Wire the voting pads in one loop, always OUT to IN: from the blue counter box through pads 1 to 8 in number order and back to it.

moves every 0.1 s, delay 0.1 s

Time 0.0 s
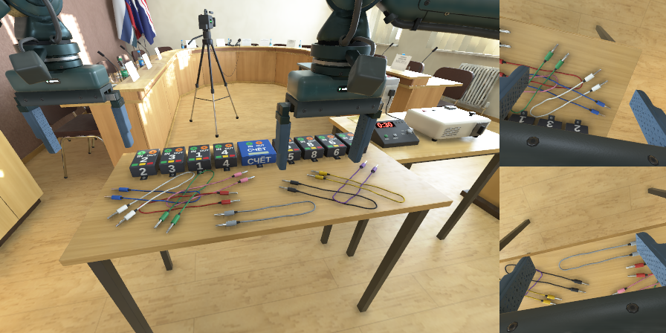C534 R527543317499600499402499483110e596500291 L430543331500600501402500482110e395502265 E490533

hold
B504500500
B514499500
B527499500
B540499501
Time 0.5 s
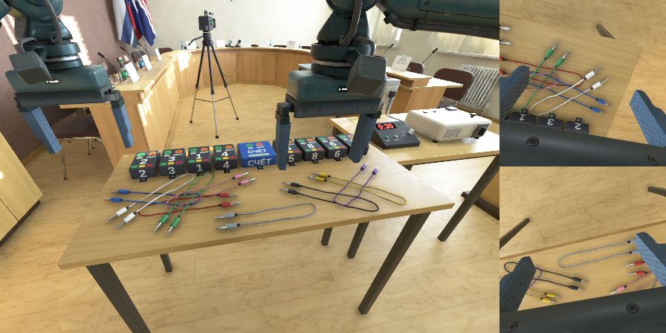C534 R527543318499600500402499483110e596500292 L430543331500600501402500482110e395502266 E490533

B550498501
B557498501
B561498501
B562498501
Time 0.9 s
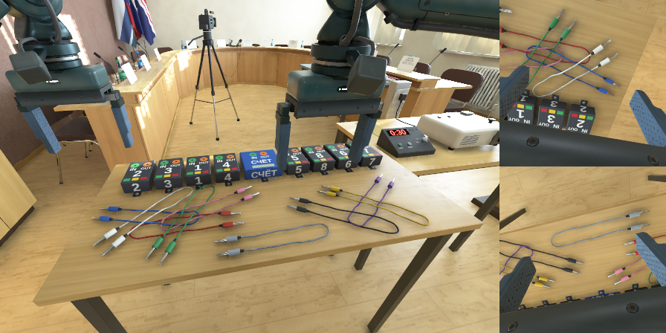C534 R527543317499600499402499483110e596500291 L430543331500600501402500482110e395502266 E490533

B559498501
B553498500
B545498500
B534498500
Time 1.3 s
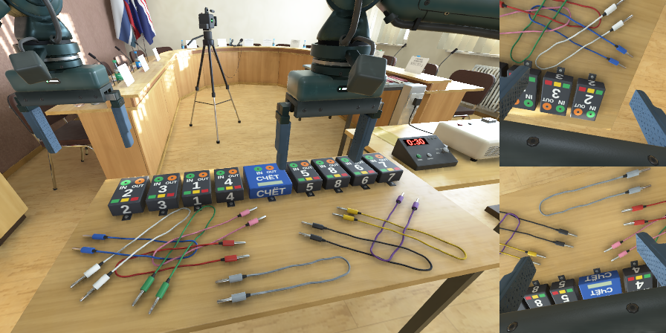C534 R527543317499600499402499483110e596500291 L430543331500600501402500482110e395502265 E490533

B521499501
B508500501
hold
hold
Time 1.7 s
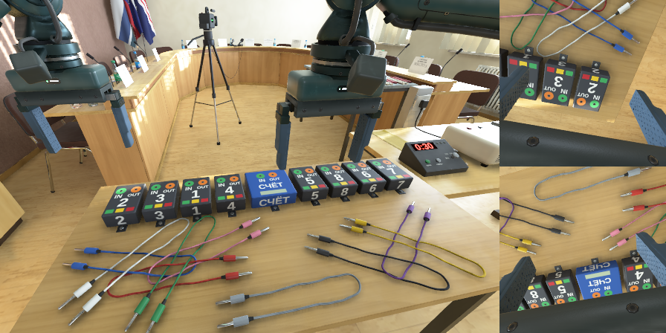C534 R527543317499600499402499483110e596500291 L430543331500600501402500482110e395502266 E490533

hold
hold
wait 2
E504508
E516530
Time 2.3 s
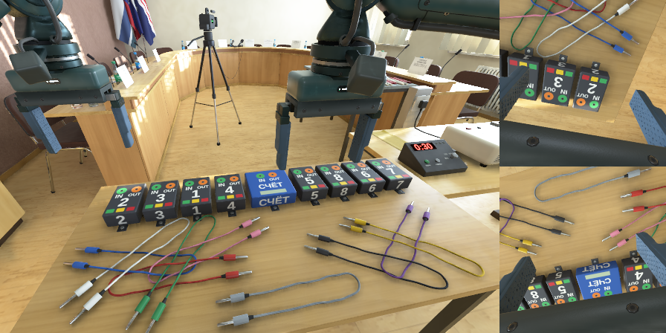C534 R527543317499600499402499483110e596500291 L430543331500600501402500482110e395502266 E490533

E530556
E538571
E534564
hold
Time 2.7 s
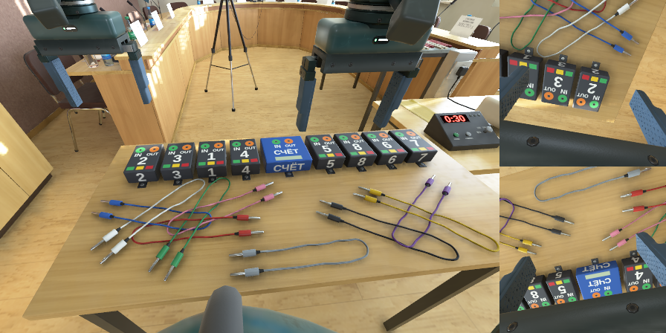C547 R538537316499600499400499495110e603494282 L444537341500600501400500495110e401496281 E497546

hold
hold
hold
hold
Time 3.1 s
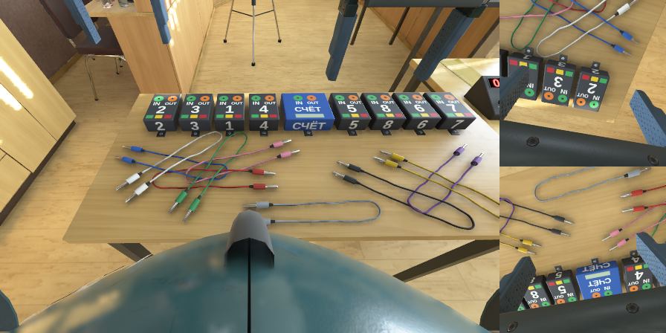C552 R543535316499600499400499500110e606492278 L450535346500600501400500500110e404494288 E500552

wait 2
R493505506503507500460 L496501500499492500460
R485512513507515499460 L492501500498484500460
R477523519510522498460 L487503500498477500460
R472534522511526498460 L485504500498472500460
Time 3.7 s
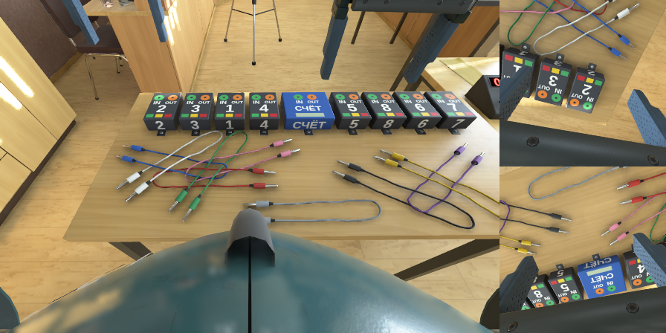C552 R539539319501600506401500515095e601490281 L448535346501600499401500484096e403494287 E500552

R472542522512528497460e465492520 L484506500497469499460
R473547522512528495460e457492523 L484507500497469498460
R475549520511528494460e450498526 L485508500497468498460
R477551519510527494460e446505527 L485509500498468498460e491500493
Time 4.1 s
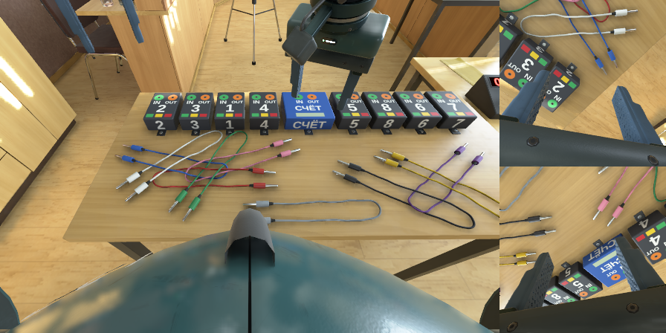C552 R527558329514597520416501554059e583488291 L441538346504600496419501441060e399495285 E500552

R481553518509527493468 L485510501498468498467
R484553517508526492500 L485509500498468498500
R488553515507525491500 L485510501498468498500
R494550513506523491500 L486510501499468497500
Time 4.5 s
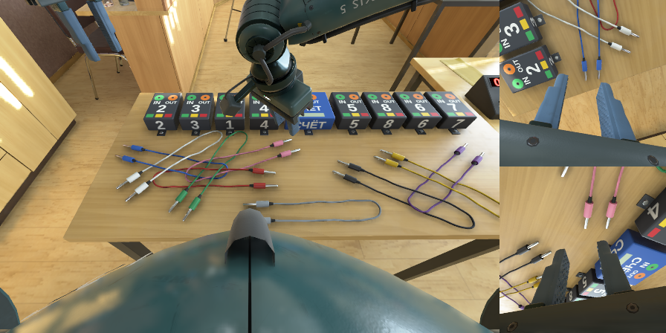C552 R519580337534591522444501583023e559497302 L434542346510599495456500410024e394497282 E500552

R501542510504518493500 L486510501500468497500e488502489
R505531507503511496500e489529511 L486510502500468497500
R504517504e501519507 L487510502500468497500e486508490
R501506501501501500500 L486511502500468497500e484513491
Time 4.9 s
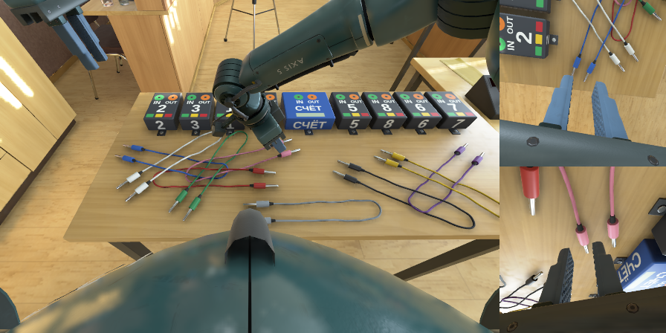C552 R520597341547587517465500594023e551509307 L428547347516599501503500400022e389499277 E500552

L485511501501468497500
L486511502501468497500
L487511502501468497500e487512489
L486511502502468498500e487513488
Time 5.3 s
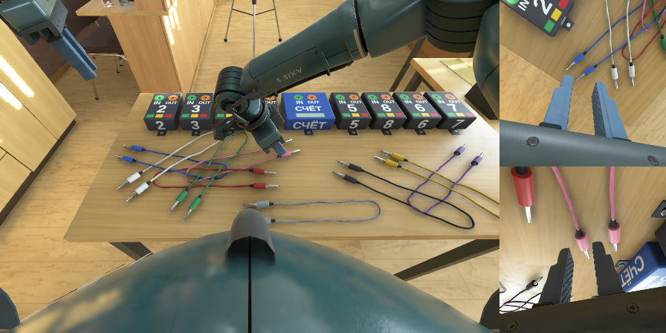C552 R520597341547586518465500594023e551509307 L422552347518598510550500413022e382504272 E500552

R500499500 L485511502503468498500
L486511502503468498500e489511489
L487511501502468498500e490511491
L488511501502468499500
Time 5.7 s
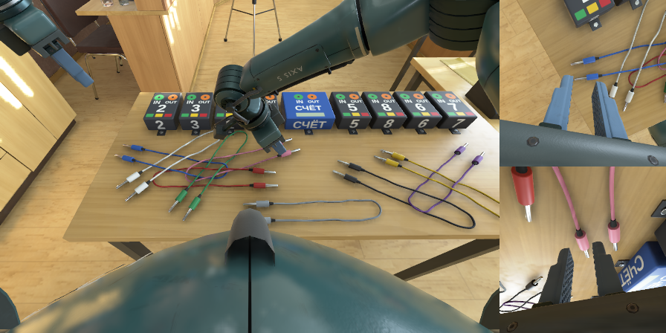C552 R520597341547587518465500594023e552508307 L416556348514597522585500447022e377508267 E500552

L489511501503469499500
L490510500503471499500e494509494
L492509499503476500500
L494508498502483500500
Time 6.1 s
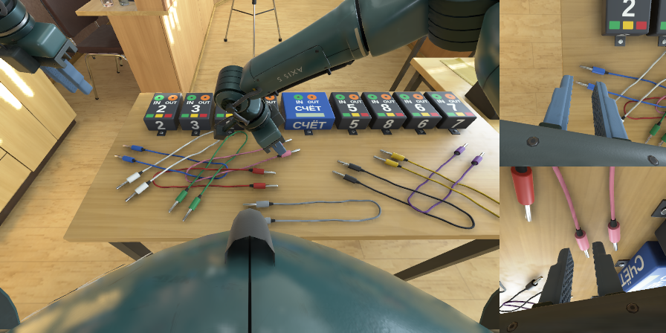C552 R520597341547586518465500594023e552509307 L411561348504595530599500489022e375512265 E500552

L497504499501491500500
hold
L500500500
hold
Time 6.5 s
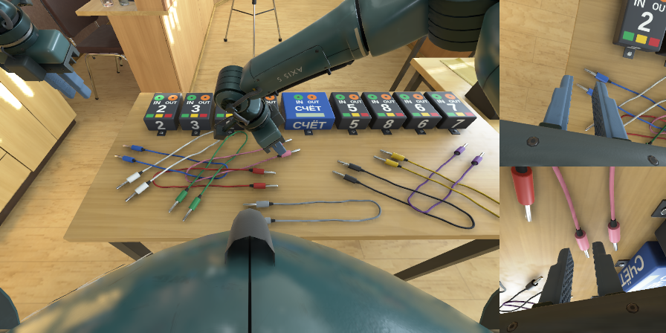C552 R520597341547587518465500594023e552509307 L410563348500595531600500500022e375512264 E500552

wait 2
R504506501
R508512502
R509515503e509515505
R509515503e510519506
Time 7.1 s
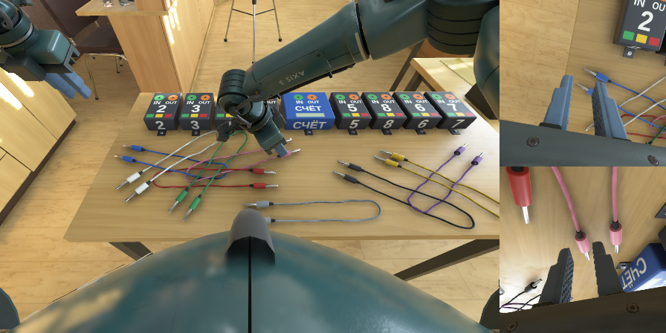C552 R522600341547586518465500594023e554512308 L410563348500595531600500500022e375512264 E500552

R507513503e508514504
R505510502500500500478
R503505501
hold
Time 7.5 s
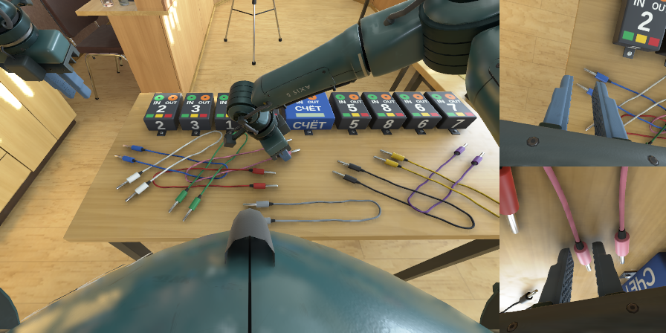C552 R525605342547586517465500594015e556516309 L410563348500595531600500500022e375512265 E500552

hold
R501499502500501501500
R502484503499504504500
R503468504498507508500
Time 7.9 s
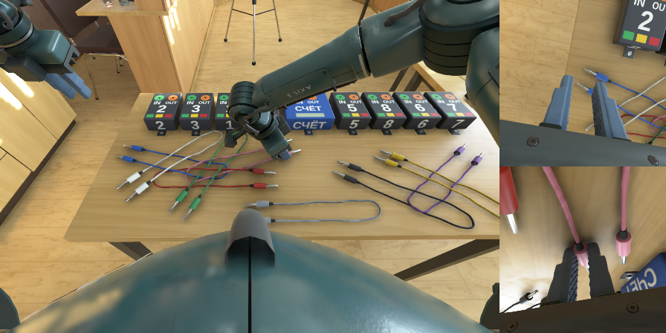C552 R525604342546587516467500594013e558514309 L410563348500595531600500500022e375512264 E500552

R506461507496514514500
R509464512495520520500
R511470517497523524500
R512475520499523524500
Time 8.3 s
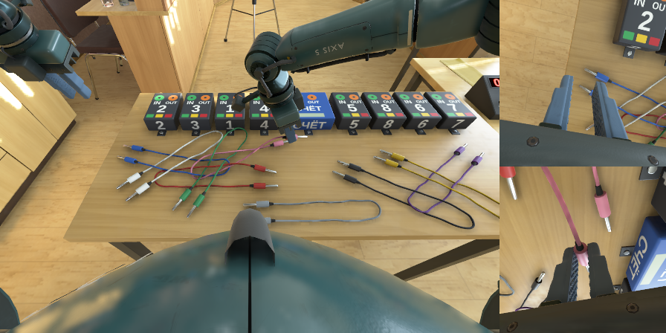C552 R528589347526597503490500599013e574510306 L410563348500595531600500500022e375512264 E500552

R513479522501523524500
R513483524503523524500
R513485526505523524500
R513487528507522524500e533509486
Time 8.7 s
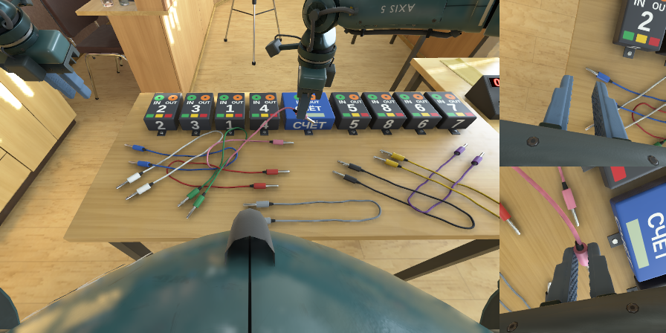C552 R533580356490599503525500597013e591513301 L410563348500595531600500500022e375512264 E500552

R513489530510522523500e531507484
R514490531512523522500e530511484
R515492531513523520500e527511484
R516494532515523519500
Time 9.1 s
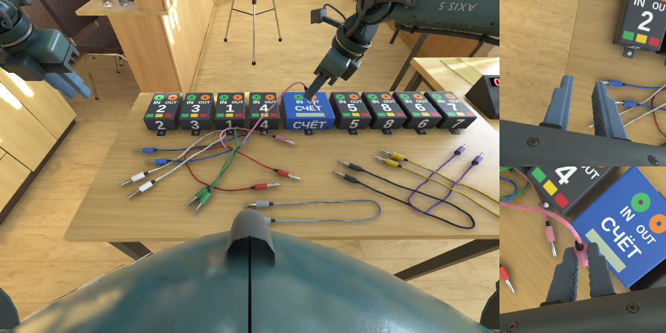C552 R540575370462589526557500582013e603517294 L410563348500595531600500500022e375512264 E500552

R515497533517523518500
R515499532518522516500
R512500525515517512500
R508502518511512508500
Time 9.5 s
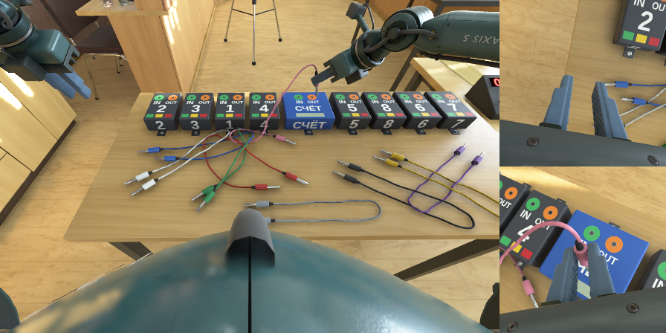C552 R547574383457568560581499559013e609520289 L410563348500595531600500500022e375512264 E500552

R506504515510511506500
R505504514509510506500
R503509513508508505500
R503517513506507504500
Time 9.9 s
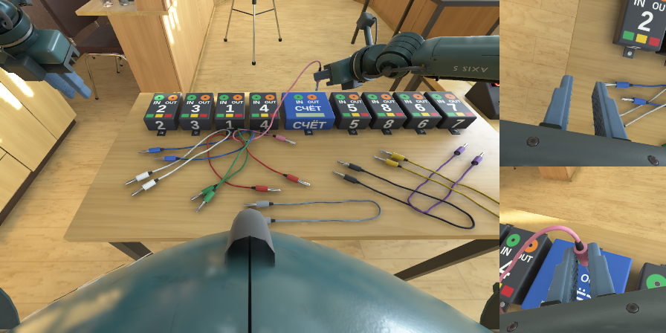C552 R549576390462555574589500546013e609524290 L410563348500595531600500500022e375512265 E500552

R503514510
R502505504502502501500
hold
R501500500
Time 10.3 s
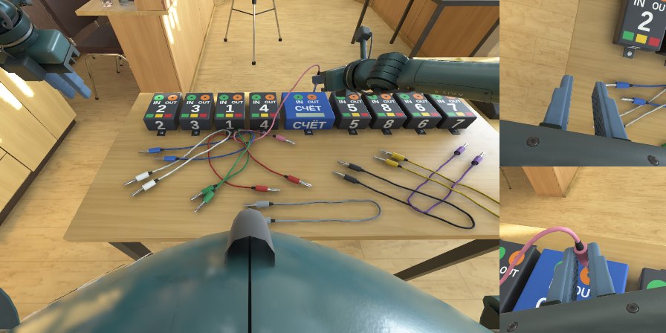C552 R550581393464550579591500541013e610531291 L410563348500595531600500500022e375512264 E500552

hold
hold
hold
R499503500
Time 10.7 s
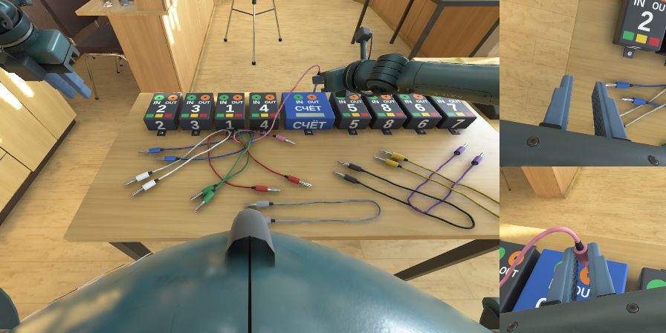C552 R550581393464550579591500541013e610531291 L410563348500595531600500500022e375512264 E500552

R498506499
R499507499
R499505500
R500506500
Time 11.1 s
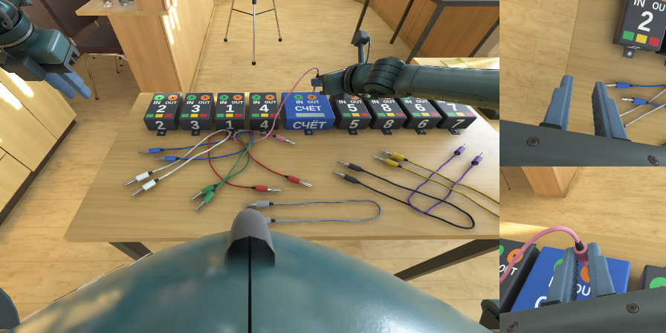C552 R549583393464550579591500541013e609533291 L410563348500595531600500500022e375512264 E500552

R500507500
R500509500
R500510500
R500511500
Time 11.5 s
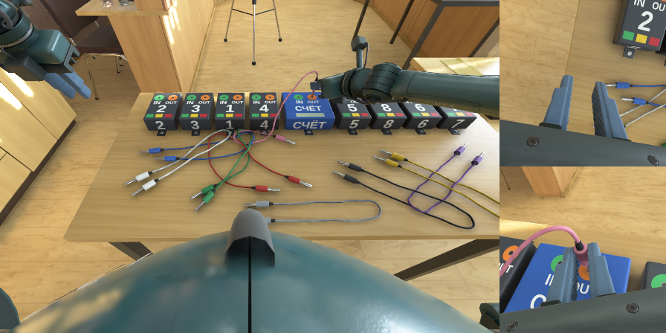C552 R549586393464550579591500541013e609536291 L410563348500595531600500500022e375512264 E500552

R500511499
R500514499
R500515499
R500516498
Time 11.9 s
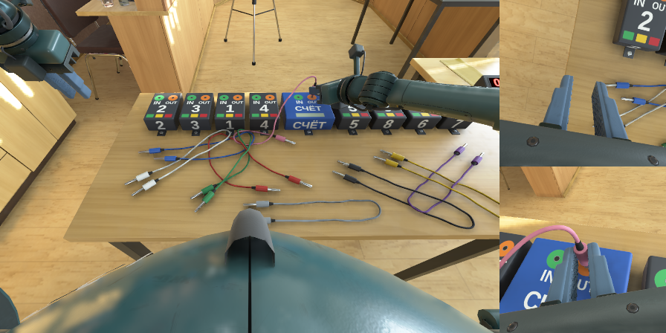C552 R549589393464548580591500541013e609540291 L410563348500595531600500500022e375512265 E500552

R501521498
R501525498
R500525498
R500519498
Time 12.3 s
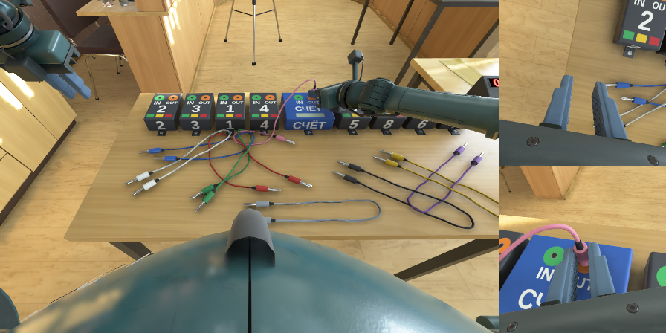C552 R550592393464547580591500541013e609543291 L410563348500595531600500500022e375512265 E500552

hold
hold
R500510498 L515502503498497500500
R500502499496500498510 L530502504496493500500
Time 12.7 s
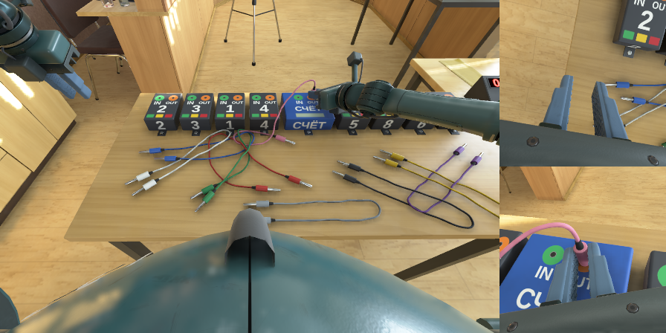C552 R550592393464547581591499541013e609543291 L410563348500595531600500501022e376511267 E500552

R499500499 L544503506495489500500
R500495498 L551504505494487500500
R505490490e508486494 L556506505493486499500e538482538
R512482483499500500500e516481486 L558507506493486498500e542485537
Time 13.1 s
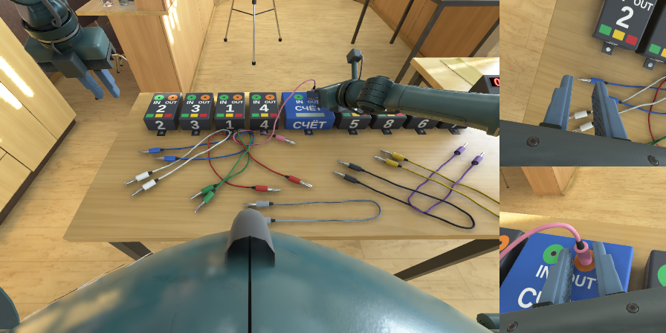C552 R550591392464550579591499541023e610539290 L430564350496597522598500517022e389504281 E500552

R520471476497502499500 L559508505493485498500
R526466471494503497500 L559509505493485498500
R532464470491505496500 L559511506494485497500
R536465470489507496500 L558511506494485496500
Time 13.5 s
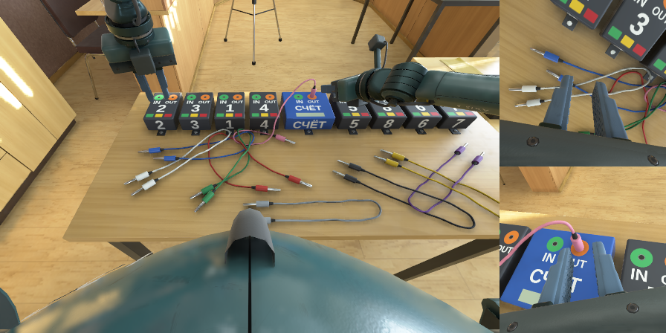C552 R559578381469555577593500538023e620527279 L456568353495599510592501539022e409502296 E500552

R540467470487508495500 L558512506494484496500
R543470471486508495500 L559513506494484496500
R547474472485508496500 L559515505494484495500
R550478473484509496500e510492477 L558516505494484495500e549516513
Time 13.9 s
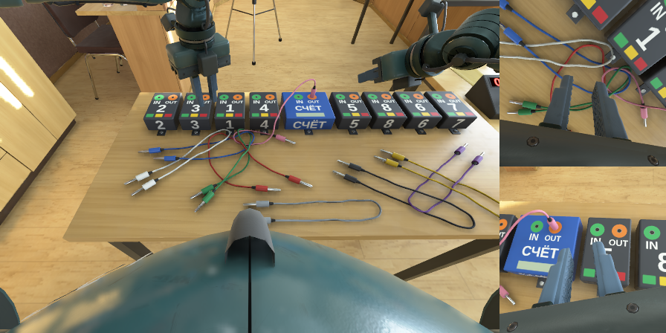C552 R576564368481570568596500527023e627520266 L482573355500600500580500560022e430508306 E500552

R553483473483510496500e507493481 L557518505495484494500
R555489473482511496500 L557521505495483494500
R555497474481511497500 L554524505495483493500
R551503476482510498500 L548526504496484493500
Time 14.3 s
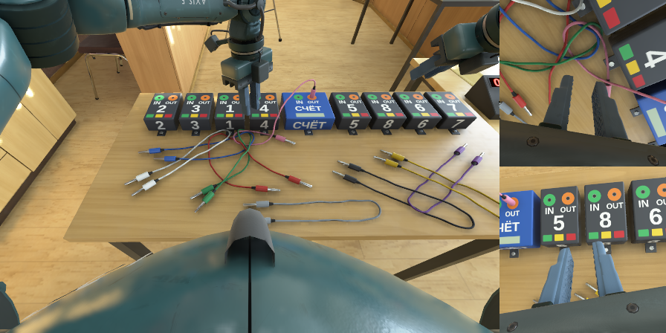C552 R599559356494586550599500513023e629519259 L507582357509599492562501578022e452519309 E500552

R541509480484509499500 L535526502497487495500
R528512485488508499500 L522524501498491496500
R514509492493504499500 L510515501
R505504497
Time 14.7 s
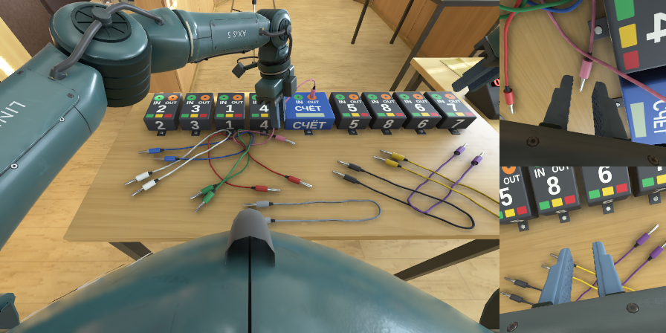C552 R614562348499595532600500501023e630520258 L520593358518598489548501588022e461528308 E500552

L499500500501500500500
hold
hold
L500505501
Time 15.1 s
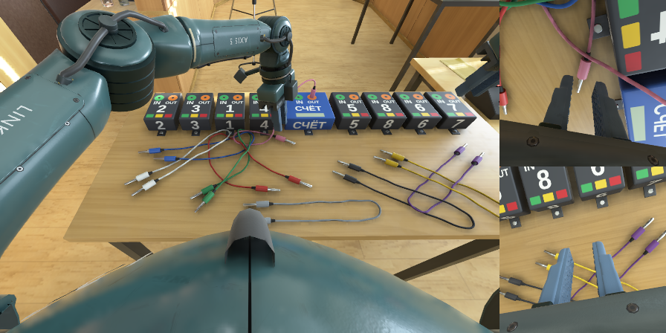C552 R615563347500595531600500501023e630520258 L521593358518598490548500588022e460527309 E500552

L500510501
L501515500
L503516500
L504517499
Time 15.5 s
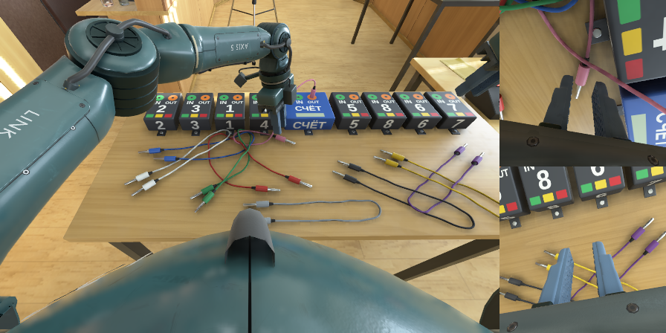C552 R615563348500595531600500501023e630520258 L521598358518598490548500588022e462531308 E500552

L503516498
L502513498
L501509499
hold
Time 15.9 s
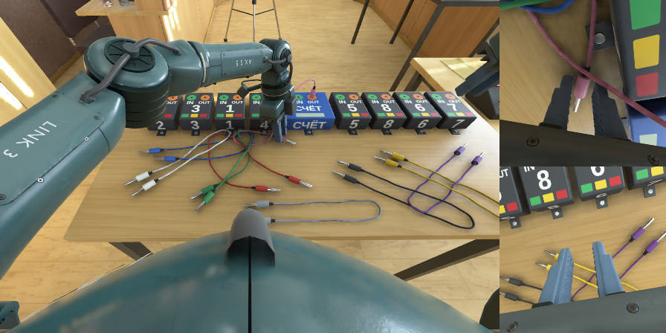C552 R615563348500595531600500501023e630520258 L522604357518598490548500588022e463535308 E500552

hold
L500500500500500500478
hold
hold
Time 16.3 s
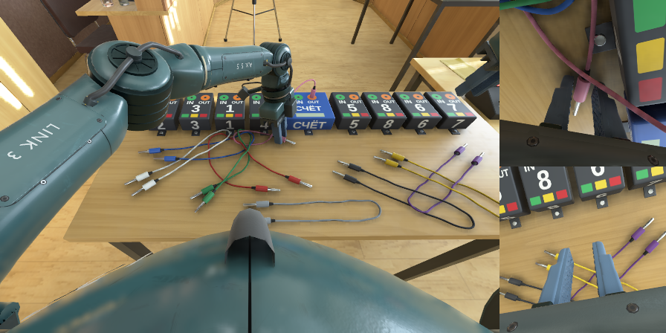C552 R615563348500595531600500501023e630520258 L522605357518598490548500588013e463535308 E500552

hold
L501499500
L501492498
L501486494
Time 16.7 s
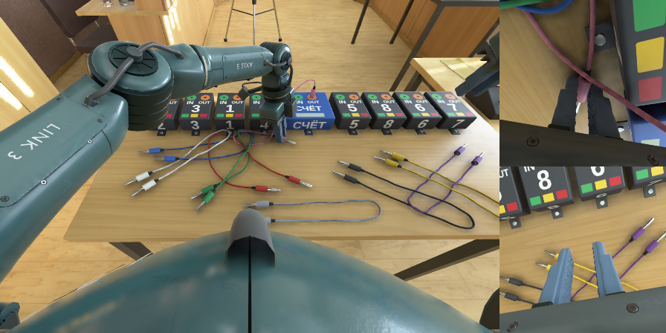C552 R615563348500595531600500501023e630520258 L522604357518598490548500588012e463534308 E500552

L501489486
L501497480
L500507483
L500513490499500500510
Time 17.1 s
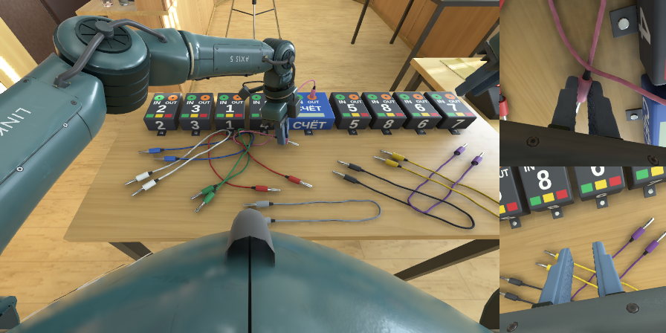C552 R615563348500595531600500501023e630520258 L523602350518598490548500588012e457529309 E500552

L500510496
L501504499500500500500
hold
L500498500
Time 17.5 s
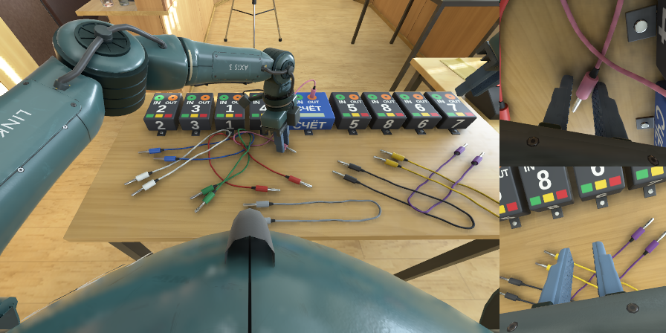C552 R615563348500595531600500501023e630520258 L523605349518598490548500588022e457530310 E500552

L498490501
L496481503
L495473503
L495471503
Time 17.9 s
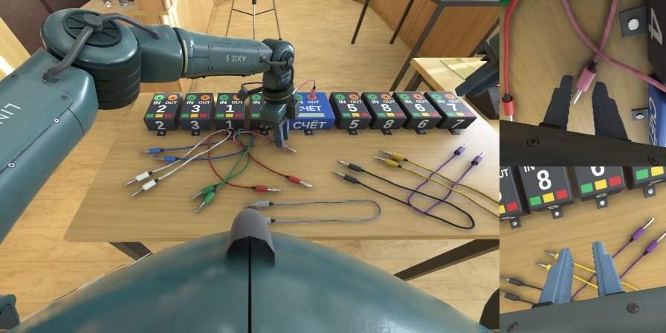C552 R615563348500595531600500501023e630520258 L522597350518598490548500588022e455526310 E500552

L496481502
hold
L500500500
hold
L500500500500500499500
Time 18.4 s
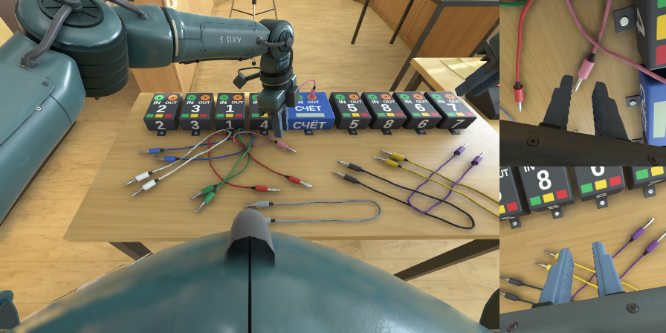C552 R615563348500595531600500501023e630520258 L521592351518598490548500588022e454523309 E500552

L498501503497503495500
L497502505494506491500
L496505506492507488500
L496507506491508486500
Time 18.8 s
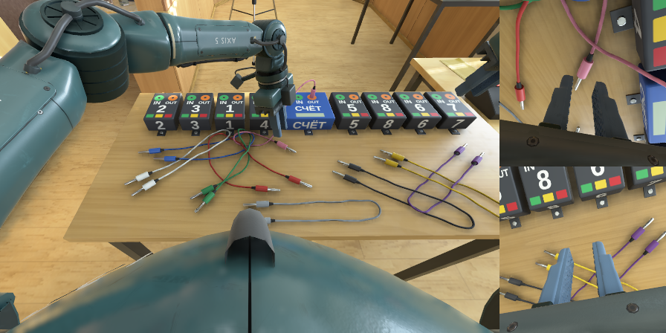C552 R615563348500595531600500501023e630520258 L520593352526595483553500585022e452529310 E500552

L498510503492508487500
L501511500494506490500
L502507499496503495500
L501503500
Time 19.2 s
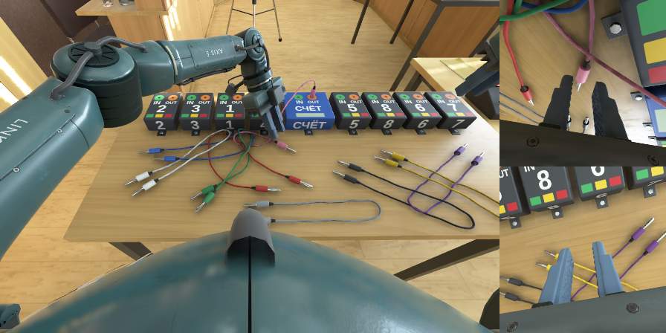C552 R615563348500595531600500501023e630520258 L519597353540587470561500579022e454537310 E500552

hold
hold
L503505498502500503500
L505510496504500505500
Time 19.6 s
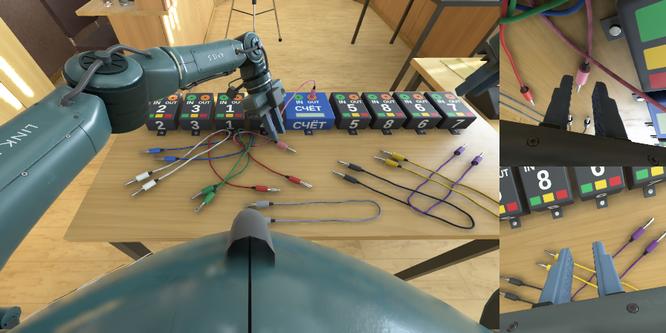C552 R615563348500595531600500501023e630520258 L519598353539587469561500579022e455538310 E500552

L507513495504500504500
L505513496502500503500
L504512496
L503509497500500500477
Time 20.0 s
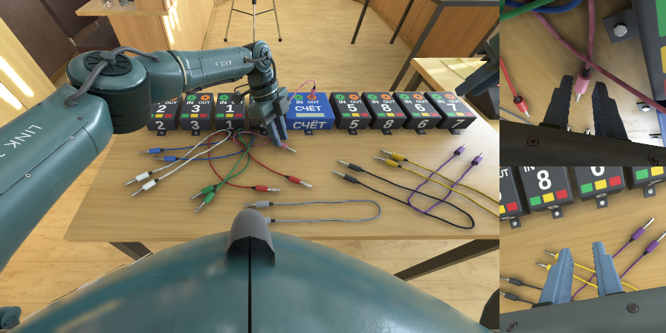C552 R615563348500595531600500501023e630520258 L522603351534590473562500579022e456539309 E500552

L502505498
hold
L500502499
L499499499500500501500
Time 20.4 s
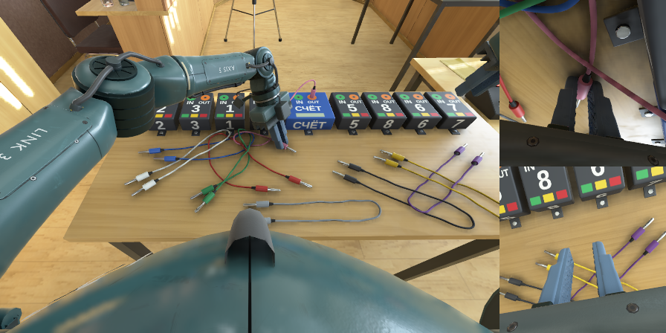C552 R615563348500595531600500501023e630520258 L523604351535590473561500579013e456539309 E500552

L497484501502501504500
L493466505506503507500
R500499500 L485457512512506514500
L476458519518508520500
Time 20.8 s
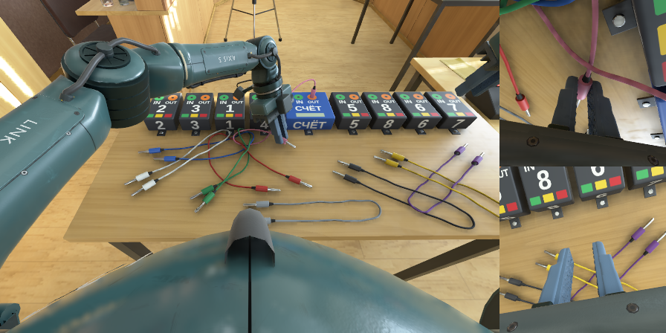C552 R615563348500595531600500501023e630520258 L520595352526594478564500577012e456529310 E500552

L472464523521510523500
L469472526523510523500
L468478528524510522500e503467492
L467481530524510521500e500472492
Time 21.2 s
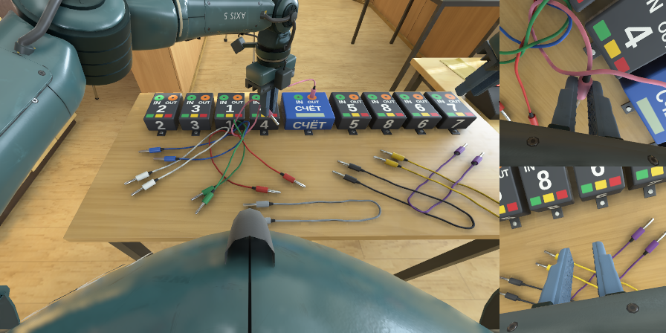C552 R615563348500595531600500501023e630520259 L508581362492599509574500567012e458513307 E500552

L467484531525510520500e495480495
L468488532526510519500e489489498
L468491532527510518500e487495501
L468494532527509517500e485502503
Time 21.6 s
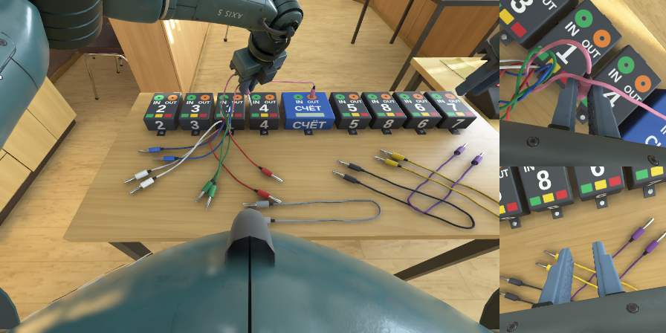C552 R615563348500595531600500501023e629520258 L494575376469582548584500554012e454507305 E500552

L468500532528508515500e483513507
L469507530526507513500e482523509
L475514523519504509500e483531509
L483518516511502505500e489529507
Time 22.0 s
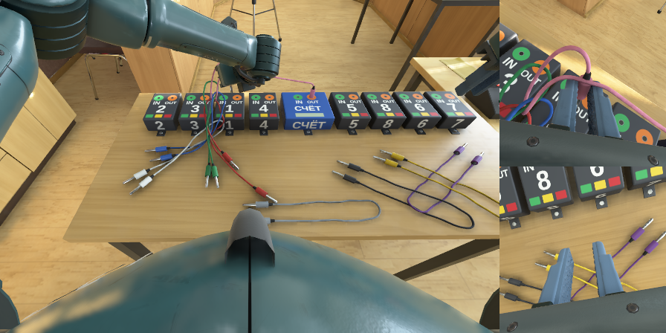C552 R615563348500595531600500501023e629520258 L483576389464551578591500542012e447516309 E500552

L490513508505500502500
L495506503
hold
hold
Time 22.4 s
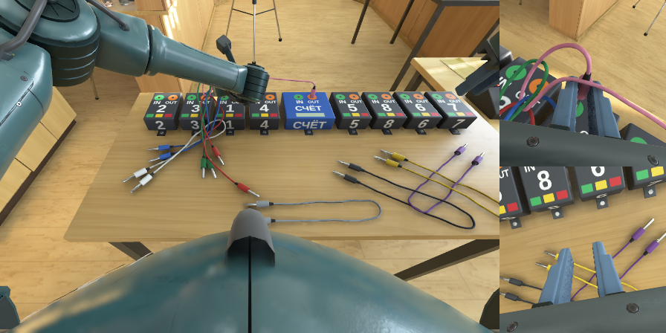C552 R615563348500595531600500501023e630520259 L481580392463544582591500541012e447520310 E500552

hold
hold
L497504501
L496508502499499499500
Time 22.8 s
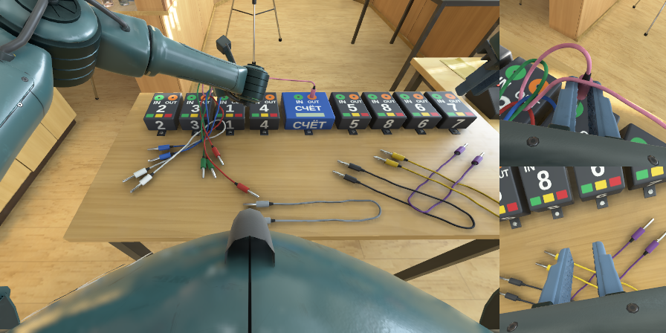C552 R615563348500595531600500501023e630520259 L481580392463544582591500541012e447520310 E500552

L496510501
L498510500
L499510500
L500511500500500499500
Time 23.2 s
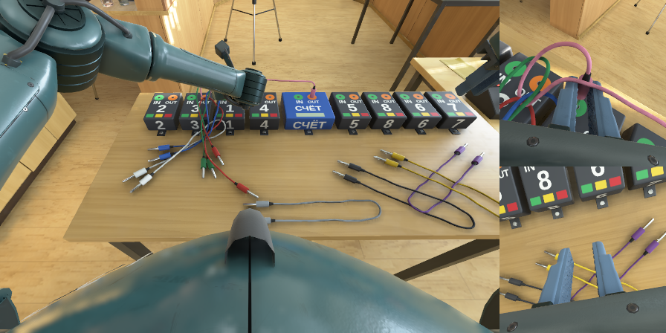C552 R615563348500595531600500501023e630520259 L480584392463545582591500541012e447523310 E500552

L499513499
L499512499
L499512499
L500515498
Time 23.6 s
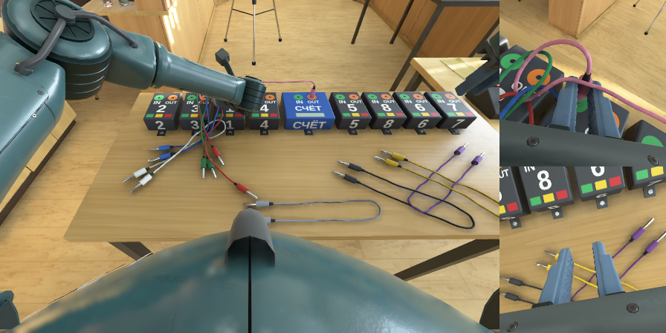C552 R615563348500595531600500501023e630520259 L480588393464544582591499541012e447526311 E500552

L500515498
L500519498
L500522498
L500521497
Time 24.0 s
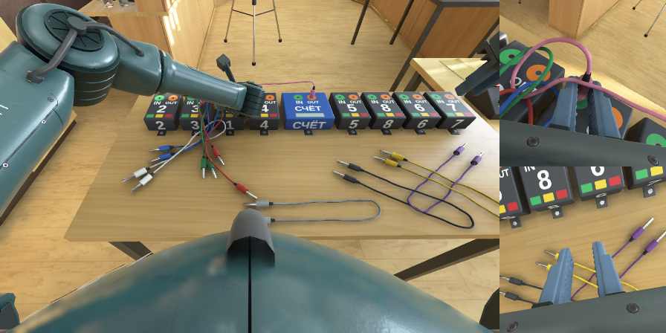C552 R615563348500595531600500501023e630520259 L480591393463543583591499541012e448528311 E500552

L500517497
hold
hold
L499509498
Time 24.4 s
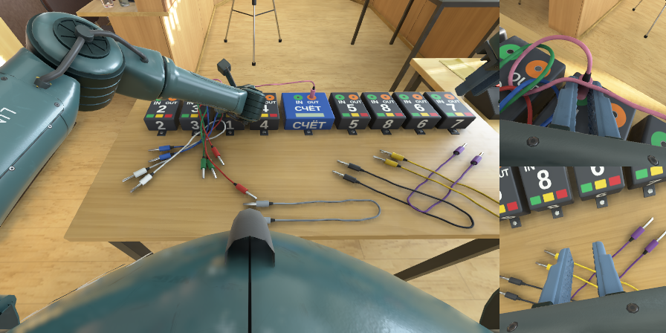C552 R615563348500595531600500501023e629520259 L480591393463542583591499541012e448529311 E500552

L499502499496500499510
L499500499
hold
hold
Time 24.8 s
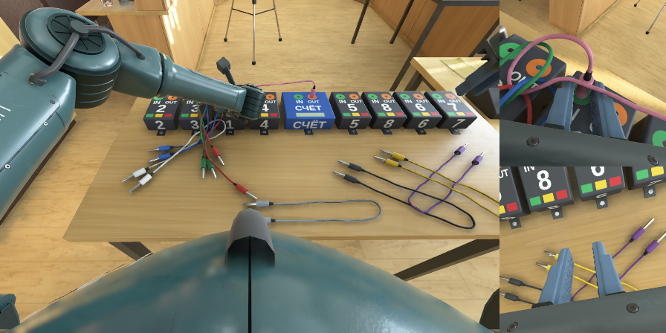C552 R615563348500595531600500501023e630520258 L480591392463544582591499541022e447528310 E500552

hold
hold
hold
hold
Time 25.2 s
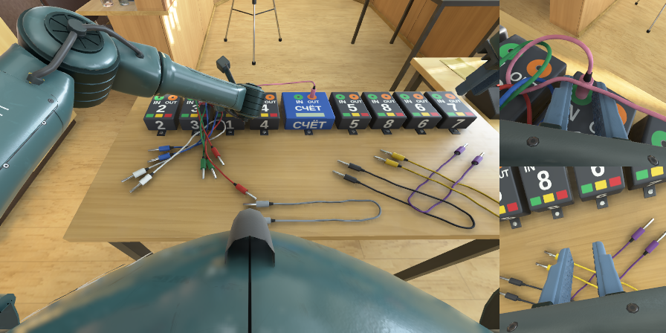C552 R615563348500595531600500501023e630520259 L479591392463545582591499541022e447528311 E500552

hold
hold
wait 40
L500499499
L503495492
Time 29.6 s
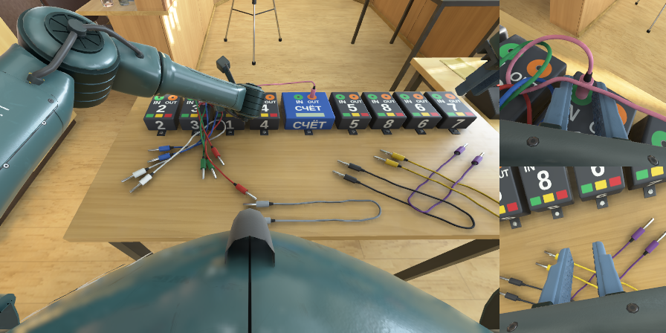C552 R615563348500595531600500501023e630520259 L480591392463545582591500541022e447528311 E500552

L506492485499500499500
L508491482495501498500
L509492482490503496497e490482498
L508494485486504495500e488483498
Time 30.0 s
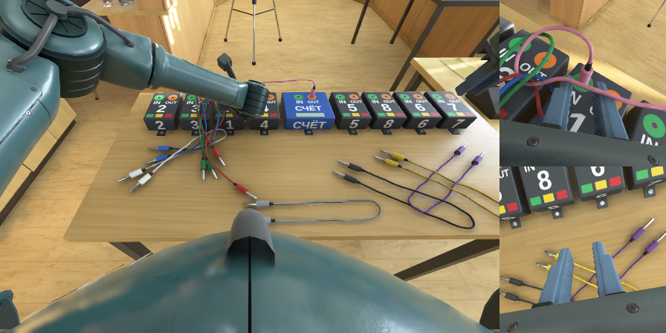C552 R615563348500595531600500501023e630520258 L483588385467552579592499539019e444522310 E500552

L507496487485504494500e486488498
L506497488484504494500e486491498
L505496489483504494500e487492498
L505496489483504494500
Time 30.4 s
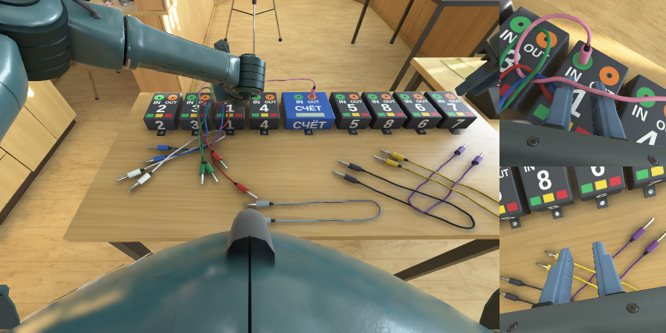C552 R615563348500595531600500501023e630520259 L485586380477572565594500534019e438517309 E500552

L505496490484504494503
L504495490484504495500
L504494490483504495500
L503494491483504495497
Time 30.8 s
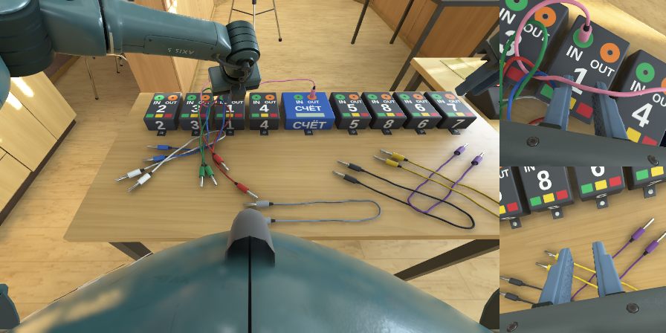C552 R615563348500595531600500501023e630520259 L487584375487587547596500528022e435516309 E500552

L503493491483504496500
L502491491484504497500
L502491492487504497500
L501495495492502498500
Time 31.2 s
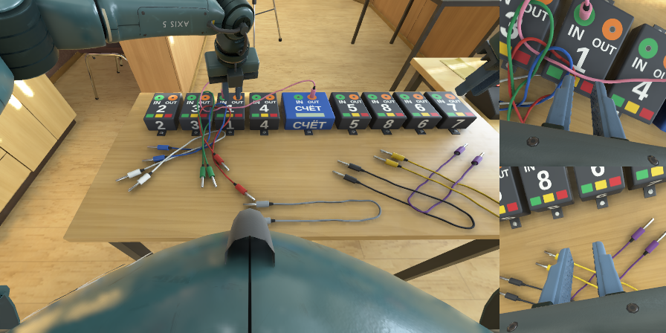C552 R615563348500595531600500501023e630520259 L488580371494596526598500522019e435518309 E500552

hold
L501500500500500500503
hold
hold
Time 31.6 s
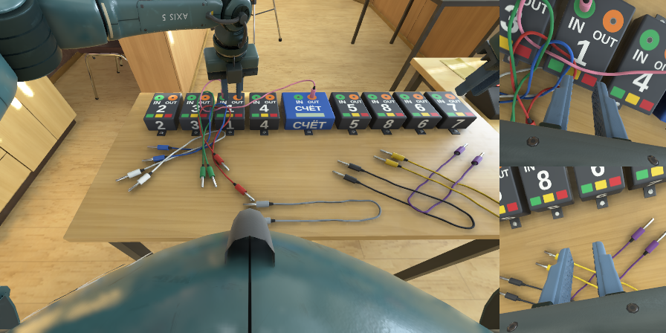C552 R615563348500595531600500501023e630520259 L489580371495597523598500521022e435518309 E500552

hold
L494500488495499499500
L488501474489497498500
L482503462484495496500
L479506453480494495500
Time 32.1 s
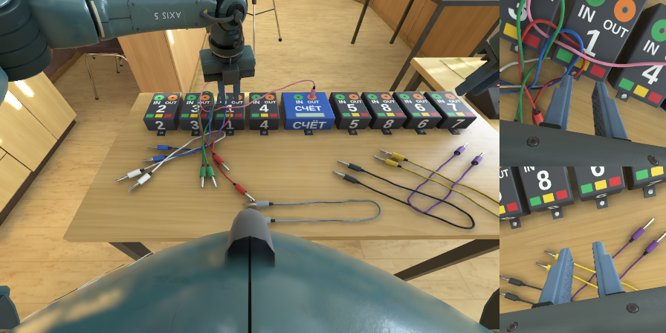C552 R615563348500595531600500501023e630520259 L485580363497599513597500524022e428518308 E500552

L478510449477494494500
L479515448476494493500
L483521451478494493500
L488526458481495493500
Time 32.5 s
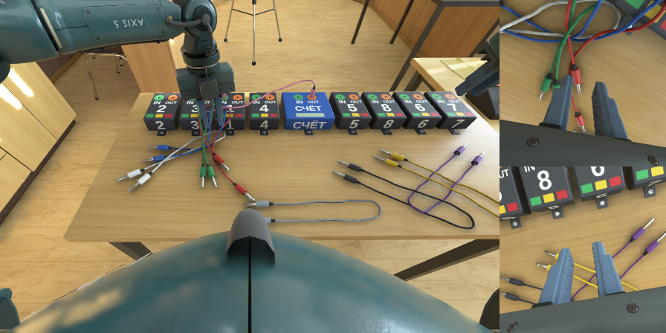C552 R615563348500595531600500501023e630520259 L476585342507598481595500533022e414524305 E500552

L494527469487497495500e485516495
L499523481493498498500
L501513491497499499500
hold
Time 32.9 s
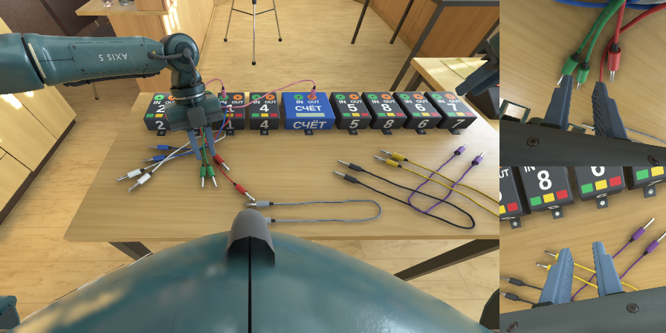C552 R615563348500595531600500501023e630520259 L474595330514593465593500537022e409529303 E500552

hold
hold
L504502495
L507504489
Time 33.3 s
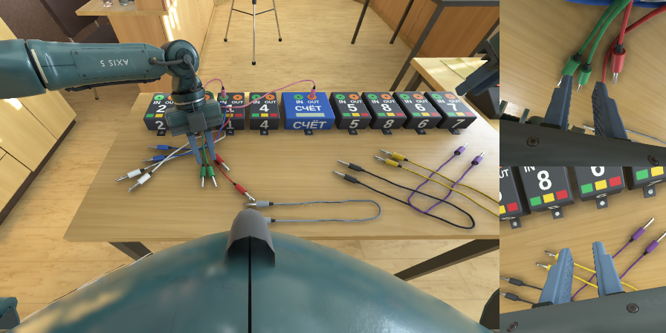C552 R615563348500595531600500501023e630520259 L474596330514593465593500537022e409530303 E500552

L509506485
L509507484
L508510486501500501500
L505512489
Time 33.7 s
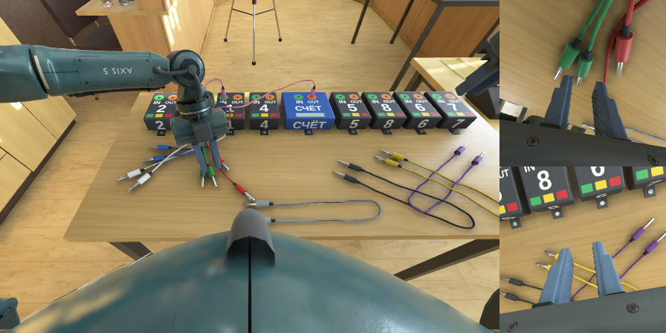C552 R615563348500595531600500501023e630520259 L478599323514593465593500537022e409531303 E500552

L504512492
L502510495
L500506498
L498502501
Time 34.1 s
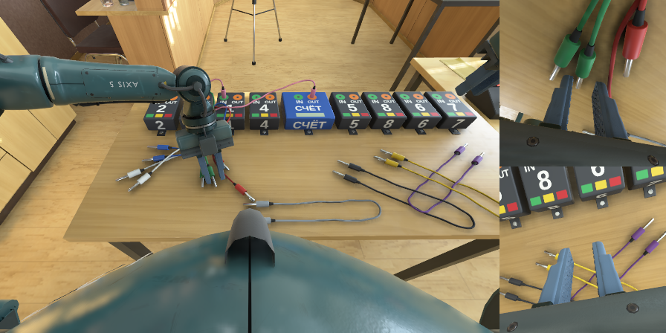C552 R615563348500595531600500501023e630520259 L480603320513593466593500537022e409532303 E500552

L496500506
L495500511
L495500513
L496501512
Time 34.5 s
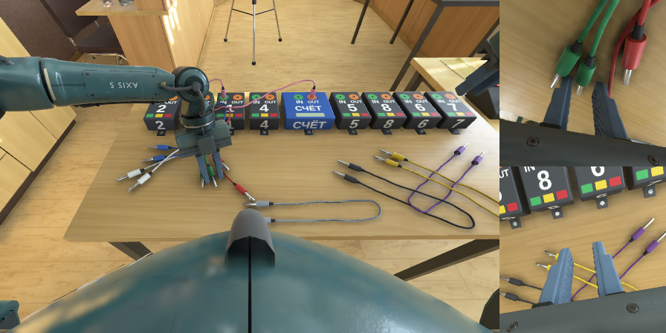C552 R615563348500595531600500501023e630520259 L478604324513593466593500537022e410533303 E500552

L498502509
L498503507
hold
L499502502
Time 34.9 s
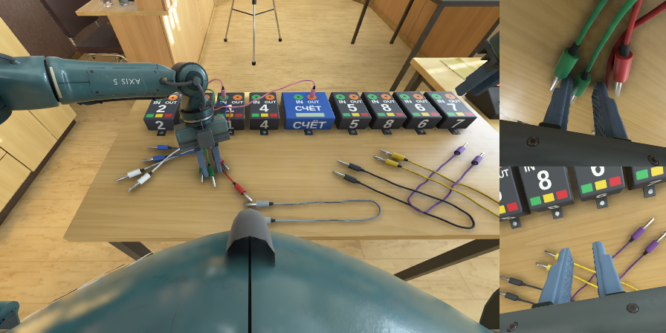C552 R615563348500595531600500501023e630520259 L477604327513593466593500537022e411533304 E500552

hold
L500502500500500500477
hold
hold
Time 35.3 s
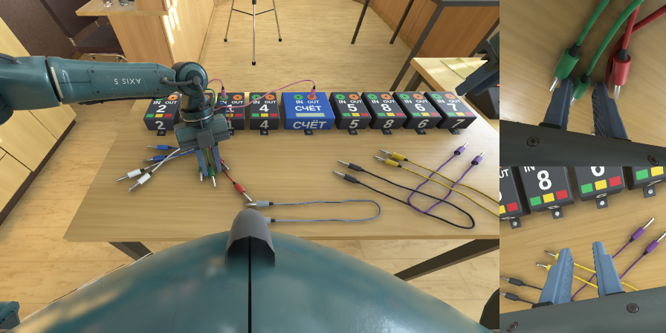C552 R615563348500595531600500501023e630520259 L477604327513593466593501537017e411533304 E500552

hold
hold
hold
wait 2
L501481502
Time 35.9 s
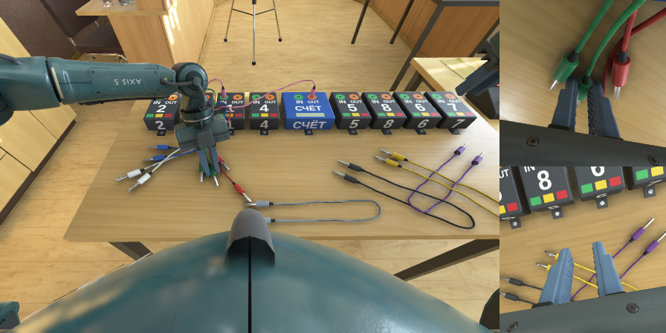C552 R615563348500595531600500501023e630520259 L477604327513593466593500537012e411534304 E500552

L501461505501500500500
L503448512507499502500
L505444519512499505500
L507444528517500507500
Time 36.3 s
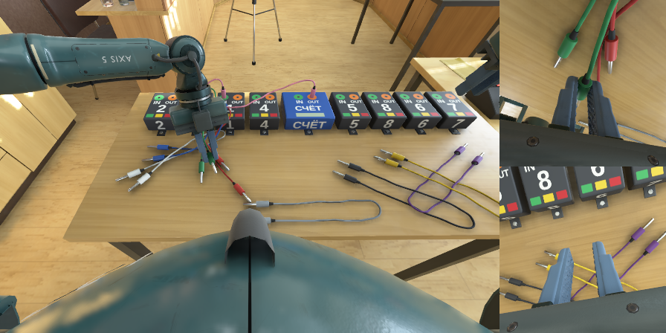C552 R615563348500595531600500501023e630520259 L478587331511596473593500538012e411522303 E500552

L508448537522500509500
L509454546526499511500
L509459552528499512500e530466499
L509467557530499512500
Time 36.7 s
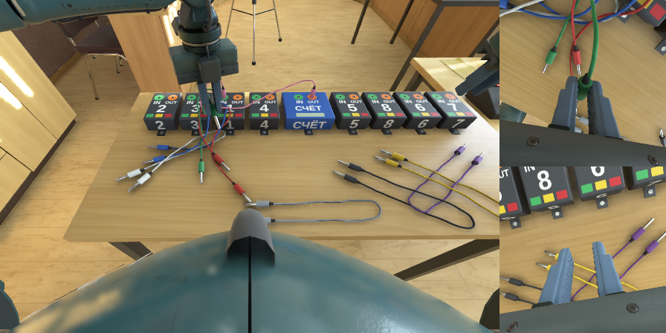C552 R615563348500595531600500501023e630520259 L481565348497600506592500539012e422507303 E500552

L509475562532499513500
L509487564533499514500
L508497564533500514500
L507513560531500513500
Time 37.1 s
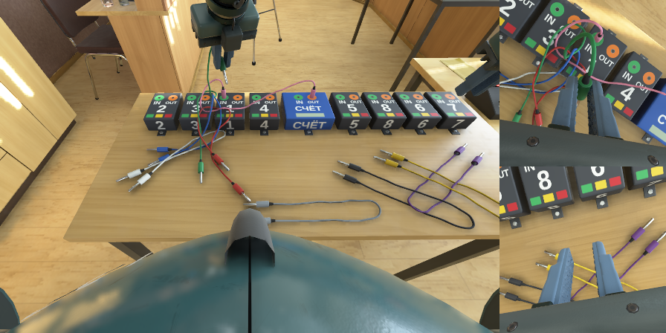C552 R615563348500595531600500501023e630520259 L485556375477584550591500541012e438503305 E500552

L506528553529500513500
L505541539524500510500
L504549525516501507500
L502547512508501504500e512539506
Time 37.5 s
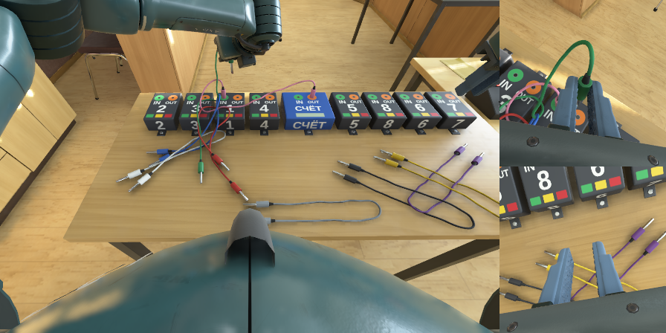C552 R615563348500595531600500501023e629520258 L487568395465554576591500542012e452517309 E500552

L501539503503500501500
L502524495
L504510489
L507503484
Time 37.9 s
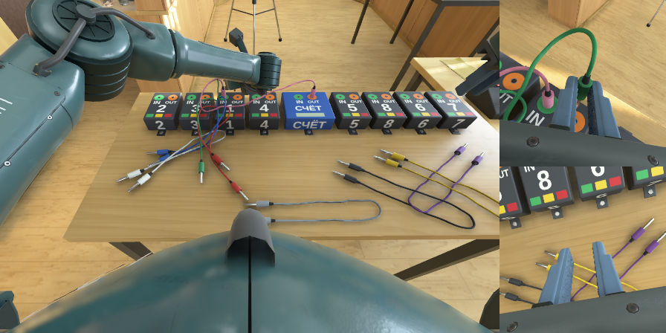C552 R615563348500595531600500501023e630520258 L488581395464550579591500541012e453524310 E500552

L507501483
L503500493
L498500504
L497500506
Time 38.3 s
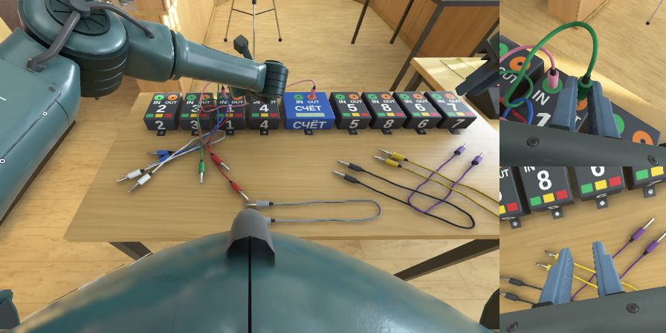C552 R615563348500595531600500501023e630520259 L490581391464550579591500541012e453523310 E500552

hold
hold
hold
L500502502501500501500
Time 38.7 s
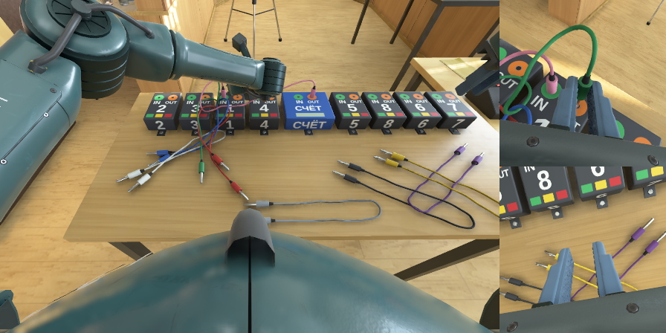C552 R615563348500595531600500501023e630520259 L490581392464550579591500541012e453524310 E500552

L501503503502500502500
L502505501
L501507500
L500509500
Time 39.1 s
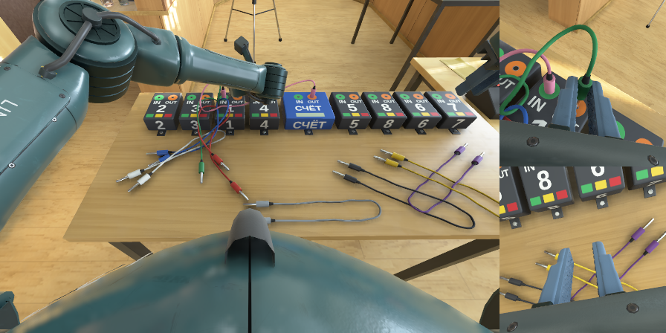C552 R615563348500595531600500501023e630520259 L490583393463548580591501541012e455526310 E500552

L500510500
L500511499
L500511499
L500513499
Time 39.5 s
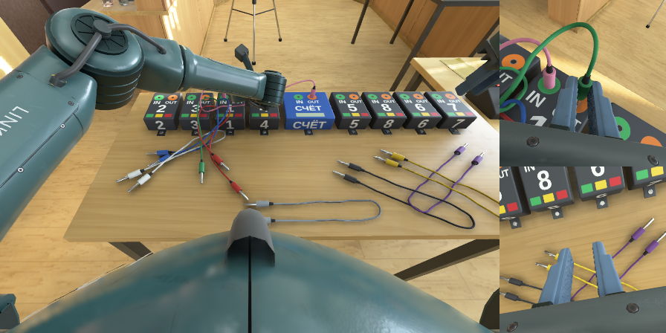C552 R615563348500595531600500501023e630520259 L490587393463547580591500542012e456528310 E500552

L501515499
L501514498
L501518498
L501522498
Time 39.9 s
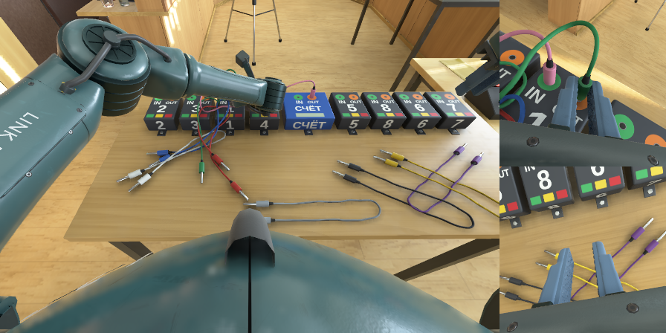C552 R615563348500595531600500501023e630520259 L490589393463546581591500542013e456531310 E500552

L501523498
L501517498
hold
hold
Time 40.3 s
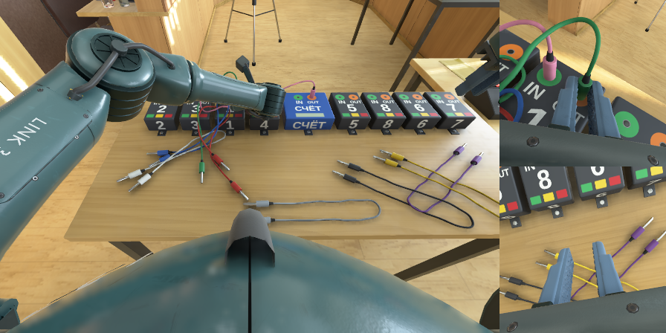C552 R615563348500595531600500501023e630520259 L490591394462545581591500542012e457532310 E500552

L501509498
L500502499496501499510
L500500499
hold
hold
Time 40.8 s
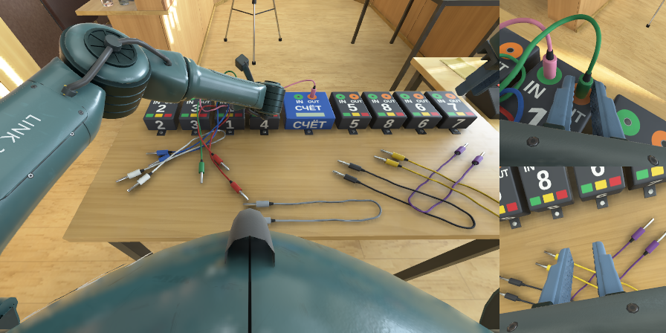C552 R615563348500595531600500501023e630520258 L490591393463547580591501541022e456531310 E500552

L501498499
L503492489
L506485477498500499500
L504482465489502495500e479469500
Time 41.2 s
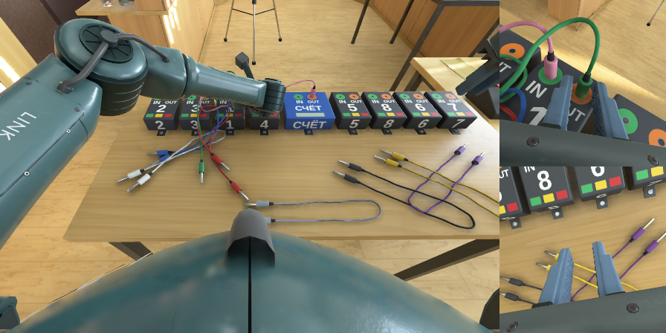C552 R615563348500595531600500501023e630520258 L491589389464548580591501541022e454527310 E500552

L500483456479504491500e464463498
L494487454473506489500
L490493456470507489500
L485498460468507490500
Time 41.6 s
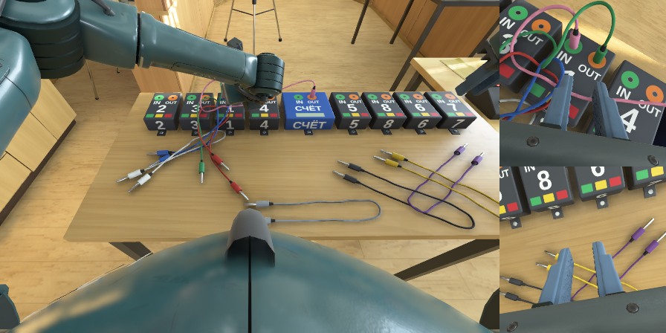C552 R615563348500595531600500501023e630520259 L490582371477574563594500534022e436515308 E500552

L482500462468507490500
L480503463468507491500
L478506464467507492500
L476509466467507493500
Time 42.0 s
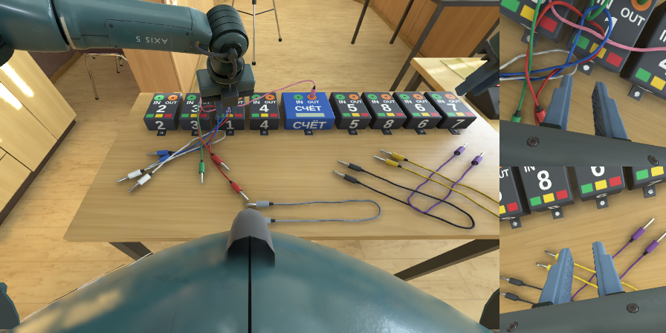C552 R615563348500595531600500501023e630520259 L483583355494597523597501524022e420517306 E500552

L475511467468507493500
L476516468468507494500
L478520470471506496500
L485523475478504497500
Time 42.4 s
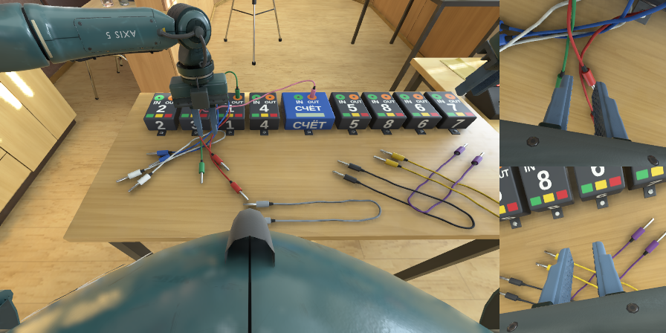C552 R615563348500595531600500501023e630520259 L472589341503597476599500513022e414526305 E500552

L492522482487503499500
L497514490494502500500
hold
L500501500
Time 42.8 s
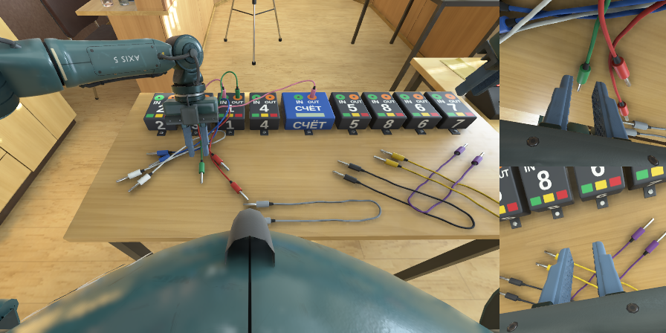C552 R615563348500595531600500501023e630520258 L469596334504591460600500509022e414531305 E500552

hold
L500501500
L501506497501499500500
L502512494
L501515493
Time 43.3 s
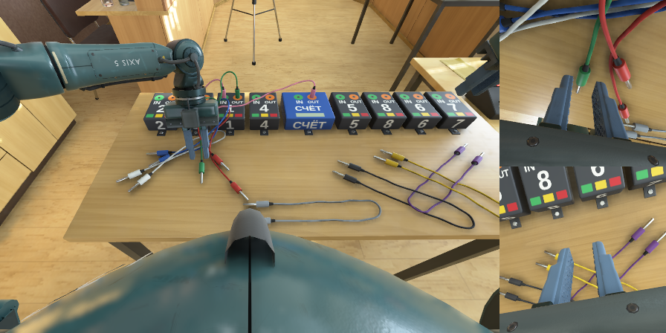C552 R615563348500595531600500501023e630520259 L470599333504592461600500510022e413532305 E500552

L501516493501500500500
L500514495
L500510496500500500477
L500505498
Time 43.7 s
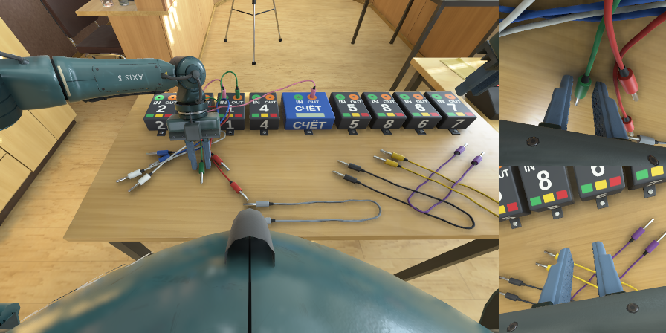C552 R615563348500595531600500501023e630520259 L470604330504592461600500510019e412535305 E500552

hold
hold
L499498500
L498484503503500500500
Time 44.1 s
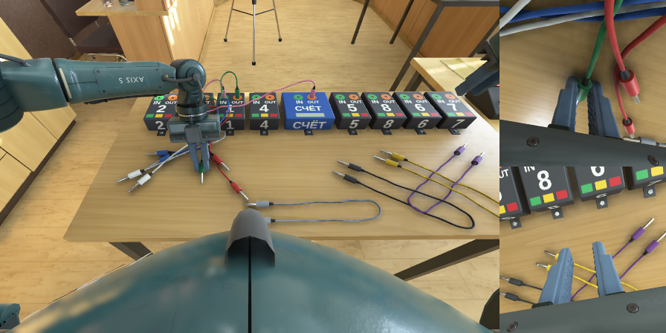C552 R615563348500595531600500501023e630520259 L470604330504592461600500510012e412535305 E500552

L496467507506501501500
L490455514513503501500e488468493
L483452523519505501500
L477454531523506501500
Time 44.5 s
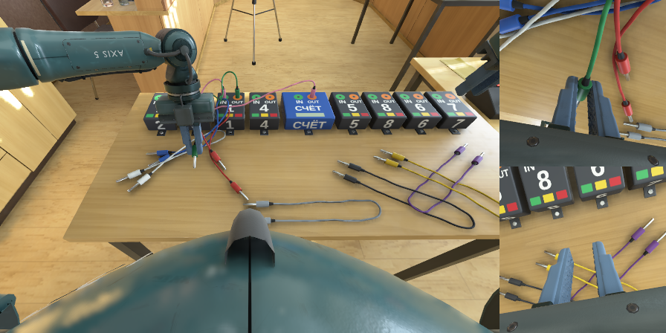C552 R615563348500595531600500501023e630520259 L465587336502598479600500506012e406523301 E500552

L474458536525507501500
L472462541527507500500
L471467544528507499500
L470472547529508498500
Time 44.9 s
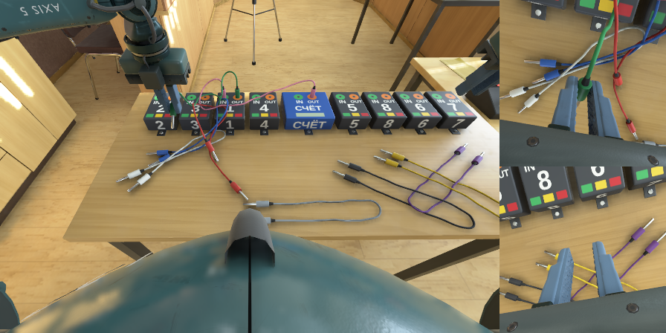C552 R615563348500595531600500501023e630520259 L453570353501598519600500495012e397516293 E500552

L469476550530508498500
L469482551531508497500
L470490552531508495500e477515481
L471503551531508494500e480520483
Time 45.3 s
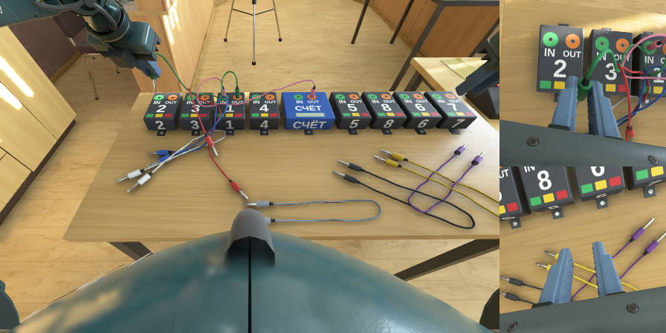C552 R615563348500595531600500501023e630520259 L438562378512576564598500481012e387520285 E500552

L474516547530507493500
L480530535524506494500
L486540523518504495500
L493540511510502497500
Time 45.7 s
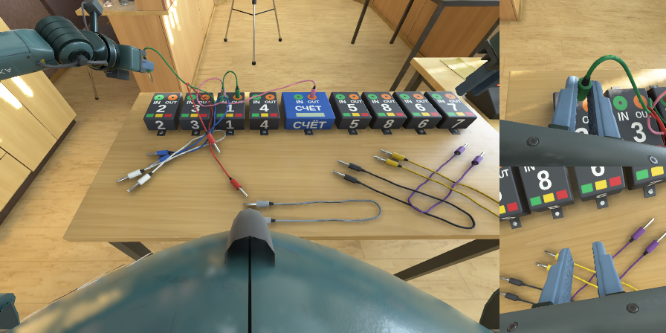C552 R615563348500595531600500501023e630520259 L431572391522552582597500474012e382532282 E500552

L497534503503501499500
L500520501
hold
hold
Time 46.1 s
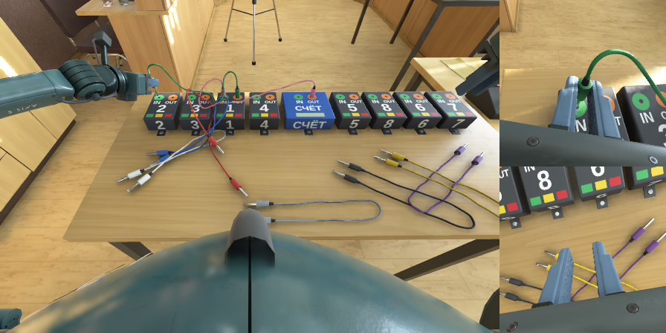C552 R615563348500595531600500501023e630520258 L430581393523550584596500473012e383537282 E500552

hold
L501500500499500500500
L501501500498500500500
L500504500
L500508500
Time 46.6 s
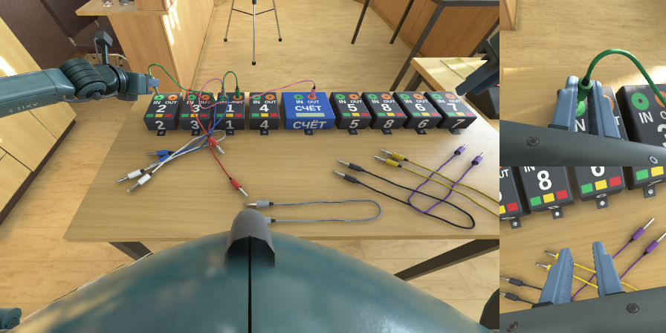C552 R615563348500595531600500501023e630520259 L430582393523551583596500473012e383537283 E500552

L500510500
L500510500
L500512499
L500512499
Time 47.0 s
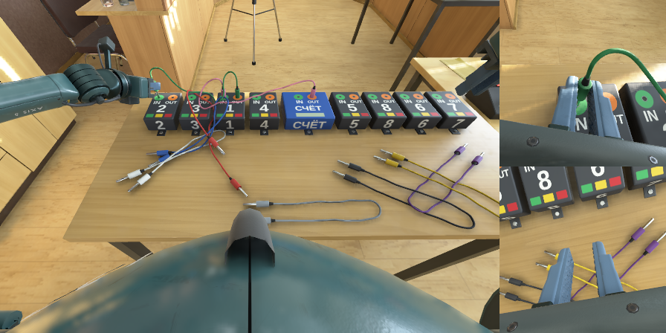C552 R615563348500595531600500501023e630520259 L430586393523551583596500473013e383539283 E500552

L500512499
L500515498
L499515498e501501501
L499519498e502502502
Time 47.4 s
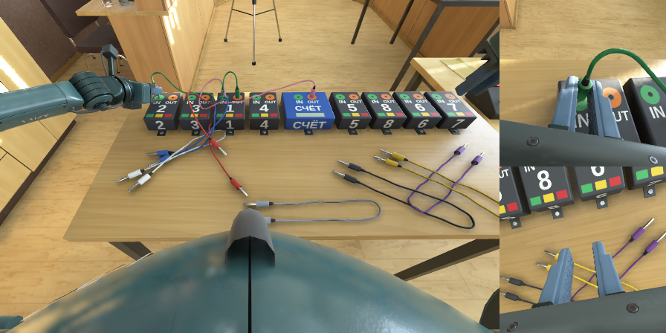C552 R615563348500595531600500501023e629520259 L430588393523549584596500473012e383541283 E500552

L499522498e502506501
L499526498
L499527498
hold
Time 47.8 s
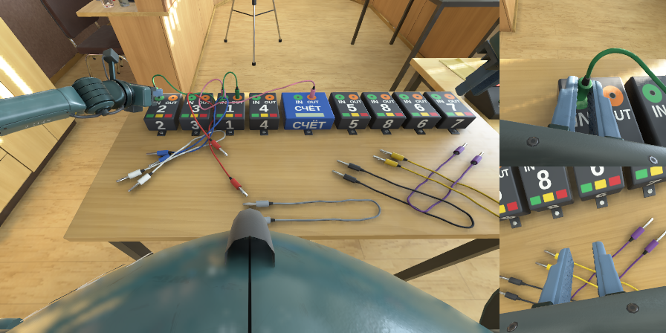C552 R615563348500595531600500501023e629520259 L430591393524548584596500473013e384543283 E500552

hold
L500508498
L500501499496500501510
L500500499
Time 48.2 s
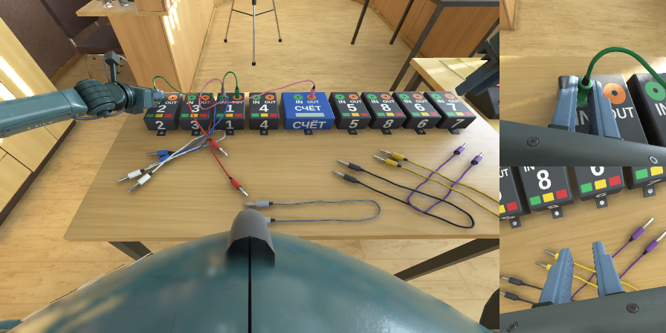C552 R615563348500595531600500501023e630520259 L430591393524550584596500473012e384542283 E500552

L500499499
hold
L500498498
L499492490
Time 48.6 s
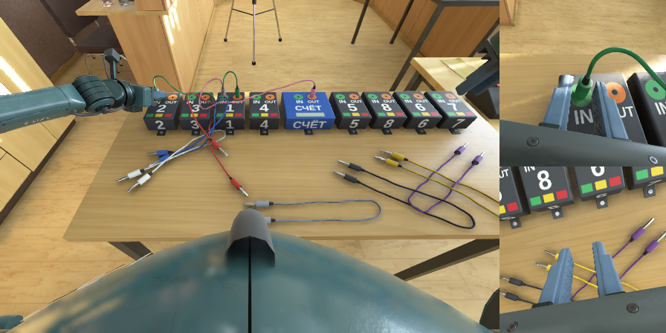C552 R615562348500595531600500501023e630520259 L430590392523551582596500473022e384541283 E500552

L498484480499498500500
L502480470492492501500
L508481465485486503500e496480497
Re500497499 L514485465480481503500e506479509
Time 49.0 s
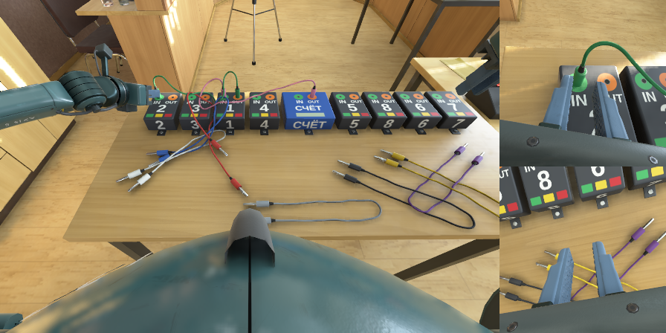C552 R615562348500595531600500501023e630520259 L431584382517558580598499481022e380536278 E500552

L519489467478479502500
L524493470477479500500
L527497473476479499500
L531499475476478497500
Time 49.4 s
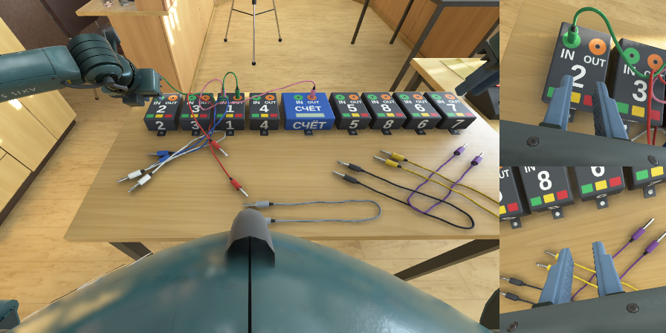C552 R615563348500595531600500501023e630519258 L439580369494581559599499511022e388530288 E500552

L533500477477478495500
L535503478478479493500
L536504480479479491500e533498522
L538507482480479490500
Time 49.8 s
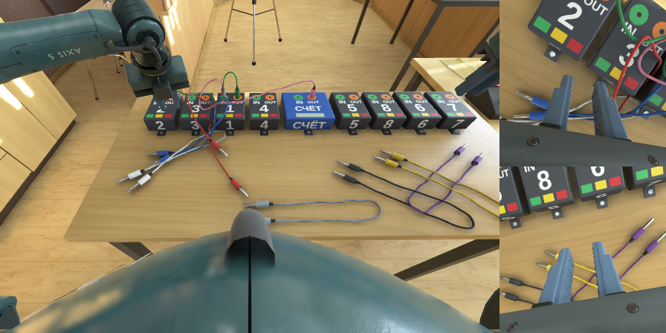C552 R615563348500595531600500501023e629519258 L454580359489596525591499543022e403528299 E500552

L539510483481479488500
L537516485483479487500
L532520488485481487500
L524523491489487490500
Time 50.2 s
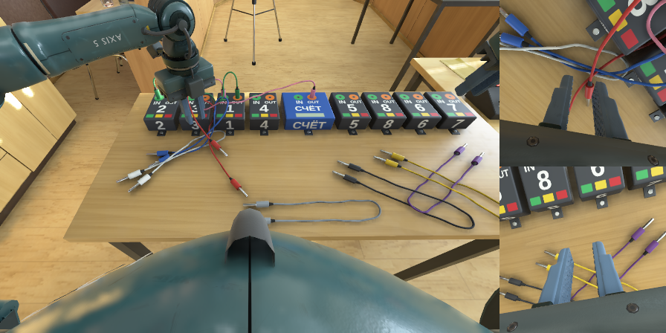C552 R615563348500595531600500501023e629519258 L470586352504600496572500569022e412534305 E500552

L515523493494492493500
L507514496
L502505499500499499500
hold
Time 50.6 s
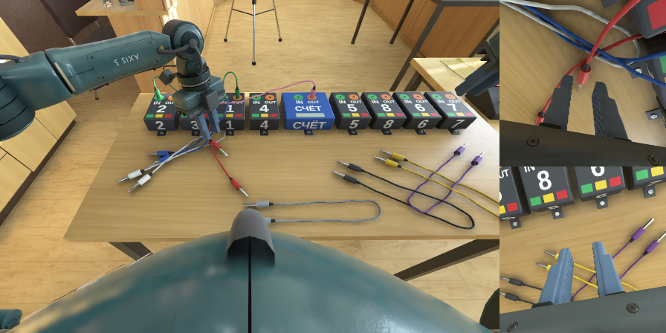C552 R615563348500595531600500501023e630519258 L476593349513598489565500576022e413538305 E500552

hold
L501506500
L503513500
L504517499
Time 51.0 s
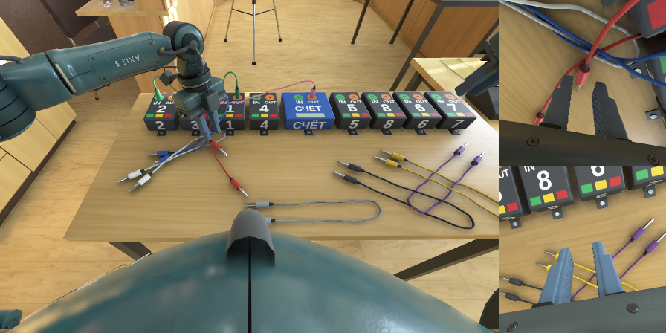C552 R615563348500595531600500501023e630519258 L476595349513598489565500576022e414540305 E500552

L503517499
L502515499
L502511499
L501506499
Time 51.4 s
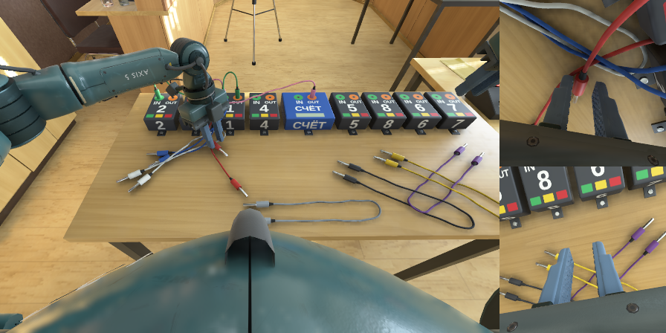C552 R615563348500595531600500501023e630519258 L477602349513598489565500576022e415543305 E500552

hold
hold
L500500500500500500477
hold
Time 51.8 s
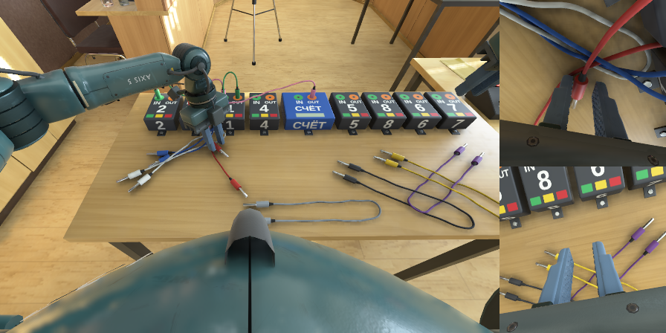C552 R615563348500595531600500501023e630519258 L478603349513598489565500576022e415543305 E500552

hold
hold
hold
hold
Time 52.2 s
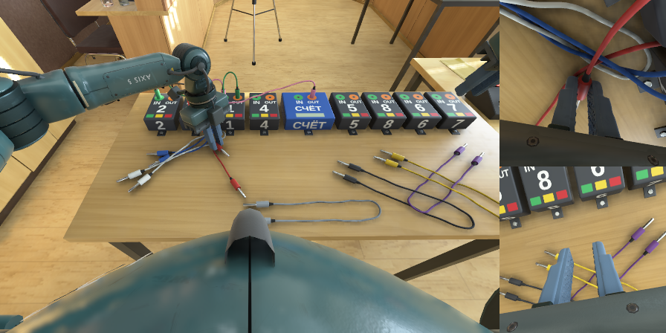C552 R615563348500595531600500501023e630519258 L478603349513598489565500576012e415543305 E500552

L498482502501502502500
L494464505504505504500
L487453511509510508500
L480451517513516512500
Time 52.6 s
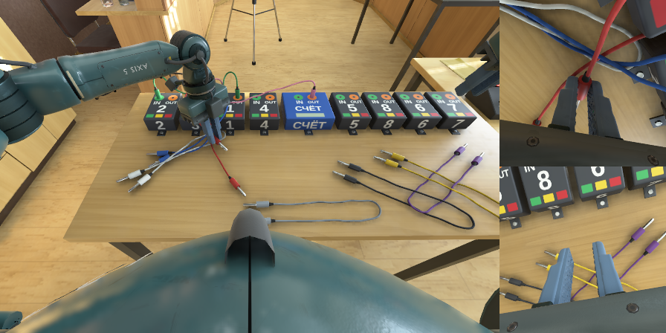C552 R615563348500595531600500501023e629519258 L476593350508599493569499573012e414535305 E500552

L475453523516520514500
L472457527518522514500
L471463531520522512500
L472468534521522510500
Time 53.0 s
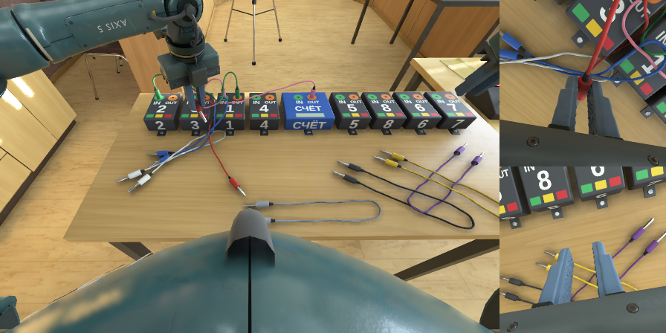C552 R615563348500595531600500501023e629519258 L465573361490598519588500548012e411523303 E500552

L473474535522521508500
L474479536523521506500
L475486537523522505500
L477491538523522503500e472508482
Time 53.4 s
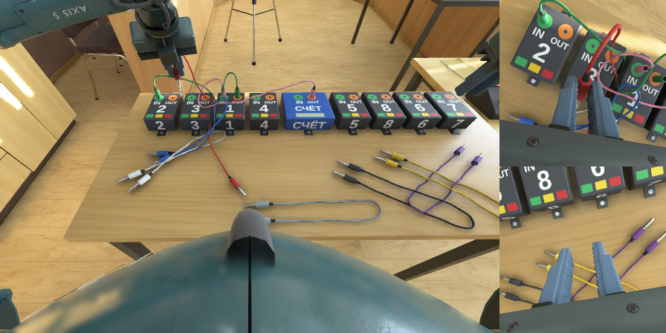C552 R615563348500595531600500501023e630519258 L453562376491584553598499518012e400522297 E500552

L479500537523522500500e472514481
L481510535523522498500
L484526529522520497500
L488539521518516496500
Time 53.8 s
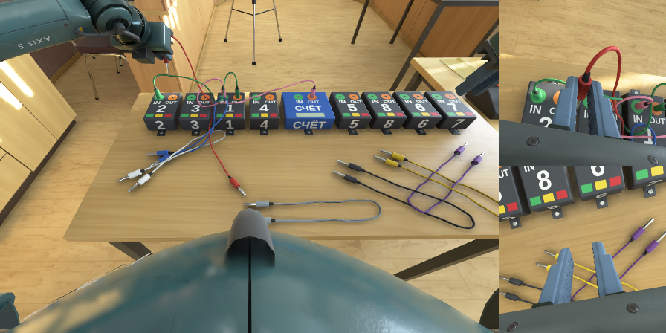C552 R615563348500595531600500501023e630519258 L444563392512561578599500485012e389531290 E500552

L493542511510510497500
L496537503
L497524494
L497513487500499500500
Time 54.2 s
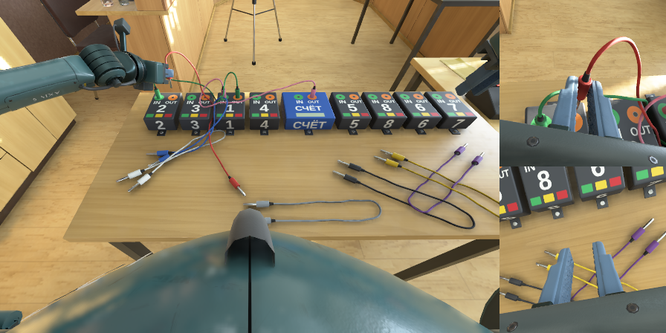C552 R615563348500595531600500501023e630519258 L441579396524550583596500472012e387541287 E500552

L497505490
hold
hold
L501500500504500499500
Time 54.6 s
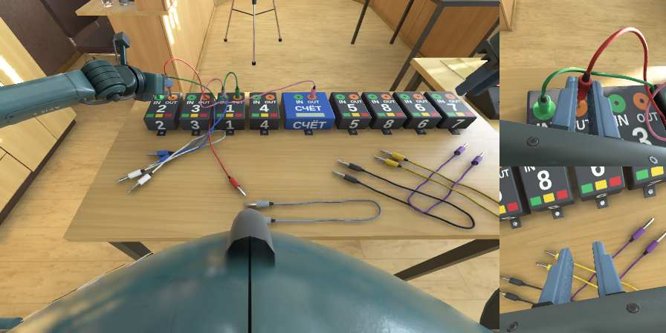C552 R615563348500595531600500501023e630519258 L440581393523550583596500473012e386542285 E500552

L502499500507500498500
L502499499508500497500
L501499499507500497500e497510494
hold
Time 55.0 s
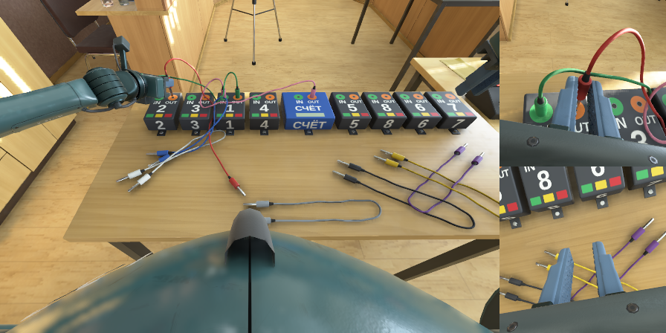C552 R615563348500595531600500501023e630519258 L441581392524541588596500473012e385547283 E500552

L500500500502500500500
hold
hold
L500501500
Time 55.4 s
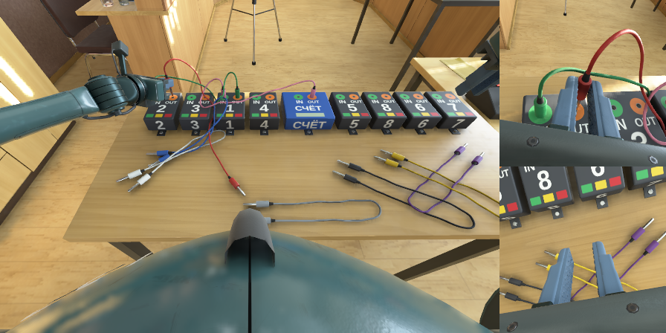C552 R615563348500595531600500501023e630519258 L441581392525538589596500473012e385548283 E500552

L499502500
L499504500
L500507500
L501509500
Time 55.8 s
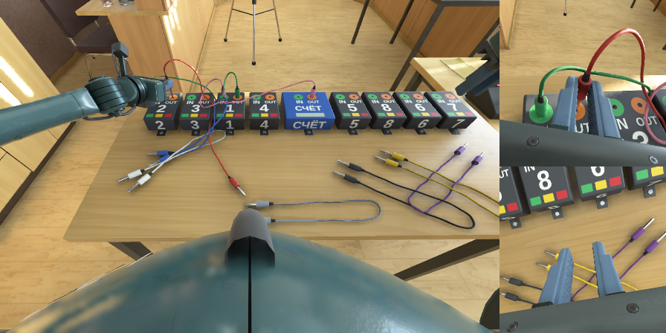C552 R615563348500595531600500501023e630519258 L440582392525538589596500473012e385549283 E500552

L500510500
L500511500e502509499
L500511499e502512498
L500513499e502513497
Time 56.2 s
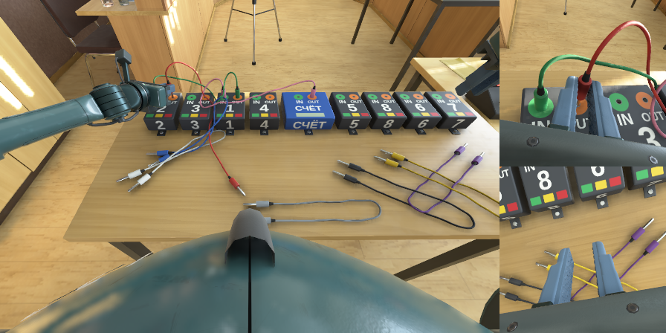C552 R615563348500595531600500501023e629519259 L440586392525538589596500473012e386553282 E500552

L500514499e502512497
L500516498e502511497
L500519498e503511498
L500520498e503510498
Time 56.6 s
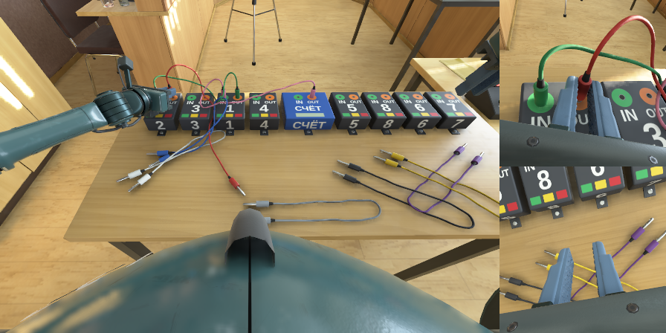C552 R615563348500595531600500501023e629519259 L440590392525536590596500473012e386558281 E500552

L500518498e503509499
L500518498e502507499
Le502504500
hold
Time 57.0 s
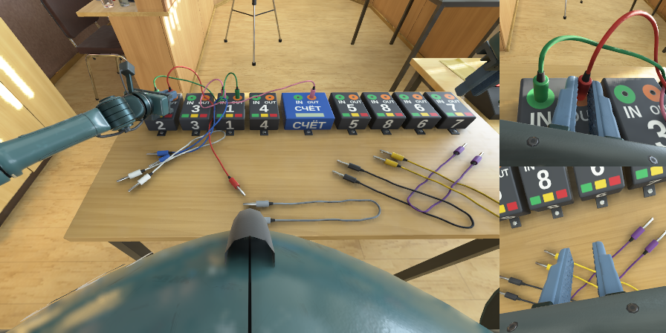C552 R615563348500595531600500501023e629519259 L440590393525535590596500473012e387560280 E500552

hold
L500509499e500498502
L500501500495500501510e499496502
L501499500
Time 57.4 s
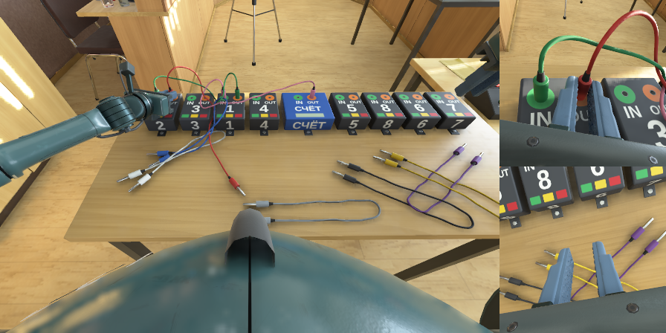C552 R615563348500595531600500501023e629520259 L440590392525536590596500473013e387560280 E500552

hold
hold
L499499498
L498493489
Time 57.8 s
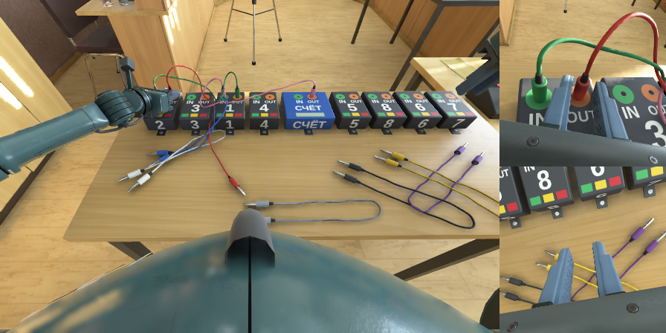C552 R615562348500595531600500501023e629519258 L441590392525539589596500473022e387559280 E500552

L498487477499499500500
L501485466491495502500
L505486459482490504500
L511490457475487504500
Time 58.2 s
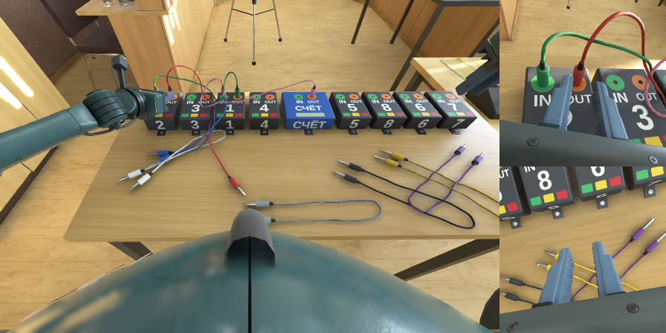C552 R615562348500595531600500501023e630519258 L441584381519547586598499479022e382554276 E500552

L515495458472486504500e511483521
L520498461471486503500e518484528
L523499462471486501500e525489531
L525500463471485500500
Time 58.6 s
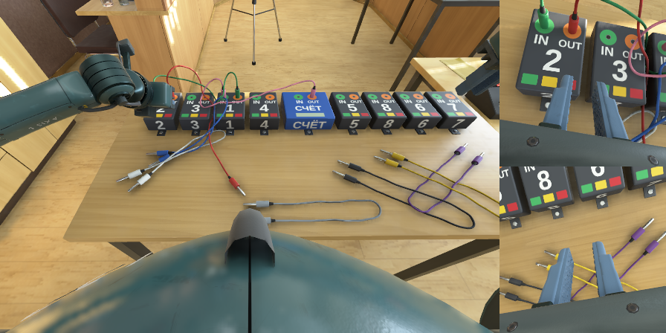C552 R615563348500595531600500501023e630519258 L448582363501578562600499499022e388548286 E500552

L526502465471485498500
L529503466471485496500
L531504467472485495500
L533505468473485493500e526494518
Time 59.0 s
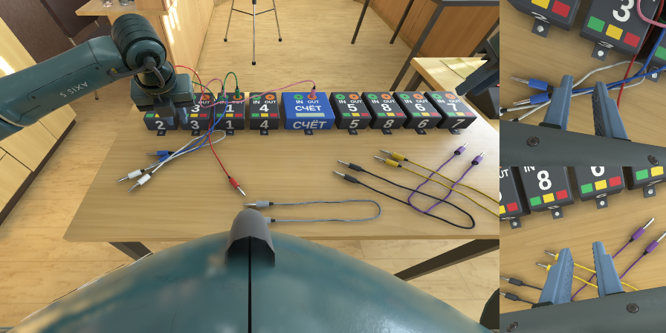C552 R615563348500595531600500501023e629519258 L459583348495597524598499522022e401547297 E500552

L534507469473485492500e520488514
L534509470474485490500e517497510
L535512470475486488500
L534515472476486487500
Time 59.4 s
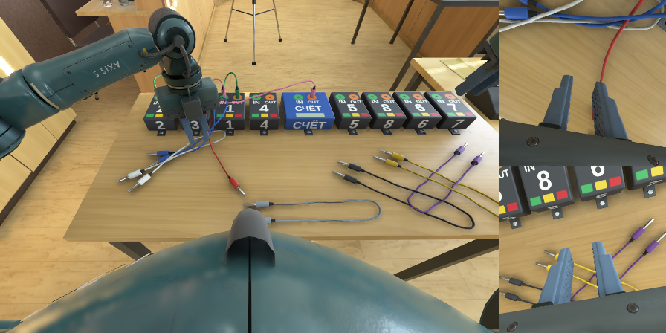C552 R615563348500595531600500501023e629519258 L474587334508598484590500544022e409547302 E500552

L532518475478487488500
L525520479485490491500
L517519484491494494500
L508511492
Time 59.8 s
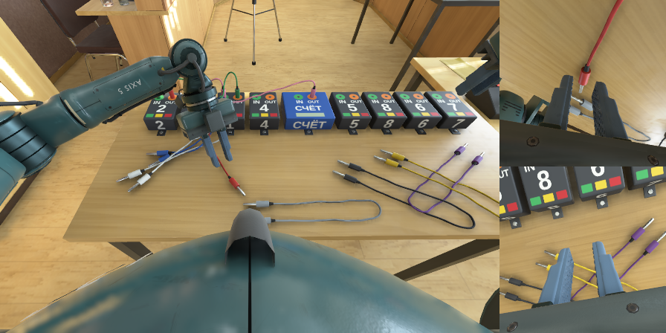C552 R615563348500595531600500501023e629519258 L486595324527588461581501558022e412557300 E500552

hold
hold
hold
L502506497
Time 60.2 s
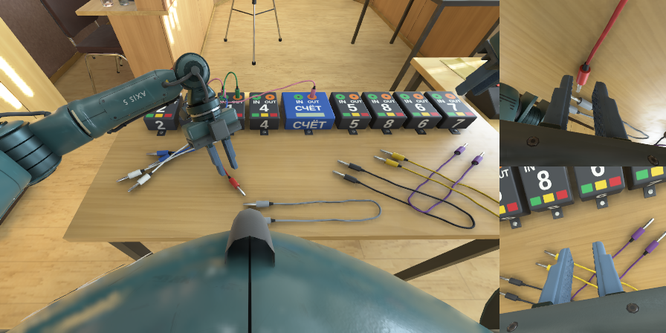C552 R615563348500595531600500501023e630519258 L488597323529587460581500559022e412558300 E500552

L505512494
L506515493
L506514493
L504512494
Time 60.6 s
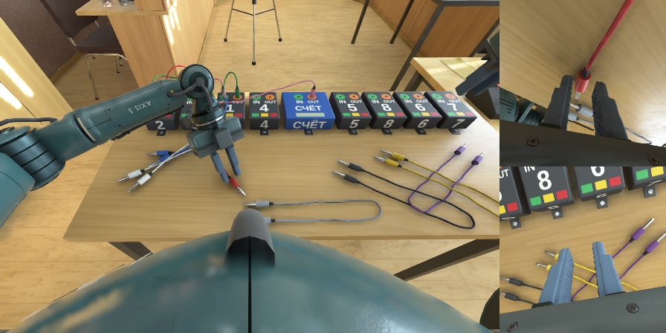C552 R615563348500595531600500501023e630519258 L490602320529587460581500559022e413560299 E500552

L503509496500500499477
L502505498
hold
hold
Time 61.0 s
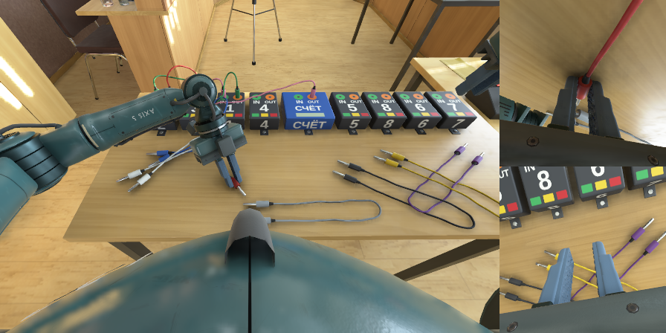C552 R615563348500595531600500501023e630519258 L491604319530587460581499559013e413562299 E500552

L499500499500500501500
L497486501502501502500
L495469507505504504500
L489457516511509507500
L483454525517513510500
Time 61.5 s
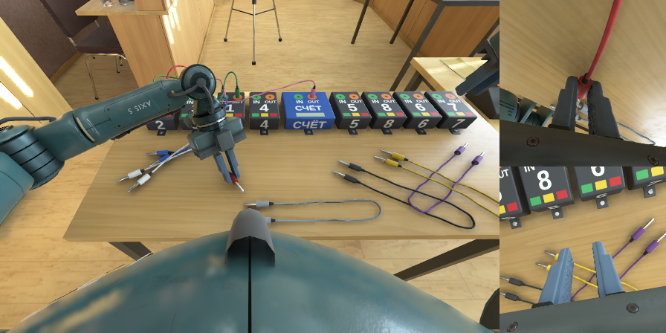C552 R615563348500595531600500501023e630519258 L489595321524590464583500555012e413554302 E500552

L479456533521516511500e503455511
L477460539523517511500e500454507
L476465544524517509500e496462502
L475469547525517508500
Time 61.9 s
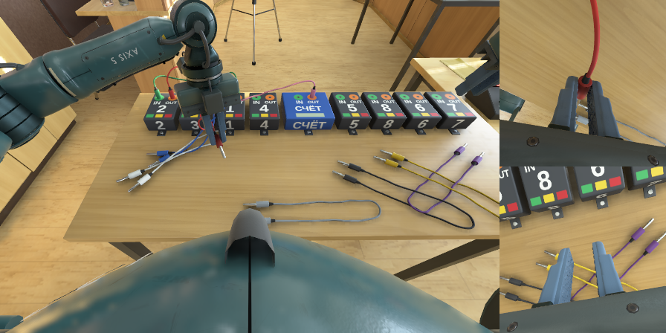C552 R615563348500595531600500501023e629519258 L480577336504600492594500534012e413536305 E500552

L476472549526517506500
L478476550526517504500
L479480551526518503500
L480483552527518501500
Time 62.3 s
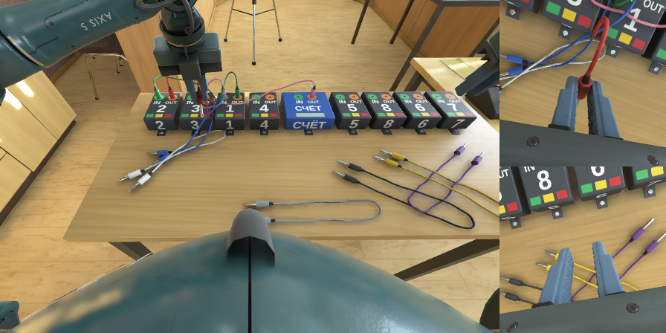C552 R615563348500595531600500501023e629519258 L470565358498595530600500508012e407530302 E500552

L481489552527517499500
L482495551527517497500
L484503550526518494500
L486512546526518493500
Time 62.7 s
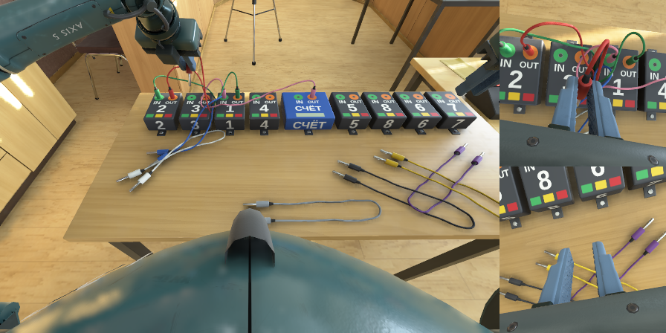C552 R615563348500595531600500501023e630519258 L461561380512576563598500482012e398535297 E500552

L489525539524516492500
L492536529519513492500
L494540516511508495500
L496537505
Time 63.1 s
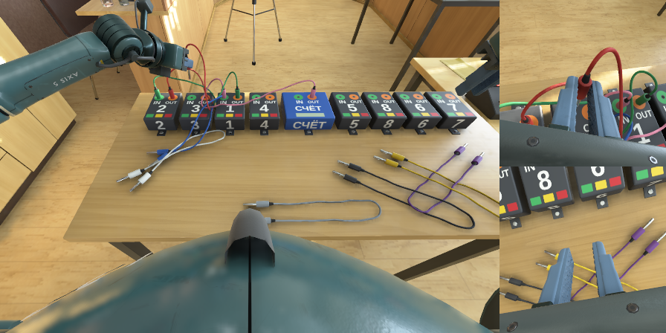C552 R615563348500595531600500501023e630519258 L457572395533552579592500461012e394548291 E500552

L496525495501500499500
L495513488
L496505490
hold
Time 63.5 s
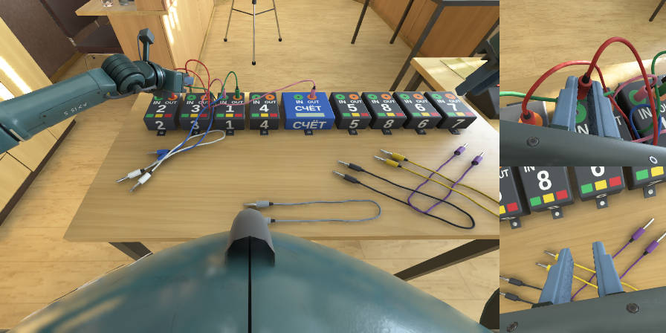C552 R615563348500595531600500501023e630519258 L455581393535550580592500460012e391552288 E500552

hold
hold
L501501500
L502502500
L502504500
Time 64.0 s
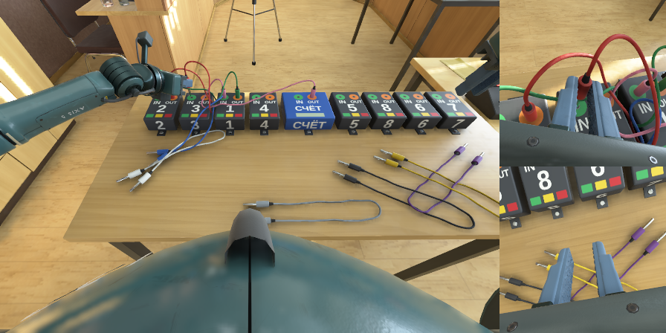C552 R615563348500595531600500501023e630519258 L455582393535550579592500460012e391552288 E500552

L501507500
L500509500
L499510500
L500512500
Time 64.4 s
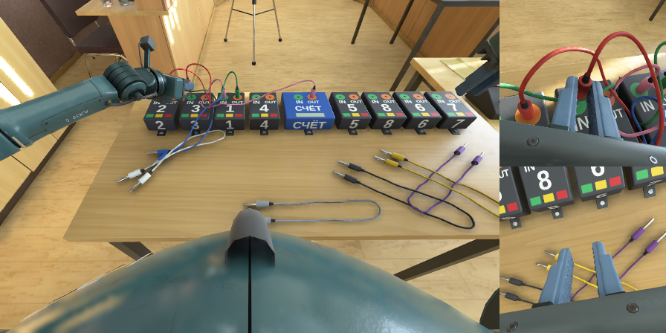C552 R615563348500595531600500501023e630519258 L455585393535550580592500460012e392554288 E500552

L500511499
L500513499
L500516499
L499517498
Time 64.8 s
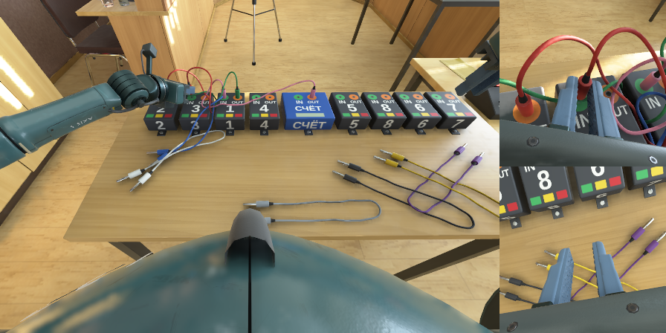C552 R615563348500595531600500501023e629519259 L455588393535548580592500460012e392556288 E500552

L499520498
L499524498
L500521499
L500518499
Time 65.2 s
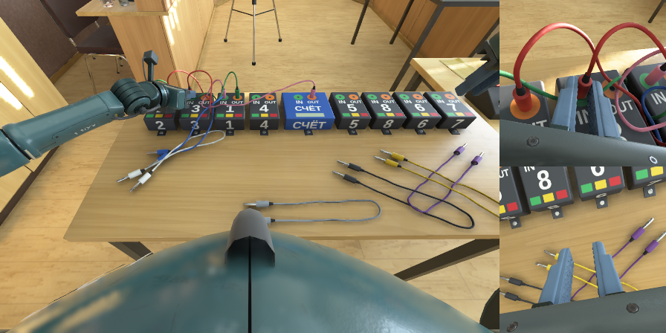C552 R615563348500595531600500501023e629519259 L455591393535547581592500460013e393558287 E500552

hold
hold
L500509500
L500502500496500502510
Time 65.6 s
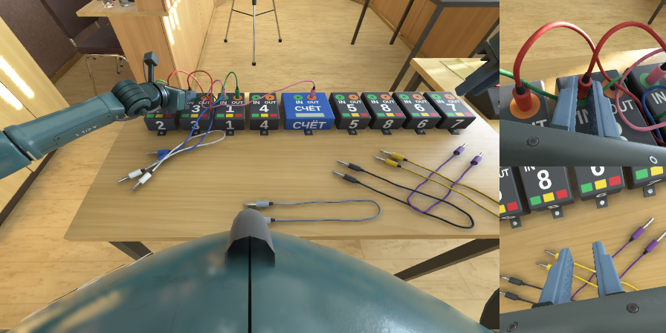C552 R615563348500595531600500501023e629519259 L455591393535547581592500460012e393558288 E500552

L500500500
hold
L501499500499500500500
hold
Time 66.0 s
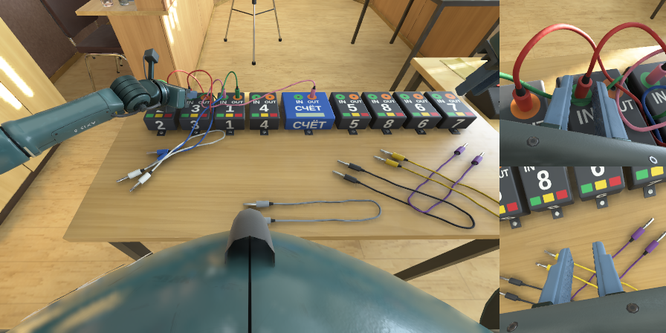C552 R615563348500595531600500501023e630519259 L455590393535550580592500460022e393557288 E500552

hold
hold
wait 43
L499500498
L495495489e490496492
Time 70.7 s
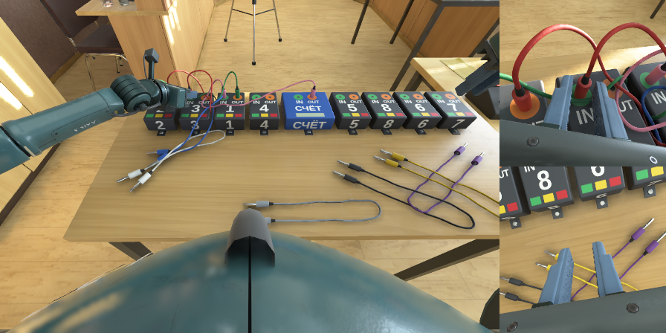C552 R615563348500595531600500501023e630519258 L455590393535550579592500460022e393557288 E500552

L491488479e482493485
L492479474498498501500e481487486
L497472475493497503497e487482493
L502469483488496505500e498479505
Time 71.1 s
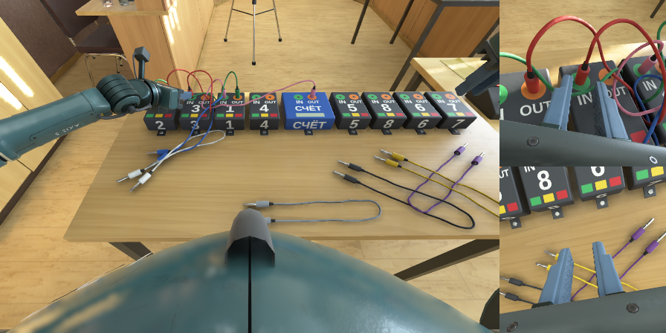C552 R615563348500595531600500501023e630519258 L452584384533552579592500462022e386551283 E500552

L505471492485496506480e508475516
L508473502484496506500
L510474511484495505500
L513478518484494505500
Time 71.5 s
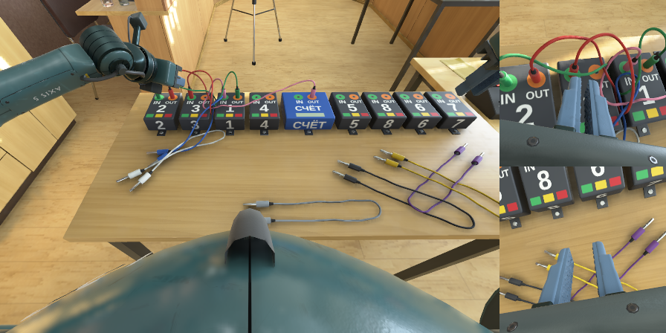C552 R615563348500595531600500501023e630519258 L455571381523570567595500468000e393541292 E500552

L513484523485493505500
L513493529487494504500
L513500532488494503500
L511507531490494503500
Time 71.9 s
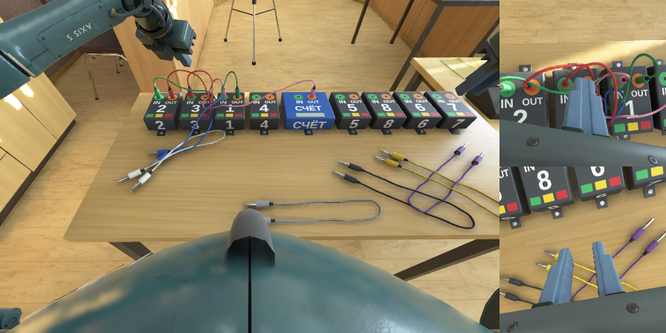C552 R615563348500595531600500501023e630519258 L460566392513585551597499476000e414534305 E500552

L508513527494495502500
L505518524496495501500
L503526519497496501500
L502537512498498501500
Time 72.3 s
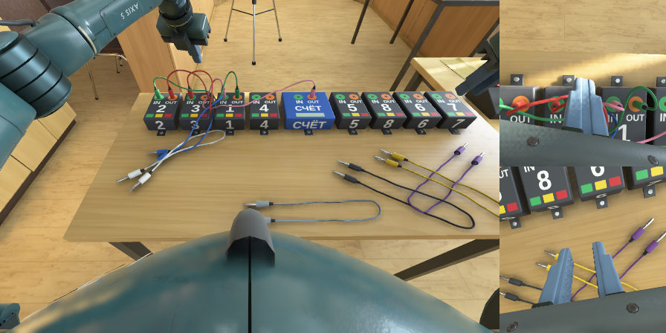C552 R615563348500595531600500501023e630519258 L464572403508590543599499484000e435533310 E500552

L500543506
L499540501
L499529494501499500500
L500517484
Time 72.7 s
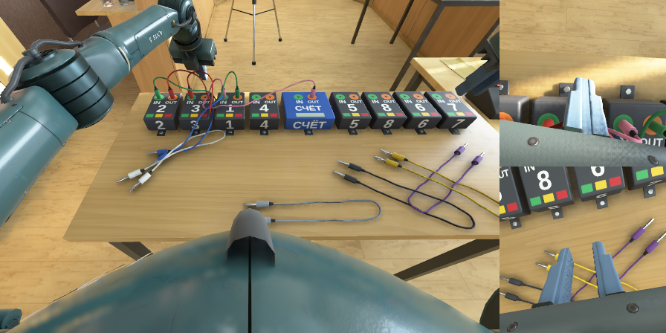C552 R615563348500595531600500501023e630519258 L465589405507591541599500485000e437540310 E500552

L500508476
L500504473
L501502473
L502501472
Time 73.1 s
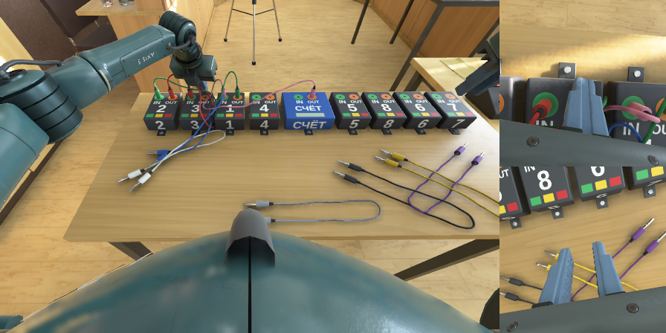C552 R615563348500595531600500501023e630519258 L465592395506590542599500486000e421543307 E500552

L504501472
L506500472
L508500473
L510499473
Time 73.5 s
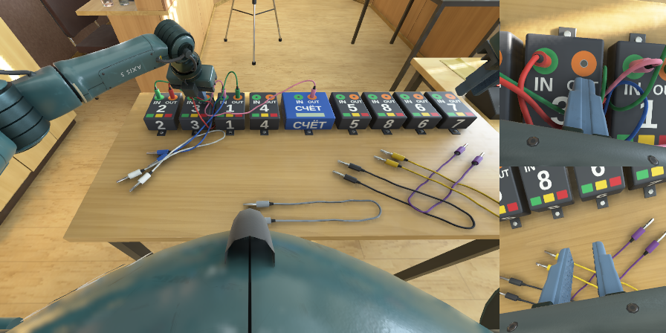C552 R615563348500595531600500501023e630519258 L466592383506590542599500486000e412544303 E500552

L510493478501500499500
L508482485504501499500
L506475488506501499500
L502473489506500499500
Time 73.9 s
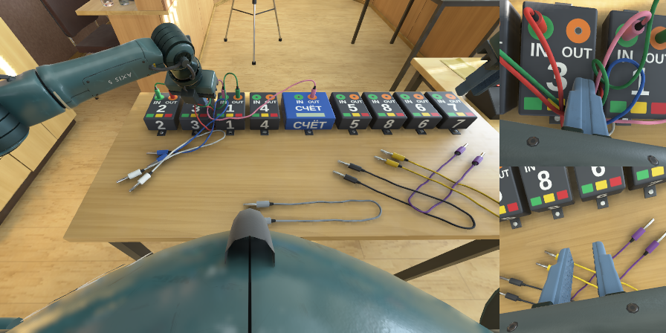C552 R615563348500595531600500501023e630519258 L468587375506588546599501485000e406543301 E500552

L499475489505500499500
L497478488503500499500
L497484491502500499500
L499492496
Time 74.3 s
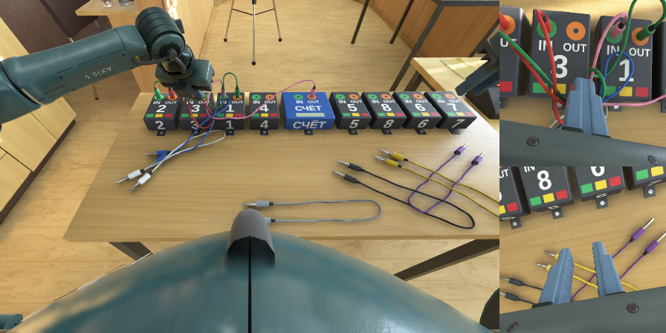C552 R615563348500595531600500501023e630519258 L467577370508585552599500485000e401540299 E500552

hold
hold
L499489493500502500500
L497480485500506500500
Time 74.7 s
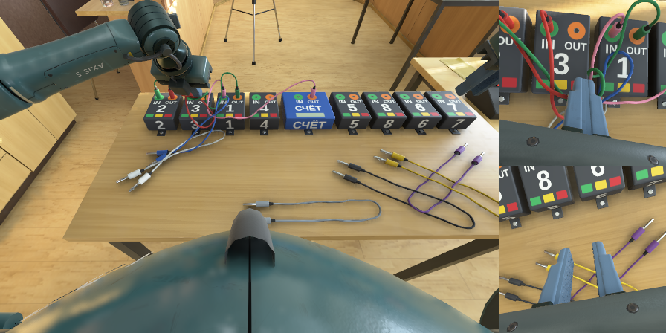C552 R615563348500595531600500501023e629519258 L467576369508585552599500485000e400539298 E500552

L493484476498511500500
L489494470495515501516
L487501471492517503500
L487504476491518504500
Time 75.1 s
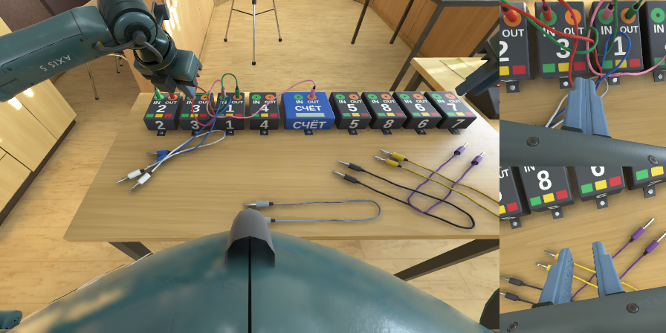C552 R615563348500595531600500501023e630519258 L463571358516587546595500467007e392537292 E500552

L487510481491518504500
L486518485491517504500
L487526489492516505500
L491531493493515505500
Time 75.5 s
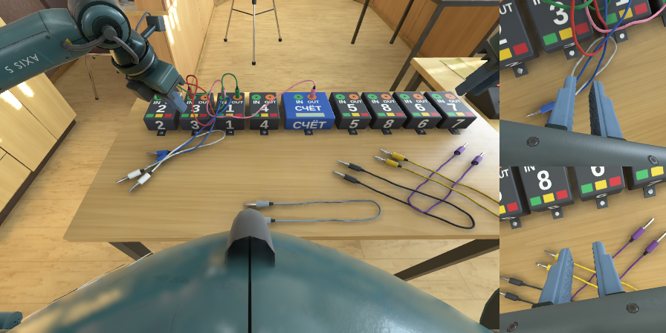C552 R615563348500595531600500501023e630519258 L458576350520593530583500444016e388539288 E500552

L496530499494512504500
L500524503495508504500
L500514503
hold
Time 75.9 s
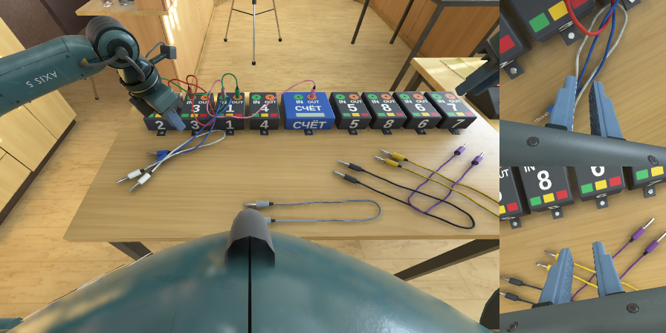C552 R615563348500595531600500501023e630519258 L456588350518597518573500431016e391542290 E500552

hold
hold
L503507502500501500500
L506514504
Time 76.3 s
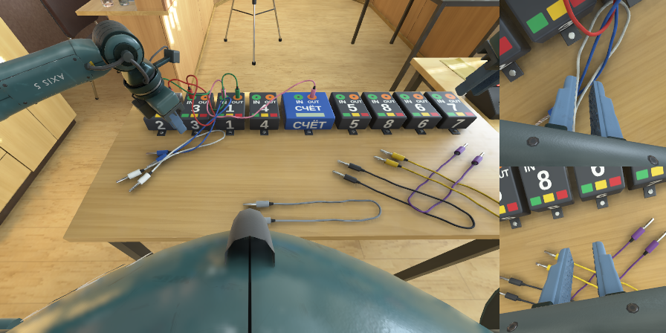C552 R615563348500595531600500501023e630519258 L456588350518597519573500431016e391542290 E500552

L507518504500501500500
L507518504500502500500
L506518505
L506516505500501500500
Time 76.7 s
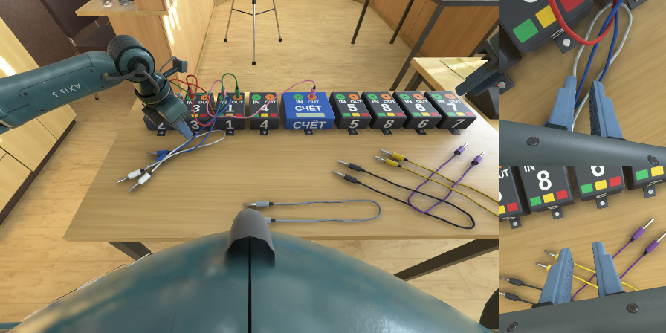C552 R615563348500595531600500501023e630519258 L459596352518597518571500430016e394546292 E500552

L505513503
L504510502501501500500
L503506501
hold
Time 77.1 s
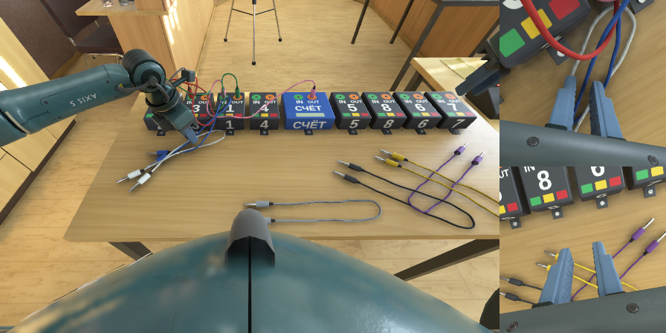C552 R615563348500595531600500501023e630519258 L461601354518597518570500429016e395548293 E500552

hold
L499499500500500500484
hold
hold
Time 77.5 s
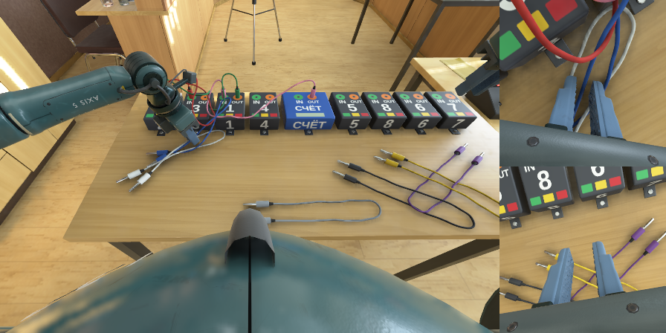C552 R615563348500595531600500501023e630519258 L461602354518597518570500429007e395548293 E500552

hold
L501499500
L502491502e502494503
L504481503e503488505
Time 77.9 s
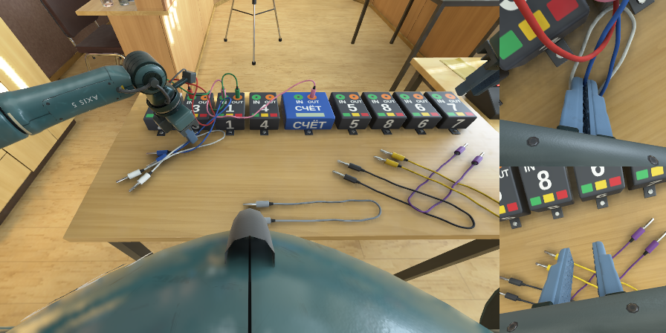C552 R615563348500595531600500501023e630519258 L461601354518597518570500429003e396547293 E500552

L506473502500499500500
L508469501500498500500
L510468499500495500500
L511470496500492500500
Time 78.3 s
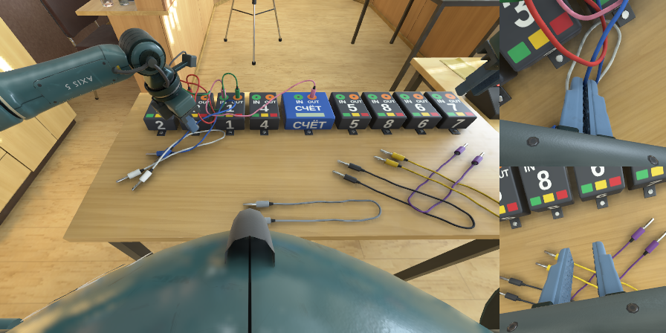C552 R615563348500595531600500501023e630519258 L464589354518597519572501430003e398541296 E500552

L513473493500488500500
L515477490500484500500
L515482488500483500500
L514488487500483500500
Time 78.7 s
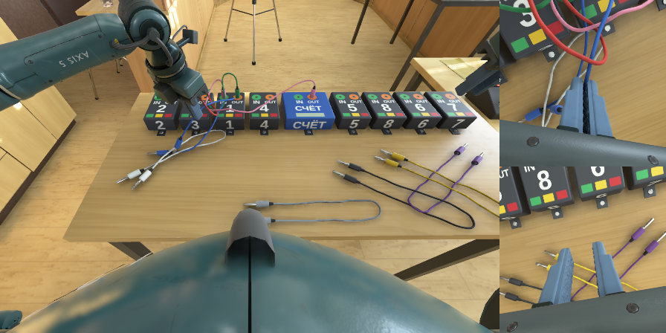C552 R615563348500595531600500501023e630519258 L470578351514597522584500446003e401536298 E500552

L511492488500485500500
L509495490499488500500
L505498494499493500500
hold
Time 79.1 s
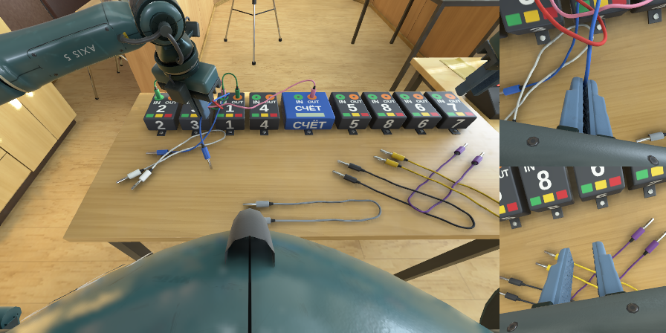C552 R615563348500595531600500501023e629519258 L474575346509597524593500464003e403535300 E500552

hold
hold
hold
hold
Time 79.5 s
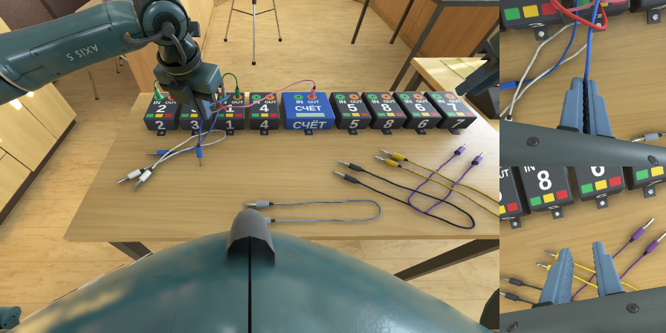C552 R615563348500595531600500501023e630519258 L475575346509597524594500465003e403535300 E500552

hold
hold
hold
hold
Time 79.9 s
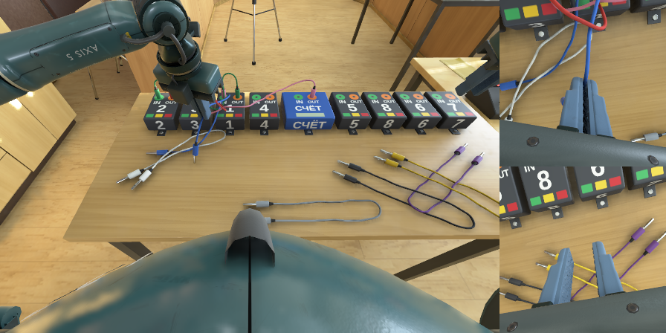C552 R615563348500595531600500501023e630519258 L474575346509597524594500465003e403535300 E500552

hold
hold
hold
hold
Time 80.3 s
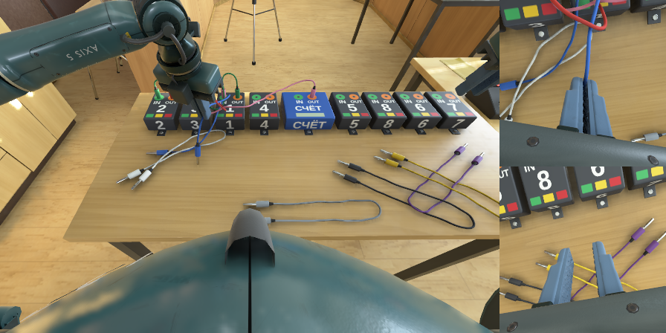C552 R615563348500595531600500501023e630519258 L474575346509597524594500465003e403535300 E500552

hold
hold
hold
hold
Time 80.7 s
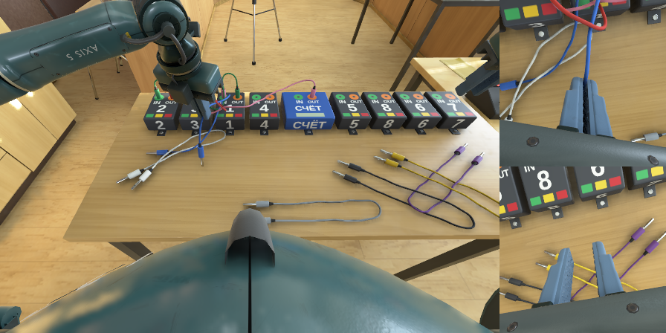C552 R615563348500595531600500501023e630519258 L474575346509597524594500465003e403535300 E500552

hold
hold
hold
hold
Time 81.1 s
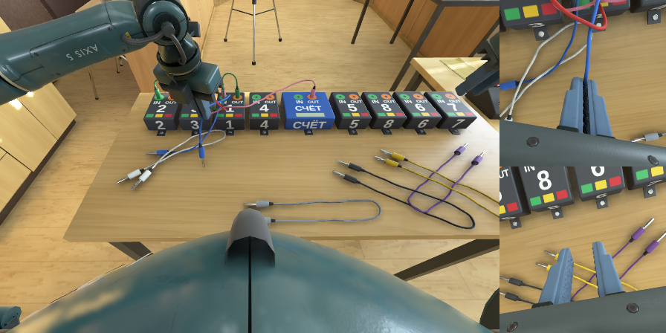C552 R615563348500595531600500501023e630519258 L474575346509597524594500465003e403535300 E500552

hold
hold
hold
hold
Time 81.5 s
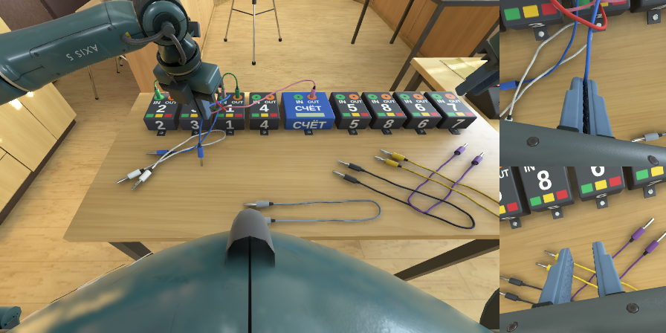C552 R615563348500595531600500501023e630519258 L474575346509597524594500465003e403535300 E500552

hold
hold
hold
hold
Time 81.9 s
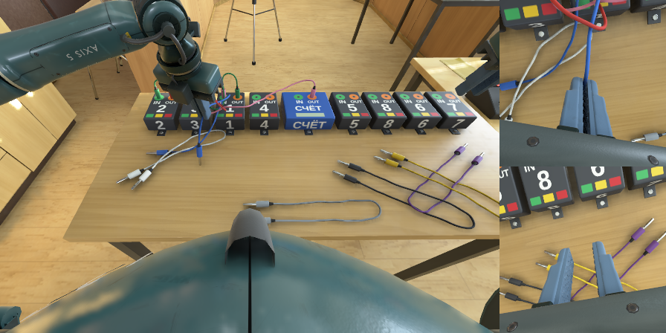C552 R615563348500595531600500501023e630519258 L474575346509597524594500465003e403535300 E500552

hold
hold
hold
L503500494500495500500
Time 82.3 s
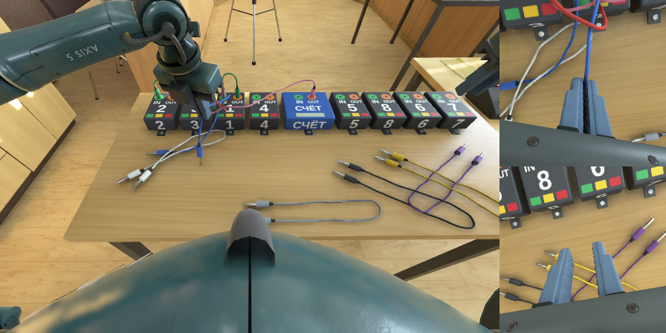C552 R615563348500595531600500501023e630519258 L474575346509597524594500465003e403535300 E500552

L507502488500489500500
L509506488501486500500
L509512493500486500500
L507521499499489500500
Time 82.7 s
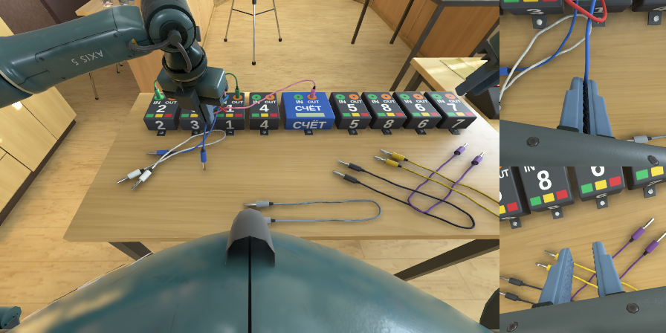C552 R615563348500595531600500501023e629519258 L477577342505597526598500481003e406536302 E500552

L504527505498492500500
L502529509497494500500
L502528511497496500500
L502527511496498501500
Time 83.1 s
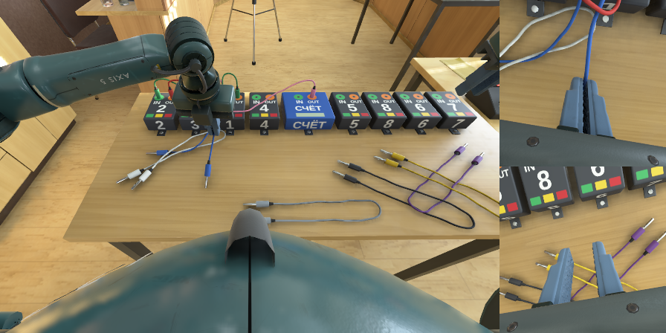C552 R615563348500595531600500501023e630519258 L479588344502597522600500492003e410542303 E500552

L501526510495499501500
L500521508495499500500
L500516505496500500515
L500509503498500500500
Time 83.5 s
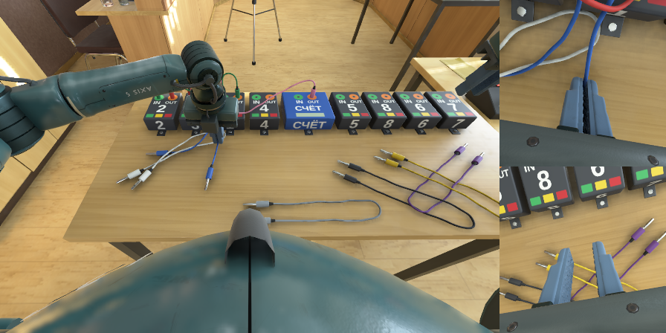C552 R615563348500595531600500501023e630519258 L479598348501599515600500494003e414546304 E500552

hold
L500500500
L500498499499500500504
L500489493494500500500
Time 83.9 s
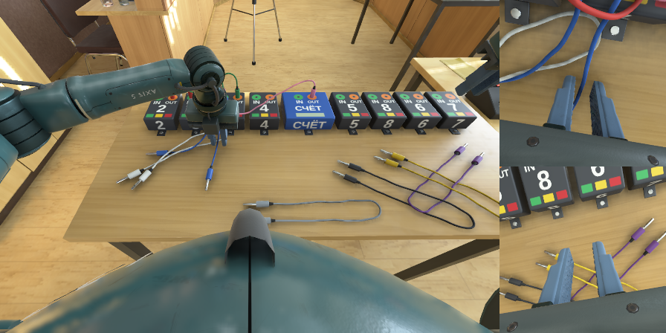C552 R615563348500595531600500501023e630519258 L479600349501599514600500494021e414546304 E500552

L500480486488500501500
L500484478480501502500
L500494472473501502500
L500502470471501502500e516501505
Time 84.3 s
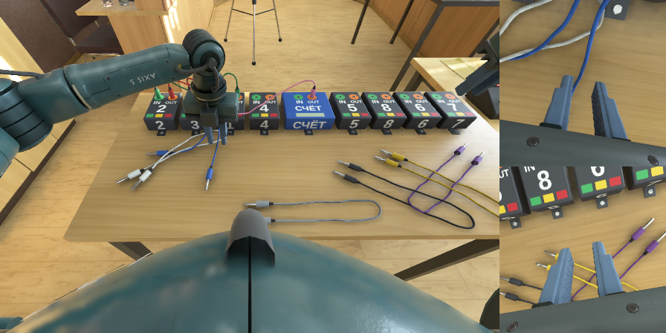C552 R615563348500595531600500501023e629519258 L479594340499599485600500493022e418544306 E500552

L500505473472501502500e518498506
L500506481477500502500e517497505
L500506488483500501500e514497504
L500504494491500501500e507498501
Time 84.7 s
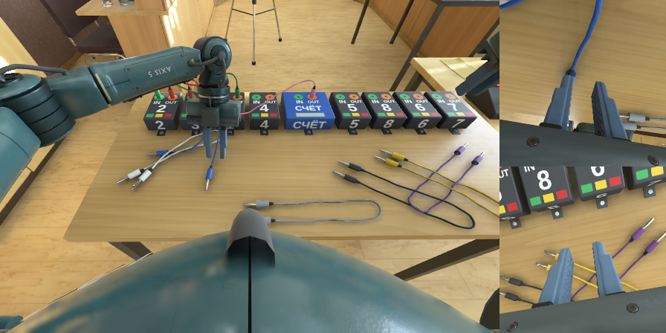C552 R615563348500595531600500501023e629519258 L480596331497589454600500492022e425543308 E500552

hold
L500500500500500500500
hold
L499500500501500500500
L496498498505501500500
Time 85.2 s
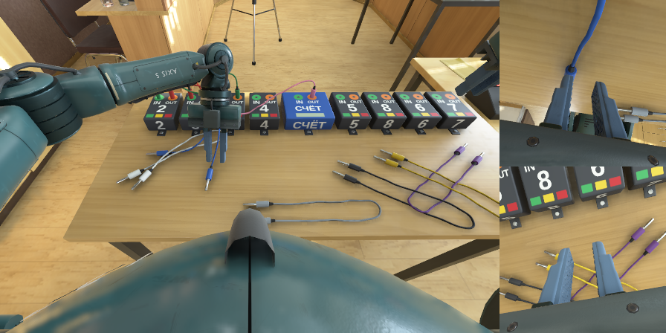C552 R615563348500595531600500501023e630519258 L480597330496587450600500492022e425543308 E500552

L492495496508503499500
L491497495509503499500
L493501495508503499500
L496501497
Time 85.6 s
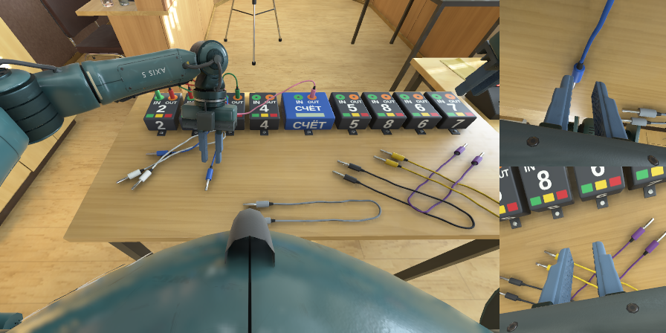C552 R615563348500595531600500501023e630519258 L477596329496592460599500489022e418541306 E500552

hold
L500500500500500500500
hold
L500501500
L499506498
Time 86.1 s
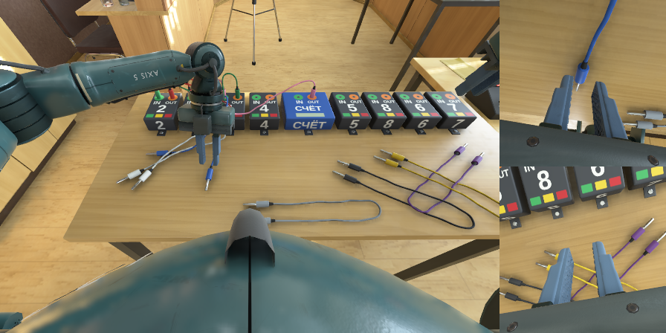C552 R615563348500595531600500501023e630519258 L476596328495593463599500488022e417541306 E500552

L498512496501499500500
L498515495
L499515494501500500500
L500513495
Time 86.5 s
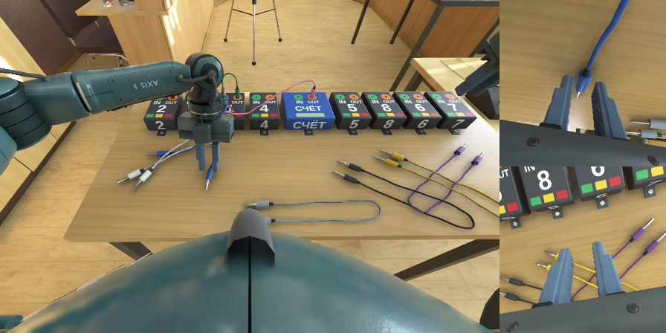C552 R615563348500595531600500501023e630519258 L475602326496593464599500488022e415544305 E500552

L500510497
L499505498
hold
L500500500
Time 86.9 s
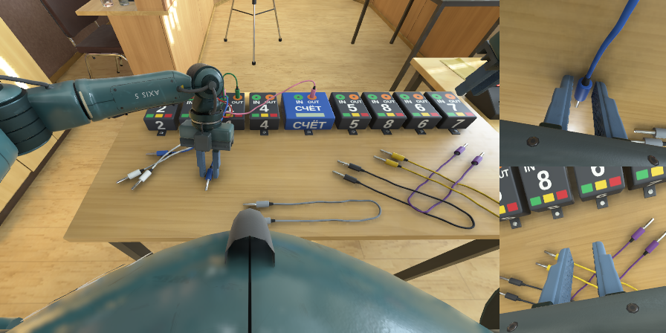C552 R615563348500595531600500501023e630519258 L475605325496593464599500488022e415545305 E500552

L501500500500500500478
hold
hold
hold
hold
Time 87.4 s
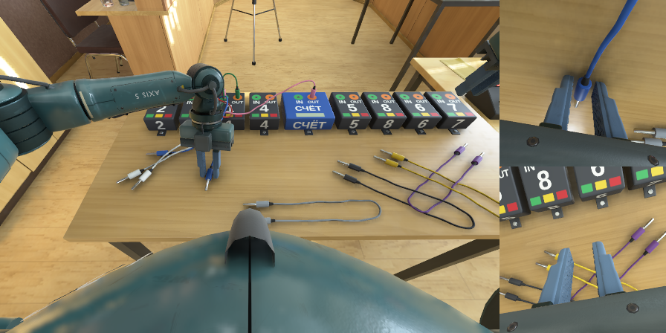C552 R615563348500595531600500501023e630519258 L475605325496593464599500488015e415545305 E500552

hold
hold
hold
L499481502
L498461505501500500500
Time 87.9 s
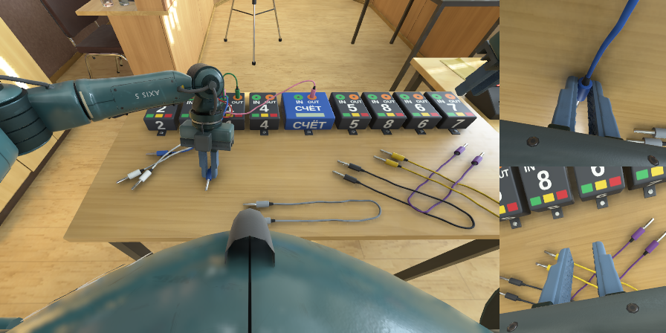C552 R615563348500595531600500501023e630519258 L475602325496593464599500488012e415544305 E500552

L497448512506501499500
L496445519512503498500
L495445528518504497500
L493448537523504496500
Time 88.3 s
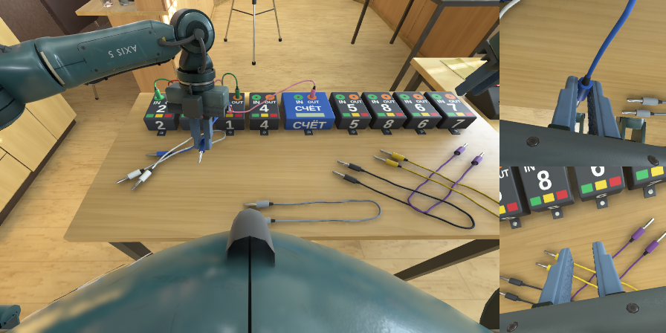C552 R615563348500595531600500501023e629519258 L473578334497598481599500485012e412531304 E500552

L492454545526505495500
L492459552529506495500
L493466558531507493500
L493473561532507492500
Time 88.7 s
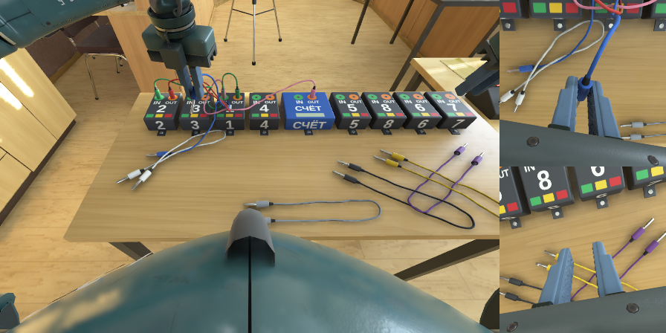C552 R615563348500595531600500501023e629519258 L470560355506597523597500476012e407523301 E500552

L494483563533507491500
L495494563533507490500e484514492
L496509561532507488500
L496522555530507488500
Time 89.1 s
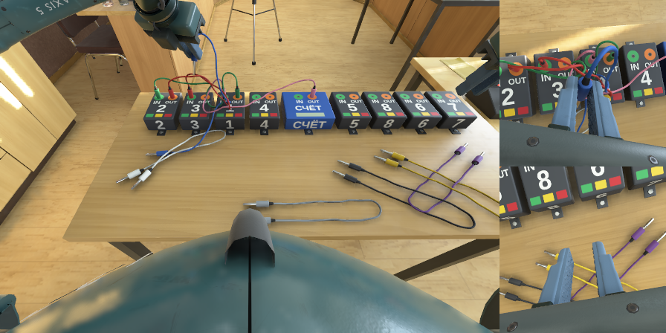C552 R615562348500595531600500501023e629519259 L468556382523574563594500466012e400528298 E500552

L497537542525505490500
L499548529519504492500
L500550515511503495500
L499544503
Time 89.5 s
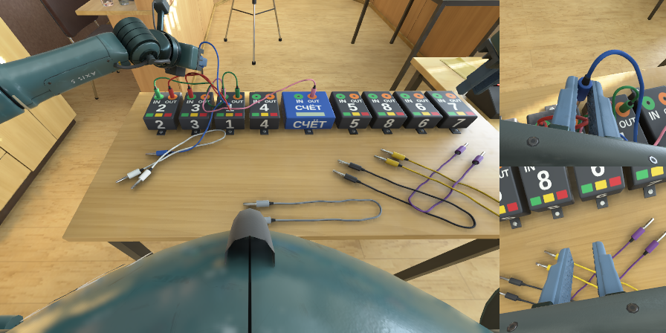C552 R615562348500595531600500501023e630519258 L467573396535550579591500460012e398545296 E500552

L497529493
L495515488
L495506491
hold
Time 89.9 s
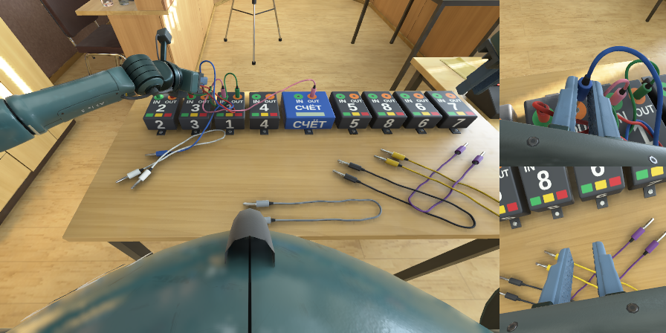C552 R615562348500595531600500501023e630519259 L465580393535550580591500460012e396549293 E500552

hold
hold
hold
L502501501
L503503501
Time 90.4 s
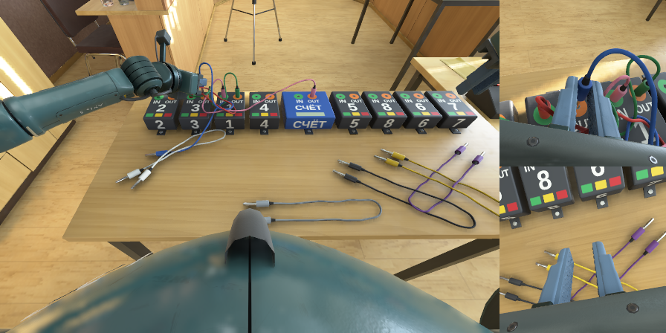C552 R615562348500595531600500501023e629519259 L465581393535550579591500460012e396549293 E500552

L502505501
L500507500
L500509500e501501500
L500511500
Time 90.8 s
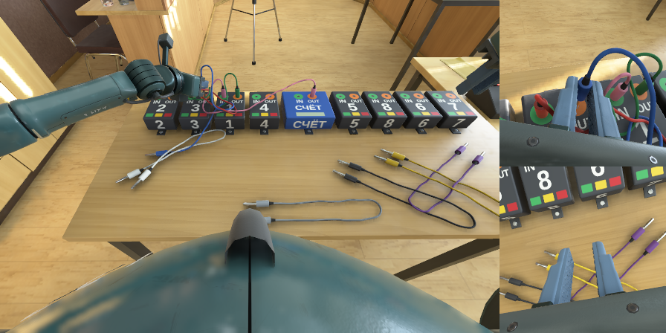C552 R615562348500595531600500501023e629519259 L466583393535550579592500460012e397551293 E500552

L500513500
L500513499
L500512499
L500516499
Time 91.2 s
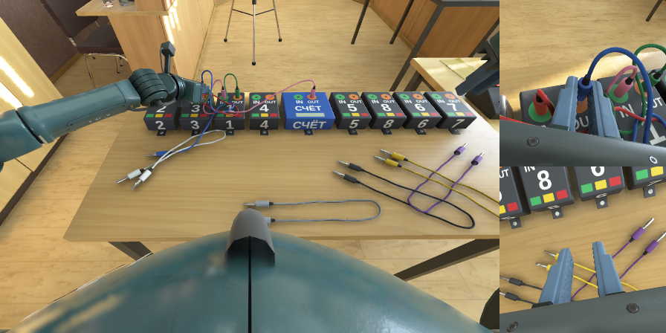C552 R615563348500595531600500501023e629519259 L466588393535549580592500460012e397553293 E500552

L499515498
L499519498
L499523498
L499526498
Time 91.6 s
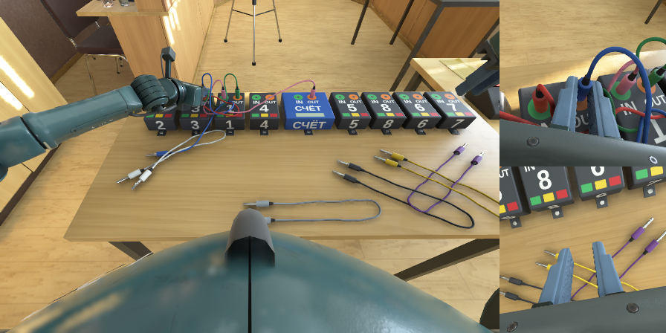C552 R615563348500595531600500501023e629519259 L466589394536547581591500460012e397555293 E500552

L499523498
hold
hold
L500509499
L500502500496500501510
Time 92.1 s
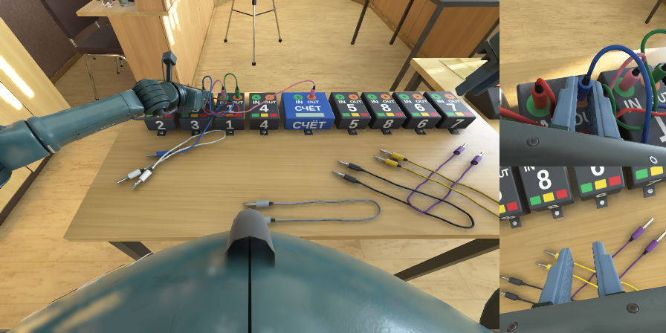C552 R615563348500595531600500501023e629519259 L466591394536547581591500460012e398556293 E500552

L500501500
L500498500
hold
hold
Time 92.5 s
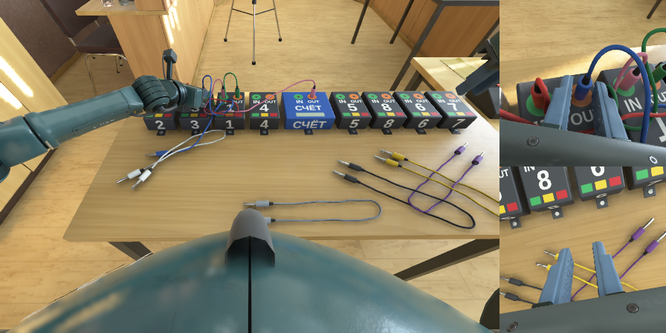C552 R615562348500595531600500501023e629519259 L466591393535550579591500460022e398555293 E500552

hold
hold
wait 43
L499499499
L495491489
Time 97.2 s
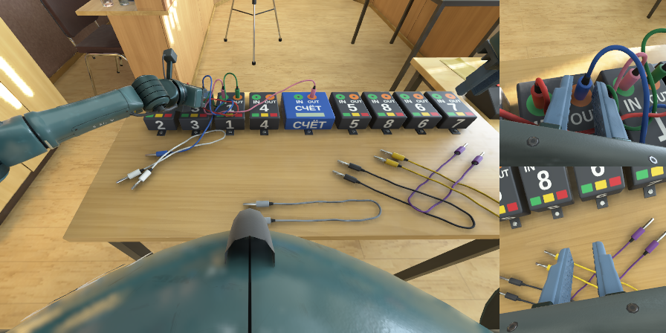C552 R615563348500595531600500501023e629519258 L466591393535550579591500460022e398555293 E500552

L491482478499500501500e481487489
L490479470492505505500e478470490
L490479466484511508497e481464492
L491482463479515511500e488468495
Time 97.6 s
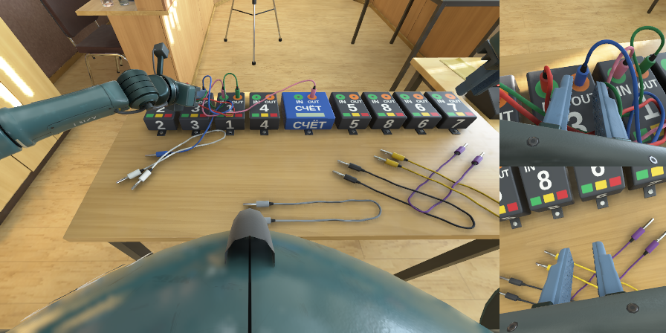C552 R615563348500595531600500501023e630519258 L462584383536558573589501455022e389544288 E500552

L493487462477518515500e496471500
L495491463476519517500
L496493465476520519500
L495497468478520521500
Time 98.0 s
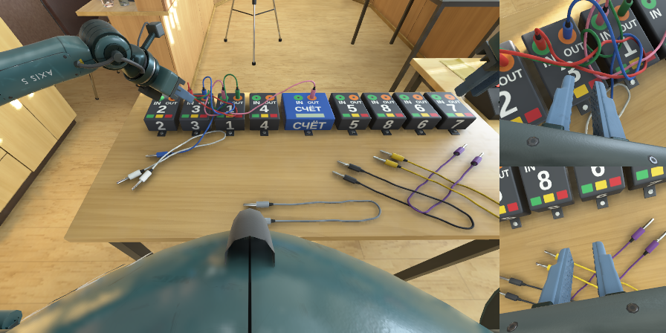C552 R615563348500595531600500501023e630519258 L459579367534585540575501434019e390534290 E500552

L495500471480519522503
L495504473482518523500
L495507475483519525500
L493511477485519526500
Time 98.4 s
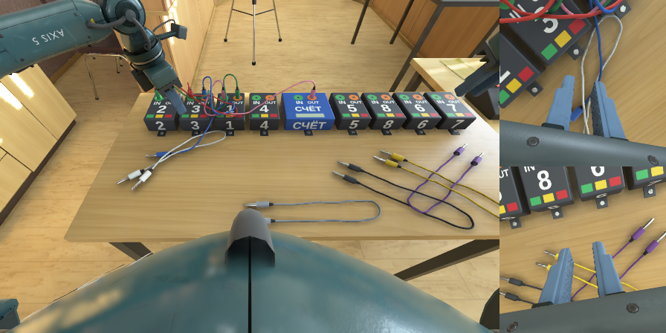C552 R615563348500595531600500501023e630519258 L456580354509599506553501415019e401528298 E500552

L492514480487518526500
L489520483490518527500
L486526485492518527500e526501512
L485529488494514521500e519501508
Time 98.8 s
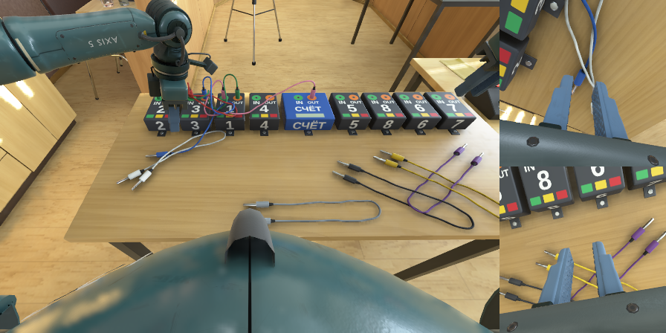C552 R615563348500595531600500501023e630520258 L452587346468594491527500404022e413527305 E500552

L485528493497508513500
L488520496499504507500
L495509498
hold
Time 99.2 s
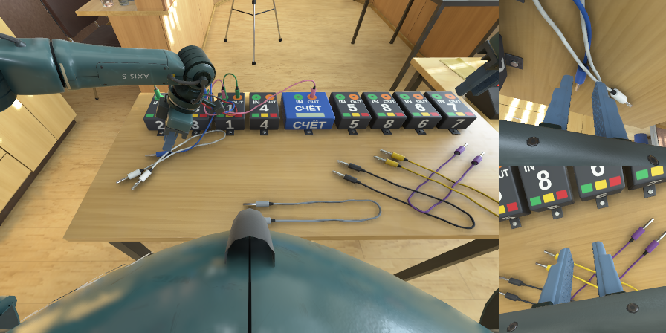C552 R615563348500595531600500501023e630519258 L447597343450586492516500401022e415529306 E500552

L500500500
hold
L496501500
L489503500
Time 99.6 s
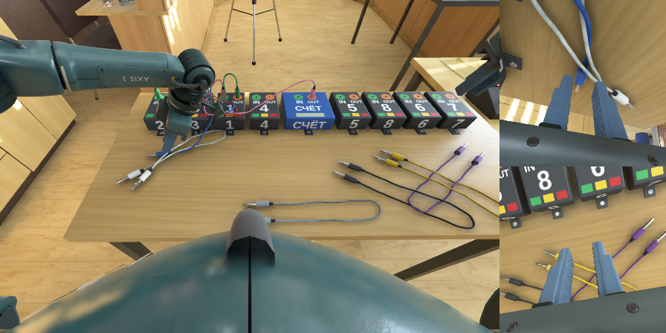C552 R615563348500595531600500501023e630519258 L446597343451587492516500401022e414529305 E500552

L483505500
L480506499
L481508499
L484511499
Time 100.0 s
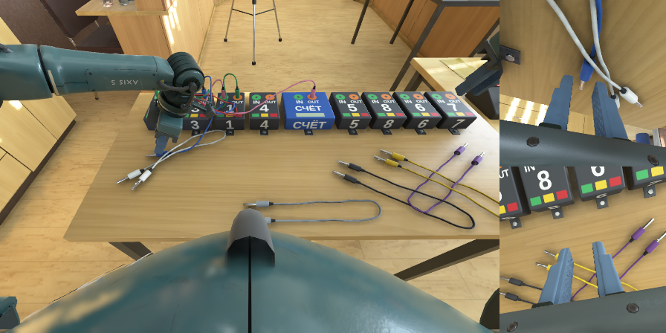C552 R615563348500595531600500501023e630519258 L439599343451587492516500401022e409530303 E500552

L488512499
L491512499
L496508499
L500504498
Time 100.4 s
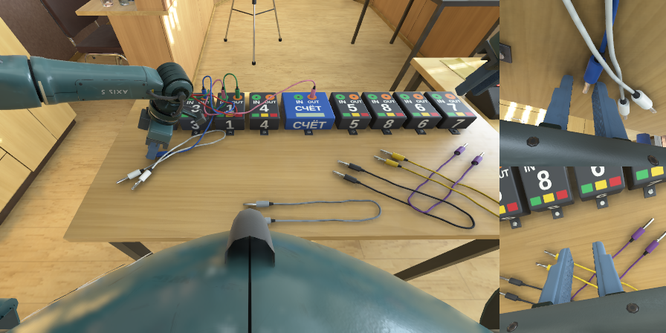C552 R615563348500595531600500501023e630519258 L434604342451587492516500401022e406532302 E500552

L505501499
L510501500
L515502502
L515502503
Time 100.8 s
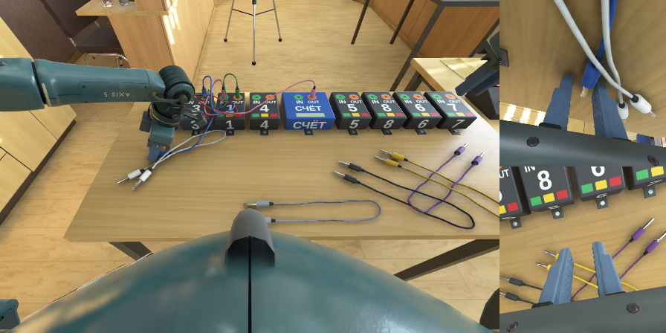C552 R615563348500595531600500501023e630519259 L436604342450586492516500401022e409532303 E500552

L514503503
L511503503
L509503502500500498478
hold
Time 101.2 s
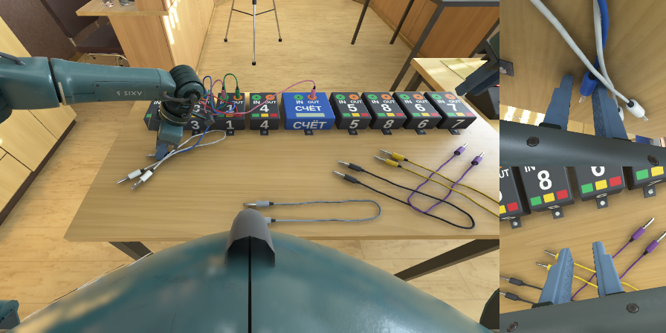C552 R615563348500595531600500501023e630519259 L440604344449586492517500401022e412533305 E500552

hold
hold
L501503500
L493501498
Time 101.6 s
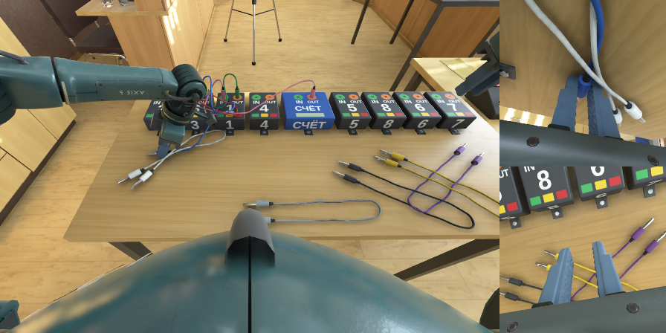C552 R615563348500595531600500501023e630519259 L441604344450586492517500401012e412533305 E500552

L483498497
L475494496
L473489495
L474484496
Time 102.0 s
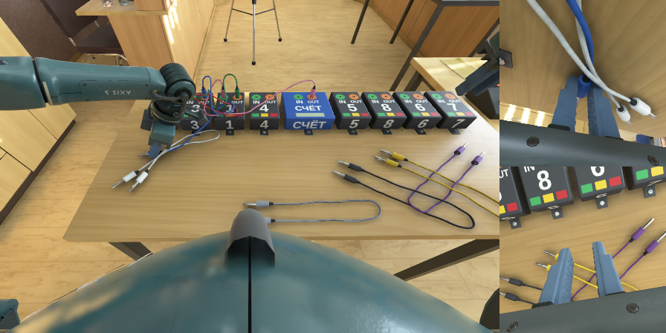C552 R615563348500595531600500501023e630519258 L433603342451587492517500401012e404531300 E500552

L477480497
L483476497
L488473498
L493475499
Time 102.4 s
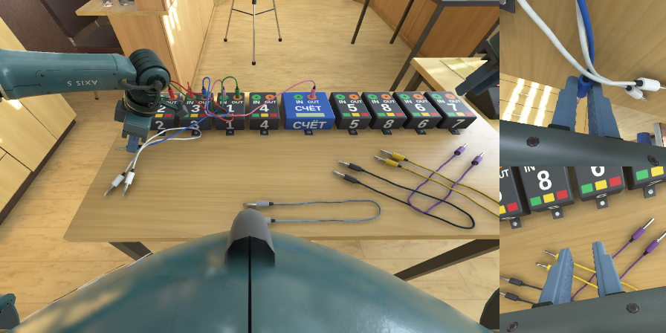C552 R615563348500595531600500501023e630519258 L424593341451587492517500401012e397525296 E500552

L497480499
L499488500
hold
hold
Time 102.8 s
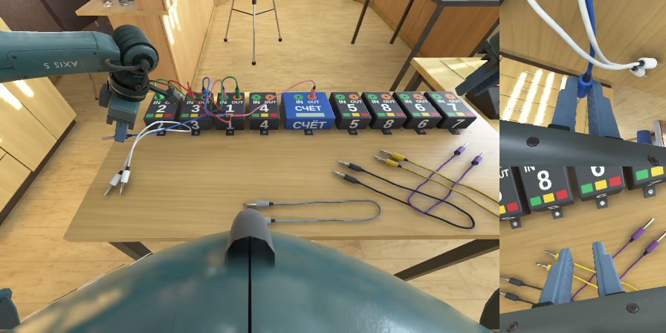C552 R615563348500595531600500501023e629519258 L423586340451587492517500401012e396523295 E500552

hold
L501502500
L503509503
L505517506
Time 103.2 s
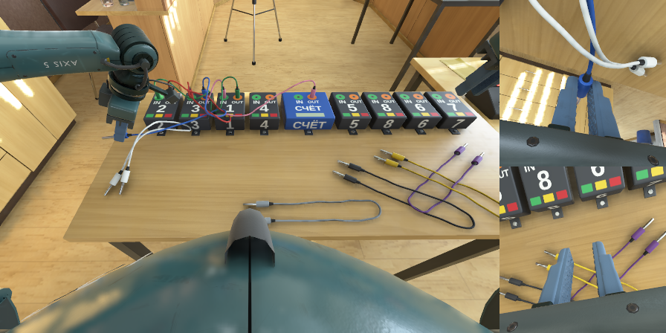C552 R615563348500595531600500501023e630519258 L423587341451587492517500401012e397524295 E500552

L506523507
L505525506
L504525504e508509506
L502524503
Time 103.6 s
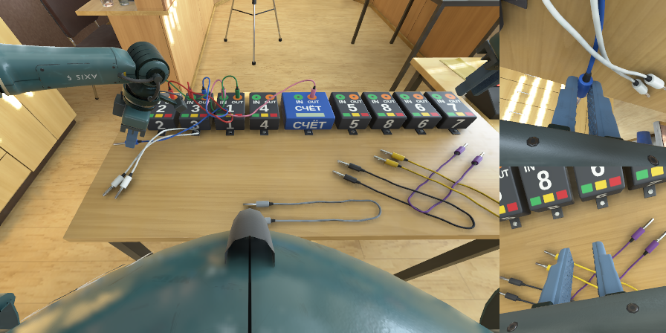C552 R615563348500595531600500501023e630519258 L425597343451587492517500401012e401528298 E500552

L501520501
L500514500500500500510
L500507500
hold
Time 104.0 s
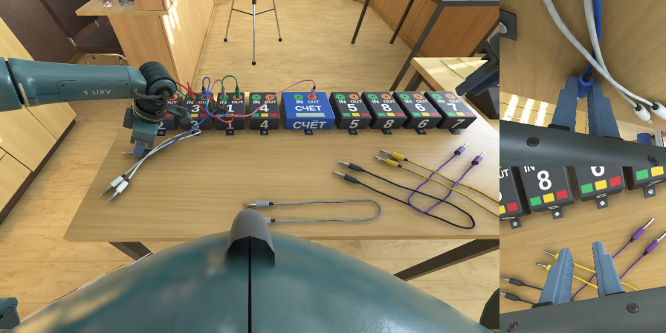C552 R615563348500595531600500501023e630519258 L426604344451586491517500401017e402531299 E500552

hold
L501499501
L504487499500498499500
L508474494500495499500
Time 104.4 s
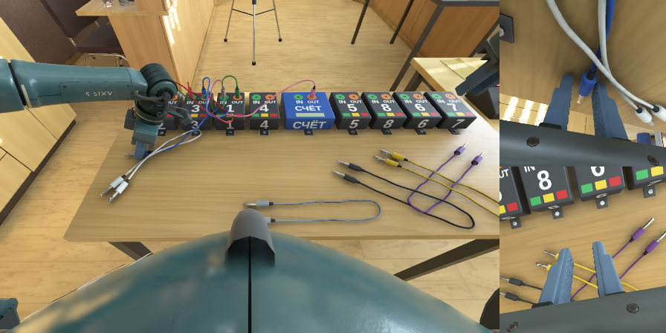C552 R615563348500595531600500501023e630519258 L426604344451587491517500401022e402530299 E500552

L506469486500484500500
L502473479500472501500e496485496
L500481477500467501500e497483496
L499489477500467500500e495486495
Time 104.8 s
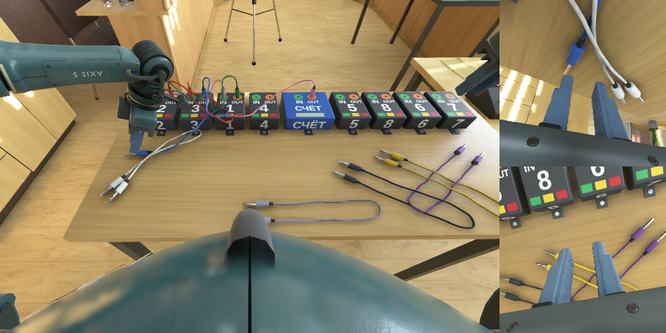C552 R615563348500595531600500501023e630520258 L428592337456587478545500411022e401524298 E500552

L499496477500467500500e492490493
L500502479500467500500
L501508481499467500500
L502511484499470500500
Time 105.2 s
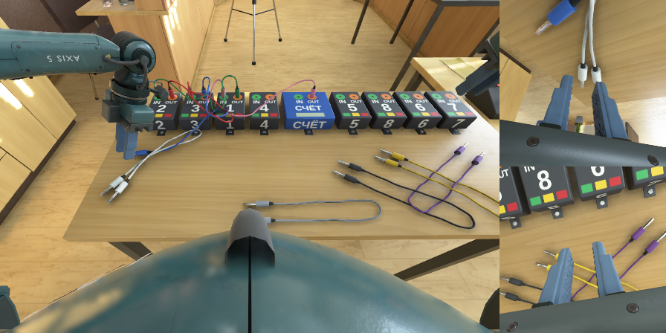C552 R615563348500595531600500501023e629519259 L428591327472587459582500443022e396523294 E500552

L502512489500475501500
L502511494500481501500
L501507498500490500500
hold
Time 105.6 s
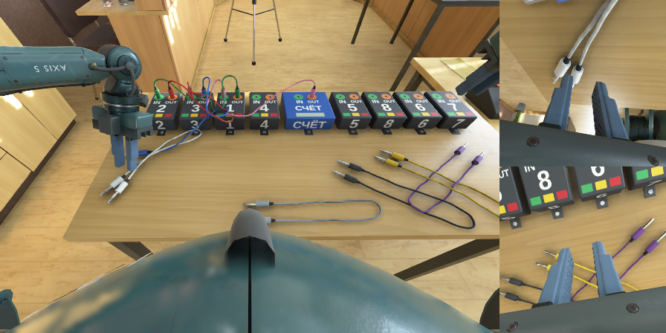C552 R615563348500595531600500501023e630519258 L429595323487586451597500475022e393526292 E500552

L500500500500500500500
hold
L500500499
L498502494500501500500
L495503488500502500500
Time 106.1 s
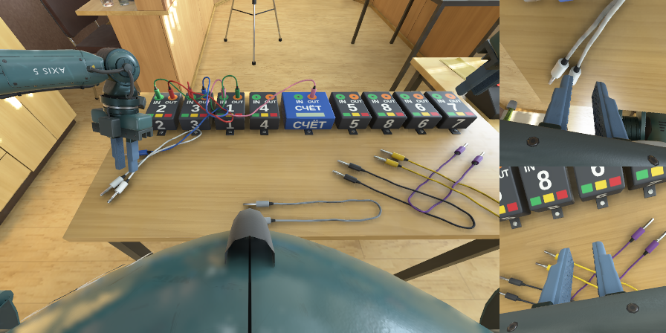C552 R615563348500595531600500501023e629519258 L429596322487586451597500475022e392526292 E500552

L492504485500503500500
L492505483500504500500
L492506483500505500500
L492507484500505500500
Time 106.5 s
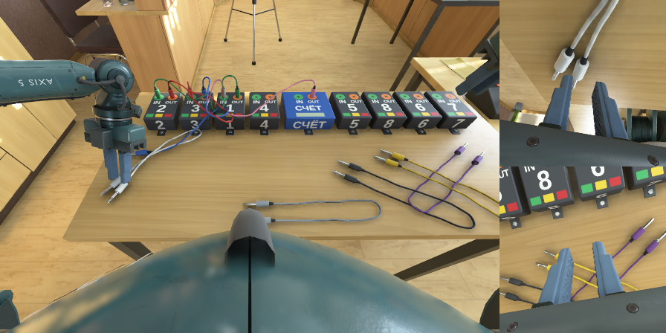C552 R615563348500595531600500501023e629519258 L425598315484587452595500469022e388526287 E500552

L493509486500504500500
L495511487500503500500
L496510491
L498509494
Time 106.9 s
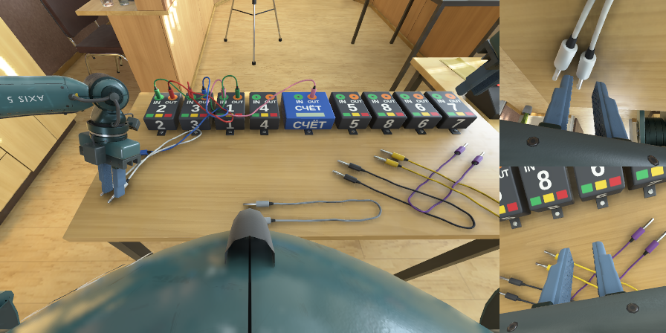C552 R615563348500595531600500501023e630519258 L423602310482587453594500465022e385528284 E500552

L499505498
L499502502
L501500508e505496505
L504500511
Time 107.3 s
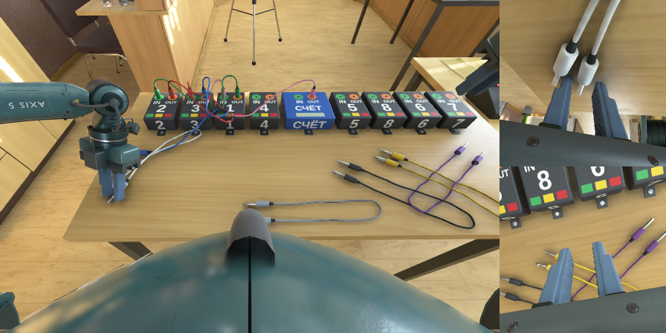C552 R615562348500595531600500501023e630519259 L423604311482587453594500465022e385528285 E500552

L506500512
L506501512
L504502509
L503502506
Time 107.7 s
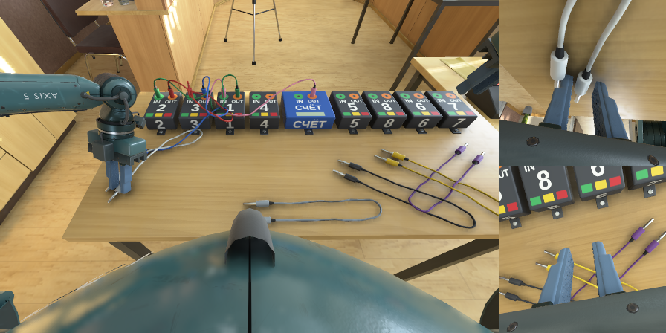C552 R615562348500595531600500501023e629519259 L425604315482587453594500465022e389528289 E500552

hold
L501501502
hold
L500501500500500500477
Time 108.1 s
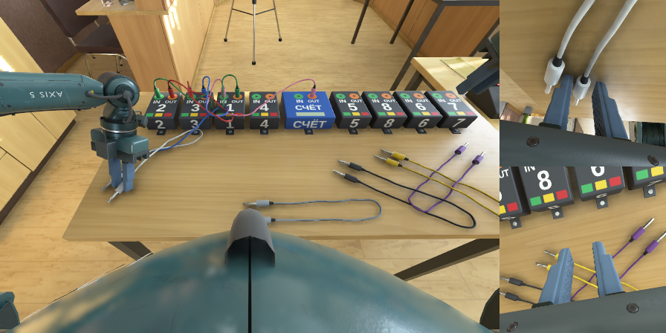C552 R615562348500595531600500501023e629519259 L425604316482586453594500465022e390528290 E500552

L500501500
hold
hold
L496500494500499500500
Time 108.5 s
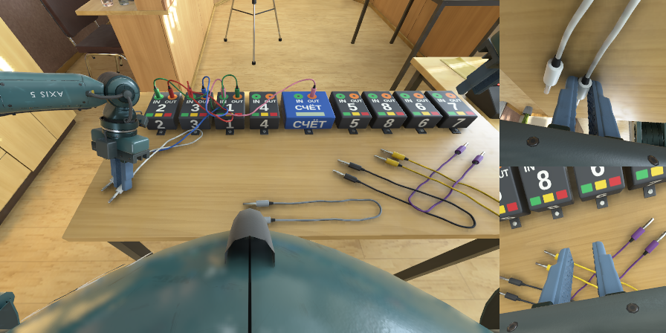C552 R615562348500595531600500501023e629519259 L425604316482586453594500465012e390528290 E500552

L492497482500498500500
L490493471500496500500
L492489463500493500500
L498488460500490500500
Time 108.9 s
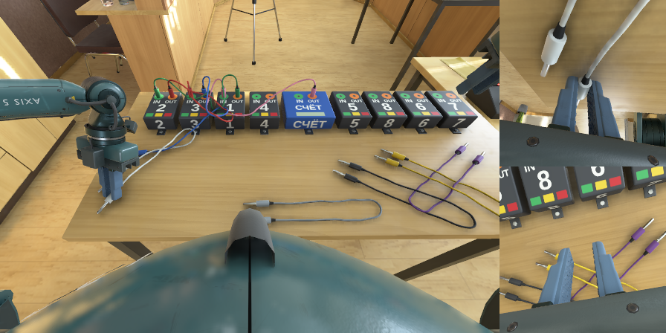C552 R615562348500595531600500501023e629519259 L422601305485587452596500471012e381527280 E500552

L505488459500488500500
L512489463499487500500
L516490469499486500500e491497484
L514493480499489500500
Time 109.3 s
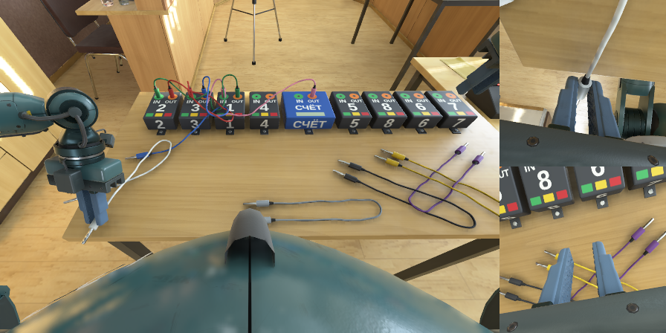C552 R615562348500595531600500501023e630519258 L426597289495587451599500490012e375527270 E500552

L507497491
hold
hold
hold
L517495502500491500500
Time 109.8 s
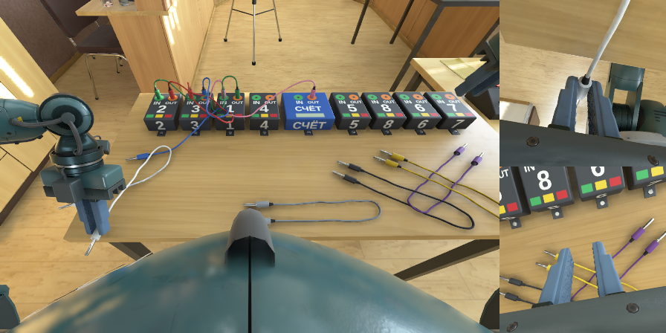C552 R615563348500595531600500501023e630519258 L428597286497586450600500494012e374527269 E500552

L536489505501480500500
L549485509500474500500
L555485512500472500500
L557488515500471500500e518491524
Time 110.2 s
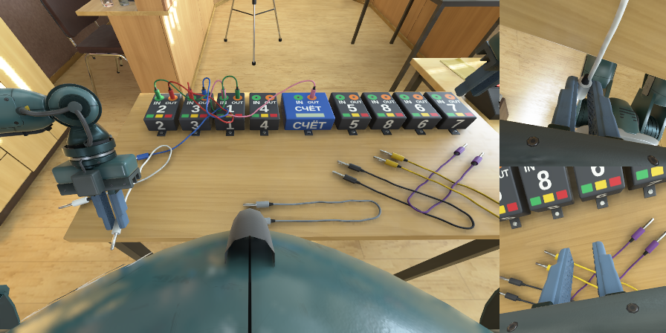C552 R615563348500595531600500501023e630519258 L444592289512587451597500524012e379525276 E500552

L558491517500472500500e520489525
L557494521500474500500
L556495525501475499500
L554497528501476499500
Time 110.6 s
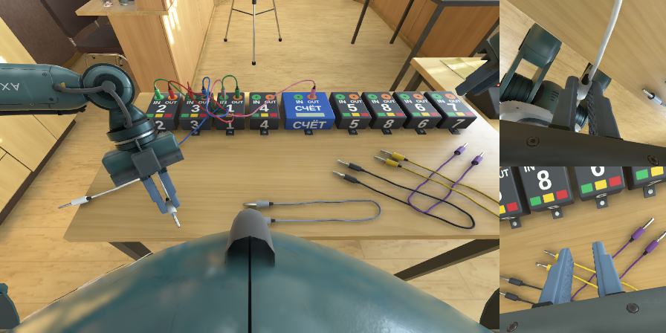C552 R615563348500595531600500501023e629519258 L469588297529587459580501560012e389521288 E500552

L553497530501477500500
L552498530500478500500
L552499531501479499500
L552500531501479499500
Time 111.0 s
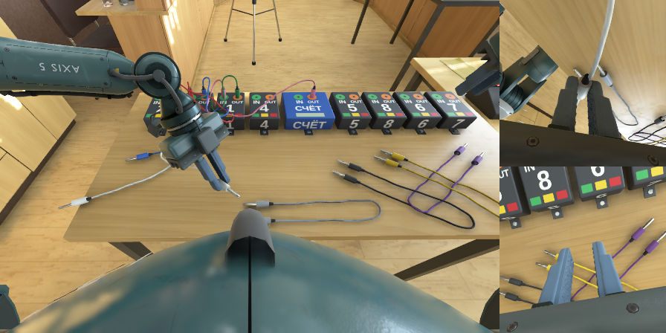C552 R615563348500595531600500501023e629519258 L492587310541587471555501583012e404519299 E500552

L553502531501479500500e543491519
L552505530501479500500
L551507531501479500500
L550508532501480500500
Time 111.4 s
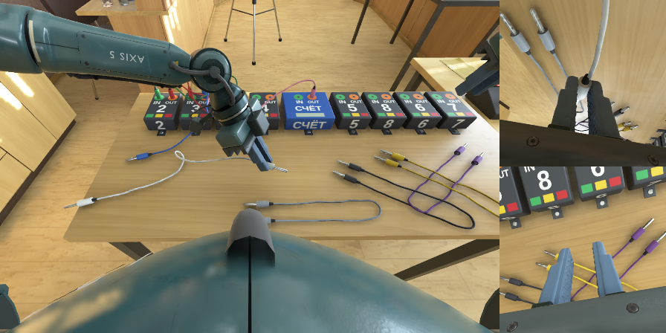C552 R615563348500595531600500501023e629519258 L515588322548587486527501596012e424517307 E500552

L550510531501481500500
L549512531501482500500
L548514532501483500500
L544518531502485500500
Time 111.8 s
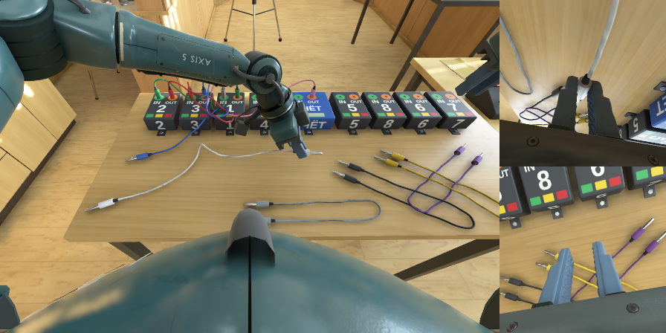C552 R615563348500595531600500501023e629519258 L537592336550587499499501600012e447520310 E500552

L539521528502487500500
L527524519501492500500
L514525510501496500510
L504516505
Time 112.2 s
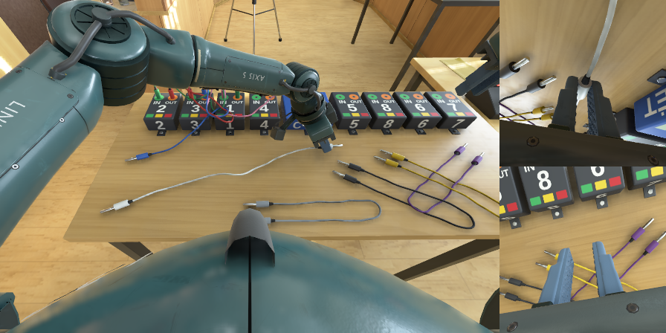C552 R615563348500595531600500501023e629519258 L551602345550587507484501599012e462529308 E500552

hold
hold
L499499501
L493488500
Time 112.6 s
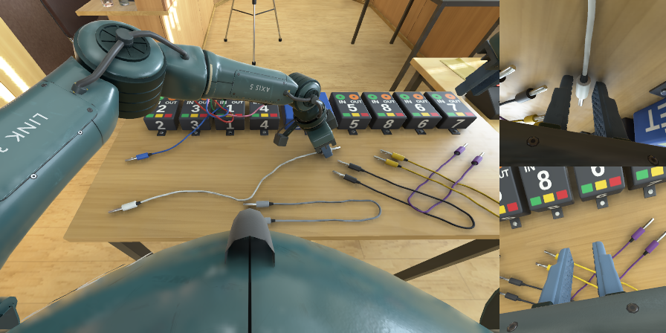C552 R615563348500595531600500501023e630519258 L552604346550586508483500599022e462530308 E500552

L487478498
L490482499
hold
hold
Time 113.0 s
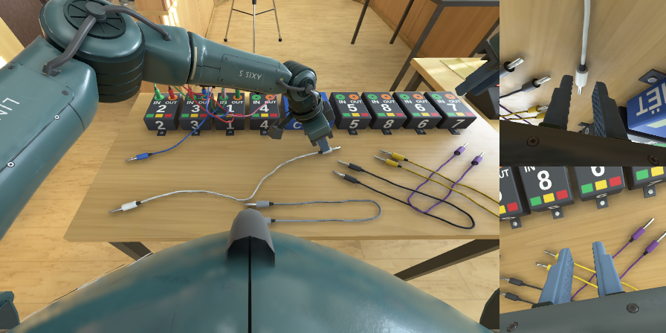C552 R615563348500595531600500501023e630519259 L548598345550586509483500599022e458524309 E500552

hold
L488500498500508500500
L475499497500517500500
L464498498500524500500
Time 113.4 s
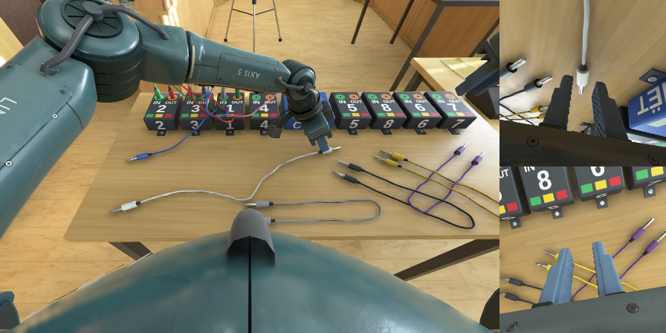C552 R615563348500595531600500501023e629519259 L544598345550587505491500600022e452526310 E500552

L459497496499529500500
L455496496499532500500
L454495496500533500500
L454495496500533500500
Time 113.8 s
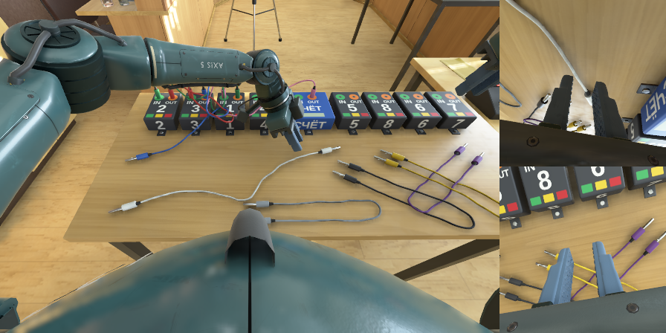C552 R615563348500595531600500501023e630519258 L526596343547586483534500594022e439532311 E500552

L454496496500533500500
L453495498500533500500
L453495498500534500500
L454495498500534500500
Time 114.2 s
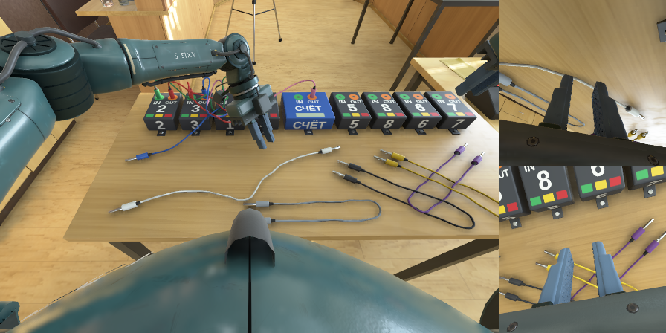C552 R615563348500595531600500501023e630519258 L506594342534587463575500566022e435533310 E500552

L454495498500533500500
L454495499500533501500
L454496499500533501500
L455497500500533500500
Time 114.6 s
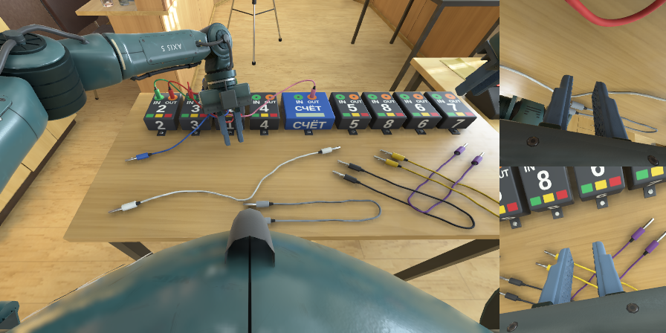C552 R615563348500595531600500501023e630519258 L486592341511587451598500522022e433532310 E500552

L455497500500534500500
L455498500500534500500
L456498501500533500500
L457499502500533500500
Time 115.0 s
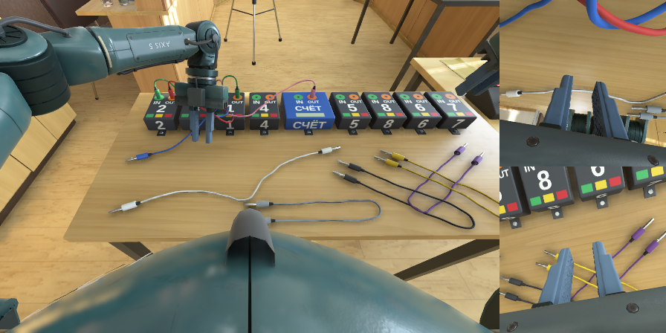C552 R615563348500595531600500501023e629519258 L466591341486587452596500472022e427529309 E500552

L459500502500533500500
L460502501500533500500
L461504501500533500500e478490493
L465507501499532500500
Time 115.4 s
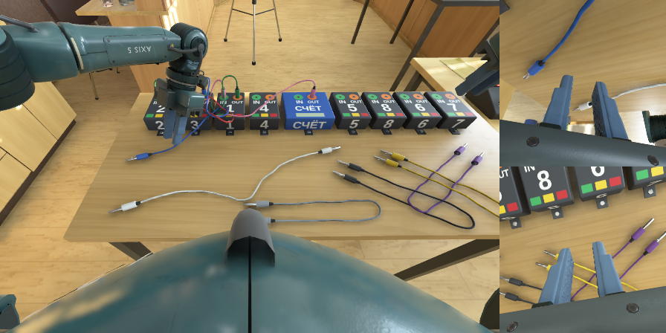C552 R615563348500595531600500501023e630519258 L448591342465587465571500429022e417525306 E500552

L469509501499529500500
L476512500500522500500
L482513499500515500500
L491508499500507500500
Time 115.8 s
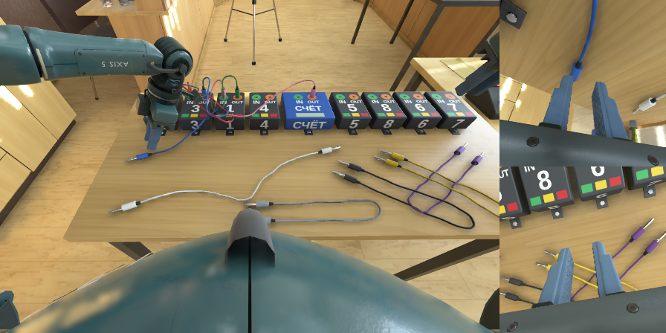C552 R615563348500595531600500501023e630519258 L435596342454587481539500408022e409525303 E500552

L497503500500502500500
hold
hold
L497505499
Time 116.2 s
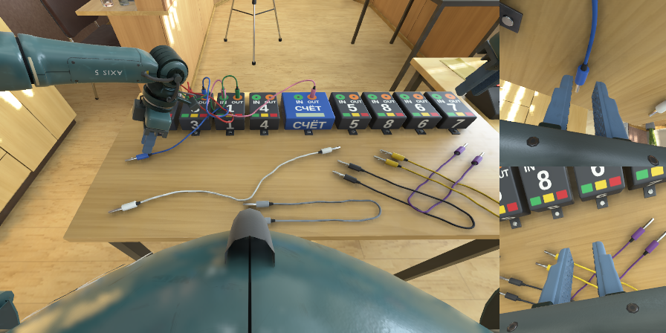C552 R615563348500595531600500501023e629519258 L434597342453587482535500406022e408525302 E500552

L493511499
L491514498
L492514497
L494512497
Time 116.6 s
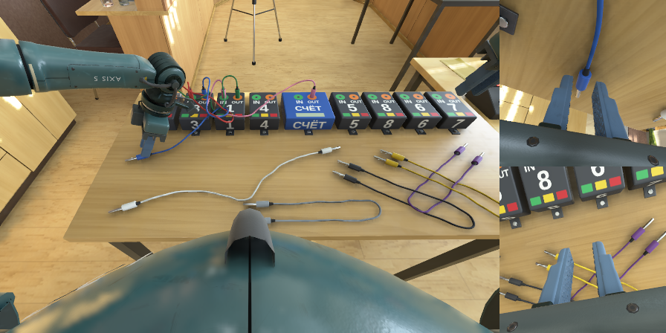C552 R615563348500595531600500501023e630519258 L431602341453587482535500406022e407527302 E500552

L495510498500500500477
hold
hold
hold
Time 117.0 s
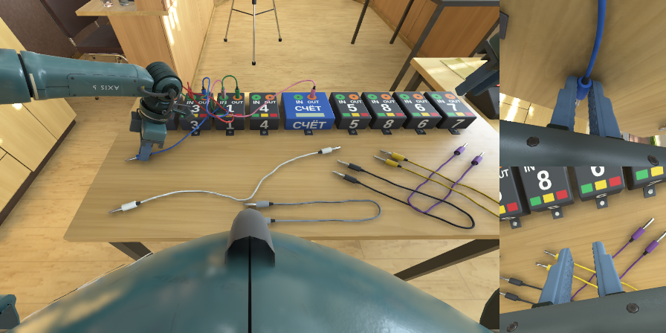C552 R615563348500595531600500501023e629519258 L429604341453587483535500406012e406528301 E500552

L499500499
L501484500
L504465501500499499500
L511451505502497497500
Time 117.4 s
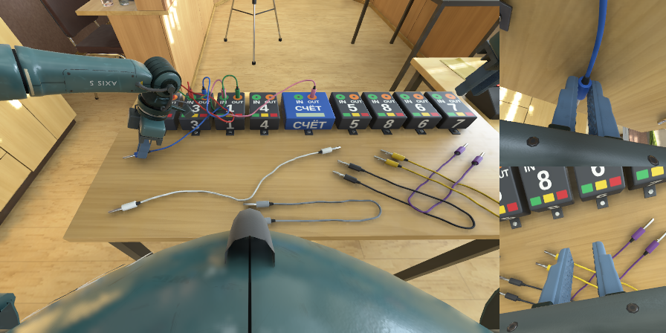C552 R615563348500595531600500501023e630519258 L430597341454587482536500407012e405525301 E500552

L518446508503494494500
L526447513505488489500e505476498
L533451516508483485500
L540456520511480482500
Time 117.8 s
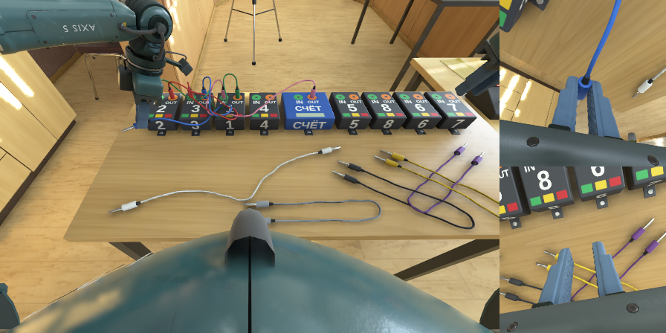C552 R615563348500595531600500501023e629519258 L441575346471594483551501414012e407515300 E500552

L543462523513479481500
L545468526515478482500
L545473528517477483500
L544478529519477485500
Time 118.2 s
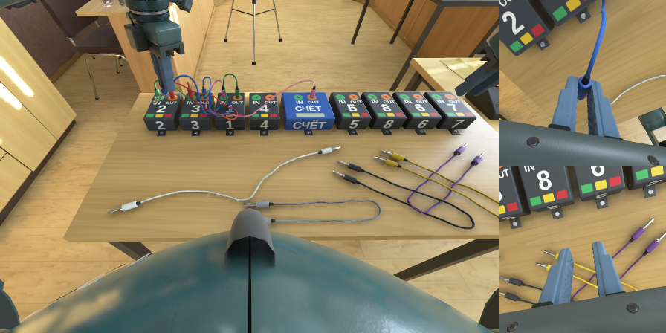C552 R615563348500595531600500501023e630519258 L460560357500600500576500435012e410512300 E500552

L543482530521477486500
L542487530522477488500
L541491531523477490500
L539496532524477492500e521491505
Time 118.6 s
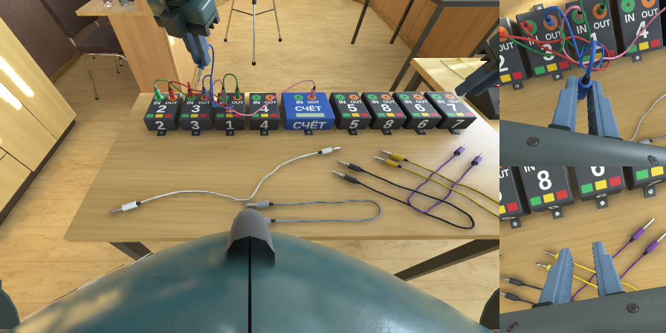C552 R615563348500595531600500501023e630519258 L478553370512593534594500466012e415509302 E500552

L537500532524477494500
L535506531525477497500
L533513530525477499500
L530524528525478501500
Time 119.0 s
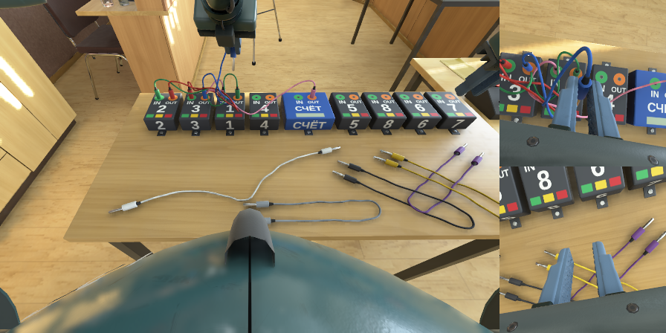C552 R615563348500595531600500501023e630519258 L494556383500574567600500500012e432507306 E500552

L527533526524479503500
L521541519520483503500
L514546512515488503500
L506543506508493503500
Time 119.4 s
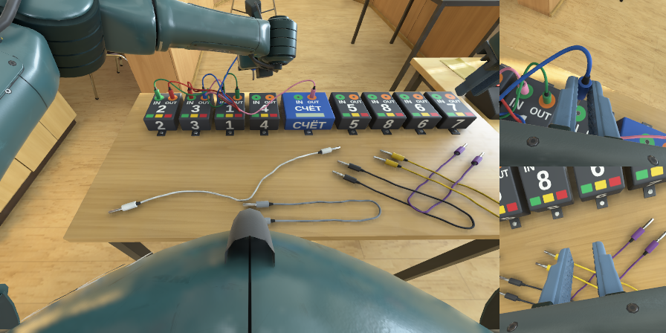C552 R615563348500595531600500501023e629519258 L503572392478552582597499526012e455521309 E500552

L503534502
L501519500
hold
L499501500
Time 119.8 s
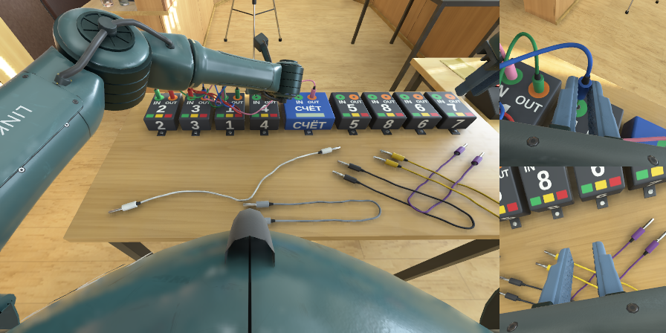C552 R615563348500595531600500501023e630519258 L504582393475550583596500528012e459527309 E500552

hold
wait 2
L502501500499500499500
L503502501498500499500
L502505501
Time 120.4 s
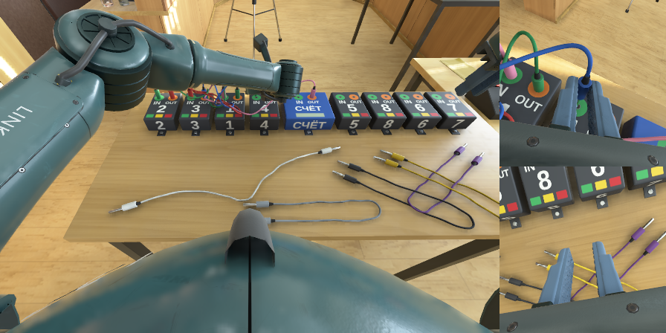C552 R615563348500595531600500501023e630519258 L505582393476552582596500528012e459528309 E500552

L501507500
L500509500
L500510500
L500510500
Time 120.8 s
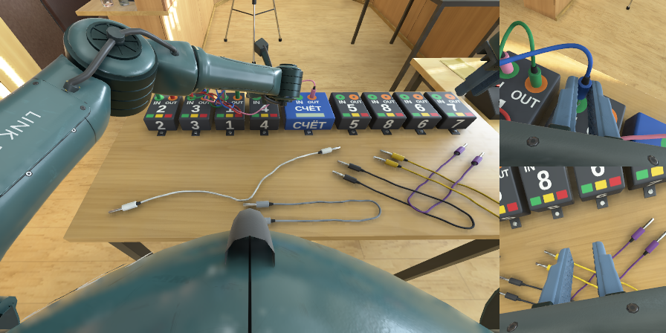C552 R615563348500595531600500501023e630519258 L505586393476552582596500528012e460530309 E500552

L500511500
L500513499
L500513499
L500516499
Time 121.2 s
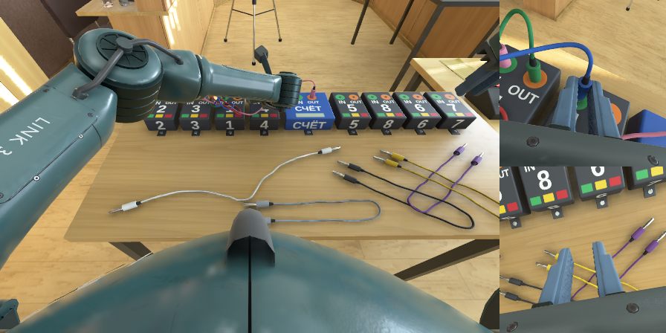C552 R615563348500595531600500501023e630519259 L505589393476550583596500528012e461533309 E500552

L501518498
L501517498
L501518498
L500519498
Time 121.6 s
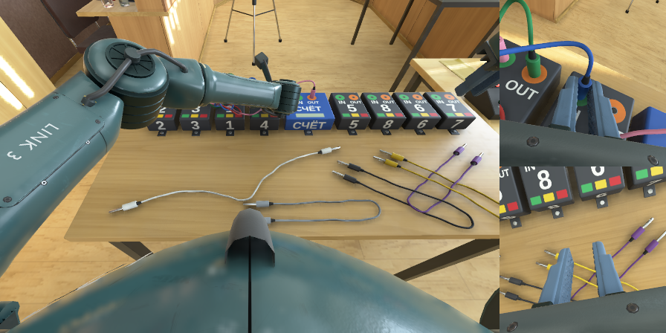C552 R615563348500595531600500501023e630520259 L505591394475548584596500529012e462535309 E500552

L500519498495501499500
L501518498
hold
L501515498
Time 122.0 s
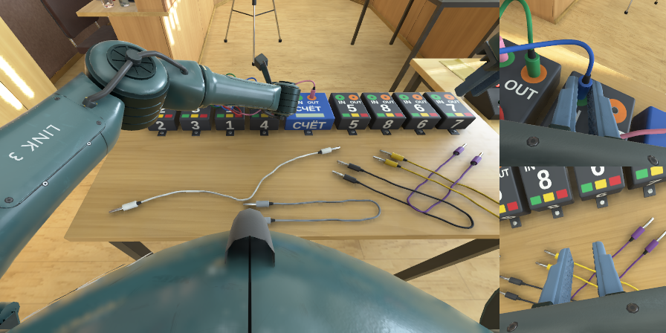C552 R615563348500595531600500501023e630520259 L505591394475549584596500528012e462535309 E500552

L500508499
L500502499496500499510
L500500499497500499500
L500499500
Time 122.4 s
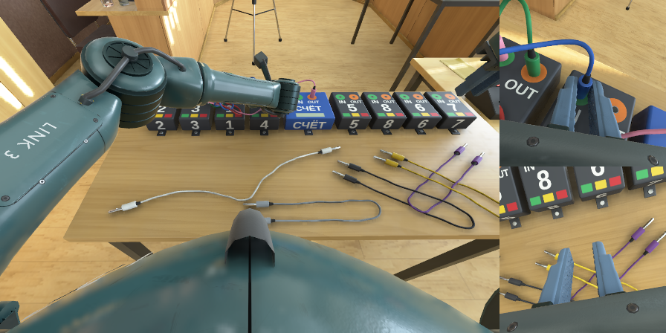C552 R615563348500595531600500501023e630519258 L505591393476551582596500528022e461534309 E500552

hold
L500498498
Re500501500 L501492489e496487501
L500485478499501500500e487478502
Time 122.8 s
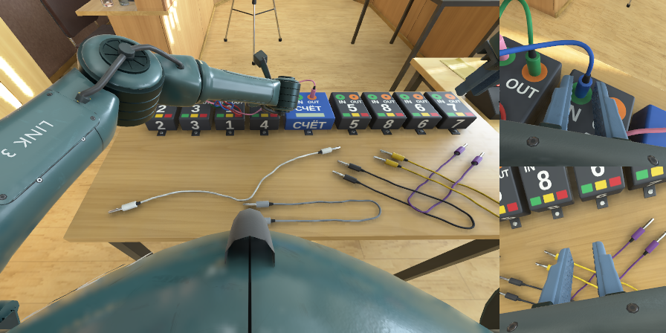C552 R615563348500595531600500501023e630519258 L505589391476552582596500528022e460531309 E500552

L496484467492507498500e468468503
L491485458485514497500
L484489454480518497500
L480493452477521498500
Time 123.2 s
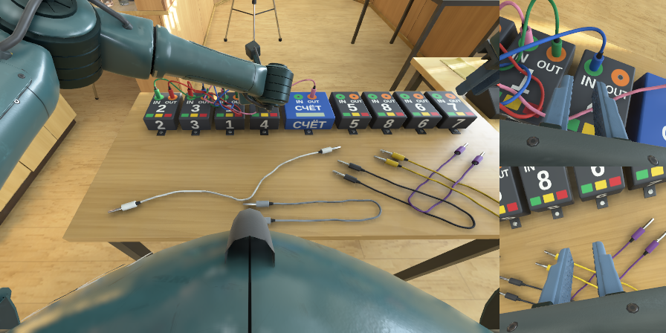C552 R615562348500595531600500501023e630519259 L501583374492567574599500511022e441517309 E500552

L477496453476522500500
L474498454476522502500
L471500455477522504500e454490484
L468501456477522505500e460494484
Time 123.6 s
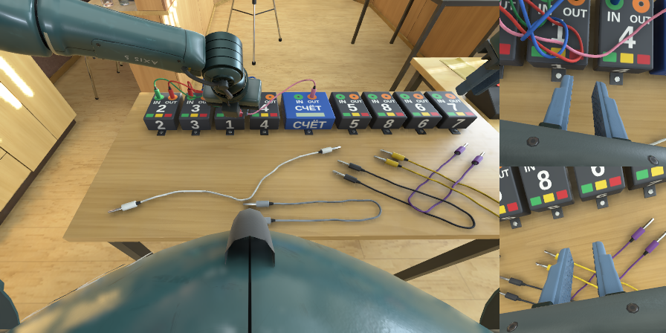C552 R615562348500595531600500501023e630519258 L490582354510588546598501478022e418511303 E500552

L466503456477522507500e465499485
L464504457478523509500e472502487
L462505458479523511500e477502488
L460505458480522512500
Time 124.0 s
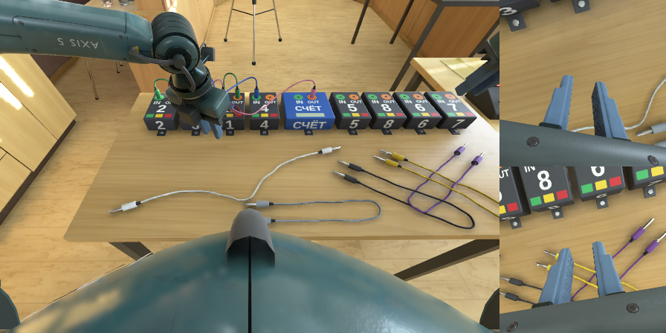C552 R615563348500595531600500501023e630519258 L475583335507599513585501447022e405511297 E500552

L458507459480522514500
L457508461482522516500
L456510463483522517500
L455512466485522518500
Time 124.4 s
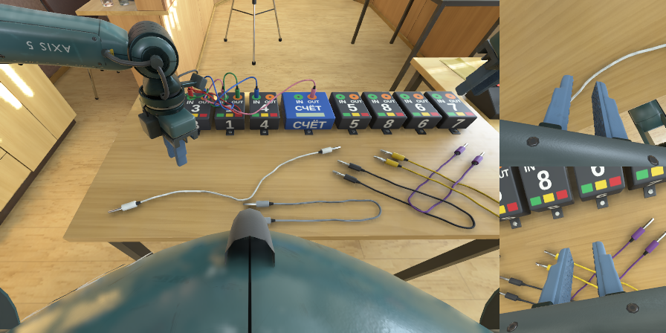C552 R615563348500595531600500501023e629519258 L457587318485598488563500422022e400512294 E500552

L456516469487521519500e499500500
L459518474489519518500
L469518481493514514500
L478518488496509509500
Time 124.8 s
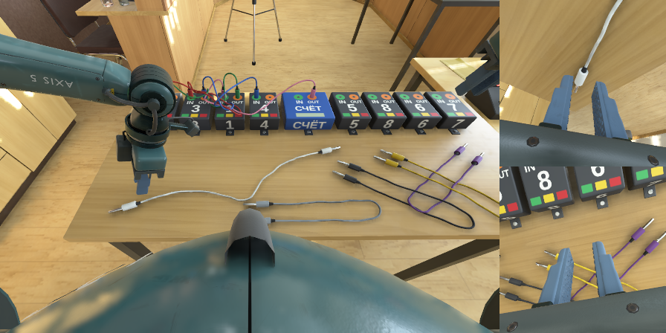C552 R615563348500595531600500501023e630519258 L440594307457588482540500408022e399514295 E500552

L489511494
hold
L500500500
hold
L499501500
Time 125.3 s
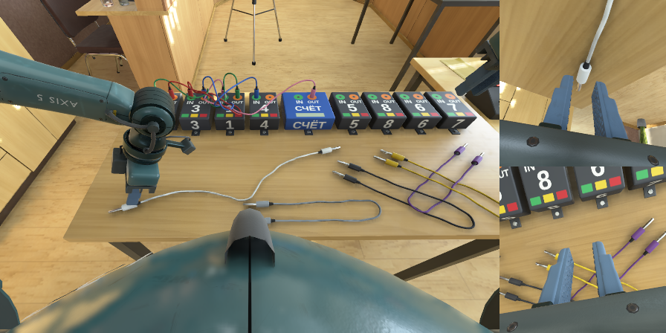C552 R615563348500595531600500501023e630519258 L437597306453587482536500407022e399515295 E500552

L498506499
L496512498
L494515498
L493514498
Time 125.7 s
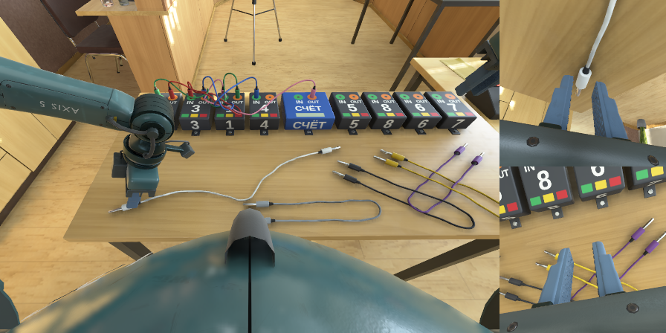C552 R615563348500595531600500501023e630519258 L435601305453587482536500407022e398517295 E500552

L494511498
L495509498500500500478
Le497506499
hold
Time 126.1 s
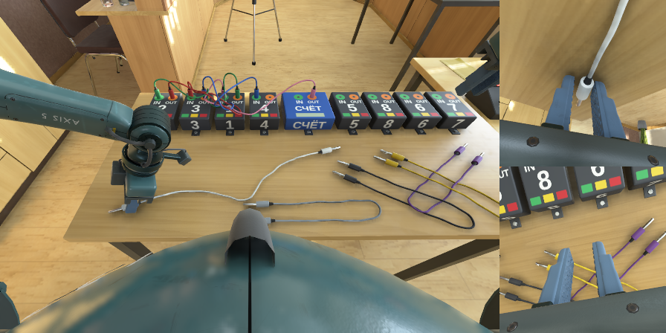C552 R615563348500595531600500501023e629519258 L433605305453587482536500407013e397520294 E500552

hold
L500499498
L501484500
L503464503
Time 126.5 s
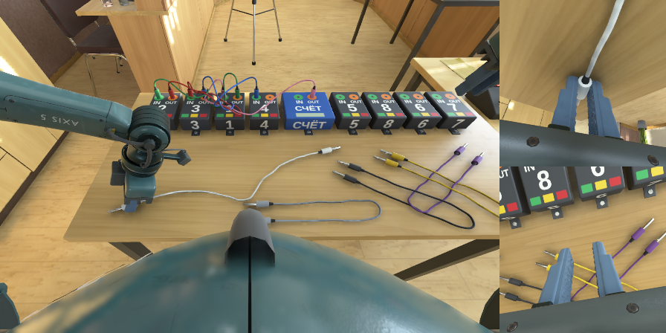C552 R615563348500595531600500501023e630519258 L433602304453587482536500407012e396519294 E500552

L508449507
L513445512500499499500
L520446518502495495500
L526449523504492490500e506477495
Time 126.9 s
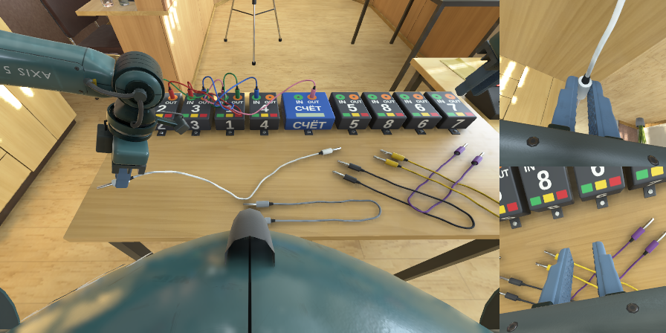C552 R615563348500595531600500501023e630519258 L439579309457589482539500408012e397509291 E500552

L531454528507489487500
L536459532509486485500
L540465536510484483500
L542469539512484482500
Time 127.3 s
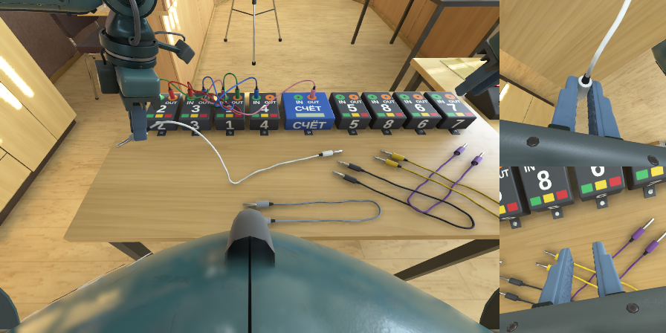C552 R615563348500595531600500501023e630519258 L454561323481597487557500418012e401502291 E500552

L543474542515484483500
L544479544516483483500e517493507
L545484547518482483500
L545487549520481484500
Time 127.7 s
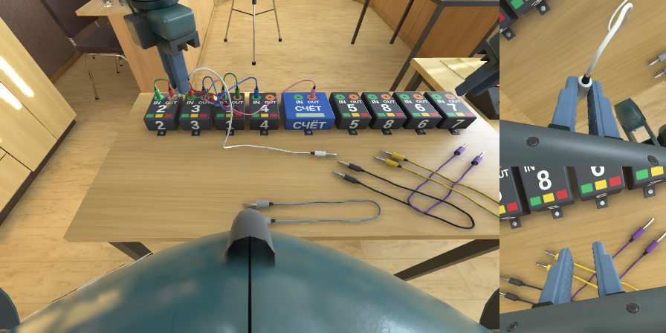C552 R615563348500595531600500501023e630519258 L473551342508599509576500435012e408499294 E500552

L545492550521481486500
L545496552522481487500
L543502552523481488500
L541508551525480490500
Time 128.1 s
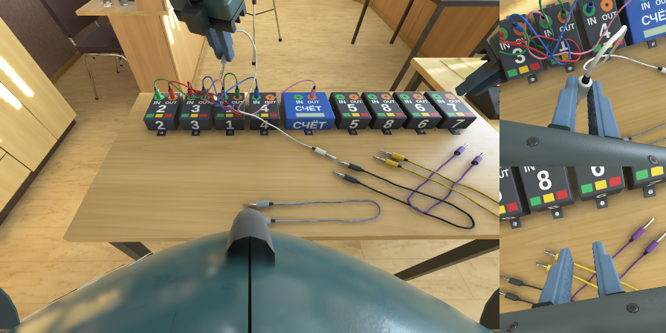C552 R615563348500595531600500501023e630519258 L492548364519588543591500459012e419499299 E500552

L539515550526480492500e545501512
L537522547525481494500
L531532542524483496500
L526540535522485497500
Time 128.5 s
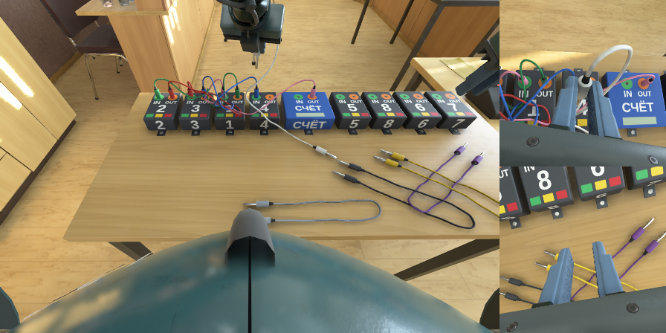C552 R615563348500595531600500501023e629519258 L508557384509566575599501488012e441503305 E500552

L521546526518489498500
L515549517513492499500
L508545508
L503537503502499501500
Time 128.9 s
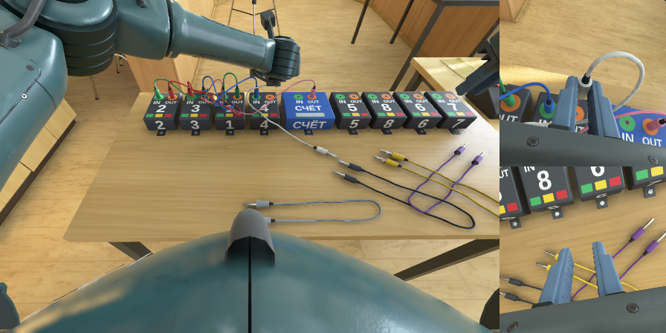C552 R615563348500595531600500501023e629519258 L515576393500550586600499501012e456519308 E500552

L500521500
L500508499
hold
hold
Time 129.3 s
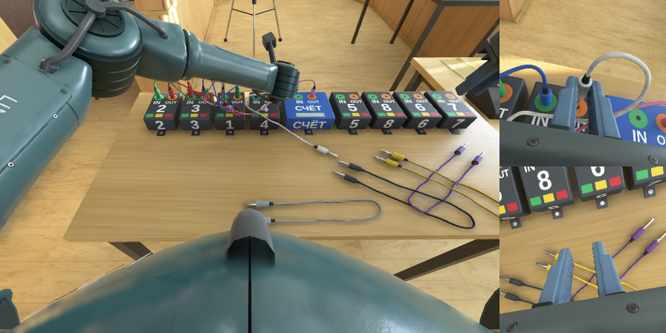C552 R615563348500595531600500501023e630519259 L515581393499550587600500501012e457523309 E500552

hold
hold
hold
hold
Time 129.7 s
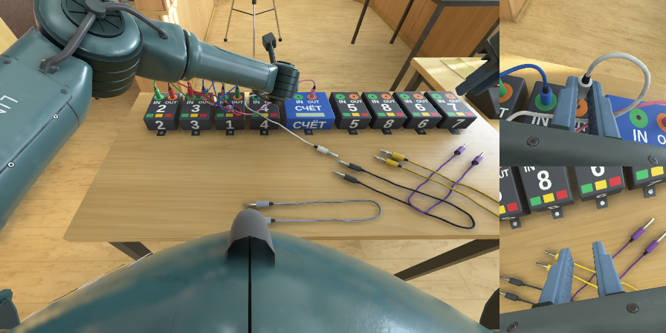C552 R615563348500595531600500501023e630519258 L515581393499550586600500501012e457523309 E500552

hold
L501501500
L502502500
L502505500
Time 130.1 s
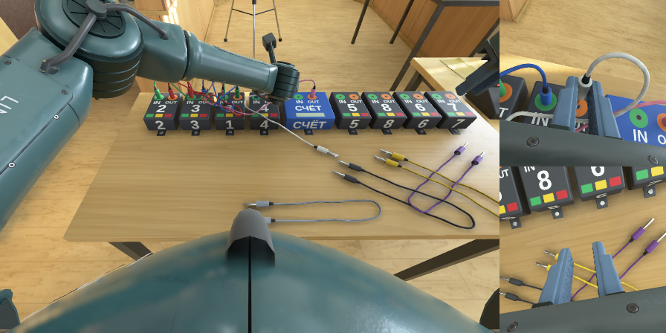C552 R615563348500595531600500501023e630519258 L515582393499550586600500501012e458523309 E500552

L501507500
L500509500
L500510500
L500511500
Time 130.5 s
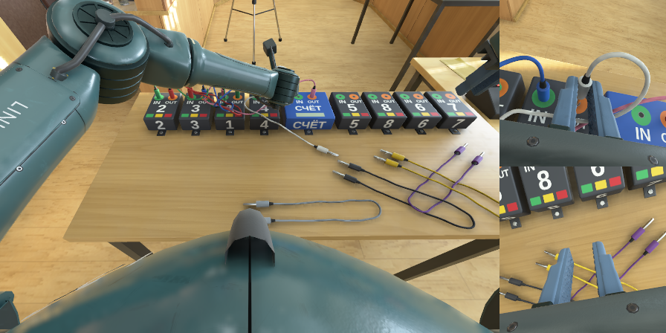C552 R615563348500595531600500501023e630519258 L515585393500550587600500500012e459526309 E500552

L500511500
L500514499
L500515499
L500516498
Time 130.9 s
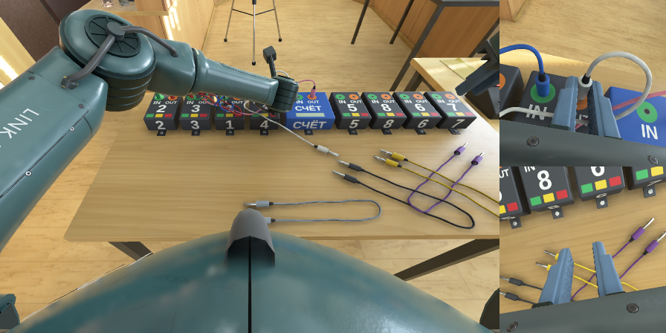C552 R615562348500595531600500501023e630519259 L515588393499548587600500501012e459528309 E500552

L500520498
L500523499
L500522498
hold
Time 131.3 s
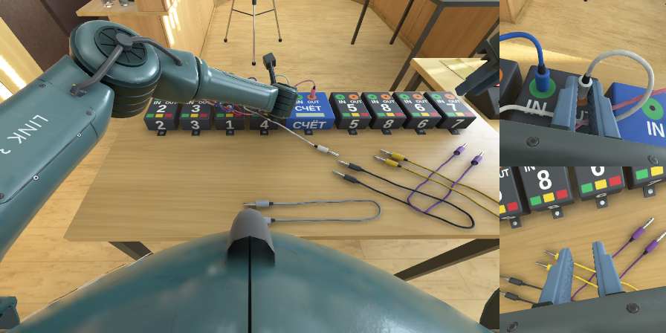C552 R615562348500595531600500501023e630520259 L515591394499547588600500501013e460531310 E500552

hold
L500518498
hold
R498502502499500500500 L500517498
R487503502496496500500 L500509499
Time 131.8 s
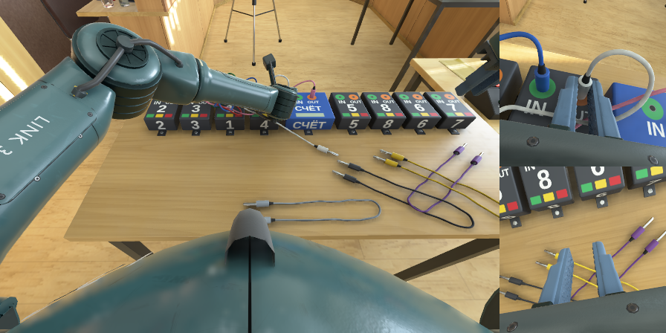C552 R614563348500595531600500501023e630519259 L515591394499547588600500501012e460531310 E500552

R473505502493491500500 L500502500496500500510
R461507503490487499500 L500500500
R453509502489484498500e483486530 L499497499
R449513501488482497500e478485534 L497488490
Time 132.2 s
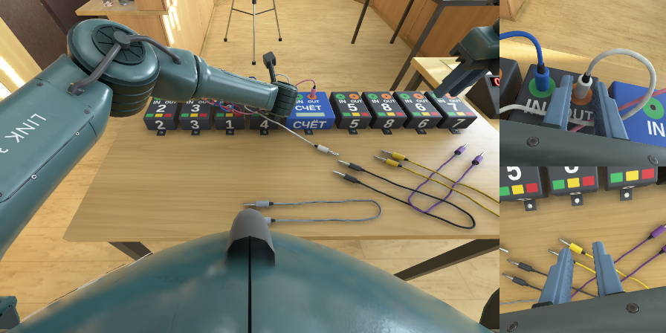C552 R599565348497598517598500519023e624515268 L515590393499549587600500501022e459530309 E500552

R447516501487481496500 L493479481499500500500
R448518501487481495500 L484471474497500500500
R449518501487481495500 L475465471494500500500e465456496
R450520501487481494500 L467463472491500500500
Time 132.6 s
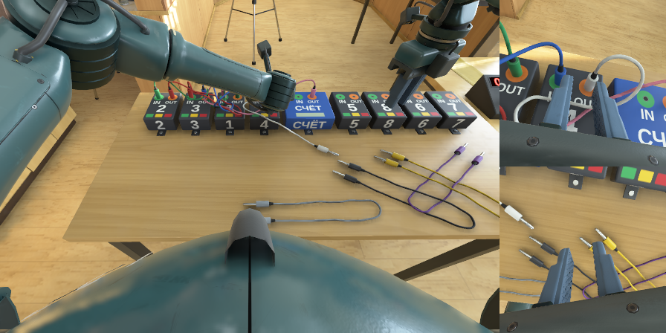C552 R576573349502600497589500546023e611512285 L509579382500553585600500500022e448515309 E500552

R451522501488481492500 L461465474490500500500
R453525501488480491500 L456469475490500500500
R455527501489479490500 L452472477490500500500e450471480
R462531500490479489500 L449476479489500500500e450476476
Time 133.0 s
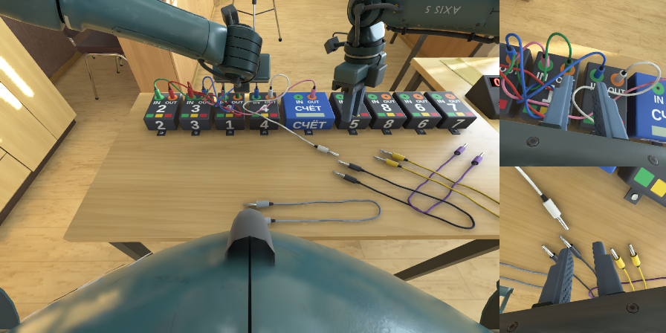C552 R556583349519597482570500571023e590515302 L491565371500565576600500500022e427501302 E500552

R470533499491480489500 L447479480489500500500e449483474
R483530497493485492500 L445482481489500500500e450490472
R495525497496490495500 L444485482489499500500e452495471
R501515498499495497500 L443490483488499501500e454501470
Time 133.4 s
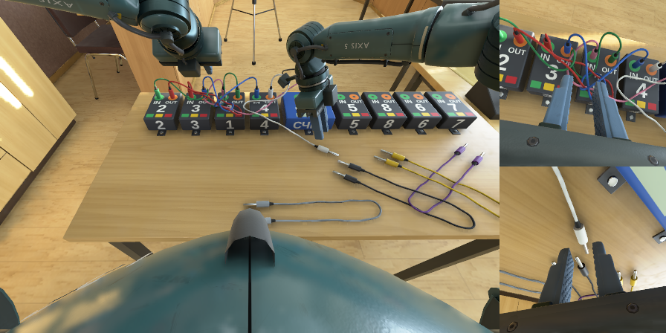C552 R548596348536591478552501586023e575522308 L467557363500576565600499500022e405495290 E500552

L441493484488500501500e457506469
L440496484489500500500e459511468
L440499485489500500500e464513470
R500500500 L441503486489500500500e469515472
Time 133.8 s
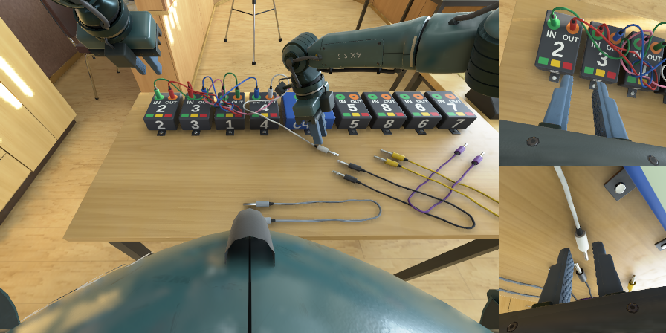C552 R548597348537590478551500586023e575523308 L441554356500586552600500500022e387500276 E500552

L442507487489500500500
L444510487489500500500
L448513487489500501500e481523483
L460516488491500501500
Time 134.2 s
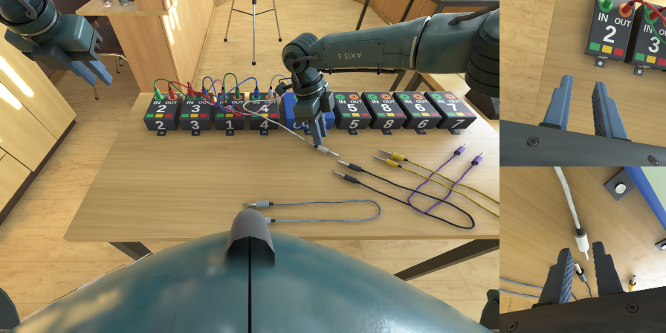C552 R548597348537590479551500586023e575523308 L417559350501593537600500500022e377509266 E500552

L473516490493500500500
L486509495
L495503498
hold
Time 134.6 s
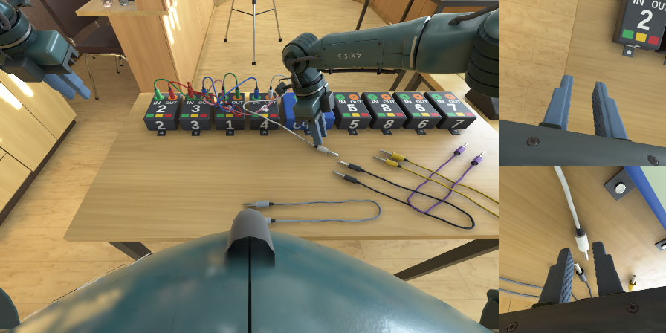C552 R548598348537590478551500586023e575523308 L410563347501595531600499500022e374512264 E500552

hold
R501506499500502500500
R503512497499503499500
R505515496499502499500
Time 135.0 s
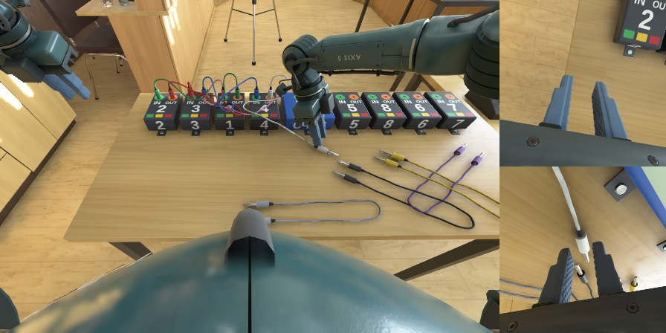C552 R548600348537590477553500585023e575524309 L410563347501595531600500500022e374512264 E500552

R505514496500501500500
R504512497500501500500
R503509498500501500477
R502505499
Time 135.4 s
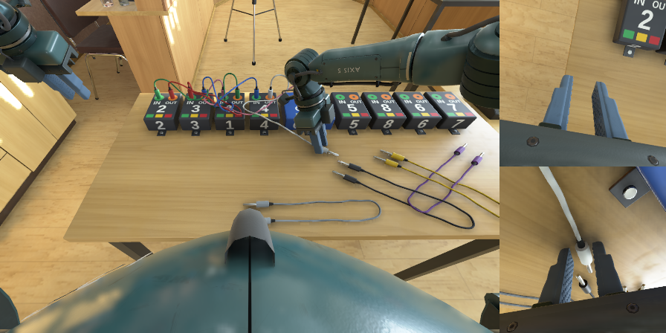C552 R550605346537590476554500584018e576527309 L410563347500595531600500500022e374512264 E500552

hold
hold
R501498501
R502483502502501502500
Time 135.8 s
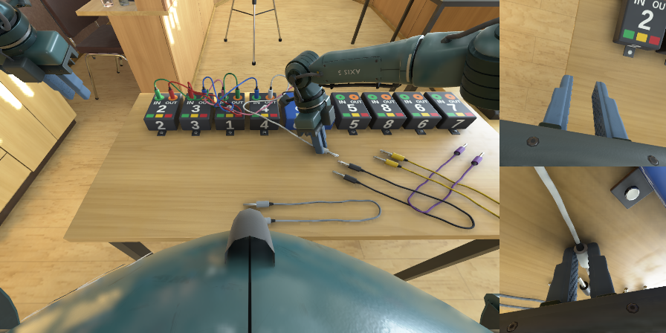C552 R550605346537590476554500584013e576527308 L410563347501595531600500500022e374512264 E500552

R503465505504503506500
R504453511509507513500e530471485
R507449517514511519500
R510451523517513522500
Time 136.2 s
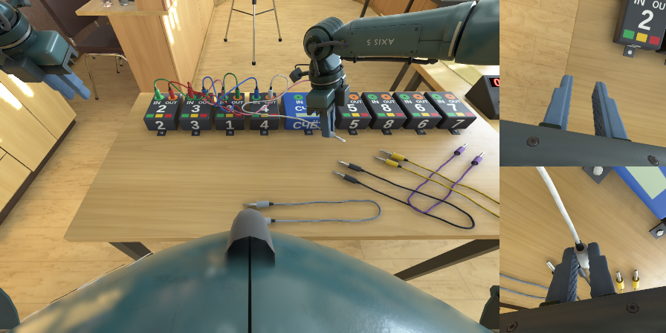C552 R552587351518597487563499578014e589516302 L410563347501595531600499500022e375512264 E500552

R512458527519513523500
R513464531521513522500
R514468533523513520500
R515474535524513519500
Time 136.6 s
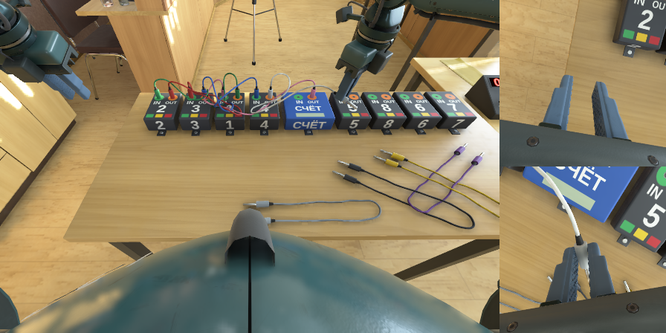C552 R558570364486597518577500564013e605514291 L410563347501595531600499500022e374512264 E500552

R516479536525514518500
R516486536525514517500
R516492536526513515500
R517501537528513514500e514515488
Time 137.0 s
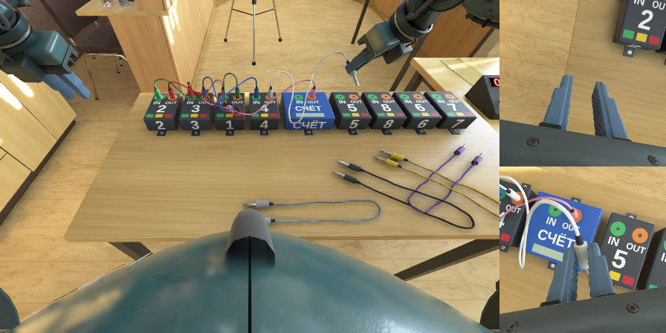C552 R565564380471577556589500546013e616520283 L410563347501595531600499500022e374512264 E500552

R517511535527513512500
R512522526522511509500
R507530517517507507500
R504534512513505505500e502542500 Le500500500
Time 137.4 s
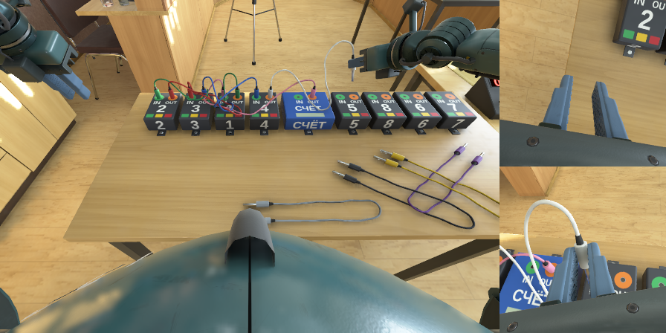C552 R571571391473550583595500531013e618529281 L410563347501595531600499500022e374512264 E500552

R504534506
R503529502
R500515501501500500500
hold
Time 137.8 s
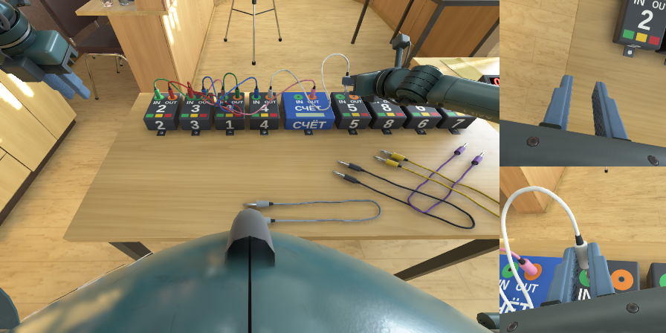C552 R572583393474544586596500529013e618540281 L410563347501595531600500500022e374512264 E500552

hold
hold
R499500500503500501500
R498500500507500502500
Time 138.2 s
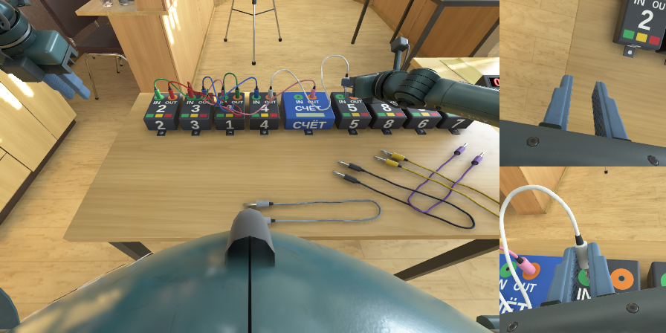C552 R572583393474542587596500529013e618542281 L410563347501595531600499500022e374512264 E500552

R498501500511500504500
R498499500513500505500e498545485
R499499499513500504500
R501499499512500503500
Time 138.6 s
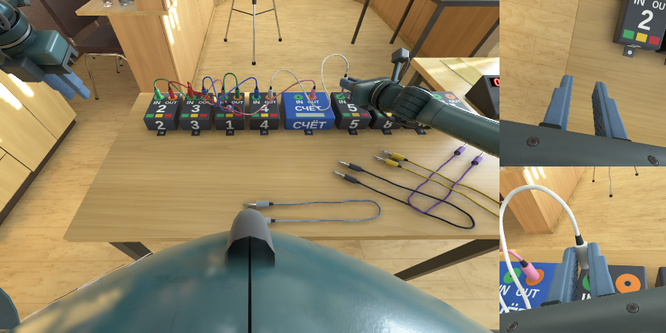C552 R571583393472525593596500529013e617559275 L410563347501595531600499500022e374512264 E500552

R502500500511501503500
R502500500509501503500
R502500500507501502500
R501499500
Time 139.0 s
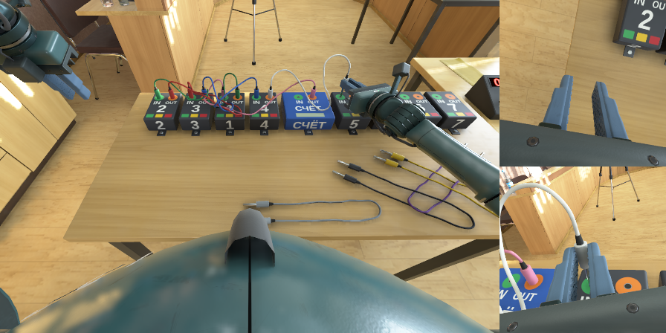C552 R571583393472512595596499529013e611575270 L410563347501595531600499500022e374512264 E500552

hold
hold
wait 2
R499500500
R499502500
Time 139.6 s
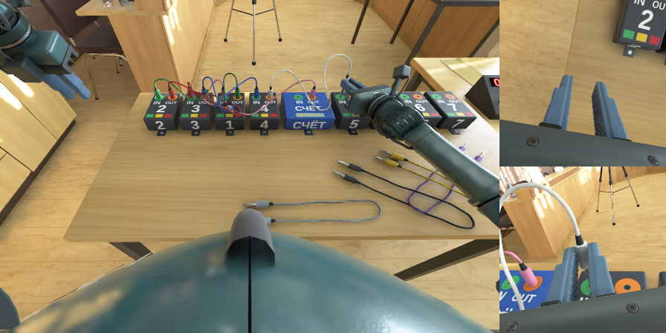C552 R571583393472511595596499528013e611576270 L410563347500595531600500500022e374512264 E500552

R499505500
R500507500
R500509500e494509498
R500511500
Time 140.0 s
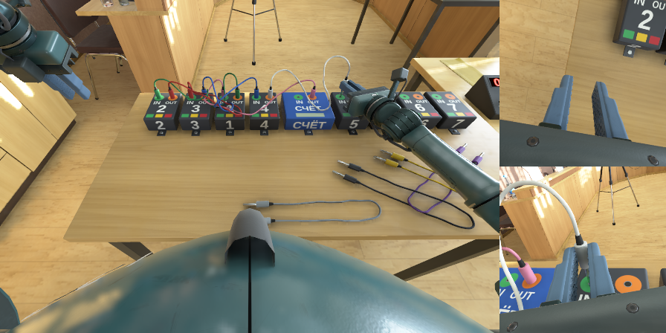C552 R571585393472511595596499528013e609578270 L410563347500595531600500500022e374512264 E500552

R499511500
R499512500
R500516500 L500501501499500501500
R500518500
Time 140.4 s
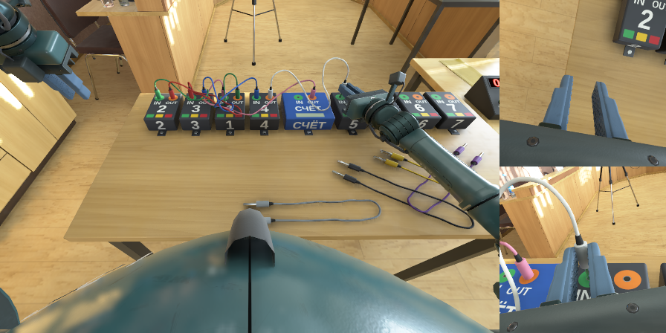C552 R571586393472511595596499528013e609579270 L410563347500595531600500500022e375512265 E500552

R500515500500500501500 L501501502
R500511500500500501510e494510497
R499510500500500501506
hold
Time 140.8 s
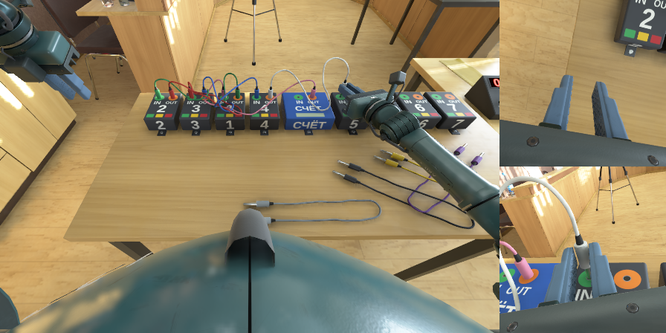C552 R571586393472512595596499528019e608579270 L410563347500595531600500500022e375512265 E500552

hold
R500508500
R500501500
R500493500
R500485501e498503499
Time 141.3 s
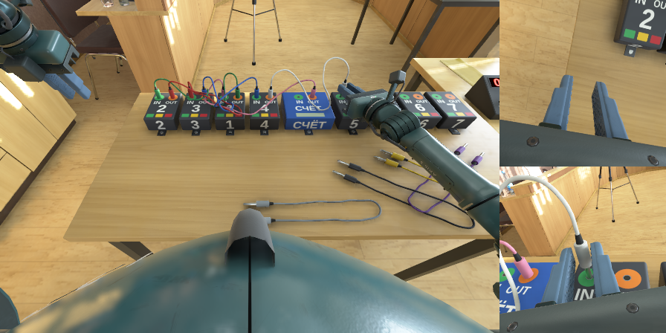C552 R571586393472513595596499529019e609579269 L410563347500595531600500500022e375512264 E500552

R501481501e498502500
R500489500e499500500
hold
hold
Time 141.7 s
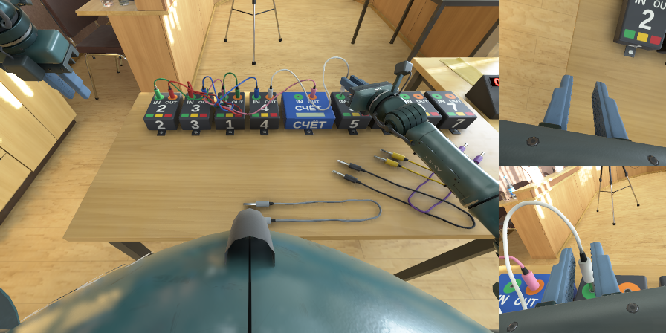C552 R571580393472511595596500529019e608579270 L410563347500595531600500500022e375512264 E500552

R500500500500500500490
hold
hold
hold
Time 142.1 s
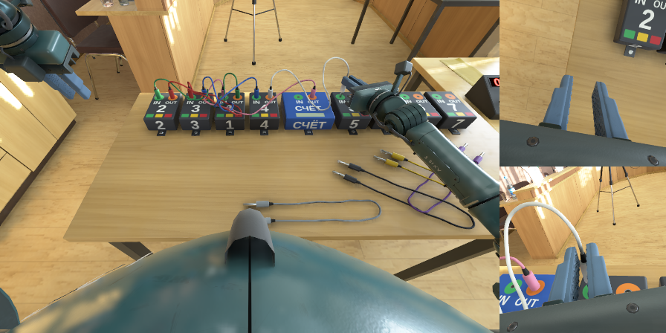C552 R571580393472511595596500529007e608579270 L410563347500595531600500500022e375512264 E500552

R500501500
R500505500
R500509500
R500513500
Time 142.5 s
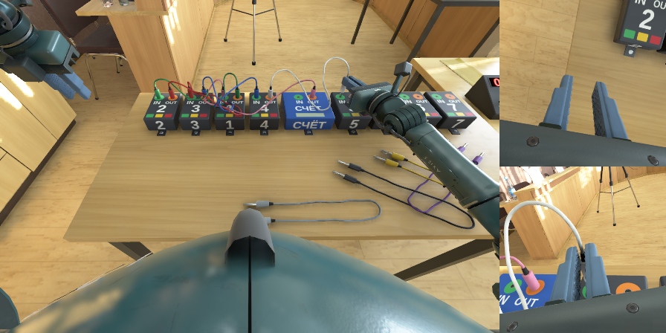C552 R571581393472510595596500529007e608580270 L410563347500595531600500500022e375512265 E500552

R500517501
R500521501e493509498
R501526501e493509498
R500531501e495506498
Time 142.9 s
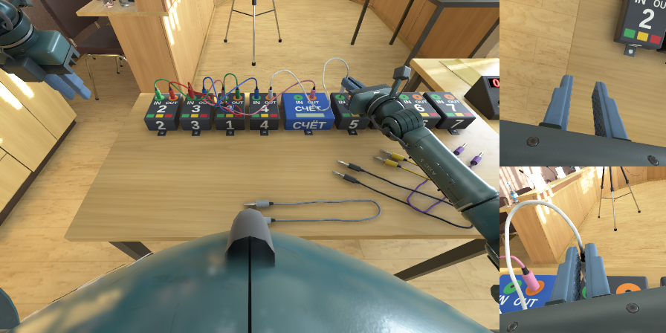C552 R571583393471507596596499529008e606582269 L410563348500595531600500500022e375512265 E500552

R500527502
R500527501
R500527501
R500528501
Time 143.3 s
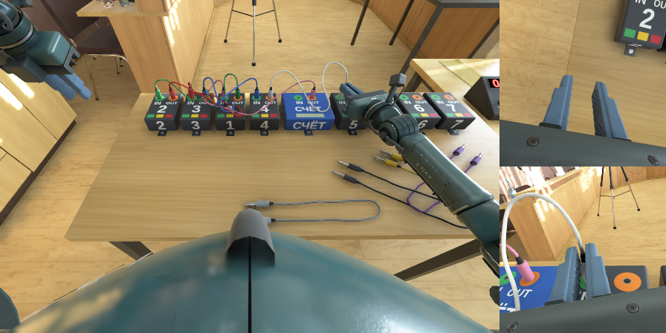C552 R571586394471507596596499529008e606583270 L410563348500595531600500500022e375512265 E500552

hold
hold
hold
hold
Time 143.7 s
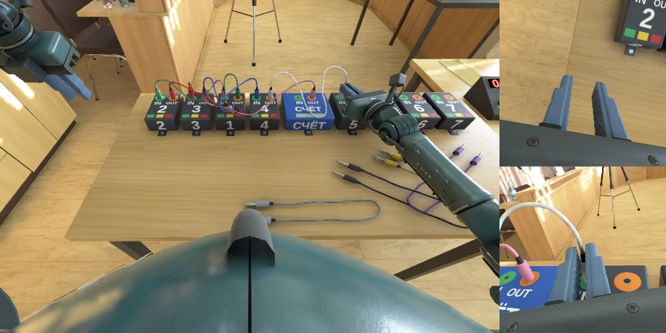C552 R571586394471508596596499529008e606583270 L410563348500595531600500500022e375512265 E500552

hold
hold
R500514501
R500503501497500500514
R500499501
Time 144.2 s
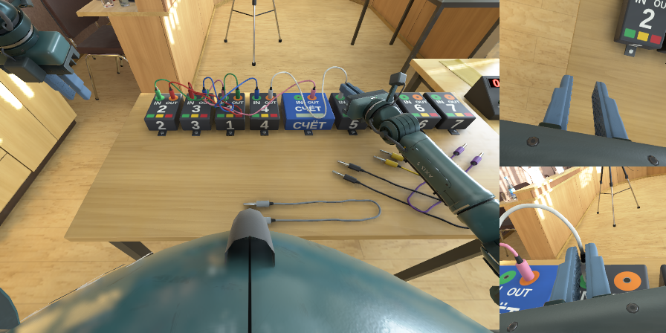C552 R571585393471510595596500529008e606583269 L410563347500595531600500500022e375512264 E500552

hold
hold
R500498498
R502493488
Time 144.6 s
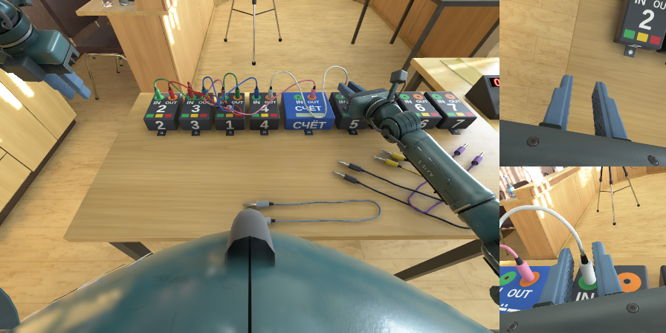C552 R571585393471510595596500529022e606583268 L410563347500595531600500500022e375512264 E500552

R503486477498501500500
R501478468493506499500e496517478
R499473463487512497500e489519484
R497471462482517497500e493507499
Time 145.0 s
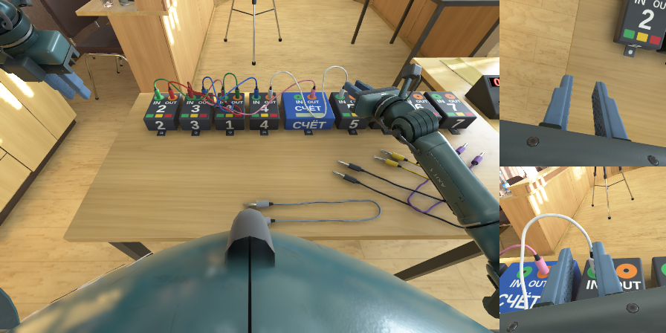C552 R571576380480521596598500520022e605588260 L410563347500595531600500500022e375512264 E500552

R494471462480519498500e503488517
R490472462478520499500e507474533
R487475461477521501500e503466545
R485478460476521503500e494461551
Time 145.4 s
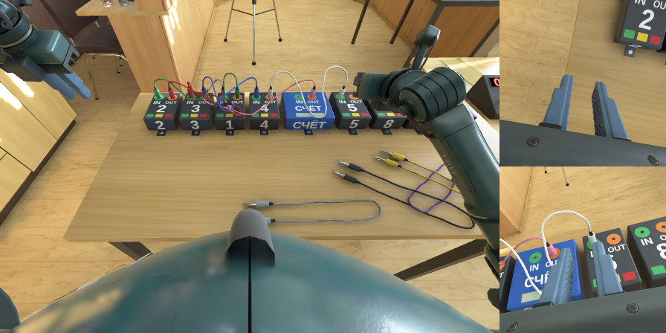C552 R567564363508550586600501491022e606580272 L410563347500595531600500500022e375512264 E500552

R483481459476522504500e486458553
R481483464479518504500e496444544
R484489473484513504500e512431527
R490493479487512504500e516431515
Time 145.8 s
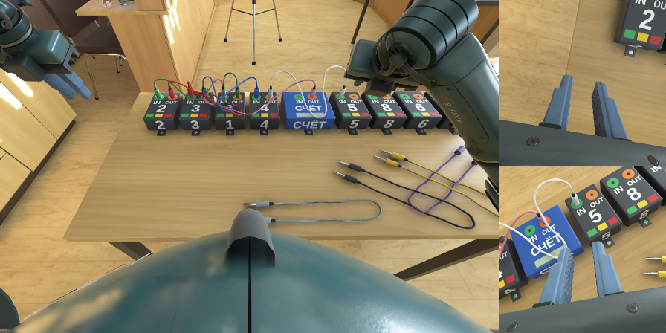C552 R560558348524573564593500464022e606557289 L410563347500595531600500500022e375512264 E500552

R492495480488511505500e509440509
R488495477487513506500e502445508
R481494468483517510500e494445508 Le500500500
R476495462481521513500e490452507
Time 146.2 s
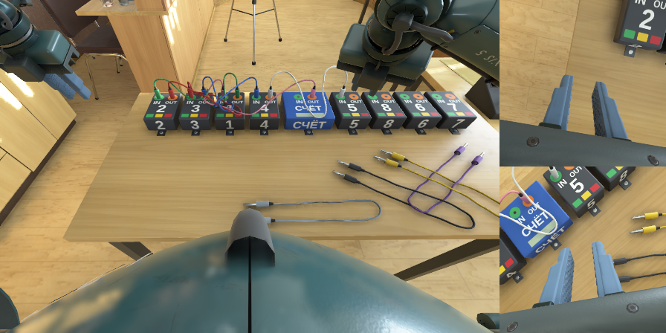C552 R554555337527587542584501445022e607532293 L410563347500595531600500500022e375512264 E500552

R473497461481522515500e489464505
R471500461481522517500e494474501
R470503462483521518500e500478496 L500500500
R469506464485522520500e503483493
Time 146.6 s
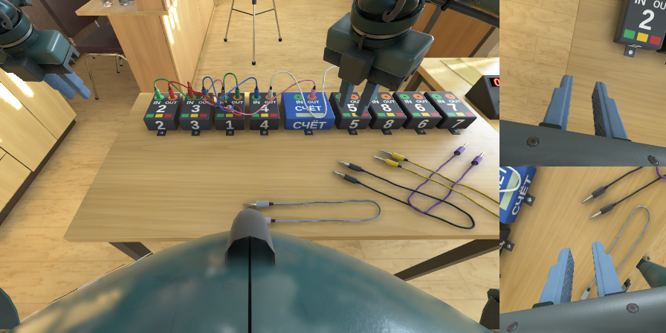C552 R542555320513599510561500421022e604518294 L410563347500595531600500500022e375512264 E500552

R468508466487522521500e509496492
R467511468489522522500e512510493
R467515470490522524500e515519491
R468517473492521524500e520521487
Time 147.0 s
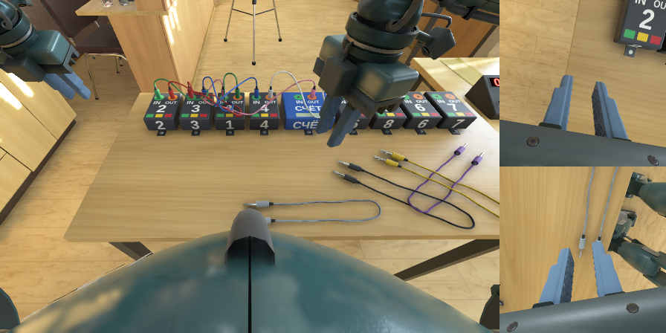C552 R528560306482598494531500405022e609520290 L410563347500595531600500500022e375512264 E500552

R472519477494520523500
R476519483496517521500
R483519489499513516500
R490515494500508510500
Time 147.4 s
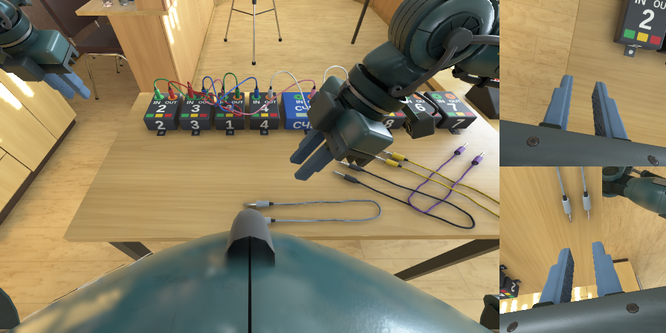C552 R518568299454589497506500400022e616529284 L410563347500595531600500500022e375512264 E500552

hold
hold
R500500500500500500500
hold
hold
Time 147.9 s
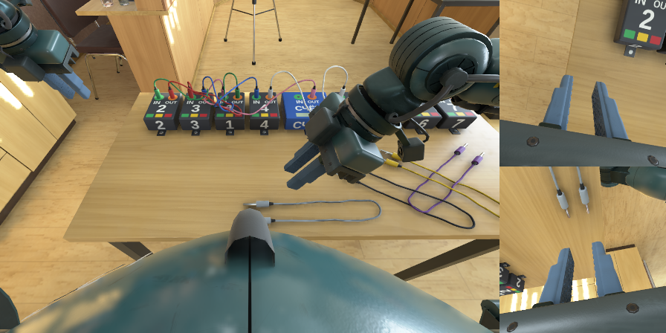C552 R517570298450587499503500400022e617530283 L410563347500595531600500500022e375512264 E500552

B502502500
B510507501
B518513502
B519513502
B512508501
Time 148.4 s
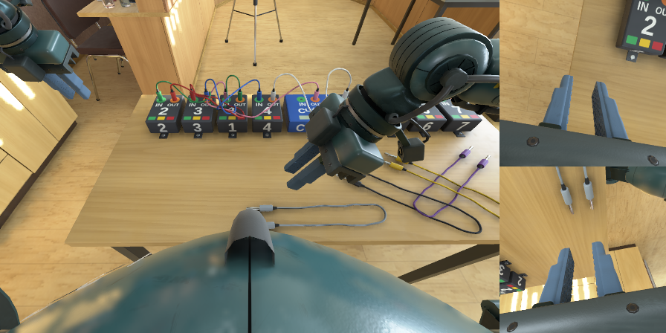C552 R517570298450587499503500400022e616531284 L410563347500595531600500500022e374512265 E500552

hold
hold
hold
hold
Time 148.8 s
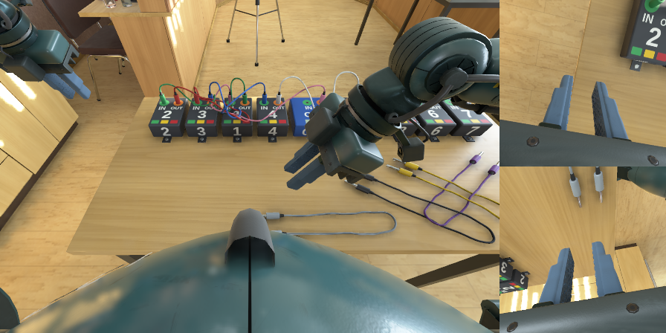C552 R517570298450587498503500400022e617531283 L410563347500595531600500500022e375512264 E500552

hold
hold
R504510500
R509521500
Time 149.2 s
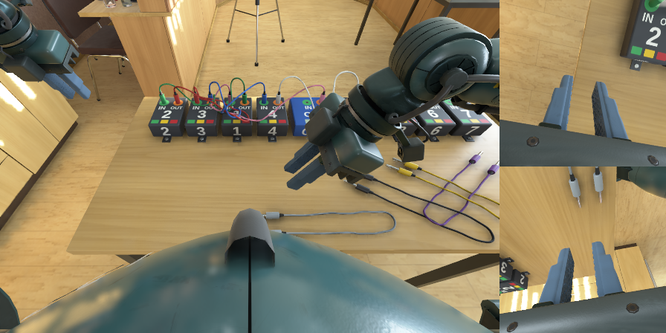C552 R518571298450587499503500400022e618531283 L410563347500595531600500500022e375512264 E500552

R510532500
R507538501
R501541501
R496539500
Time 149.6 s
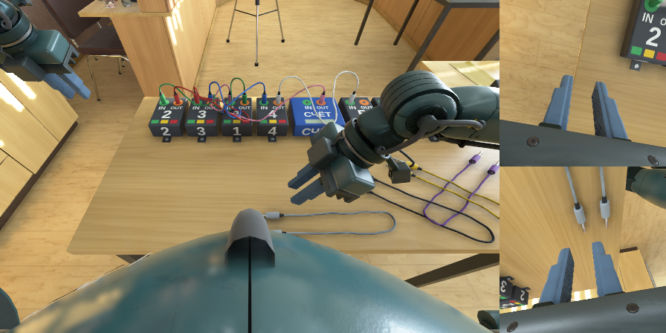C552 R521587298450587498503500400022e620539279 L410563347500595531600500500022e375512264 E500552

R492532499
R491523500
R494512500
hold
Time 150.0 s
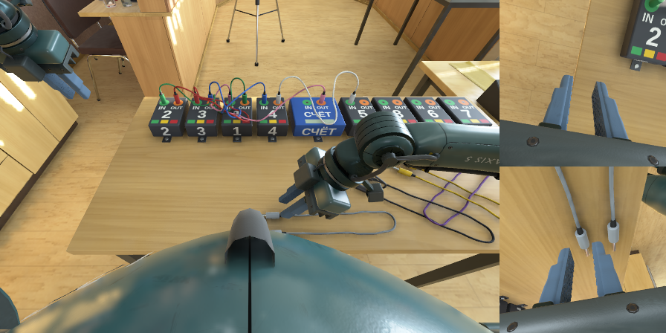C552 R517597298450587498503500400022e617544282 L410563347500595531600500500022e375512264 E500552

hold
hold
R497505500500501500500e498499503
R493511500
R491514499
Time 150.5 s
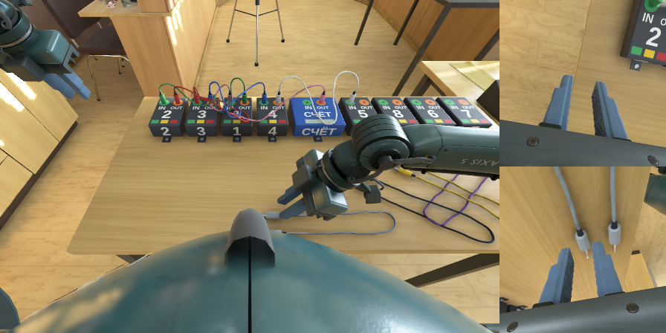C552 R517599298450587499502500400022e616545283 L410563347500595531600500500022e375512264 E500552

R491514499
R493512500
R495510500500500500478
R497505500
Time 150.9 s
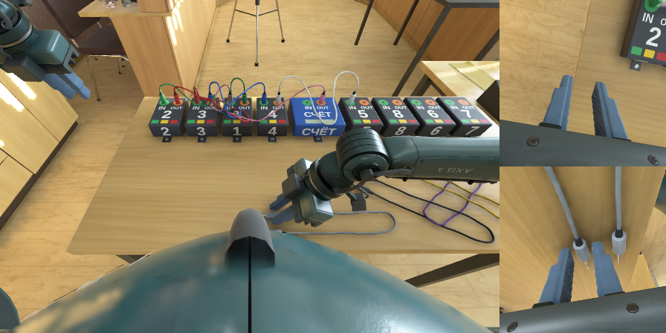C552 R513605298450587499502500400022e613548286 L410563347500595531600500500022e375512264 E500552

hold
hold
R500498501
R502482503
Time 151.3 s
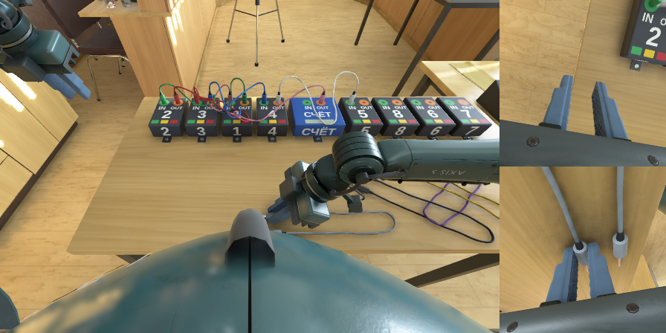C552 R513605298451587499502500400013e613548286 L410563347500595531600500500022e375512264 E500552

R506464505500499499500
R514454511501494494500
R521451518501488488500
R528452525502482484500e492464512
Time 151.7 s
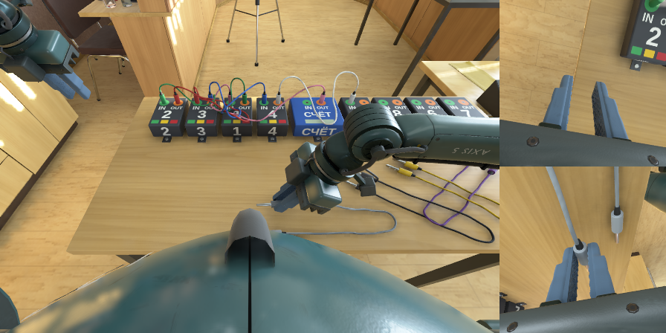C552 R517590302456590497508501400013e613538287 L410563347500595531600500500022e375512264 E500552

R534457531504479481500e487464512
R538463536506478479500
R540467540508477479500
R542471544510476479500
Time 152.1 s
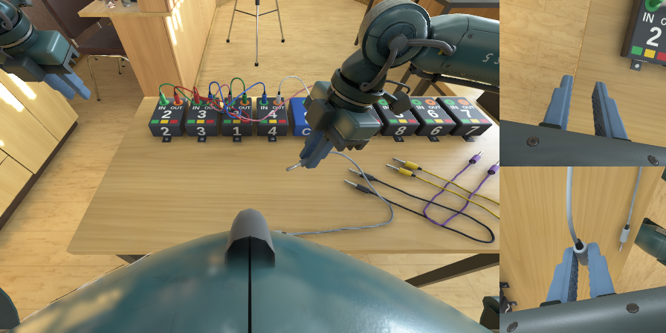C552 R532571315484598494539501408013e609524291 L410563347500595531600500500022e375512264 E500552

R543475547512475480500
R543479550514475481500
R542483552516476482500
R542486553518475483500
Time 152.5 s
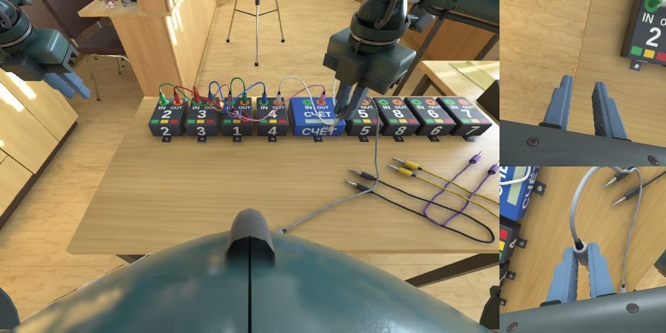C552 R550561336511599511569501428013e607518291 L410563347500595531600500500022e375512264 E500552

R541489555520475485500
R541493556521475487500e518504484
R539498556522474489500e521509481
R536503555523475491500e522514479
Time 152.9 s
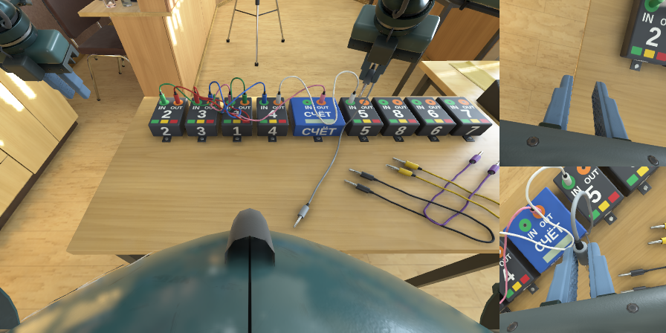C552 R567557359520587545591501459013e613520285 L410563347500595531600500500022e375512264 E500552

R534509553524475493500
R531518551524474496500
R528527547523475498500
R522537537520479499500
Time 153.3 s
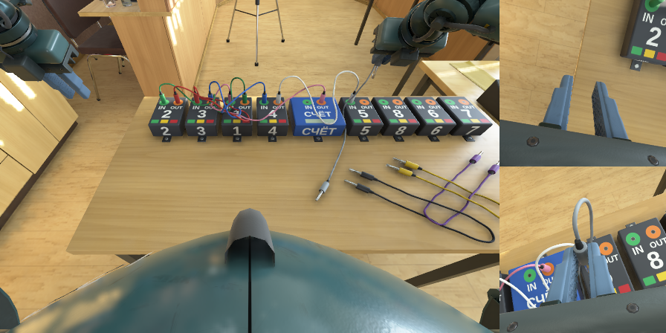C552 R581562381503566575600501495013e621529277 L410563347500595531600500500022e375512264 E500552

R516544526516484500500
R509543513509491500500e500519499
R505536503e499513500
R502522495e501507498
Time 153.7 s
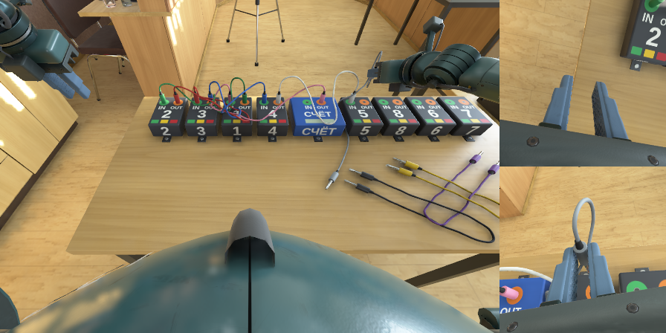C552 R587579391488550586599500514013e622538276 L410563347500595531600500500022e375512264 E500552

R502510489
R503503483500500500500
R503501481
R501500492
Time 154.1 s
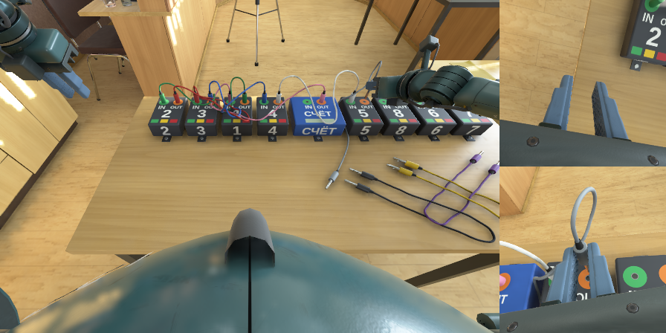C552 R588582385488550586599500514013e625539271 L410562347500595531600500500022e375512264 E500552

R499499506
R498499508
hold
hold
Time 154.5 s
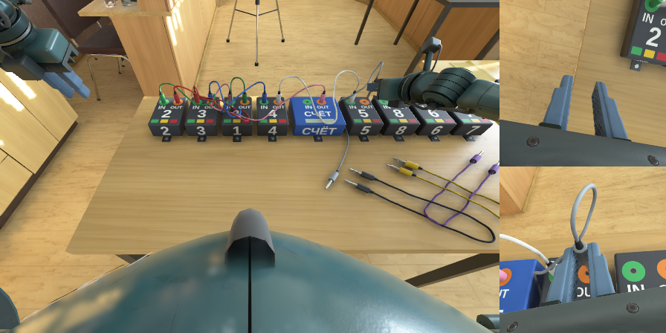C552 R588582386488550586599500514013e624539272 L410562347500595531600500500022e375512264 E500552

R499502499501500500500
R498504499
R499505499501500501500
R499507499
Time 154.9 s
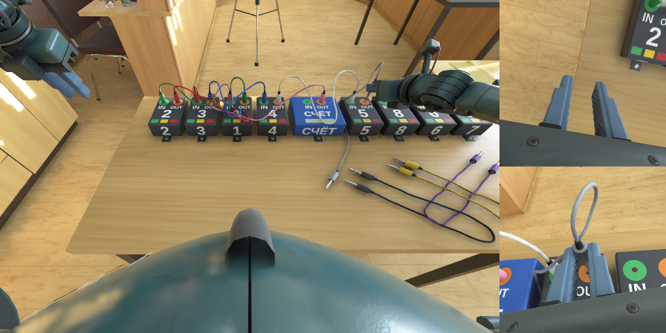C552 R588583385488549586599500514013e624540272 L410562347500595531600500500022e375512264 E500552

R500510500
R500510500
R500511500
R500511500
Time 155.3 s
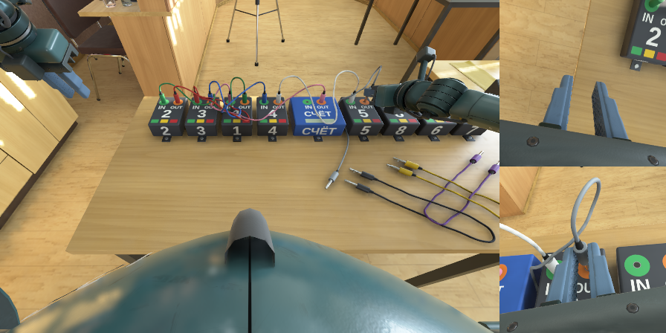C552 R588587385487549587599500514013e624542272 L410562347500595531600500500022e375512264 E500552

R500514499
R500516499
R500517498
R500521498
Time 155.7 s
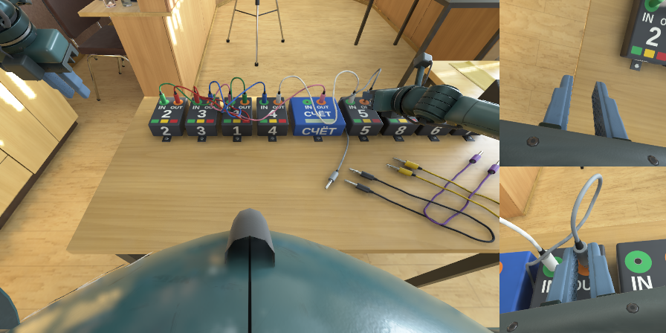C552 R588589386487547587599500514013e624544272 L410562348500595531600500500022e375512265 E500552

R500525498
R500528498
hold
R500519498
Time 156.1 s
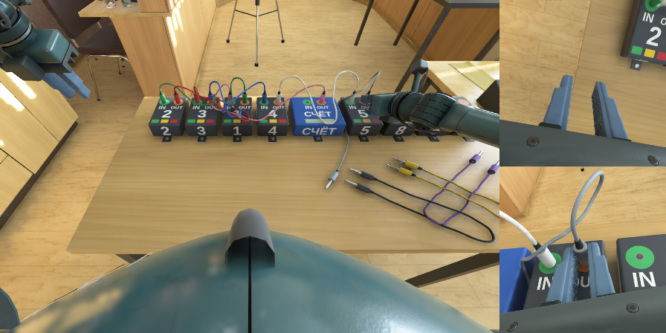C552 R588592386487546588599500514013e623547273 L410562348500595531600500500022e375512265 E500552

hold
hold
R500510499e499493503
R500502499496500499510
R500500499
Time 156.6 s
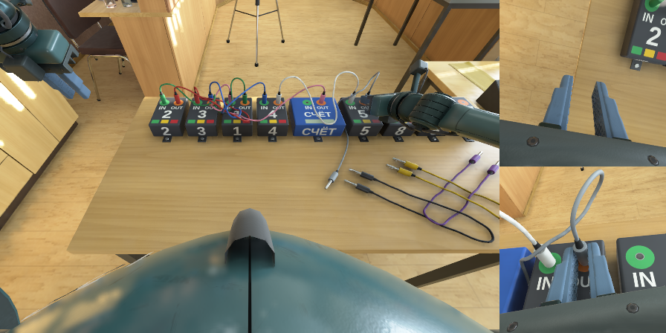C552 R588592385488547587599500514015e623545272 L410563347500595531600500500022e375512264 E500552

R500499500498500500500
hold
R500498498
R501492488
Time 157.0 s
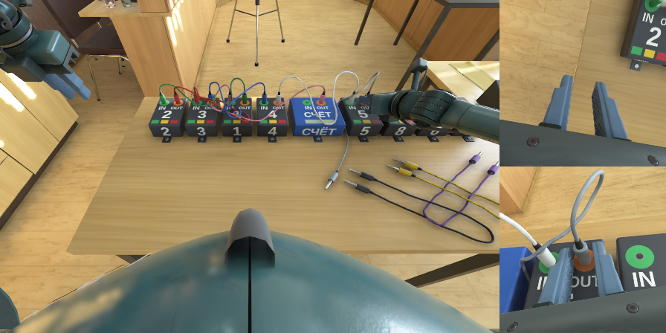C552 R588592385487549586599500514023e623544272 L410563347500595531600500500022e375512264 E500552

R501484477498501500500
R498482466490506499500
R495484458480511498500
R491490457473513498500
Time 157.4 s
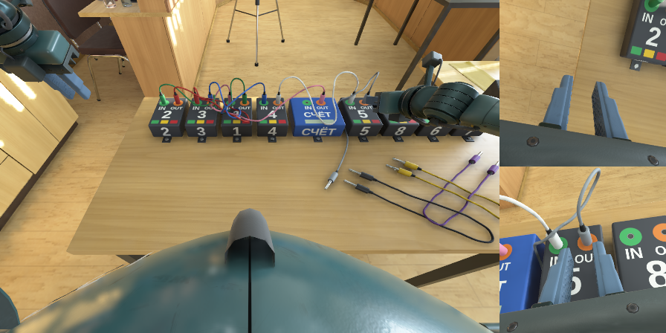C552 R587585371495561579600500505023e628539266 L410563347500595531600500500022e375512264 E500552

R488495459470514500500e495482514
R484498462469515502500
R482500464469515503500
R480503466470515505500
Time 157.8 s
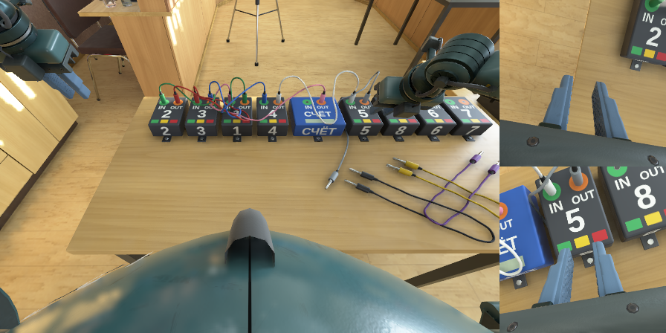C552 R580583354507589544599501484023e624532273 L410562347500595531600500500022e375512264 E500552

R479504469470515506500
R477506471471515508500
R475507472472515510500
R474510472472515511500
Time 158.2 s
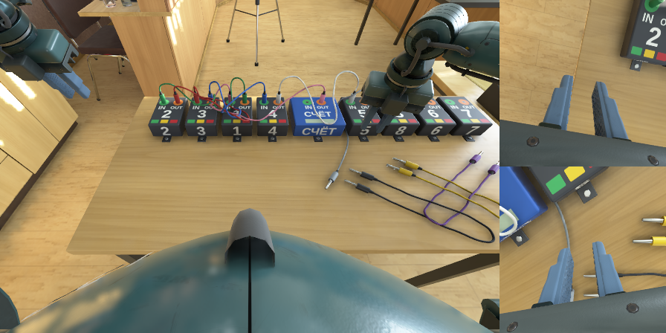C552 R571585341500600502592501462023e617531283 L410562347500595531600500500022e375512264 E500552

R473512473473515513500
R473516475475515514500
R474519477478513514500
R478521481484510511500
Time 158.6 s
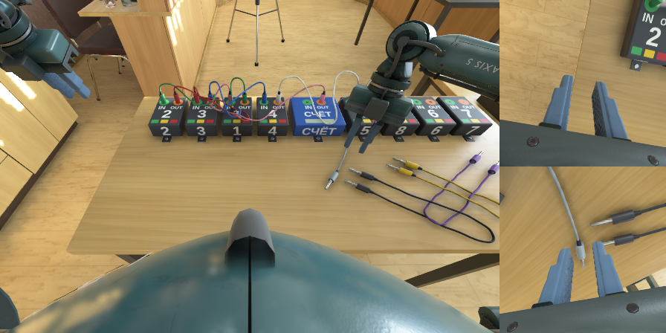C552 R559592330477592467582500443023e613537287 L410562347500595531600500500022e375512264 E500552

R484520485490506507500
R492513492495503503500
R498505498499501501500
hold
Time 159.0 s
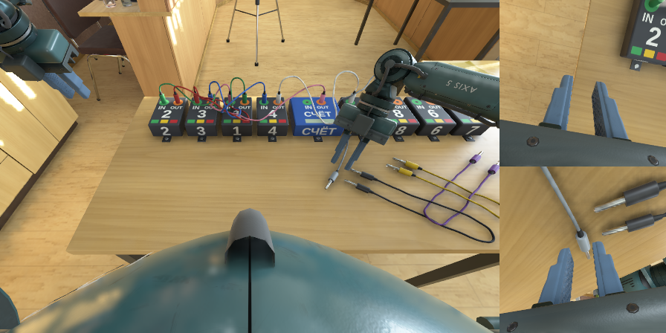C552 R554598326469587461578500438023e613541287 L410562347500595531600500500022e375512264 E500552

hold
R498504497
R495509495
R494513494
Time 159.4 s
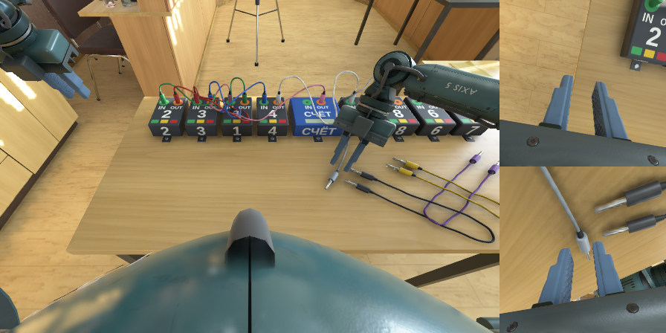C552 R554600325469587461578500438023e613542287 L410562347500595531600500500022e375512264 E500552

R494513494
R496512494
R497509496500500500477
R498504498
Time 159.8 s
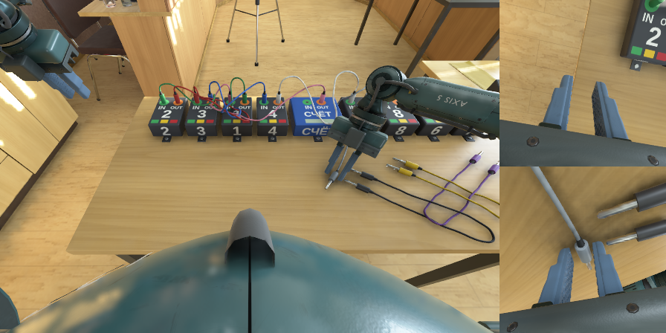C552 R552604323469587461578500438019e613544286 L410562347500595531600500500022e375512264 E500552

hold
hold
R501498500
R505483503502499498500e502488500
R510466507506497496500
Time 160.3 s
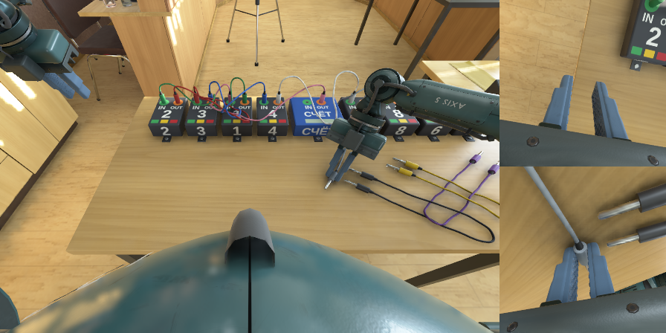C552 R552604323470587461579500438012e613542286 L410563347500595531600500500022e375512264 E500552

R520456514512494492500
R530455521516491488500
R538458527519490487500
R543462531521489487500
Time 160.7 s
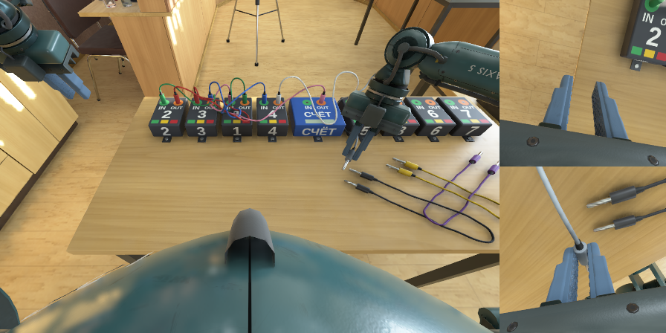C552 R562585330485596477584500446012e616532284 L410563347500595531600500500022e375512264 E500552

R546467534522489488500
R547470536523489489500
R548474538524489489500
R548477540525489490500
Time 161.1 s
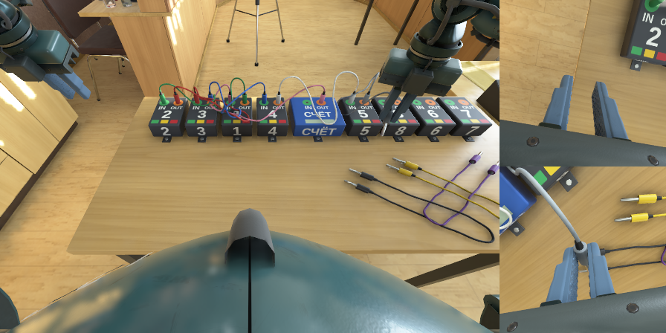C552 R582571345503600509592500461012e621527278 L410563347500595531600500500022e375512264 E500552

R548481542526489492500
R549485543526489493500
R548491543527489494500e512506479
R547497544528488495500e511509480
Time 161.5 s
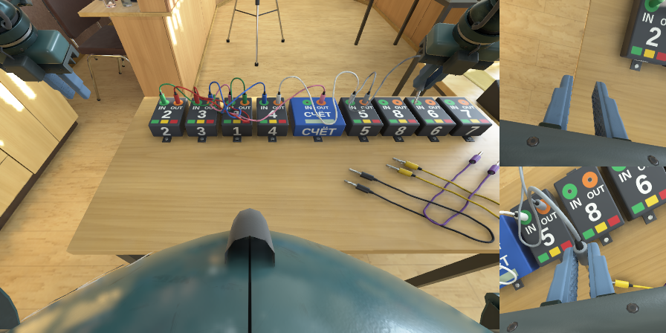C552 R603564363511588547597500477012e626529269 L410563347500595531600500500022e375512264 E500552

R545506543528488496500e509512482
R542516540528488497500
R533529532524490499500
R524538523519492500500
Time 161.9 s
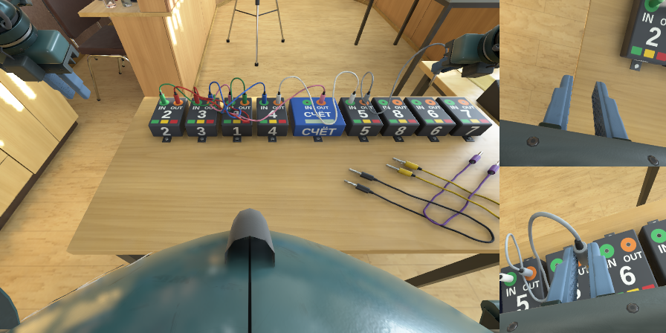C552 R622567381504562579600500495012e629535264 L410563347500595531600500500022e375512264 E500552

R514539513512496500500
R507534505
R501521501
R500508500
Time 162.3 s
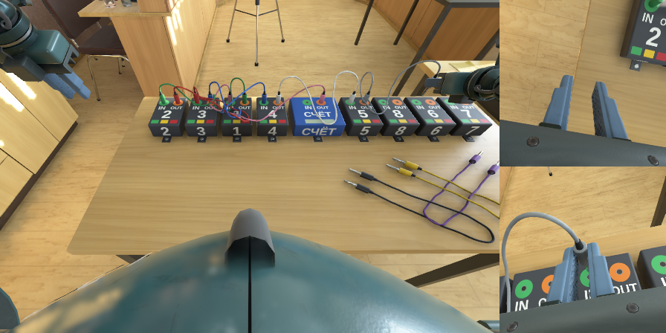C552 R628582386500550587600499500012e628540265 L410563347500595531600500500022e375512264 E500552

hold
hold
R498502500
R496503499
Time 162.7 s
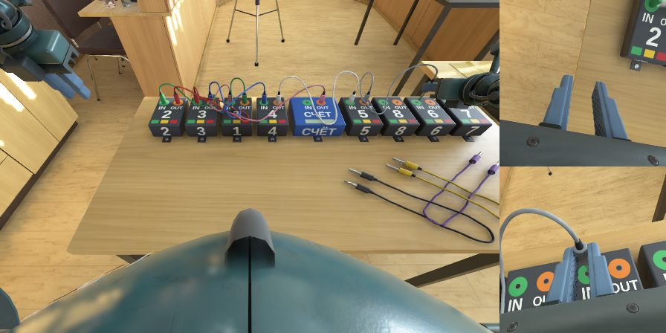C552 R628583386500550587600500500012e628540265 L410563347500595531600500500022e375512264 E500552

R497505499
R499507499
R499510500
R500511500
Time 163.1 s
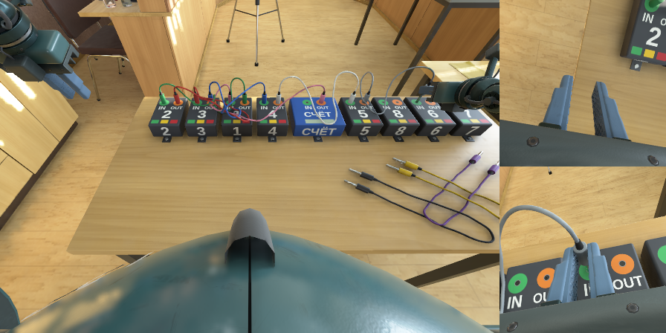C552 R627586385500550587600500500012e628541265 L410563347500595531600500500022e375512264 E500552

R499511500
R499511499
R499513499
R499514499
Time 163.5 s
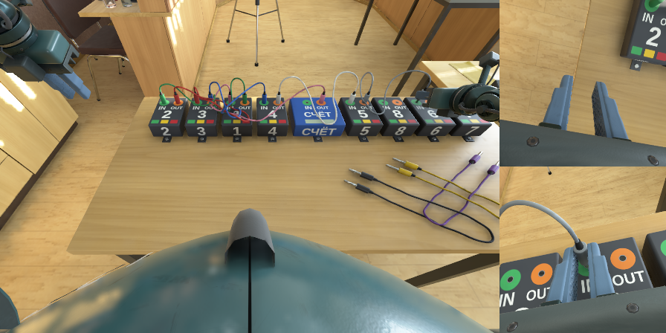C552 R627589385500549587600500500012e627542266 L410563347500595531600500500022e375512264 E500552

R499517499
R499520499
R499521498
R499519498
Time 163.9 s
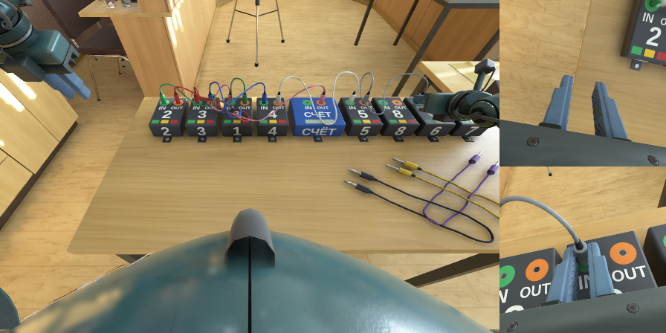C552 R627592386500547588600500500012e627544267 L410563348500595531600500500022e375512265 E500552

R499520498
hold
hold
R499511499
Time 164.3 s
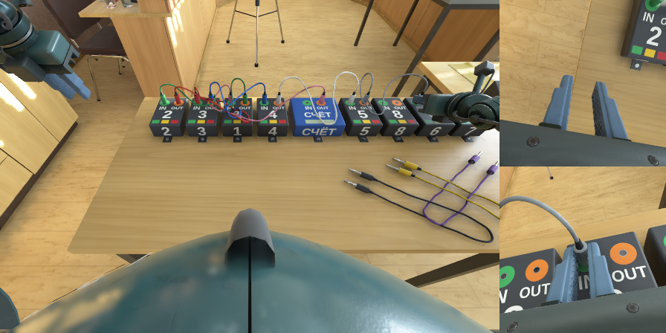C552 R627592386500546589600500500012e627544267 L410563348500595531600500500022e375512265 E500552

R499503500495500500510e500492502
R499501500e500493502
hold
hold
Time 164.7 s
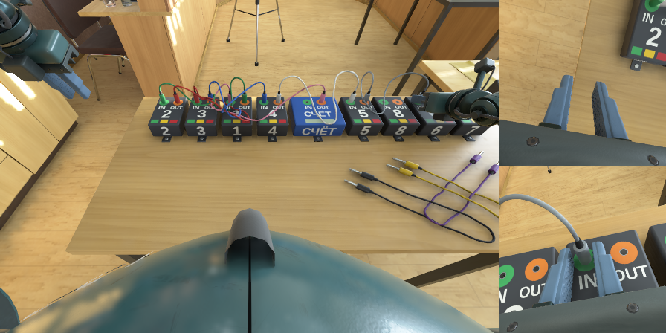C552 R627592385500550587600500500022e627542267 L410563347500595531600500500022e375512264 E500552

R500497498
R500491487
R499484475499501500500
R498484467492509501500
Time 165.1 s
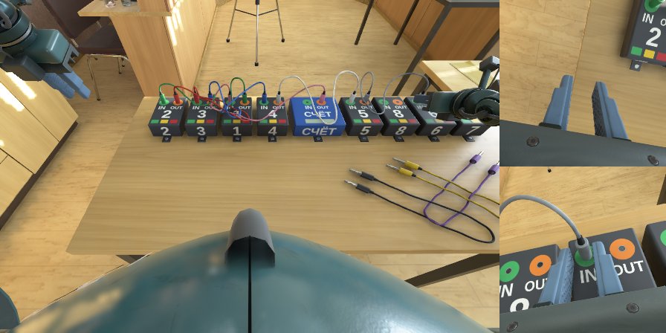C552 R627588380501550586600500499022e630541261 L410563347500595531600500500022e375512264 E500552

R498487465485519502500
R499490465482525503500
R498492464481527505500
R497495465481528507500
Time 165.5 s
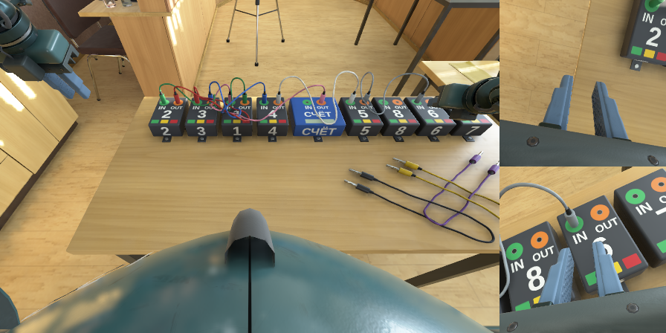C552 R626583364523570567594501467022e632538256 L410563347500595531600500500022e375512264 E500552

R495498466481528509500
R493500467482528511500
R491501468483527513500
R490502470484527515500
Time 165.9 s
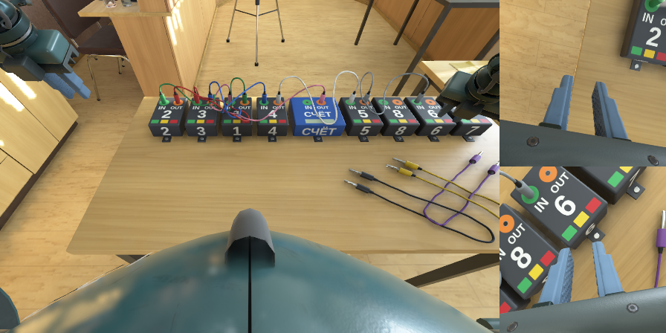C552 R623583350532588535573501431022e630536261 L410563347500595531600500500022e375512264 E500552

R489503471485528517500
R487504472487528518500
R486504473490527518500
R487505475492527519500
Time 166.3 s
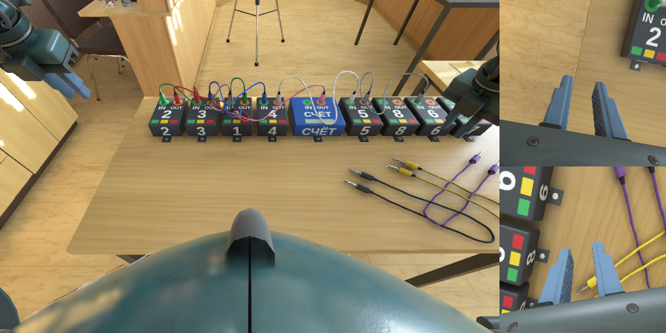C552 R618584338516599507538501408022e629536262 L410563347500595531600500500022e375512264 E500552

R487505477494527520500
R485506479496527520500
R484507481498527521500
R484509484501527521500
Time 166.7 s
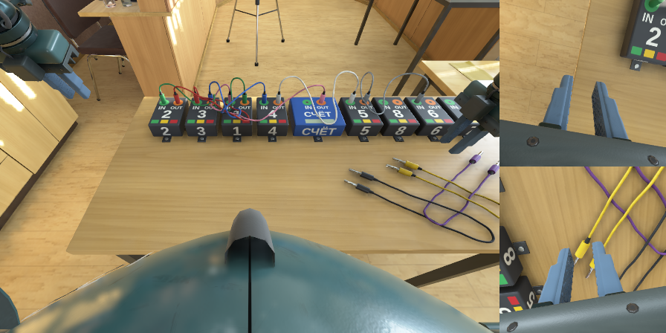C552 R611587328486599501498500400022e632537255 L410563347500595531600500500022e375512264 E500552

R484511487503527520500
R484513490504526519500
R485515494506524518500
R486518498506519514500
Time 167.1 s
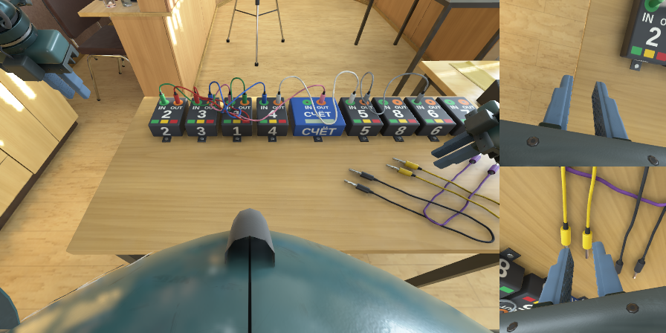C552 R604592324462591517459500409022e635535241 L410563347500595531600500500022e375512264 E500552

R488518501504512509500
R492512502502506504500
hold
hold
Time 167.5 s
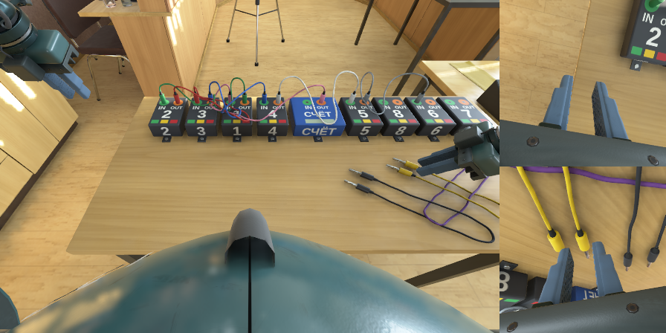C552 R601597324457587526448500414022e635534238 L410563347500595531600500500022e375512264 E500552

hold
R497505502500500500500
R494511504
R493514504500501500500
R493514504
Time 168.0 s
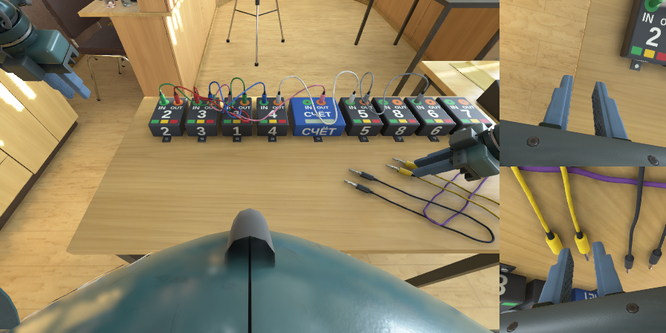C552 R599600325457587526448500414022e635535240 L410563347500595531600500500022e375512264 E500552

R494512503
R496509502500500500478
R498504501
hold
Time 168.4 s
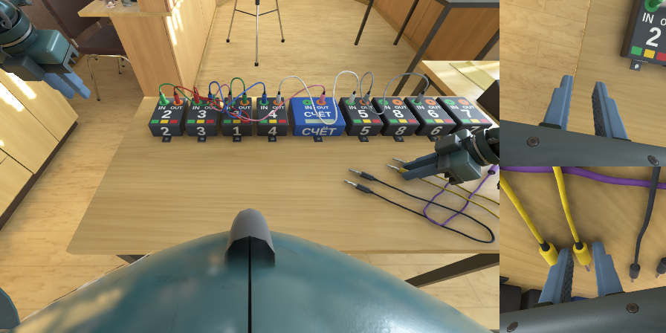C552 R597605327458587526448500415015e634537242 L410563347500595531600500500022e375512264 E500552

hold
R499498501
R500482501
R502463502
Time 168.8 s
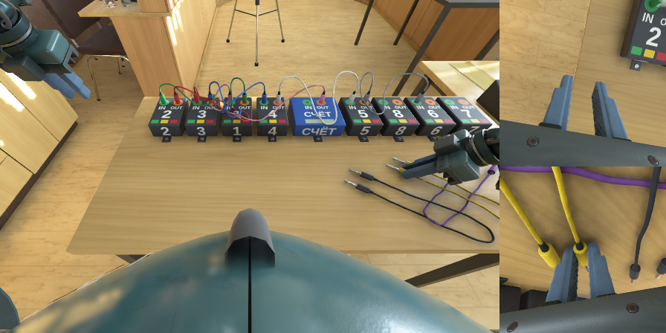C552 R597604327457587526448500415013e634536242 L410563347500595531600500500022e375512264 E500552

R505449505
R507443508499498499500
R511442512496491493500
R514446515494482488500e493501543
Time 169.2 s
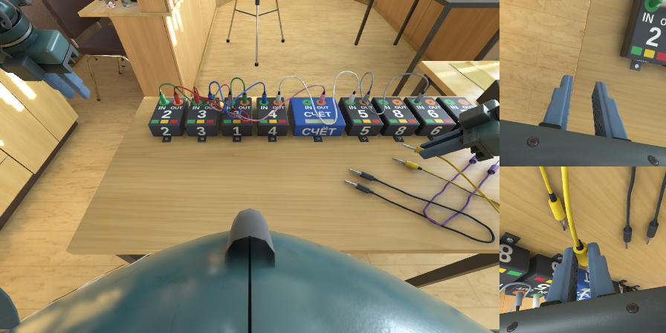C552 R599581329459588524450500413013e634535245 L410563347500595531600500500022e375512264 E500552

R518453518494476484500e488497554
R520459520495474481500e483492555
R521466522496473479500e479488551 Le500501500
R521472523498473479500e478484545
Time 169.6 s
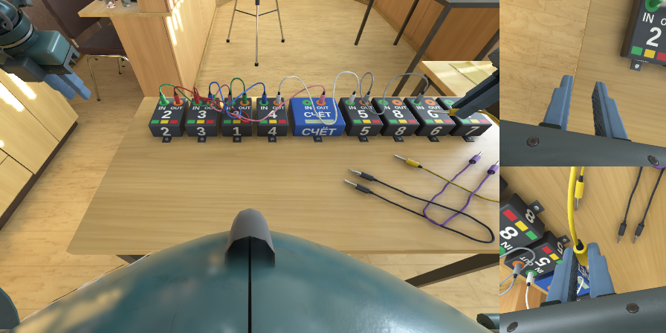C552 R607562337476597505483501401013e627532267 L410563347500595531600500500022e375512264 E500552

R522478525500472478500e480478534
R523481527502472478500e483477523
R523485528505472479500e487484517
R522489530507473480500
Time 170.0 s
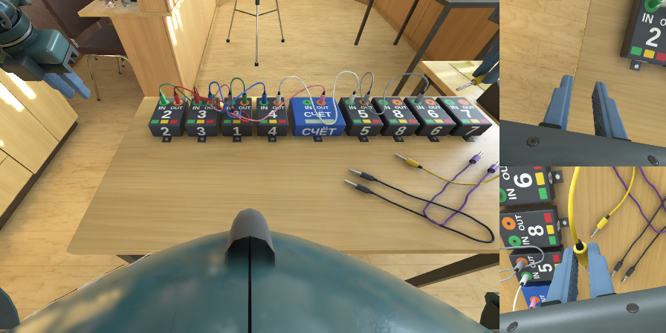C552 R617552348506600502524500403013e620524279 L410563347500595531600500500022e375512264 E500552

R522492532509473481500
R521495532510472481500
R519499533512472482500
R518502534514472484500
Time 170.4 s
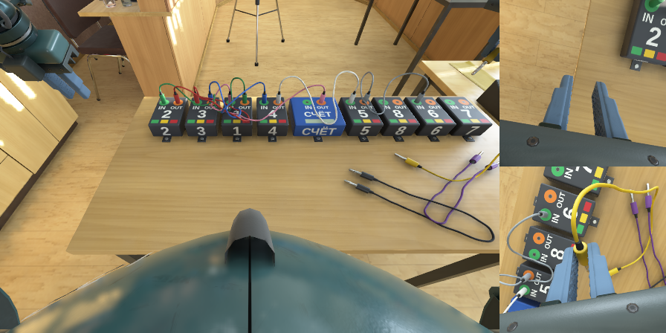C552 R626548361529593522561500421013e619523279 L410563347500595531600500500022e375512264 E500552

R517506534516472487500
R516510533517472488500
R514515533518472490500
R511520532519472492500
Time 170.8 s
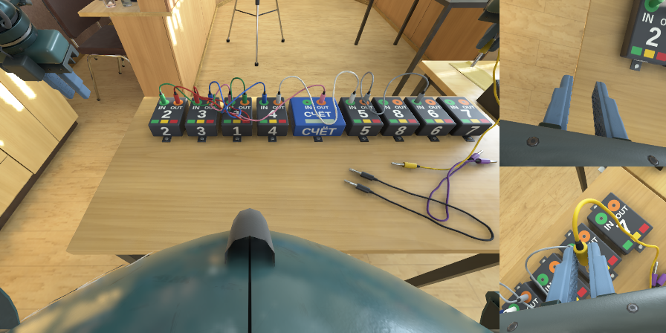C552 R633551375530579554588500452013e624529273 L410563347500595531600500500022e375512264 E500552

R510529530520472494500
R508538527520473495500
R506546521517478497500
R506551514513485499500
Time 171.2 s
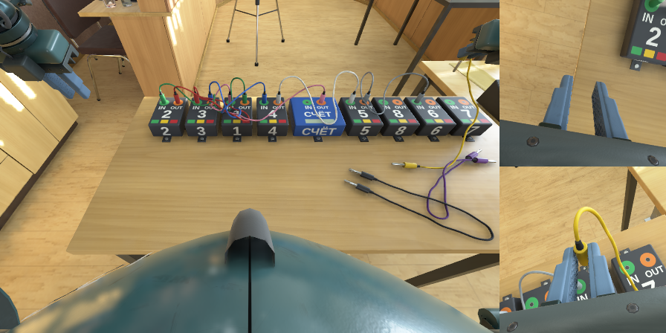C552 R637564388508558581600500490013e626538269 L410563347500595531600500500022e375512264 E500552

R505546507507492500500
R503536501
R500520494
R501508488
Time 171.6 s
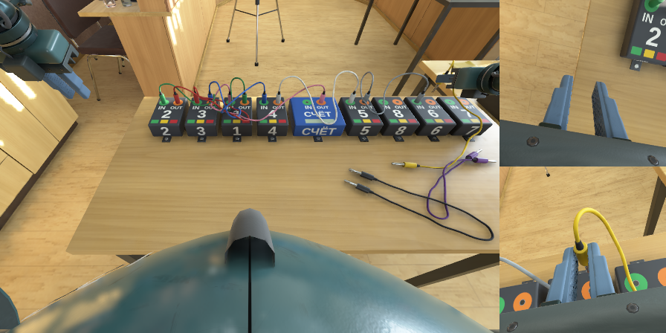C552 R638582390499550586600500501013e625545269 L410563347500595531600500500022e375512264 E500552

R501502482
R500501481
R500500492
R499499505
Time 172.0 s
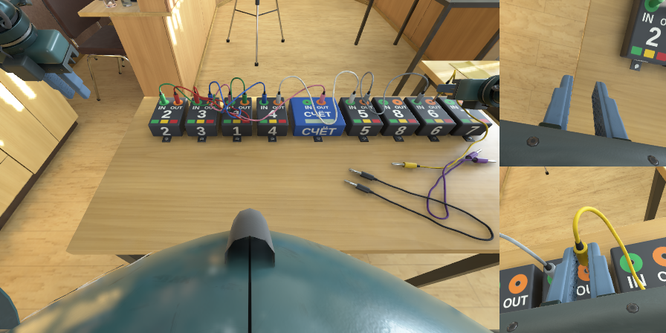C552 R639583383500550586600500500013e628544263 L410563347500595531600500500022e375512264 E500552

R499500508
hold
hold
hold
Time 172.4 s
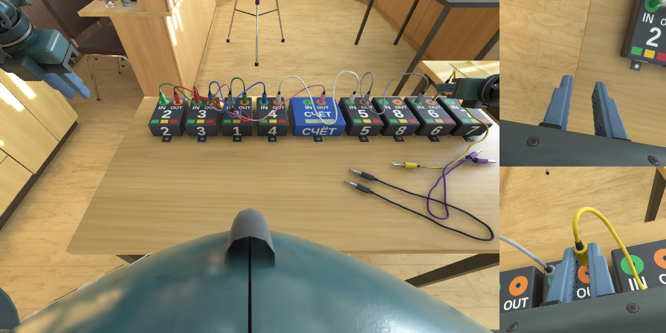C552 R638583385499550586600500501013e627544265 L410563347500595531600500500022e375512264 E500552

R498501500
R497502500
R498504500
R499507500
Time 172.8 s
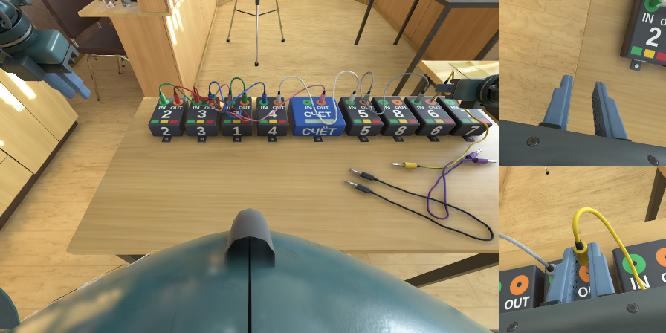C552 R638583385500550586600500500013e627545265 L410563347500595531600500500022e375512264 E500552

R500509500
R500510500
R500511500
R500512500500500500500
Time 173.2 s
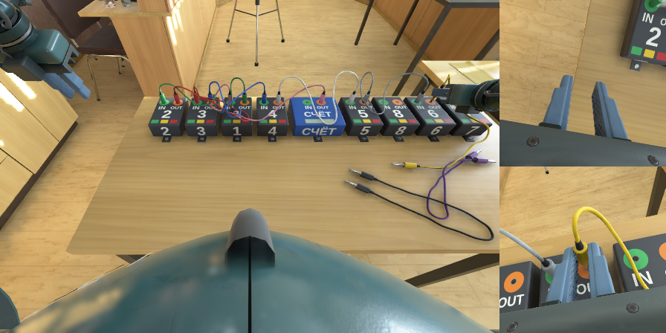C552 R638587386500550587600500500013e627546266 L410563347500595531600500500022e375512264 E500552

R500514499
R499514499
R499517499
R499519499
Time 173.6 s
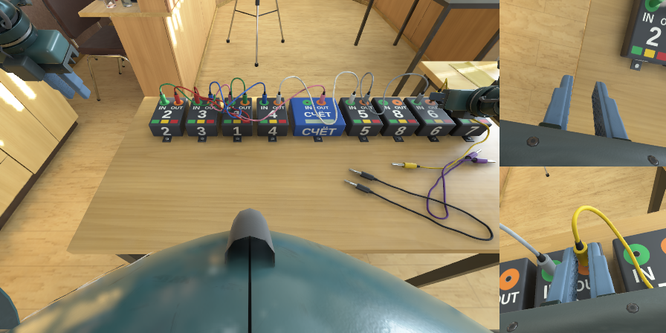C552 R638590386500549587600500500013e627548266 L410563347500595531600500500022e375512265 E500552

R499519499
R500519499
R500520499
hold
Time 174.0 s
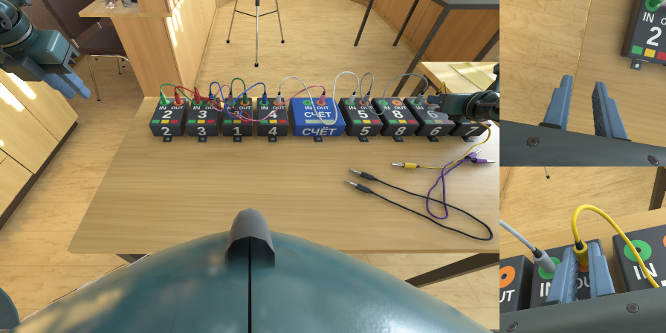C552 R638591386500547588600500500013e627549266 L410563348500595531600500500022e375512265 E500552

hold
R500510499
R500502500495500500510
R500500500
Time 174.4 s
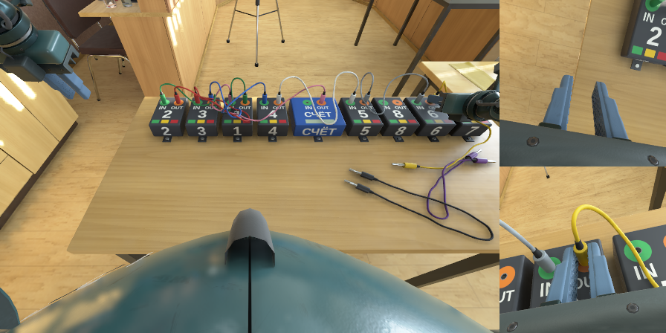C552 R638591385500549587600500500014e626548266 L410563347500595531600500500022e375512264 E500552

hold
hold
R499498498
R499491489
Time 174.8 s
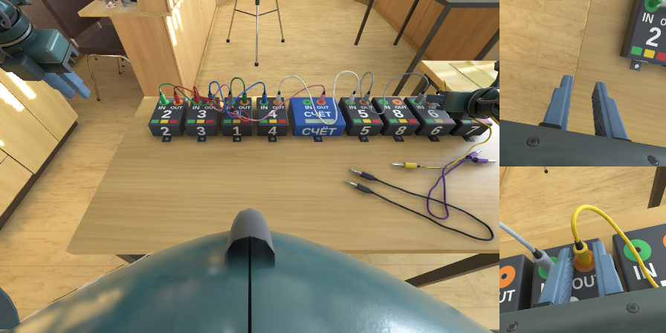C552 R637591385500550586600500500023e626547266 L410562347500595531600500500022e375512264 E500552

R498484478
R498485475496504500500
R497491477491509501500
R498492479489512501500
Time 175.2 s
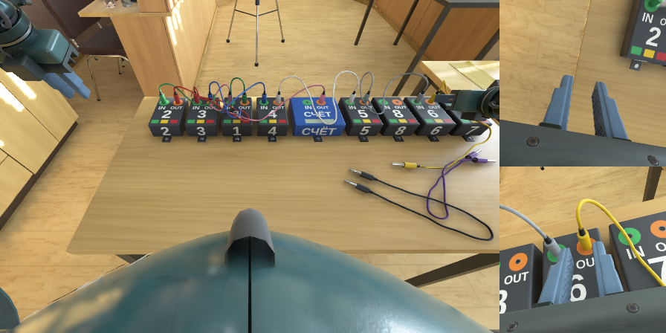C552 R636586375505556583600500494023e631541257 L410563347500595531600500500022e375512264 E500552

R499493477487514502500
R497493472483519504500
R495495468479523506500
R492497468478525508500
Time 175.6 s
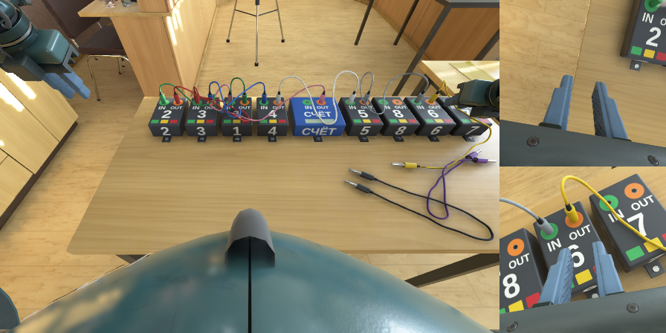C552 R635583363522575563594501467023e632538255 L410563347500595531600500500022e375512264 E500552

R490499469479525510500
R489501471480524512500
R487502472481524514500
R485504474482524516500
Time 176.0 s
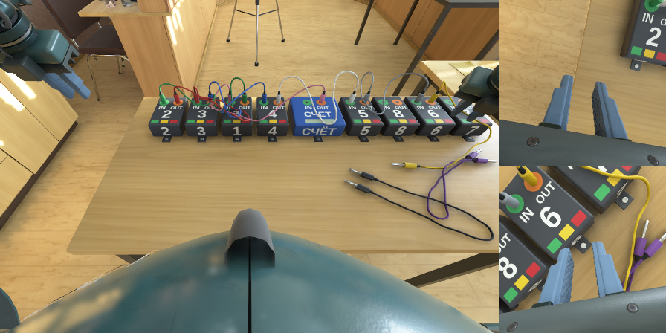C552 R630582350524592529576501435023e630537261 L410563347500595531600500500022e375512264 E500552

R485505475483525517500
R484505477485525518500
R482506478488524519500
R482508480490524521500
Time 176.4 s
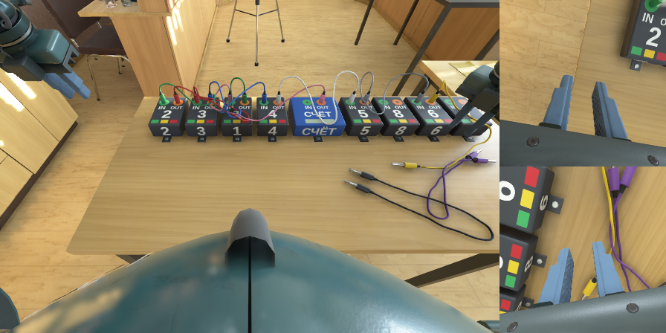C552 R623585340504600502546500411023e628538265 L410563347500595531600500500022e375512264 E500552

R482509482491524522500
R480511484493524522500
R479512487495524522500
R479515490498523522500
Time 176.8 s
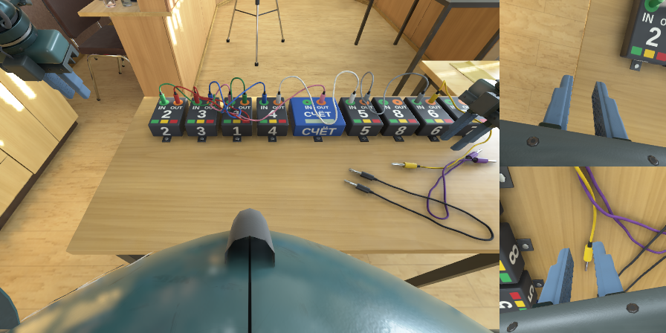C552 R615589333471596497511500401023e630540261 L410563347500595531600500500022e375512264 E500552

R480518493499520519500
R482519496500514514500
R486517499501508508500
R493509500
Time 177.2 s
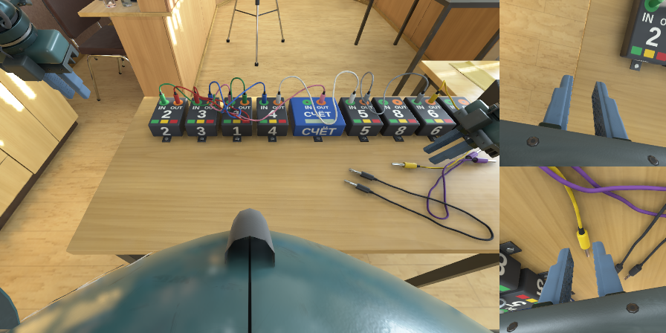C552 R607597331451587506488500401023e632542254 L410563347500595531600500500022e375512264 E500552

R499502500500501501500
R500500500
hold
R499502500
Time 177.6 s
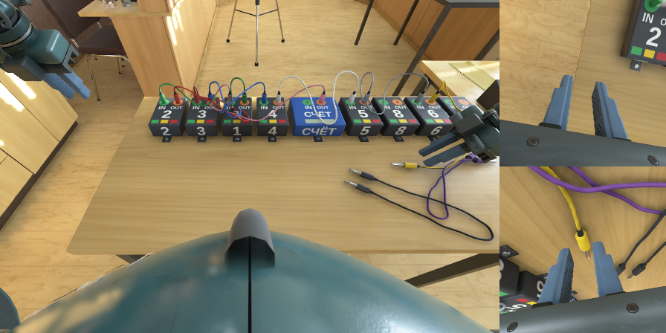C552 R607597331450587506487500401023e632542254 L410563347500595531600500500022e375512264 E500552

R496507501
R492512501
R491514500
R492513500
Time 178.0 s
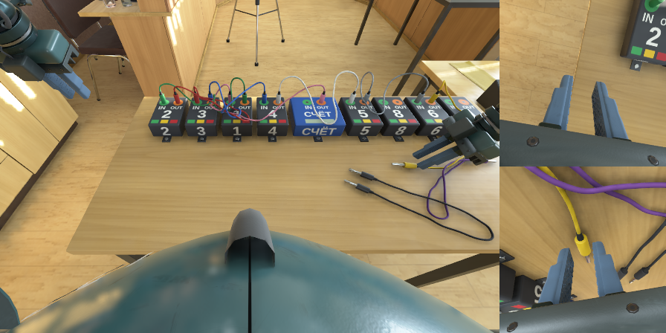C552 R604602331450587506487500401023e631543255 L410563347500595531600500500022e375512264 E500552

R493511501
R495508501500500500477
R498504500
hold
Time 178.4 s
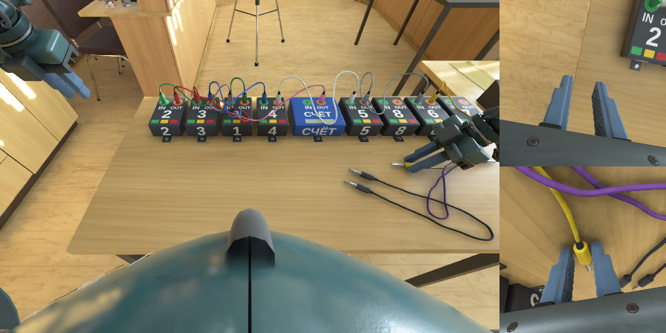C552 R602605332450587506487500401014e631544255 L410563347500595531600500500022e375512264 E500552

hold
R501496500500499499500
R503481501500497496500
R508464505500493492500
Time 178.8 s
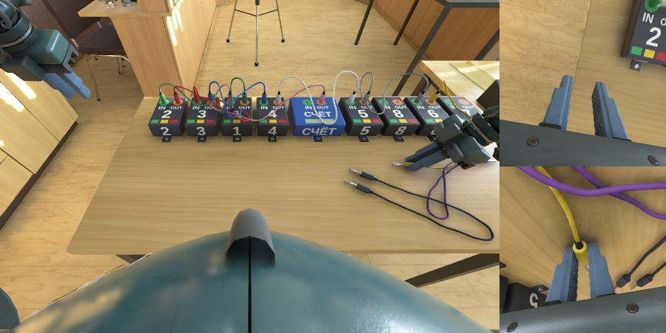C552 R602601332452588505489500401013e631543255 L410563347500595531600500500022e375512264 E500552

R515456510499487485500
R521456515500482479500
R525459519502479477500e489486530
R528464521504479476500
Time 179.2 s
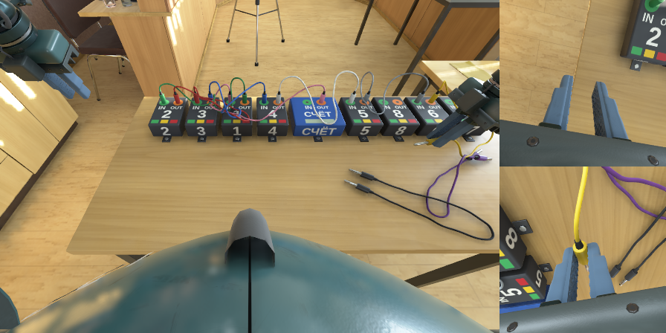C552 R611583338477597497514501401013e628539266 L410563347500595531600500500022e375512264 E500552

R530468524505479476500
R531473527507479477500
R531476529509479478500
R531479530511479479500
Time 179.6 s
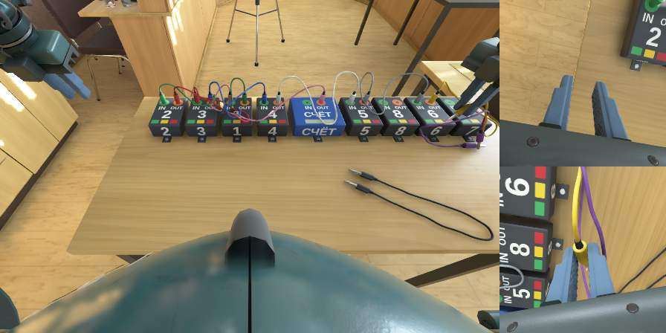C552 R624571349511599505544500410013e623534274 L410563347500595531600500500022e375512264 E500552

R530482532513479480500
R529485533515478481500
R529488534516478482500
R528492534518479483500
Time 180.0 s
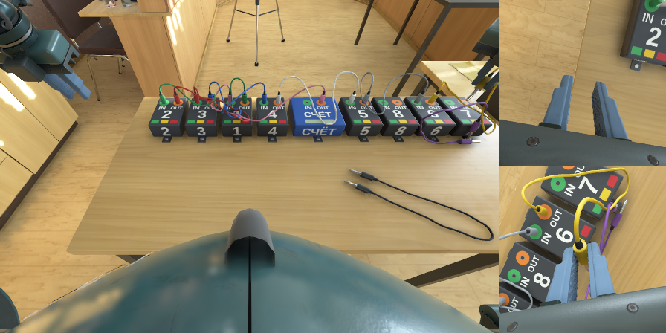C552 R637564363532589532571500429013e624533273 L410563347500595531600500500022e375512264 E500552

R527498535519479485500
R525504535520478486500
R523512533521478488500
R520521529521479490500
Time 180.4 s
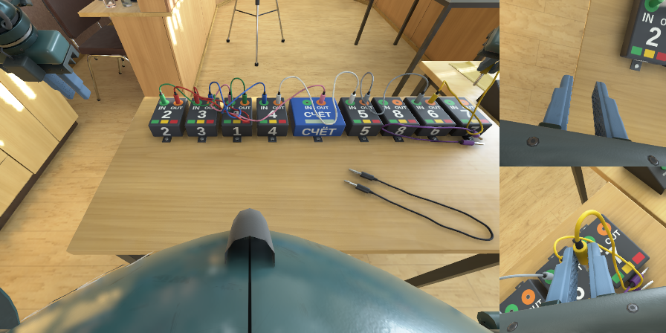C552 R648565378534568565589500455013e627537268 L410563347500595531600500500022e375512264 E500552

R515533524519482493500
R511539516514487496500
R506536508508494498500
R503527502
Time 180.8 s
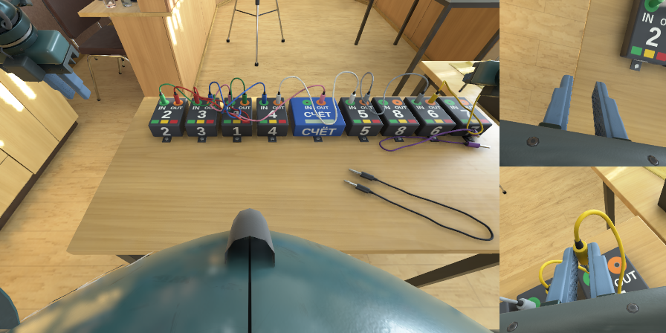C552 R653579385524550583596500473013e627544267 L410563347500595531600500500022e375512264 E500552

R500514500
R500505500
hold
hold
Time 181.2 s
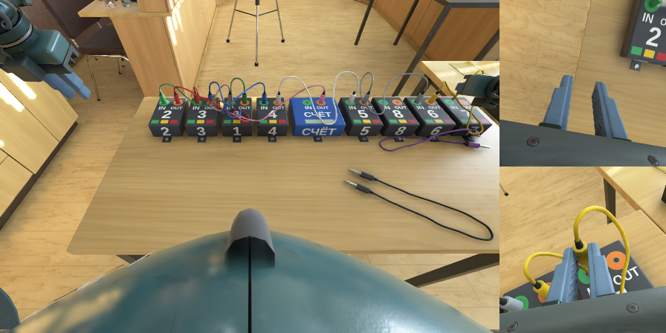C552 R653583385524550583596500472013e626545267 L410563347500595531600500500022e375512264 E500552

R491499497
R483499494
R481500494
R484503496
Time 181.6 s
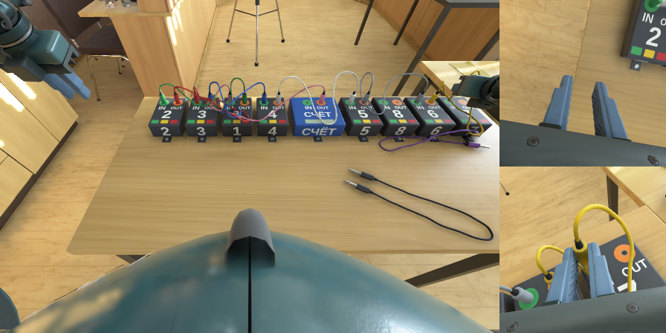C552 R647582384524550583596500472013e627545265 L410563347500595531600500500022e375512264 E500552

R490509498e501498499
R497512498500499500500e500501499
R500507488e505498489
R500504476e510494478
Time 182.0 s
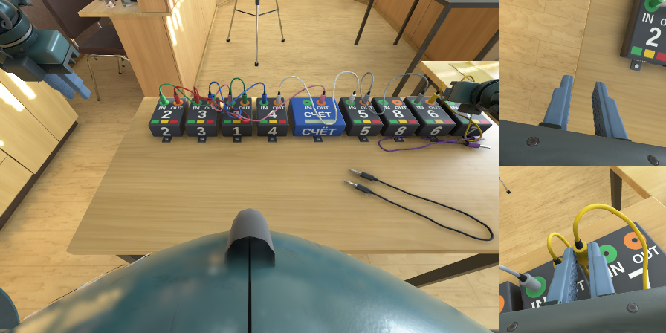C552 R645586381523550583596500473013e628545262 L410563347500595531600500500022e375512264 E500552

R501500470
R500500470
R501500471
R500500475
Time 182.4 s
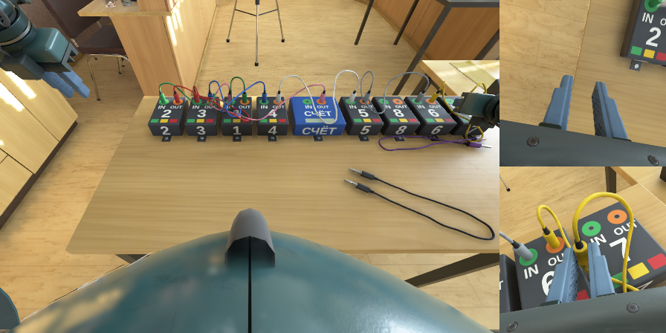C552 R645586368524550583596500473013e633540250 L410562347500595531600500500022e375512264 E500552

R500498495
R500496517
R499495528
R499495529
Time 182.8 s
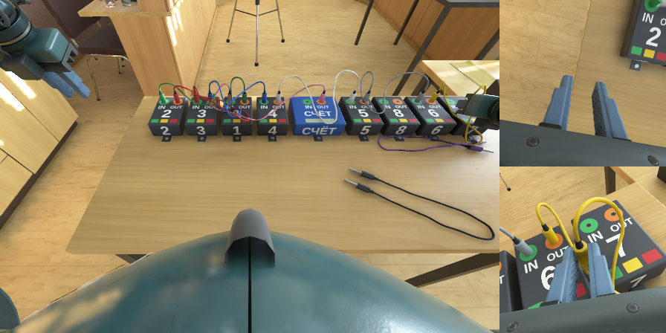C552 R645584372523550583596500473013e632541253 L410562347500595531600500500022e375512264 E500552

R500494528
R501494527
R507496523
R514498518
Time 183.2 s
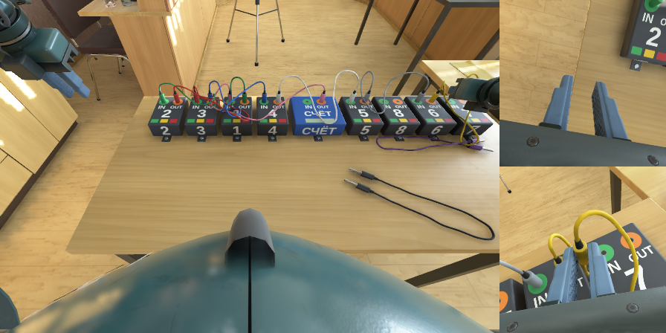C552 R646582383523550583596500473013e628544264 L410562347500595531600500500022e375512264 E500552

R518499508
R518501500
R512501497
hold
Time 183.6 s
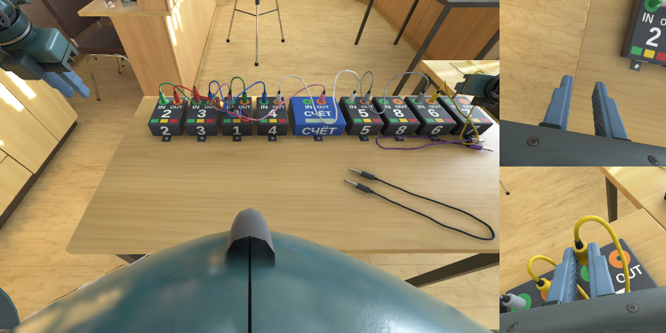C552 R653582385523550583596500473013e626544267 L410562347500595531600500500022e375512264 E500552

hold
hold
R499501501
R497502501
R497505501
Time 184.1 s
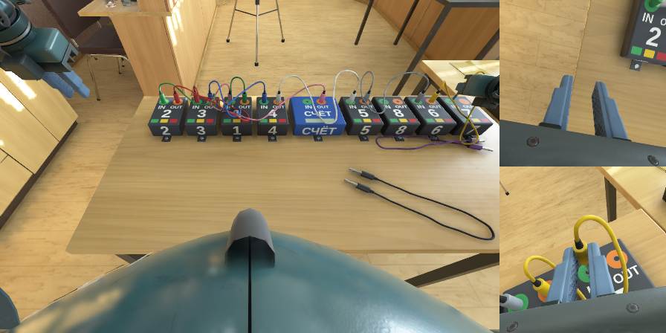C552 R652583385523550583596500473013e626544267 L410562347500595531600500500022e375512264 E500552

R499507500
R500509500
R500510500
R500511500
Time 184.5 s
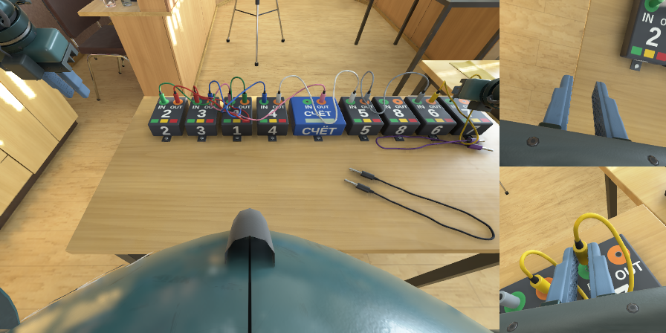C552 R652586385524550583596500473013e626546267 L410562347500595531600500500022e375512264 E500552

R500511499
R500514499
R499516499
R499516498
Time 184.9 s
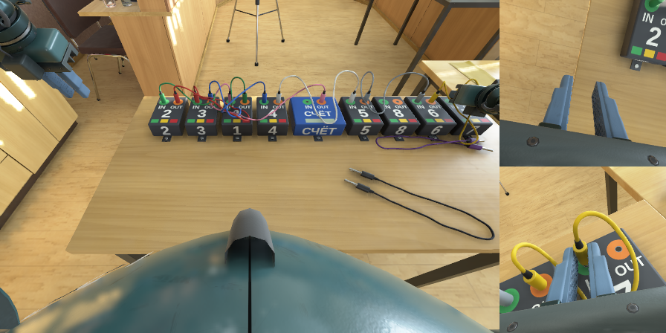C552 R652589386524548584596500473013e626547268 L410562348500595531600500500022e375512265 E500552

R499520498
R499524499
R499528498
R499522498
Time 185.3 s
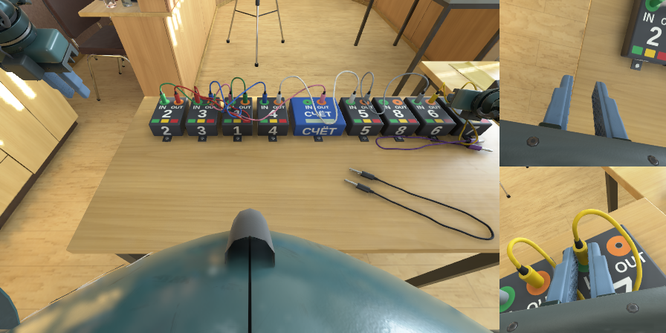C552 R653591386524546585596500473013e625549268 L410562348500595531600500500022e375512265 E500552

hold
hold
R499510499
R499502499495500501510
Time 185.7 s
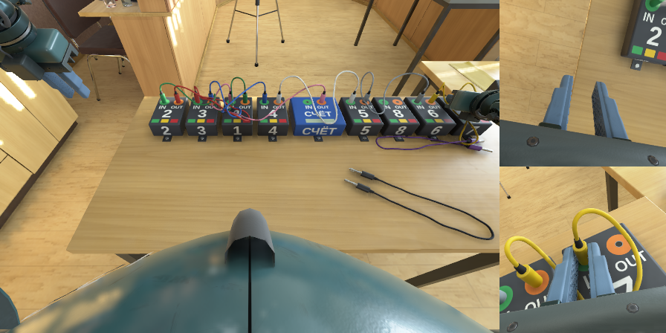C552 R653591386524547585596500473013e625549268 L410562348500595531600500500022e375512265 E500552

R499500499
R500498500
hold
R499499498
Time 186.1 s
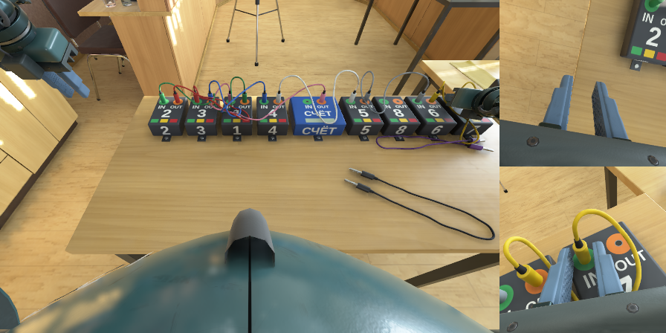C552 R652591385523550583596500473023e625548268 L410562347500595531600500500022e375512264 E500552

R496492489e507492487
R494484480e512487476
R492483477496494501500e512485475
R489488479491487502500e509487481
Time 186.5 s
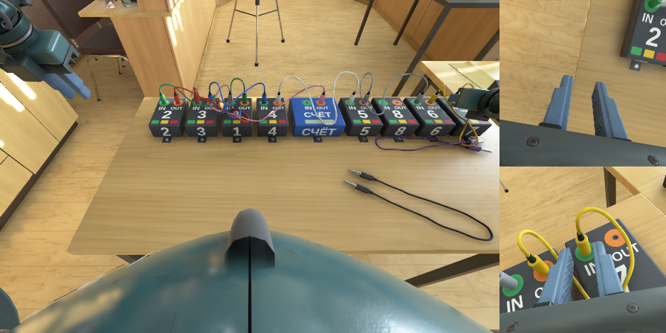C552 R650587378521552583597500476023e629544260 L410563347500595531600500500022e375512264 E500552

R488489480489483502500e507490487
R486490479486479501500
R484491478484475500500
R482492478483472498500
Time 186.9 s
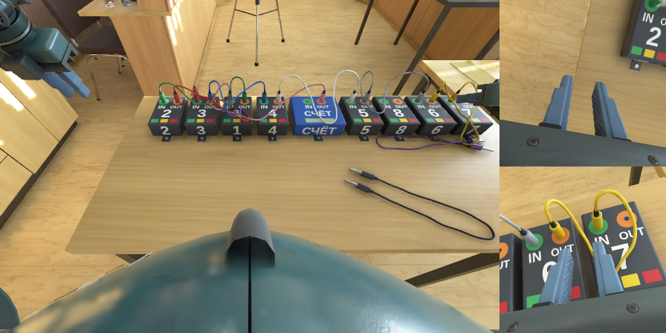C552 R644582369496569573600499506023e631540256 L410562347500595531600500500022e375512264 E500552

R483494479482472497491
R485496481482472495500
R487497483483472493500
R488499484484472491500
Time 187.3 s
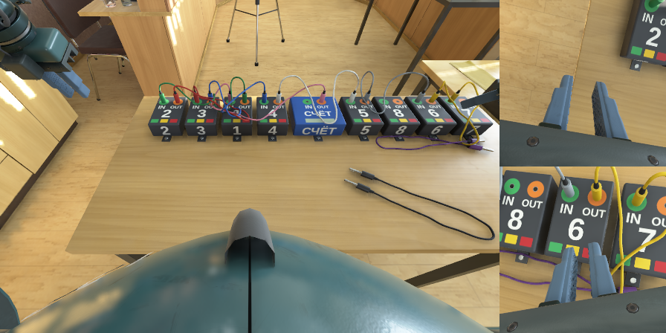C552 R637580360476585546588500547014e628538264 L410562347500595531600500500022e375512264 E500552

R489500484485473489500
R490501485486473487500
R492502487487473486500
R493504489488473485500
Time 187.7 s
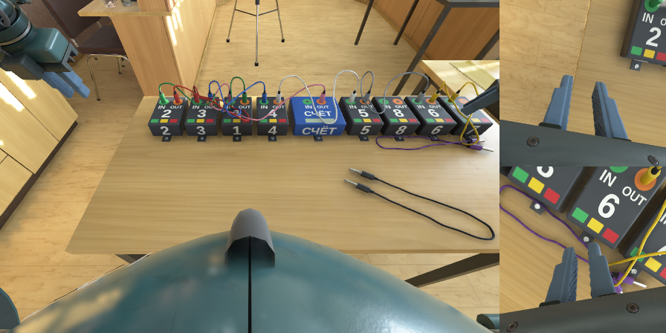C552 R632580354479596517562499579014e624536273 L410562347500595531600500500022e375512264 E500552

R494505490490473484500
R495508492492473483500
R497510494494473483500
R499514495496473483500
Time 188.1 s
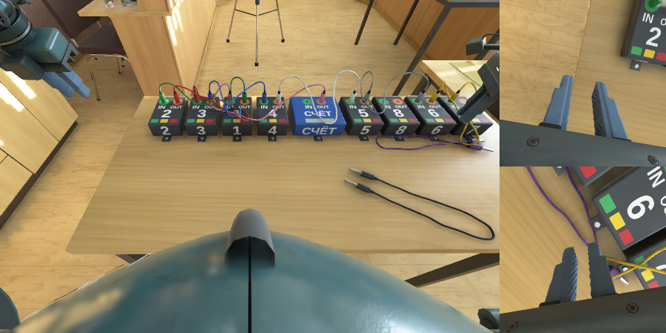C552 R630583350501600500524500597014e622535277 L410562347500595531600500500022e375512264 E500552

R500517497498475484500
R502520498499482488500
R503521500500488492500
R502514500500494496500
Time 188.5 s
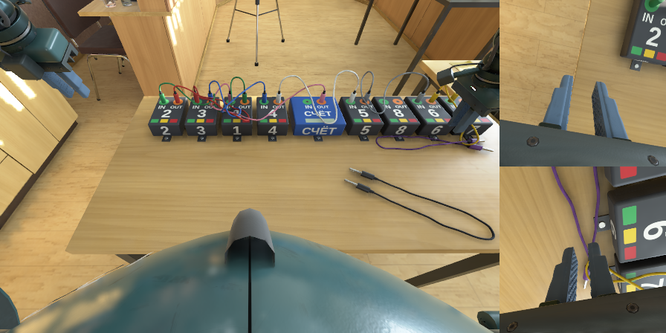C552 R631591349520598501495500600014e623537275 L410562347500595531600500500022e375512264 E500552

R501505500
hold
hold
R501506500
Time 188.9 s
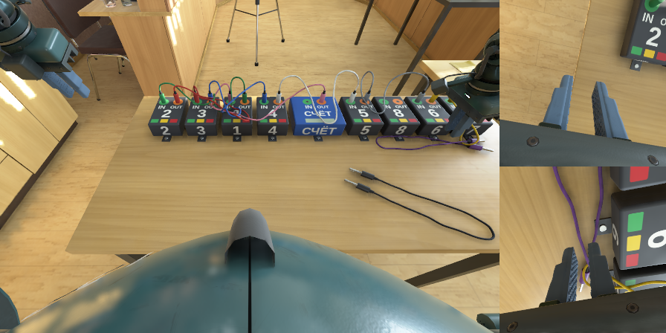C552 R631593349521598501494500600014e623537275 L410562347500595531600500500022e375512264 E500552

R502512499
R503515499
R503515499
R503515499
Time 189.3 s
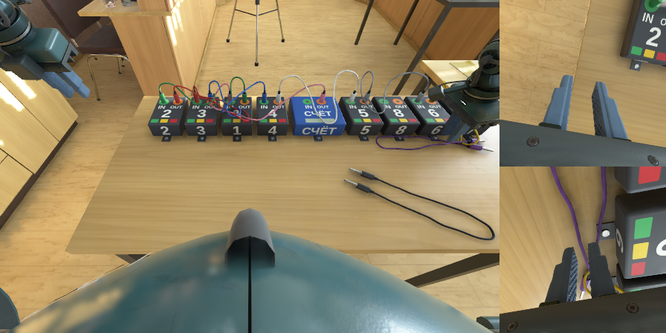C552 R632599349521598501494500600014e623539274 L410562347500595531600500500022e375512264 E500552

R503514500
R502511500
R501508500
R501504500
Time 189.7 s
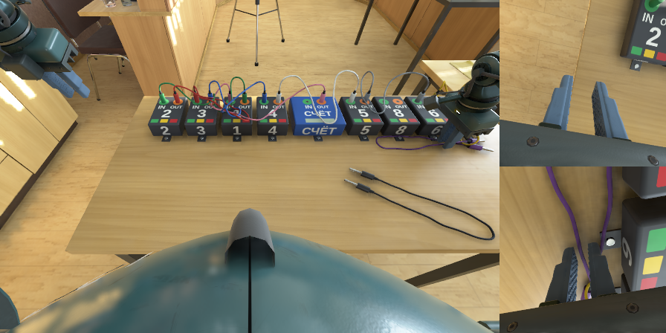C552 R633604349521598501494500600014e623541275 L410562347500595531600500500022e375512264 E500552

hold
hold
R500500500500500500486
hold
hold
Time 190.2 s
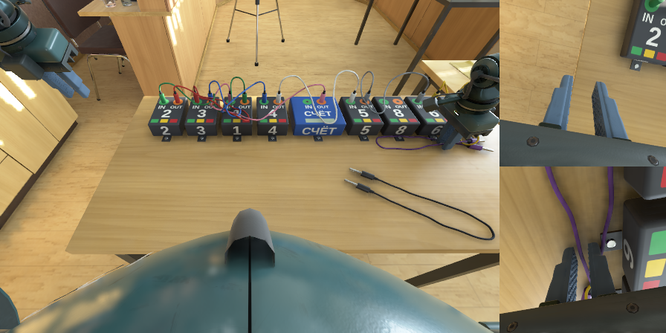C552 R634604349521598501494500600007e623541275 L410562347500595531600500500022e375512264 E500552

hold
R499499499
R497494499
R494489498
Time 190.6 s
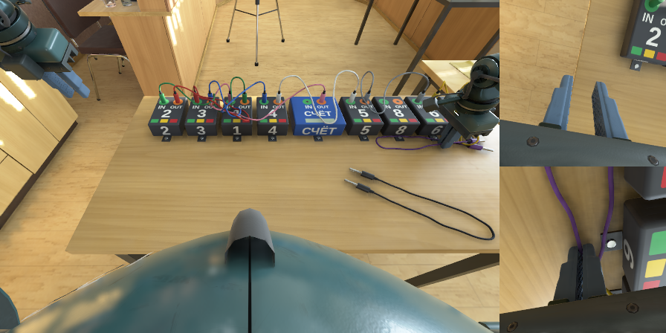C552 R633604349521598501494500600003e623541274 L410562347500595531600500500022e375512264 E500552

R491484497
R489482496
R488481493
R487480491
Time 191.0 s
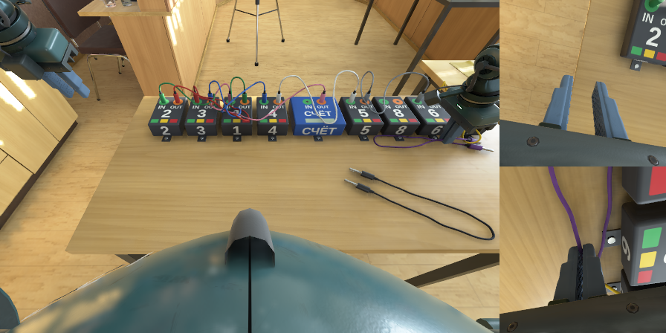C552 R629597347521598501494500600003e624538272 L410562347500595531600500500022e375512264 E500552

R486481489
R486483487
R487486485
R490489484
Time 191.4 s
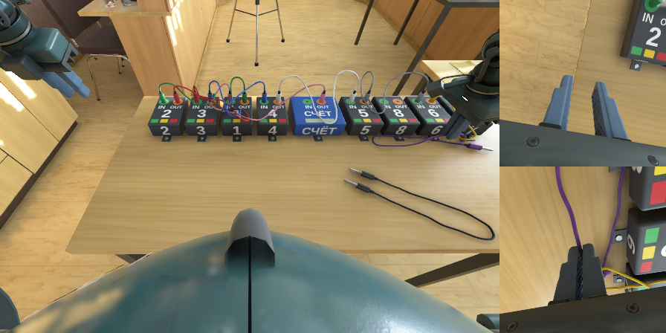C552 R623589342521598501494500600003e627536268 L410562347500595531600500500022e375512264 E500552

R492493486
R494496488
hold
R500500498
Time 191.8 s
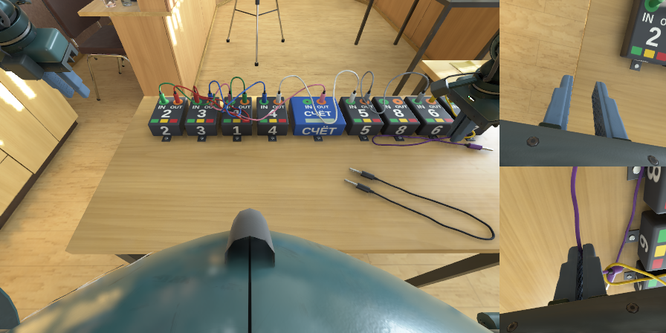C552 R620586336521598501494500600003e628536264 L410562347500595531600500500022e375512264 E500552

R500500500
hold
hold
hold
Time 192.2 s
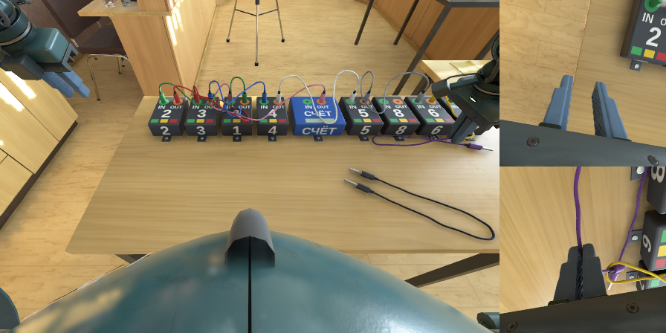C552 R620586336521598501494500600003e628536264 L410562347500595531600500500022e375512264 E500552

R504499503500500501500
R509498507500500502500
R514496510500500503500
R517495512500500504500
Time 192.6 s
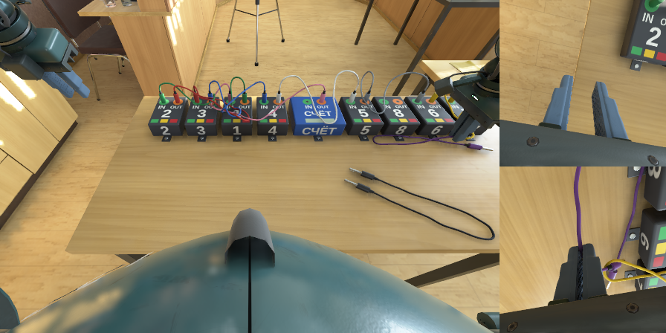C552 R622585338519598501494500600003e628535266 L410562347500595531600500500022e375512264 E500552

R518493513500500506500e496496509
R517491513500500506500e496493509
R517489511500500507500e495494509
R517488510500500507500
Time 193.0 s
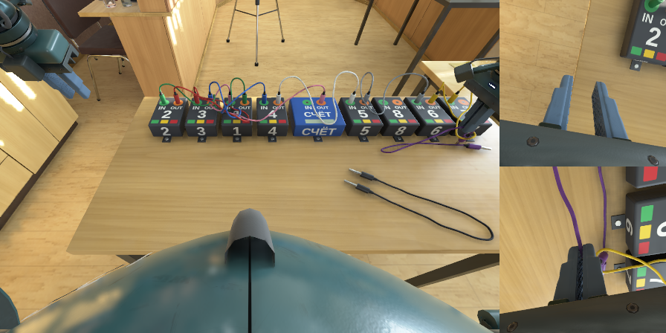C552 R630582344510599501494500600003e626534270 L410563347500595531600500500022e375512264 E500552

R516486509499500508500
R514483509499500508500
R512480506499500508500
R510479504500500507500
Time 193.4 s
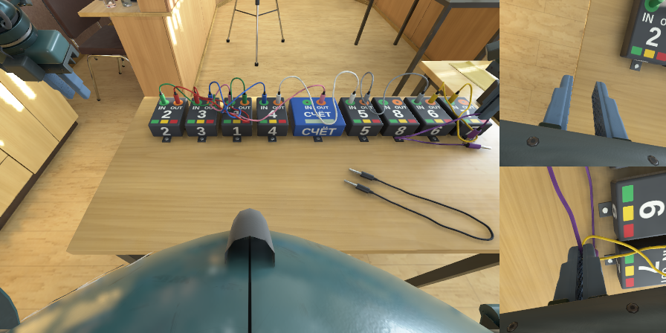C552 R637576348497600499494500600003e622531277 L410563347500595531600500500022e375512264 E500552

R508479502500500506500
R506479500500500505500
R504482499500500504500
R502486499499500502500
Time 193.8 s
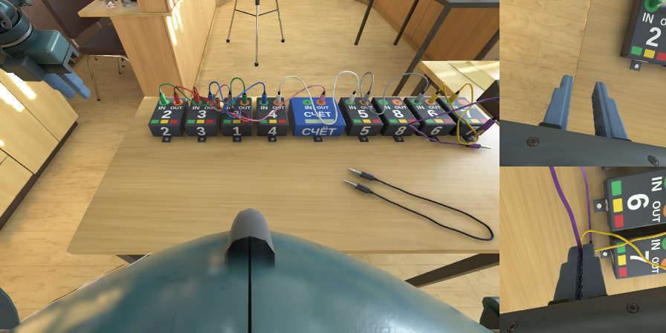C552 R640567348488599500494500600003e618527281 L410563347500595531600500500022e375512264 E500552

R501493500499500501500
hold
hold
hold
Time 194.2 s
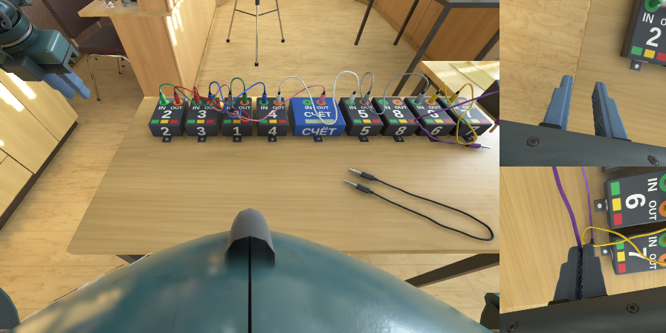C552 R640564348486599499494500600003e617526283 L410563347500595531600500500022e375512264 E500552

hold
hold
hold
hold
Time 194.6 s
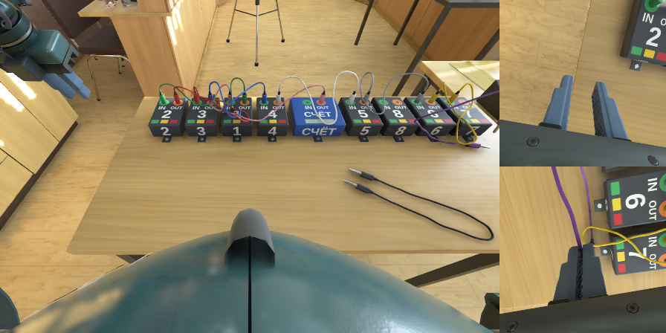C552 R640564348486599499494500600003e617526283 L410563347500595531600500500022e375512264 E500552

hold
hold
hold
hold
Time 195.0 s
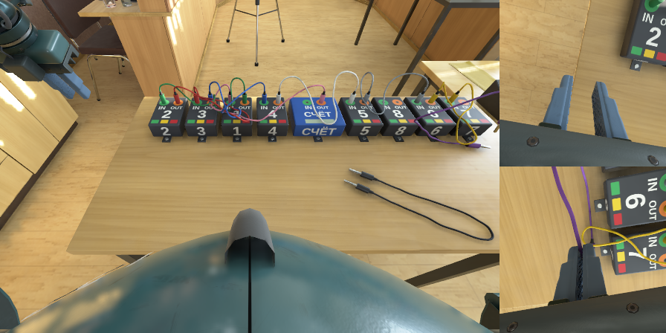C552 R640564348486599499494500600003e617526283 L410563347500595531600500500022e375512264 E500552

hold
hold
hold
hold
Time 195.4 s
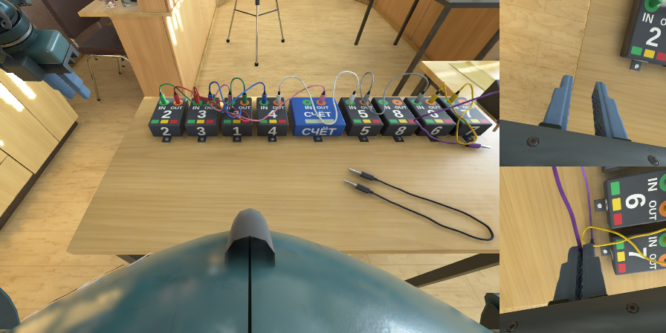C552 R640564348486599499494500600003e617526283 L410563347500595531600500500022e375512264 E500552

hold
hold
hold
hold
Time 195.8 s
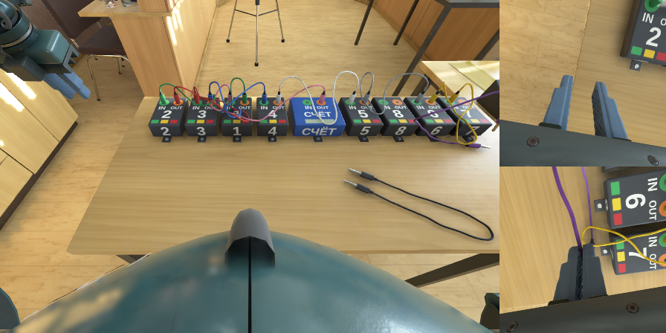C552 R640564348486599499494500600003e617526283 L410563347500595531600500500022e375512264 E500552

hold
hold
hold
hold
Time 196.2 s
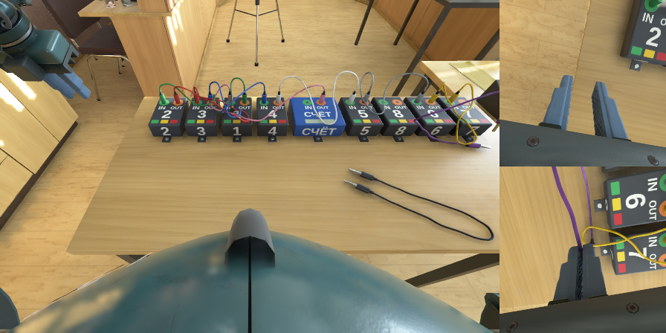C552 R640564348486599499494500600003e617526283 L410563347500595531600500500022e375512264 E500552

R499499491
R498499481
R497502472
R494506468
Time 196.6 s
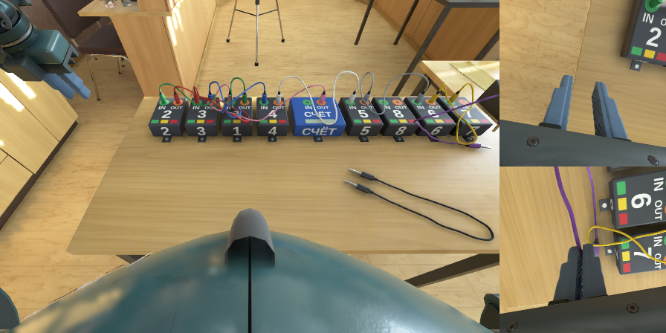C552 R640564343487599499494500600003e624528273 L410563347500595531600500500022e375512264 E500552

R493512467
R491518469
R489525474500500501500
R487529479
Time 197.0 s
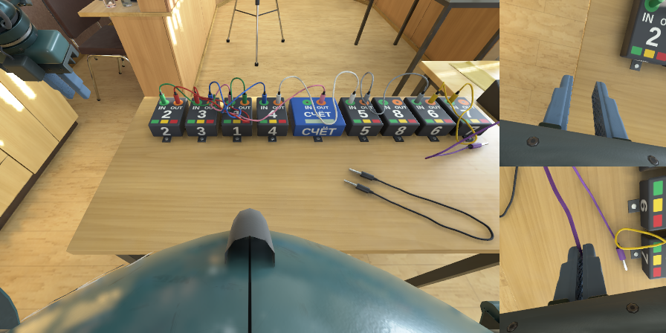C552 R636570329487599499494500600003e631532256 L410563347500595531600500500022e375512264 E500552

R486532485500500500500
R485533490500500498500
R485533494500500494500
R484533497501500490500
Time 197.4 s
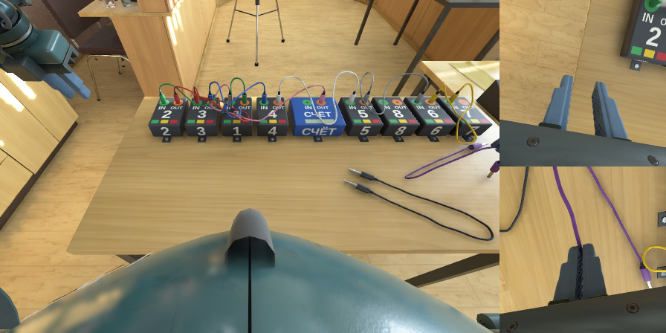C552 R630584323489599499494500600003e633534249 L410563347500595531600500500022e375512264 E500552

R482532499501500487500
R480529500501500486500
R478526500501500487500
R478523500501500488500
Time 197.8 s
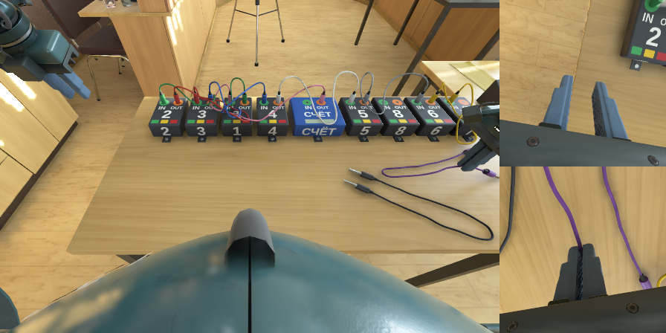C552 R622598322509600500494500600003e633537251 L410563347500595531600500500022e375512264 E500552

R480518500501500491500
R484511501501500494519
R491506500
hold
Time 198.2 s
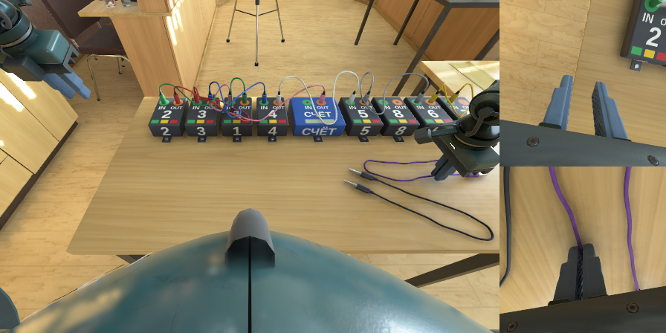C552 R614604323521598501494500600010e632539255 L410563347500595531600500500022e375512264 E500552

hold
R500497500
R502486502500501499500
R506473506500503497500
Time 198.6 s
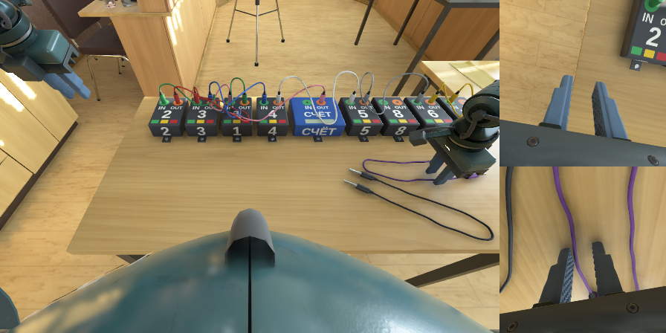C552 R614604322521598501494500600022e632538255 L410563347500595531600500500022e375512264 E500552

R518467513500505496500
R532467520500506494500e497492512
R543473525500506493500
R547480528500507493500
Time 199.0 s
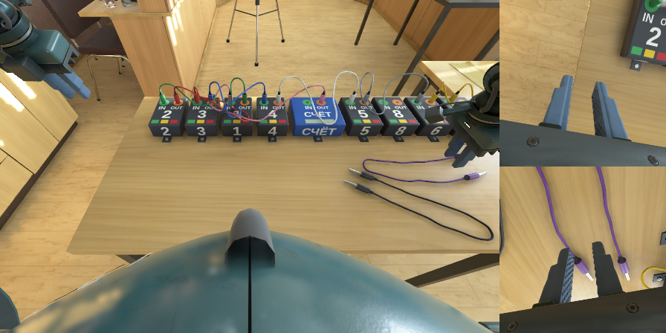C552 R624590329528596500502500600022e630536260 L410563347500595531600500500022e375512264 E500552

R550490529499507493500
R551498530499507493500
R549508529500507493500
R543517526500506493500
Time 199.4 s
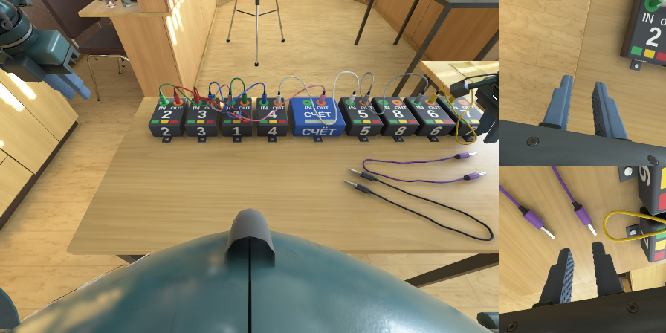C552 R645587342537593495513501599022e625537272 L410563347500595531600500500022e375512264 E500552

R532523518499505494500
R520523511500503496500
R510515505500502497500
hold
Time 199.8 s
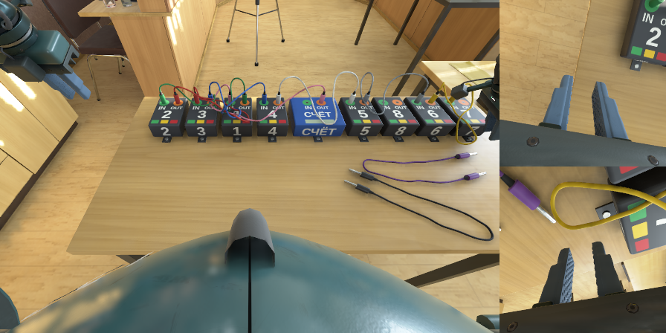C552 R658595348542590491520500598022e618540281 L410563347500595531600500500022e375512264 E500552

hold
R500501500
R500500499501499500500
R499497493500498500500
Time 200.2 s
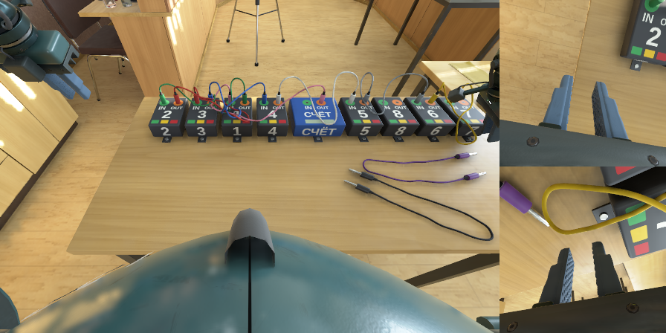C552 R658596349543590491520500598022e619540281 L410563347500595531600500500022e375512264 E500552

R497494486500496499500
R491492482500492499500
R483492480500489498500
R475495483500486498500
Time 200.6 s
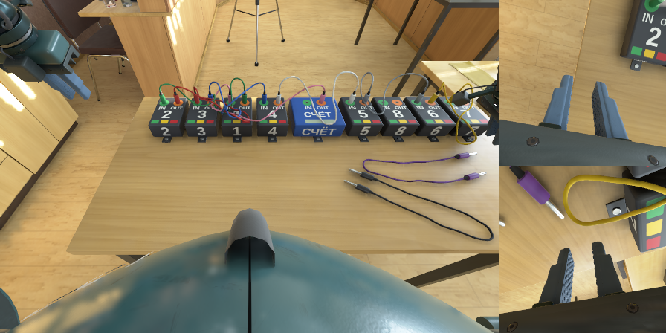C552 R655593342545589495511500599022e626538269 L410563347500595531600500500022e375512264 E500552

R471500488500485498500
R471505494499486498500
R472510499499487498500
R479512502500490498500
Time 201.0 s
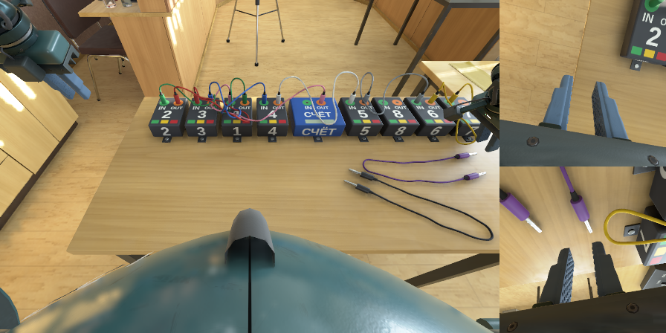C552 R643594338549587505489500599022e629538263 L410563347500595531600500500022e375512264 E500552

R486512503500493499500
R493507503
hold
hold
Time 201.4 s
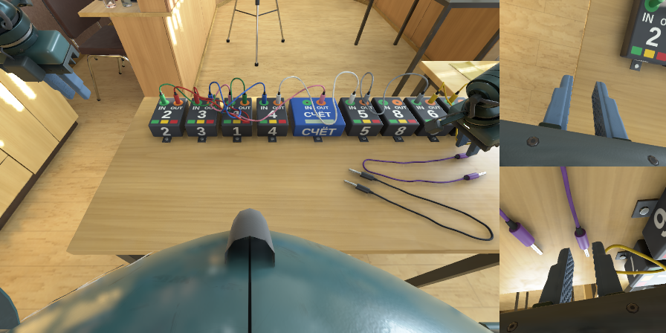C552 R637597339549586509481500598022e629539263 L410563347500595531600500500022e375512264 E500552

hold
R504506500
R507512500
R508515500500501500500
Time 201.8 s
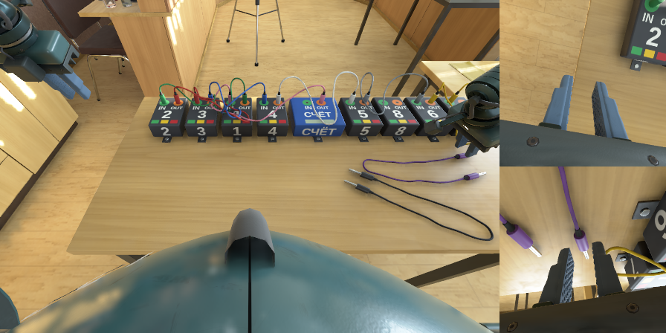C552 R639600339549587509481501598022e629540263 L410563347500595531600500500022e375512264 E500552

R508515501
R507513501
R505509501500500500478
R502504501
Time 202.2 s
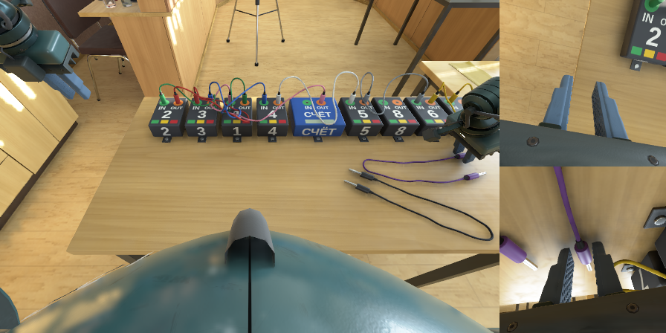C552 R642605339549587509482501598020e628541264 L410563347500595531600500500022e375512264 E500552

hold
R501503501
R501500501
R500485500
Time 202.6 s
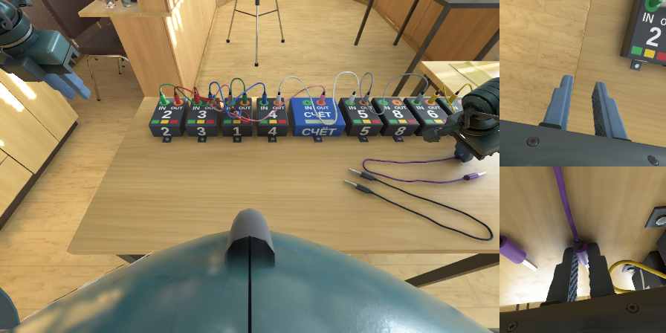C552 R642605339549587509482501598013e628541264 L410563347500595531600500500022e375512264 E500552

R500465500
R498449498
R497444497500502501500e503484496
R496445497499510507500e499484505
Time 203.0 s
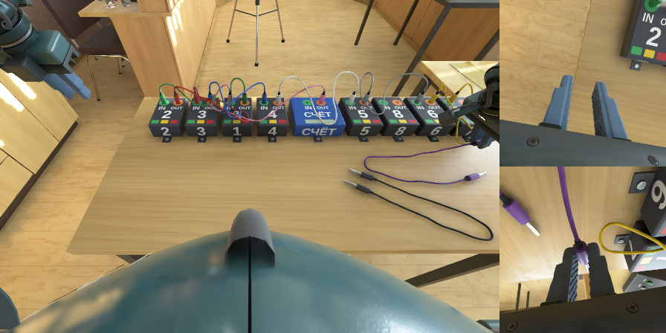C552 R641586339549587509483500598013e630536261 L410563347500595531600500500022e375512264 E500552

R495449497499519513500e494486513
R495458498499524517500
R495466500501526519500
R495472503503526519500
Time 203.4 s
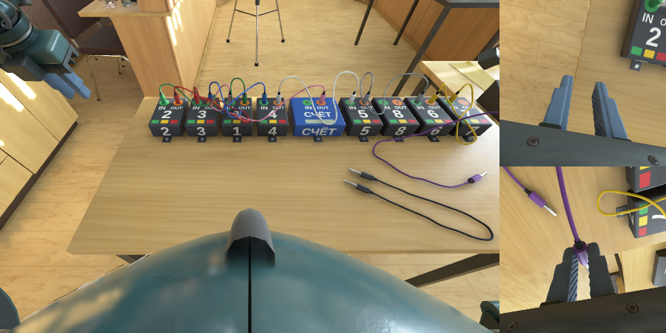C552 R639567338527596496516500599013e627530268 L410563347500595531600500500022e375512264 E500552

R496475505505526518500
R498479508507526517500
R499482510509526517500
R500484512511526516500
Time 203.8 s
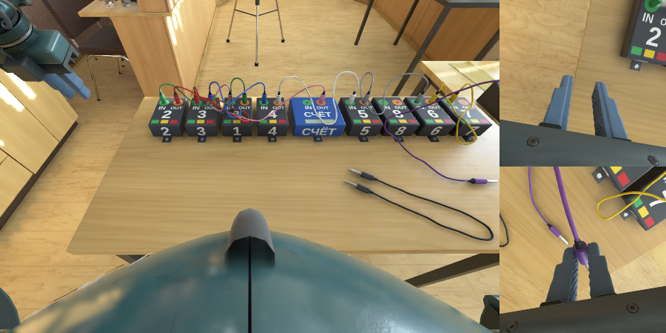C552 R638557341499600501553500585013e624527272 L410563347500595531600500500022e375512264 E500552

R502485514512526515500
R504487516513526513500
R505489518515526512500
R507491520516527511500
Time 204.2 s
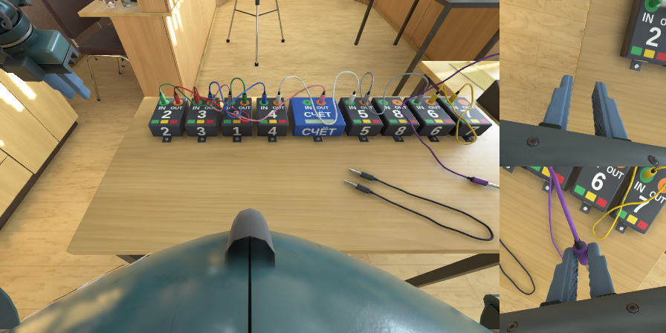C552 R639551348483595525582500557013e626528270 L410563347500595531600500500022e375512264 E500552

R509492521517526509500
R511493523518526507500
R513495524519526506500
R515497525520526504500
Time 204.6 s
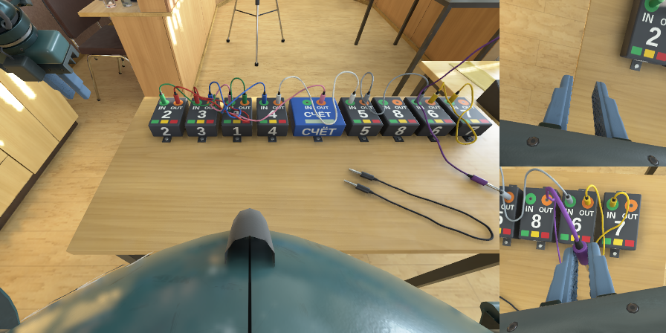C552 R644548358489583555598500521013e629531263 L410563347500595531600500500022e375512264 E500552

R517500527520527502500
R519503529520527500500
R521507530519526498500
R524514532518525496500
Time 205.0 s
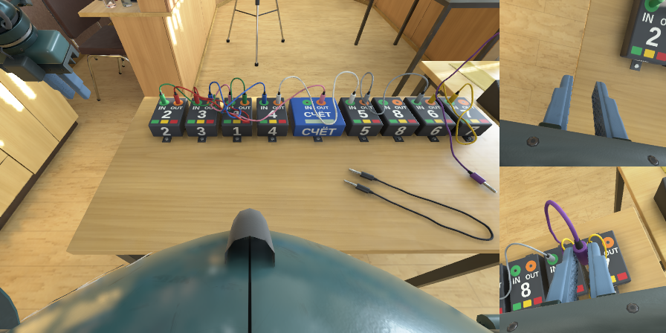C552 R652549370515563576598500480013e631535258 L410563347500595531600500500022e375512264 E500552

R525521535516523495500
R523533535510514496500e488511526
R520543532e484512531
R516548525e483514530
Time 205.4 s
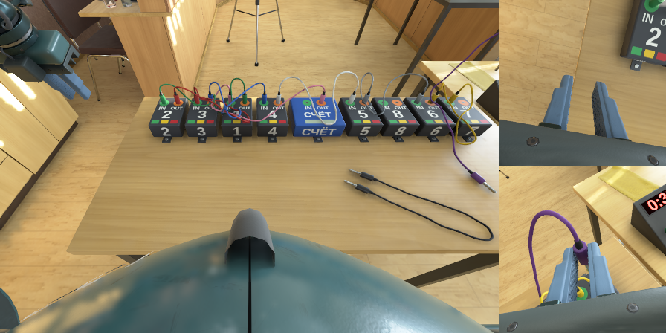C552 R662562385534550579592500460013e626540269 L410563347500595531600500500022e375512264 E500552

R511551517
R506544509
R502535502
R499520496
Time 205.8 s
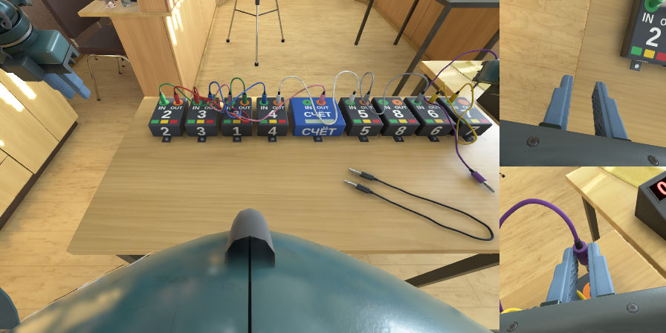C552 R665581389535550579592500460013e621546276 L410563347500595531600500500022e375512264 E500552

R496508490
R494502484
R492500482
R496499492500500501500
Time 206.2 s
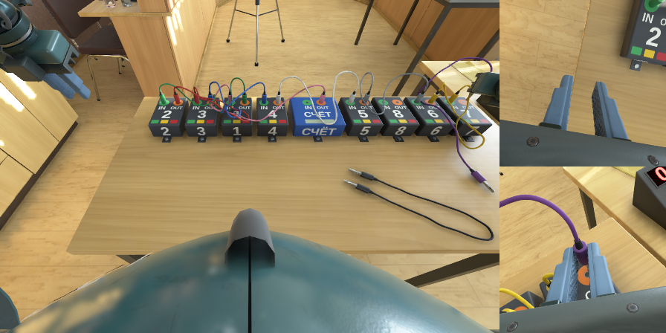C552 R663583384535550579592499460013e625546269 L410563347500595531600500500022e375512264 E500552

R502499505
R503500508500500500500
hold
hold
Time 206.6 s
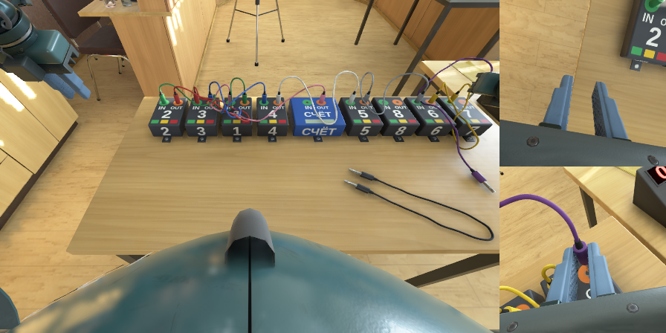C552 R664583385535550579591500460013e624546270 L410563347500595531600500500022e375512264 E500552

hold
hold
R498501500
R496503500
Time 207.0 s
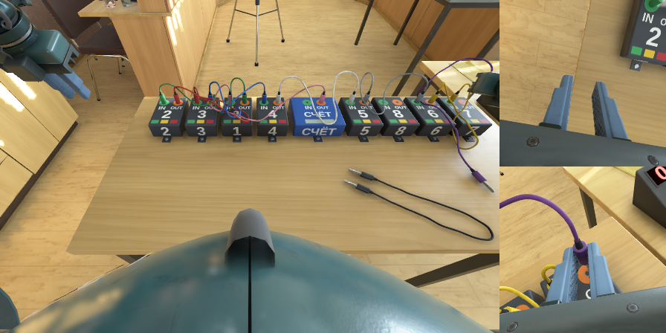C552 R663583385535550579591500460013e624546270 L410563347500595531600500500022e375512264 E500552

R497506500
R499507501
R500509501
R499511500
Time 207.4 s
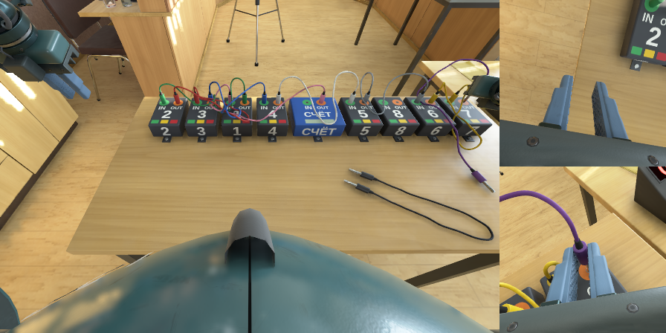C552 R663586385535550579591500460013e624548271 L410563347500595531600500500022e375512264 E500552

R499511499
R499511499
R499514499
R499516499
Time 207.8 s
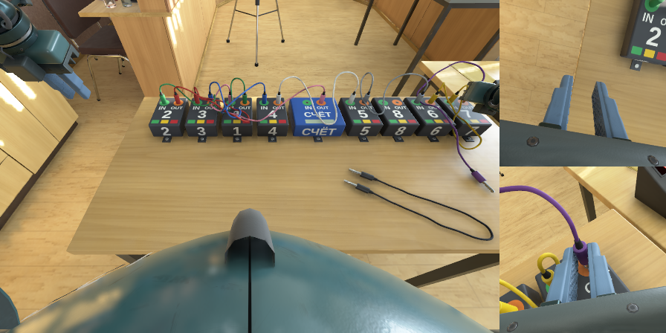C552 R663589385535549580591500460013e623549271 L410563347500595531600500500022e375512264 E500552

R499517499
R499521499
R499524499
R499523498
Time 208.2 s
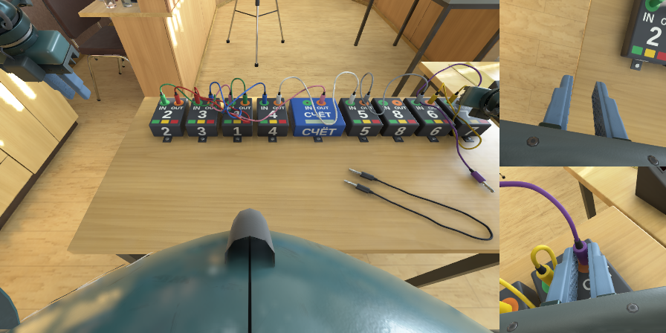C552 R663592386535547581592500460013e623551272 L410563348500595531600500500022e375512265 E500552

R498520498
hold
hold
R499510499
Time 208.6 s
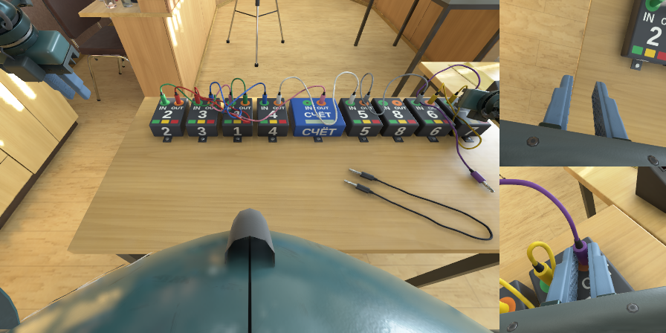C552 R663592386536546581591500460013e623551272 L410563348500595531600500500022e375512265 E500552

R499502500495500501510
R499500500
R499497500499500501500
hold
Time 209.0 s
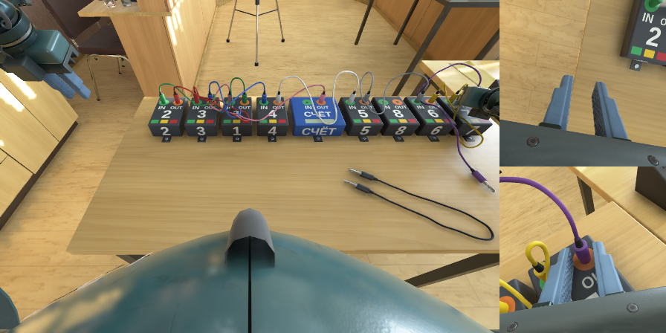C552 R662592385535550579591500460023e623550271 L410563347500595531600500500022e375512264 E500552

R500498498
R496492491
R492485480499499501500
R487482469492496503500
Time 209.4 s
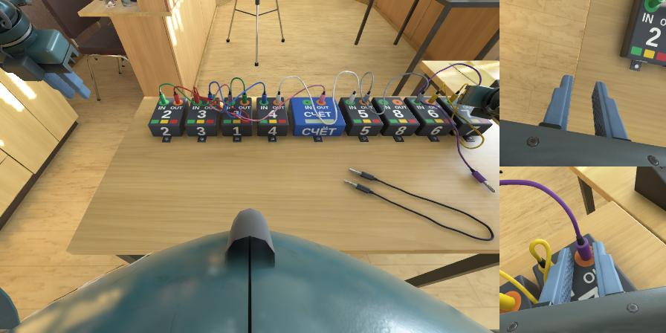C552 R661588381534551579592500460023e626548266 L410563347500595531600500500022e375512264 E500552

R482483461483493506500
R480488459476490508500
R480493461473488508500
R480497464472487508500
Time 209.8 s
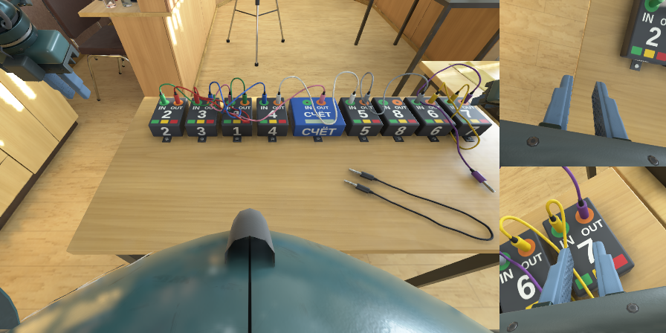C552 R653583364519576563596499472023e631540256 L410563347500595531600500500022e375512264 E500552

R481499465471487507500
R483501467471487506500
R485503469471487504500
R486506470471487502500e491495526
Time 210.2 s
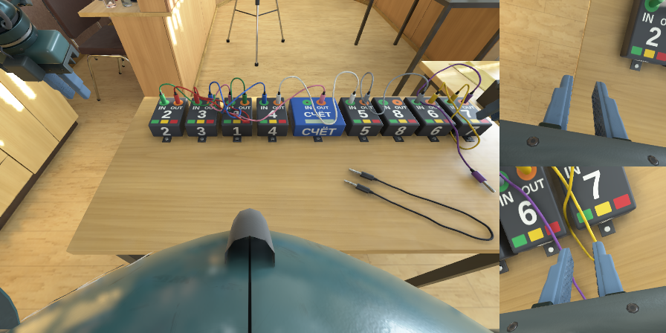C552 R645583349503596528600499491023e629538262 L410563347500595531600500500022e375512264 E500552

R487507470470488501500
R489509471470488500500
R491512472471488499500
R494516472472489497500
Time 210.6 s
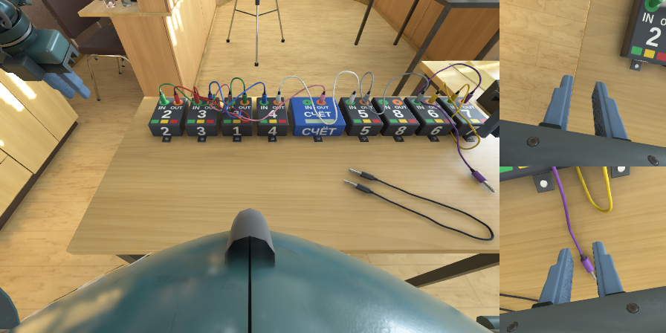C552 R641587337502599484600500510023e624537272 L410563347500595531600500500022e375512264 E500552

R496519474475490496500
R499522479482492497500
R501521484489495498500
R501513491495498499500
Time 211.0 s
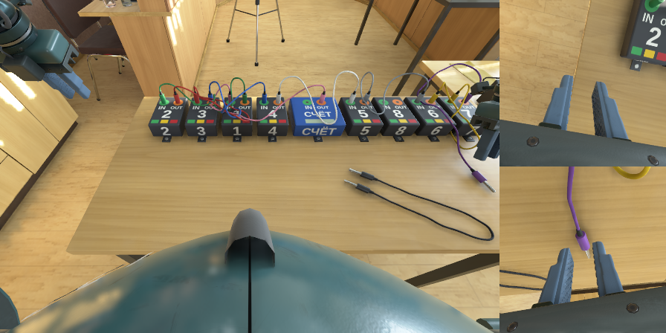C552 R640596327509590458598500521023e621541277 L410563347500595531600500500022e375512264 E500552

hold
hold
hold
R500506496499499500500
R500511493
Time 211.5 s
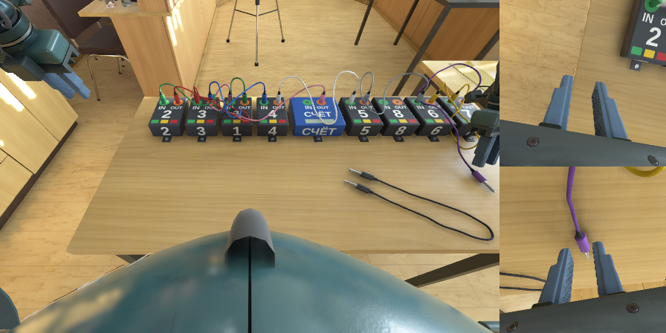C552 R640597326510590457598500522023e621541277 L410563347500595531600500500022e375512264 E500552

R501514492499499500500
R501514492499499500500
R501512493
R501509495500499500477
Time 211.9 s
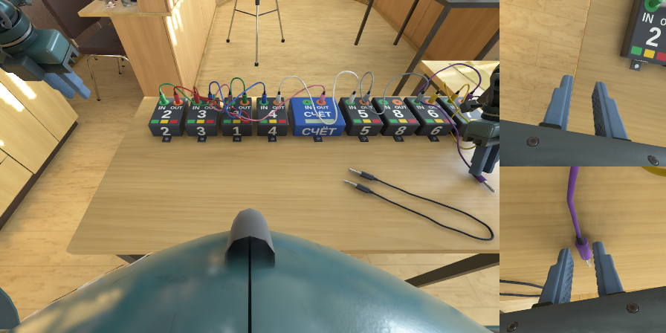C552 R640603323511589456597500524023e622543274 L410563347500595531600500500022e375512264 E500552

R501505498
hold
hold
R501498500
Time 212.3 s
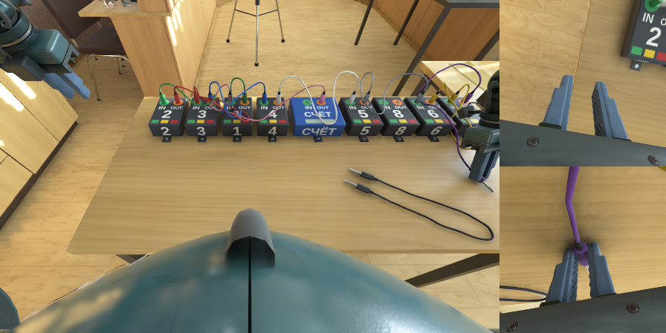C552 R640605322511589456597500525012e623544274 L410563347500595531600500500022e375512264 E500552

R499484502502501500500
R496467506506501501500
R490456514514502503500
R485452523520503505500
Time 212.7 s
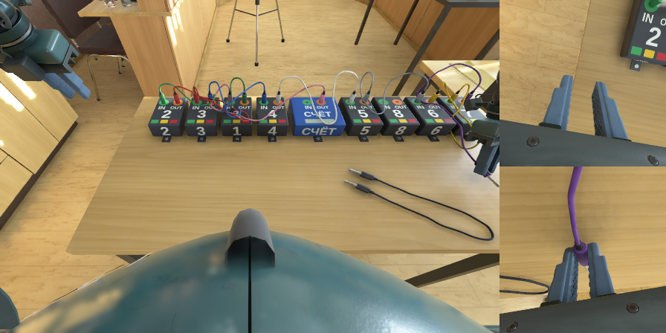C552 R639595324510592462597500523012e625539270 L410563347500595531600500500022e375512264 E500552

R481453530524504506500
R477457536527505506500
R474461541529505506500
R472465545531505505500
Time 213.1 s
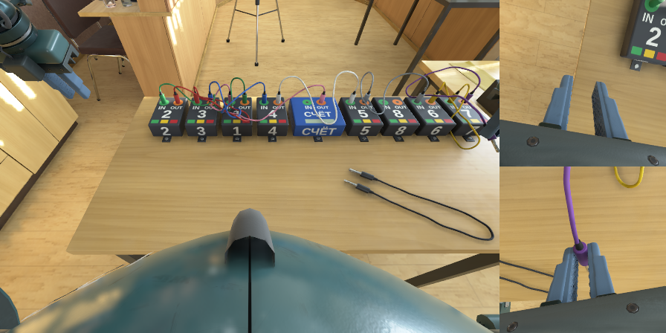C552 R630576338500600499599500517012e628535265 L410563347500595531600500500022e375512264 E500552

R473471548531505504500
R473477549531505504500
R473485549532505504500e502503496
R473492549532504503500e502505494
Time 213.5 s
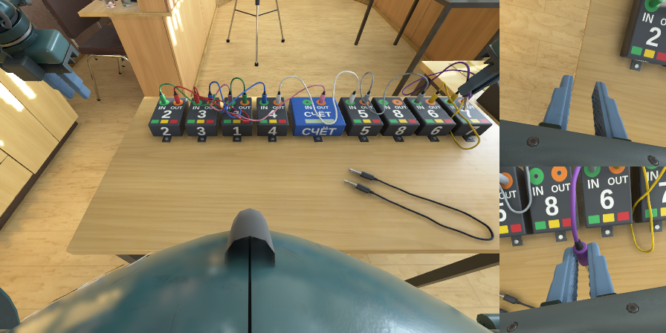C552 R618564359497590544600499509012e629535264 L410563347500595531600500500022e375512264 E500552

R474504548532504502500
R476516545531505502500
R481531535526504501500
R487540523519502501500
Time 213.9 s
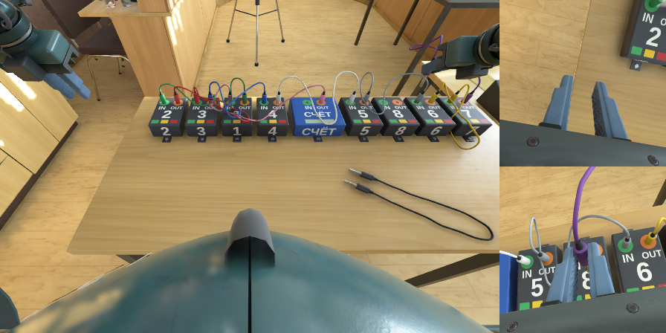C552 R608567379499561579600500501012e628541264 L410563347500595531600500500022e375512264 E500552

R492541511510501500500
R495534504
R491521501
R484511500500500500500
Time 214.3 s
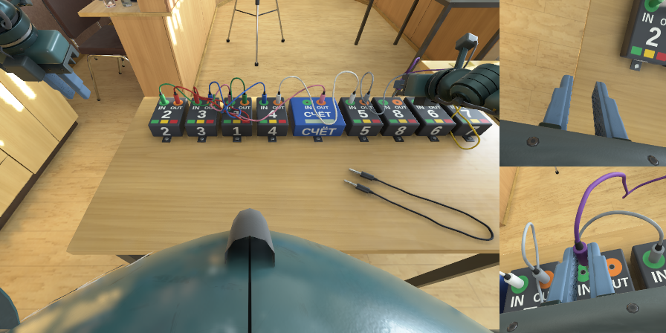C552 R604582384500550587600500500012e626548265 L410563347500595531600500500022e375512264 E500552

R478504500
R480502500
R495500502
R510499504e501494501
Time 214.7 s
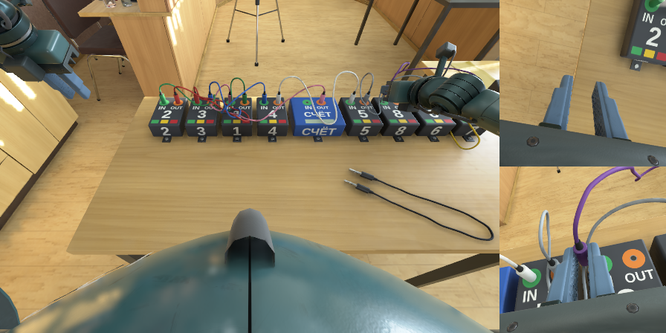C552 R596583384500550587600500500012e625550268 L410563347500595531600500500022e375512264 E500552

R517498504
R515498503
R508499502
hold
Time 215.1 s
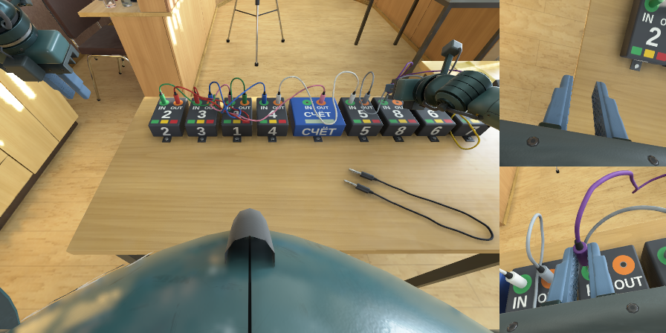C552 R602583385500550587600500500012e625548267 L410563347500595531600500500022e375512264 E500552

hold
hold
hold
hold
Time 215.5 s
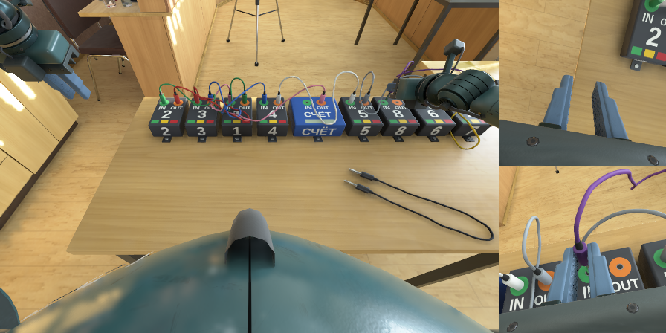C552 R603583385500550587600500500012e625548267 L410563347500595531600500500022e375512264 E500552

hold
hold
R499502500
R498503501
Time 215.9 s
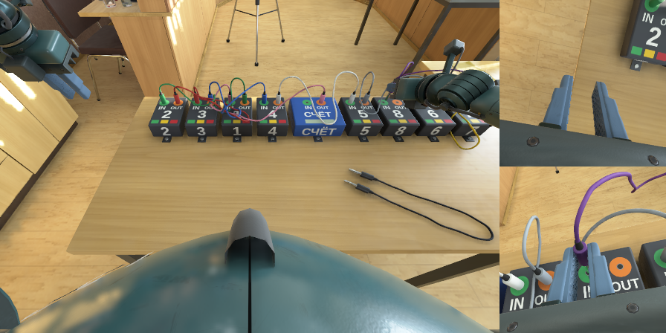C552 R603583385500550587600500500012e625548267 L410563347500595531600500500022e375512264 E500552

R498505501
R499507500
R500509500
R500510500
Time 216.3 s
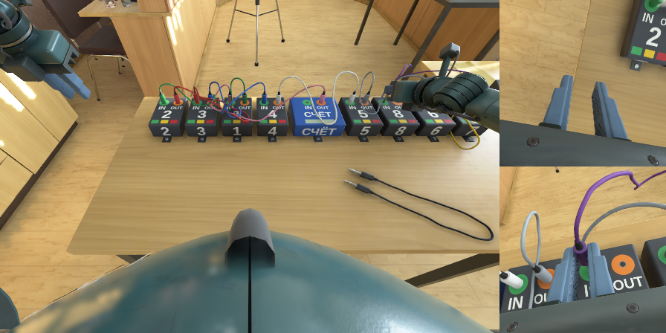C552 R602585386500550587600500500012e625550268 L410563347500595531600500500022e375512264 E500552

R500512500
R500511500
R500513499
R500514499
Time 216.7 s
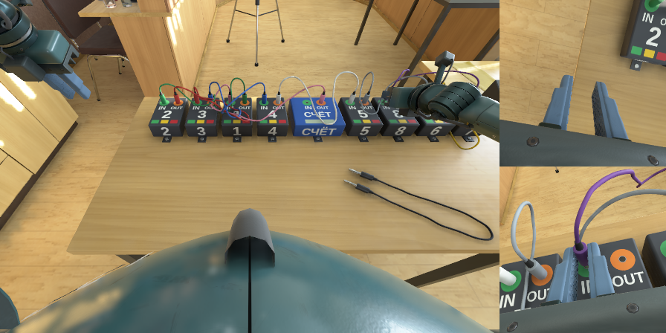C552 R602589386500549587600500500012e624551268 L410563347500595531600500500022e375512264 E500552

R500516498
R500519498
R500521498
R500520498
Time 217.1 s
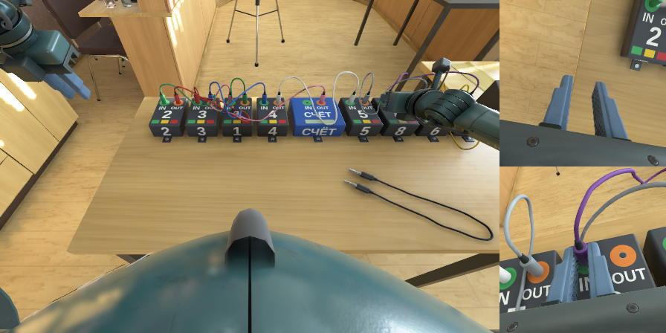C552 R602592386500548588600500500012e624553268 L410563347500595531600500500022e375512265 E500552

R500519497
hold
hold
R500510498
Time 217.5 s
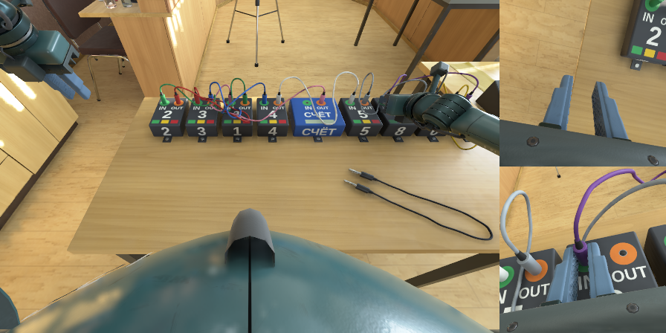C552 R602592386500546589600500500012e624554268 L410563348500595531600500500022e375512265 E500552

R500502499495500500510
R500501499
R499500499
hold
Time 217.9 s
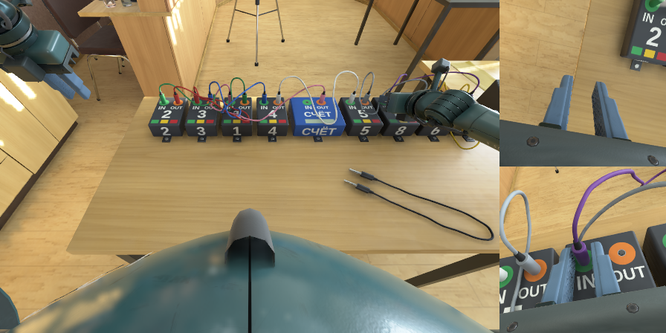C552 R602592386500549587600500500022e624553268 L410563347500595531600500500022e375512264 E500552

R499499498
R499492488
R499485477498502500500
R500483468492510501500e510484486
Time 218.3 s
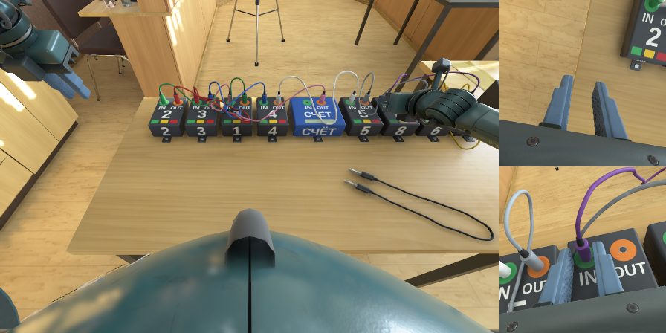C552 R602590382500550587600500500022e627550264 L410563347500595531600500500022e375512264 E500552

R500486462485519502500
R499489461481525503500
R497493462480527505500
R496496464480527507500
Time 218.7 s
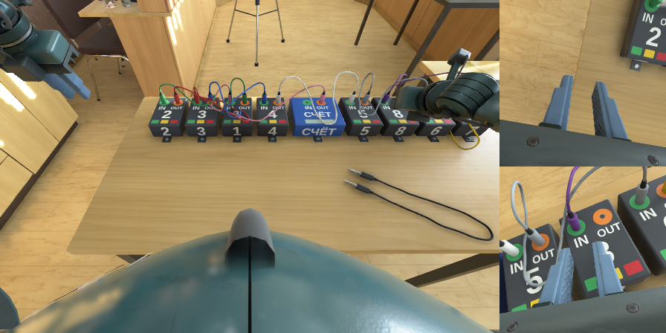C552 R601584366521568570596501471022e627546264 L410563347500595531600500500022e375512264 E500552

R495498466481527509500
R493499466482527511500
R492500467483527513500
R491501469484527515500
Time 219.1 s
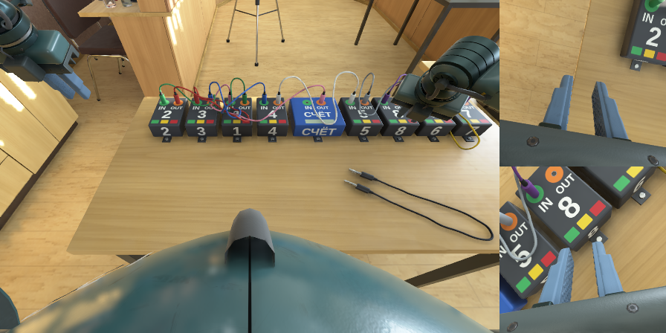C552 R598583351531587538577501436022e624546271 L410563347500595531600500500022e375512264 E500552

R489503470486528516500
R488503471487528517500e500499501
R488504472489527518500
R487504474492526519500
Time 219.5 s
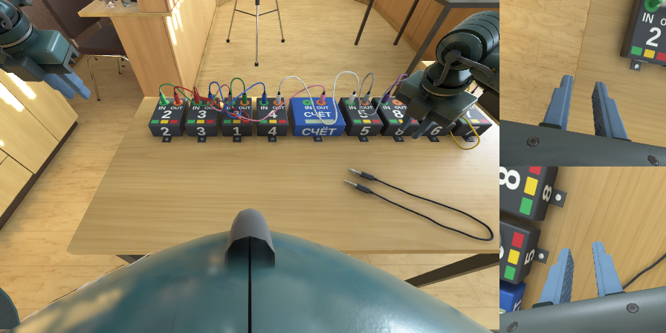C552 R594584338518598509544501410022e624546271 L410563347500595531600500500022e375512264 E500552

R486505476494526520500
R485507478496527520500
R485508480497527521500
R485509482500526521500
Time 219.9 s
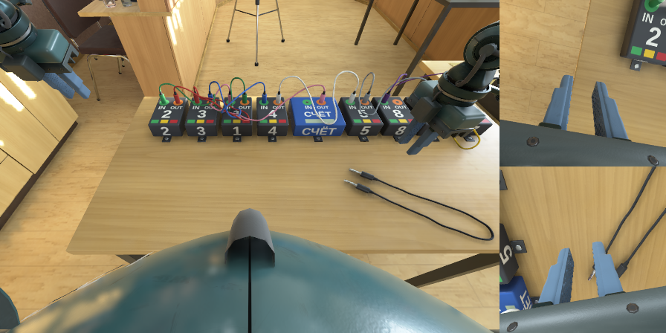C552 R587586327490599500505501400022e629546261 L410562347500595531600500500022e375512264 E500552

R484510485502526520500
R484513489504526520500
R484515494505524518500
R486517498505518513500
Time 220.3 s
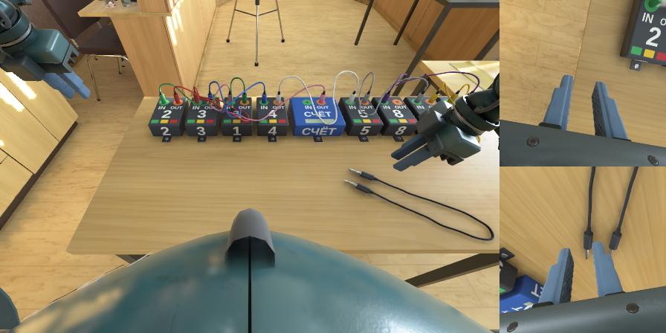C552 R580592322463592514466500406022e634540246 L410562347500595531600500500022e375512264 E500552

R488518501504511508500
R493512501502505504500
hold
R500500500
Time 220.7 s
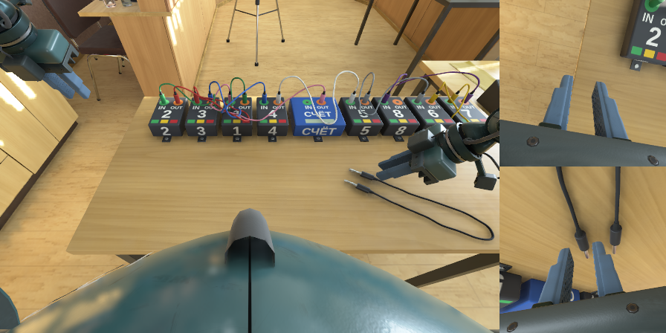C552 R576597322456587524452500412022e634539243 L410563347500595531600500500022e375512264 E500552

hold
R499501501
R496506503
R493511504
R492514504
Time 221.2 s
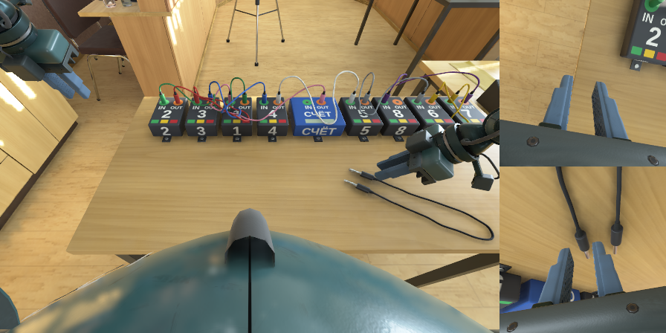C552 R575599322456587524453500412022e634541245 L410563347500595531600500500022e375512264 E500552

R492515505
R493513504
R495509503500500500478
R498505501
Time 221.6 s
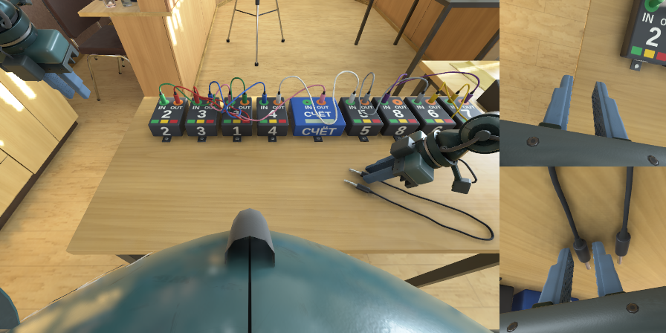C552 R572605324456587524453500412022e633545248 L410563347500595531600500500022e375512264 E500552

hold
hold
R499501501
R502486503499496497500
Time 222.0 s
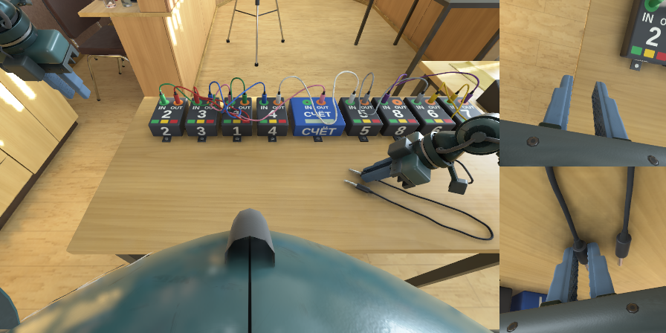C552 R572605324456587524453500412012e633545248 L410563347500595531600500500022e375512264 E500552

R505468505497491494500
R510458508496484488500
R515459512495477483500e488505538
R519462517495473480500e483502547
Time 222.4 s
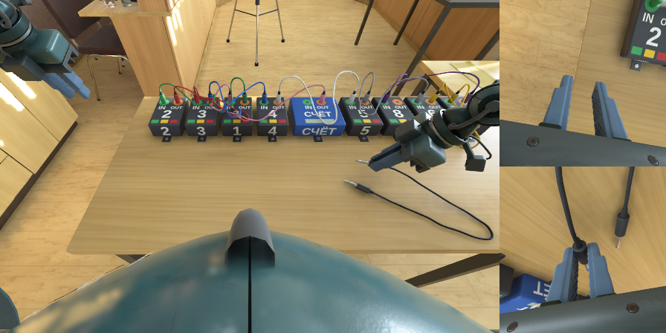C552 R575591327465593512469501405012e630547258 L410562347500595531600500500022e375512264 E500552

R521466519497473479500
R522470522499473479500
R523473524501473478500e482486535
R523477527504473478500e488477524
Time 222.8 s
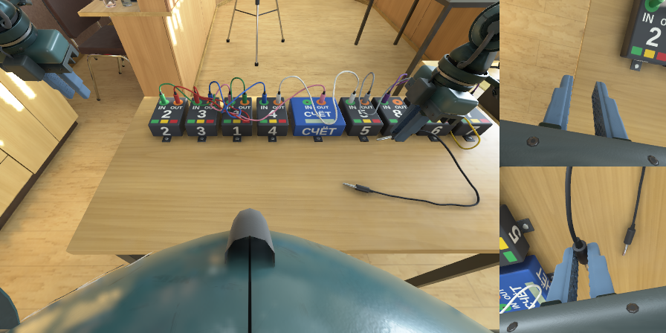C552 R584577336492600499510500400012e622544275 L410563347500595531600500500022e375512264 E500552

R524479529506473479500e492474516
R524481530508473480500
R523483532510473482500
R522485533512473483500
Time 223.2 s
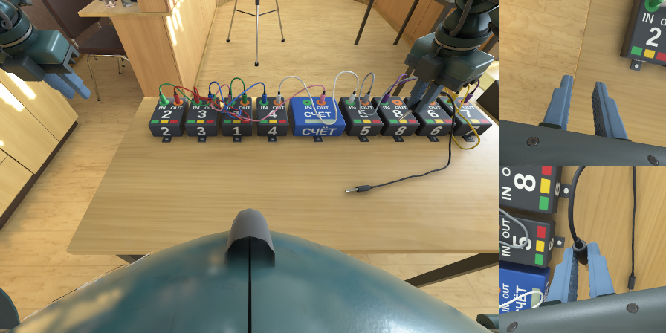C552 R594568348520597512549500413012e619536281 L410563347500595531600500500022e375512264 E500552

R521487533513473484500
R520491534515473485500
R519494535517473487500
R517498535518473489500
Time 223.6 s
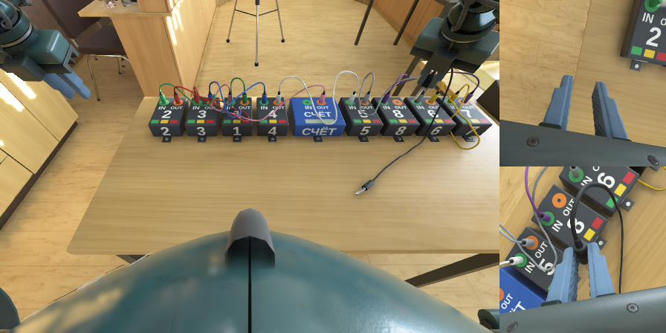C552 R603563363531586541579500439012e622535277 L410563347500595531600500500022e375512264 E500552

R516502534518473491500
R514508533519473493500
R512515531520473495500
R510527526520475497500
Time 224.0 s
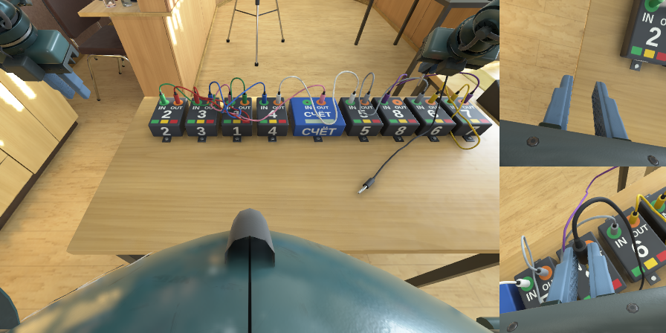C552 R610565378519566572597500475012e626539268 L410563347500595531600500500022e375512264 E500552

R507536520517479499500
R505538512510488500500
R503533505504496501500
R500520501
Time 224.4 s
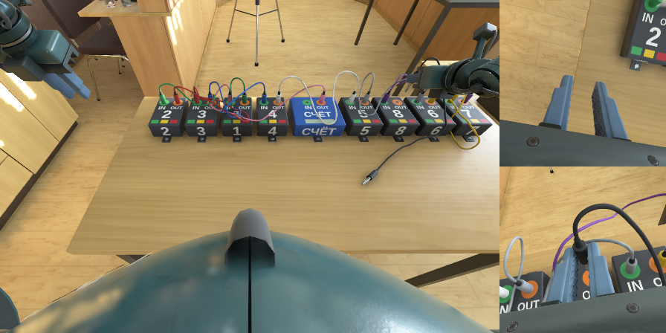C552 R613579385500550586600499500012e627545265 L410563347500595531600500500022e375512264 E500552

hold
R500500499500500500500
hold
R500501500
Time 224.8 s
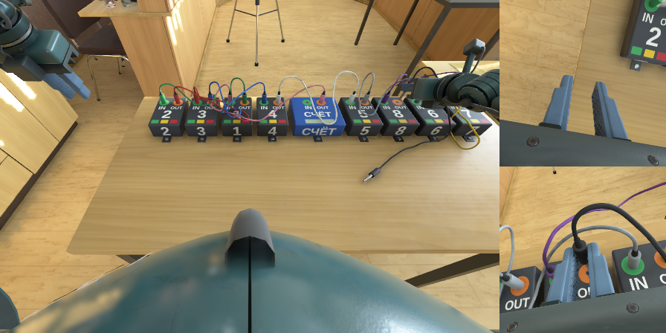C552 R613582385500550587600500501012e627546265 L410563347500595531600500500022e375512264 E500552

R499503500
R498505499
R499506499
R500508500
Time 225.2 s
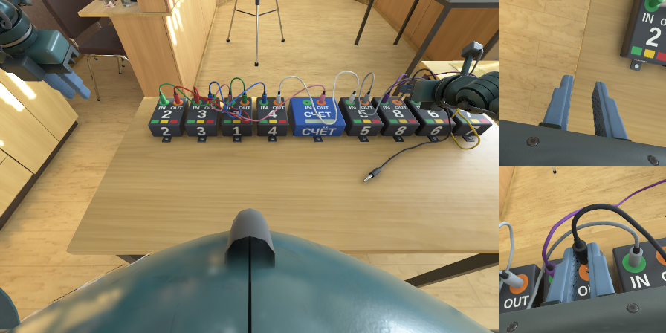C552 R613584385500550587600500500012e627547265 L410563347500595531600500500022e375512264 E500552

R500509500
R499510500
R500511500
R500511500
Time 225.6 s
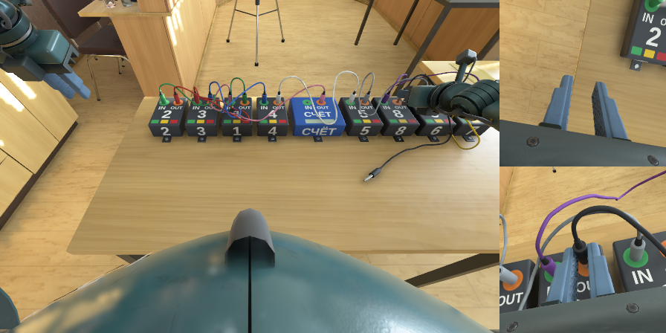C552 R613588385500549587600500501012e626548266 L410563347500595531600500500022e375512264 E500552

R500513499
R500515498
R500516498
R500520498
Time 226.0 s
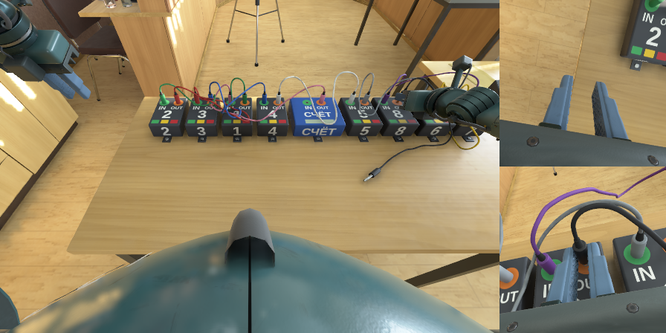C552 R613590386500548588600500501012e626550266 L410563348500595531600500500022e375512265 E500552

R500522498
R500520497
R500519497
hold
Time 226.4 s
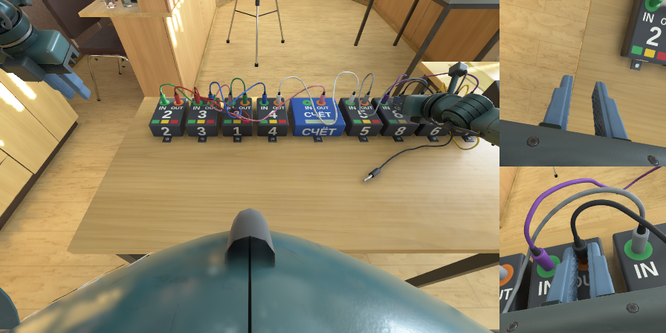C552 R613592386500546589600500501012e626552266 L410563348500595531600500500022e375512265 E500552

hold
R500510498
R500502499495500500510
R500501499
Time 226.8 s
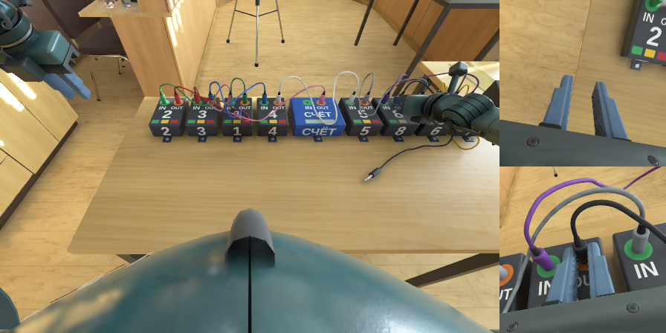C552 R613592385500548588600500501014e626551266 L410563347500595531600500500022e375512264 E500552

hold
hold
R500498498
R500491488e507489490
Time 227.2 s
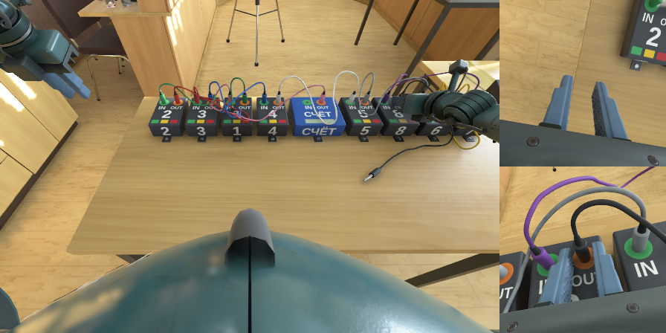C552 R613592385500550587600500501022e626550266 L410563347500595531600500500022e375512264 E500552

R498483476498501500500e511485482
R496481465489507501500
R493484458479513502500
R490489458473516503500
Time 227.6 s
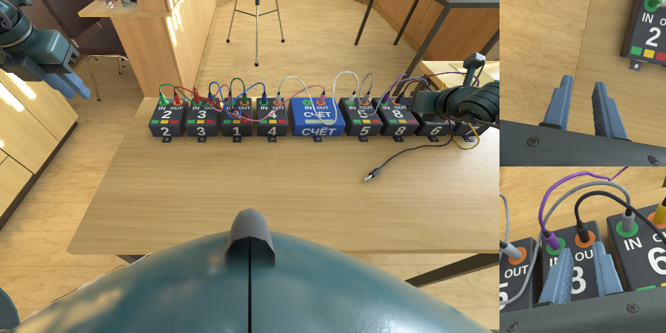C552 R611585371507563578600500490022e630543258 L410563347500595531600500500022e375512264 E500552

R488494460471517505500
R486498463471517507500
R485499465471517508500
R483501468471517510500
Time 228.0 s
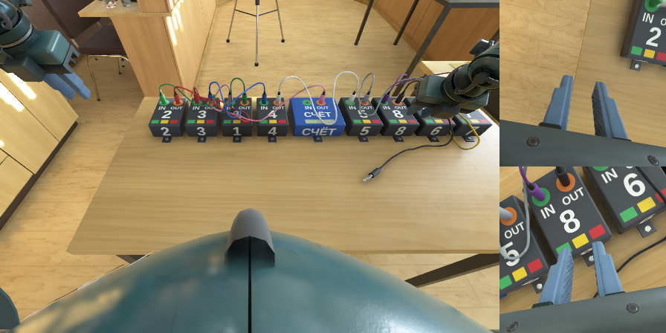C552 R605584354515590542594500465022e628541264 L410563347500595531600500500022e375512264 E500552

R481503470472517512500
R479505471474517514500
R478507472475518516500
R477509474475518518500e492503513
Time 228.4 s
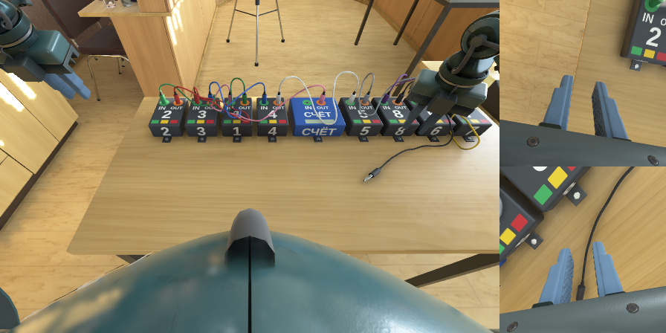C552 R597586342501600502581500442022e624542272 L410563347500595531600500500022e375512264 E500552

R476512476477517519500
R476515478479516519500
R476518480482515519500
R479520484487512515500
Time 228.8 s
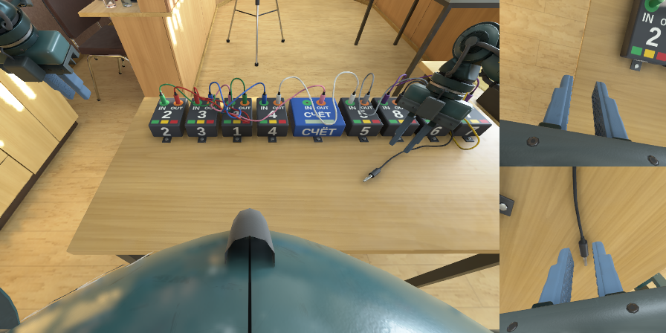C552 R586592332469592474564500423022e622546274 L410563347500595531600500500022e375512264 E500552

R484520489492507509500
R491513494497503504500
hold
hold
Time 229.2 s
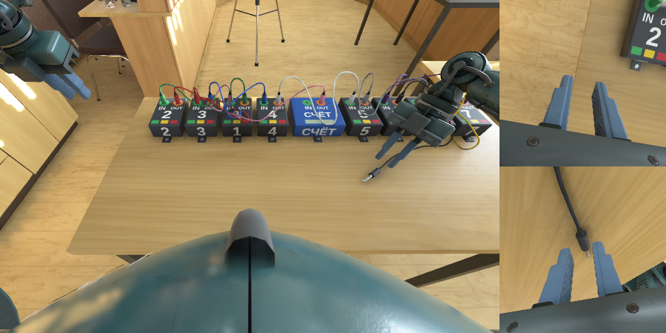C552 R582598329460587471559500419022e622549273 L410563347500595531600500500022e375512264 E500552

R500500500500500500500
R499501500
R497506497
R494511495
R493514495
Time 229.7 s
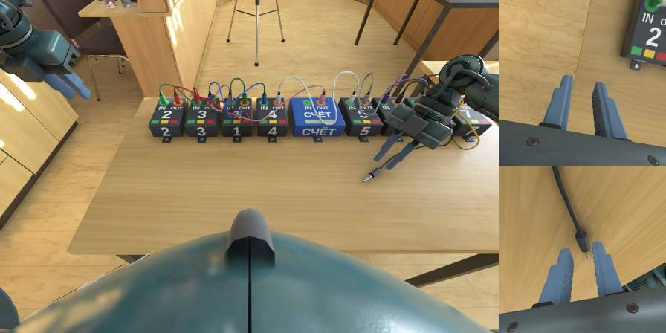C552 R580600328460587470559500419022e622550272 L410563347500595531600500500022e375512264 E500552

R493514495
R494513495
R496510496500500500478
hold
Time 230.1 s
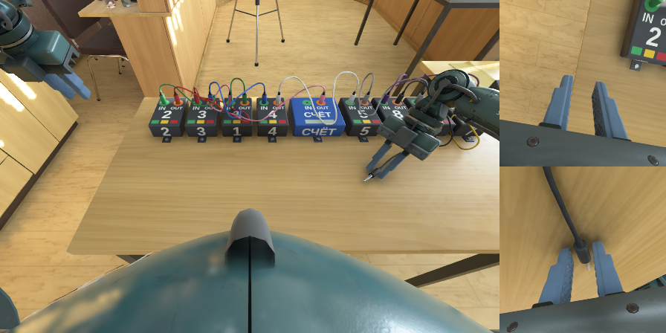C552 R578605326460587471559500419022e622552271 L410563347500595531600500500022e375512264 E500552

hold
hold
R498500500
R498485500
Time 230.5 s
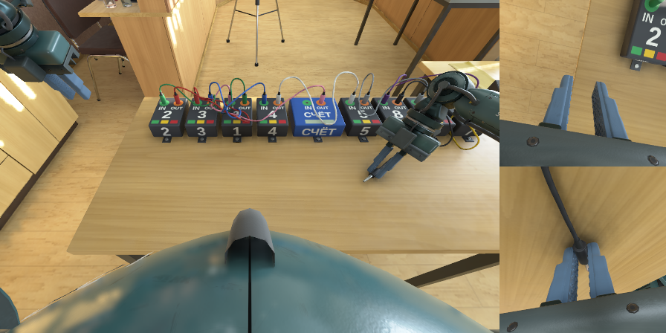C552 R577604325460587470559499419012e622552271 L410563347500595531600500500022e375512264 E500552

R498465502
R498448505
R495441508501499499500
R493442513504494495500
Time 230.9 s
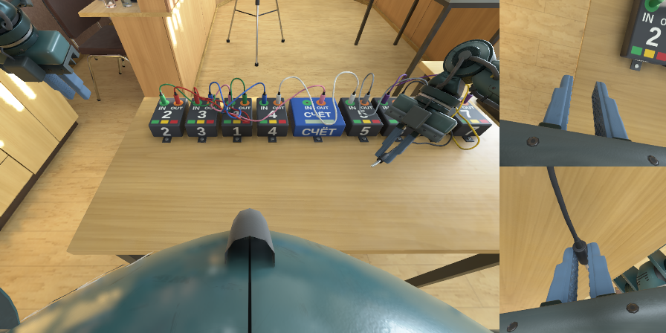C552 R576585328461587471559500419012e622546274 L410563347500595531600500500022e375512264 E500552

R492444518508488490500e487470525
R489448524513483486500e484456528
R488453529517480483500e480450525
R487460532520479484500e479453520
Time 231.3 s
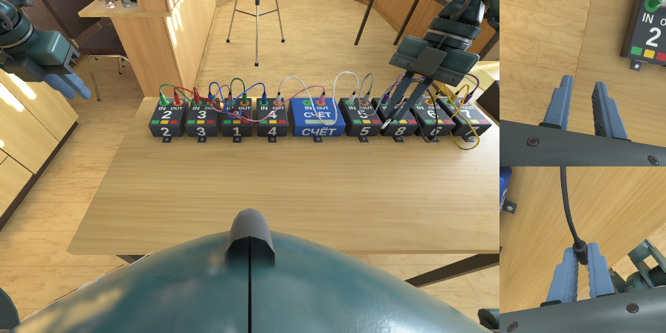C552 R572563338484597481577500436012e615529285 L410563347500595531600500500022e375512264 E500552

R486467535522478486500e480462515
R485475536523478487500e483475511
R483481537523478489500
R481486538524478492500
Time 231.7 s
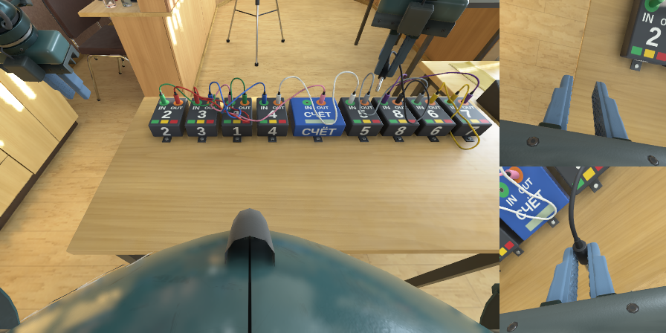C552 R565551353505599513593500464012e607517291 L410563347500595531600500500022e375512264 E500552

R480490538525478494500
R479496538526478496500
R478502538526478498500
R478509537526478501500
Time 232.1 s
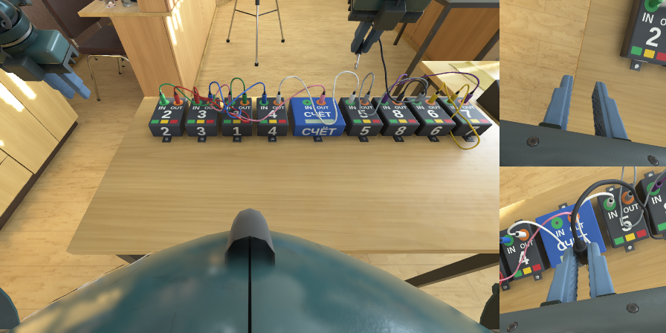C552 R556549370502587550600499497012e606519292 L410563347500595531600500500022e375512264 E500552

R478516536526478503500
R478526534525478505500
R478537530524478506500
R483547522520482507500
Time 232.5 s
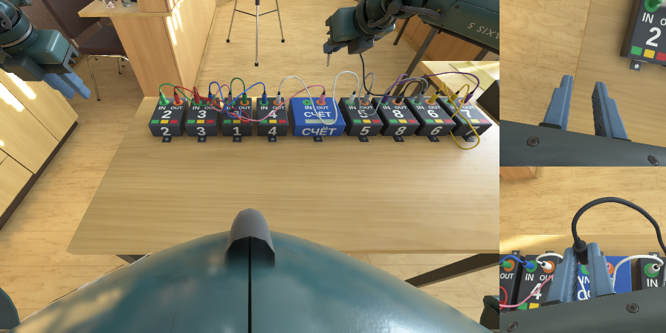C552 R546559385477562575595499530012e610532290 L410563347500595531600500500022e375512264 E500552

R489552514514487506500
R494549507507493504500
R499542501
R503526494
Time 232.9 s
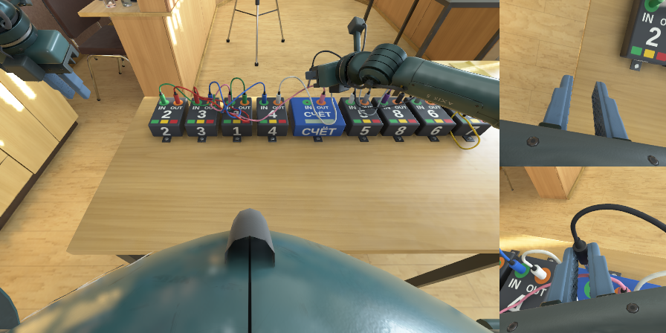C552 R543579389464550579591499542012e610545289 L410563347500595531600500500022e375512264 E500552

R506513489
R505505491
hold
hold
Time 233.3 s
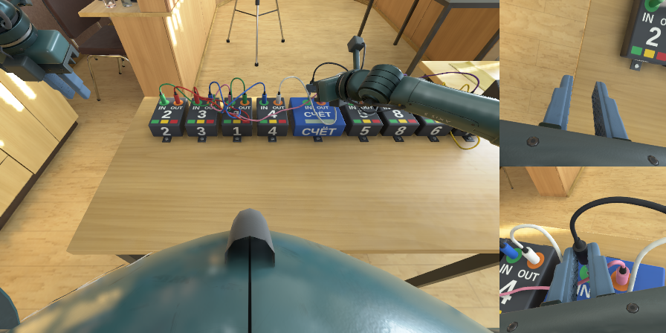C552 R545583386464550579591500541012e612547286 L410563347500595531600500500022e375512264 E500552

R501500500
hold
hold
hold
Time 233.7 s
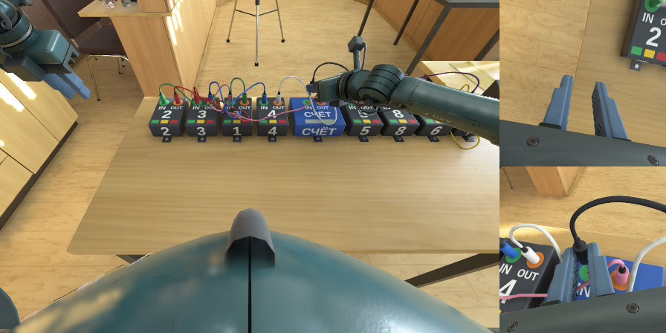C552 R545583386465551579591500541012e612547286 L410563347500595531600500500022e375512264 E500552

R501500500
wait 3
R500503500502500501500
R499505500
R499507499501500501500
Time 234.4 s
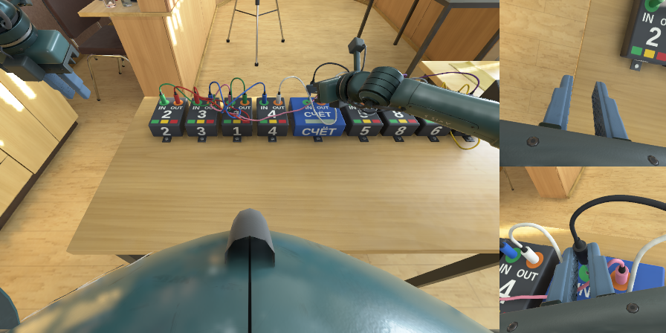C552 R545584385464549580591500541012e613548286 L410563347500595531600500500022e375512264 E500552

R500507500
R500510500
R500511500e499503500
R500512499e499503500
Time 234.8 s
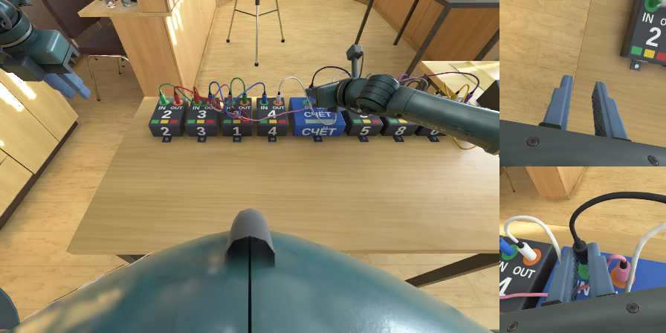C552 R545587385464548580591500541012e612550286 L410563347500595531600500500022e375512264 E500552

R500512499e499506499
R501513499e499506499
R501516499e498506500
R501517498e498506500
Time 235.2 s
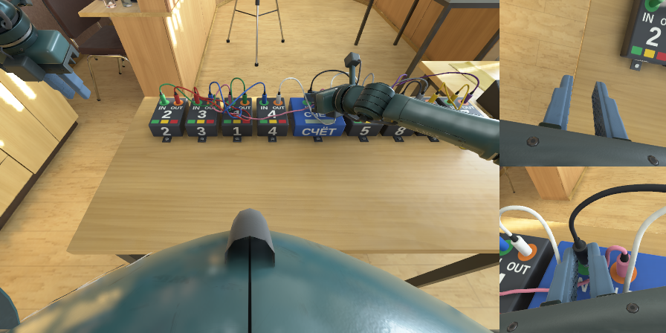C552 R545590386463547580591500542012e612552285 L410563347500595531600500500022e375512264 E500552

R501520498e498507499
R501523498e497508500
R501523498e498506500
R502520497e498504501
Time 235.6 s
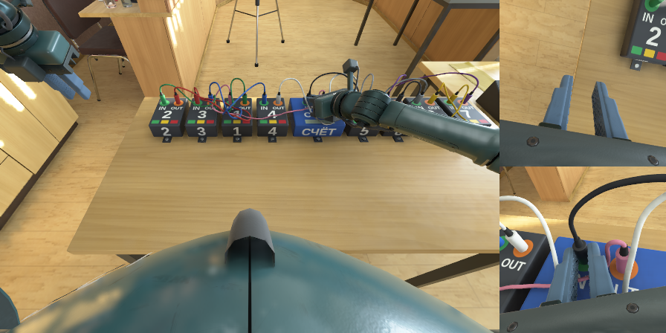C552 R545593386463545581591499542013e611555285 L410563347500595531600500500022e375512265 E500552

Re499502500
hold
hold
R501510498
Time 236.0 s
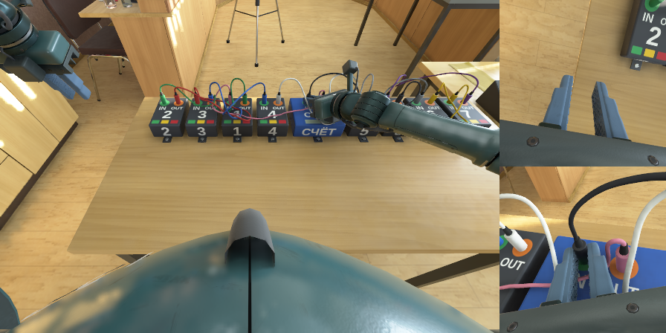C552 R545593386463545581591499542012e611555285 L410563348500595531600500500022e375512265 E500552

R501503499496501499510
R501501499
hold
hold
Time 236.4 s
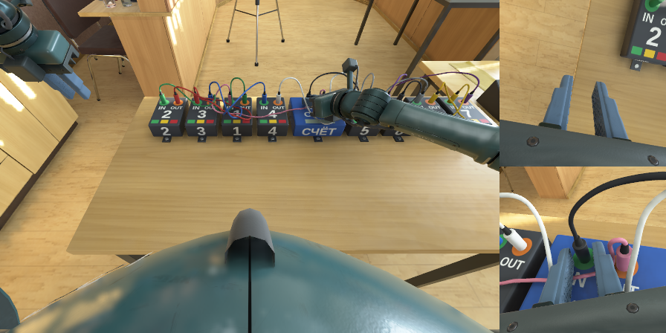C552 R545593385464548580591500541022e611554285 L410563347500595531600500500022e375512264 E500552

hold
hold
hold
hold
hold
R500500500
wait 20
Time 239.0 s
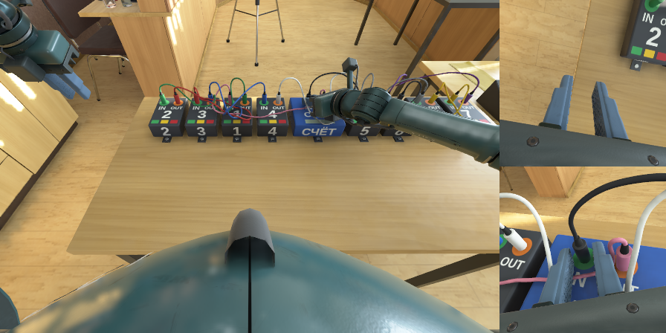C552 R545593385464548580591500541022e611553285 L410563347500595531600500500022e375512264 E500552

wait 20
R501499499
R506490491
R513479482
R521467475497502499500
R528460472494504497500e524467478
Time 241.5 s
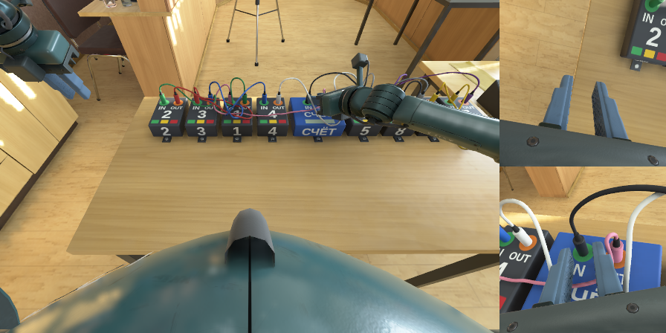C552 R550585378465550579592500540022e618548280 L410563347500595531600500500022e375512264 E500552

R534457472492505496500
R538459473489506496500
R542462474487507495500
R546464475486508495540
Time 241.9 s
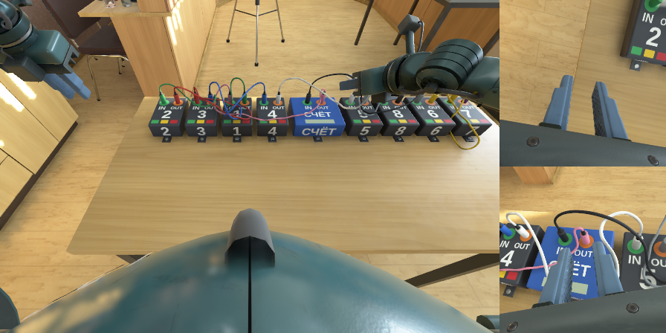C552 R566567366476563574595500531022e626535269 L410563347500595531600500500022e375512264 E500552

R550469476485508496540
R554474476483509496540
R557482477482510496536
R559491478481510496500
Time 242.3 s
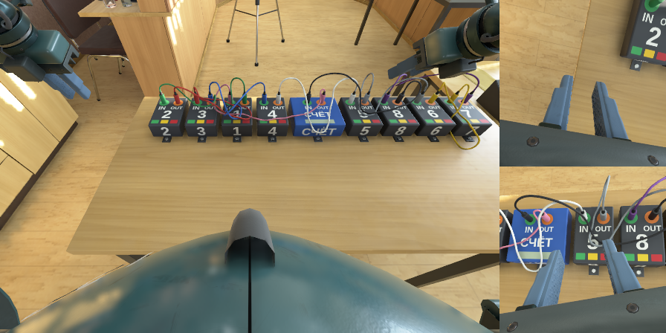C552 R589556356489580559598500518052e630530261 L410563347500595531600500500022e375512264 E500552

R560502478481511497500
R556511480481511498500
R542517483484509499500
R527519487488506499500
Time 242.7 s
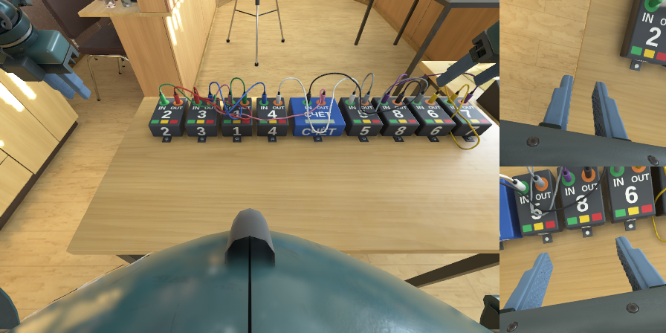C552 R611559347498593536600501503070e631530258 L410563347500595531600500500022e375512264 E500552

R514513492493503499500
hold
hold
hold
hold
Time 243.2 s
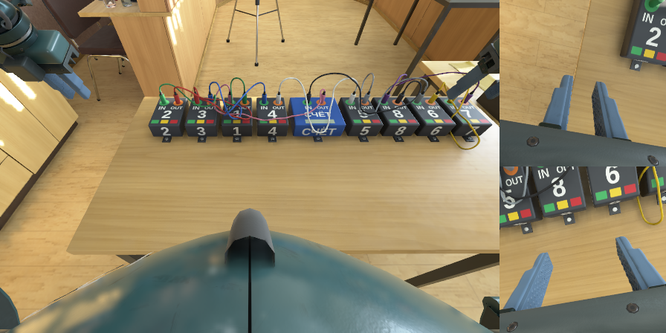C552 R615563345500595531600500501070e631530258 L410563347500595531600500500022e375512264 E500552

hold
R499500501
hold
hold
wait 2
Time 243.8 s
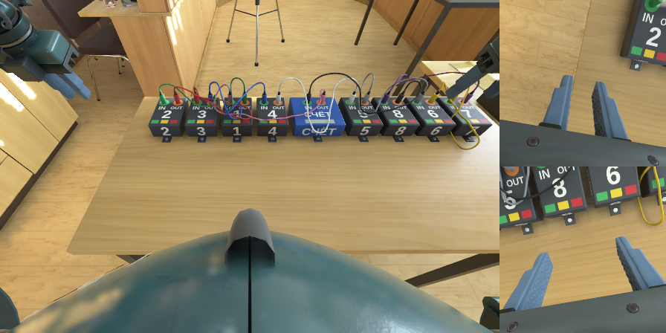C552 R615563345500595531600500501070e631530259 L410563347500595531600500500022e375512264 E500552

hold
hold
hold
hold
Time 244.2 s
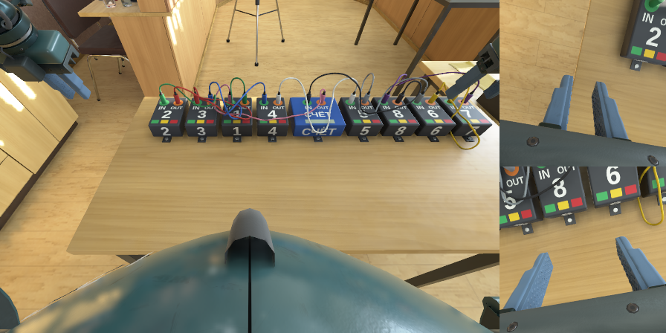C552 R615563345500595531600500501070e631530259 L410563347500595531600500500022e375512264 E500552

hold
hold
hold
hold
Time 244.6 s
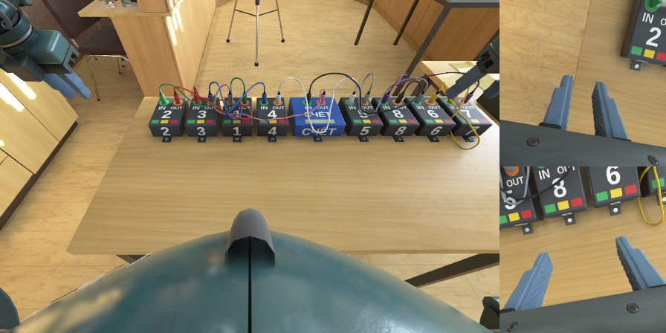C552 R615563345500595531600500501070e631530259 L410563347500595531600500500022e375512264 E500552

done
